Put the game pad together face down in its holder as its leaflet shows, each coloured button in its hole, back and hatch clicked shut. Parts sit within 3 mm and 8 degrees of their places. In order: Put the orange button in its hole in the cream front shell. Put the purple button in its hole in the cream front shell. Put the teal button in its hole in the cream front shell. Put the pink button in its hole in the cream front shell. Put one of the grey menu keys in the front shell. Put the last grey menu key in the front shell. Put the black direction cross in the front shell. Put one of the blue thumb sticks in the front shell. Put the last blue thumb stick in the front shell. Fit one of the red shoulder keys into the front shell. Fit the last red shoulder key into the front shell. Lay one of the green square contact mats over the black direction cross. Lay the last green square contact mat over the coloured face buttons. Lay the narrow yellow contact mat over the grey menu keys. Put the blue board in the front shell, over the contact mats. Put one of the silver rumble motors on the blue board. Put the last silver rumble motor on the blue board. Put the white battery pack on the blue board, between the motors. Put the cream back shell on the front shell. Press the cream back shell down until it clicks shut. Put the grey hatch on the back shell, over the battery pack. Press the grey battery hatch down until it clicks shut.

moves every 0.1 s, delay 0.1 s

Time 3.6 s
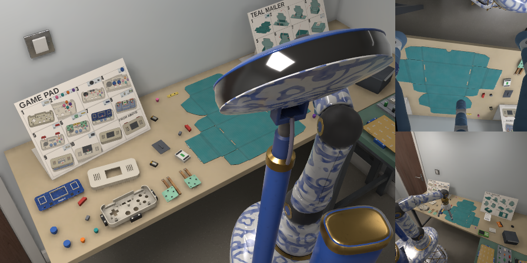C545 R572737504501600499401500484142t500418647i571541647m429541647e577671423

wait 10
R500498500
R500493500e500493500
R500486500e500485500
R500480500e500479500
R500475500e500478500
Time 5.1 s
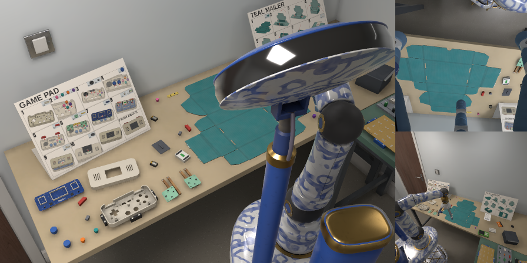C545 R572731504501600499401500484142t500418647i571541647m429541647e577666423

R500473500e500478500
R500476500e500478500
R500477500e500478500
R500478500e500478500
R500478500e500478500
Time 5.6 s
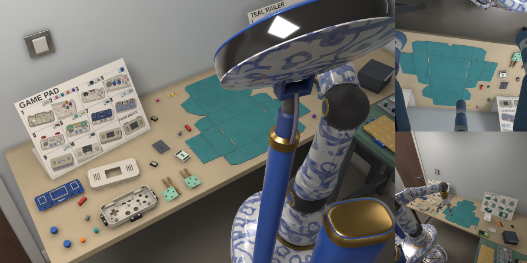C545 R572718504501600499401500484142t500418647i571541647m429541647e577655423

R500480500e500479500
R500479500e500479500
R500478500e500479500
R500478500e500479500
R500480500e500479500
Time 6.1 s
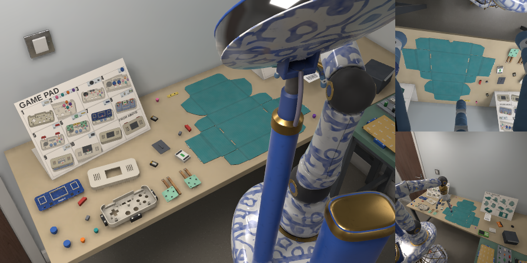C545 R572707504501600499401500484142t500418647i571541647m429541647e577644423

R500482500e500479500
R500487500e500480500
R500493500e500488500
hold
hold
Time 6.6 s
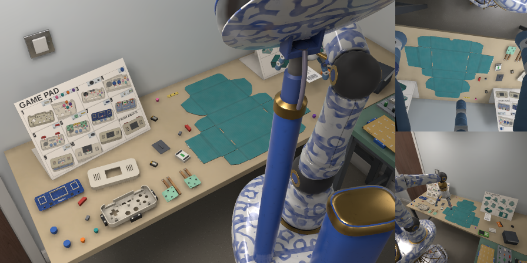C545 R572702504501600499401500484142t500418647i571541647m429541647e577636423

hold
hold
R500492500t500504500i496498500m504498500
R500486500t500510500i492495500m508495500
R500489500t500511500i490494500m510494500
Rt500510500i491495500m509495500
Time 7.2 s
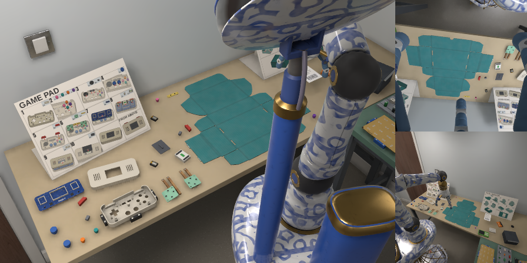C545 R572698504501600500401500484132t500426647i564537647m436537647e577636423

Rt500507500i491495500m509495500
Rt500505500i491495500m509495500
Rt500505500i491495500m509495500
Rt500506500i491495500m509495500
Rt500508500i491495500m509495500
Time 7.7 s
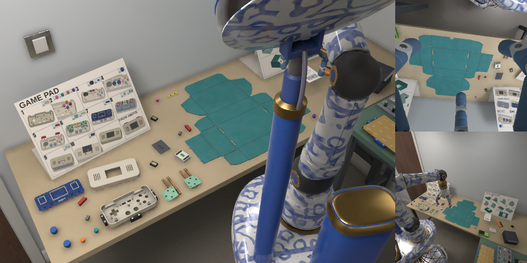C545 R572698504501600499401500484103t500437647i550529647m450529647e577636423

Rt500508500i490494500m510494500 B503501503
Rt500508499i490494497m510494497 B509503510
Rt500508500i490494493m510494493 B517505518
Rt500508500i490494489m510494489 B525508527
R500500501t500509498i490494489m510494489 B531511535
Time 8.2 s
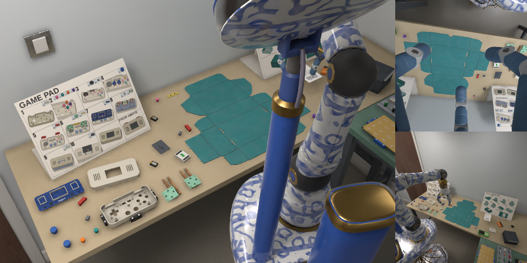C545 R567698508500600499402500481070t500450647i534520642m466520642e573636429

Rt500511493i490495493m510495493 B537513542
Rt500512489i491495497m509495497 B541515546
Rt500512489i494497499 B544516549
Rt500510493i495497499m505497499 B545516551
Rt500508497i495497500m505497500 B545515550
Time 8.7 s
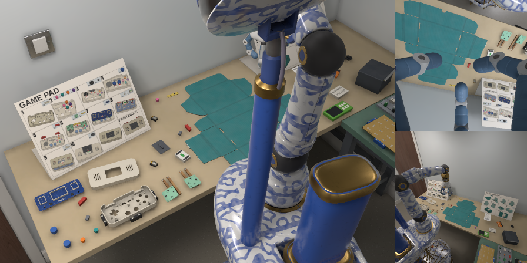C545 R537698526501600499407500463035t500470634i521512633m480512633e559636448

Rt500506499m504498500 B544515548
Rt500505500 B540514544
Rt500504500 B535512539
Rt500502499i499499499m501499499 B528510532
Rt500504498i495497497m505497497 B522507524
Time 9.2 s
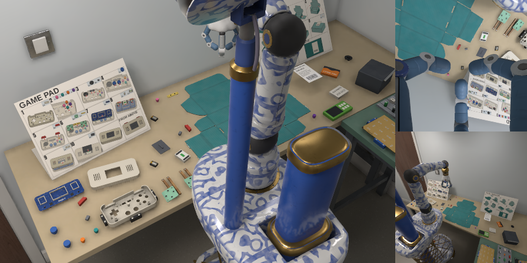C545 R512698537501600500413501450025t500477633i517510633m483510633e544636463

Rt500503500i500500499m500499500 B514504515
Rt500502499i497498498m503498498
Rt500501501i502501501m498501501
hold
hold
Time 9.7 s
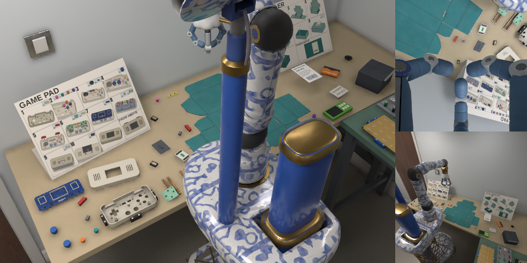C545 R506698539501600500415500447019t500481632i515508631m485508632e541636466

hold
hold
R491502495500501500500
R480505490500502500500
R469509484500503500500
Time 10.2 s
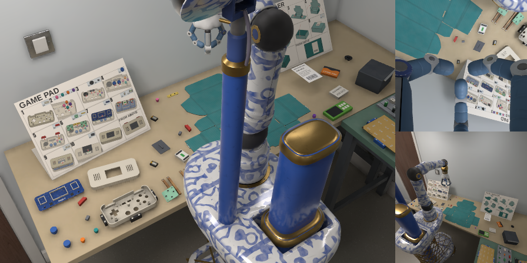C545 R502699537501600500414501448021t500481633i516509632m484509632e541636466

R462513480500504500500
R458519477500504500500
R457523475500504501500
R459525474500504501500
R461528473499505501500
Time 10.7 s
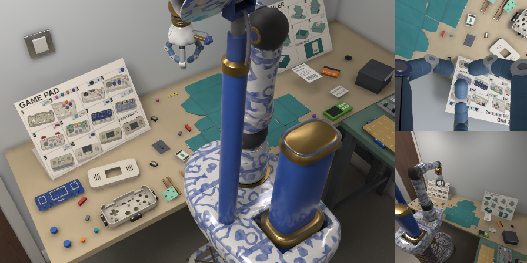C545 R483708526501600500411501454021t500481633i516509632m484509632e537636468

R463530472499505501500
R465532471500504501500
R468533470500504502500
R470535469500504502500
R473535468500505501500
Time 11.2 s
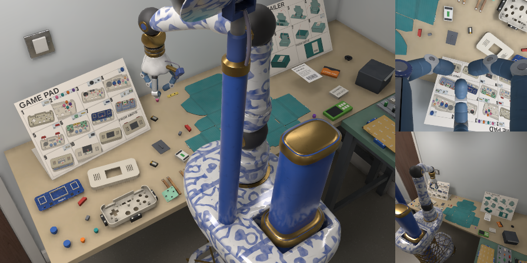C545 R464725511501600500408501462021t500481633i516509632m484509632e529636472

R475536467499505501500
R477537467499504501500
R479537466500504501500
R481538465500504501500
R483538464500504501500
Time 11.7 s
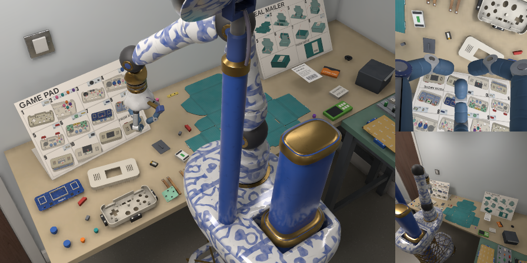C545 R452744494501600500405501469021t500481633i516509632m484509632e516638477

R484539464499505501500
R485539465499505501500
R486540464500504501500
R487540464500504501500
R488539465499504501500
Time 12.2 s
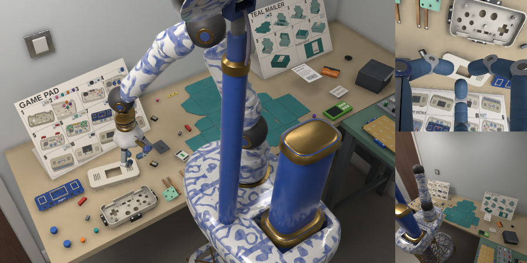C545 R444765475501600500403501477021t500481633i516509632m484509632e497644477

R489536468499504502500
R491529474500503502500
R494522481500503501500
R497512490
hold
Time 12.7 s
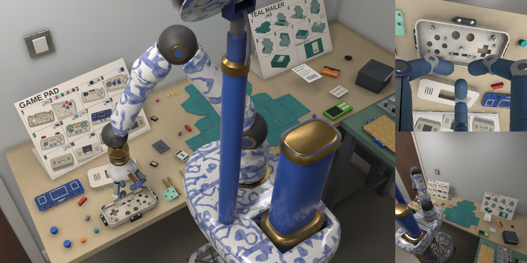C545 R440781461501600500401501483021t500481633i516509632m484509632e484651472

hold
hold
hold
hold
R495495496500501500500
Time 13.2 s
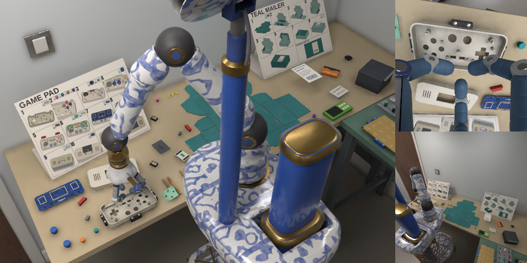C545 R440781461500600500401500483021t500481633i516509632m484509632e484651473

R489491490
R478492480500502500500
R468497472500503500500
R461501466500504500500
R459503465500503500500
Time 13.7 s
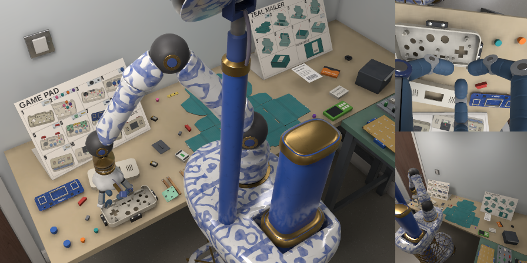C545 R426778449500600500401501488021t500481633i516509632m484509632e478656467

R460507465500503501500
R461513466499503501500
R466523470499504501500
R474530477500504501500
R484530486500503501500
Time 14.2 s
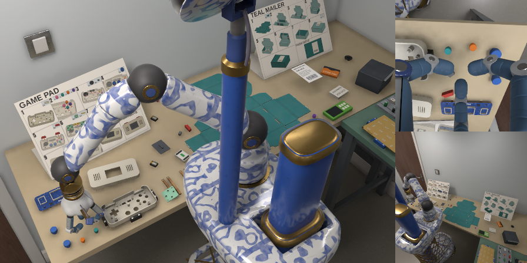C545 R408787433501600500400501494021t500481633i516509632m484509632e465672457

R493525494
R498515499
hold
hold
hold
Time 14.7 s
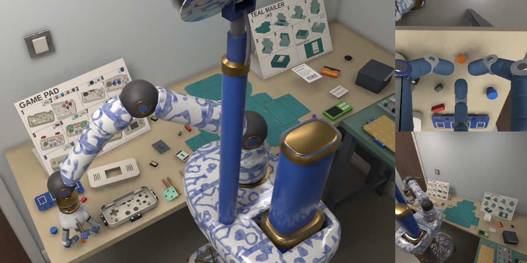C545 R406794432500600500400500495021t500481633i516509632m484509632e462677456

R500505501
R499511501
R499515501
R500515501
R501513500
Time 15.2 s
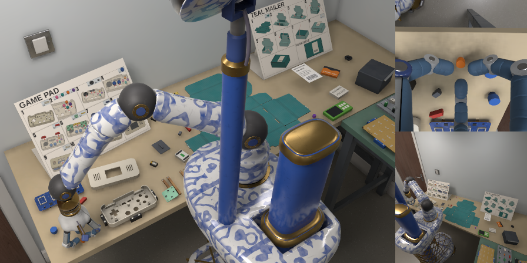C545 R406801432500600500400500495021t500481633i516509632m484509632e460681455

R500509500
R500505500
hold
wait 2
Rt500505500i496498500m504498500
hold
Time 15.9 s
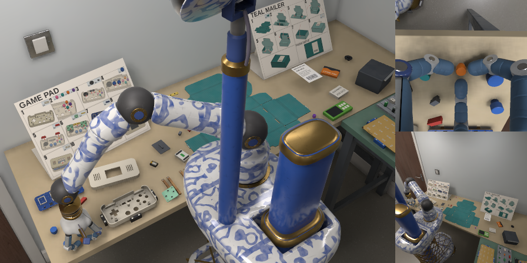C545 R406803432500600500400500495019t500482633i515509632m485509632e459682455

Rt500505500i496498500m504498500
Rt500504500i496498500m504498500
Rt500504500i496498500m504498500
Rt500504500i496498500m504498500
Rt500500499i499499499m501499499
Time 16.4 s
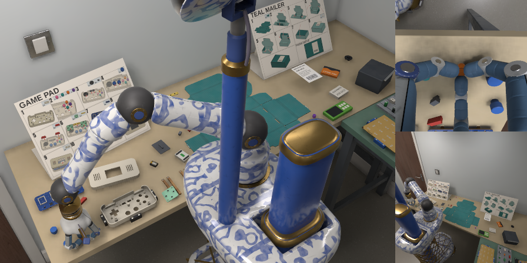C545 R406802432500600500400500495008t500489633i511506633m489506633e459682455

Rt500501498i497498497m503498497
hold
hold
R501488501500501500500
R503477503500502500500
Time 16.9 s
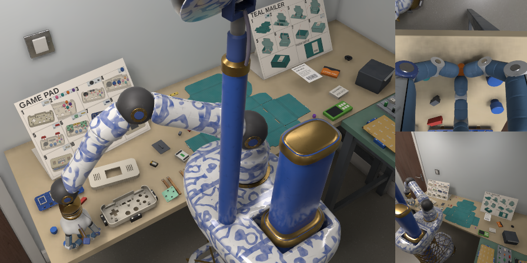C545 R406799432500600500400500496008t500488632i511506633m489506632e460681455

R513471513500503500500
R524474524500504500500
R533483534500504500500
R538494539500504499500
R540499542500504499500
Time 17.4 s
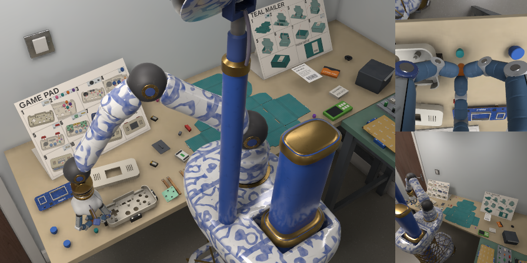C545 R419791445499600500400499502008t500488632i511506632m489506632e469666463

R540500542500504499500
R541500543500504499500
R540500542501504499500
R538500540501504499500
R536501536500504499500
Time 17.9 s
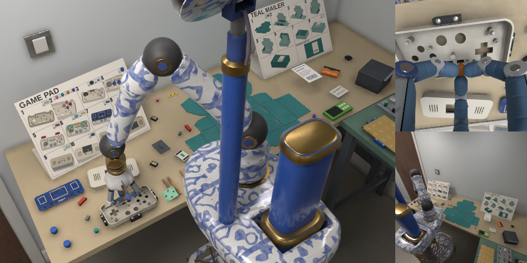C545 R440791467499600500400499509008t500488633i511506632m489506632e478656473

R526507526500503499500
R515513515500502499500
R506510507
R502503503501501500500
R501500500
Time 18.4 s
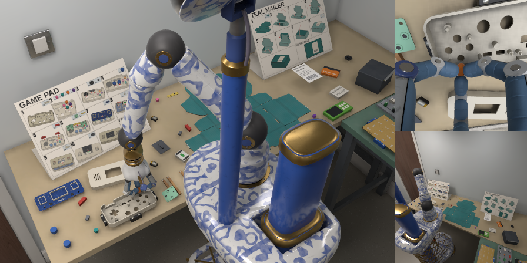C545 R448794475500600500401500513008t500488633i511506632m489506632e478656478

R500500499
R500501500
R500505499
R500510498
R500512499
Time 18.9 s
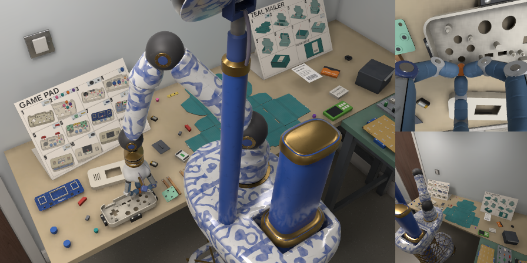C545 R448797474500600500401500513008t500488633i511506632m489506632e476658477

R500511500
R500507500
hold
hold
hold
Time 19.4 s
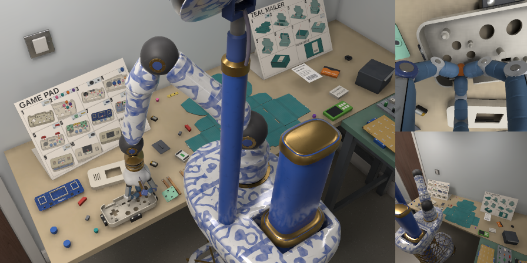C545 R448800474500600500401500513008t500488633i511506632m489506632e474660476

Rt500501499i499500499m501499499
Rt500499500i499500500m501500500
Ri501500500m499501500
Rt500498500i502501500m498501500
Rt500497500i503502500m497502500
Rt500497500i503502500m497502500
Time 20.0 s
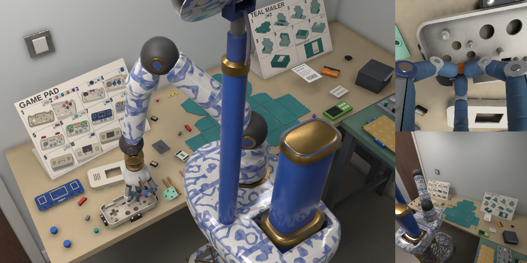C545 R448800474500600500401500513011t500486632i512506632m488507632e474660476

hold
hold
hold
hold
R502488504t500497500i502502500m498501500
R505477510500501500500
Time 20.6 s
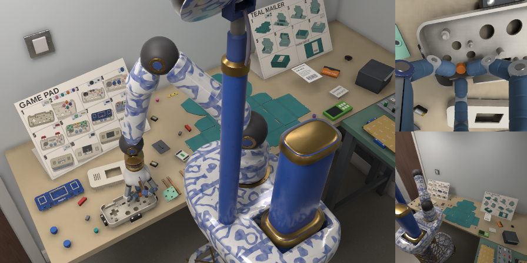C545 R448798475500600500401500513018t500483633i515508632m485508632e475659477

R513479527500502500500i502501500m498501500
R521490543500503500500
R526497553500503500500
R528499556500503500500
R529500555500503499500
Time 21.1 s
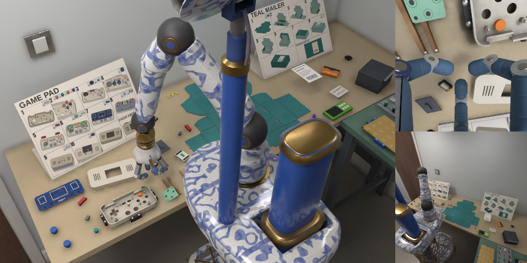C545 R458792496499600500402499518022t500481632i516509632m484509632e486653492

R530500555500503499500
R531500555501503500500
R533499554501503500500
R534499552501503499500
R536500551501503499500
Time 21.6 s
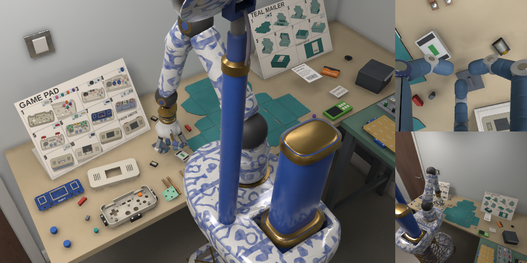C545 R475792524500600500403500523022t500481632i516509632m484509632e500653510

R538500549500503500500
R540500548500503500500
R544500547501503499500
R545500543501503499500
R548499539
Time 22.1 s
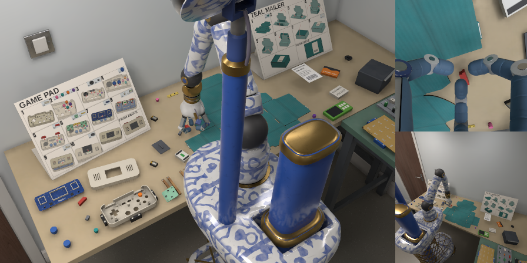C545 R496792549500600499404500528022t500481632i516509632m484509632e518656523

R551499537501503500500
R553500533501503500500
R555500530501503500500
R557499526500503499500
R558499521500503499500
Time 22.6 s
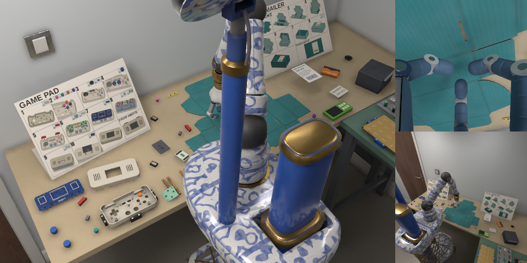C545 R525792566500600500405500533022t500481632i516509632m484509632e539659528

R559500517501503500500
R561500515501503500500
R562500512500503499500
R562500509500503499500
R562500506500503500500
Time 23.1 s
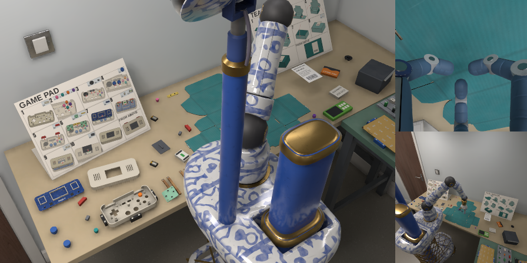C545 R556792573500600500407500537022t500481632i516509632m484509632e558662527

R563500503501503500500
R562499502501503499500
R562499501500503499500
R562500499500503499500
R562500498500503499500
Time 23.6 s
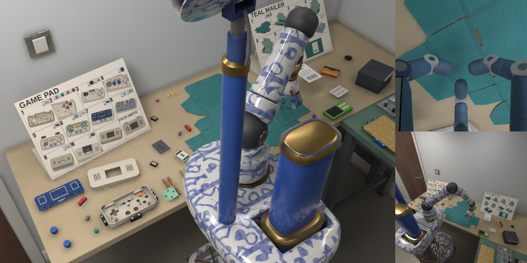C545 R589792574500600500409500542022t500481632i516509632m484509632e575668522

R561500497501503499500
R556500497501503500500
R543504497
R528507498500501499500
R513506500500501499500
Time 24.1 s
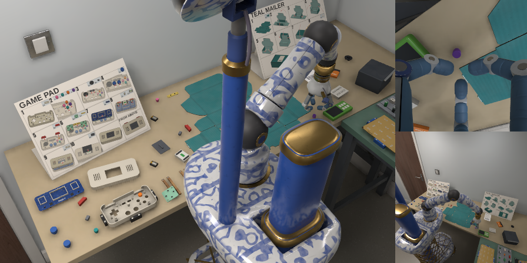C545 R614794573499600500411499546022t500481632i516509632m484509632e587676519

R504502500
hold
hold
hold
hold
hold
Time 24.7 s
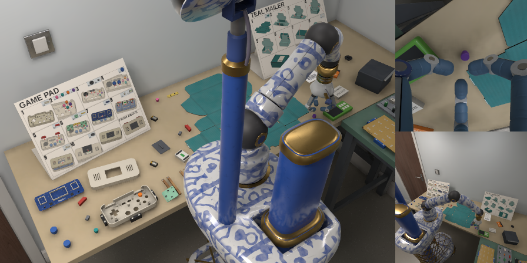C545 R615794573500600500411500546022t500481632i516509632m484509632e587677519

R499499501
hold
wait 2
R498505498
R495511497
R496515497
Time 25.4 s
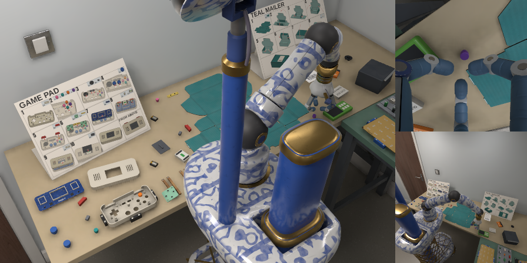C545 R614796572500600500411500546022t500481632i516509632m484509632e587678519

R498516498
R499514499
R499510500
R500505500
hold
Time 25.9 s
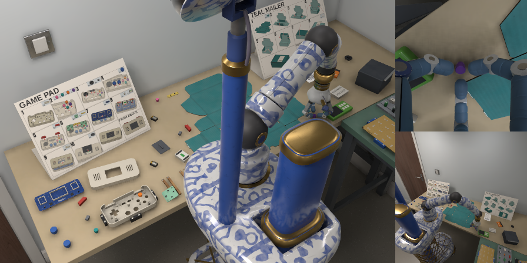C545 R613802572500600500411500546022t500481632i516509632m484509632e588681521

hold
hold
Rt500506500i496498500m504498500
hold
Rt500505500i496498500m504498500
Rt500504500i496497500m504497500
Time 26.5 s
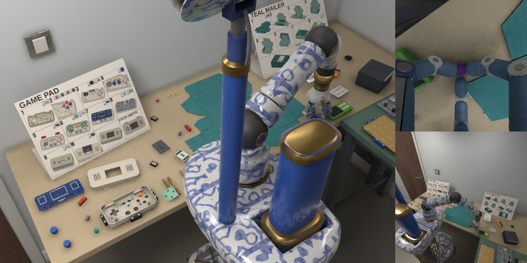C545 R613803572500600500411500546012t500487632i512507633m488507633e588681521

Rt500504500i496497500m504497500
Rt500504500i496498500m504497500
Rt500500499i498499498m502499498
Rt500501498i497499497m503499497
hold
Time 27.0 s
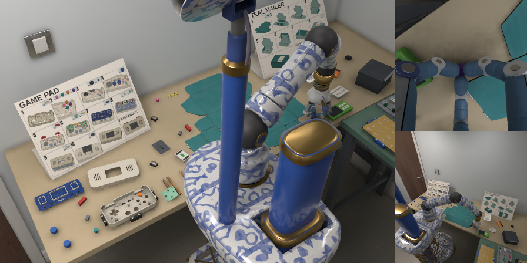C545 R613803572500600500411500546008t500488632i511506633m489506633e588681521

hold
R498487500
R493475501501501500500
R477470504501502499500
R460475508501502499500
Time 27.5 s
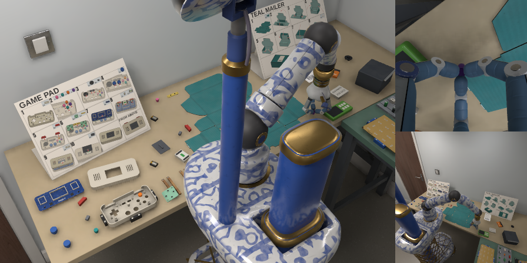C545 R609795572500600501412500548008t500488632i511506632m489506632e584674519

R448485511
R441493510501502500500
R439498510501502500500
R438500510501502500500
R438500509501502500500
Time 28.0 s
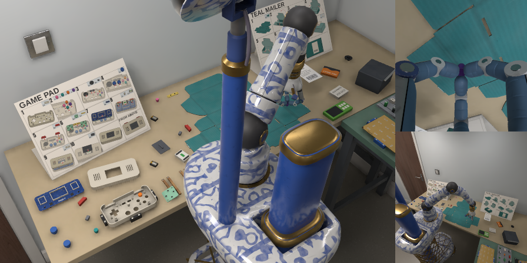C545 R579790578502600503414500550008t500488632i511506632m489506632e567665525

R438500506501502500500
R438500504501502500500
R438500503501502500500
R438499501501502500500
R438500498501502500500
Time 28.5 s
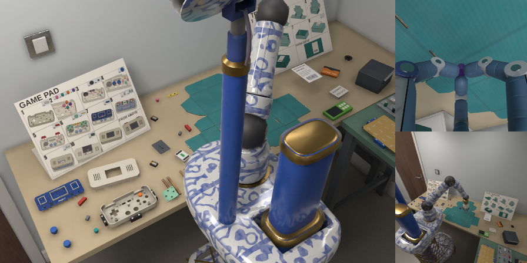C545 R543790580503600506416500554008t500488632i511506632m489506632e547661529

R438500494
R439500491501501500500
R439500485502502500500
R441500481
R443499475501502500500
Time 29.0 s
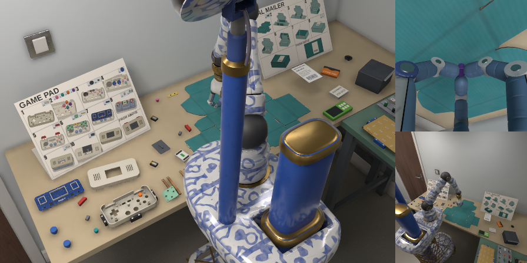C545 R515791574504600508417499556008t500488632i511506632m489506632e525659528

R446500472501502500500
R448500466501502500500i498498499m502498499
R452500461501502500500
R457500456501502500500
R459500453
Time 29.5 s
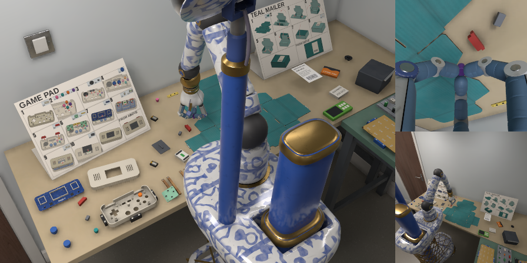C545 R489791555505599510420498560008t500488632i511506632m489506633e504656517

R463500451501502500500
R466500448501502500500
R469500445501502500500
R472500443
R475500443501502499500
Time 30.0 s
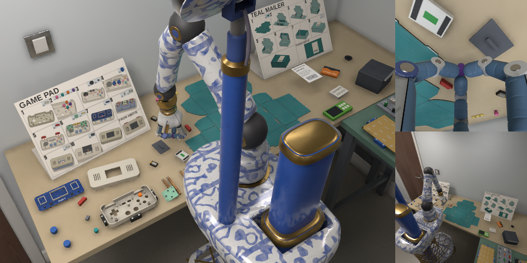C545 R471791528506599513422497562008t500488632i511506633m489506633e489653497

R476500442
R478500441501502500500
R480500441
R481500440500502500500
R481500440501502499500
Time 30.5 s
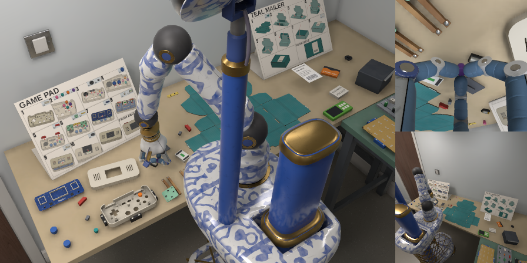C545 R460790497507599515424496565008t500488632i511506633m489506633e482653473

R483500443501502499500
R485501446
R489505459500501500500
R493509474500501500500
R496507488
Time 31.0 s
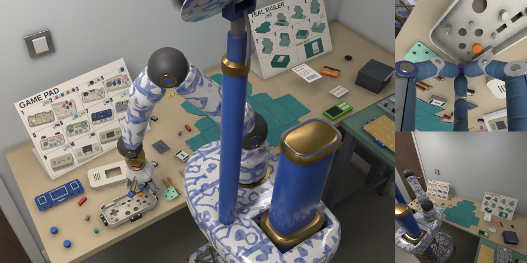C545 R453792474509598517426495567008t500488632i511506633m489506633e480656456

hold
R500500500
hold
R500501500
R501506501
R501512502
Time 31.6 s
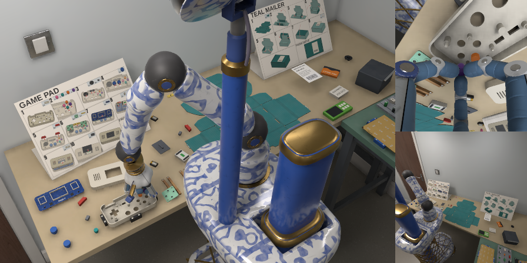C545 R453794473508598517426495567008t500488632i511506633m489506633e478657456

R500514502
R500513501
R500508500
hold
hold
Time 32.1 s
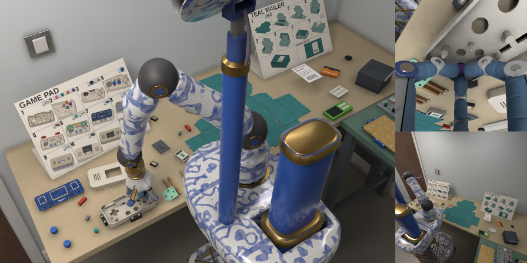C545 R453800473509598517426495567008t500488632i511506633m489506633e474661455

hold
Rt500501499i499499499m501499499
Rt500500499i499500500m500499500
Rt500499500i501501500m499501500
Rt500498500i502501500m498501500
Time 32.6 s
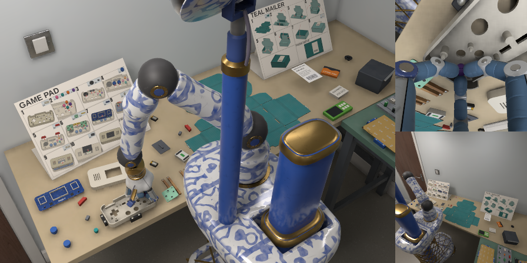C545 R453800473508598517426495567009t500488632i511506633m489505633e474661455

Rt500496500i503502500m497502500
Rt500497500
hold
hold
Rm500501500
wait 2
R499489499499499500500t500497501i503502500m497502500
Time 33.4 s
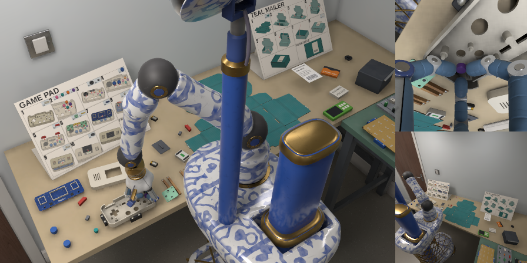C545 R453799473509598517426495567016t500484632i514508633m486508633e474661455

R495479496498497500500
R483480485497495501500
R469488473496494501500t500499500
R461494466495493501500
R458498464494493502500
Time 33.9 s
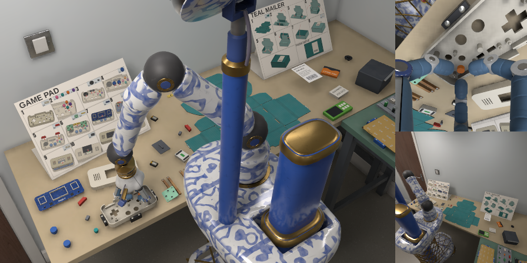C545 R441792463506599512420498560022t500481633i517510633m483510633e477658456

R458500463494493502500
R458500463495493502500
R459500465495493503500
R463500468495493503500
R473504477495494503500
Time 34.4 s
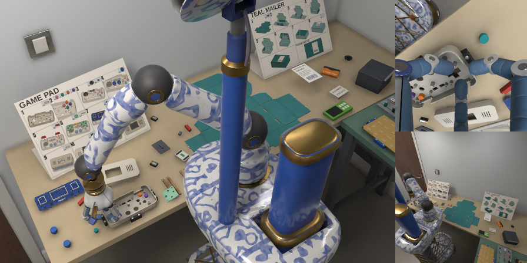C545 R420792444502600503413500550022t500481633i517510633m483510633e470667454

R483508486496496502500
R492506494
R497502498499499501500
hold
R501500500
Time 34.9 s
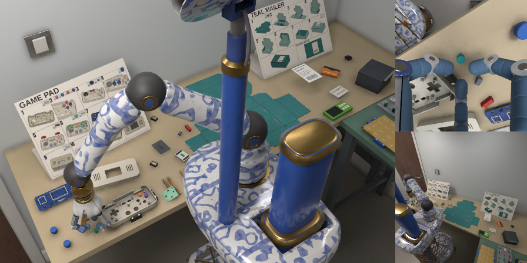C545 R415794440500600500411500546022t500481633i517510633m483510633e467670454

hold
hold
hold
R501500500
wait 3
R500505501
R499511501
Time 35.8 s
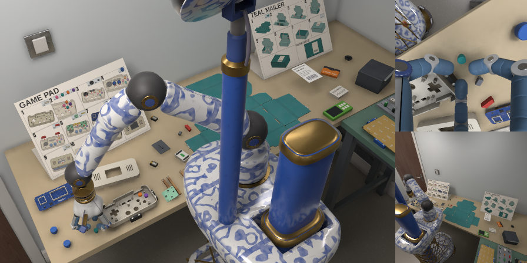C545 R415795440500600500411500546022t500481633i517510633m483510633e467670454

R499515501
R499515501
R500513501
R500509500
hold
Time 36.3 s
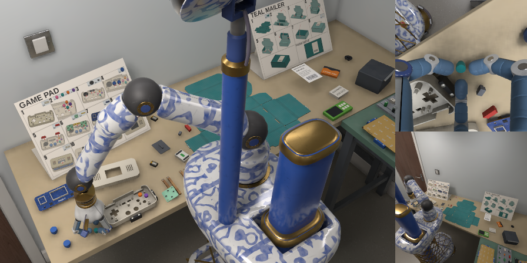C545 R415802441500600500411500546022t500481633i517510633m483510633e463675453

R500501500
hold
hold
Rt500505500i496497500m505497500
hold
Rt500505500i495497500m505497500
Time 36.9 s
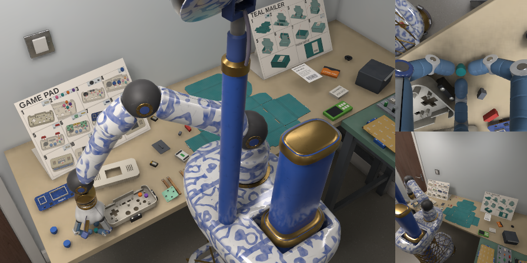C545 R415803441500600500411500546015t500485633i514508633m486508633e463675453

Rt500505500i495498500m505497500
Rt500504500i495498500m505497500
Rt500502500i498499500m502499500
Rt500501498i497498497m503498497
hold
hold
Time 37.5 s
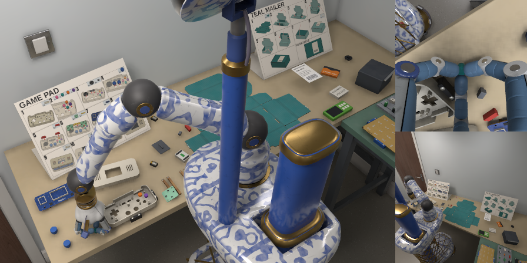C545 R415802441500600500411500546008t500488633i511506633m490506633e463675453

hold
hold
R501489501500496500500
R503478503500491500500
R513472510500485500500
R525473519500480500500
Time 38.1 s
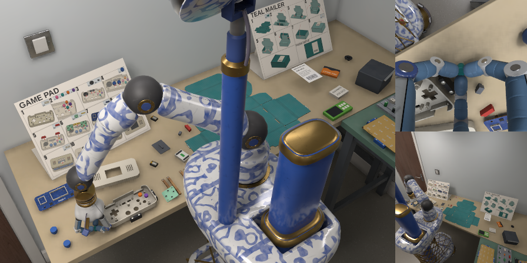C545 R416797441500600500408500538008t500487632i511506633m490505633e467669456

R536482527500478500500
R542493532501478499500
R545498534501478499500
R545500533501478499500
R543500532500479499500
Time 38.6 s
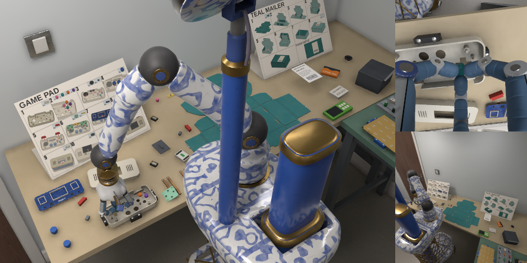C545 R438790458499600500400499495008t500487632i511506633m490505633e477657468

R539501529500479499500
R530504523500482499500
R519507514501487499500
R508506506501494500500
R503502502
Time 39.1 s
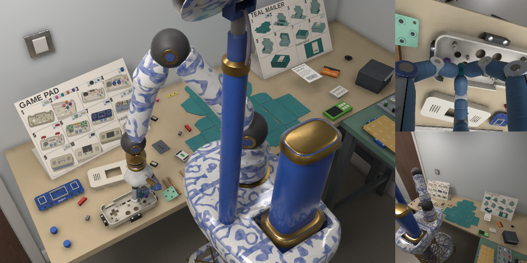C545 R452792468500600500405500469008t500487632i511506633m490505633e481654475

hold
R500499500500500499500
hold
hold
R500505500
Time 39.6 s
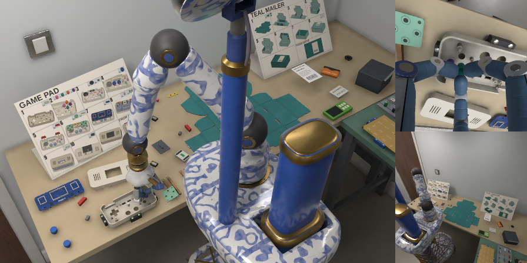C545 R452792468500600500405500468008t500487632i511506633m490505633e481654475

R500510499
R500513499
R500512500
R500510500
R500508500
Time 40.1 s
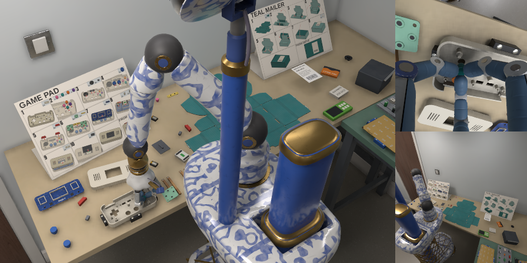C545 R452798468500600500405500468008t500487632i511506633m490505633e476658474

R500505500
hold
hold
Ri499499499m501499499
Rt500500501i499500500m501500500
Rt500499500i501501500m499501500
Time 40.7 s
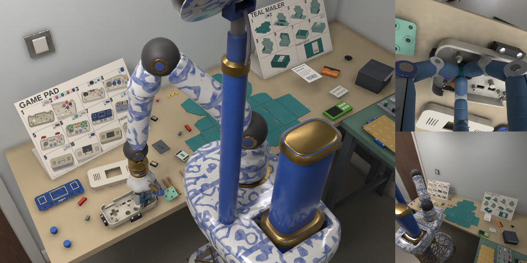C545 R452799468501600500405501468008t500487632i511506633m490505633e475659473

Rt500498500i502501500m498501500
Rt500497500i503501500m497501500
Rt500497500i502501500m498501500
Rt500497500
hold
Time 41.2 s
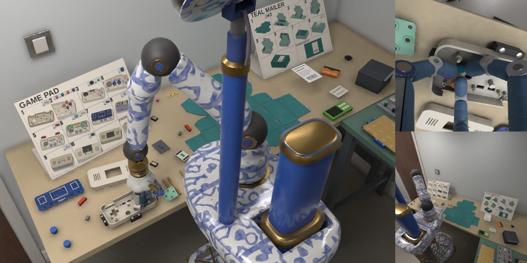C545 R452799468500600500405500468014t500484632i513507633m487507633e475659473

Rt500498501
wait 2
R507490502t500495501i503502500m496502500
R513481507t500494501
R517478522t500498500m497502500
R518482537500499500500t500501500
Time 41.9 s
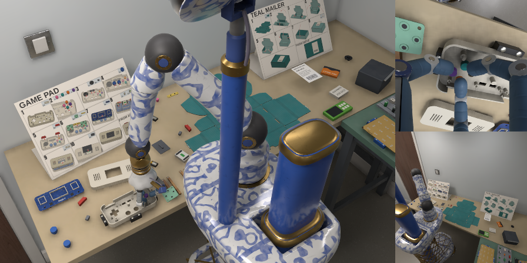C545 R455794470500600500405500468022t500479633i516509633m484509633e482653477

R515489540500498500500
R509495525
R503499508
hold
hold
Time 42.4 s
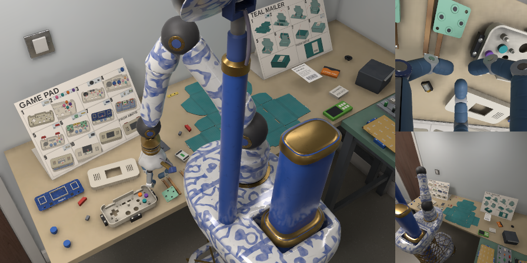C545 R460790482500600500406500467022t500481633i516509633m484509633e487651485

hold
R496491507
R494483516
R499486531
R506494543500499500500
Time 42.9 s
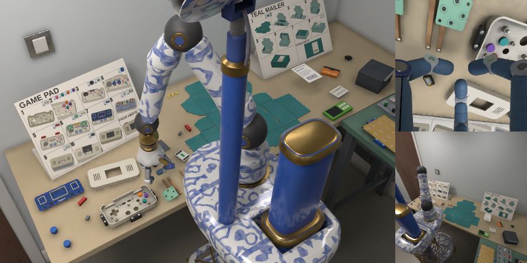C545 R459786487500600500406500467022t500481633i516509633m484509633e492648489

R510499551500498500500
R512500552500497500500
R511500552501497500500
R509499551501498500500
R506499552501498500500
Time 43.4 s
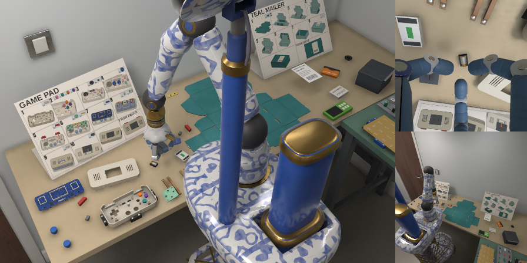C545 R464786513500600500407500463022t500481633i516509633m484509633e500650505

R504500553501497500500
R500500553501497500500
R497500553501498500500
R495499553501498500500
R494499553501497500500
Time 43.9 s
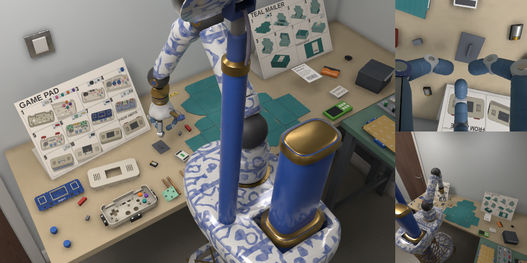C545 R464786541500600500409500459022t500481633i516509633m484509633e506657519

R492500552501497500500
R490500551501497500500
R489500552
R488500552501498500500
R486500552501497500500
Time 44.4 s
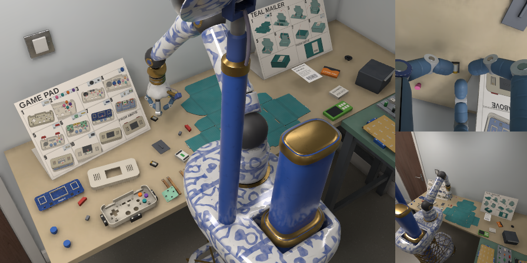C545 R460785568500600500411500454022t500481633i516509633m484509633e506669532

R484500550501497500500
R483503547501498501500
R482508543501499501500
R484514529
R487518514
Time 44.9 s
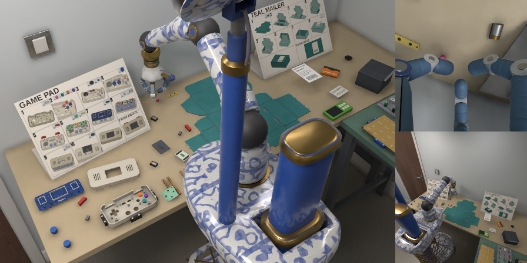C545 R451788593500600499413500451022t500481633i516509633m483509633e500689542

R493513504
hold
hold
hold
hold
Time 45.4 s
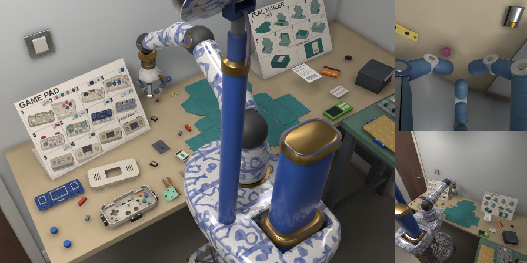C545 R449792595500600500413500451022t500481633i516509633m484509633e499692542

hold
R499499500
hold
R499500500
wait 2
R498495494500499500500
R498492490500498500500
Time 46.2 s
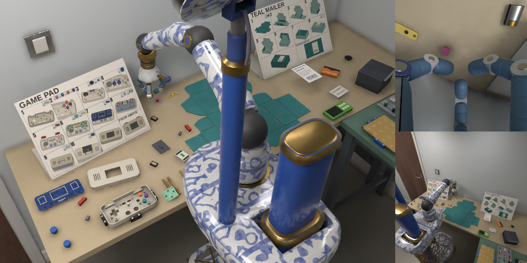C545 R449792595500600500413500451022t500481633i516509633m483509633e499691542

R506497500500498500500
R515507514500497500500
R515511520
R509511515500498500500
R503506508
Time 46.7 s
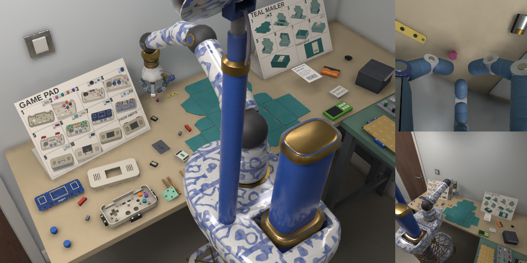C545 R453793599500600500415500447022t500481633i516509633m484509633e501695544

R501502503
hold
hold
R500506500
R500511500
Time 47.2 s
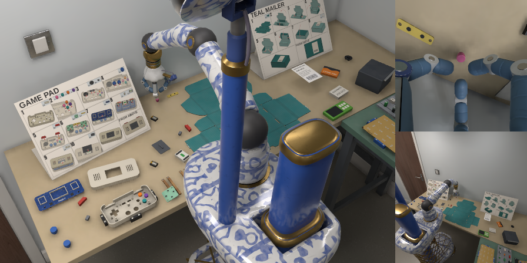C545 R453795600500600500415500447022t500481633i516509633m484509633e501696545

R500515500
R500515500
R500513500
R500509500
R500504500
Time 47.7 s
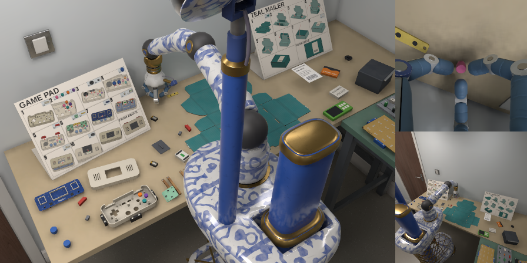C545 R453802600500600500416500446022t500481633i516509633m484509633e500700546

hold
hold
Rt500503500i497499500m503499500
Rt500505500i496498500m505498500
Rt500505500i496497500
Rt500505500i496497500m504497500
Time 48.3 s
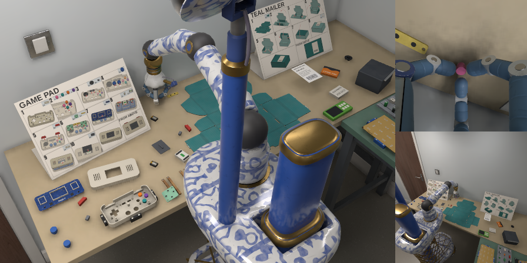C545 R453802600500600500416500446014t500485633i513508633m487508633e500701546

Rt500504500i496497500m504497500
Rt500505500i495498500m504497500
Rt500505500i495498500m505497500
Rt500502498i497499497m503498497
Ri497498496
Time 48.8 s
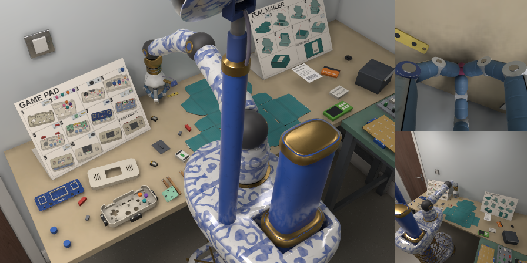C545 R453802600500600500416500447007t500489634i511506634m490506634e500700546

hold
hold
hold
R506491497
R511480493
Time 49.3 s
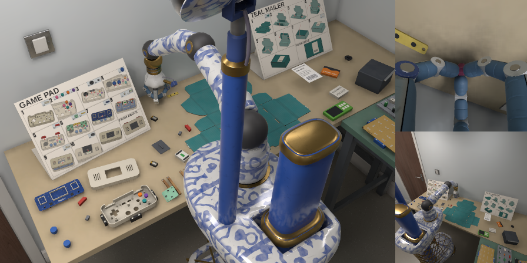C545 R454801599500600500416500446008t500488633i511506633m489506633e501699545

R515473481500501500500
R515473469
R514481459499502500500
R513490452499503500500
R512497448499503499500
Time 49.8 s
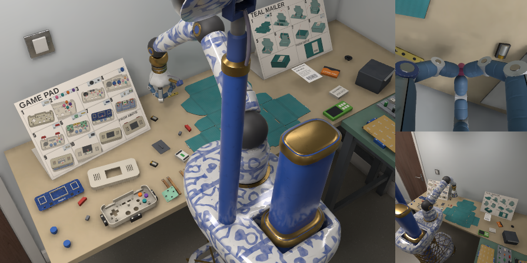C545 R461791582499600501414500449008t500488633i511506633m489506633e507677538

R510499447499503499500
R508500447499503500500
R507500447499503500500
R506500447499503499500
R504500447499503499500
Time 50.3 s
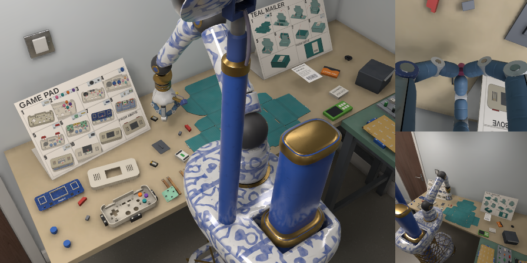C545 R466791555500600501411500454008t500488633i511506633m489506633e506662526

R502500446499503500500
R501500447499503500500
R498500447499503500500
R496500447499503500500
R493501446499503500500
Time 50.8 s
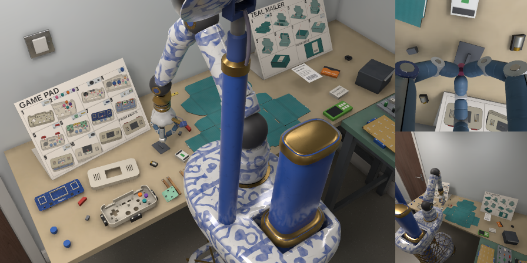C545 R466790527500600501409500459008t500488633i511506633m489506633e499655511

R490500447499503499500
R485500449499503499500
R482500450499503500500
R479500450499503500500
R477500450499503500500
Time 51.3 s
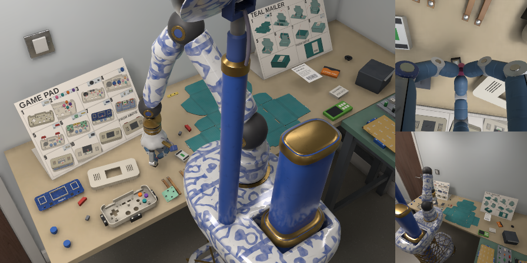C545 R458791500500600501407501464008t500488633i511506633m489506633e489653495

R476500450499503500500
R478500451
R485500450499502501500
R492501453
R493507466500501500500
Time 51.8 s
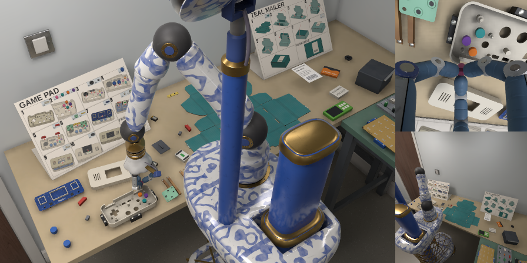C545 R449791474500600500405500468008t500488633i511506633m489506633e482654479

R491512481
R493510493
hold
R501500500
hold
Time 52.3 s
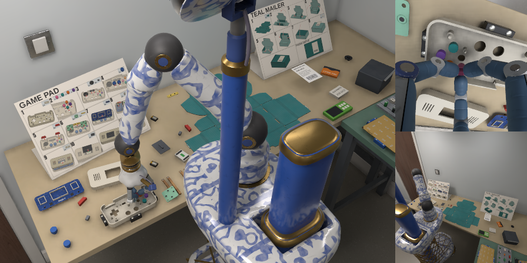C545 R446794469500600501405501469008t500488633i511506633m489506633e477657475

R500501500
R501505500
R501510500
R500512500
R500511500
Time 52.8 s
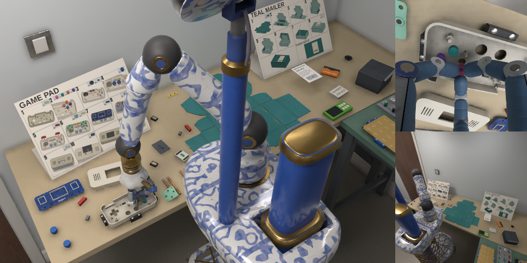C545 R446798469501600500405501469008t500488633i511506633m489506633e475659475

R500507500
Ri497498499m504499498
hold
hold
Rt500501499i498499499m502499499
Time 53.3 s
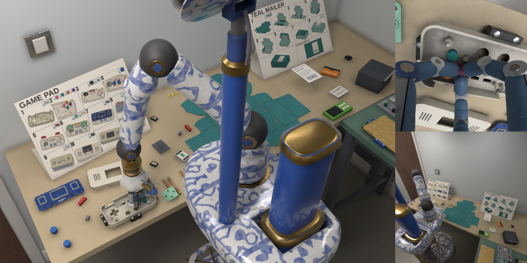C545 R446800469500600501405500469008t500488633i511505633m490506633e474660474

Rt500499500i500500499m499500500
Ri501501499
Rt500498500m498501500
Rt500497500i502502500m497502500
Rt500497500i503502500m496502501
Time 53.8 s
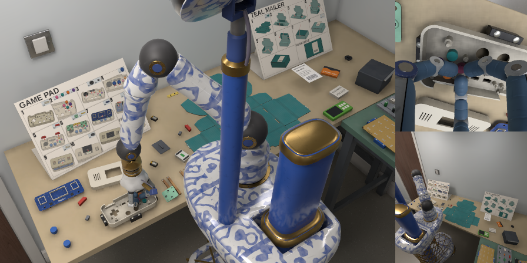C545 R446800469500600501405500469011t500485633i513507633m489506631e473660474

Rm495503501
Rt500499500m495503502
Rm495502502
hold
Rm497501501
Rm497501501
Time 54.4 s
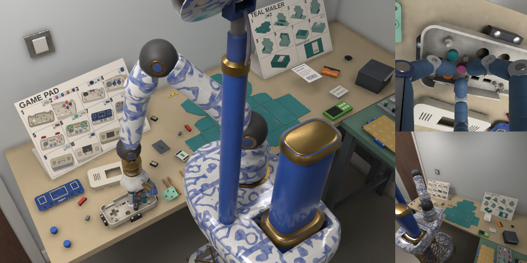C545 R446800469500600501405500469017t500484633i515508633m485508632e474660474

hold
R501494501499501500500t500497500i503502500m495503501
R501484503499502500500
R506480514500504500500i502501500m498501500
R512484530500506500500m501500499
R518491544500507500500m502499499
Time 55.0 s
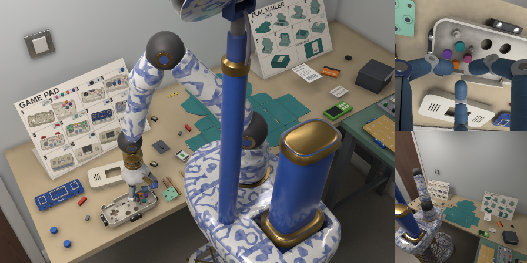C545 R450793477500600500403500475024t500481633i517509633m481510633e480655479

R520497552500507500500
R522500554500507499500
R521500554500507499500
R522500554501507500500
R522500553501507500500
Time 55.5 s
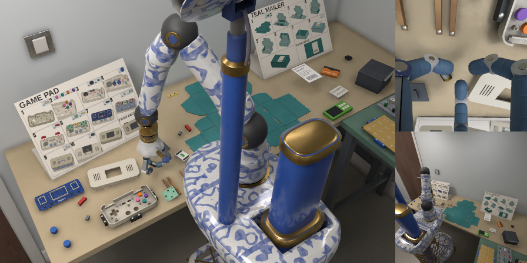C545 R460792503500600500401500487023t500481633i517509633m482510632e488653497

R522500553501507500500
R521499553500507500500
R521499553500506500500
R522500554501507499500
R521500552501507499500
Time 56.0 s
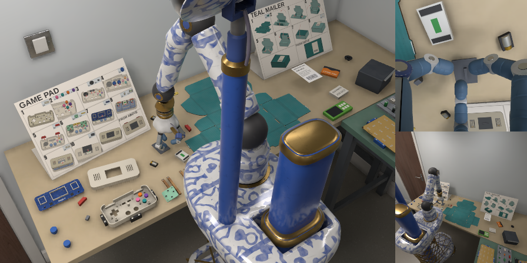C545 R471792531500600500400500499023t500481633i517509633m483510632e500655513

R520500549501507500500
R517502541501506500500
R511507527500505500500
R505507515
R502504506501501500500
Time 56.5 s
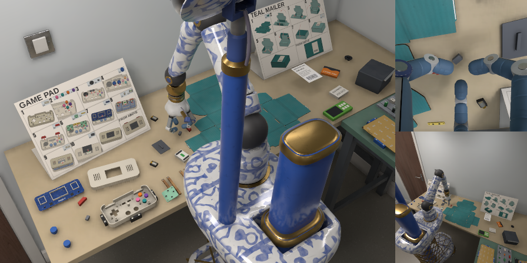C545 R479794549500600499400500509023t500481633i517509633m483510632e507660523

hold
hold
hold
R501505499500493500500
R500511498500486500500
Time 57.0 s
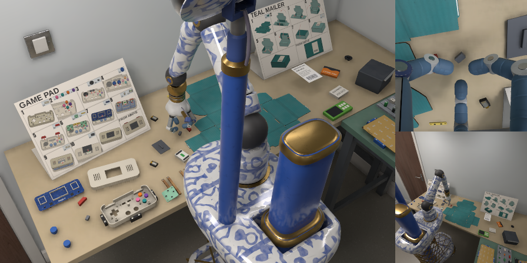C545 R479795549500600500400500505023t500481633i517509633m483510632e506660524

R500515498500483500500
R500515499500484500500
R500513499500490500500
R500509500
R500505500
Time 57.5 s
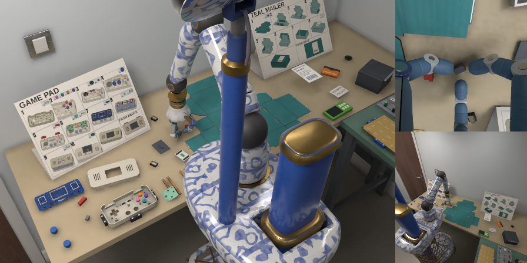C545 R479802548500600500401500484023t500481633i517509633m483510632e504665528

hold
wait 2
Rt500505499i496498500m504498500
hold
Rt500505500i495498500m504498500
Rt500504500i495498500m504498500
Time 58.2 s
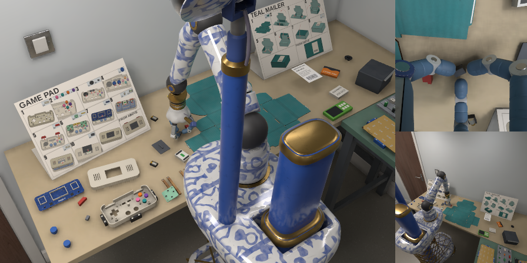C545 R479803548500600500401500484016t500485632i514508633m486508632e504665528

Rt500504500i496498500m504498500
Rt500504500i496498500m504498500
Rt500500499i499499499m501499498
Rm501498498
Ri500500499
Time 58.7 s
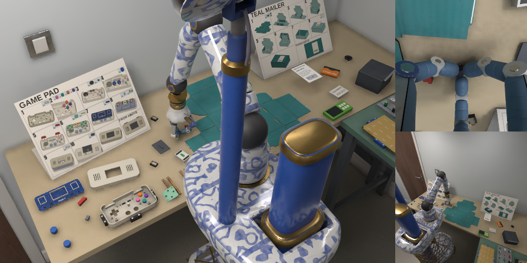C545 R479803548500600500401500484010t500487633i510506632m488507633e504665528

hold
hold
R500487499501502500500
R498475495501504501500
R490472480502507502500
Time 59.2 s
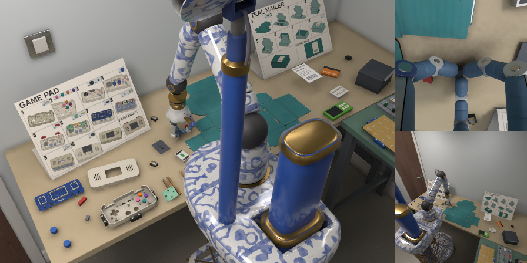C545 R478798548500600501401500487010t500487632i510506632m488507632e506661524

R482477465502509502500
R476486453502510502500
R474495447502511502500
R473500445502511502500
R473500445502511502500
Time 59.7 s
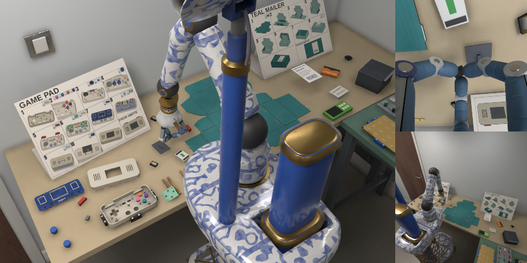C545 R467791524496600506400496505010t500487632i510506632m488507632e494653504

R473500444501511503500
R473500445501510503500
R473500445501510503500
R473500444502510503500
R473500445502510503500
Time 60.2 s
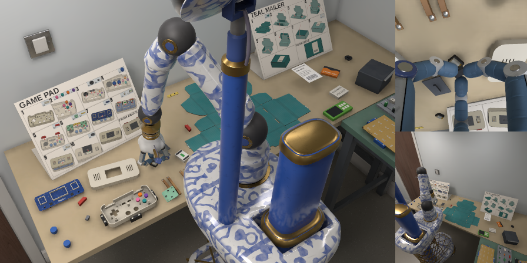C545 R454791499494599510403491523010t500487632i510506632m488507632e482653478

R473500444501510503500
R475500446501510503500
R477500450501510504500
R482504462501508503500
R489507476500505502500
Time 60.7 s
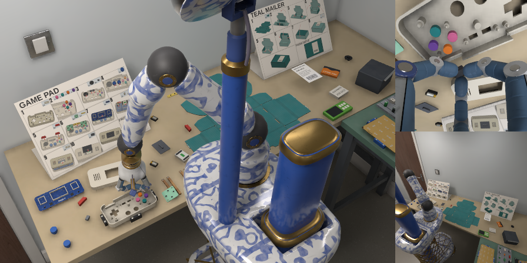C545 R441792472490598515410485540010t500487632i510506632m488507632e480657452

R494506489500503502500
R498502496
hold
hold
hold
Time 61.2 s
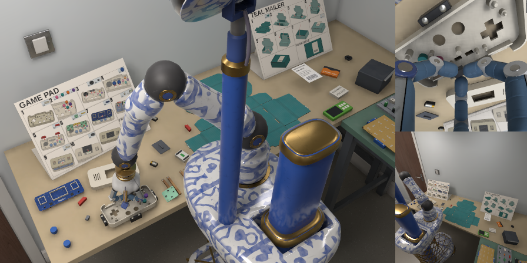C545 R438794467489598516412483544010t500487632i510506632m488507632e479658449

hold
hold
R501500501
hold
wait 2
R499506501
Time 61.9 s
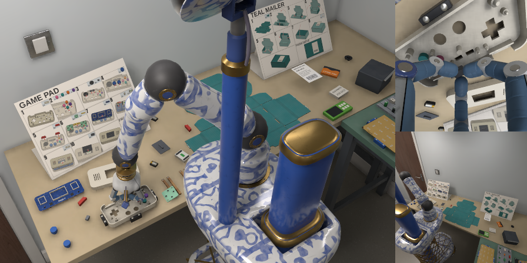C545 R439794468489598516412483544010t500487632i510506632m488507632e479658449

R499512501
R499514501
R500512500
R500507500
hold
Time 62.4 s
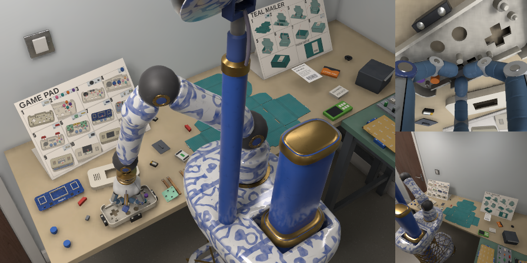C545 R438800468489598516412483544010t500487632i510506632m488507632e475663449

hold
hold
R501498500500498499500
R500496500500496499500
R500496500500496499500
R500498500500496499500
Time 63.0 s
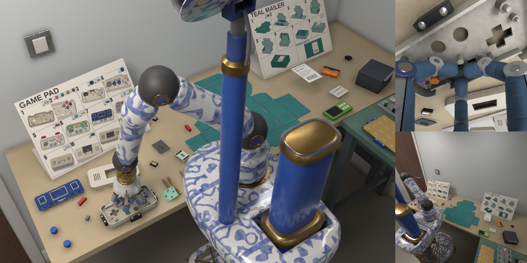C545 R438799468490598516410484541010t500487632i510506632m488507632e475662450

R500501500
R500503500
R501503500
hold
R500501500
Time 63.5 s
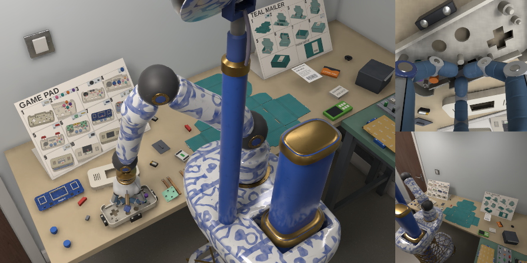C545 R438799468490598515409485538010t500487632i510506632m488507632e475662450

hold
hold
hold
Rt500501500
Rm500499500
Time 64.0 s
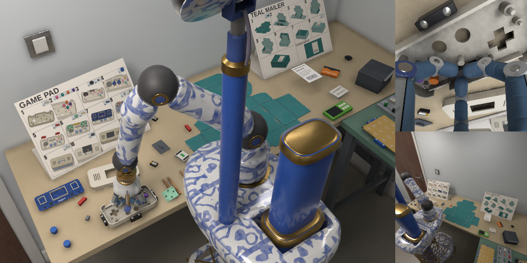C545 R438800468490598515409485538010t500487632i510506632m488507632e474663450

Rt500499500m499500500
Rt500498500i501501500m499501500
Rt500497500i502501500m498502500
Ri504502500m498501500
hold
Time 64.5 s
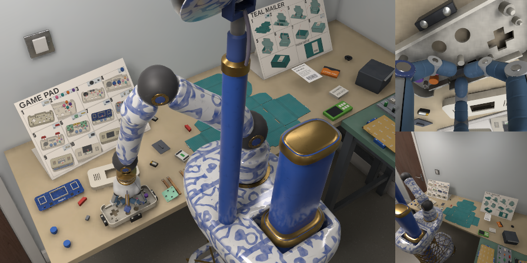C545 R438800468490598515409485538014t500484633i512507632m486508633e474663450

hold
hold
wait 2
R499489500499502500500t500497500i503502500m498502500
R494480498498506499500
R481481492496510499500m498501500
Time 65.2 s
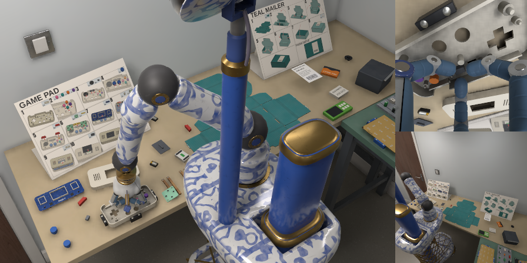C545 R437795468491599514410486542021t500482633i516509632m484509633e477660451

R465488485494512498500
R455495481494513498500
R452498479494513497500
R454499479493513497500
R457500481493512498500
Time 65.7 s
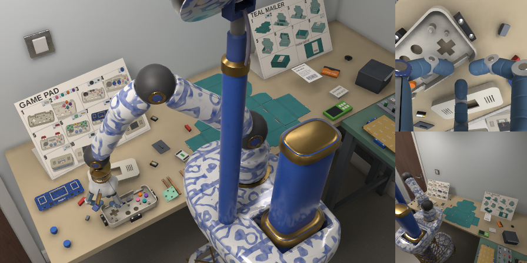C545 R418792459497600507421494560023t500481633i517510632m483510633e469667453

R468504486495510499500
R481508492496508499500
R491506496
R497502499
hold
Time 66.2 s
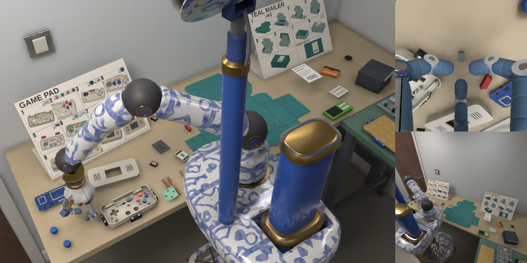C545 R406795453501600500430500571023t500481633i517510632m483510633e464675453

hold
R501509501500501500500
R501517500500503500500
R500519500
R500515500
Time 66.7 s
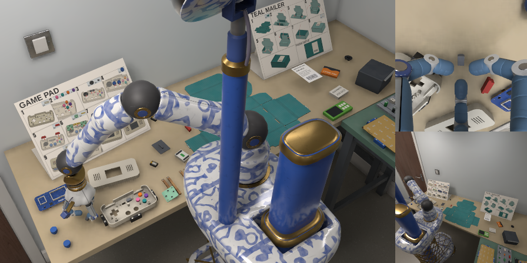C545 R406799453500600500432500573023t500481633i517510632m483510633e462678453

R500508500
hold
R500500500
hold
Rt500503500i498499500m502499500
Rt500506500i496498500m504498500
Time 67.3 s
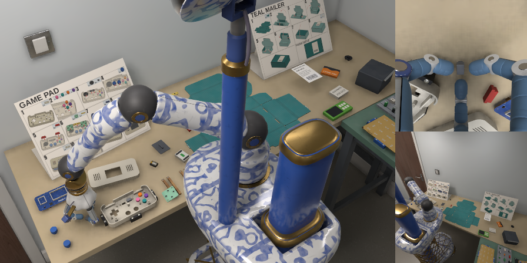C545 R406802453500600500432500573022t500482633i517510632m484509633e461679453

Ri496498500m504498500
Rt500504500i496497500m504498500
Rt500504500i496497500m504497500
Ri496497500m504497500
Rt500500499i499499499m501500499
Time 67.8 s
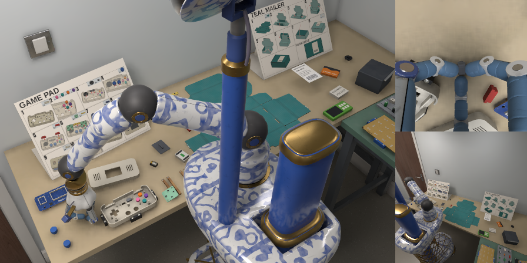C545 R406802453500600500432500573010t500488633i512508634m490506633e461679453

hold
Rm499501499
Rt500502500i498498499m500499500
Rt500502500m501499500
hold
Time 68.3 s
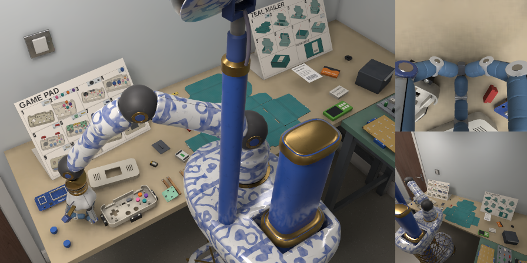C545 R406802453500600500432500573009t500487633i512507633m490506632e461679453

Rt500502499
R501498500500501500500
R501490500501504501500
R503480501502509502500
R515475506504514503500
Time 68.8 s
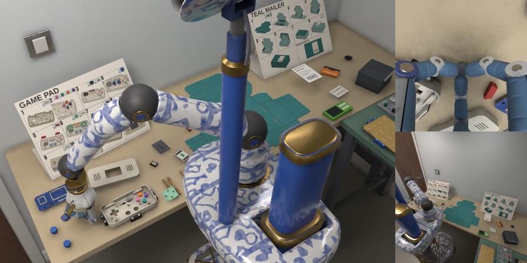C545 R407798454499600501437498577009t500487633i512508633m490506632e463676452

R527476511505518503500
R538485516505520504500
R545494520504521504500
R546499520504521505500
R543500518504520505500
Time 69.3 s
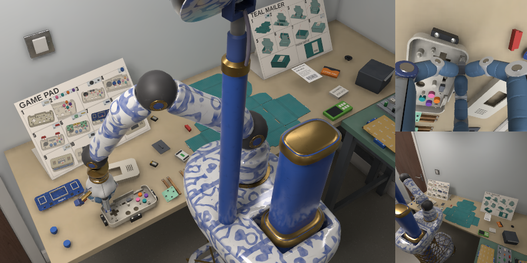C545 R428792463491599511471487595009t500488633i512508633m490505632e476662447

R531504513504517504500
R520507509503512503500
R509506505502506501500
R503502502501502500500
hold
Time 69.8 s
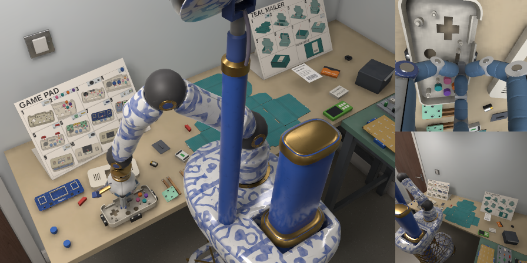C545 R435793466490598516487483598009t500488633i512508633m490505632e479661443

hold
hold
R500507500499504501500
R500513499499508501500
R500515500499506501500
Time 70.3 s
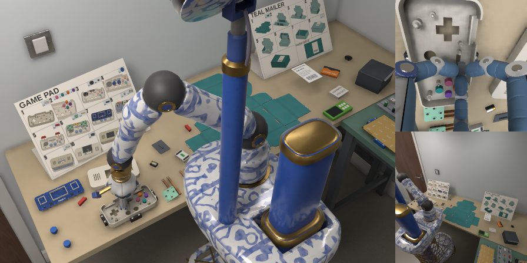C545 R435796466490598516492483598009t500488633i512508633m490505632e477663443

R501512500
R501508501
R500503500500500500500
R500500500
R500500500
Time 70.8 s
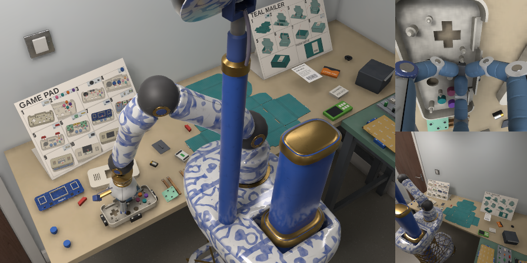C545 R435800466490598516494484598009t500488633i512508633m490505632e475665443

hold
R500498500
R500496500500501500500
hold
R500499499500501501500
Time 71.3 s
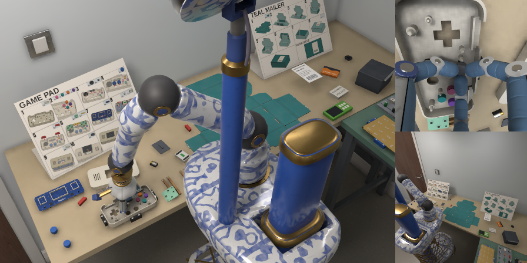C545 R435799466490598516495484599009t500488633i512508633m490505632e476664443

R500501499
R500502499
R500503500
hold
hold
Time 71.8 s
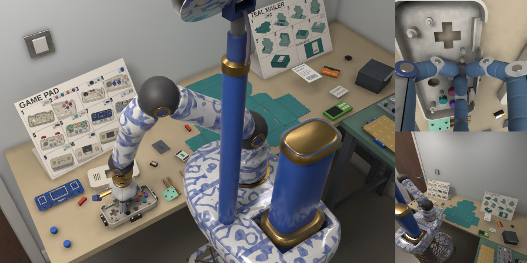C545 R435800466489598516496484599009t500488633i512508633m490505632e475665443

hold
Rt500501499i499499499
Rt500499500i499500500
Ri501501500m499501500
Rt500498500i502501500m498501500
Rt500496500i503501500m496502501
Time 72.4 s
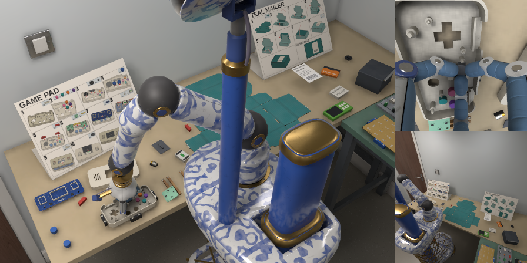C545 R435800466489598516496484599010t500487633i512508633m490506632e475665443

hold
Rm498501500
Ri501500500
hold
hold
R500493501496498496500t500497500i504502500m496502501
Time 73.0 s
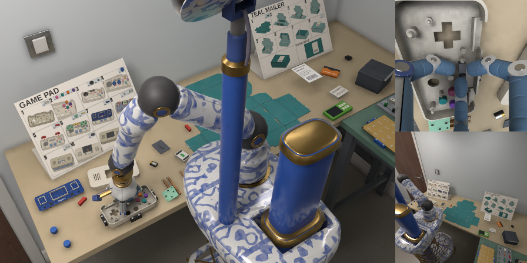C545 R435800466489598516496484599016t500483633i514509633m487507632e475665443

R500486501491496493500i503502500
R499482502489495492500m497502500
R499483502489496493500i501500500
R499489501493497495500
hold
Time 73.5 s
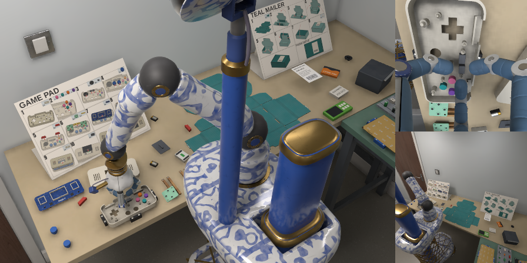C545 R435793466500600500488500599024t500480633i517510633m483510632e476660456

Rt500500499
hold
hold
B502496492
B505489478
B508481463
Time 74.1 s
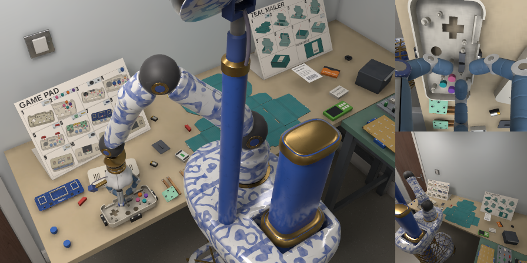C545 R436793468500600500489500599024t500480632i517510633m483510632e477660460

B511474450
B513468439
B513464431
B514461426
B515460425
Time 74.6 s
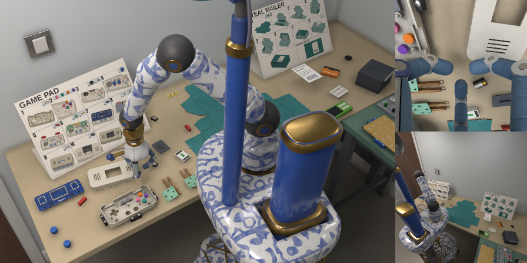C545 R451793503500600500510500599024t500480632i517510633m483510632e490660488

B514462429
B512467437
B511472447
B509479460
B506487475
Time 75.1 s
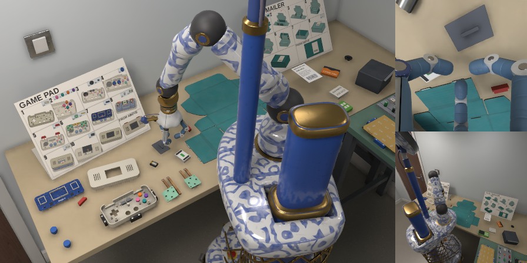C545 R478793538500600500534500594024t500480632i517510633m483510632e509660512

B503495489
B504496489
R500500500 B509492477
B516487463
B521483450
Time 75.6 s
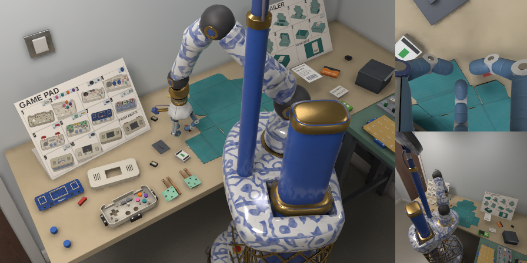C545 R484793547500600500540500592024t500480632i517510633m483510632e516660521

B526479438
B528477431
B530475426
B530474425
B529475428
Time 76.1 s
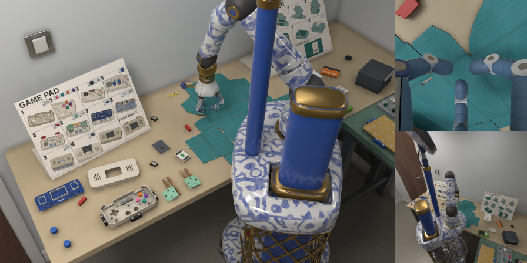C545 R513793580500600500560500580024t500480632i517510633m483510632e539660548

B527477434
B524480443
B520484454
B514489467
B507494482
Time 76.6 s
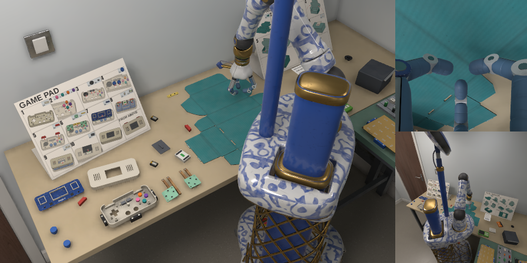C545 R545793602500600499576500566024t500480632i517510633m483510632e561660564

hold
hold
hold
hold
hold
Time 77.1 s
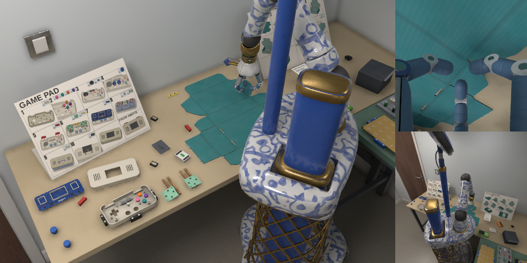C545 R548793604500600500577500564024t500480632i517510633m483510632e562660565

R500498500
R501488501
R505477503
R519473510
R534476519
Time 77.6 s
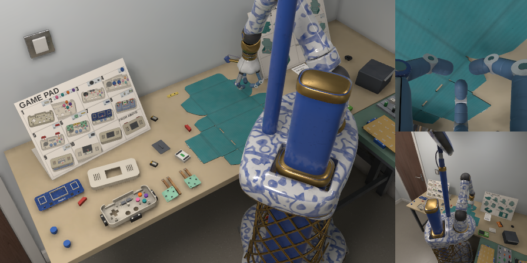C545 R549786605500600500577500564024t500480632i517510633m483510632e566655562

R546485526
R551495529
R552500530
R552500530
R553500530
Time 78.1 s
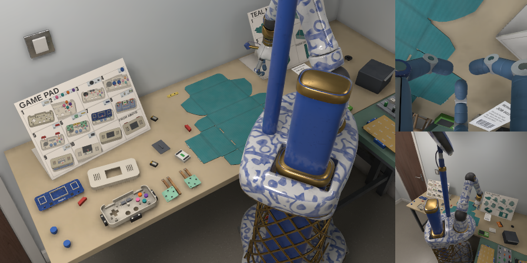C545 R574781619500600499577501564024t500480632i517510633m483510632e580654571

R553500530
R553500530501501499500
R553499530
R553499529
R553500529
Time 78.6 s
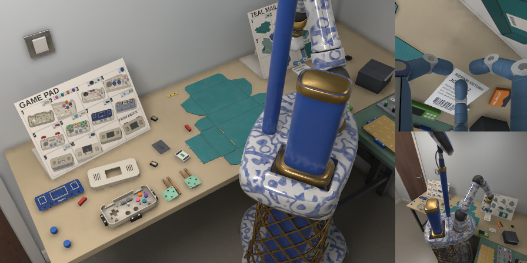C545 R602781634500600499577500563024t500480632i517510633m483510632e593659581

R553500530
R551500529
R552502529
R551506528
R548514527
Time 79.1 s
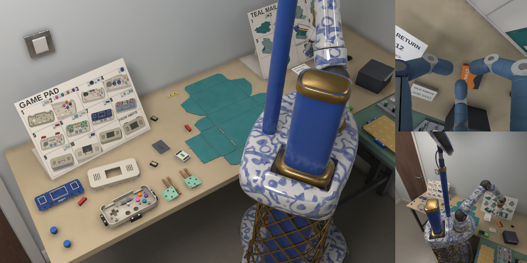C545 R629782650500600499577501563024t500480632i517510633m483510632e608670592

R540521523
R526525515
R513524508
R504515503
R501506501
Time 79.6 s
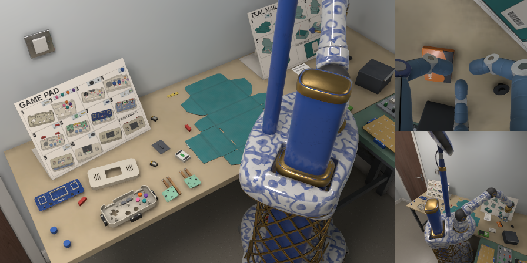C545 R645793658500600499577501563024t500480632i517510633m483510632e616683599

hold
hold
R499495499507502497500
R499492499512504495500
R499492498509503496500
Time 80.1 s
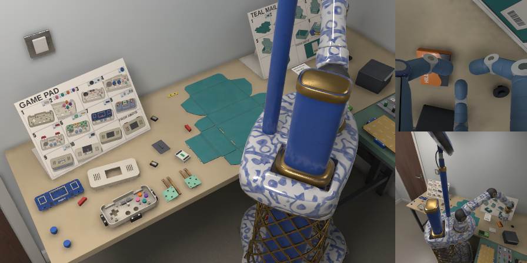C545 R644792659504600508579492561024t500480632i517510633m483510632e614678597

hold
hold
hold
B500500499
B499498496
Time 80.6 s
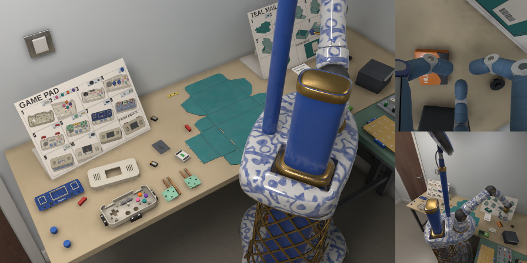C545 R644791658505599511579489560024t500480632i517510633m483510632e614677596

B497496493
B497496494
hold
hold
hold
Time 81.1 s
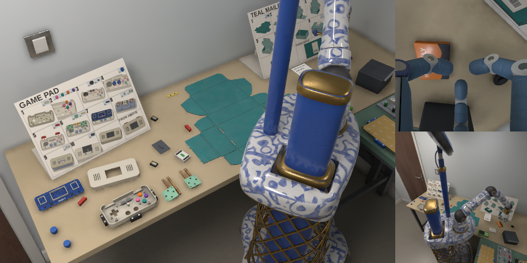C545 R647791656505599511580489559024t500480632i517510633m483510632e616677594

hold
R507495504
R516491509
R530493517
R542497524
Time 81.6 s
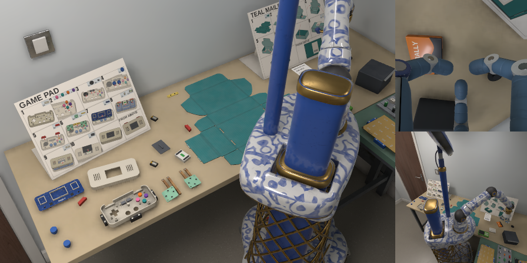C545 R656789662505599510580490559024t500480632i517510633m483510632e619679595

R548501528
R546505526501500500500
R533512518
R518518510
R507513504
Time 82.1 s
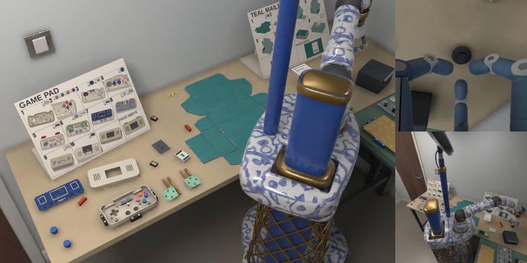C545 R673793671505599510580490559024t500480632i517510633m483510632e633699600

hold
hold
hold
R500500501
hold
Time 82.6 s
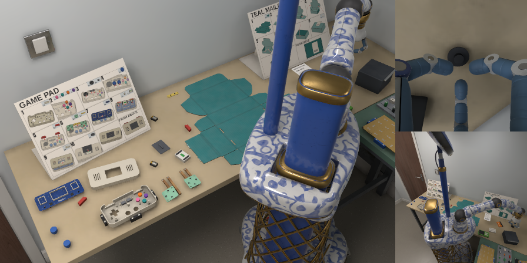C545 R674795672505599511580489559024t500480632i517510633m483510632e633700600

hold
R500500500
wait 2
R500500500499500501500
hold
R500500500
R499500500499500500500
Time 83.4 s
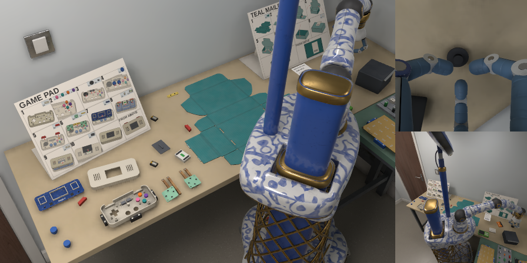C545 R674795672504599510580490559024t500480632i517510633m483510632e634702600

hold
hold
hold
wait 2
R501509500501500500500
R501517500502500499500
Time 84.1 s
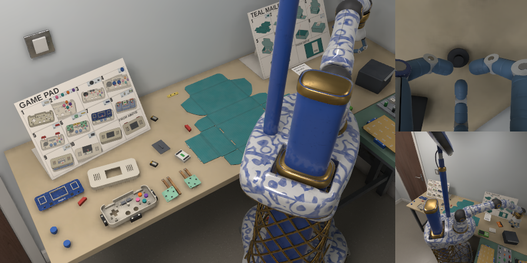C545 R674796672504599510580491559024t500480632i517510633m483510632e634703600

R500519499
R499516500
R500510500
hold
hold
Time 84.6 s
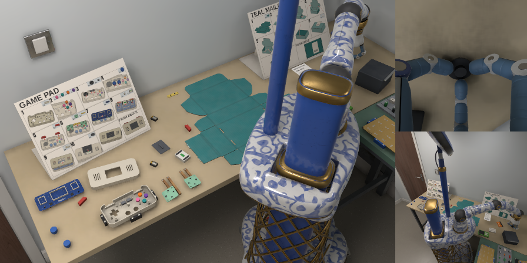C545 R674803672505599511580489559024t500480632i517510633m483510632e634706601

hold
Rt500505500i495497499m504498500
hold
Ri495497500m504498500
Rt500504500i496498500m504498500
Ri496498500m504498500
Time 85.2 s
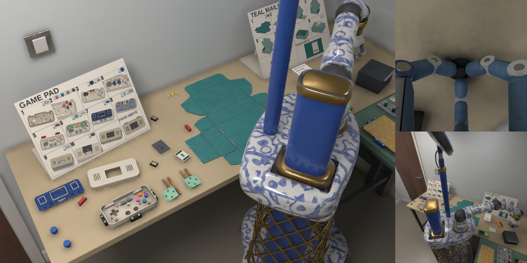C545 R674803672505599511580489559014t500485632i512507633m487508632e634706601

Rt500504500i496498500m504497500
Rt500500499i498499498m502499498
Rt500501498i496498497m504498497
hold
Ri497498498m503498498
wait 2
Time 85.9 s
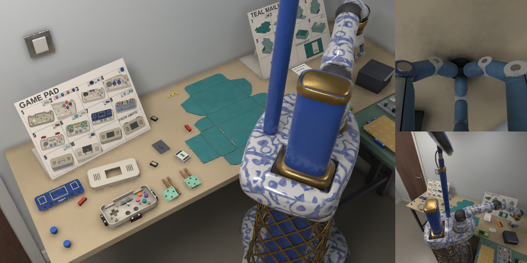C545 R674803672505599511580489559010t500486632i511506633m488507632e634706601

R500487500500501501500
R498472499500502501500
R490458495499504501500
R480453489498505501500
R467457483498505501500
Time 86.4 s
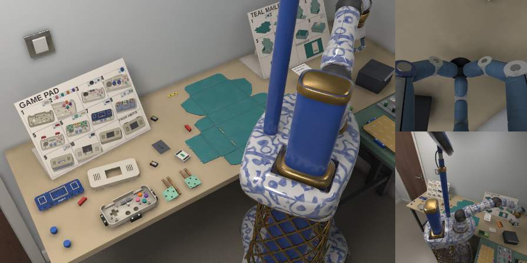C545 R668785669504599510584491554010t500486632i511506633m488506632e630693599

R456468477498505501500
R448480474498505501500
R445490472497505502500
R444496471497505502500
R443499471497505502500
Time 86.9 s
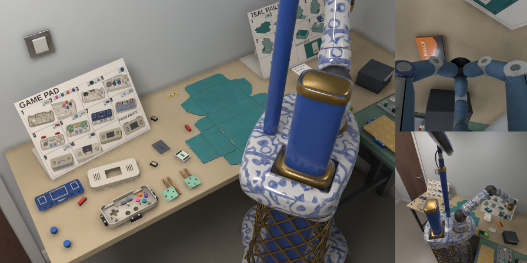C545 R644778656503600507588494547010t500486632i511506633m489506632e613670590

R443500471497505501500
R443500471497506501500e465481484
R442500470498506502500e466483482
R442500471498505502500
R443500471497505501500
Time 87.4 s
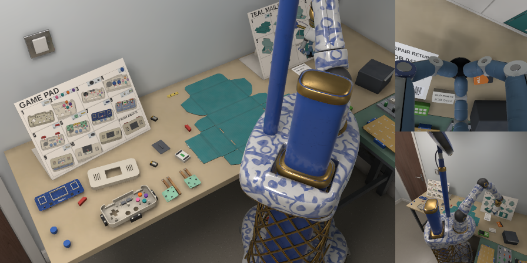C545 R614778641502600505592497538010t500486632i511506633m489506632e595660581

R445500472497505501500
R445500472497505502500
R449500474498505502500
R459500479498504501500
R470500484498503501500
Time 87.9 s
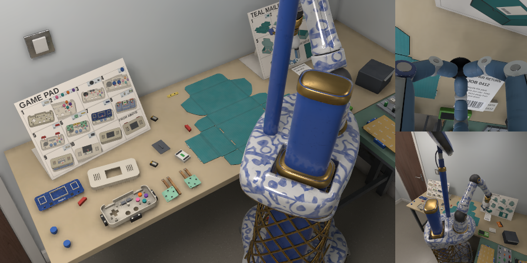C545 R587778627501600501595499530010t500486632i511506633m489506632e582655572

R484499491
R494499497
hold
hold
hold
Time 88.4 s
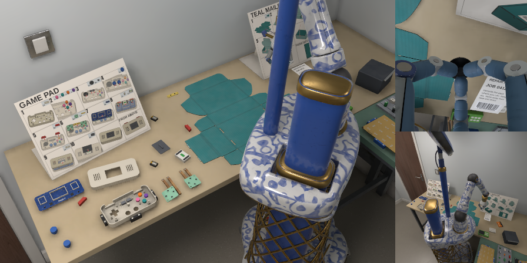C545 R583778625500600500596500529010t500486632i511506633m489506632e581655570

B498501502
B496503506
B492506511
B489508516
B486510520
B483513525
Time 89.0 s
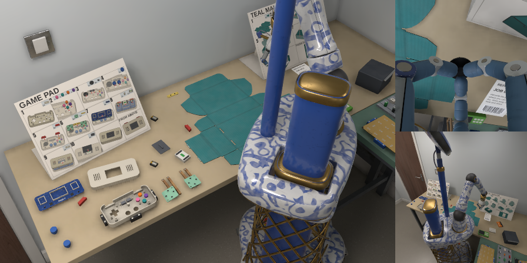C545 R574778622500600500595500532010t500486632i511506633m489506632e573655567

B479515530
B476517534
B473518537
B471520540
B469522544
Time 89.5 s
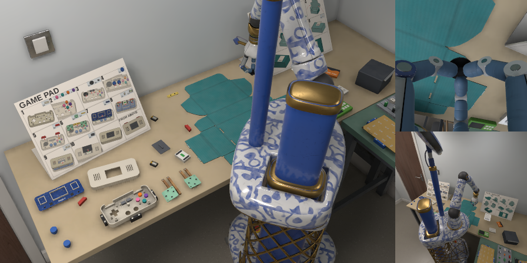C545 R545778609500600500589500545010t500486632i511506633m489506632e553655555

B467523547
B464524550
B462525552
B462526553
B461527555
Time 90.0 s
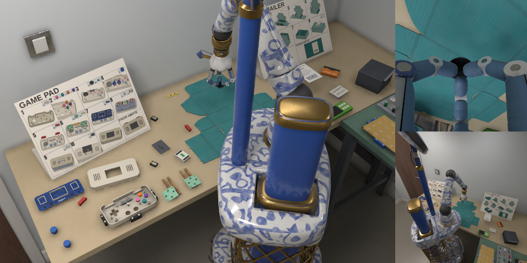C545 R508778586500600500580500560010t500486632i511506633m489506632e526655533

B460527556
B459527557
B459527557
B459528557
B459528556
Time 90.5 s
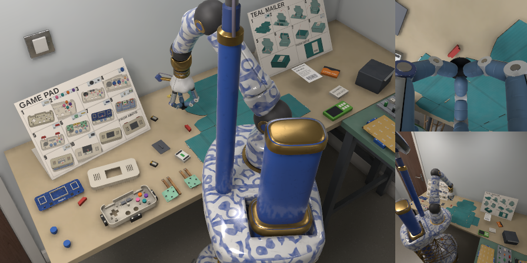C545 R476778555500600500567500574010t500486632i511506633m489506632e501655504

B461527555
B461526555
B462525553
B464524550
B467523547
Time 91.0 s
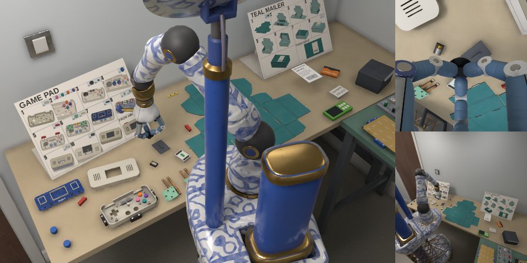C545 R449778516500600500551500586010t500486632i511506633m489506632e483655471

B469522544
B470521541
B473519537
B476517534
B479515530
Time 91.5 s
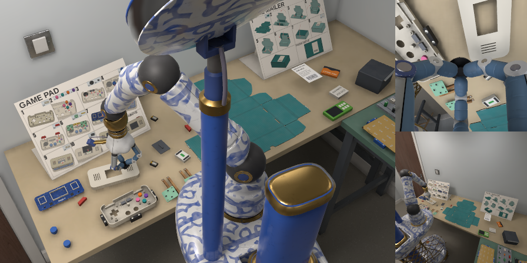C545 R433778483500600500538500593010t500486632i511506633m489506632e474655445

B481513526
B485511521
B488508517
Ri497498497m502498498 B491506513
B495504508
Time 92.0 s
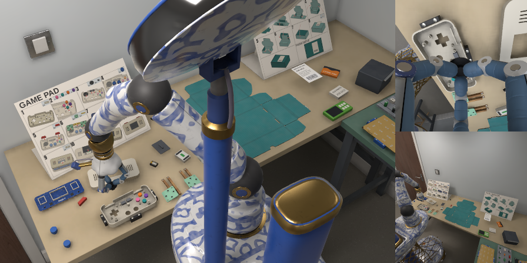C545 R427778465500600500530500595010t500486632i511506633m488506632e471655432

hold
hold
hold
hold
R500500500
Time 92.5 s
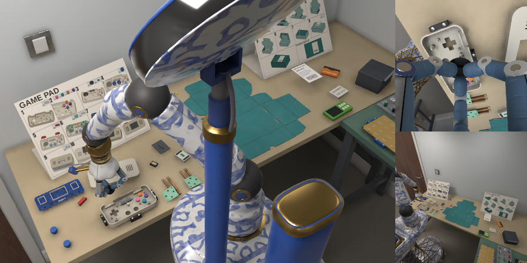C545 R426778463500600500529500596010t500486632i511506632m488506632e471655431

hold
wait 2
R501499496
R503502493
R503519492500499500500
R502538494
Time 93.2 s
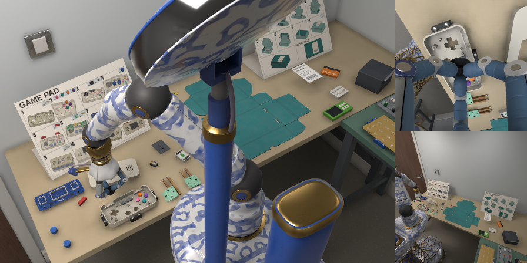C545 R427779461500600500529500596010t500486632i511506632m488506632e470656430

R501540498500499500500
R501530499500499500500i498498499
R501517499
hold
hold
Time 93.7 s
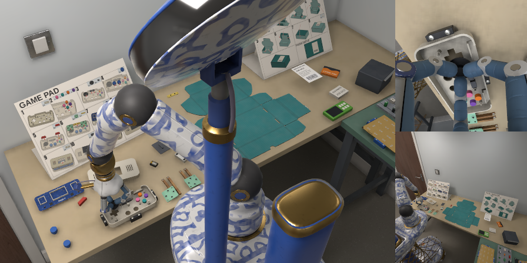C545 R428794460501600500527500596010t500486632i511505632m488506632e463663433

hold
hold
R500503497
R501506494500499500500
R501509494
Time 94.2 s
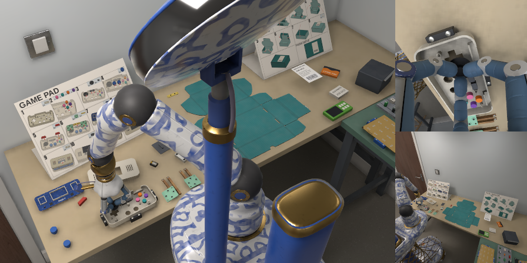C545 R428796458500600500527500596010t500486632i511505632m488506632e462664433

R501509496
R501509498
R501508499
R500505500
hold
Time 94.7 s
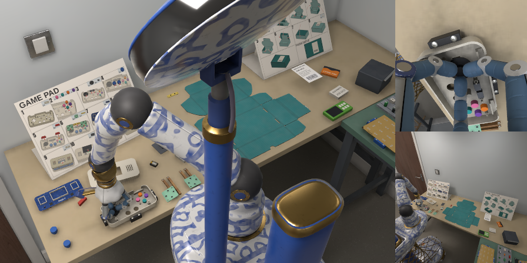C545 R428800457500600500526500596010t500486632i511505632m488506632e460666434

hold
hold
Rt500501499i499499499m501499500
Rt500499500i499500500m501500500
Ri501501500m499501500
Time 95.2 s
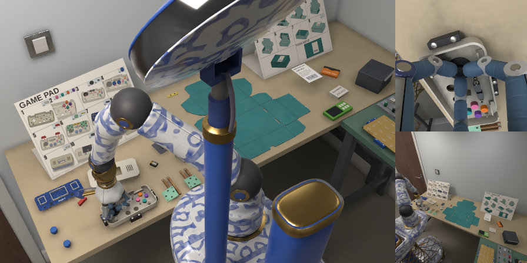C545 R428800457500600500526500596011t500485632i511505632m488506632e460666434

Rt500498500i502501500m498501500
Rt500497500i504503500m497502500
Rt500498500m497502500
hold
hold
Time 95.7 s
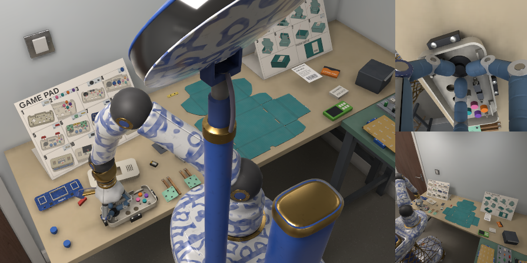C545 R428800457500600500526500596018t500483632i515508632m485508632e460666434

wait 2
R499489499500501500500t500494501i505503501m495503501
R494479498500502500500t500492501i505503500
R480478492500503500500t500495500
R464485486500505500500t500499500
R453493481500506500500
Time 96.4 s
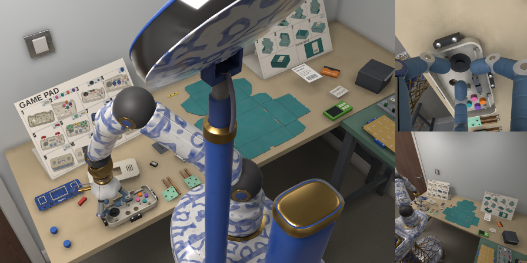C545 R422793455500600500530500595030t500476633i519511632m480511633e461664428

R449498480500505500500
R448500480500505500500
R447500479500506501500
R450500480500506501500
R454500482500505501500
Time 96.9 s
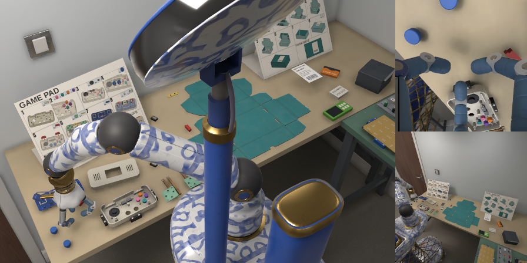C545 R392792444501600500541499591030t500477633i520511632m480511633e451678420

R465503487500504501500
R477505492500503501500
R489504496
hold
hold
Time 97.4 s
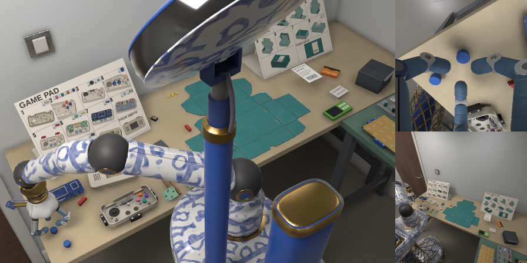C545 R381793440501600500545499589030t500477633i520511632m480511633e447687418

hold
R500505503
R500511504
R500515503
R500516502
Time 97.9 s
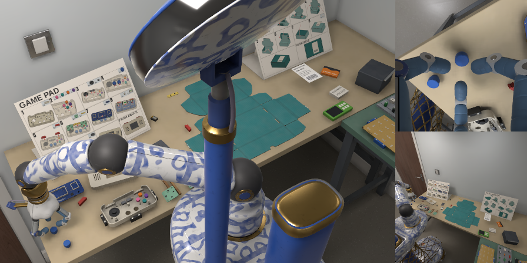C545 R381796441500600500545500589030t500477633i520511632m480511633e446690419

R500513501
R500510500
R500505500
hold
hold
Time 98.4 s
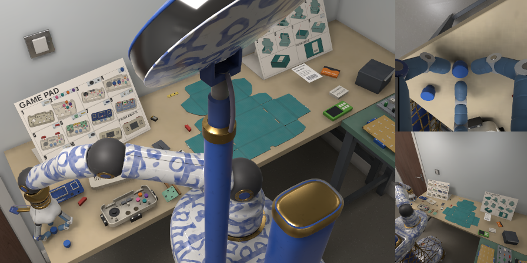C545 R381801441500600500545500589030t500477633i520511632m480511633e445692420

hold
Rt500506500i496498501m505497500
hold
Rt500505500i496498500m505497500
Rt500504500i495497500m505497500
Rt500504500i495497500m505497500
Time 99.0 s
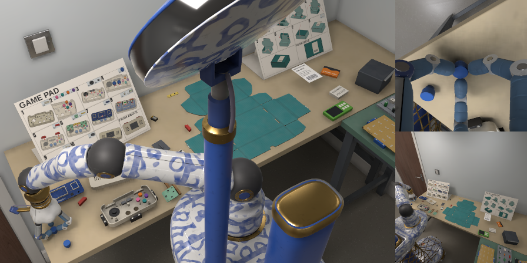C545 R381801441500600500545500589018t500483633i515509633m486508633e445692420

Rt500499500i495497500m501500500
Rt500501498i498499497m503499497
Rt500502498i497498497m504498497
hold
Rt500502499i498499498
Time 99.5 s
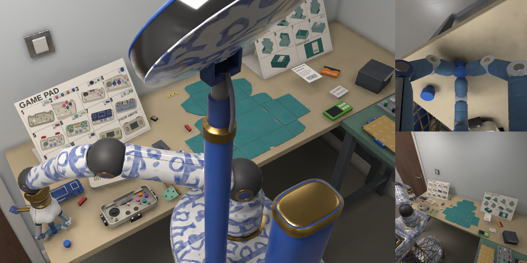C545 R381801441500600500545500589016t500483633i514507633m487508633e445692420

hold
hold
R501489500
R504477501
R518471505
R532473509
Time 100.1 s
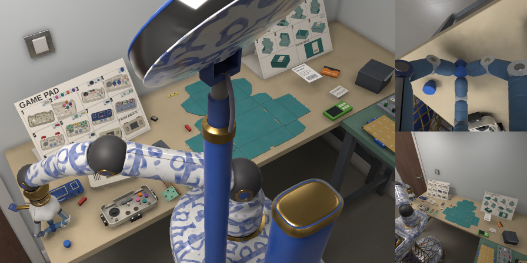C545 R384794442500600500545500589016t500483633i514508632m487508633e448685419

R545482512
R553493514i498499499m502497498
R556499516500501499500
R556500516
R557500516
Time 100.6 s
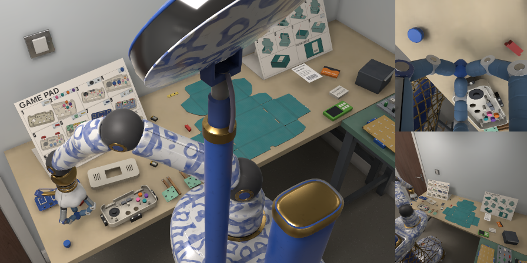C545 R408789448499600500545500589016t500483633i514508632m486507633e460666423

R555500515
R554500515
R549501514
R537505511
R523509507
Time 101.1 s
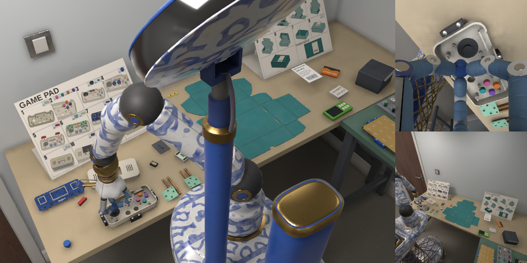C545 R435790456499600500545500589016t500483633i514508632m486507633e469657431

R510507503
R504503501
hold
hold
R500505500
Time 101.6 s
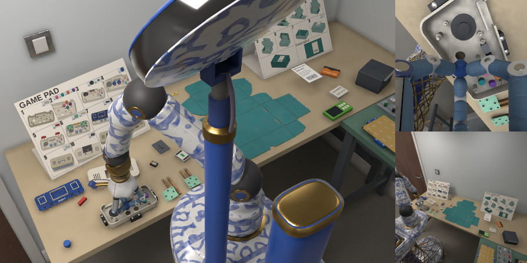C545 R439792457500600500545500589016t500483633i514508632m486507633e469657432

R501510500
R500512500
R500512500
R500510500t500503498i499498500
R501509500
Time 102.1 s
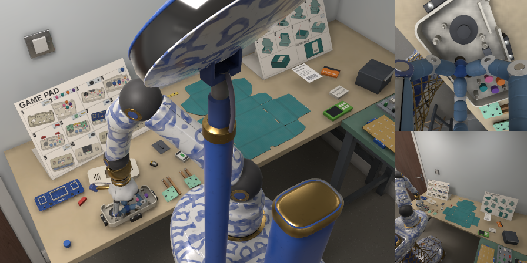C545 R439797457500600500545500589016t500483633i514508632m486507633e465661435

R500505500
hold
hold
R501500500
Rt500502499m502499499
Rt500501500i499500500m501500500
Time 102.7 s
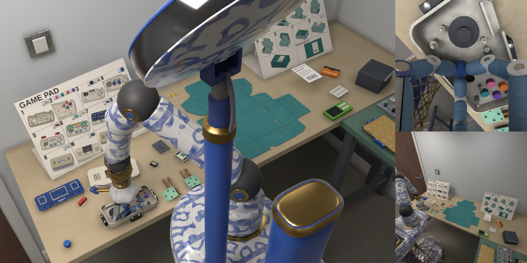C545 R440799457500600500545500589016t500483632i515507633m487507633e464662436

Rt500499500i501500500m499500500
Rt500498500i501501500m499501500
Rt500497500i502501500m498501500
Rt500499500i502502500m497502500
hold
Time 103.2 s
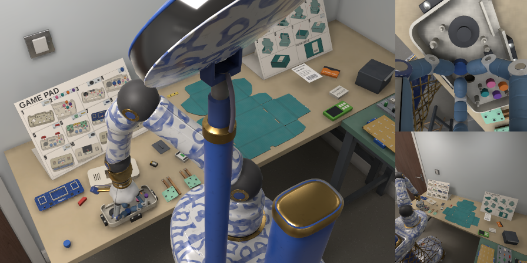C545 R440799457500600500545500589021t500481633i516509633m484508633e464662436

Ri500501499
Rm500501500
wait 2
R498488499t500496500i504502500m496502500
R493478496
R478480486i503502500
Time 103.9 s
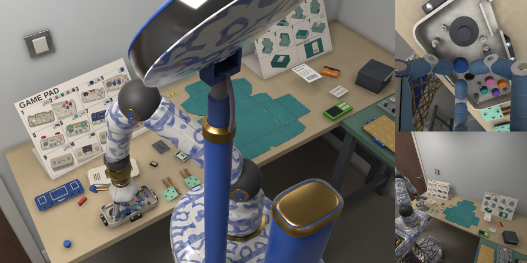C545 R438794456500600500545500589027t500478633i519510633m481511633e467659433

R463490476e492506469
R453496470t500499500
R451499468
R451500469
R450500468
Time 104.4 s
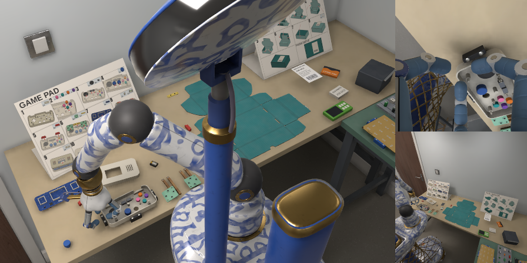C545 R416792442501600500546499589030t500477632i520511633m480511633e460666418

R451499469
R456500472500499501500
R467503479
R479505486
R490504494499500501500
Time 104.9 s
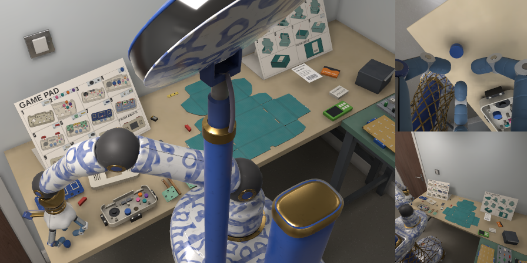C545 R395793429501600501545499589030t500477632i520511633m480511633e454677410

hold
hold
hold
R501505500
R501511500
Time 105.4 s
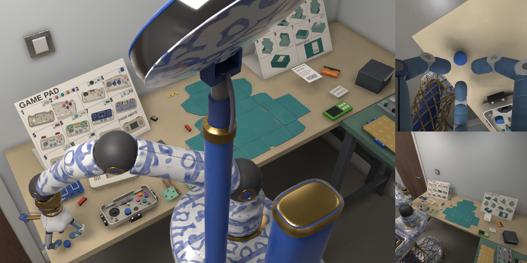C545 R395794429500600500545500589030t500477632i520511633m480511633e453678411

R500515500
R500515500
R500513500
R500509500
hold
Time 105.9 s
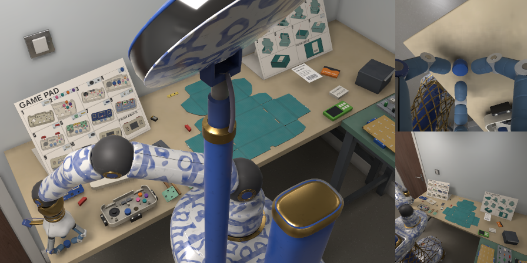C545 R395801429500600500545500589030t500477632i520511633m480511633e451682411

hold
hold
Rt500505500i496497500m505498500
hold
Rt500505500i496498500m505497499
Rt500504500i495498500m505497499
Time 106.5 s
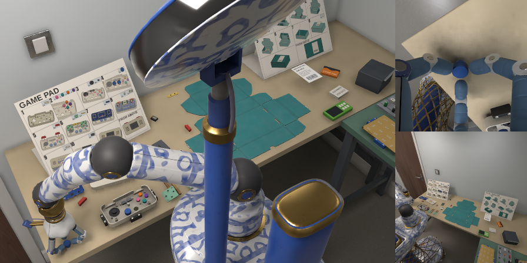C545 R395801429500600500545500589022t500481632i517509633m484510633e450682411

Rt500503500i495498500m505497500
Rt500503500i496497500m504498500
Rt500500499i499499499m501499499
Rt500501498i497498497m503499497
hold
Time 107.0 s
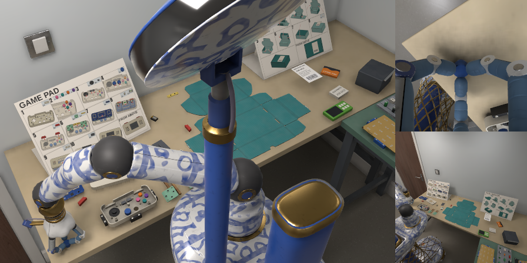C545 R395801429500600500545500589016t500483633i514508633m487507633e451682411

Ri497499498
hold
hold
R501488500
R504477502
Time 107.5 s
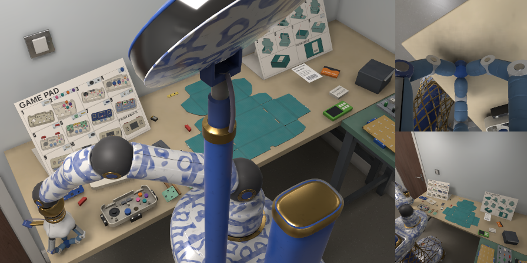C545 R395800429500600500545500589016t500483632i514508633m487507632e451681411

R516471510
R528473518
R539482525
R546493530
R550499532
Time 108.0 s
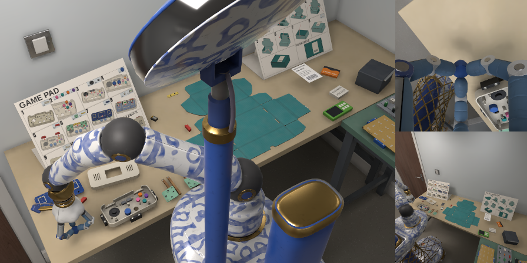C545 R408789437499600500545500589016t500483632i514508633m487508632e460666416

R549500531
R550500532501501499500
R549500532
R547500530
R543501527
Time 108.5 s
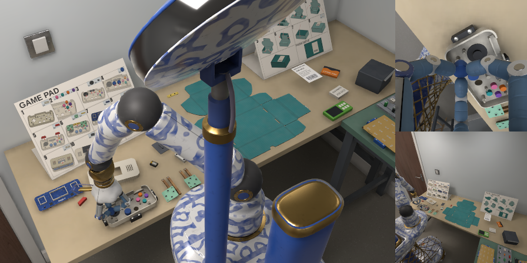C545 R436789454499600500545500589016t500483632i514508633m487508632e469656429

R533506521m502498498
R521510513
R509508506
hold
hold
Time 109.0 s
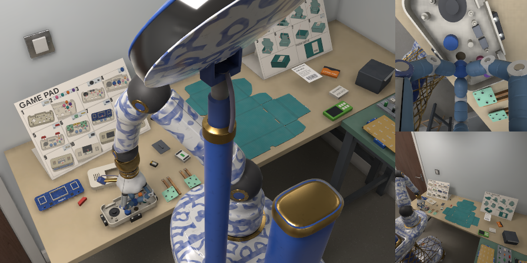C545 R446792461500600500545500589016t500483632i514508633m486507632e471656436

hold
R500505500
R500509500
R500512500
R500512500
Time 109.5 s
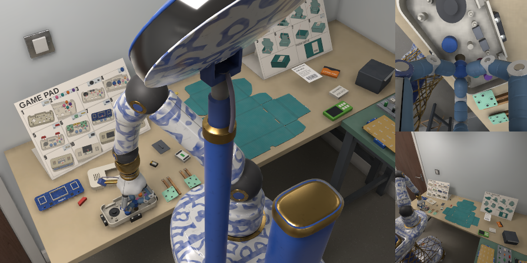C545 R445795461500600500545500589016t500483632i514508633m486507632e469658437

R501511500
R501508500
R500504500
hold
hold
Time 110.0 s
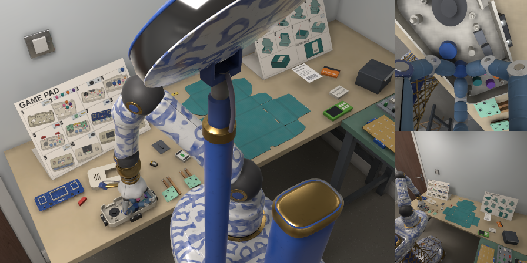C545 R446799461500600500545500589016t500483632i514508633m486507632e467660439

hold
Rt500501500i499499499m501499500
Rt500501500i500499500m501500500
Rt500499500i501501500m499501500
R500500500t500498500i502501500m498501500
Ri502502500
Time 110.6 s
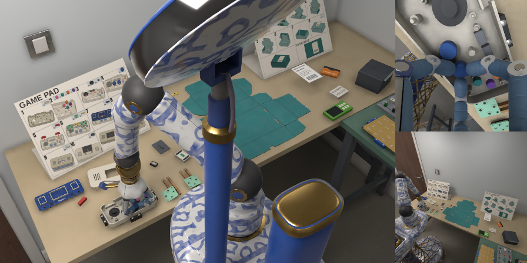C545 R446799461500600500545500589018t500482633i514508633m486508632e467660439

Ri502501500m498501500
hold
Rm499501500
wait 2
R499490500500497500500t500498500i502501500m498502500
R494480501500494500500
R478481503500491500500
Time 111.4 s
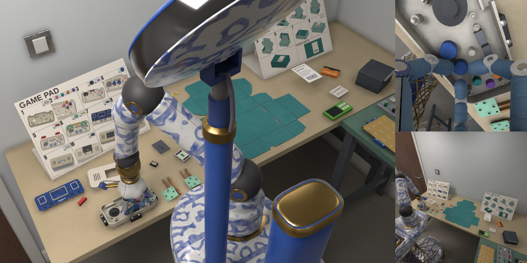C545 R445796461500600500543500590024t500480633i517510633m483510632e469658438

R461489507500489500500m499500500
R450496509500487500500
R448499509500487500500
R446499509500487500500e478524498
R446500509500487501500
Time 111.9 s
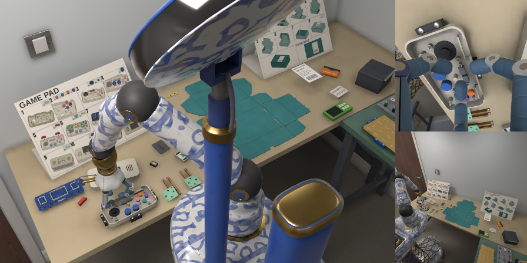C545 R420792465501600500521500598026t500479633i518510633m482510632e461666435

R449500509500487501500
R453501508500487501500
R467506506500489501500
R480510504500492501500
R491508502
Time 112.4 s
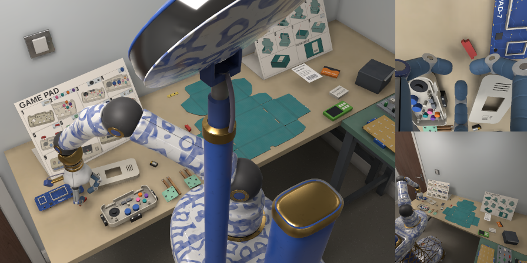C545 R400794468501600500501500600026t500479633i518510633m482510632e452678438

hold
R500500500
R500500500500500501500
hold
hold
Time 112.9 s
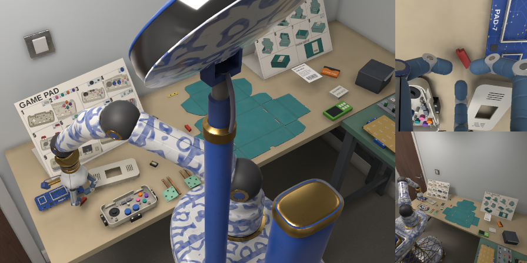C545 R399795469500600500499500600026t500479633i518510633m482510632e452679438

R501505501500501500500
R501511502500502500500
R500514502500502500500
R500514502500502500500
R500513501
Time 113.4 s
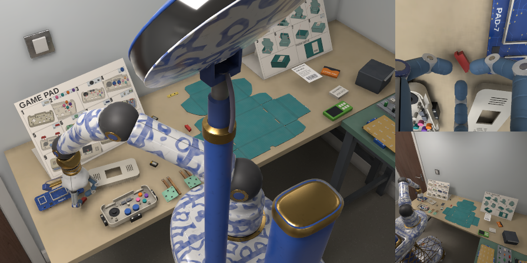C545 R399800469500600500502500600026t500479633i518510633m482510632e450683439

R500510500
hold
hold
hold
hold
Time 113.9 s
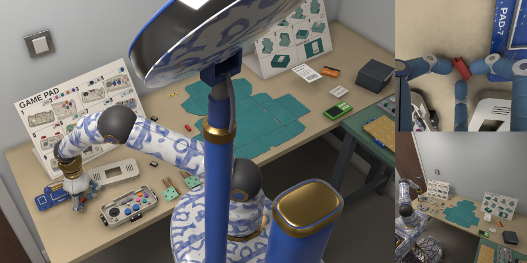C545 R399803470500600500502500600026t500479633i518510633m482510632e450684440

Rt500503500i497499500m502499500
R500500500t500505500i495497500m504498500
Rt500505500m504498500
Rt500504500i495497500m504498500
Rt500504500i495497500m504498500
Rt500499500i500500499m504498500
Ri500500499m505498500
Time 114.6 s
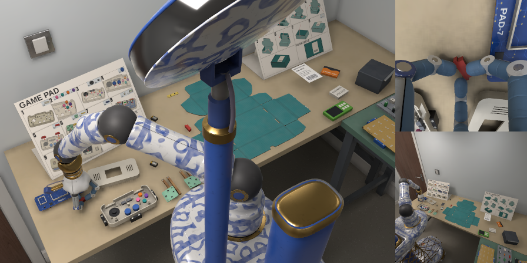C545 R399803469500600500502500600015t500485633i513508634m486507633e450684440

Rm505498499
Rt500501499i499499499m501500499
Rt500503499i496498498m503499497
Rt500504498i495497497m504499497
hold
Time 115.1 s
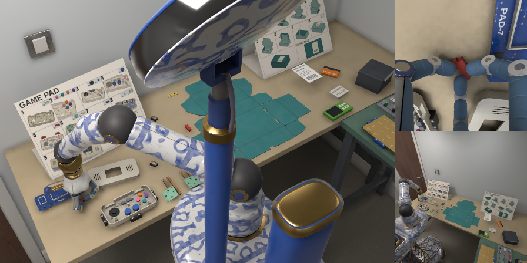C545 R399803470500600500502500600013t500485632i514508633m489505632e449684440

Rt500502499
hold
hold
R501488499502504500500
R505477498504509499500
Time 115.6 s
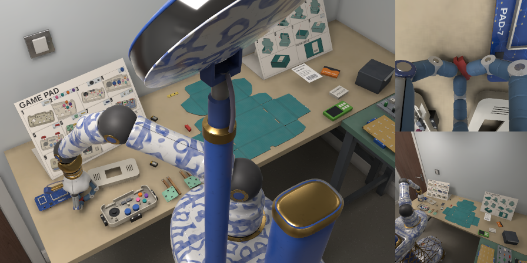C545 R399802469500600501504499600012t500486632i514508633m489504632e450683438

R520474494505514498500
R536479490506518498500
R546487487508519499500
R548495486508519498500
R538503489507516498500
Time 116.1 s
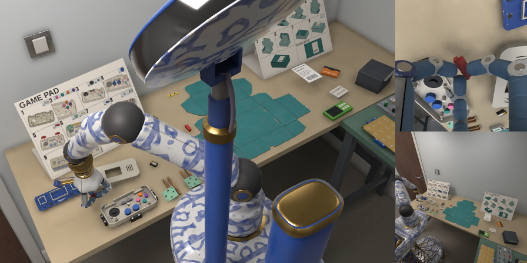C545 R417792465503599512534488593012t500486632i515508633m490504632e457669425

R526506493505512499500
R513504496503506499500
R505502499
hold
R500500500
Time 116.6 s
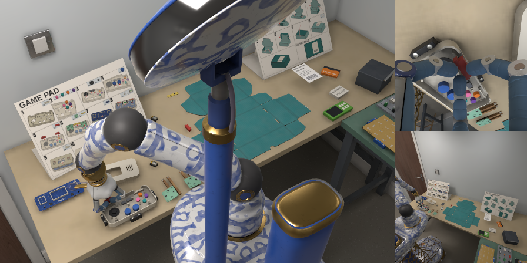C545 R424794463506598516544483588012t500486632i515508633m490504632e458668419

hold
hold
hold
R500500499
hold
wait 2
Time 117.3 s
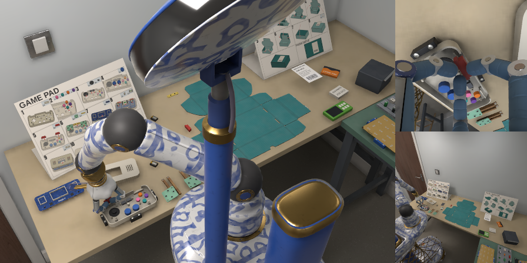C545 R424794462506598516544483588012t500486632i515508633m490504632e458669419

R501501500503501500500
R501503501507500500500
R500504500506500501500
R500503500504500501500
R499502500502500502500
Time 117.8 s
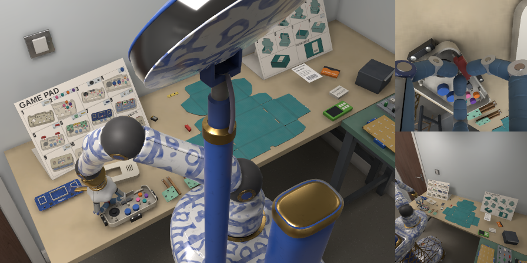C545 R424796463505597523544477587012t500486632i515508633m490504632e457670414

R499502499502499502500
R500502499500499505500
R501502500498500507500
R501501502496500508500
R501501502495499508500
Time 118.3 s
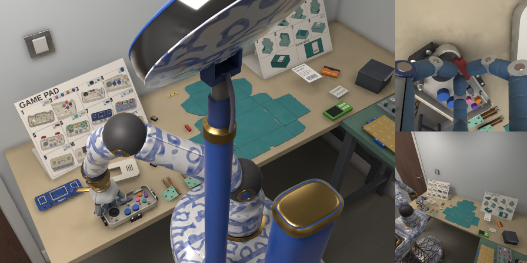C545 R424797463495598521545483588011t500486632i515508633m490504631e459668418

R501501503496499507500
R501500503497500505500
R500501501497500502500
R500501501497500500500
R500502501496500498500
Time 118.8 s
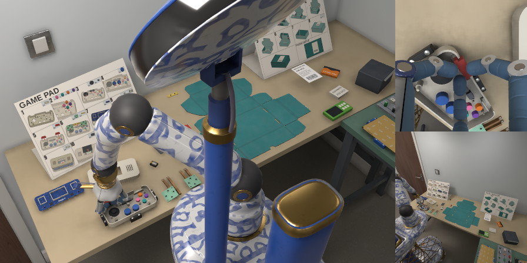C545 R424798463490598516546491588011t500486632i515508633m490504631e461665428

R500502501495500497500
R500502500495500497500
R500502501496500497500
R500502501497500498500
hold
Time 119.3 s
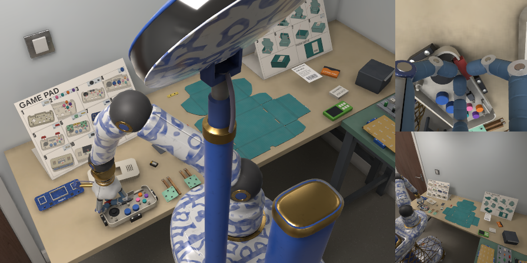C545 R424799463494599509546495589011t500486632i515508633m490504631e460666432

hold
hold
Ri497499499m501500500
Rt500499500i499500500m500499500
Ri501500500m499501500
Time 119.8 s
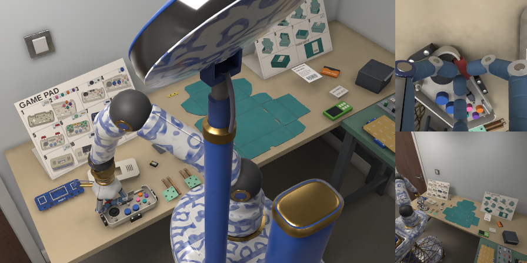C545 R424799463494599509546495589012t500486632i514508634m490504632e460666432

Rt500498500i502501500m498501500
Rt500498500i503501500m498502500
Rt500498500i501501499m496503500
Rt500498501m497503501
Ri499500500m497503501
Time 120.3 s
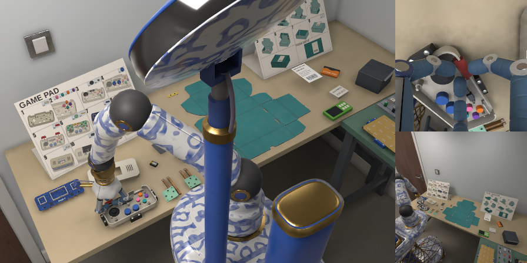C545 R424799463494599509546495589018t500483632i516509633m486507632e460666432

Ri499500500m499502501
hold
hold
R502489502500502500500t500496500i503501500m497502500
R505479508500503500500
R515482523499505500500i502501500
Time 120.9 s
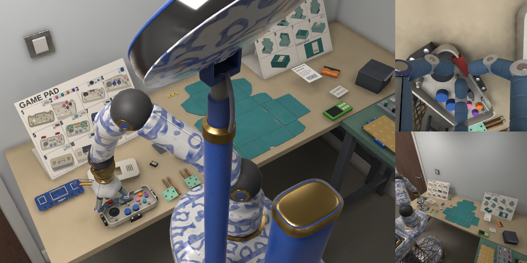C545 R425795465494599509548495588024t500479633i517510633m483510632e462663432

R525492538498506500500
R530498547498507500500
R532499549499507499500
R533500550499507499500
R533500551499507500500
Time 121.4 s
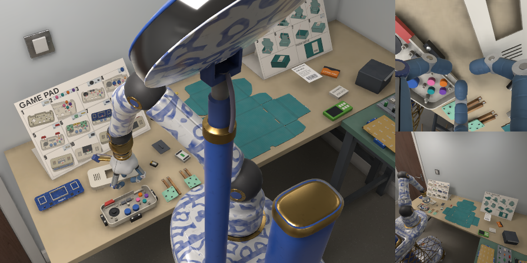C545 R440793488496600506558497582026t500479633i518510633m482510633e469661449

R532500550499507500500
R532499549499507499500
R533500549499507499500
R533500550499507500500
R532499549499507500500
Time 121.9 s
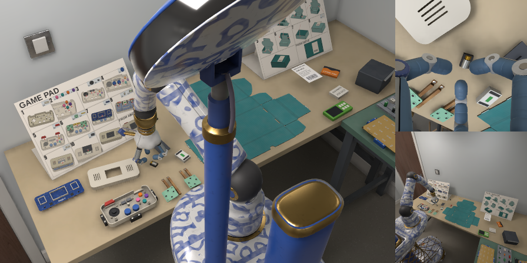C545 R457793514497600504568499574026t500479633i518510633m482510633e476664466

R532499549499507499500
R532500549499507499500
R532500550499507499500
R532500549499506500500
R533500549500506500500
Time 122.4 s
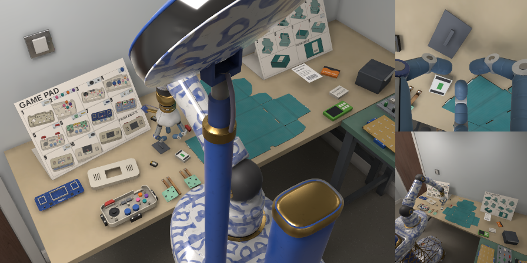C545 R475793542499600501577500564026t500479633i518510633m482510633e484673481

R532500547500507499500
R528500543499507499500
R521506532499506499500
R513511519500504500500
R506508509
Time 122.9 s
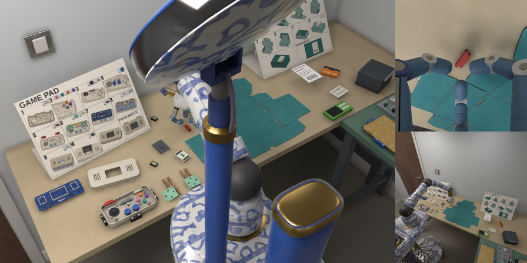C545 R486795558500600499583500556026t500479633i518510633m482510633e490684493

hold
hold
hold
hold
R502505497
R504511495500501500500
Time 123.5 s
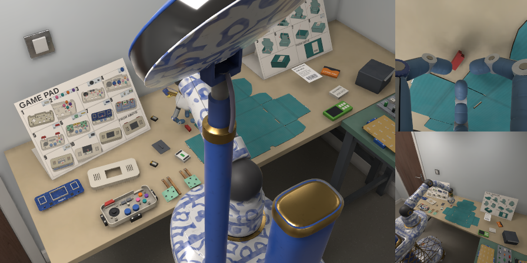C545 R487796559500600500583500556026t500479633i518510633m482510633e490685494

R504515496
R503516498
R501514499
R500510500
R500505500
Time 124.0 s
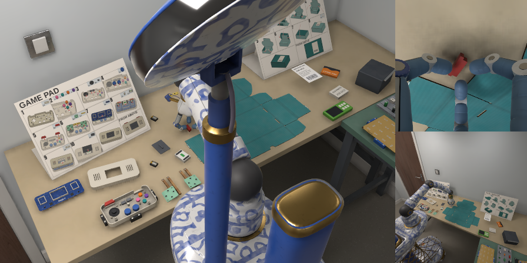C545 R488803558500600500583500555026t500479633i518510633m482510633e490688495

hold
hold
Rt500504500i497499500m502499500
Rt500506500i495498500m504498500
Ri495497500m504498500
Rt500504500i495497500m504497500
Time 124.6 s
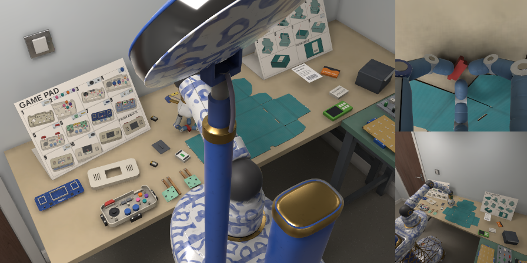C545 R488804558500600500583500555019t500483633i515509633m485509633e490689496

Rt500499500i495497500m500499500
Ri495497499
Rt500502498i498498497m503498498
Rt500504497i498498496m505498497
Rt500504498i498498497
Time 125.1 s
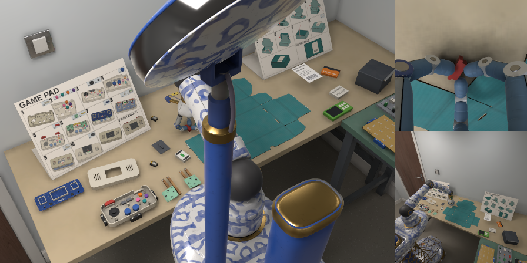C545 R488804558500600500583500555014t500483633i510507632m487508632e490689495

Rm502498499
hold
Ri499497499
hold
R500498500
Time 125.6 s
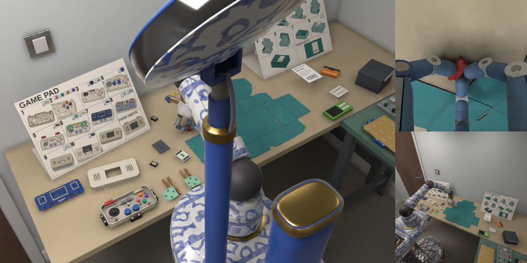C545 R488804558500600500583500555012t500483632i510507632m489508631e490689495

R499488499500495500500
R498477495500489501500
R491472482500482502500
R483474468500477502500
R475483456500475502500
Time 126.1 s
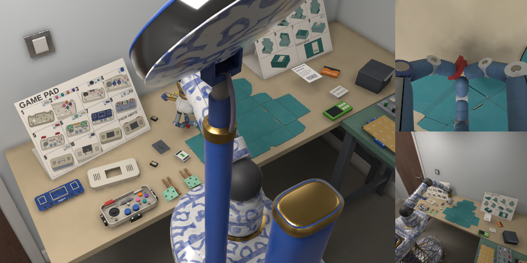C545 R484794551497600500568502574012t500483632i510507632m489508632e491677490

R472494450500475502500
R471500447500474502500t500504498m499497499
R471500448500474502500
R471500447500474503500
R471500447501474503500t500503499m502498499
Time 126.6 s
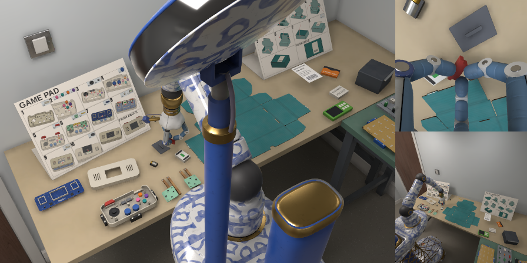C545 R468792521493600499522502597012t500484632i509507632m489507631e490664478

R472499448501475503500
R471499447501475502500
R471500448501475502500
R471500447502474503500
R472500449502474503500
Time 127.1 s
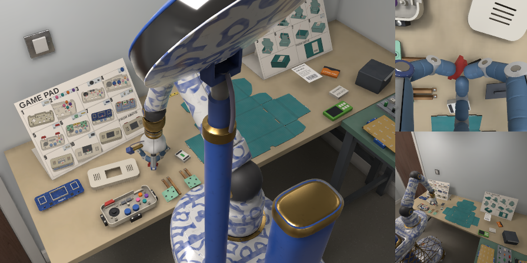C545 R454792496489599499480499598012t500483633i510507632m490508632e487658468

R474500452502475503500
R480503464501480503500
R487506476501485502500
R494505489500492501500
R498501496
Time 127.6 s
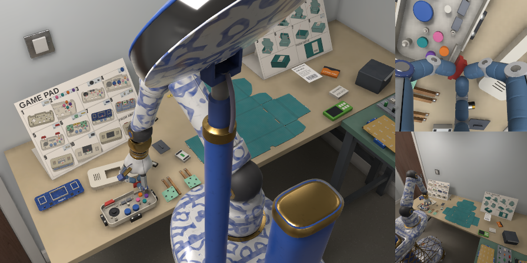C545 R445794479486599498450495587012t500483633i510507632m490508632e483658463

hold
hold
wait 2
R500500501
R500500502
hold
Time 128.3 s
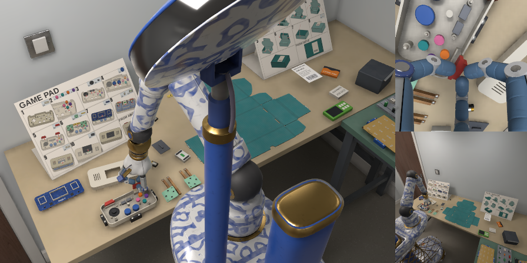C545 R445794479486599497450495586012t500483633i510507632m490508632e483658464

hold
Rm500497499
hold
R500502499501500500500
R500505498503500500500
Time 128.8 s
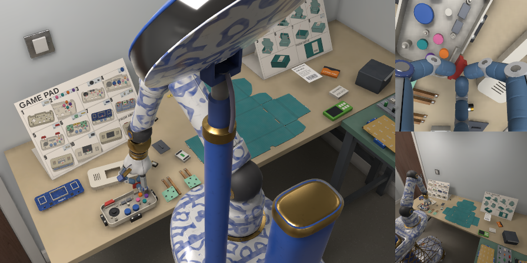C545 R445794479486599498450495586012t500483633i509507632m489507632e483658464

R500506497504500501500
R500505498503501501500
R501504500502501501500
R502502501502500501500
R502501500503500500500
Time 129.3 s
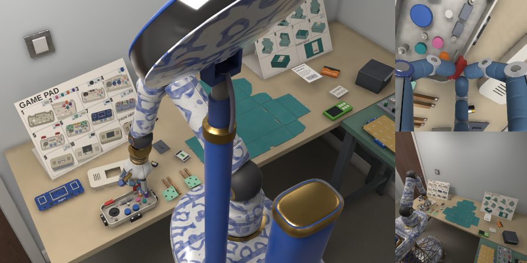C545 R445796479484599503451489586012t500483633i510507632m489507632e481659463

R501502499505500497500
R499503499506501494500
R498502499506501492500
R497501500505501492500
R497500500504500494500
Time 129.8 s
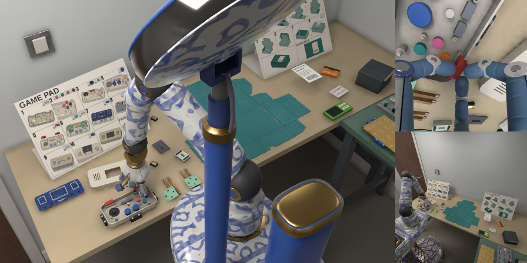C545 R445797479494599512450487586012t500483633i509507632m489507632e471660450

R498501500503500496500
R499502501501500498500
R500502501498500498500
R500502501495500497500
R500503500495500497500
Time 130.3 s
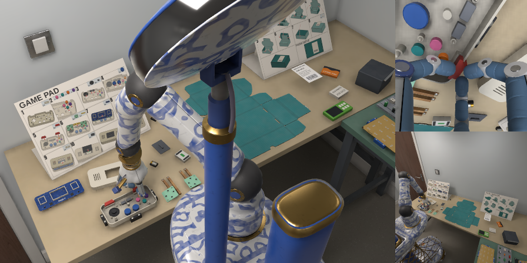C545 R444798480499599511450491586012t500483633i509507632m489507632e468662448

R499504500495500497500
R500503500496500498500
Rt500504497m500497499
hold
hold
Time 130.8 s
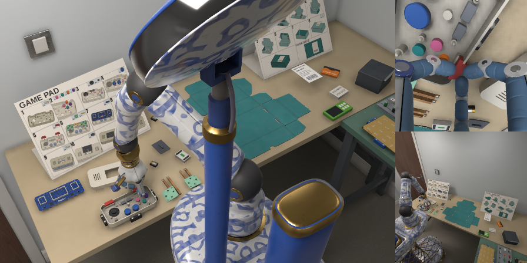C545 R444799479502600505449497586011t500483632i509507631m489507631e468663451

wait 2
Rt500502499i500499500m500499500
Rt500501500i499500500m501500500
Rt500499500i501500500m499500500
Rt500498500i502501500m498501500
Rt500497500i503501500m497501500
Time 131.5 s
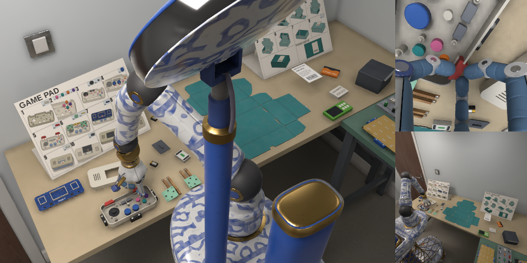C545 R444799479502600505449497586013t500482632i510508631m489508632e468663451

hold
hold
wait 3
R502488500501506499500t500495500i507503500m495503500
R506477499502512497500t500489501i512506501m489506501
R517479497503518496500t500486503i516508503m485508503
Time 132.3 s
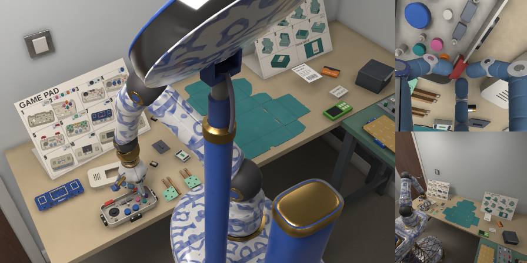C545 R445796480503600506454496589024t500477633i515510631m484510632e469660447

R528488497505524496500t500491502
R534495497506526495500
R537498496506527495500i503501501
R537500496507527496500
R536502497507526496500
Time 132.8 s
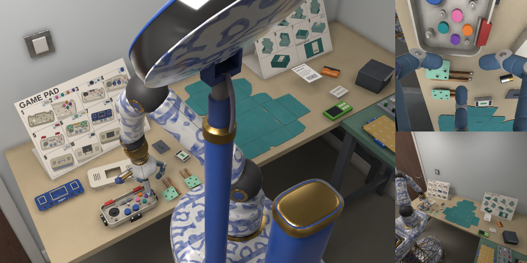C545 R463791478515598512501488599052t500466635i529517635m471517634e469657436

R529507497506521497500
R520512498505515498500
R511509499
R504503499501502499500
hold
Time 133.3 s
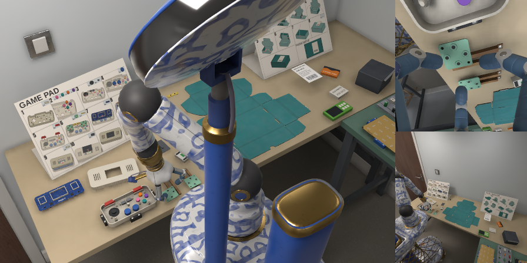C545 R472795477521597515523481595052t500466635i529517635m471517634e465660434

R500500500
R500501500
R500506498
R501511496500501500500
R501515497500501499500
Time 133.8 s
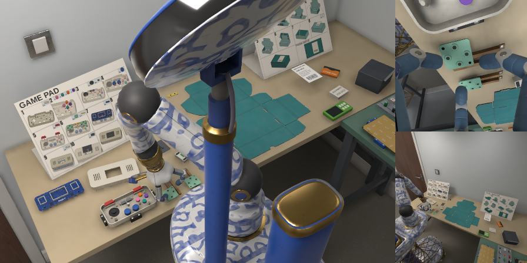C545 R472797476522596515523480595052t500466635i529517635m471517634e464662434

R501516498
R500514499
R500510500
R500505500
Rt500499500
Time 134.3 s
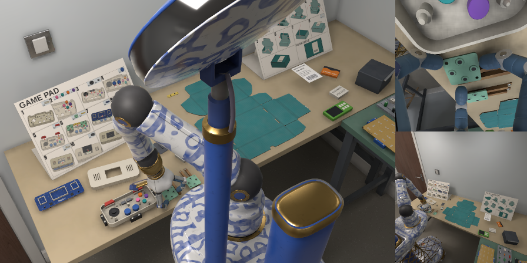C545 R473803475523596514524480595051t500467633i529517635m471517634e460667437

R500502501500501500500t500499501
hold
Rt500498503
Rt500501501i498499498m502498498
Rt500504500i496498498m504497498
Ri496498498m504497498
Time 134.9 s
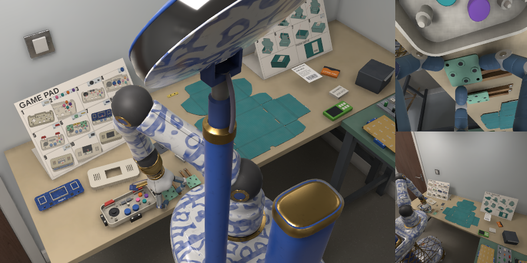C545 R473803475523596514524481595047t500469632i528516633m472516633e460667437

Ri496498499m500500499
Ri501501500
Rt500497502
Rt500497501i497498498m503498499
Rt500501500i492495497m507496498
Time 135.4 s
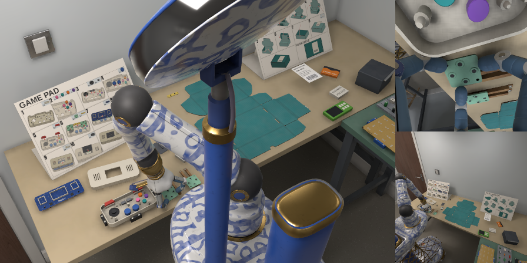C545 R473803475523596514524481595045t500471632i527516633m472516633e460667437

hold
hold
Rm504497498
Ri497498499
hold
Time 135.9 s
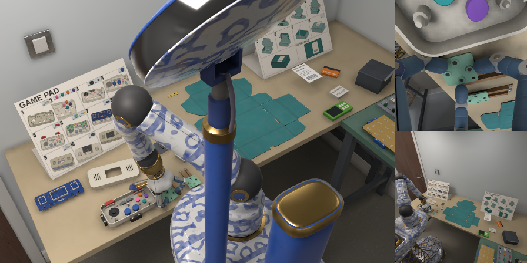C545 R473803475523596514524481595038t500473631i522513632m475514632e460667437

Rm503498499
Rt500498501i500499500m501499500
Rt500496502i504502502m498501502
Rt500494503i507504503m496502503
Rt500494503m496503502
Rt500493503m497502501
Rt500493503
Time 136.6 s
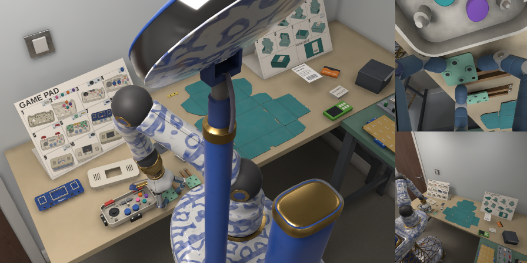C545 R472803475523596514525481595049t500470632i529517635m471517635e460667437

Rt500493503
Rt500493503
hold
Rt500494504
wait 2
R501494500
R501486500
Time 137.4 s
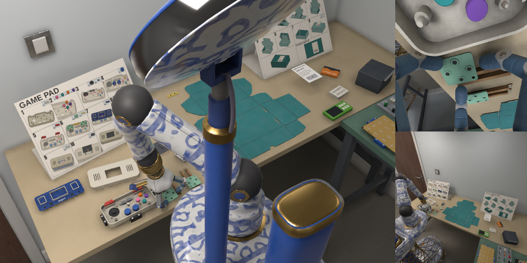C545 R472801475523596514525481595054t500463635i529517635m471517635e461666437

R501482500t500499502
R500483500t500503500
R500490500500500499500t500504499
hold
R500500500
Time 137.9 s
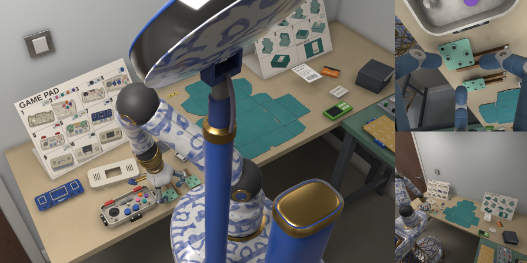C545 R473796475523596514524480595052t500466635i529517635m471517635e464662433

hold
hold
R500505498500499501500
R500510496499498501500
R500514496499498501500
R500516498499498502500
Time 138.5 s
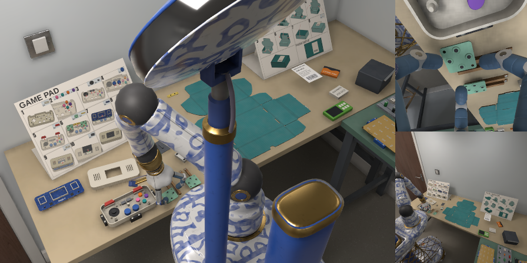C545 R473799474522597514523481596051t500466635i529517635m471517635e463664435

R500514500
R500509500
R500505500
Rt500498502
Rt500497503
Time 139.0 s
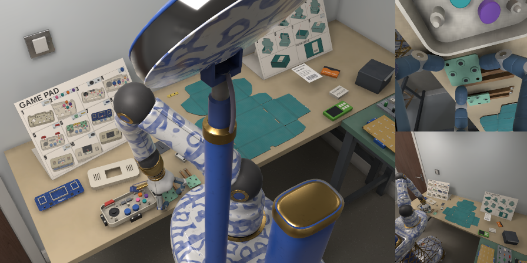C545 R472803474521597513522483596050t500469632i529517635m471517635e461666439

Rt500496504
Rt500501501i498499498m502498498
Rt500504500i496498498m504497498
Ri496498498
Ri501500500m499500500
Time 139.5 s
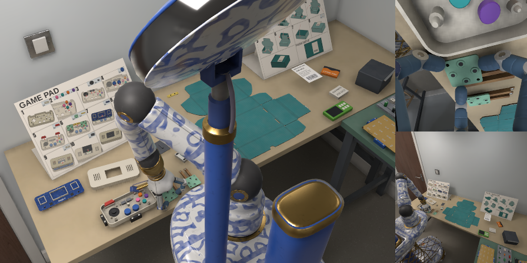C545 R472804474521597513522483596046t500471632i527516633m472516634e461666439

hold
hold
Rt500505501
hold
Rt500504501m501500500
Rt500502501
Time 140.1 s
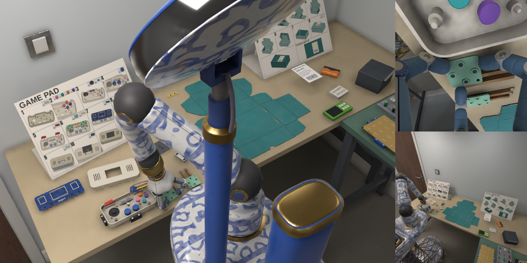C545 R472804474521597513522483596042t500478632i528516633m471517634e461666439

hold
Rt500501501
hold
hold
Rt500500501
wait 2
Rt500497501
Ri497499499m503498499
Rt500498500i496498498m504497498
hold
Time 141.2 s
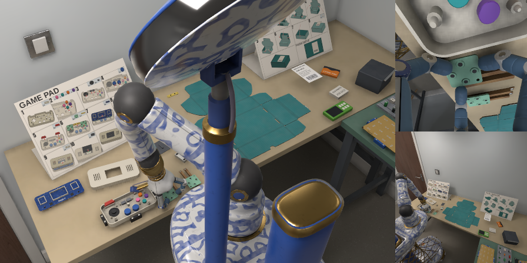C545 R473804474521597513522482596040t500478631i527515633m473515633e461666439

Ri497498499
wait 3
Rt500497502i498499500m502499500
Rt500492502i501501501m500501501
Rt500488504i502502502m498502502
Rt500489504i503502502
Rt500490504
Rt500491503
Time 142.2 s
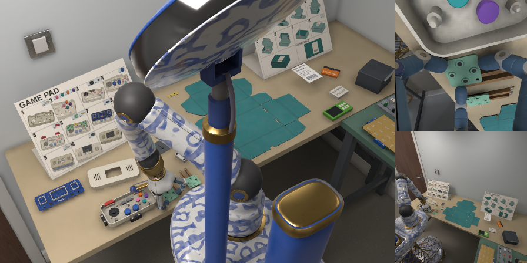C545 R472804474520597513522483596049t500470632i529517635m471517635e461666439

Rt500491504
hold
Rt500493504
Rt500493504
hold
hold
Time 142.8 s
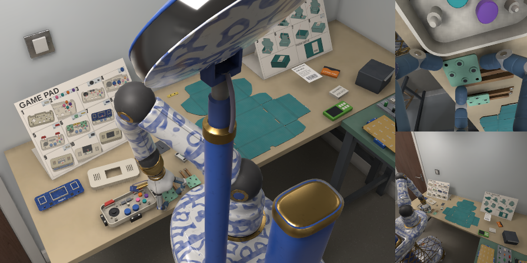C545 R472803474520597513522483596053t500465633i529517635m471517635e462666439

Rt500496503
R501498500t500497503
R501490500
R500484500t500498502
R500481500t500502500
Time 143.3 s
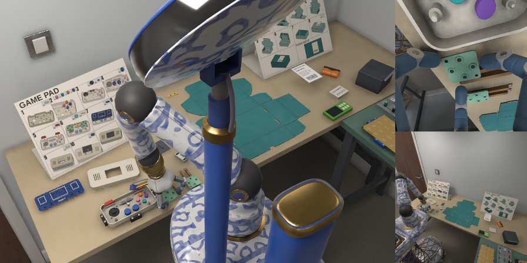C545 R472800474520597513522483596054t500462636i530517635m471517635e464663437

R500486500t500503499
Rt500503499
Rt500502499
R500500500
hold
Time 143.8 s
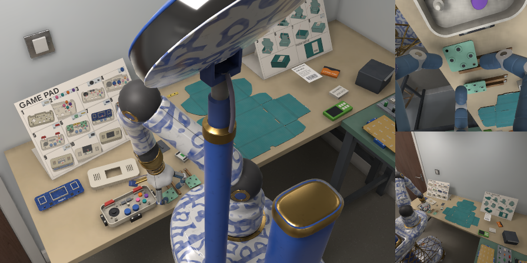C545 R472796474521597513522482596052t500466635i530517635m471517635e466661434

R500504500
R500513500500499500500
R500519500500498499500
R500518500
R500512500
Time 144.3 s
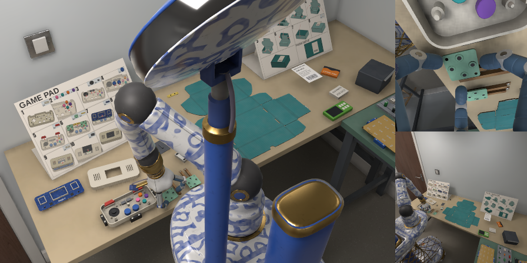C545 R472803474522597514520482596052t500466635i530517635m471517635e461666437

R500505500500500501500
hold
hold
R500502501t500501500i498498498m502499498
Rt500503500i496497498m504497498
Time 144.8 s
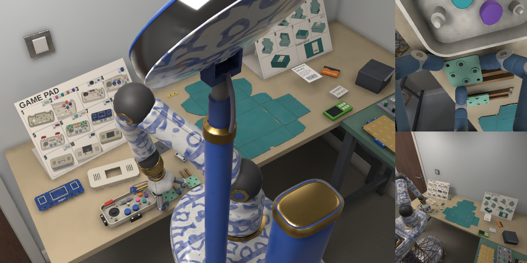C545 R472804474521597513520483596050t500468633i529517635m471517635e461666439

Rt500500501i496498498
Ri499500500m501499500
Rt500502501i496498499m504498499
hold
Ri497498499
hold
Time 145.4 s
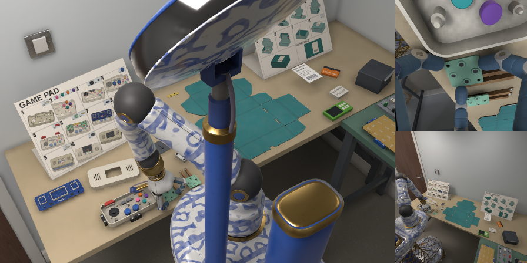C545 R472804474521597513520483596048t500468633i528516634m472517634e461666439

hold
R500491501500491499500
R497480500498481498500
R485474493496471498500t500502499m503497498
R470475487495463498500
R457484482494458499500
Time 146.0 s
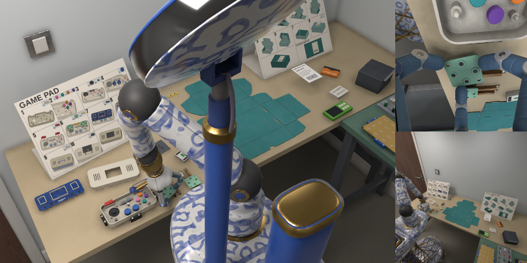C545 R468796472518597515488487598048t500468634i528516634m472516634e468658433

R452494480493457499500m503498499e502497494
R448499479491457500500e498501503
R448499479491457502500e499502512
R451499481490459503500
R456500483490461504500
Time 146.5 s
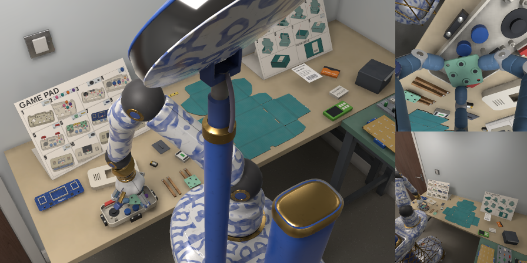C545 R439793461506599509417500556048t500468634i528516634m472516634e468658435

R466504488491467504500
R479508492493476503500
R490506496496487502500
R497502499498496502500
hold
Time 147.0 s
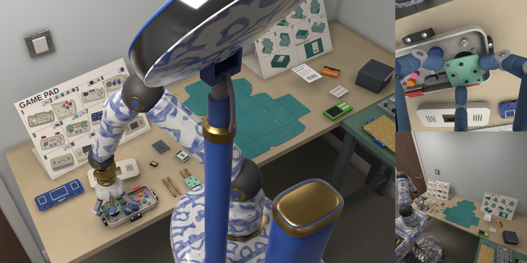C545 R429795456501600501402500522048t500468634i528516634m472516634e467661444

R501500501
hold
R500503500
R500506501
R500507501
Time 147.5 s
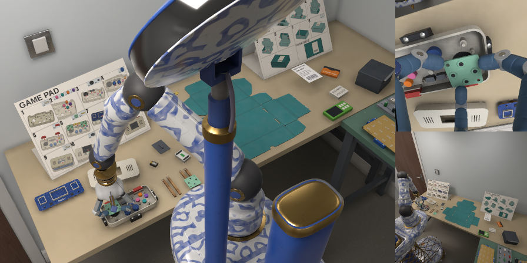C545 R429796456500600500402500522048t500468634i528516634m472516634e466662445

R500506500
hold
R500501500
hold
hold
Rt500501500i499499500m501499500
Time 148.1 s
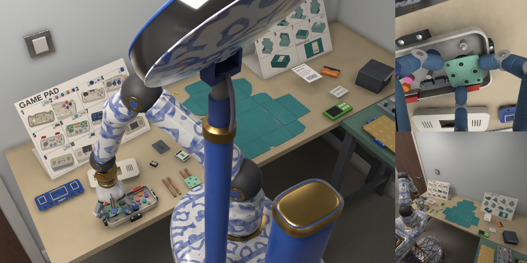C545 R429798457500600500402500522048t500468634i528516634m472516634e465663445

Rt500501500i499500500m501500500
Rt500499500i501501501m499501501
Rt500499501
Rm499500501
hold
hold
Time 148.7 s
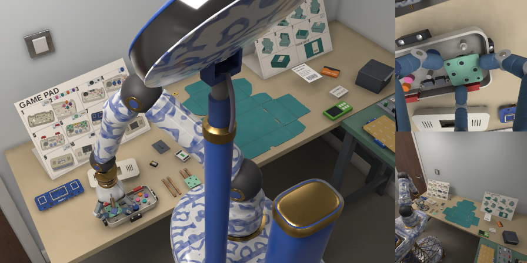C545 R429798457500600500402500522050t500467635i529517635m472516635e465663445

Rm499501502
R501499500t500499502i502501503m497502504
R501497500m496502505
R500497500t500499501
Rm496502503
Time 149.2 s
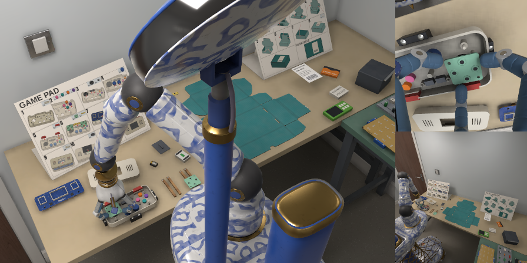C545 R429797457500600500402499522053t500466637i531518638m470517638e466662445

Rm496502502
R500500501
Rt500499501m496502501
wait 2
R500496500t500494507i505503507m490505507
R500492500500498500500t500489509i510505509m484509510
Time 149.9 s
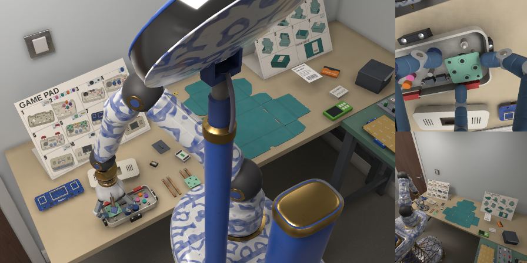C545 R429797457500600500402500522055t500465638i531518638m469518639e466662444

R499490500500490500500t500490507i508505507m484510509
R498490501500480499500m485509505
R495491502500467499500m499501500
R493492502500457500500m506497498
R491495503500453500500m507496498
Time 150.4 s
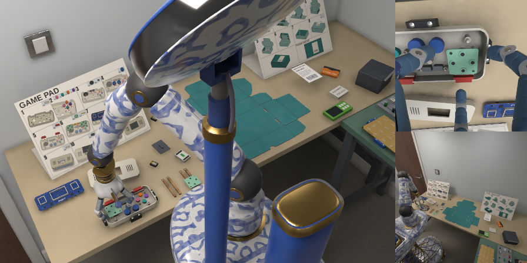C545 R427792457500600500401500486082t500453647i540524647m453527649e470660448

R490498503500454500500m504498498
R490500503500462500500m502499499
R493502502500473500500
R496501500500485500500
R499501500
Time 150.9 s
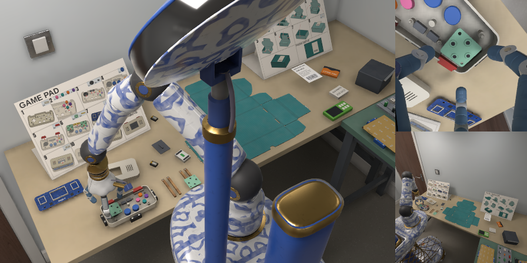C545 R423791458500600500431500427078t500453647i540524647m459524647e470662454

hold
hold
R501503500
R501507499
R501509499
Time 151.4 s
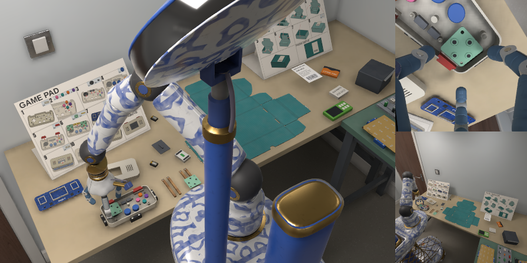C545 R423792458500600500432500426078t500453647i540524647m459524647e469663455

R500509500
R500509500
R500508500
hold
hold
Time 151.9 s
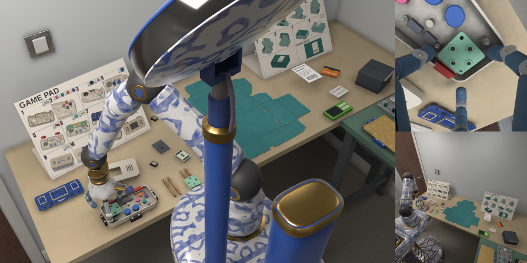C545 R423797458500600500432500426078t500453647i540524647m459524647e467666455

hold
Rt500505497i496497497m504497498
hold
Rt500504497i496498497m504497497
Rt500503500i496498500m505498499
Rt500504500i496498500m505497499
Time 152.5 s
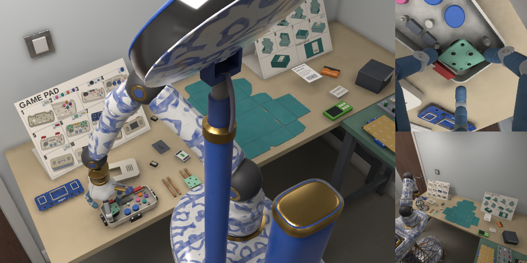C545 R423797458500600500432500426067t500459644i536521644m464521644e467666455

Rt500500499i500500499m500500499
hold
hold
hold
R500497500
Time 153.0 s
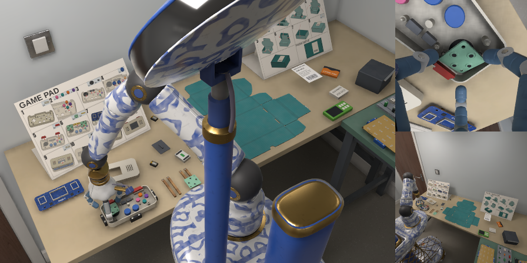C545 R423797458500600500432500426065t500459643i535520643m465520643e467666455

R500493500
R500491500
R500491500
R500494500500499500500
R501498500
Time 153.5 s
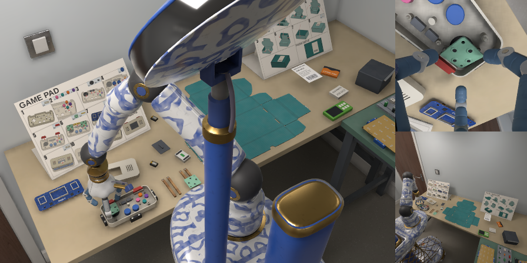C545 R423793458500600500433500426065t500459643i535520643m465520643e469663455

hold
hold
R501500500t500503498i498499497m502499497
R503500499t500507493i493496490m507496490
R504500499t500512490i490494490m510494490
R504500499t500510493i490494494m510494494
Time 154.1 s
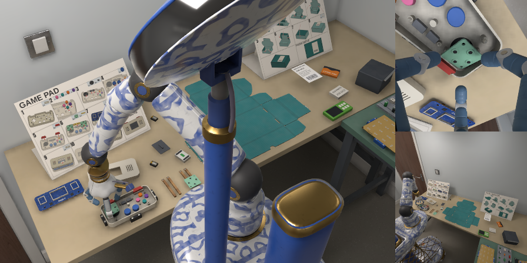C545 R424793458500600500433500426049t500467636i528516635m472516635e470663455

R504500499i491495498m509495498
R504500499i490494499m510495499
R504500499t500503500i490494500m510494500
R504500499t500505500i496497500m505497500
R504500499t500509500i496498500m504497500
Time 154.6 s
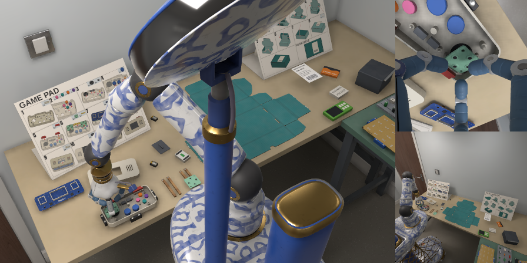C545 R426794457500600500433500426022t500476633i515508633m485508633e470662454

R504500499t500503499i499499499m501499499
R502501500t500502498i494497497m506497497
R501502500t500502500i499499500m501500500
R500502500t500505501i500500501
R500502500
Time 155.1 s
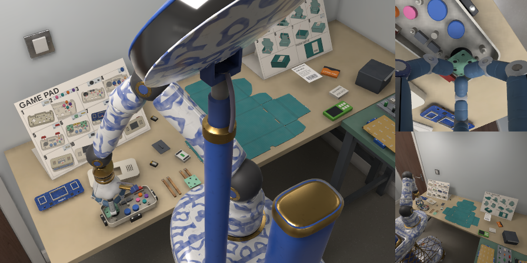C545 R427794457500600500433500426014t500483633i512507632m488507632e470662454

R500502500t500502498i497499498m503498498
R500502500t500502499i500501500m500500501
Rt500501500m499500500
R500501500i502501501
hold
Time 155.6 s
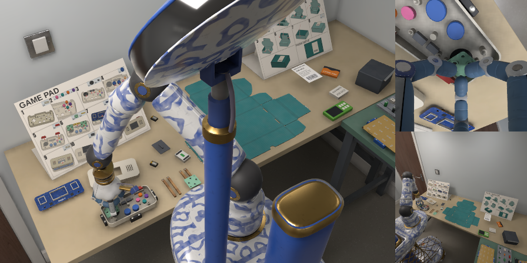C545 R427795457500600500433500426013t500485632i512507632m487507632e470663454

hold
hold
R501503500
R501505500
R500505500
R500504500
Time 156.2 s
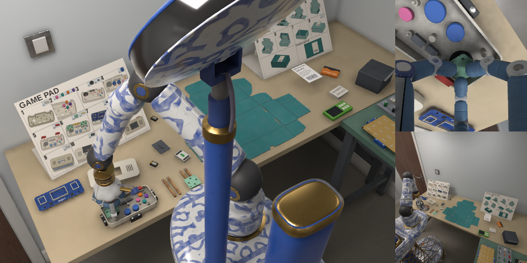C545 R427797457500600500433500426013t500485632i513508632m487507632e469664454

R500504500
R500503500
R500502500
R500502500
hold
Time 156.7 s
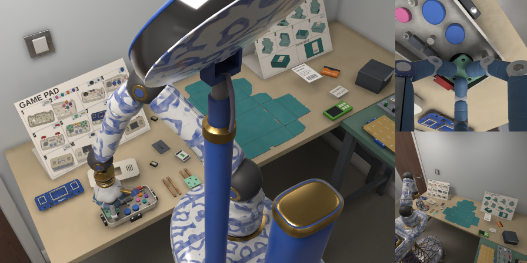C545 R427799457500600500433500426013t500485632i513508632m487507632e468665455

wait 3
R502500500
R503500500
R504500500
R504500500
R504500500
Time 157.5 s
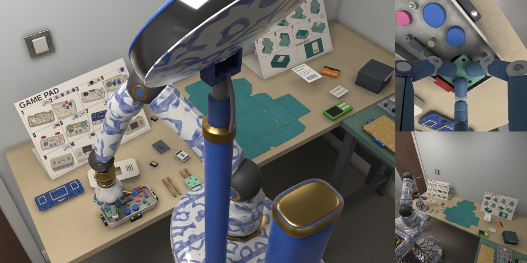C545 R428799457500600500433500426013t500485632i513508632m487507632e468665455

R504500500m500500501
R504500500
R503500500
R502500500
hold
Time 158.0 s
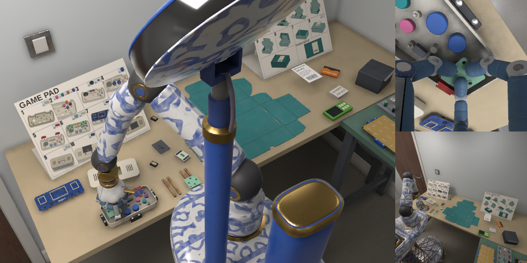C545 R430799457500600500433500426013t500485632i513508632m487507633e469664454

Rm500501500
hold
hold
R500498500
R499496500
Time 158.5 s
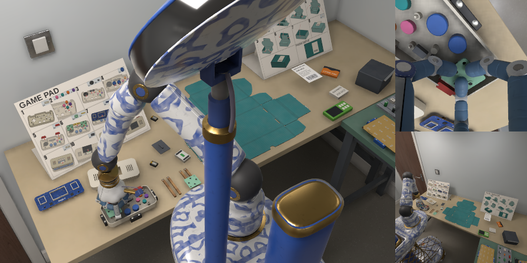C545 R430798457500600500433500426013t500485632i513508632m488508632e469664454

R495497499
R492499499
R493501500
R496502500
R499502500
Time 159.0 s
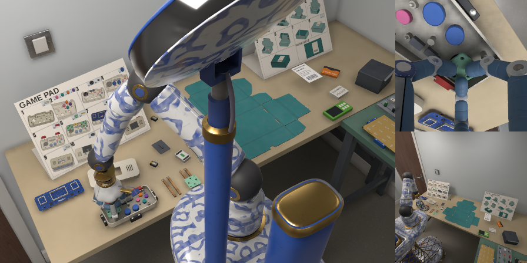C545 R427798457500600500433500426013t500485632i513508632m488508633e468665454

R499502500
hold
R500500500
R502500500m500499500
R503500500
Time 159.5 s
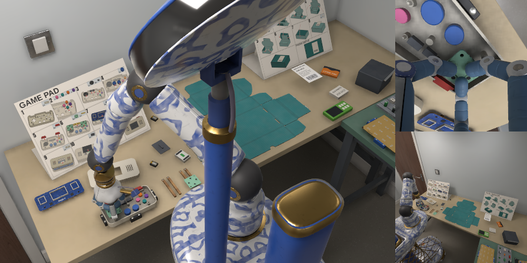C545 R428799457500600500433500426013t500485632i513507632m488507632e468665454

R504500500
R504500500
R504500500t500500501
R504500500
hold
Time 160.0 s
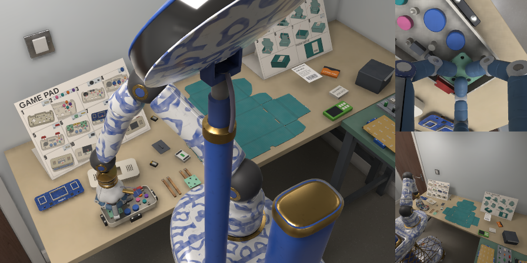C545 R429799457500600500433500426013t500485633i513507632m488507632e468664454

Rm500501501
hold
hold
R501500500
R502500500
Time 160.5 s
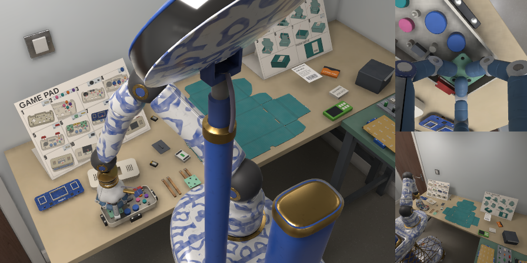C545 R430798457500600500433500426013t500486633i513507632m488507633e468664454

R502500500m499500500
R502501500
hold
R501500500
Rt500500499
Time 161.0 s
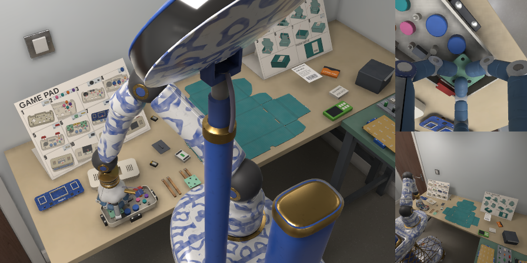C545 R430799457500600500433500426013t500486633i513507632m487507632e469664454

Rm499500501
hold
hold
R500498500t500500501
R500495500
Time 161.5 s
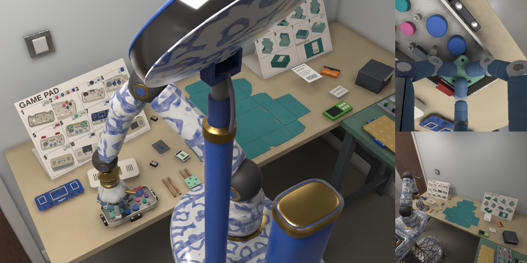C545 R430798457500600500433500426013t500486633i513507632m487507633e469664454

R500491500m501500500
R500490500
R500493500
hold
hold
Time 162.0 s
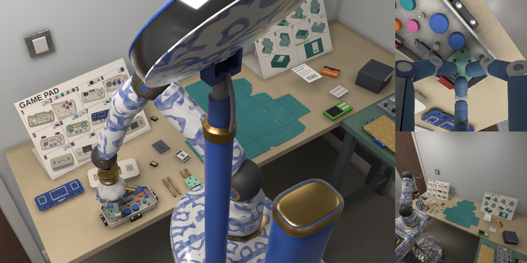C545 R430795457500600500433500426013t500486633i513507632m488507633e471662454

hold
R497494501500501500500t500495500i505503501m495503500
R493490501500502500500t500489500i510505500m490506500
R491492502500502500500t500485500i513507500m486508500
R491497502t500485504i515509506m485509506
R492499502t500485509i516509512m485508511
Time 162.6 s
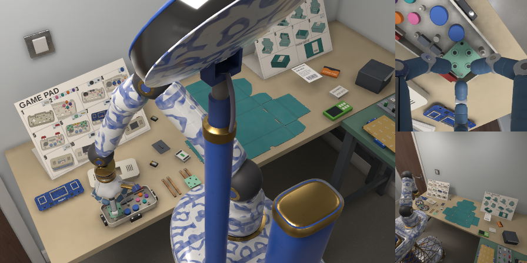C545 R428792457500600500431500427038t500472633i523513633m477514633e471661454

R492500501t500484512i513507511m485509512
R491500501t500487508i511507507m488507507
R492500501m493504503
Rt500497501
Ri502501501
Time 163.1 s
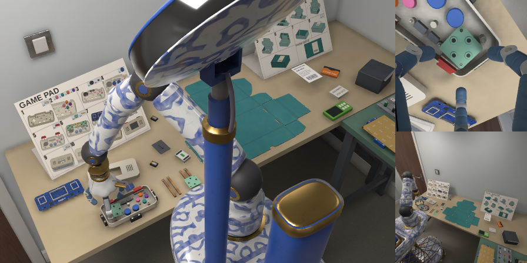C545 R423792458500600500431500427080t500453647i541524646m458524646e470663455

Rt500498500
hold
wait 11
R500503500
R500506501
R500507501
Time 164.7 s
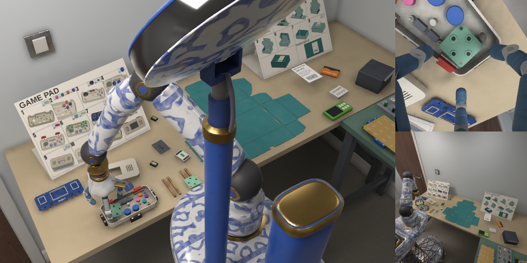C545 R423793458500600500431500427083t500451646i543525647m457525646e469663455

R500507500
R500506500
R500505500
R500504500
R500503500
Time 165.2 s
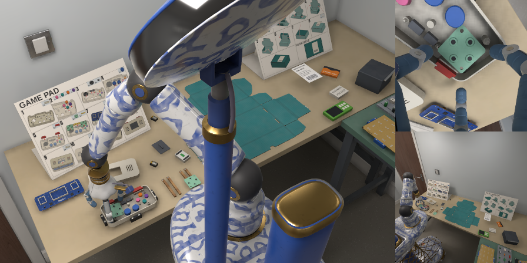C545 R423796458500600500431500427083t500451646i543525647m457525646e468665455

R500502500
R500502500
hold
hold
hold
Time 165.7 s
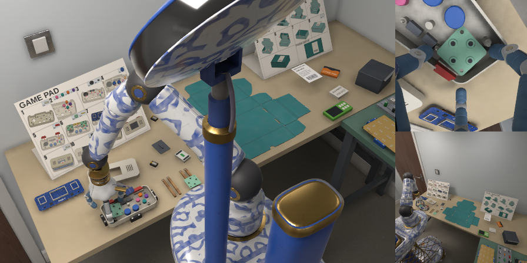C545 R423797458500600500431500427082t500451646i543524647m457525646e467666455

R501500500t500505500i495498500m504497500
hold
Rt500505499i496498499m504498499
Rt500503500i497498499m503498500
Rt500503500i496497499m503498500
Rt500505500i494496499m505498500
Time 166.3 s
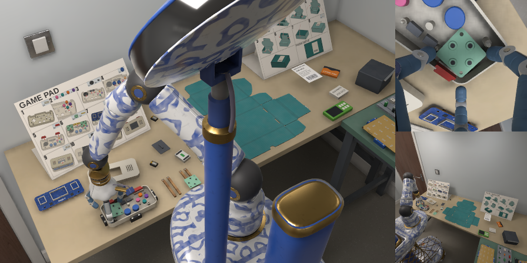C545 R423797458500600500431500427073t500455646i539523646m462522646e467666455

Rt500505499m504498500
Rt500505499
Ri497495499
Rt500498500i502501500m497502500
Rt500497500i503502500
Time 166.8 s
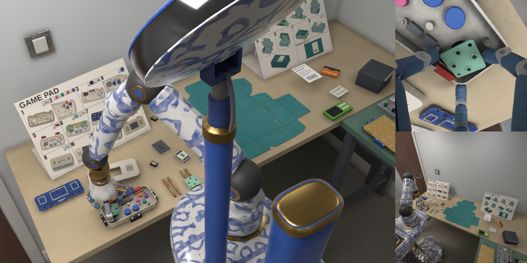C545 R423797458500600500431500427063t500459646i534520645m466519646e467666455

Ri503502500
Rt500499500
hold
hold
R501497500
R501493500
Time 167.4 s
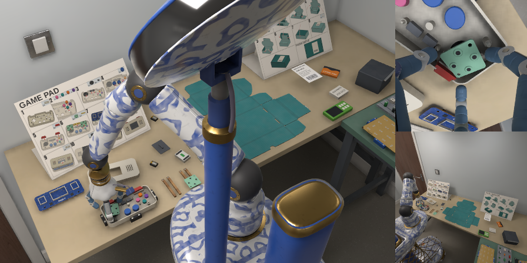C545 R424797458500600500431500427070t500457646i537522645m463521646e467666455

R500491500
R500490500
hold
R500498499
hold
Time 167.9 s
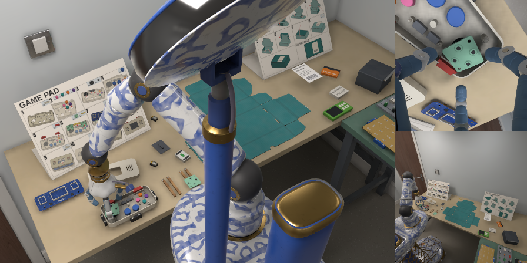C545 R424794458500600500431500427070t500457646i537522645m463521646e469663455

hold
Rt500503497i497498497m501499497
Rt500507492i493496490m506496490
Rt500511489i490494488m509494487
Rt500512490i491494491m509495490
Rt500508495i491495496m509495496
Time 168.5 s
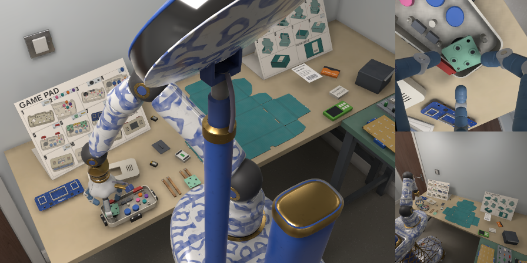C545 R424794458500600500431500427046t500469635i527515634m473515634e469664455

Rt500504498i491495499m509495499
Rt500502500i489494500m511494500
Rt500504500i491495500m510495500
Rt500505500i495497500m505497500
Rt500507500i497498500m503498500
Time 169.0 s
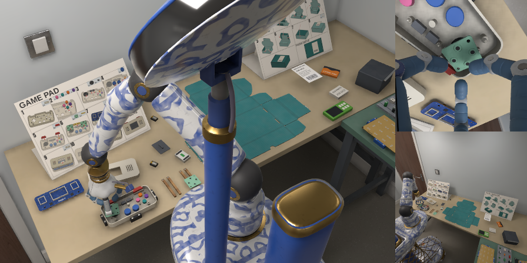C545 R424794458500600500431500427023t500475633i515508633m485509633e469664455

hold
Rt500505500
Rt500505500
Rt500500499i499500499m501499499
Rt500502498i496498497m504498497
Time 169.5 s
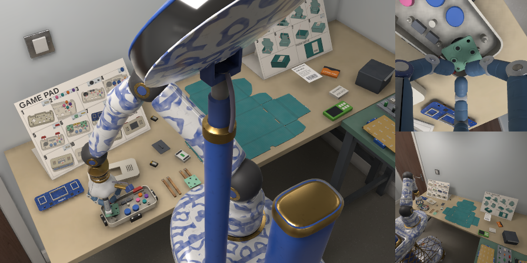C545 R424794458500600500431500427015t500483633i513507633m487507633e469664455

Rt500502500i500500499m500500499
R501500500500500499500i501500501m499501501
R502501499499500498500i502501501
R502502499499500497500
R502502499
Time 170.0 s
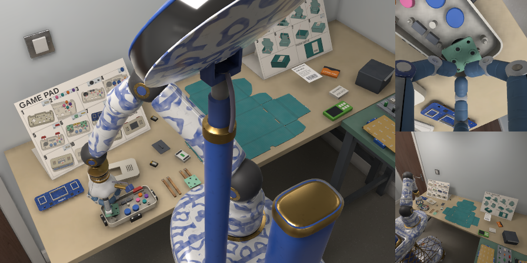C545 R424794458502600499431501427013t500485633i512507632m488507633e469664455

R502501499500500498500
R503501499500500498500
R503502499500500498500
R502502498
R502501498
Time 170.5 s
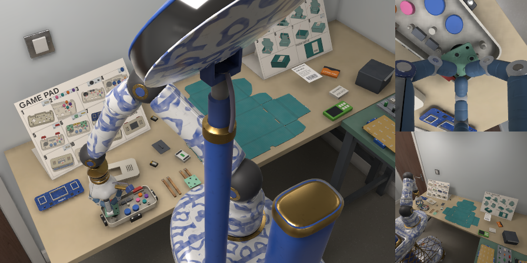C545 R425795457506600499431503427013t500485633i513507632m488507633e468665455

R502501499
R502501500
hold
hold
hold
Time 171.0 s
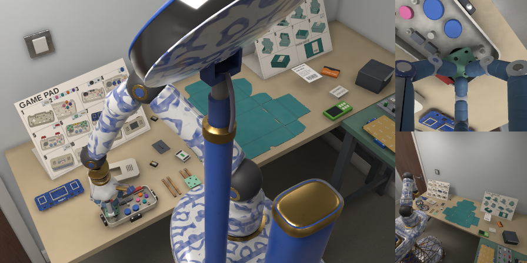C545 R426796457506600499431503427013t500485633i513507632m488507633e468665455

R500503500
R500506500
R500507500
R501506500
hold
R500501500
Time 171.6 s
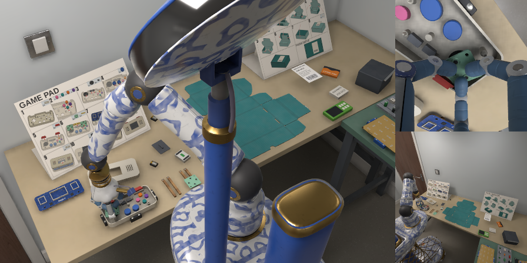C545 R426798457506600499431503427013t500485633i513507632m488507633e466667455

R500501500
hold
R502500500
R503500500499499500500
R503500501499498500500
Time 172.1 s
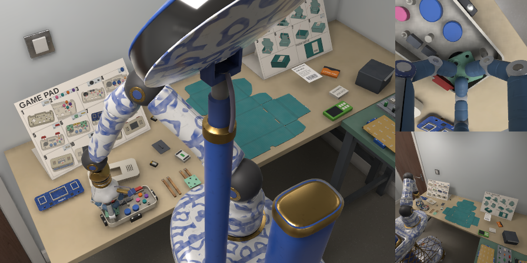C545 R427799457506600499431503427013t500485633i513507632m488507633e466667455

R503500501500498500500
R503500501
R503500501500499500500
R504500502500499501500
R504500502500498501500
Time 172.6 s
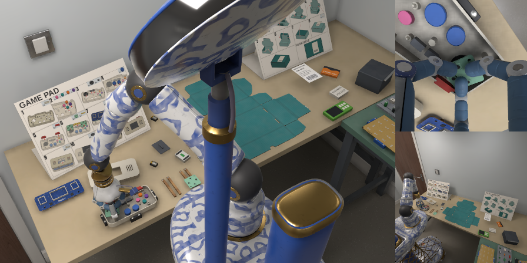C545 R428798457506600499434503425013t500486633i513507632m488508633e467666456

R503500501
R502500501500499500500m500499499
R502500500500499500500
hold
Rm500500501
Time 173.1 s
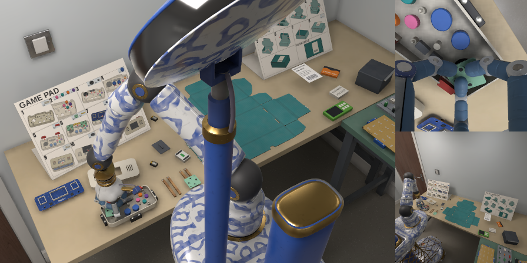C545 R430799458505600499435502424013t500485633i513507632m488507632e468666456

hold
hold
R500498500m500501500
R499497500
R494498498500503500500
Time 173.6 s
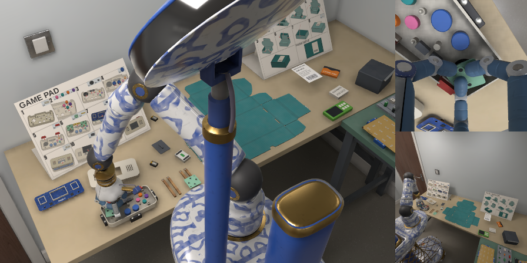C545 R429798458505600499435502424013t500485633i513507632m488507633e468665456

R489499496500505500500
R492501497500504500500
R497503499
hold
R500501500
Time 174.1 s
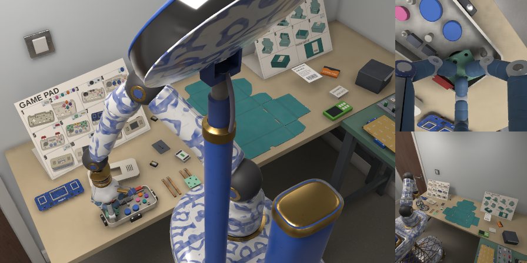C545 R426799457505600499431502427013t500485633i513507632m488507632e466667455

hold
R501501500
R502501500
R503500499
R503500498500499500500
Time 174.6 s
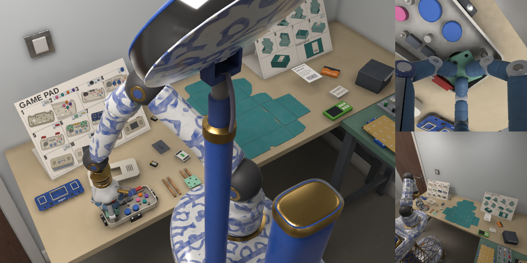C545 R427799456505600499432502427012t500486632i513507632m488507632e467666455

R503500498m499500500
R503500500
R502500501500499500500
R502500501
R502500501m500500501
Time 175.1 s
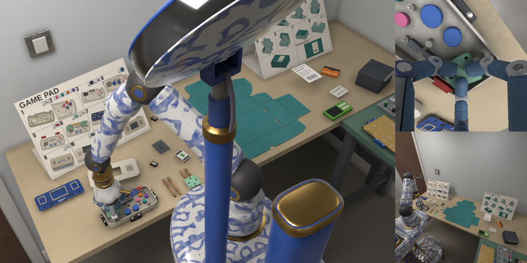C545 R428799456505600499433502426013t500486633i513507632m487507632e467666455

R503500502500499500500
R503500502
hold
R502500501
hold
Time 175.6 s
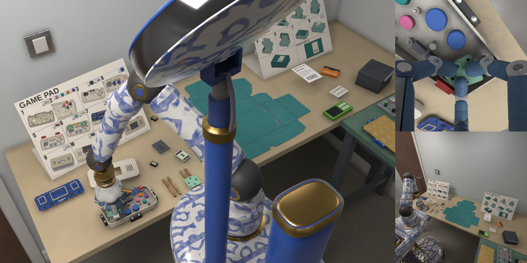C545 R429798457505600499434502425013t500486633i513507632m488507633e468665456

hold
hold
Rm499500500
hold
R500499500
R500497500500499501500m499500501
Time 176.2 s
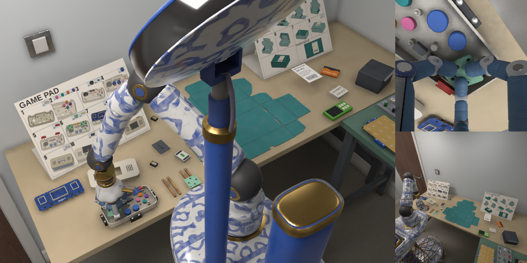C545 R429798457505600499433502425013t500485633i513507632m487507632e468665456

R496497499
R493499498500500501500m501500500
R495501498
R498502499
R500502500
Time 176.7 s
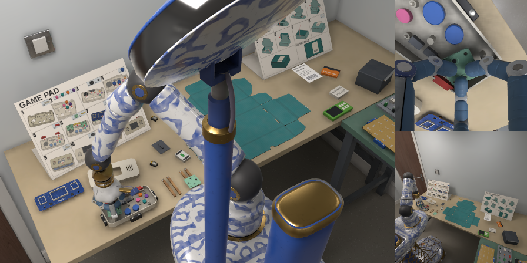C545 R427798456503600499434501425013t500485633i513507632m487507633e467666455

R500502500
hold
hold
R502501501500499500500
R503500502m499500500
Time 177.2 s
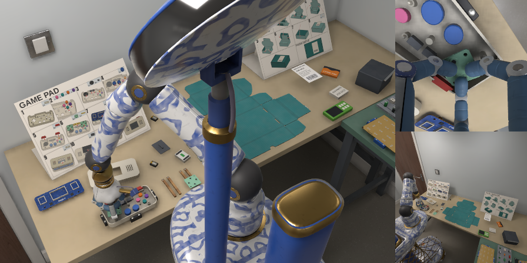C545 R428799456503600499434501425012t500486632i513507632m488507633e467666455

R503500502500498501500
R503500502
R502500502500498501500
R502500502
R502500502501498500500
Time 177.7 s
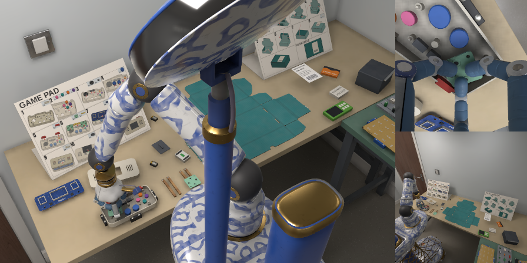C545 R429799458502600499437501423013t500486632i513507632m487507632e468665456

R503500502501498500500
hold
hold
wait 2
R500499500
R500497500
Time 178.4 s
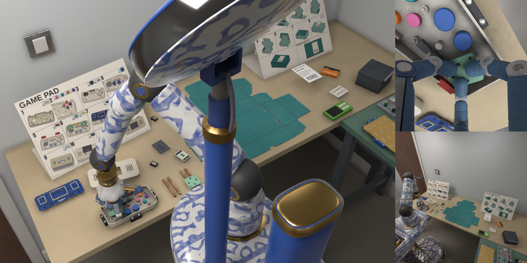C545 R430798458502600500438501422013t500485633i513507632m487507632e469665456

R500495500
hold
hold
hold
R500499500500498501500t500494500i505503500m495503500
R500499500500495502500t500489500i510506500m490506500
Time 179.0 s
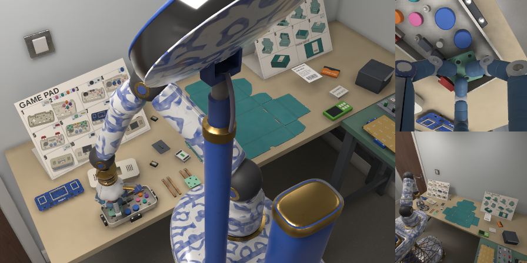C545 R430797458502600500438501422014t500485633i513507632m487507633e470664456

R500499500500494502500t500485500i514508500m487508500
R500499501500495501500t500486502i513507503m488507503
R500499501500494500500
R500499500500494500500
R500499500500494500500m498501500
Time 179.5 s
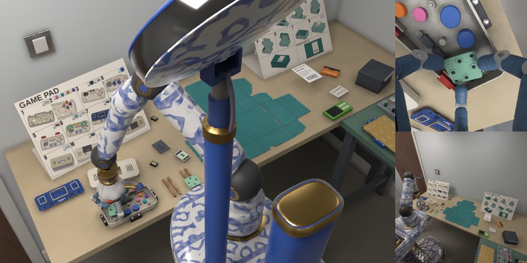C545 R429797458500600500447500415050t500466635i529516635m472516635e471664457

R500498500500495500500
hold
R500500500500499500500
hold
hold
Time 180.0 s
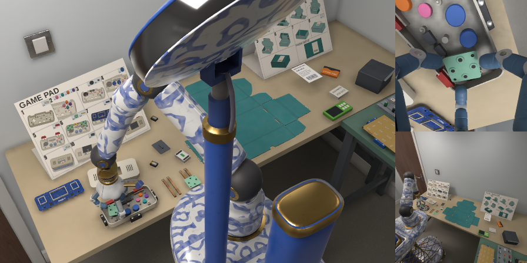C545 R429797458500600500452500412052t500466635i530517635m470517635e471663457

hold
Rt500500501i501501502m499501502
R501500501
hold
R500502500
R500503500t500499500
R500503500
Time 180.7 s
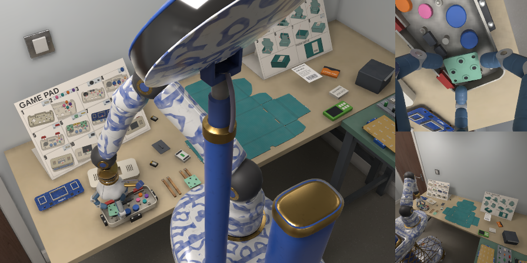C545 R430797458500600500452500412054t500465636i531518637m469518637e470664458

R500502500t500499501
R500502500
hold
R500501500
hold
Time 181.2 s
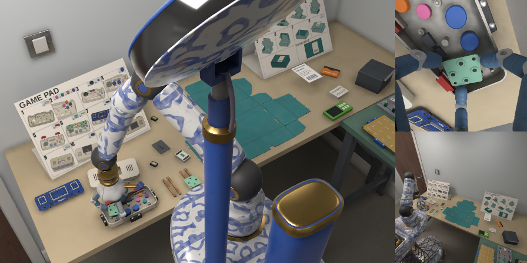C545 R430798458500600500452500412055t500465637i531518637m469518637e470665458

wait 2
R500500500t500502499i499499499m502499499
Rt500504498i496498498m505497498
R500501500t500501500i499500500m501499500
R500501500t500502499i497498499m503498499
hold
Rt500502499i497498499
Rt500502499
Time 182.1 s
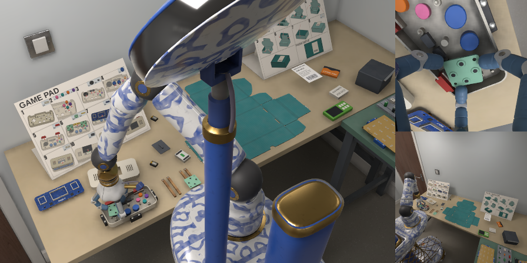C545 R429799458500600500452500412049t500468635i528516635m472516635e470665458

hold
hold
Rt500501500i499499499
R500501500i498499499
hold
Rt500502500
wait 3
R500500500
R500498500
R500496500t500502499i497498498m503498498
R500495500
R500494500
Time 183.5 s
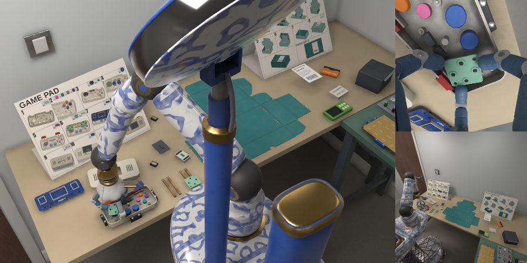C545 R429797458500600500452500412048t500468635i528516635m473516635e470664458

R500493500i498499499
hold
Rt500502499
hold
hold
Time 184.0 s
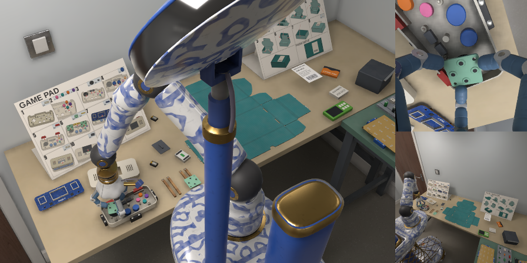C545 R429796458500600500452500412048t500468635i528516635m473516635e471663457

R501498500
R500497500
R500496500
R500496500
R500496500
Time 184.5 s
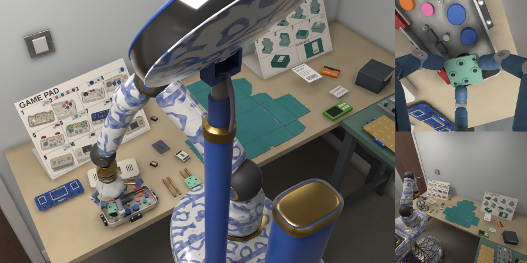C545 R429794458500600500452500412048t500468635i528516635m473516635e472662457

R500496500500501500500
R500496498500509500500
R500497497500519500500
R499499496500530500500
R498501496499539500500
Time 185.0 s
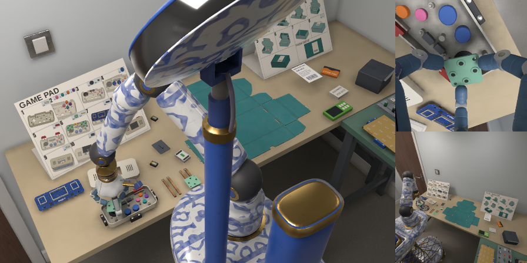C545 R429793457500600500426500433048t500468635i528516635m473516635e472661454

R499503497499543500500e491500482
R500504498500544500500
R500503499500544500500
R500503500500542500500
R500503500500535500500
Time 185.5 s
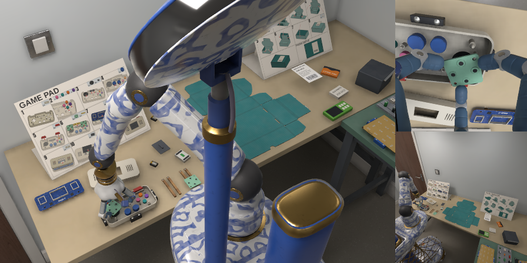C545 R429794456500600500400500499048t500468635i528516635m473516635e468661446

R500502500500525500500
R500501500500513500500
R500500500500504500500
R500500500
R500500500500500500500
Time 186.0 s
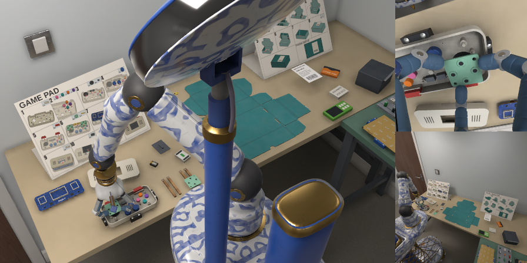C545 R429795456500600500403500522048t500468635i528516635m473516635e467661444

hold
R500503501
R500506501
R500507501
R500505500
R500503500
hold
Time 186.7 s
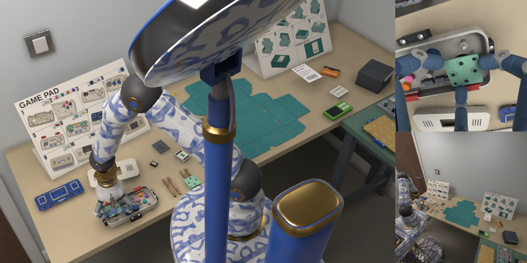C545 R429798457500600500403500522048t500468635i528516635m473516635e465663444

hold
Ri499499500m502499499
Rt500501500m501500500
Rt500499501i500500501m500500501
Ri501501501m499500501
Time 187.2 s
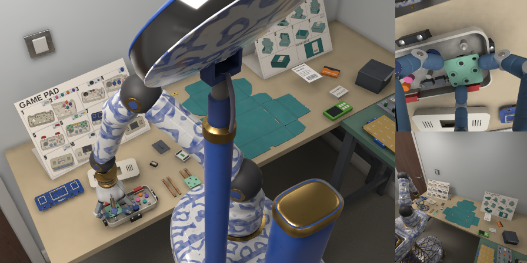C545 R429798457500600500403500522048t500468635i528516635m473516634e465663444

hold
hold
R504488502i500500499
R511478505
R528481514
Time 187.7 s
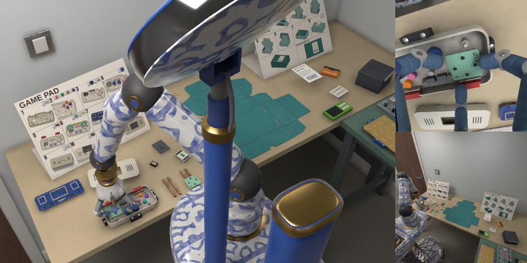C545 R431793458500600500403500522049t500467636i528516635m472516635e469660444

R544493523i501501500m499501500
R553499529
R557500530t500499499
R558499529
R557500529m499500500
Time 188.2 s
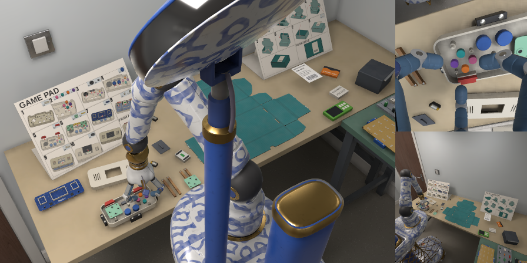C545 R458791471499600500403499522051t500466635i529517635m471517635e483653455

R557500529
R558500530
R557500529
R551501526
R539506520501500499500
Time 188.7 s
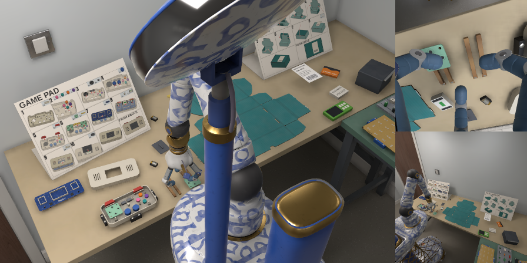C545 R487792486499600499402499522051t500466635i529517635m471517635e502651468

R525510512
R511508506
hold
hold
hold
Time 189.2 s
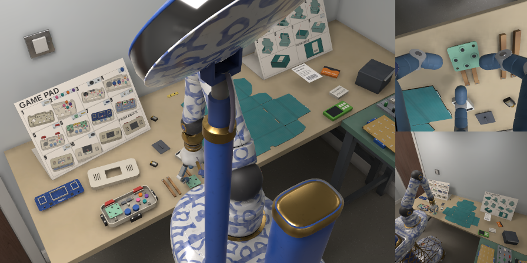C545 R493795489500600500402500522051t500466635i529517635m471517635e504653472

R500505499
R499511497
R498516497
R499516498
R500513499
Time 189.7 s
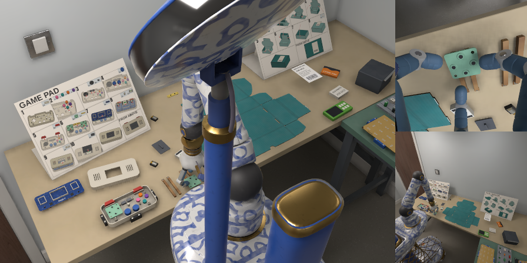C545 R493800488500600500402500522051t500466635i529517635m471517635e500657476

R500509500500499500500
R500505500
hold
R500501500
hold
Rt500503498i498499498m502499498
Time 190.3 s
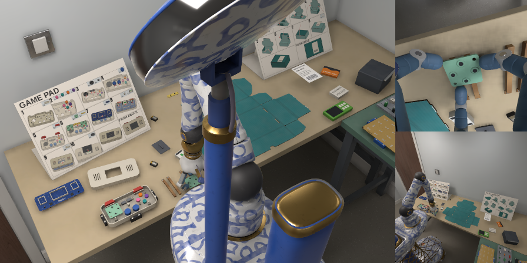C545 R493803488500600500402500521051t500466635i529517635m471516634e499659478

Rt500506498i496498498m504498498
Rm504498499
Rt500500501i499499500m502499500
Rt500501500i497497499m504497498
hold
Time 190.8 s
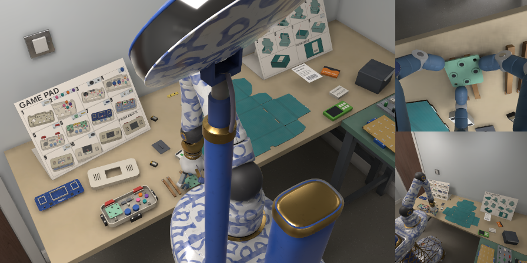C545 R493803488500600500402500521048t500468634i528516634m472516634e499659478

hold
R500490500
R496479498
R484475492500501500500
R470478486
R458487482
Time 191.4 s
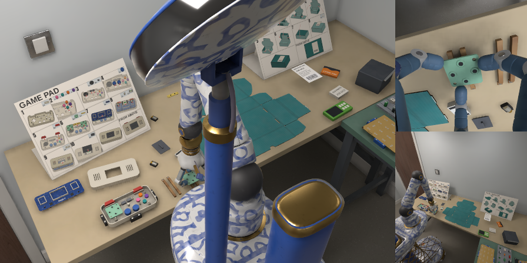C545 R488795486500600500402500522048t500467634i527516634m472516633e499652468

R452495479
R449500478
R449500478
R453500479500501501500
R457500480
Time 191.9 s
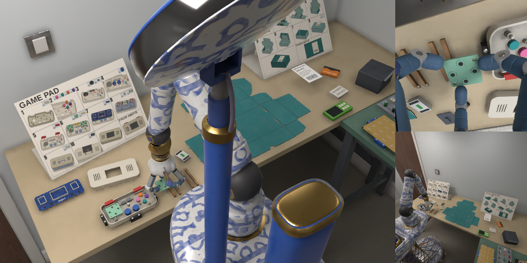C545 R463793476501600500403501522048t500467634i527516634m472516633e483654457

R468504486
R479507491
R491506496
hold
hold
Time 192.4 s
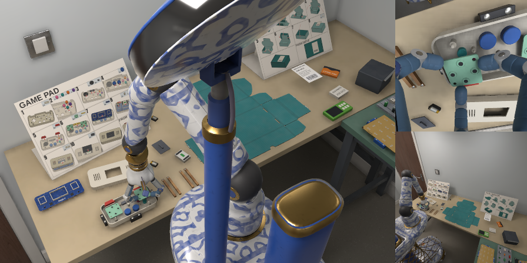C545 R451795470500600501403500523048t500467634i527516634m472516633e477657454

hold
R499503500
R498506499499499500500
R499508499
R500506500t500503498i497499499m503497499
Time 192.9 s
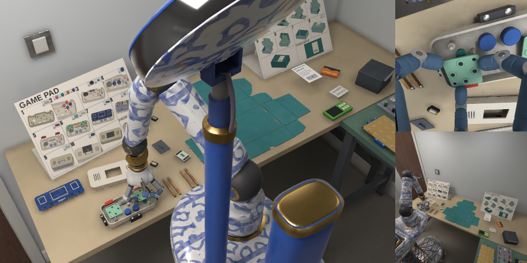C545 R451797470500600500402500522048t500467634i527516634m472516633e476658456

R500504500
R500501500
hold
hold
R501498500
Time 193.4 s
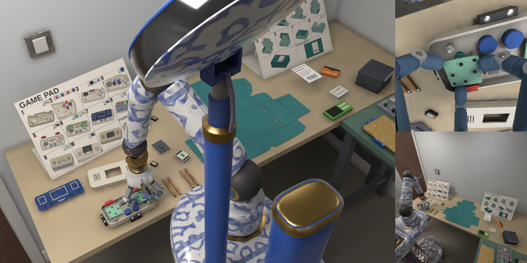C545 R451798470500600500402500522048t500467634i527516634m472516633e475659456

R501496500500499500500
R501497499501498500500
hold
R500501500500499500500
R500502500
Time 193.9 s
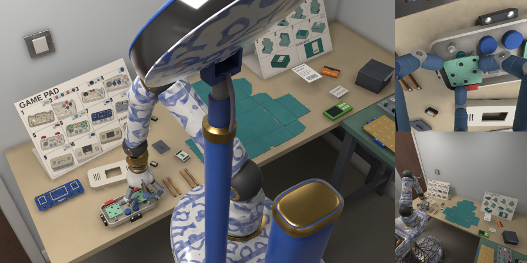C545 R451797470500600500402500520048t500467634i527516634m472516634e476658455

R500502500t500503499i498497499
R500502500
hold
hold
hold
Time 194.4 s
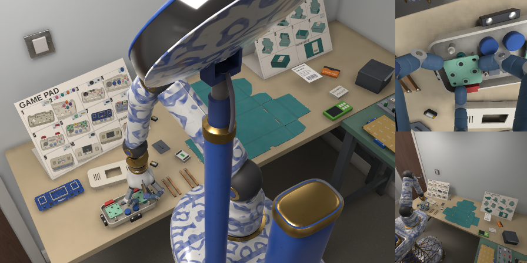C545 R451798470500600500402500520048t500467634i527516634m472516633e475659456

Rt500502499i499498499m502498499
Rt500501500i500499500m501499500
Rt500499501i500500501m500500501
Ri501501501m499501501
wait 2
R500499500t500506498i496497498m504498498
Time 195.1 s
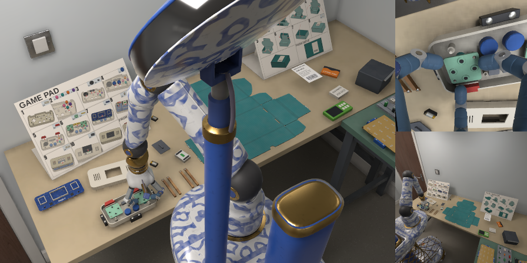C545 R451798470500600500402500520049t500467634i528517634m472516634e475659456

R500497500t500511498i491495498m509495498
R500496500t500501499i499499499m501500499
R500496500500502500500t500505499i495497498m506497498
R500495500500510500500t500504500i496498500m504498500
R500495500500520500500t500505499i497498499m503498499
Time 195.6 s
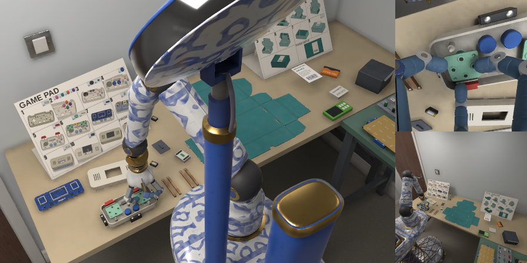C545 R451796470500600500403500526032t500476633i521512632m479512632e476657455

R500494500500533500500t500503499i497498499m502499499
R500494500500543500500t500498500i500499500m500500501
R500494500499548500500t500500499i497498499m503499499
R500495500499549500500t500500501i500500501m500500501
R500496500500548500500t500502500i498499500m502499500
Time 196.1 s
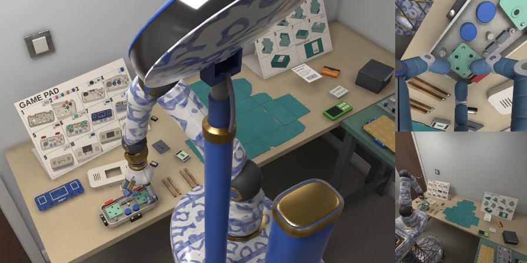C545 R451793470500600500455500589027t500477632i518510632m481511632e475656449

R500496500500546500500t500501501i501501501m499500501
R500496500500538500500
R500497500500528500500
R500498500500515500500
R500499500500505500500
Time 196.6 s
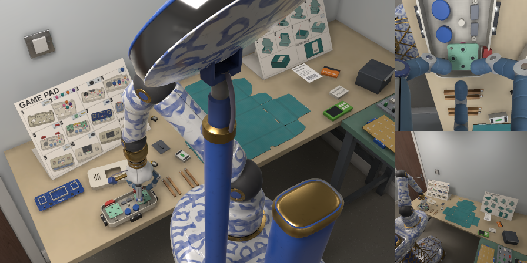C545 R451792470500600500505500600028t500478633i519511633m481511633e473655443

R500500500
hold
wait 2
B502498500
B508493501
B518485503
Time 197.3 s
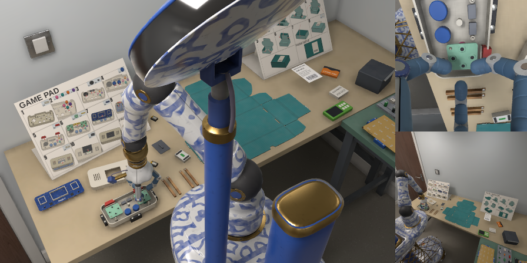C545 R451792471500600500505500600028t500478633i519511633m481511633e474655445

B527477504
B533471505
B538467505
B540465506
B540465506
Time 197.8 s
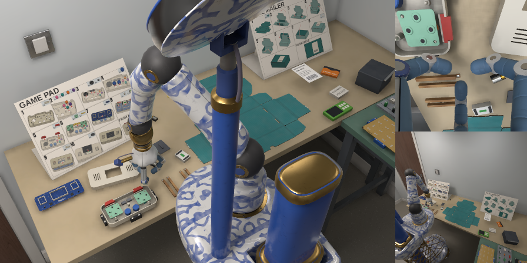C545 R454792495500600500503500600028t500478633i519511633m481511633e477655467

B538467505
B532472504
B525479504
B517486503
hold
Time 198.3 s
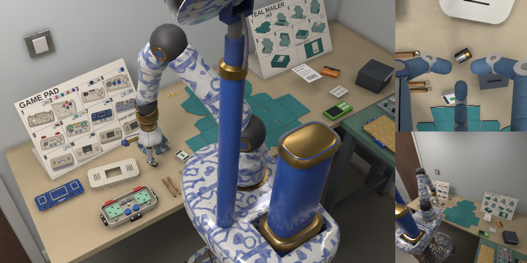C545 R456792512500600500502500600028t500478633i519511633m481511633e480655486

hold
hold
hold
hold
hold
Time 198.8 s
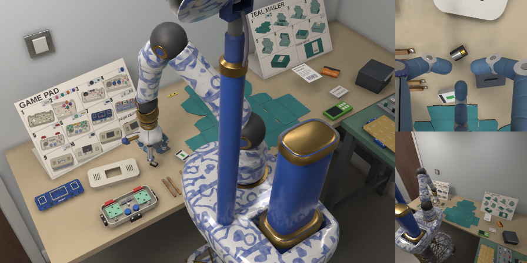C545 R456792512500600500502500600028t500478633i519511633m481511633e480655486

hold
hold
R502495509
R504491520
R506492538
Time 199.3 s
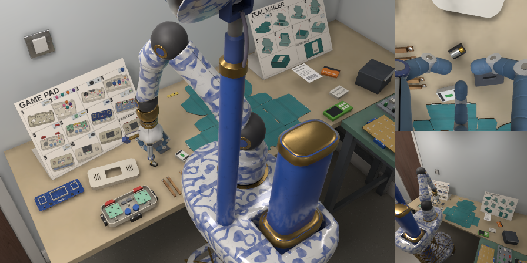C545 R457790515500600500502500600028t500478633i519511633m481511633e481655487

R509497552
R510500560
R511500563
R511500563
R511500563
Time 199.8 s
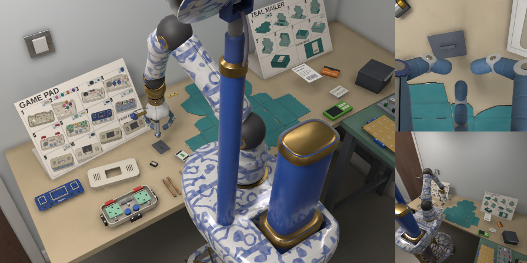C545 R462789545500600499502501600028t500478633i519511633m481511633e483660504

R511500563
R511499564
R511499563
R511500562
R510500562
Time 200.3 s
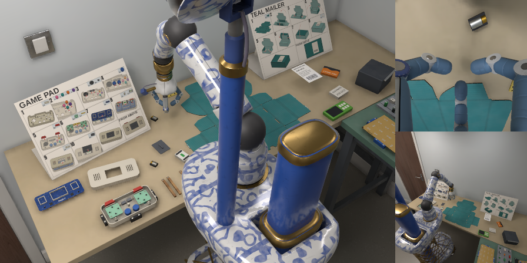C545 R468789582501600499502501600028t500478633i519511633m481511633e486672522

R510500562502500501500
R510500560
R510500557
R507505543
R504509527
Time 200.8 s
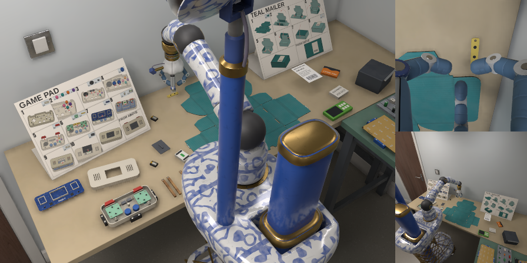C545 R473790608500600499502501600028t500478633i519511633m481511633e492691538

R501507512
hold
hold
hold
hold
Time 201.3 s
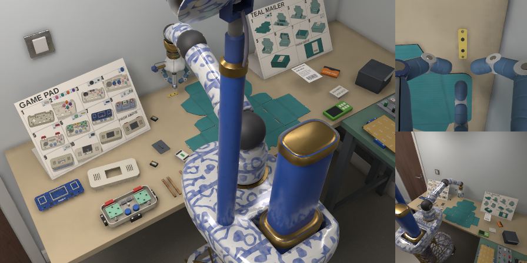C545 R473792611500600500502500600028t500478633i519511633m481511633e493695540

R495504501500484500500
R491510501500469500500
R490516500500463500500
R491520499500465500500
R495520500500478500500
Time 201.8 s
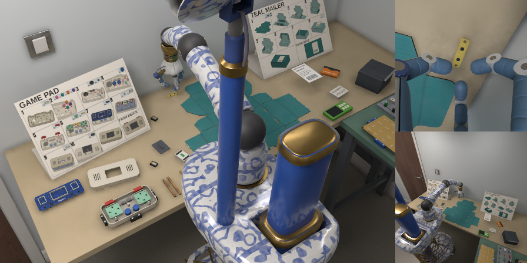C545 R469798612500600500455500590028t500478633i519511633m481511633e493700542

R498520500
R499516500
R500512500
R500506500
hold
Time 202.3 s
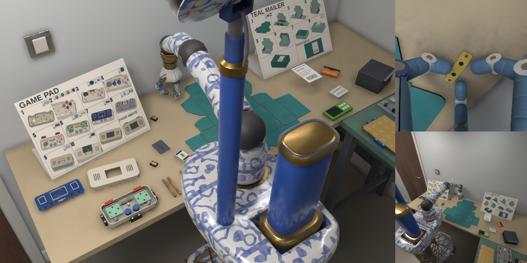C545 R469805612500600499449500586028t500478633i519511633m481511633e493706544

hold
hold
Rt500505500i496497500m504498500
hold
Rt500505500i496497500m505498500
Rt500504500i495498500m504498500
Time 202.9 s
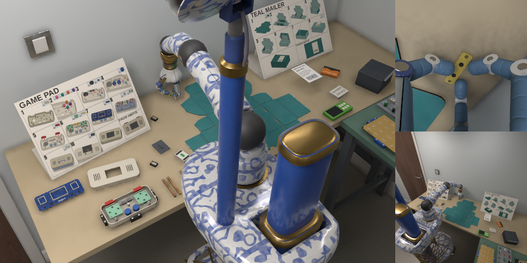C545 R469805612500600500449500586019t500483633i515509633m485509633e493706544

Rt500499500i499500500m504497500
Rm504497499
Rt500501499i499499499m501499499
Rt500504498i496497498m502499498
Ri495497497m502498498
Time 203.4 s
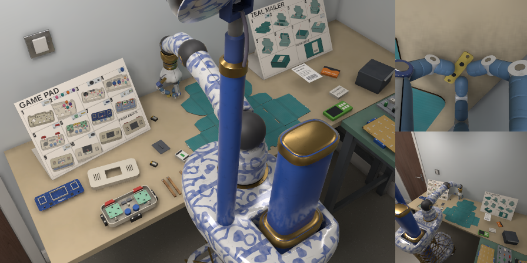C545 R469805612500600500449500586015t500483633i513508633m488508632e493706544

Rt500504498i497497498
Rm501497499
Rm502497498
Ri498497499
R500493500
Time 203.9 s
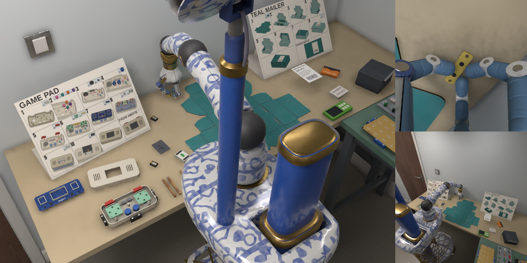C545 R469805612500600500449500586014t500483633i511508632m489508632e493706544

R500481499
R499466493
R497456484
R493455471e492449475
R490464457
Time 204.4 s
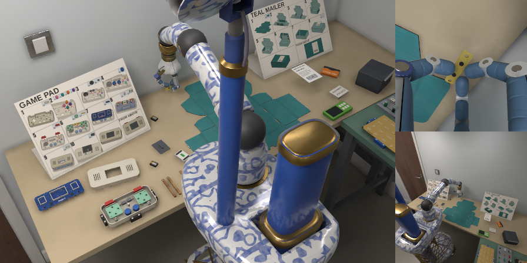C545 R467788605499600500449500586013t500482634i510508632m490508631e492688537

R488476446
R487487441
R486494439499499499500
R486498438
R486500437
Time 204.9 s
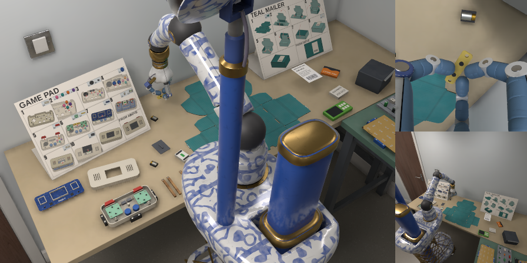C545 R460781572500600501449499586013t500482634i510508632m490508631e488667518

R486500438499500500500
R485500438
R486500438
R486500438
R486500440
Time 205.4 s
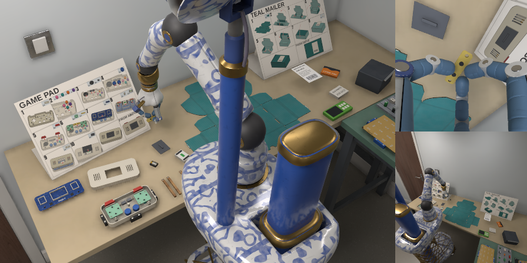C545 R453781543500600501448499586013t500482634i510508632m490508631e486656501

R486500438
R486500438
R487500439
R487500440
R486500438499499500500
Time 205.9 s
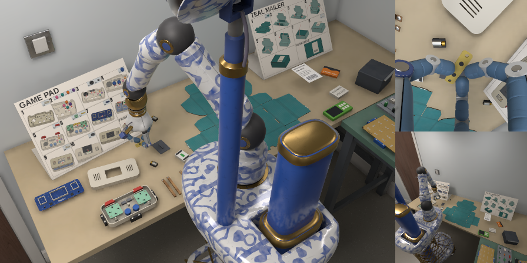C545 R445781507500600501448499586013t500482634i510508632m490508631e484652483

R486500439
R486501439
R486504439
R487511442
R489521448
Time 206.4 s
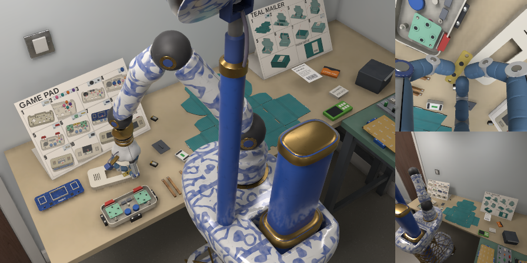C545 R439784479500600501448499585013t500482634i510508632m490508631e481652466

R492527461499500500500
R495528479
R498522492
hold
R500502500
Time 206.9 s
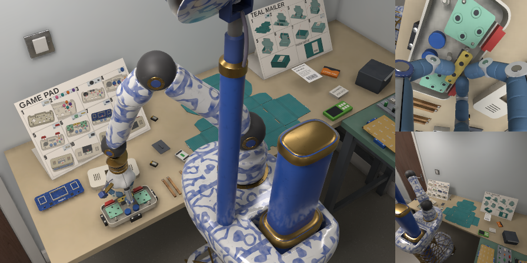C545 R436795468500600500448500585013t500482634i510508632m490508631e473660461

hold
R500500501
hold
hold
hold
R500500501
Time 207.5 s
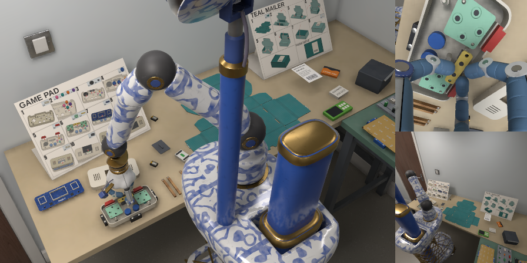C545 R436795468500600500448500585013t500482634i510508632m490508631e473660461

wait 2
R500499500
R500500500
R500503502
R500505503
R500506502
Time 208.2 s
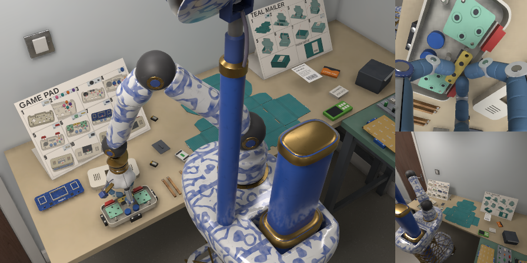C545 R436796469500600500448500585013t500482634i510508632m490508631e472661462

R500506501
hold
hold
hold
hold
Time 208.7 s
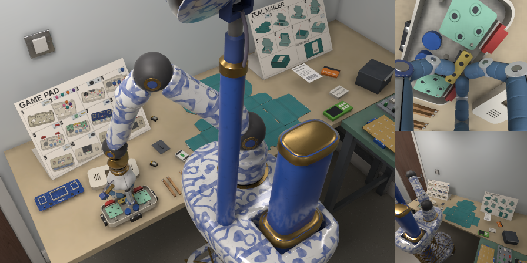C545 R436798469500600500448500585013t500482634i510508632m490508631e471662462

hold
hold
R501501499
hold
R500500500
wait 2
Rt500503498i501499499m499499500
Rt500501498i504500500m496500500
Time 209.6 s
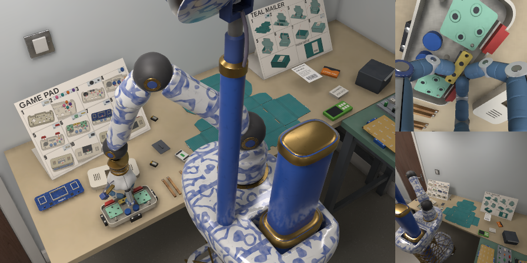C545 R436798469500600500448500585013t500482634i510508632m490508631e471662462

Rt500499499i506501501m495501501
Rm495501501
Ri504501501m496501501
Ri501501501m498501501
hold
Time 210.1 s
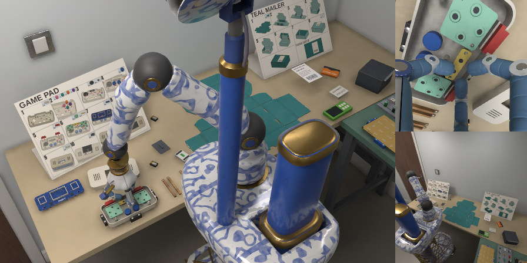C545 R436798469500600500448500585021t500482633i516509633m484509633e471662462

hold
R495489501500502500500t500495500i505503500m496503500
R487480502500506500500t500489500i509505500m491505500
R469484505500510500500t500487501i511506500m490506500e498503492
R451494508500512500500e484518492
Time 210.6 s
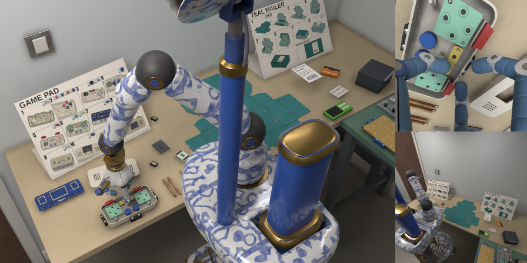C545 R430793470500600500455500589039t500471633i524514633m476514633e472661461

R440500510500513500500t500496500
R439500510500513500500
R439500511500514501500t500500499
R439500511500514501500m499500500
R439500510500514501500
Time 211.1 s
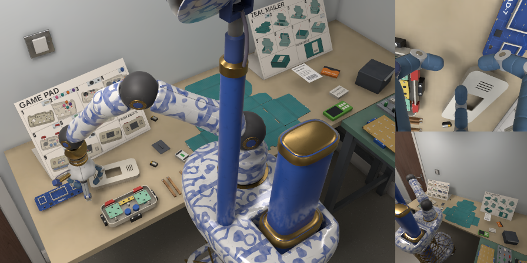C545 R398793475501600500478500598048t500468632i528516633m473516633e459678460

R444500510500513501500i500500499
R457503508500511502500
R471506506500508502500
R485504502
hold
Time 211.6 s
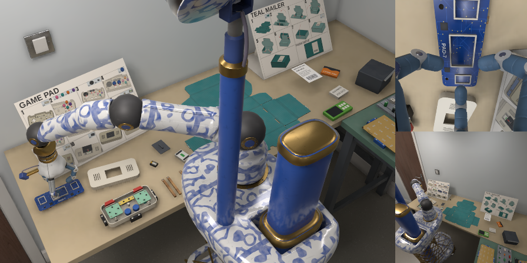C545 R378794479501600500495500600048t500468632i528516632m472516633e450697464

hold
hold
R500506500500501500500
R500512499
R499516499
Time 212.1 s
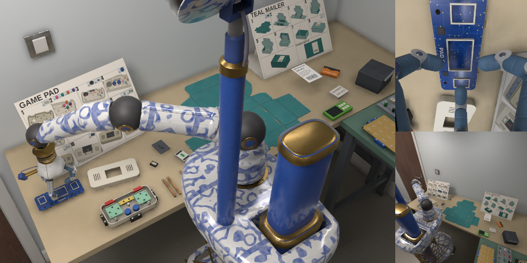C545 R378796479500600500496500600048t500468632i528516632m472516633e450699464

R499516499
R500513500
R501510500
R500505500
hold
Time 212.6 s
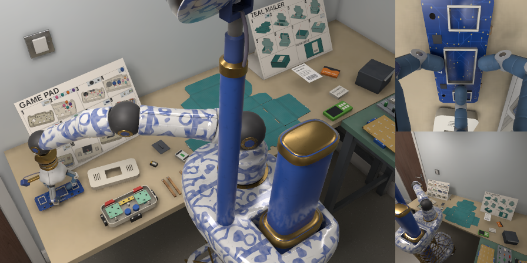C545 R378803478500600500496500600048t500468632i528516632m472516633e449703464

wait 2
Rt500505500i496498500m504498499
hold
Ri496498500m505498500
Rt500498501i499499500m501500500
Rt500500499i496497498m503498499
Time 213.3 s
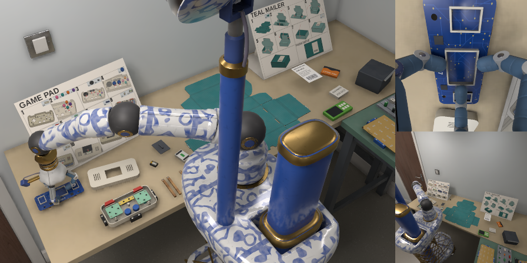C545 R378803478500600500496500600043t500471633i526515633m475514633e449703464

Rt500501499i495497497m504498498
Rt500504498i494496498m506497498
Ri494496498
Rt500505498
Rm503498499
hold
R501493500
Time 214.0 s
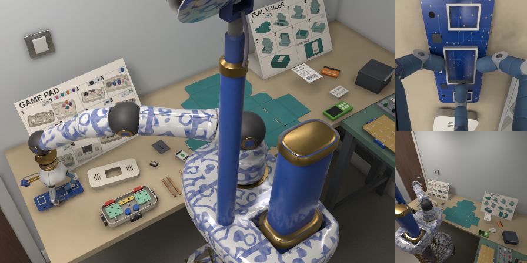C545 R378803478500600501496499600041t500469633i524515633m477513632e449703464

R502482500
R512473498
R529471493i495494497
R544477489
R554489487
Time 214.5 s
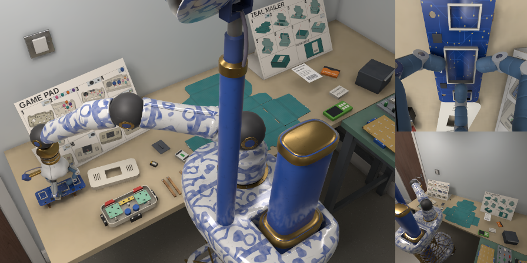C545 R386792476499600500496500600041t500470633i524515633m477513632e456684460

R559497486500501499500
R560500486
R561500486
R561500487
R560500486
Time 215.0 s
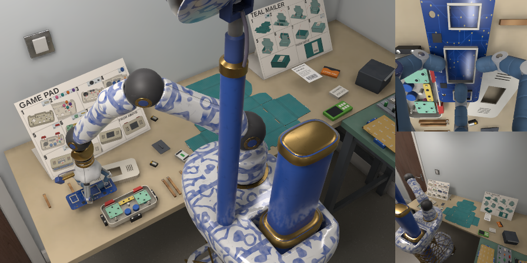C545 R416791469499600500497500600040t500470633i525515633m478513632e470664455

R558500487
R548503489
R533508493
R518509496
R507505499
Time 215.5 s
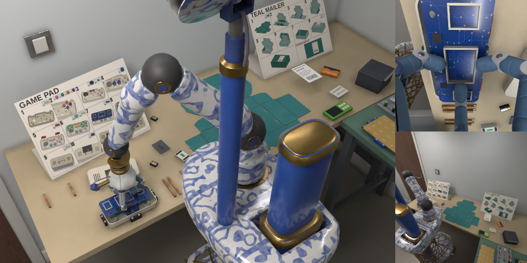C545 R440793464499600500497500600040t500470633i525515633m478513632e477658455

hold
hold
R500499500
R500502500
R500507500501500499500
R500510500501500498500i495493497m502499500
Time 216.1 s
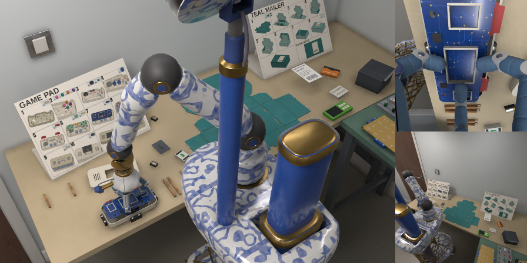C545 R441795464500600501497499600040t500470633i525515633m478513632e475659454

R500510500
R500507500
hold
hold
hold
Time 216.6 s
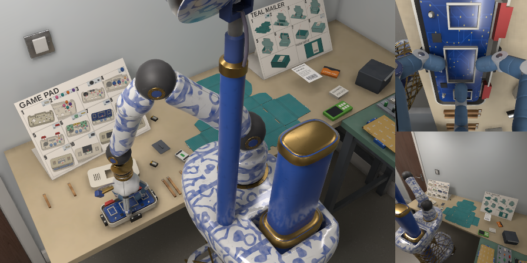C545 R441798464502600501497499600040t500469633i525514633m478513633e473661454

Rt500502499i497497499m501499500
Rt500501500i499500500m501500500
Rt500499501i501501500m499501500
Ri502501500m498501500
Rt500498502
Rt500498500i503501500m495503500
Rt500500499
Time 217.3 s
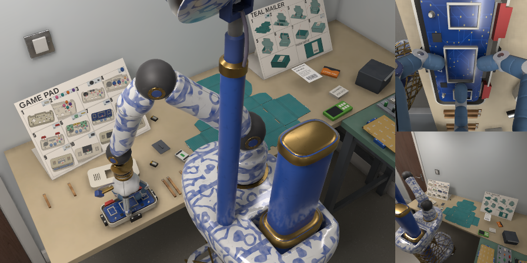C545 R441798464502600501497499600045t500468635i527516634m475514633e473661454

hold
Rt500500499
hold
hold
R502489503500497500500t500502499i498499499m502499500
R503481509500494500500t500505499i496498499m504498500
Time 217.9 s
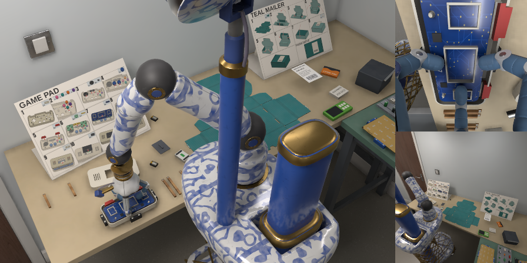C545 R441795465501600501494499600046t500469633i527516633m473516633e474660454

R508484525500491501500m505497500
R513493541500488500500i495497500m504497500
R516498551500487500500t500503500i496497500m504498500
R518499556500486500500i499499499m502499499
R518499556500486500500t500505499i497498498m504498498
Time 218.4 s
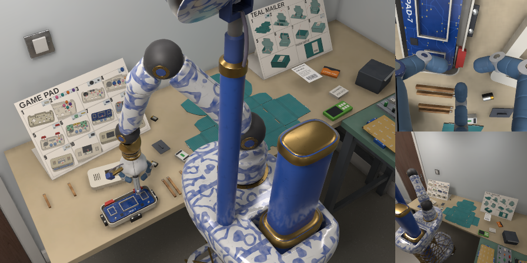C545 R448792485500600501474499597035t500474632i522512633m479512633e478655471

R518500555500487500500t500499500i499500500m501500500
R517501552500487500500t500500499i496498499m503498499
R516502548500487500500t500500501i500500501m499500501
R511508535500489500500t500502500i499499499m502499499
R507514519500493500500t500501501i501501501m498501501
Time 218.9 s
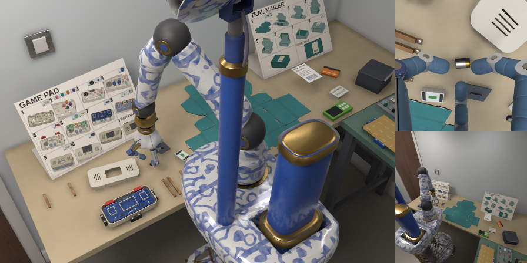C545 R456794510500600499451501587030t500476632i520511632m481511632e482655491

R502511507501496500500
hold
R500500500
hold
hold
R500498500
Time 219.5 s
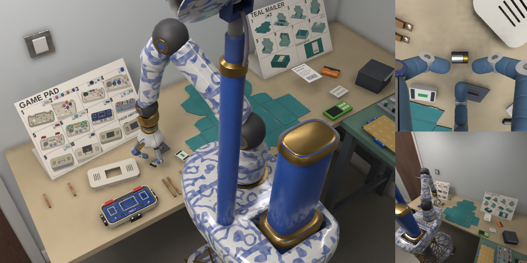C545 R456796512500600500449500586032t500476633i521512632m479512633e480657494

R500496500
R500496500
R500496500500499500500
R501496500500490500500
R502496501500480500500
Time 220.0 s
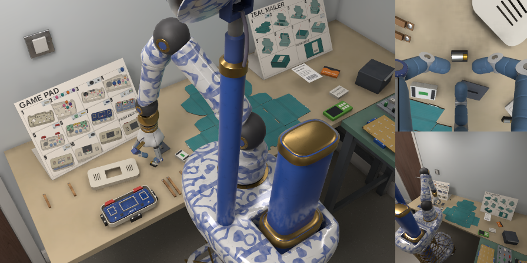C545 R456794512500600500444500583032t500476633i521512632m479512633e482656493

R502499501500467500500
R502502501500457500500
R501503500500453500500
R500503500500455500500
R500503500500463500500
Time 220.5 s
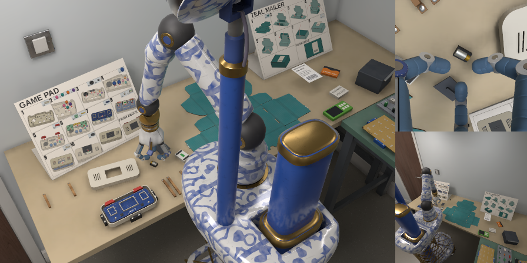C545 R457795512500600500405500532032t500476633i521512633m479512633e485656499

R500503500500472500500
R500502500500485500500
R500501500500495500500
hold
hold
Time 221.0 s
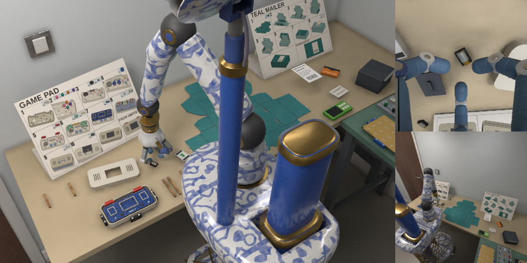C545 R457796512500600499400500498032t500476633i521512633m479512633e485657502

R500505500
R500511500
R500515500
R500515500
R500513500
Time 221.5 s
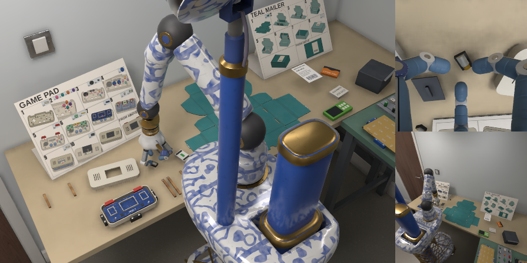C545 R457801512500600499400500498032t500476633i521512633m479512633e481661503

R500509500
hold
R500501500
hold
hold
Rt500505500i496497500m504498500
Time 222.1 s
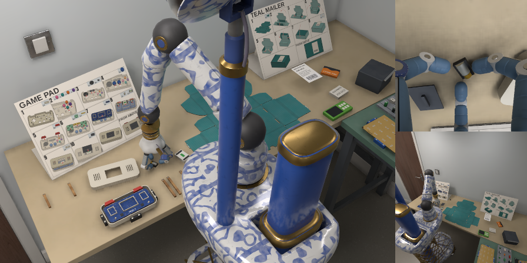C545 R457804512500600499400500498032t500476633i521512633m479512633e479663504

hold
Rt500505500i496497500m504498500
Rt500504500i496498500m504497500
Rt500503500i496498500m504497500
Rt500498500i500501500m502499500
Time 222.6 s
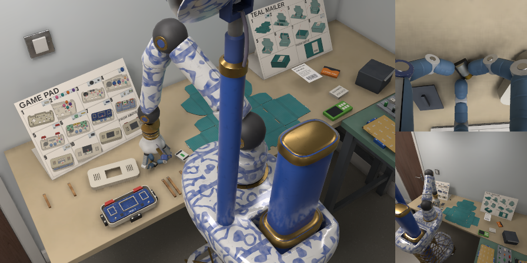C545 R457804512500600499400500498021t500482633i516509633m484509634e479663504

Rt500501498i497498497m503498497
Rt500502498i496498497m504498497
hold
hold
R500488499500502500500
R498476496500505500500
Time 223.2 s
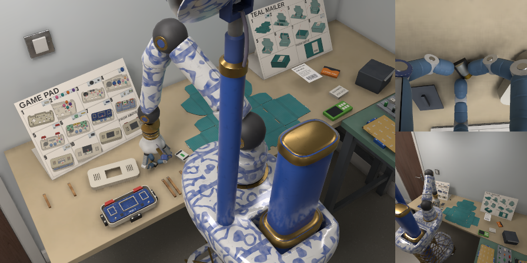C545 R457802512500600499400500499021t500481633i516509632m484509633e480662503

R492470482500508500500
R483473468500511500500
R476483456500512500500e493490459
R474494449500512500500
R473499447499511500500
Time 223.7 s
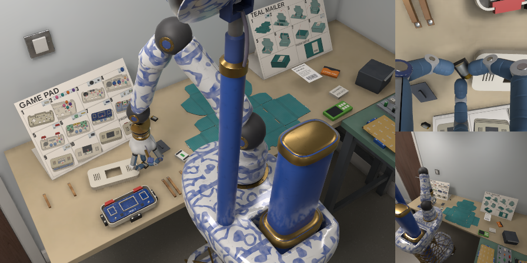C545 R448792495500600500402499518021t500481633i516509632m484509633e481655486

R472500446499512500500
R473500447499512500500
R473500447500511500500
R473500448500511500500
R476500453499511500500
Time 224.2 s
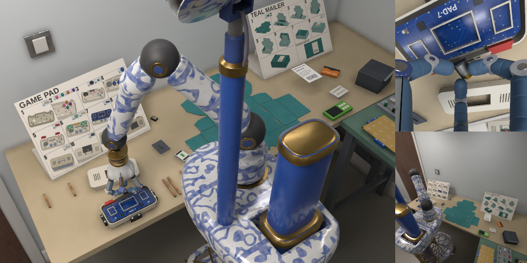C545 R433792467500600501408500538021t500481633i516509632m484509633e474658466

R482504465499509501500
R489508478499507501500
R495507490
R498502497
R500500500500500500500
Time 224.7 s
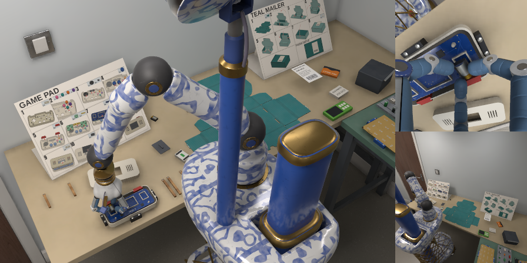C545 R428794456500600500412500548021t500481633i516509632m484509633e471662459

hold
hold
R500503500
R500506500
R500507500
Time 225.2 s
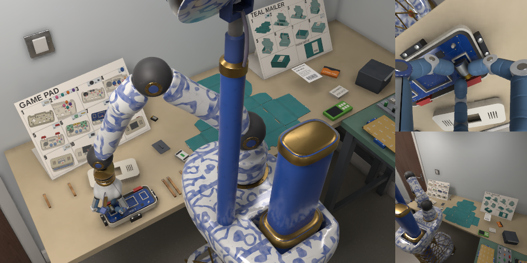C545 R428796456500600500412500548021t500481633i516509632m484509633e470663458

R500505500
R500503501
hold
R500500500
hold
Rt500502499i497498499m503499499
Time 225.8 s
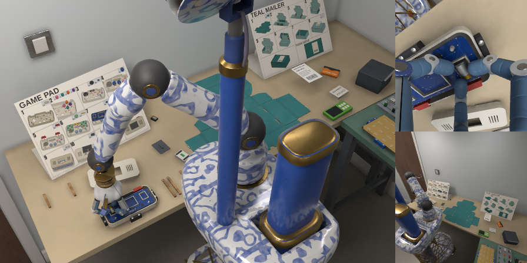C545 R428797456500600500412500548021t500481633i516509632m484509633e469664458

Rt500501500i499499500m501500500
Rt500499500i501500500m499500500
Rt500498500i501501500m499501500
Rt500497500i502501500m498501500
Ri502502500m497502500
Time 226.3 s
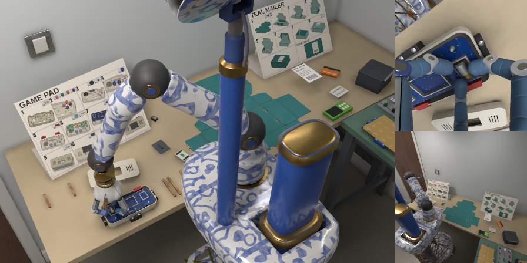C545 R428797456500600500412500548024t500479633i517510633m483509633e469664458

Ri502501500
hold
hold
hold
R504489502t500498500i502501500m499501500
R509479507
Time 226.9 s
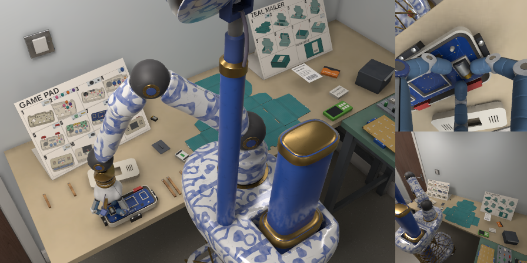C545 R428796456500600500412500548028t500478633i519511633m480511633e470663459

R516475521500499500500t500498500
R519479535500497500500
R520487546500495500500
R521495551500494499500
R520499553500494499500
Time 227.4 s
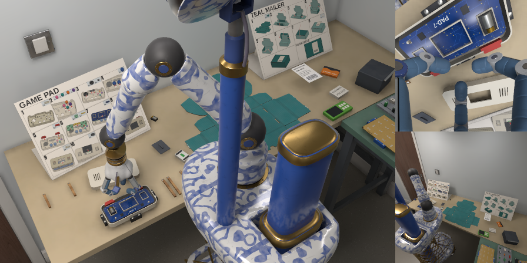C545 R438787475500600499409500542031t500476633i521512633m480512633e479654471

R519500553501494500500
R518500552501494500500
R517500553501494500500
R516500554501494499500
R515500554500494499500
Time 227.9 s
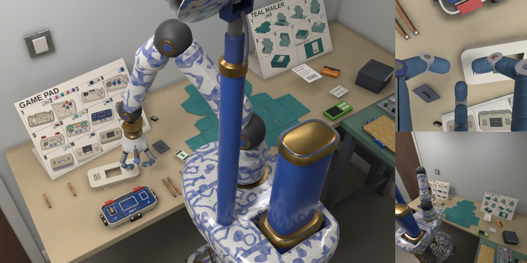C545 R448787505500600500405500531031t500476633i521512633m480512633e484653488

R513500553500494500500
R512500554501494500500
R511500555501494500500
R509499556501494500500
R507500556501494500500
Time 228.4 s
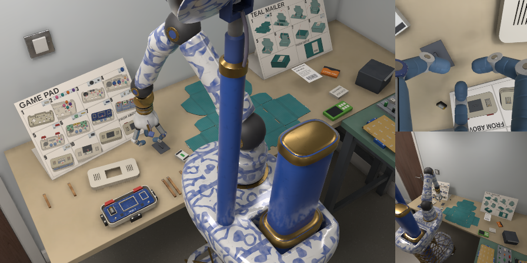C545 R453787531500600499402500521031t500476633i521512633m480512633e489656505

R506500555501494500500
R505500554500494500500
R503499555500495500500
R501499554501496500500
R500500551501497500500
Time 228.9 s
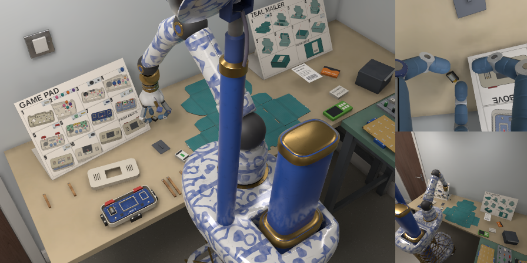C545 R455787560500600499401500511031t500476633i521512633m480512633e493665521

R498503541501498500500
R496505529
R496504514
hold
R500500500
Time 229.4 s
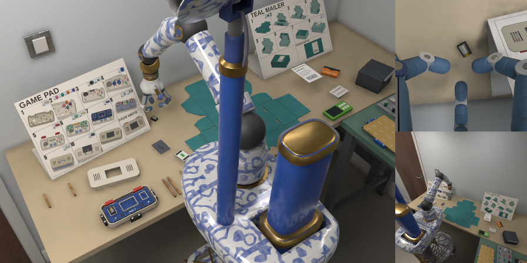C545 R454789573500600499400501509031t500476633i521512633m480512633e493672527

hold
R500500501t500498500i502501500m498501500
R503499504500496500500t500493500i507504500m493504500
R506500506499491499500t500489504i511507505m489507505
R509501506499486499500t500487510i514508512m486508512
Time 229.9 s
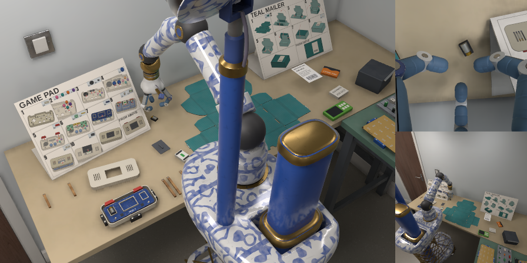C545 R455789574501600499400501503045t500469634i527515634m474515635e494672528

R509502504499482498500t500486513m489506511
R508503499498480498500i508505507m491505507
R505505494498479498500
R502505492498479498500m498501501
R499505490498480498500t500499499
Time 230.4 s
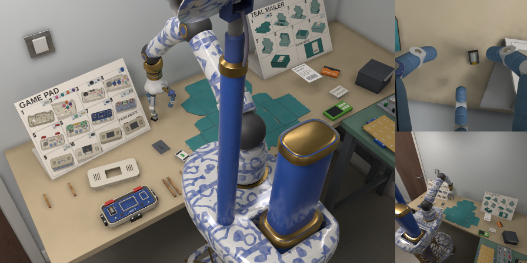C545 R458791573505600497406503467075t500456647i539523646m460523646e497674531

R498504490498484498500t500498499
R497504490498489499500
R498502494499494499500t500499500
hold
hold
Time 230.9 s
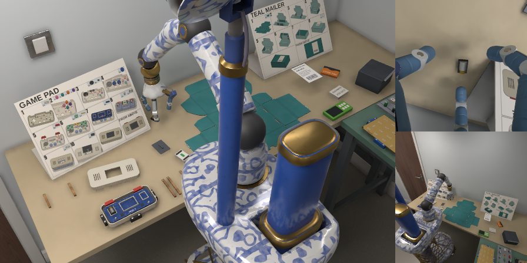C545 R457792570508600496413505451076t500454646i540523646m460523646e496674531

hold
R500508499
R500514499
R500515500
R500511500
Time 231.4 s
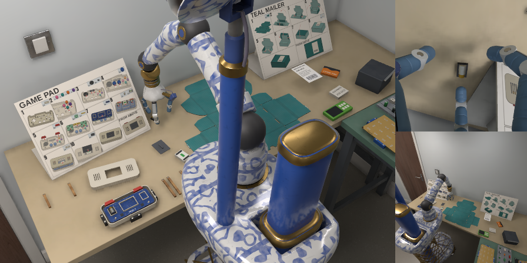C545 R457797570508600495413504451076t500454646i540523646m460523646e495677532

R500508500
R500505500
R500503500
R501502500
R504501498
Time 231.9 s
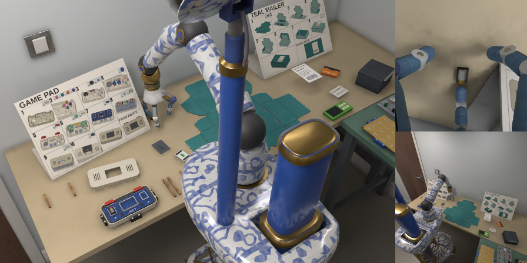C545 R457799569508600496413504451076t500454646i540523646m460523646e494679533

R507500496
R508499494
R507499494
R507500495
R508500495
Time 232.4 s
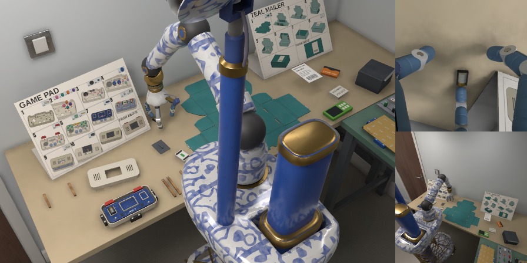C545 R461799567507600496413504451076t500454646i540523646m460523646e496676532

R508500495
R508500494
R508500494
R508500494
R508499495
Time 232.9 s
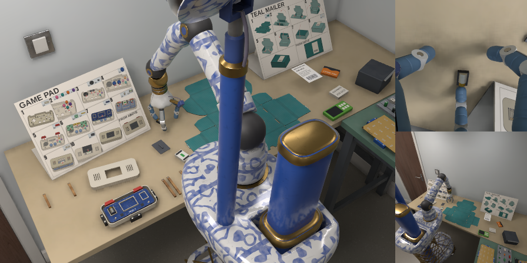C545 R465800564507600496413504451076t500454646i540523646m460523646e497674531

R507499495
R504500497
hold
R499498500
R498496501
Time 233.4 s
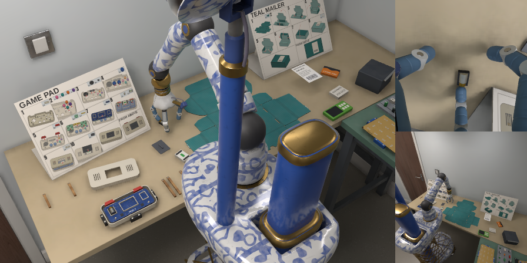C545 R467799563508600496413504451076t500454646i540523646m460523646e498672531

R498492501
R500489500
R501485500
R500485500
R500491500
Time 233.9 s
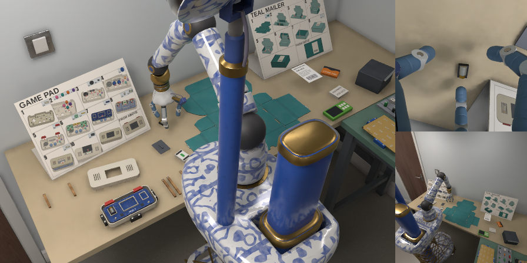C545 R466793563507600496413504451076t500454646i540523646m460523646e500669529

R500496500
hold
hold
R500498500t500503500i496497497m502499500
R500495500t500508494i491494490m507496493
R500494500t500511490i488493488m510494489
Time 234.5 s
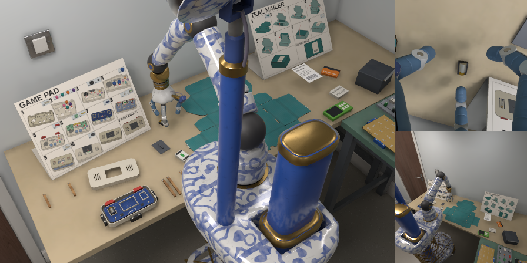C545 R466792563508600496413504451072t500456646i537521644m461522646e500668528

R500494500t500512488i490494491m511494488
R500494500t500510492i491495496m510495493
R500494500i498499498m508495497
R500496500t500504499i496498499m502499499
Rt500503499m503498499
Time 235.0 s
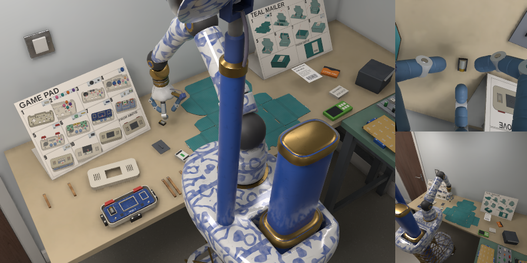C545 R466789563507600496413504451038t500472633i524513633m477513633e501666527

Rt500495502i496498498m504498498
Rt500505497i488493494m513493494
Rt500503498i498499499m502499499
Rt500509496i494497497m505497497
Rt500501501i506503503m494503503
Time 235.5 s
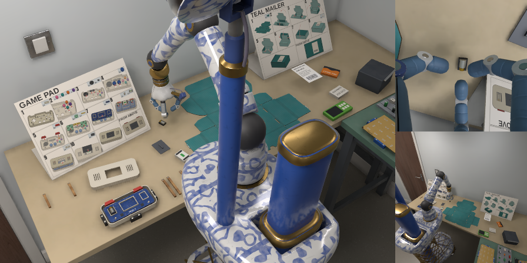C545 R466789563508600496413504451025t500476631i516509630m484509630e501666527

Rt500499502i505503503
R500499501500503500500
R495496504502517501500
R490494507504533503500e491496491
R489502507504541504500e487500492
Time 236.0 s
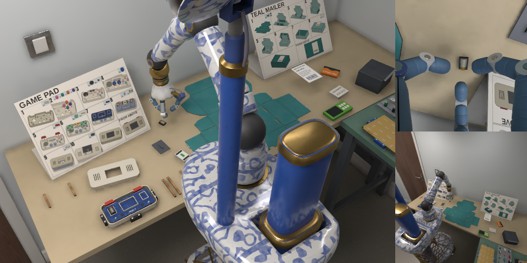C545 R464788564505600497404504473032t500476633i521512633m479512632e499666525

R491512506504540505500
R495512504503525503500
hold
hold
R500499500
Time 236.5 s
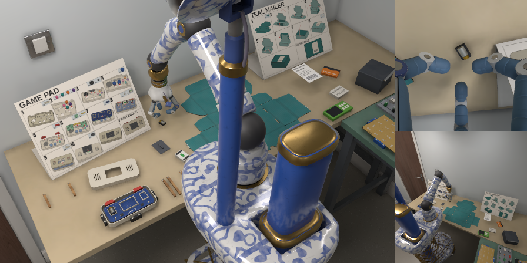C545 R462791566500600500401500511032t500476633i521512633m479512632e495667524

R500501500
R500508500
R500517500
R499523501
R500525500
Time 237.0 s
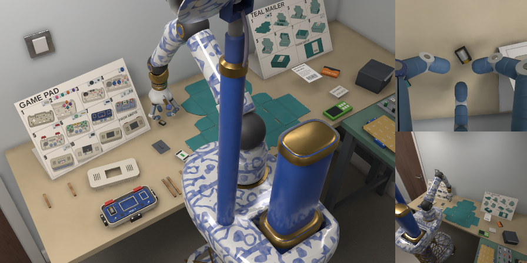C545 R461797566500600500401500511032t500476633i521512633m479512632e494671527

R501521500
R500515500
R500507500
hold
hold
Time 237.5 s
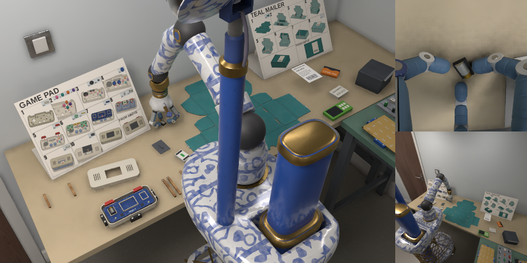C545 R462804566500600500401500511032t500476633i521512633m479512632e492675529

hold
R500500500t500504500i498499500m502499500
Rt500506500i496497500m504498500
hold
Rt500504500i496497500m504498500
Rt500503500i496498500m504498500
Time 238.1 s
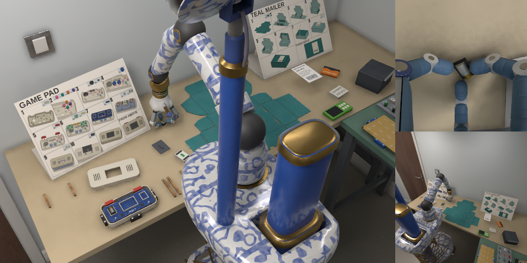C545 R462804566500600500401500511023t500481633i517510633m483510632e492675529

Rt500504500i495498500m504498500
Rt500500499i498499499m502499499
Rt500502498i496498497m504498497
Rt500502497
Rt500502498
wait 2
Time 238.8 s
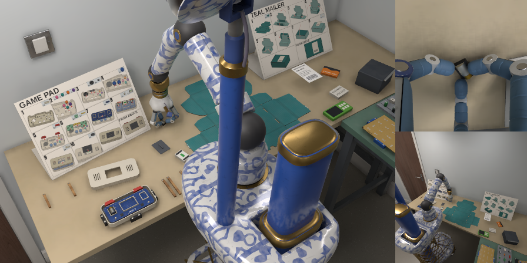C545 R462804566500600500401500511021t500482633i516509633m484509633e492675529

R500487499500502500500
R499474494500503500500
R498469477500504500500
R496474459499506500500
R494484446499507500500
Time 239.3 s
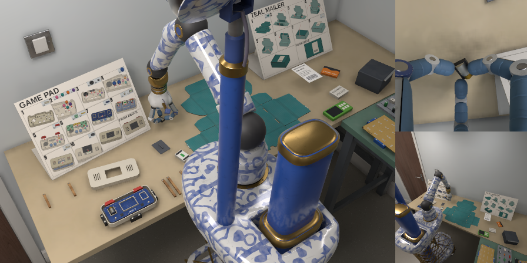C545 R461793557500600500401500517021t500482633i516509633m484509633e493665521

R494494439499506500500
R494499437499506500500
R493500436499506499500
R493500436499507499500
R494500436499507500500
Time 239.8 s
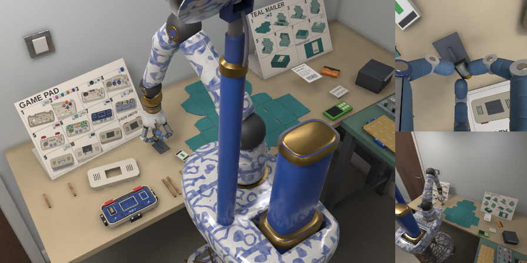C545 R457792525500600500404500529021t500482633i516509633m484509633e487656503

R494500436499506500500
R494500438499506500500
R493500437499507500500
R494500437499506500500
R494500438499506500500
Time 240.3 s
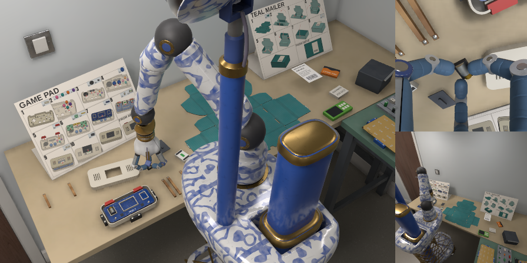C545 R454792491500600500408500540021t500482633i516509633m484509633e482653482

R495500443499506500500
R496504456500505500500
R498507471500504500500
R498506486
hold
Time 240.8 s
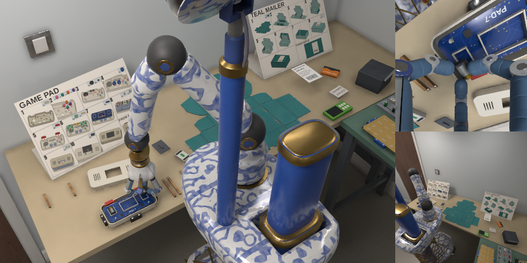C545 R452794472500600501412499548021t500482633i516509633m484509633e479654467

R500500500499500500500
hold
hold
R500503499
R500506499
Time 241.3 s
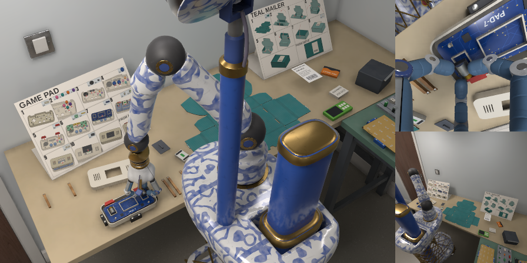C545 R452794472500600500412500548021t500482633i516509633m484509633e478654468

R500507499
R500506500
hold
R500501500
hold
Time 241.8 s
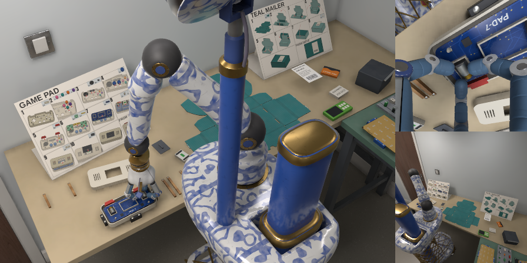C545 R452797471500600500412500548021t500482633i516509633m484509633e476656468

Rm504497497
Rt500501499i497498498m503498497
Rt500501500i499499499m501499499
Rt500499500i500501500m500501500
Rt500499500i501501500m499501501
Rt500498500i502502500m498502501
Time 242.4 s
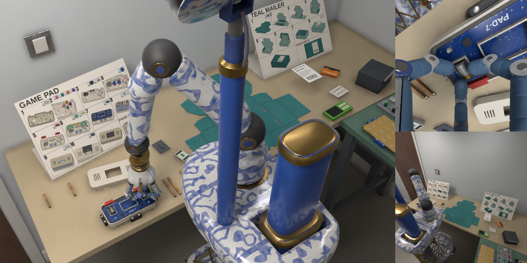C545 R452797471500600500412500548022t500481633i516509633m484510632e476656468

Rt500498500m498501500
hold
hold
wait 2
R501490502500501500500t500495500i505503500m496502500
R503480506500503500500t500491500i508505500m492504500
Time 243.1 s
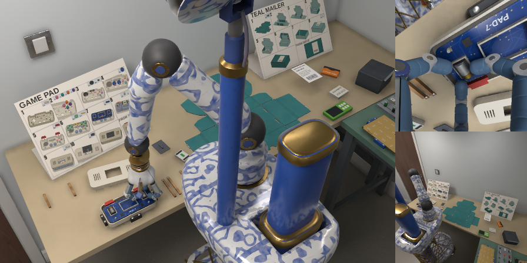C545 R452796472500600500412500548028t500478633i519511633m481511632e477655468

R510482521500504500500i507504500m493504500
R518490536500505500500
R523496546500506500500
R526498549500506500500
R528500548500506499500
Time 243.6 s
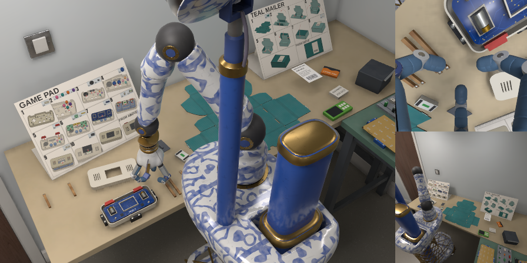C545 R461790489499600499417500556044t500470633i526515633m474515633e486650481

R529500547501506499500
R531500546501506500500
R533500544501506500500
R533500542501506499500
R530501537501506499500
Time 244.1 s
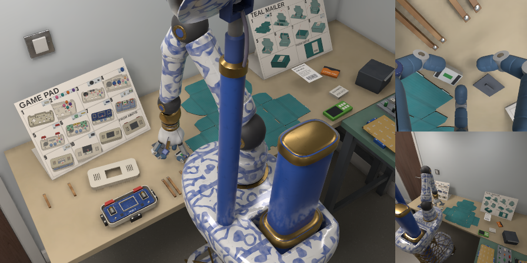C545 R478790513500600500424500565044t500470633i526515633m474515633e495649498

R522507526500505500500
R513513515500503500500
R505510506
R501504502501501499500
hold
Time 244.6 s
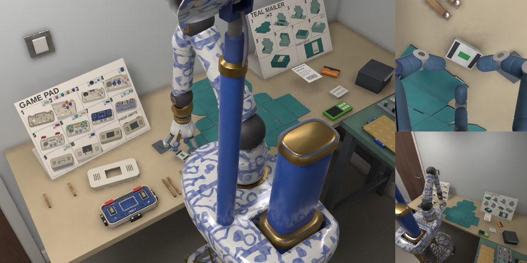C545 R484794520500600500427500569044t500470633i526515633m474515633e497652506

hold
R497494506
R493490515
R486493531500499500500
R480498544
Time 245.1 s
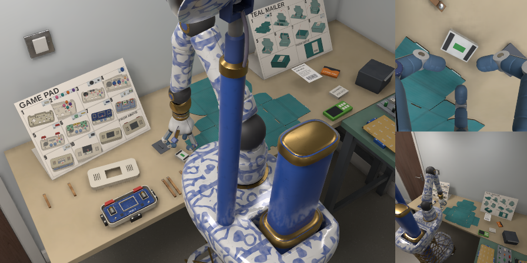C545 R481792527500600500427500568044t500470633i526515633m474515633e498652506

R477500550500499500500
R478500547
R483505537
R489511524501499501500
R495509511
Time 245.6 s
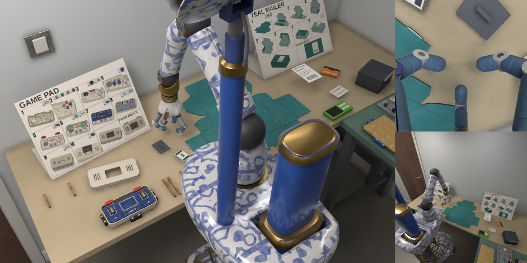C545 R471795549500600500426500567044t500470633i526515633m474515633e495660516

R498503504
hold
R500499499500500500500
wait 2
R500500500
B492502499
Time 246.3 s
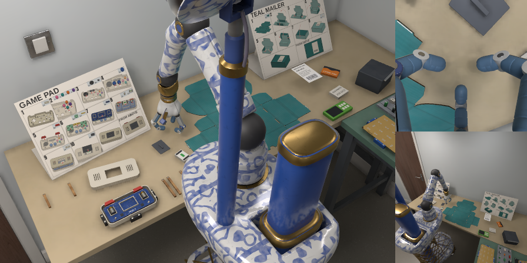C545 R471795549500600500426500567044t500470633i526515633m474515633e494661517

B478505499
B464508498
B454511497
B450512496
B452512497
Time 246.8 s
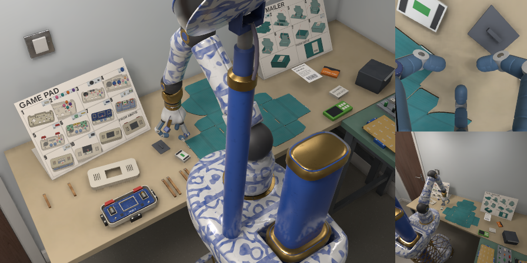C545 R477795534500600500426500568044t500470633i526515633m474515633e501661499

B459510498
B469507498
B485503499
hold
hold
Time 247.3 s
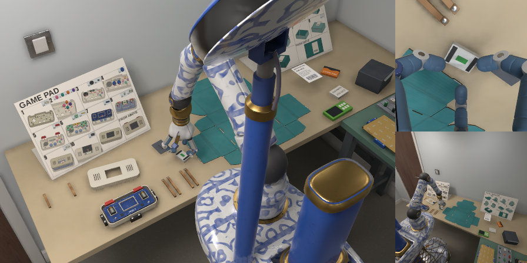C545 R483795519500600500427500568044t500470633i526515633m474515633e506661487

hold
hold
hold
hold
hold
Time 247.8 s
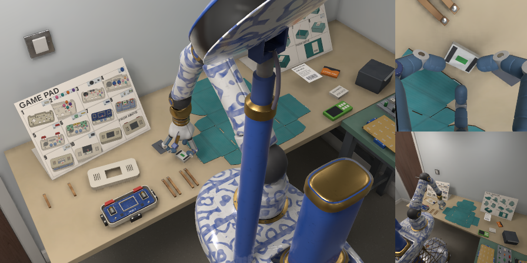C545 R483795519500600500427500568044t500470633i526515633m474515633e506661487

R501505499
R501511499
R501515499
R501515499
R501512500
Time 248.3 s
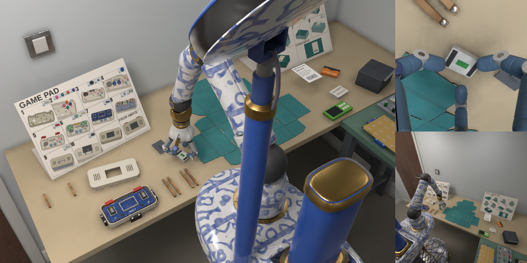C545 R483800519500600500427500568044t500470633i526515633m474515633e504664489

R500509500
R500505500
hold
hold
hold
Rt500507500i495497500m504498500
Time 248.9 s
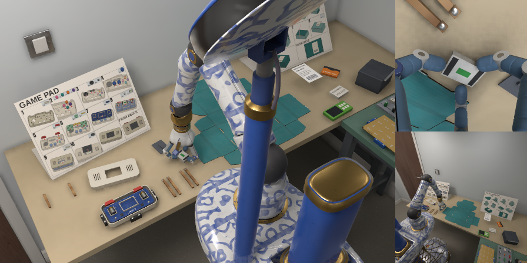C545 R483803519500600500427500568044t500470633i526515633m474515633e503666491

hold
Rm504498500
Rt500501500i499500500m501500500
Rt500500499i496498498m503498498
Rt500502498i493497496m506497497
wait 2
R500488499500495500500
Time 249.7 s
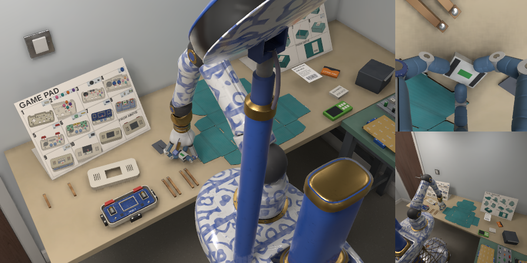C545 R483803519500600500427500568035t500476632i523513633m476513633e503666491

R498476497500489500500
R491468488500482500500m507497497
R482468477501477499500
R473477465501474499500
R468490458500474499500m507498497
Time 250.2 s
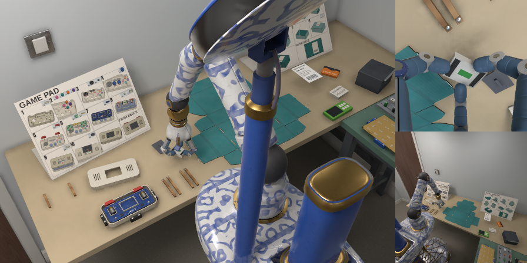C545 R478790512500600501410499544035t500476632i523512633m476513633e505656480

R466497456499474500500
R464499455500474500500
R464499453500474500500
R465500454500474500500
R465500454500474500500
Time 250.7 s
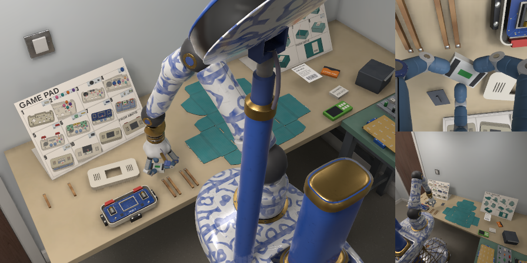C545 R460788488500600501400500498035t500476632i523512633m476513633e497656469

R466500455500475500500
R467500456499474500500
R470502461500475500500
R478508472500480500500t500501499m507499496
R487513483500485500500
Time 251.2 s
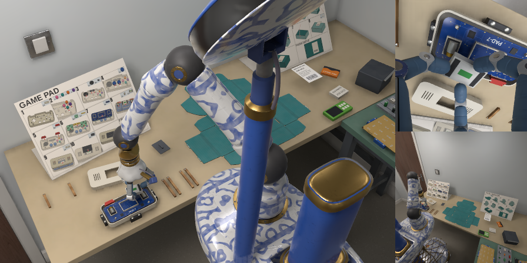C545 R442790465501600502413501451035t500476632i523512633m477513633e488660462

R495510494500492500500
Rt500501500i492498496
hold
hold
R500503499498502500500
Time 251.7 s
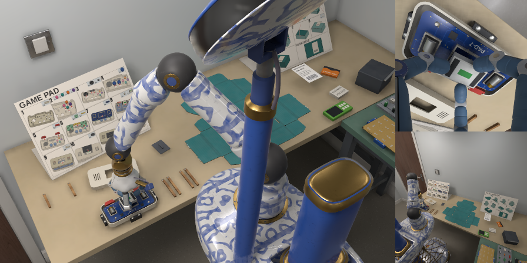C545 R441793464501600502417501444035t500476632i523512633m477513632e485662462

R500507498498503499500
R500508499
R500507500i492499496
R500504500
hold
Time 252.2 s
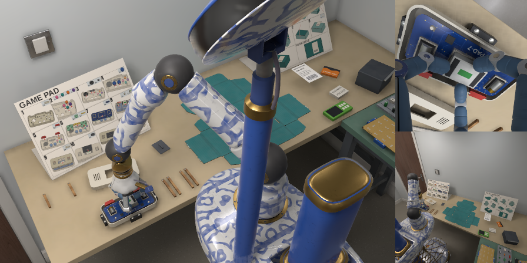C545 R441796463502600500415501447035t500476632i523512633m477513632e483665463

hold
R500500500500500499500i494499497m506499498
Ri498500499m502500499
Rt500499500i501500500m499500500
Rt500498500i501501500m499501500
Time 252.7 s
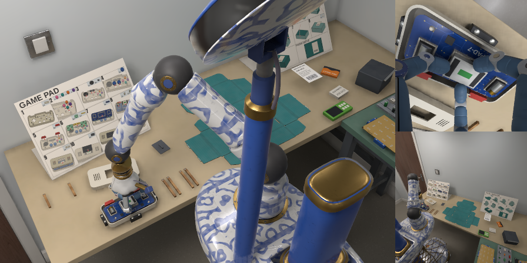C545 R441796463502600500415502447035t500476632i523512633m476513632e483665463

Rt500497500i502501500m498501500
Rt500497500i502502500
hold
Rt500498500m500501500
hold
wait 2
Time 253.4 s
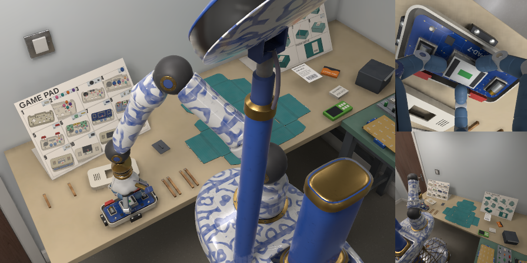C545 R441796463502600500415502447042t500471632i525514633m475514632e483665463

R500490501500499500500t500496502i504503502m495503503
R499480502500498501500t500492507i509506509m491505510
R497478507500497501500t500485514i513508514m490506512
R494481513500496500500t500482511i515509510m486508510
R491487519499496500500t500481506i514508505m485509505
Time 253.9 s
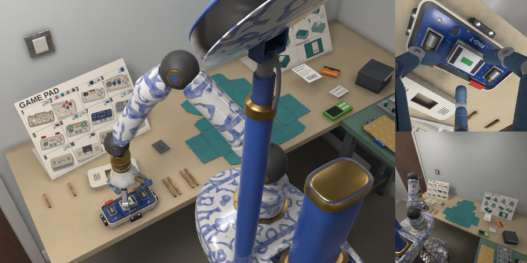C545 R439788466501600500418501443073t500455645i539523646m462522645e488661464

R489493522499496500500t500482501i515508501m484509502
R489497523500495500500t500483499i515509500m484509500
R488499523501495500500t500483500i516509500m484509500
R489500523500496500500t500486500i513508500m487508500
R488500524500496501500t500491500
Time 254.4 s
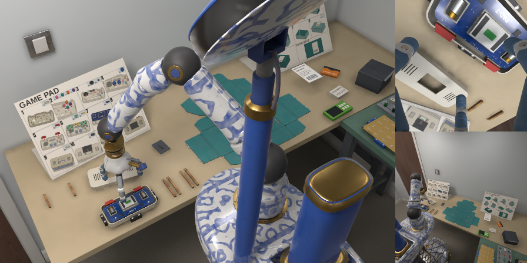C545 R433786479502600499423501436133t500425647i564537647m436537647e488664471

R488500524500496501500
R489500523501496501500t500499500
R489500523501495501500t500501500
R488500523500495500500t500501500
R488500523500496500500
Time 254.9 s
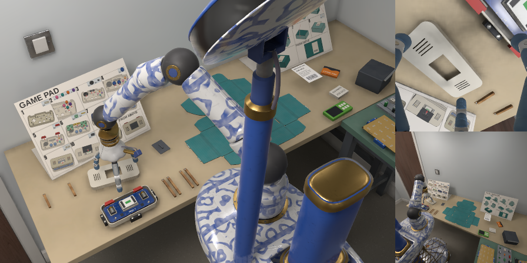C545 R427786490501600499428500430136t500424647i566538647m434538647e487670478

R489500523501496501500
R489502523501496501500
R489506522500496501500
R491512517500497501500
R495515509500497501500
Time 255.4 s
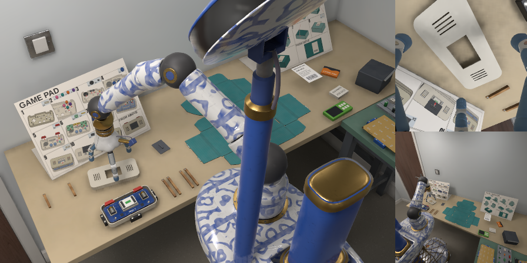C545 R421789502500600499433500425136t500424647i566538647m434538647e484678484

R498511503
hold
hold
R500500500
hold
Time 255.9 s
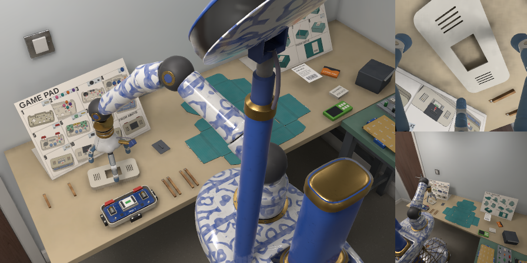C545 R421792502500600500435500424136t500424647i566538647m434538647e484680485

R499505501
R498510501501499500500
R497515500500498500500
R498516500500498500500
R500513500
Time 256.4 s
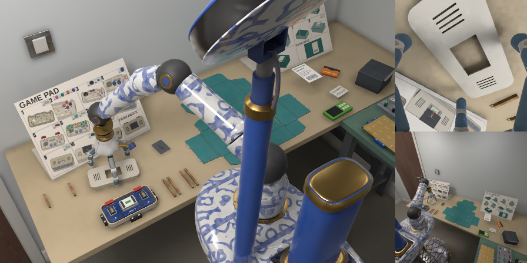C545 R420798503500600500437500423136t500424647i566538647m434538647e481685486

R501509500
hold
hold
R500500500
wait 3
Rt500505500i496498500m504497500
hold
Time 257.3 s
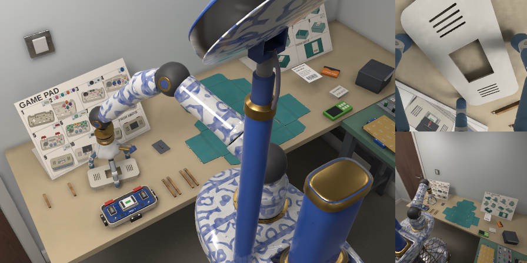C545 R420800503500600500436500423130t500427647i564537647m437537647e481686486

Ri497498500m504498500
Rt500502500i497498500m504498500
Rt500502500i497498500m504498500
Rt500502500i497498500m504498500
Rt500503500i497498500m504498500
Rt500503500i501501500m504498500
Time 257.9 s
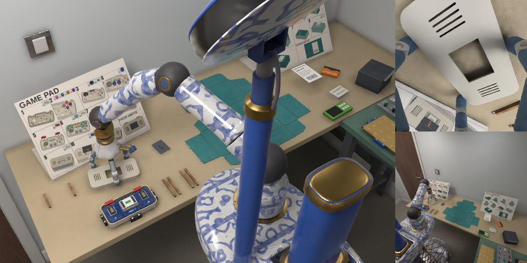C545 R420800503500600500436500423119t500432647i560534647m443533647e481686486

Rt500503500m499500500
Rt500503500
Rt500503500
Rt500503500
Ri501500500
Rt500502500
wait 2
Rt500501500
Rt500497500
Rt500500501i495497501m505497501
Rt500505501i490494502m510495501
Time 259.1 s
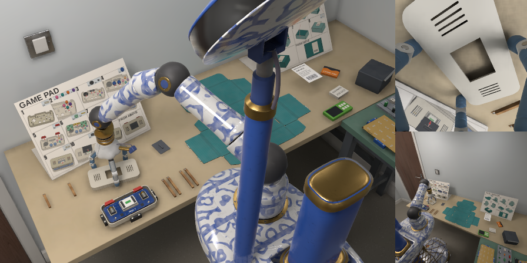C545 R420800503500600500436500423118t500436647i561535647m442533647e481686486

Rt500509501i487493502m513493501
hold
Rt500507500i487492502
Rm508498500
Ri486491501m509499500
hold
Ri488492501m509500500
R500494500
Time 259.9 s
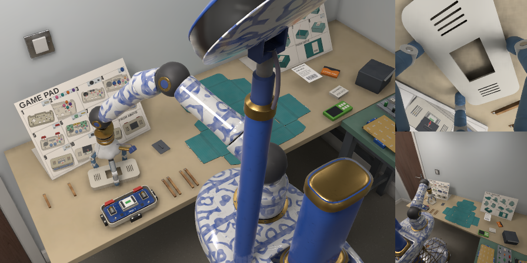C545 R420800503500600500436500423109t500440647i560534647m448528647e481686486

R500484500500498500500
R503474495500497500500
R507465486500495500500
R512468474500494500500
R517477462500494499500
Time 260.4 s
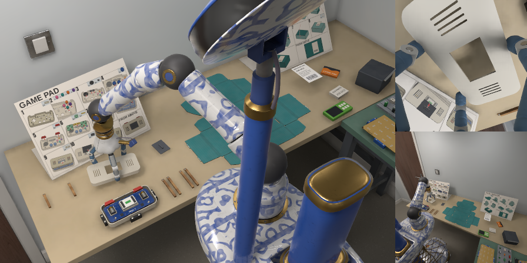C545 R422787497499600500442500419109t500441647i561534647m448529647e486675482

R521488455500494499500i486492502m508500500
R523495452499494499500
R523498452499494499500
R521499455500494499500
R517503463500495499500
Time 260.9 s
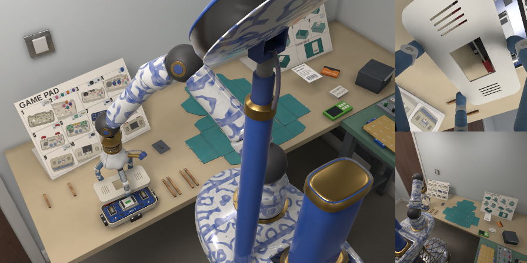C545 R434784473500600501451501413109t500441647i561534647m448529647e490662471

R512509476499496499500
R506510488
Rt501504500i487493502m508501501
hold
hold
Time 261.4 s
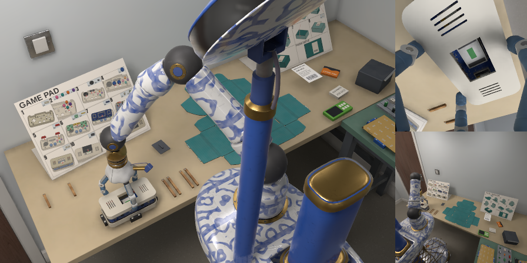C545 R437787466501600500454500411110t500441647i561534647m448530648e489662469

Rt500505500m508495500
R500503500
R500510501500501501500
R500514501m508498500
R500514501m508499500
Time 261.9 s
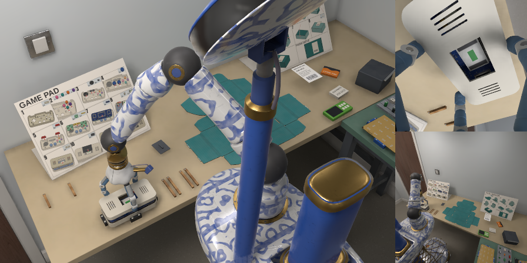C545 R437790467500600500453500412109t500441647i560534647m448527647e487664469

R500510500m508500500
R500505500501500500500t500505500
hold
Rm508500501
Ri487492502
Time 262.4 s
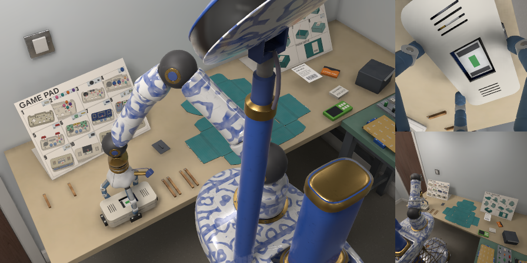C545 R437793467500600501453501412108t500442647i561534647m449528647e486665469

Rt500502500i494496501m504500500
Rt500499500i499500500m500499500
Ri501500500m499500500
Rt500498500i501501500m498501500
Rt500498500i501500500m498502500
Rt500497500i502501501m497502500
Rt500493500i504502501m493505500
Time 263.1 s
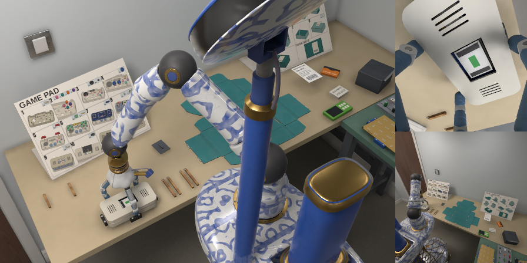C545 R437793467500600501453501412113t500439647i563536646m447529647e486665469

Rt500493500i502502500m493505499
Rt500494499i499500499m495504499
Ri497499499m498503499
Rt500498500i497498500
Ri497498500
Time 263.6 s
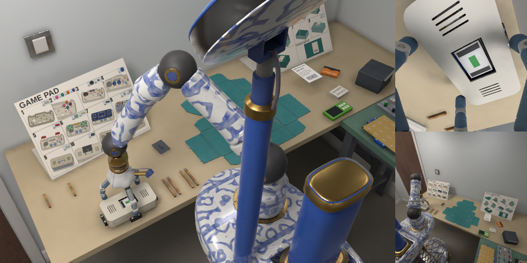C545 R437793467500600501453501412125t500430646i563536646m440535647e486665469

hold
hold
R500491500i498499500
R500483500
R501486500
hold
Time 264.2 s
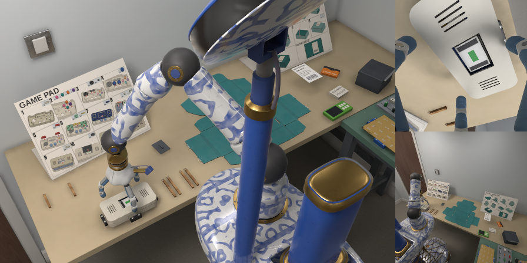C545 R437789467500600501453501412124t500430647i561535646m440535646e488662469

hold
hold
R500499499t500502500i497498500m503498500
R500500498t500508500i492496500m508496500
R501500497t500511500i489494500m511494500
R501500497t500510499i489494500m511494500
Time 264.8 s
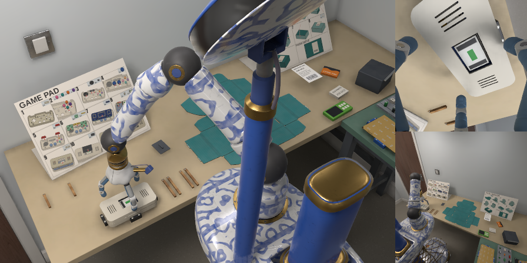C545 R437789466500600501453501412112t500435647i555532646m445532646e488662468

R501499497t500506499i489494500m511493500
R501500497t500505500i489494500m511494500
R501500497t500505500i495497500m504497500
R501500497t500507500i496497500m504497500
R501500497t500509500
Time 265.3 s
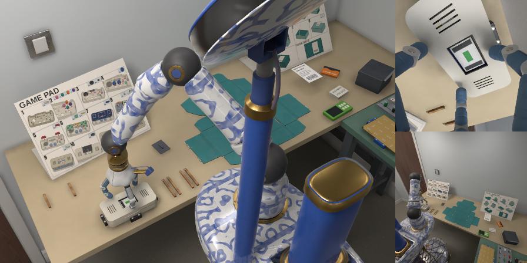C545 R437789465500600501453501412084t500446646i541524646m458524646e488662467

R501500497t500501500i495497500m505497500
R501500497t500507500i487492498m514492498
R501500497t500503500i500500501m501500500
R501500497t500508499i494497499m506497499
R501500497t500501500i506504501m494504501
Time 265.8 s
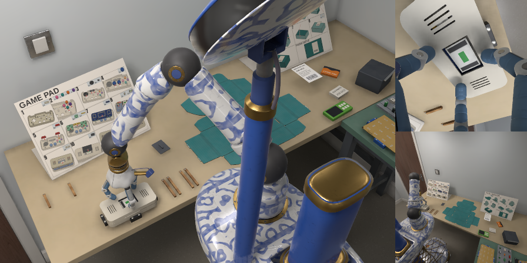C545 R438789463500600501453501412066t500456646i534520646m466519646e488662467

R501500497t500499500
R501500497
R501500497
R501500497
R500500497
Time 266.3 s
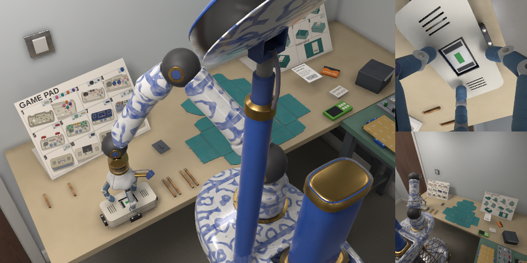C545 R438789461500600501453501412073t500455646i539522647m462522647e488661466

R500500497m499500500
R500501498
R501503500
R500505500
R500506500
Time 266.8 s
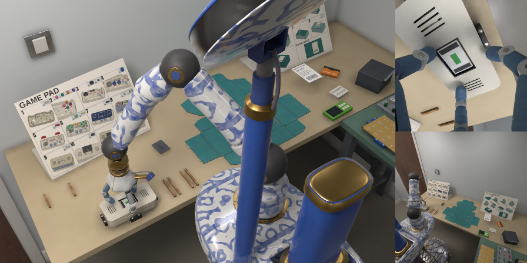C545 R439790461500600501453501412073t500455646i539522647m461522647e487662465

R500506500
R501507500
R501508500t500500501m499501501
R501509500
R501509500t500499501
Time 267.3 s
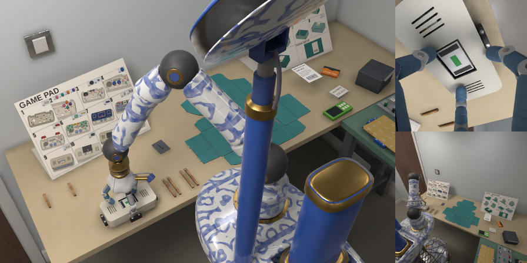C545 R438791461499600502453501412073t500456646i539522647m462522646e486662465

Rt500499501
R500505500
R501500500
R501494500
R500489500t500499501
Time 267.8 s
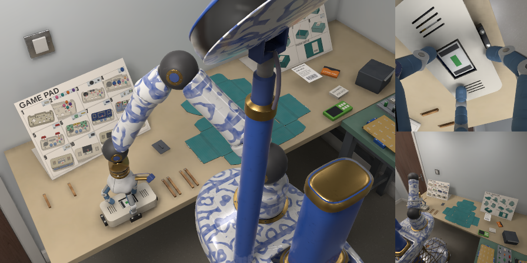C545 R438790461500600501453501412074t500455647i539522647m461523647e487662465

R500490500t500500499
R500496500
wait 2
Rt500500501
hold
R501497504500501500500t500507494i495497494m505497495
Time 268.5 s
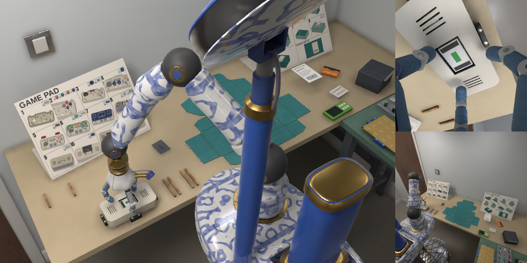C545 R438788460500600501453501412074t500455647i539522647m460523647e488661465

R504493511500502500500t500511489i490494487m510494488
R507492521500503500500t500512487i490494487m511494487
R511495532500505500500t500510492i491495492m509494491
R513498540500506500500i491495497m509495496
R513500543500506500500t500504499i491495499m509495499
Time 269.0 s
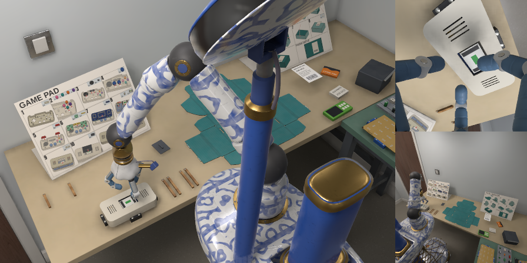C545 R443785473500600501447501415041t500471633i524514633m475514633e494659471

R513500542500506500500t500503500i490494500m510494500
R513500541500506500500t500505500i496497500m504497500
R514500542500506500500t500506500i496497500m505497500
R514500542500506500500t500505500
R514500542500506500500t500504500i498499500
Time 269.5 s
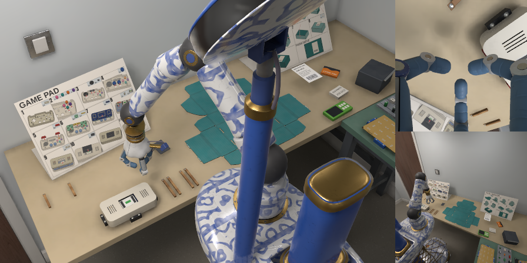C545 R449785495500600500438500422022t500478633i515508633m485509633e500660481

R513500541500506500500t500504500
R513500541500506500500t500501499i497499499m502499499
R514500542501506500500t500504497i494497496m506497496
R514500542501506500500t500501499i499500499m501500499
R513501542500506500500t500502501i502501501m498501501
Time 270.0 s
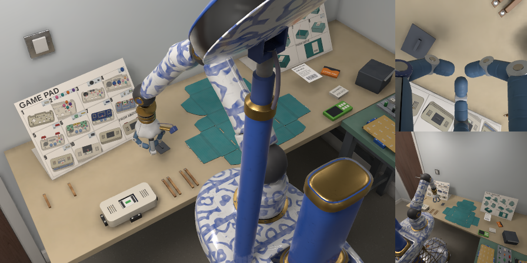C545 R456785517500600500430500429012t500483631i511506630m489506631e506664491

R513506540500506500500
R512512538501506500500
R510518530501505500500
R506523518500504500500
R503520508
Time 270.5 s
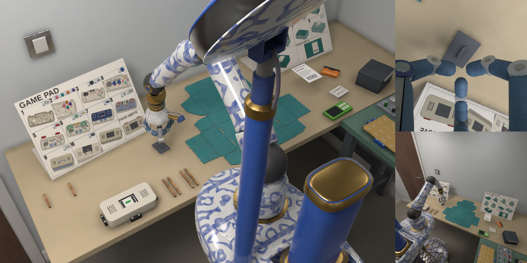C545 R462793534500600499423500436016t500484633i514508632m486508632e508672500

R500510502501501500500
hold
hold
R501500500
R500503498
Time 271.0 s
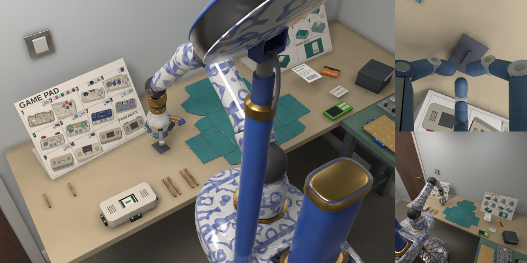C545 R462795534500600500423500437016t500484633i514508632m486508633e507674500

R498507495
R497512494500499500500
R497516495
R498516497
R500513499
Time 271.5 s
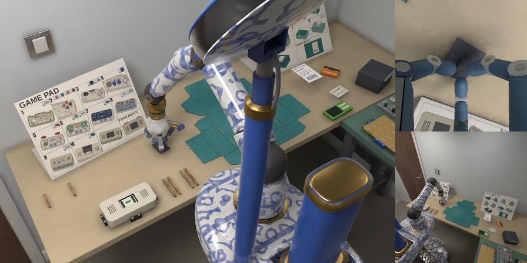C545 R461802532500600500423500436016t500484633i514508632m486508633e505678501

R500508500
R500503500
hold
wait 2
Rt500503500i498499500m502499500
Rt500505500i496498500m504498500
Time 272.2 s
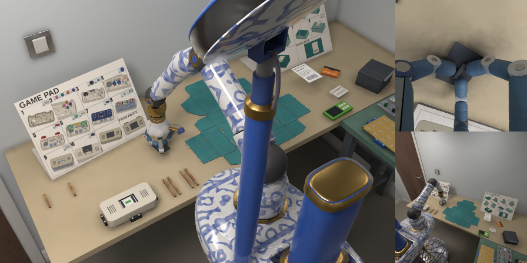C545 R461804532500600500423500436015t500485633i514508632m486508633e504679502

Rt500505500m504498500
Rt500505500i496498500m504498500
Rt500499500i496497500m500499500
Ri496497500
Rt500499499i495496499
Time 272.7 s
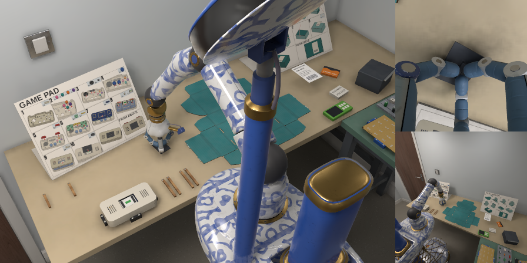C545 R461804532500600500423500436007t500487633i509506633m489506633e504679502

Rt500502499i499499499m501499499
Rt500504498i498498497m504498497
Rt500506497i496496495m506497496
Rt500505497
hold
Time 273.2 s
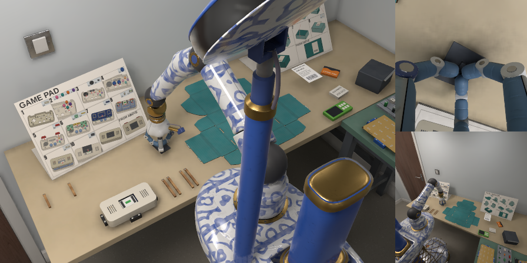C545 R461804532500600500423500436004t500488632i507506632m492506631e504679502

Rm502496498
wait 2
R500488499500494500500
R499475496500488500500
R496466485500481500500
R492466472500475500500
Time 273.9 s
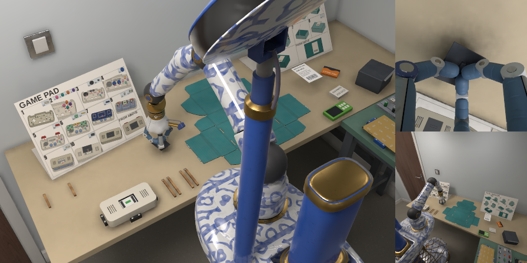C545 R460795529500600500435500424004t500488632i507506632m492506632e507673499

R487475458500472500500
R485488449500472500500i498495497m501495498
R483496443500473500500
R482499443500473500500
R483499443499472499500e484493480
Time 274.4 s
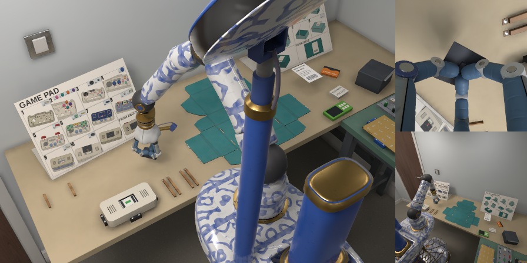C545 R452788503499600501480501402004t500488633i507506632m492506632e504664489

R483500443499472500500e483495480
R483500442500472500500e484497481
R484500444500473500500e484499483
R484499445500473500500
R485500448500473500500
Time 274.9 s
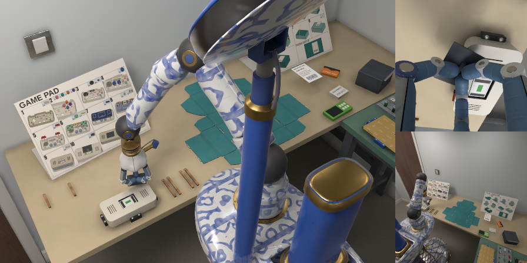C545 R444788474499600501530501405004t500488633i507506632m492506632e495662479

R488503461500478500500
R492506475500484500500
R496505488499491500500
hold
hold
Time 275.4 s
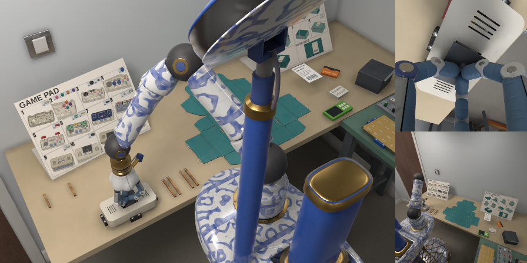C545 R440790462499600500553501415004t500488633i507506632m492506632e490665476

hold
R501503500
R501506500499500500500
R500507501
R500506501
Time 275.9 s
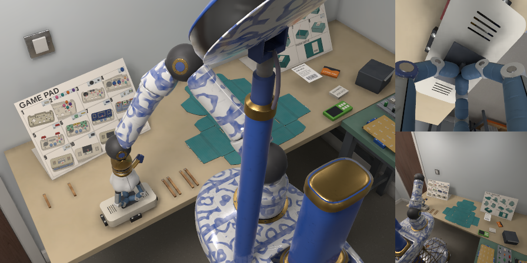C545 R440793462499600499553500415004t500488633i507506632m492506632e489666477

R500503500
R500501500
hold
hold
hold
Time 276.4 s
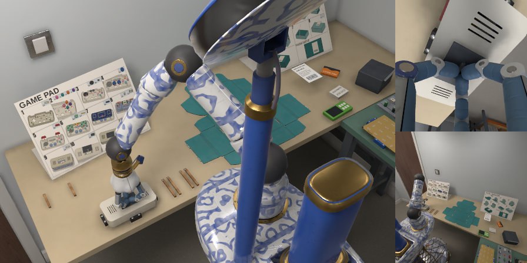C545 R440793462499600499553500415004t500488632i507506632m492506632e489666477

hold
Rt500502499i499497499m500497499
Rt500499500i499500500m501500500
Ri501501500m499501500
Rt500498500i502501500m498501500
Rt500497500i503501500m497501500
Ri503502500m497501500
Rt500499500i504501500
Rm498501500
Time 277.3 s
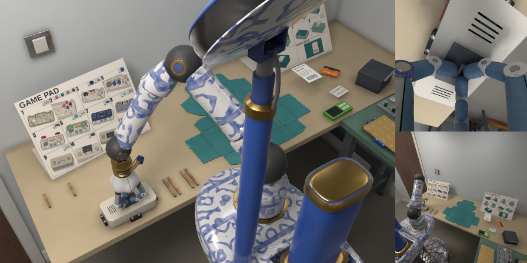C545 R440793462499600499553500415011t500485632i510507632m489507632e489666477

Rm498500501
hold
Ri501500500
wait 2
R500502500
R500505500
R500506500
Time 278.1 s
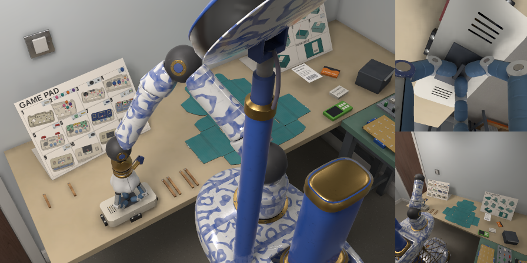C545 R440794462499600499553500415013t500485632i513507632m487507632e489667477

R500507500t500500501i500500501
R500508500
R501509500i501500501
R500509500t500501500i498498499m503498499
R500508500t500503499i496497498m505497498
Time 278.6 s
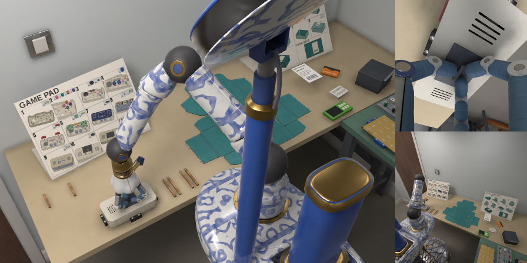C545 R440794462499600499553500415012t500486630i512507630m488507631e488667476

R501503500
R501497500
R501491501
R501485501i499499500
R500484500t500501500m500499500
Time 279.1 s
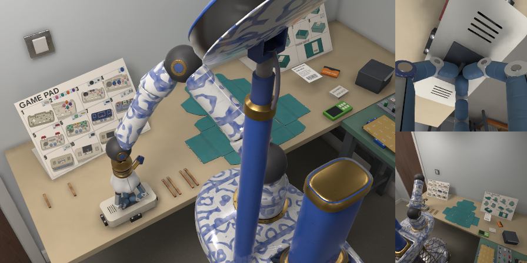C545 R440791462499600499553500415005t500488630i509505630m492505630e490665476

R500487500t500497502i504502503m495503503
R500492500m495503503
hold
hold
hold
R500505501
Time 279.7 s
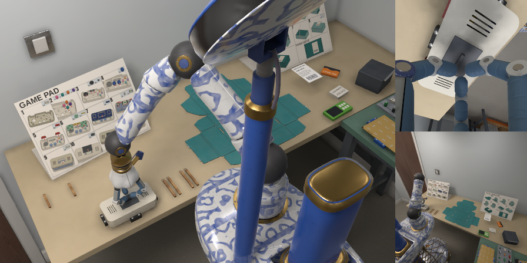C545 R440788462499600499553500415013t500485632i513507632m487508633e492663476

R499510501
R499511500
R500510500
R500508500
R500505500
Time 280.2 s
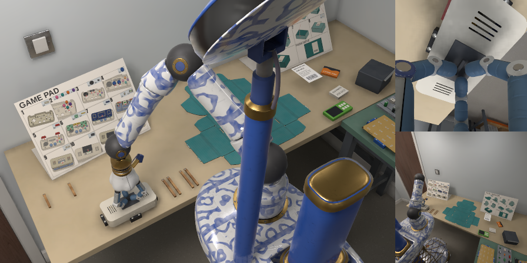C545 R440792462499600499553500415014t500485632i513507632m487508633e489666477

hold
R500502500
Ri501501502
hold
Ri501501503
Ri501502503
Rt500503500i500500503m502498500
Rt500505500i497499502m504497500
Rt500505500m504497500
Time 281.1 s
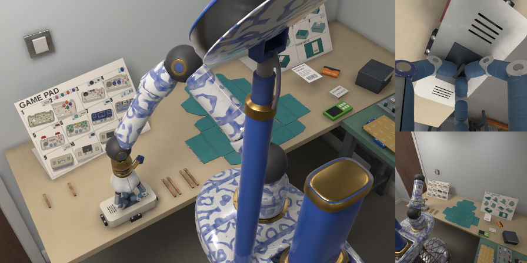C545 R440793462500600499553500415010t500488632i512506631m488507633e489666477

R499502500t500505500i497499501m505497499
Rt500499500i497499501m505497499
Rt500499500m505496499
Ri497498502m505495499
Ri497499502
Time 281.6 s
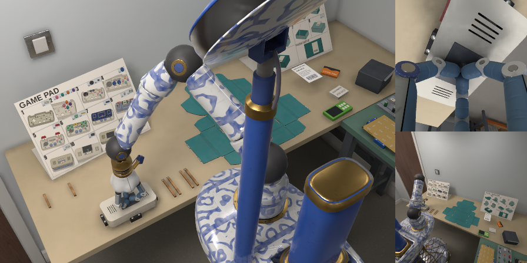C545 R440793462499600499553500415003t500488633i507504631m493506634e489666477

Ri497499501m504496498
Rt500501499i500501500m503497497
Rt500503498i498499499m506495495
hold
Rt500503498i497499499
hold
hold
hold
R499500501
hold
R500499501
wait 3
Rt500501499i500501500m502496496
Rt500498500i504503501m497499498
Rt500496500i507505501m493502498
Rt500495500i507505501m493502498
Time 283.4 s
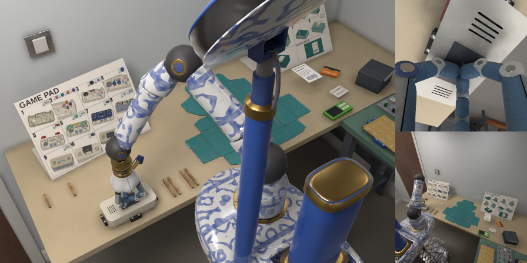C545 R440793462499600499553500415005t500488632i508504631m492507633e489666477

Rt500497500i506504501m493501499
Ri504503501m497501500
Ri503502501
R500499500i501500501m501500501
R500497500i499499500
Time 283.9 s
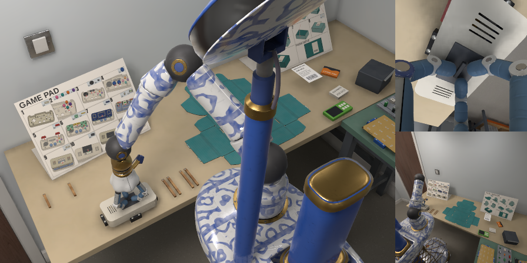C545 R440793462499600499553500415018t500484632i515509632m486508632e489666477

R500495500
hold
hold
hold
R502487496t500494500i505503500m495503499
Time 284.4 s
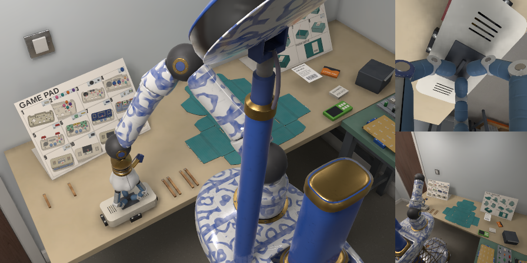C545 R440791462499600499553500415016t500484632i514508633m486508633e490666477

R505473492t500489501i510506500m490506500
R507462489t500485501i514508501m486508501
R508458488t500486506i515509508m484509508
R507461489499499500500t500485512i512507511m487507511
R506470491i509505510m490505510
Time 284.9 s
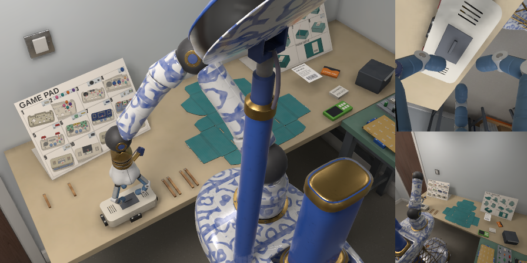C545 R443775457499600500553500415053t500466637i530518638m470518638e501654472

R503483495
Rt500498501i502501502m498501502
Rt500499500
hold
R500499500t500499500
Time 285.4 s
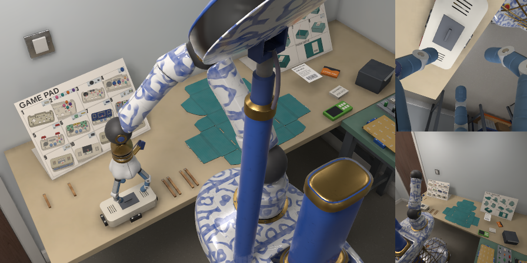C545 R444769456499600499553500415070t500457645i537521645m462521645e504652471

hold
hold
hold
hold
hold
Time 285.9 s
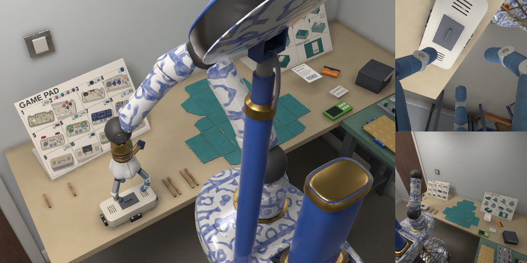C545 R444769456499600499553500415070t500457645i537521645m462521645e504652471

hold
hold
hold
hold
hold
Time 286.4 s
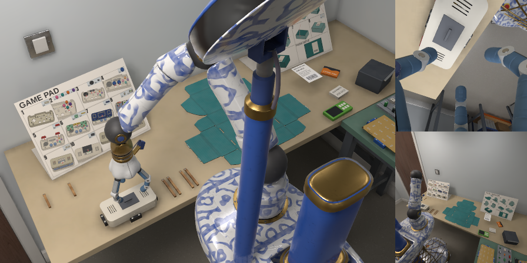C545 R444769456499600499553499415070t500457645i537521645m462521645e504652471

done
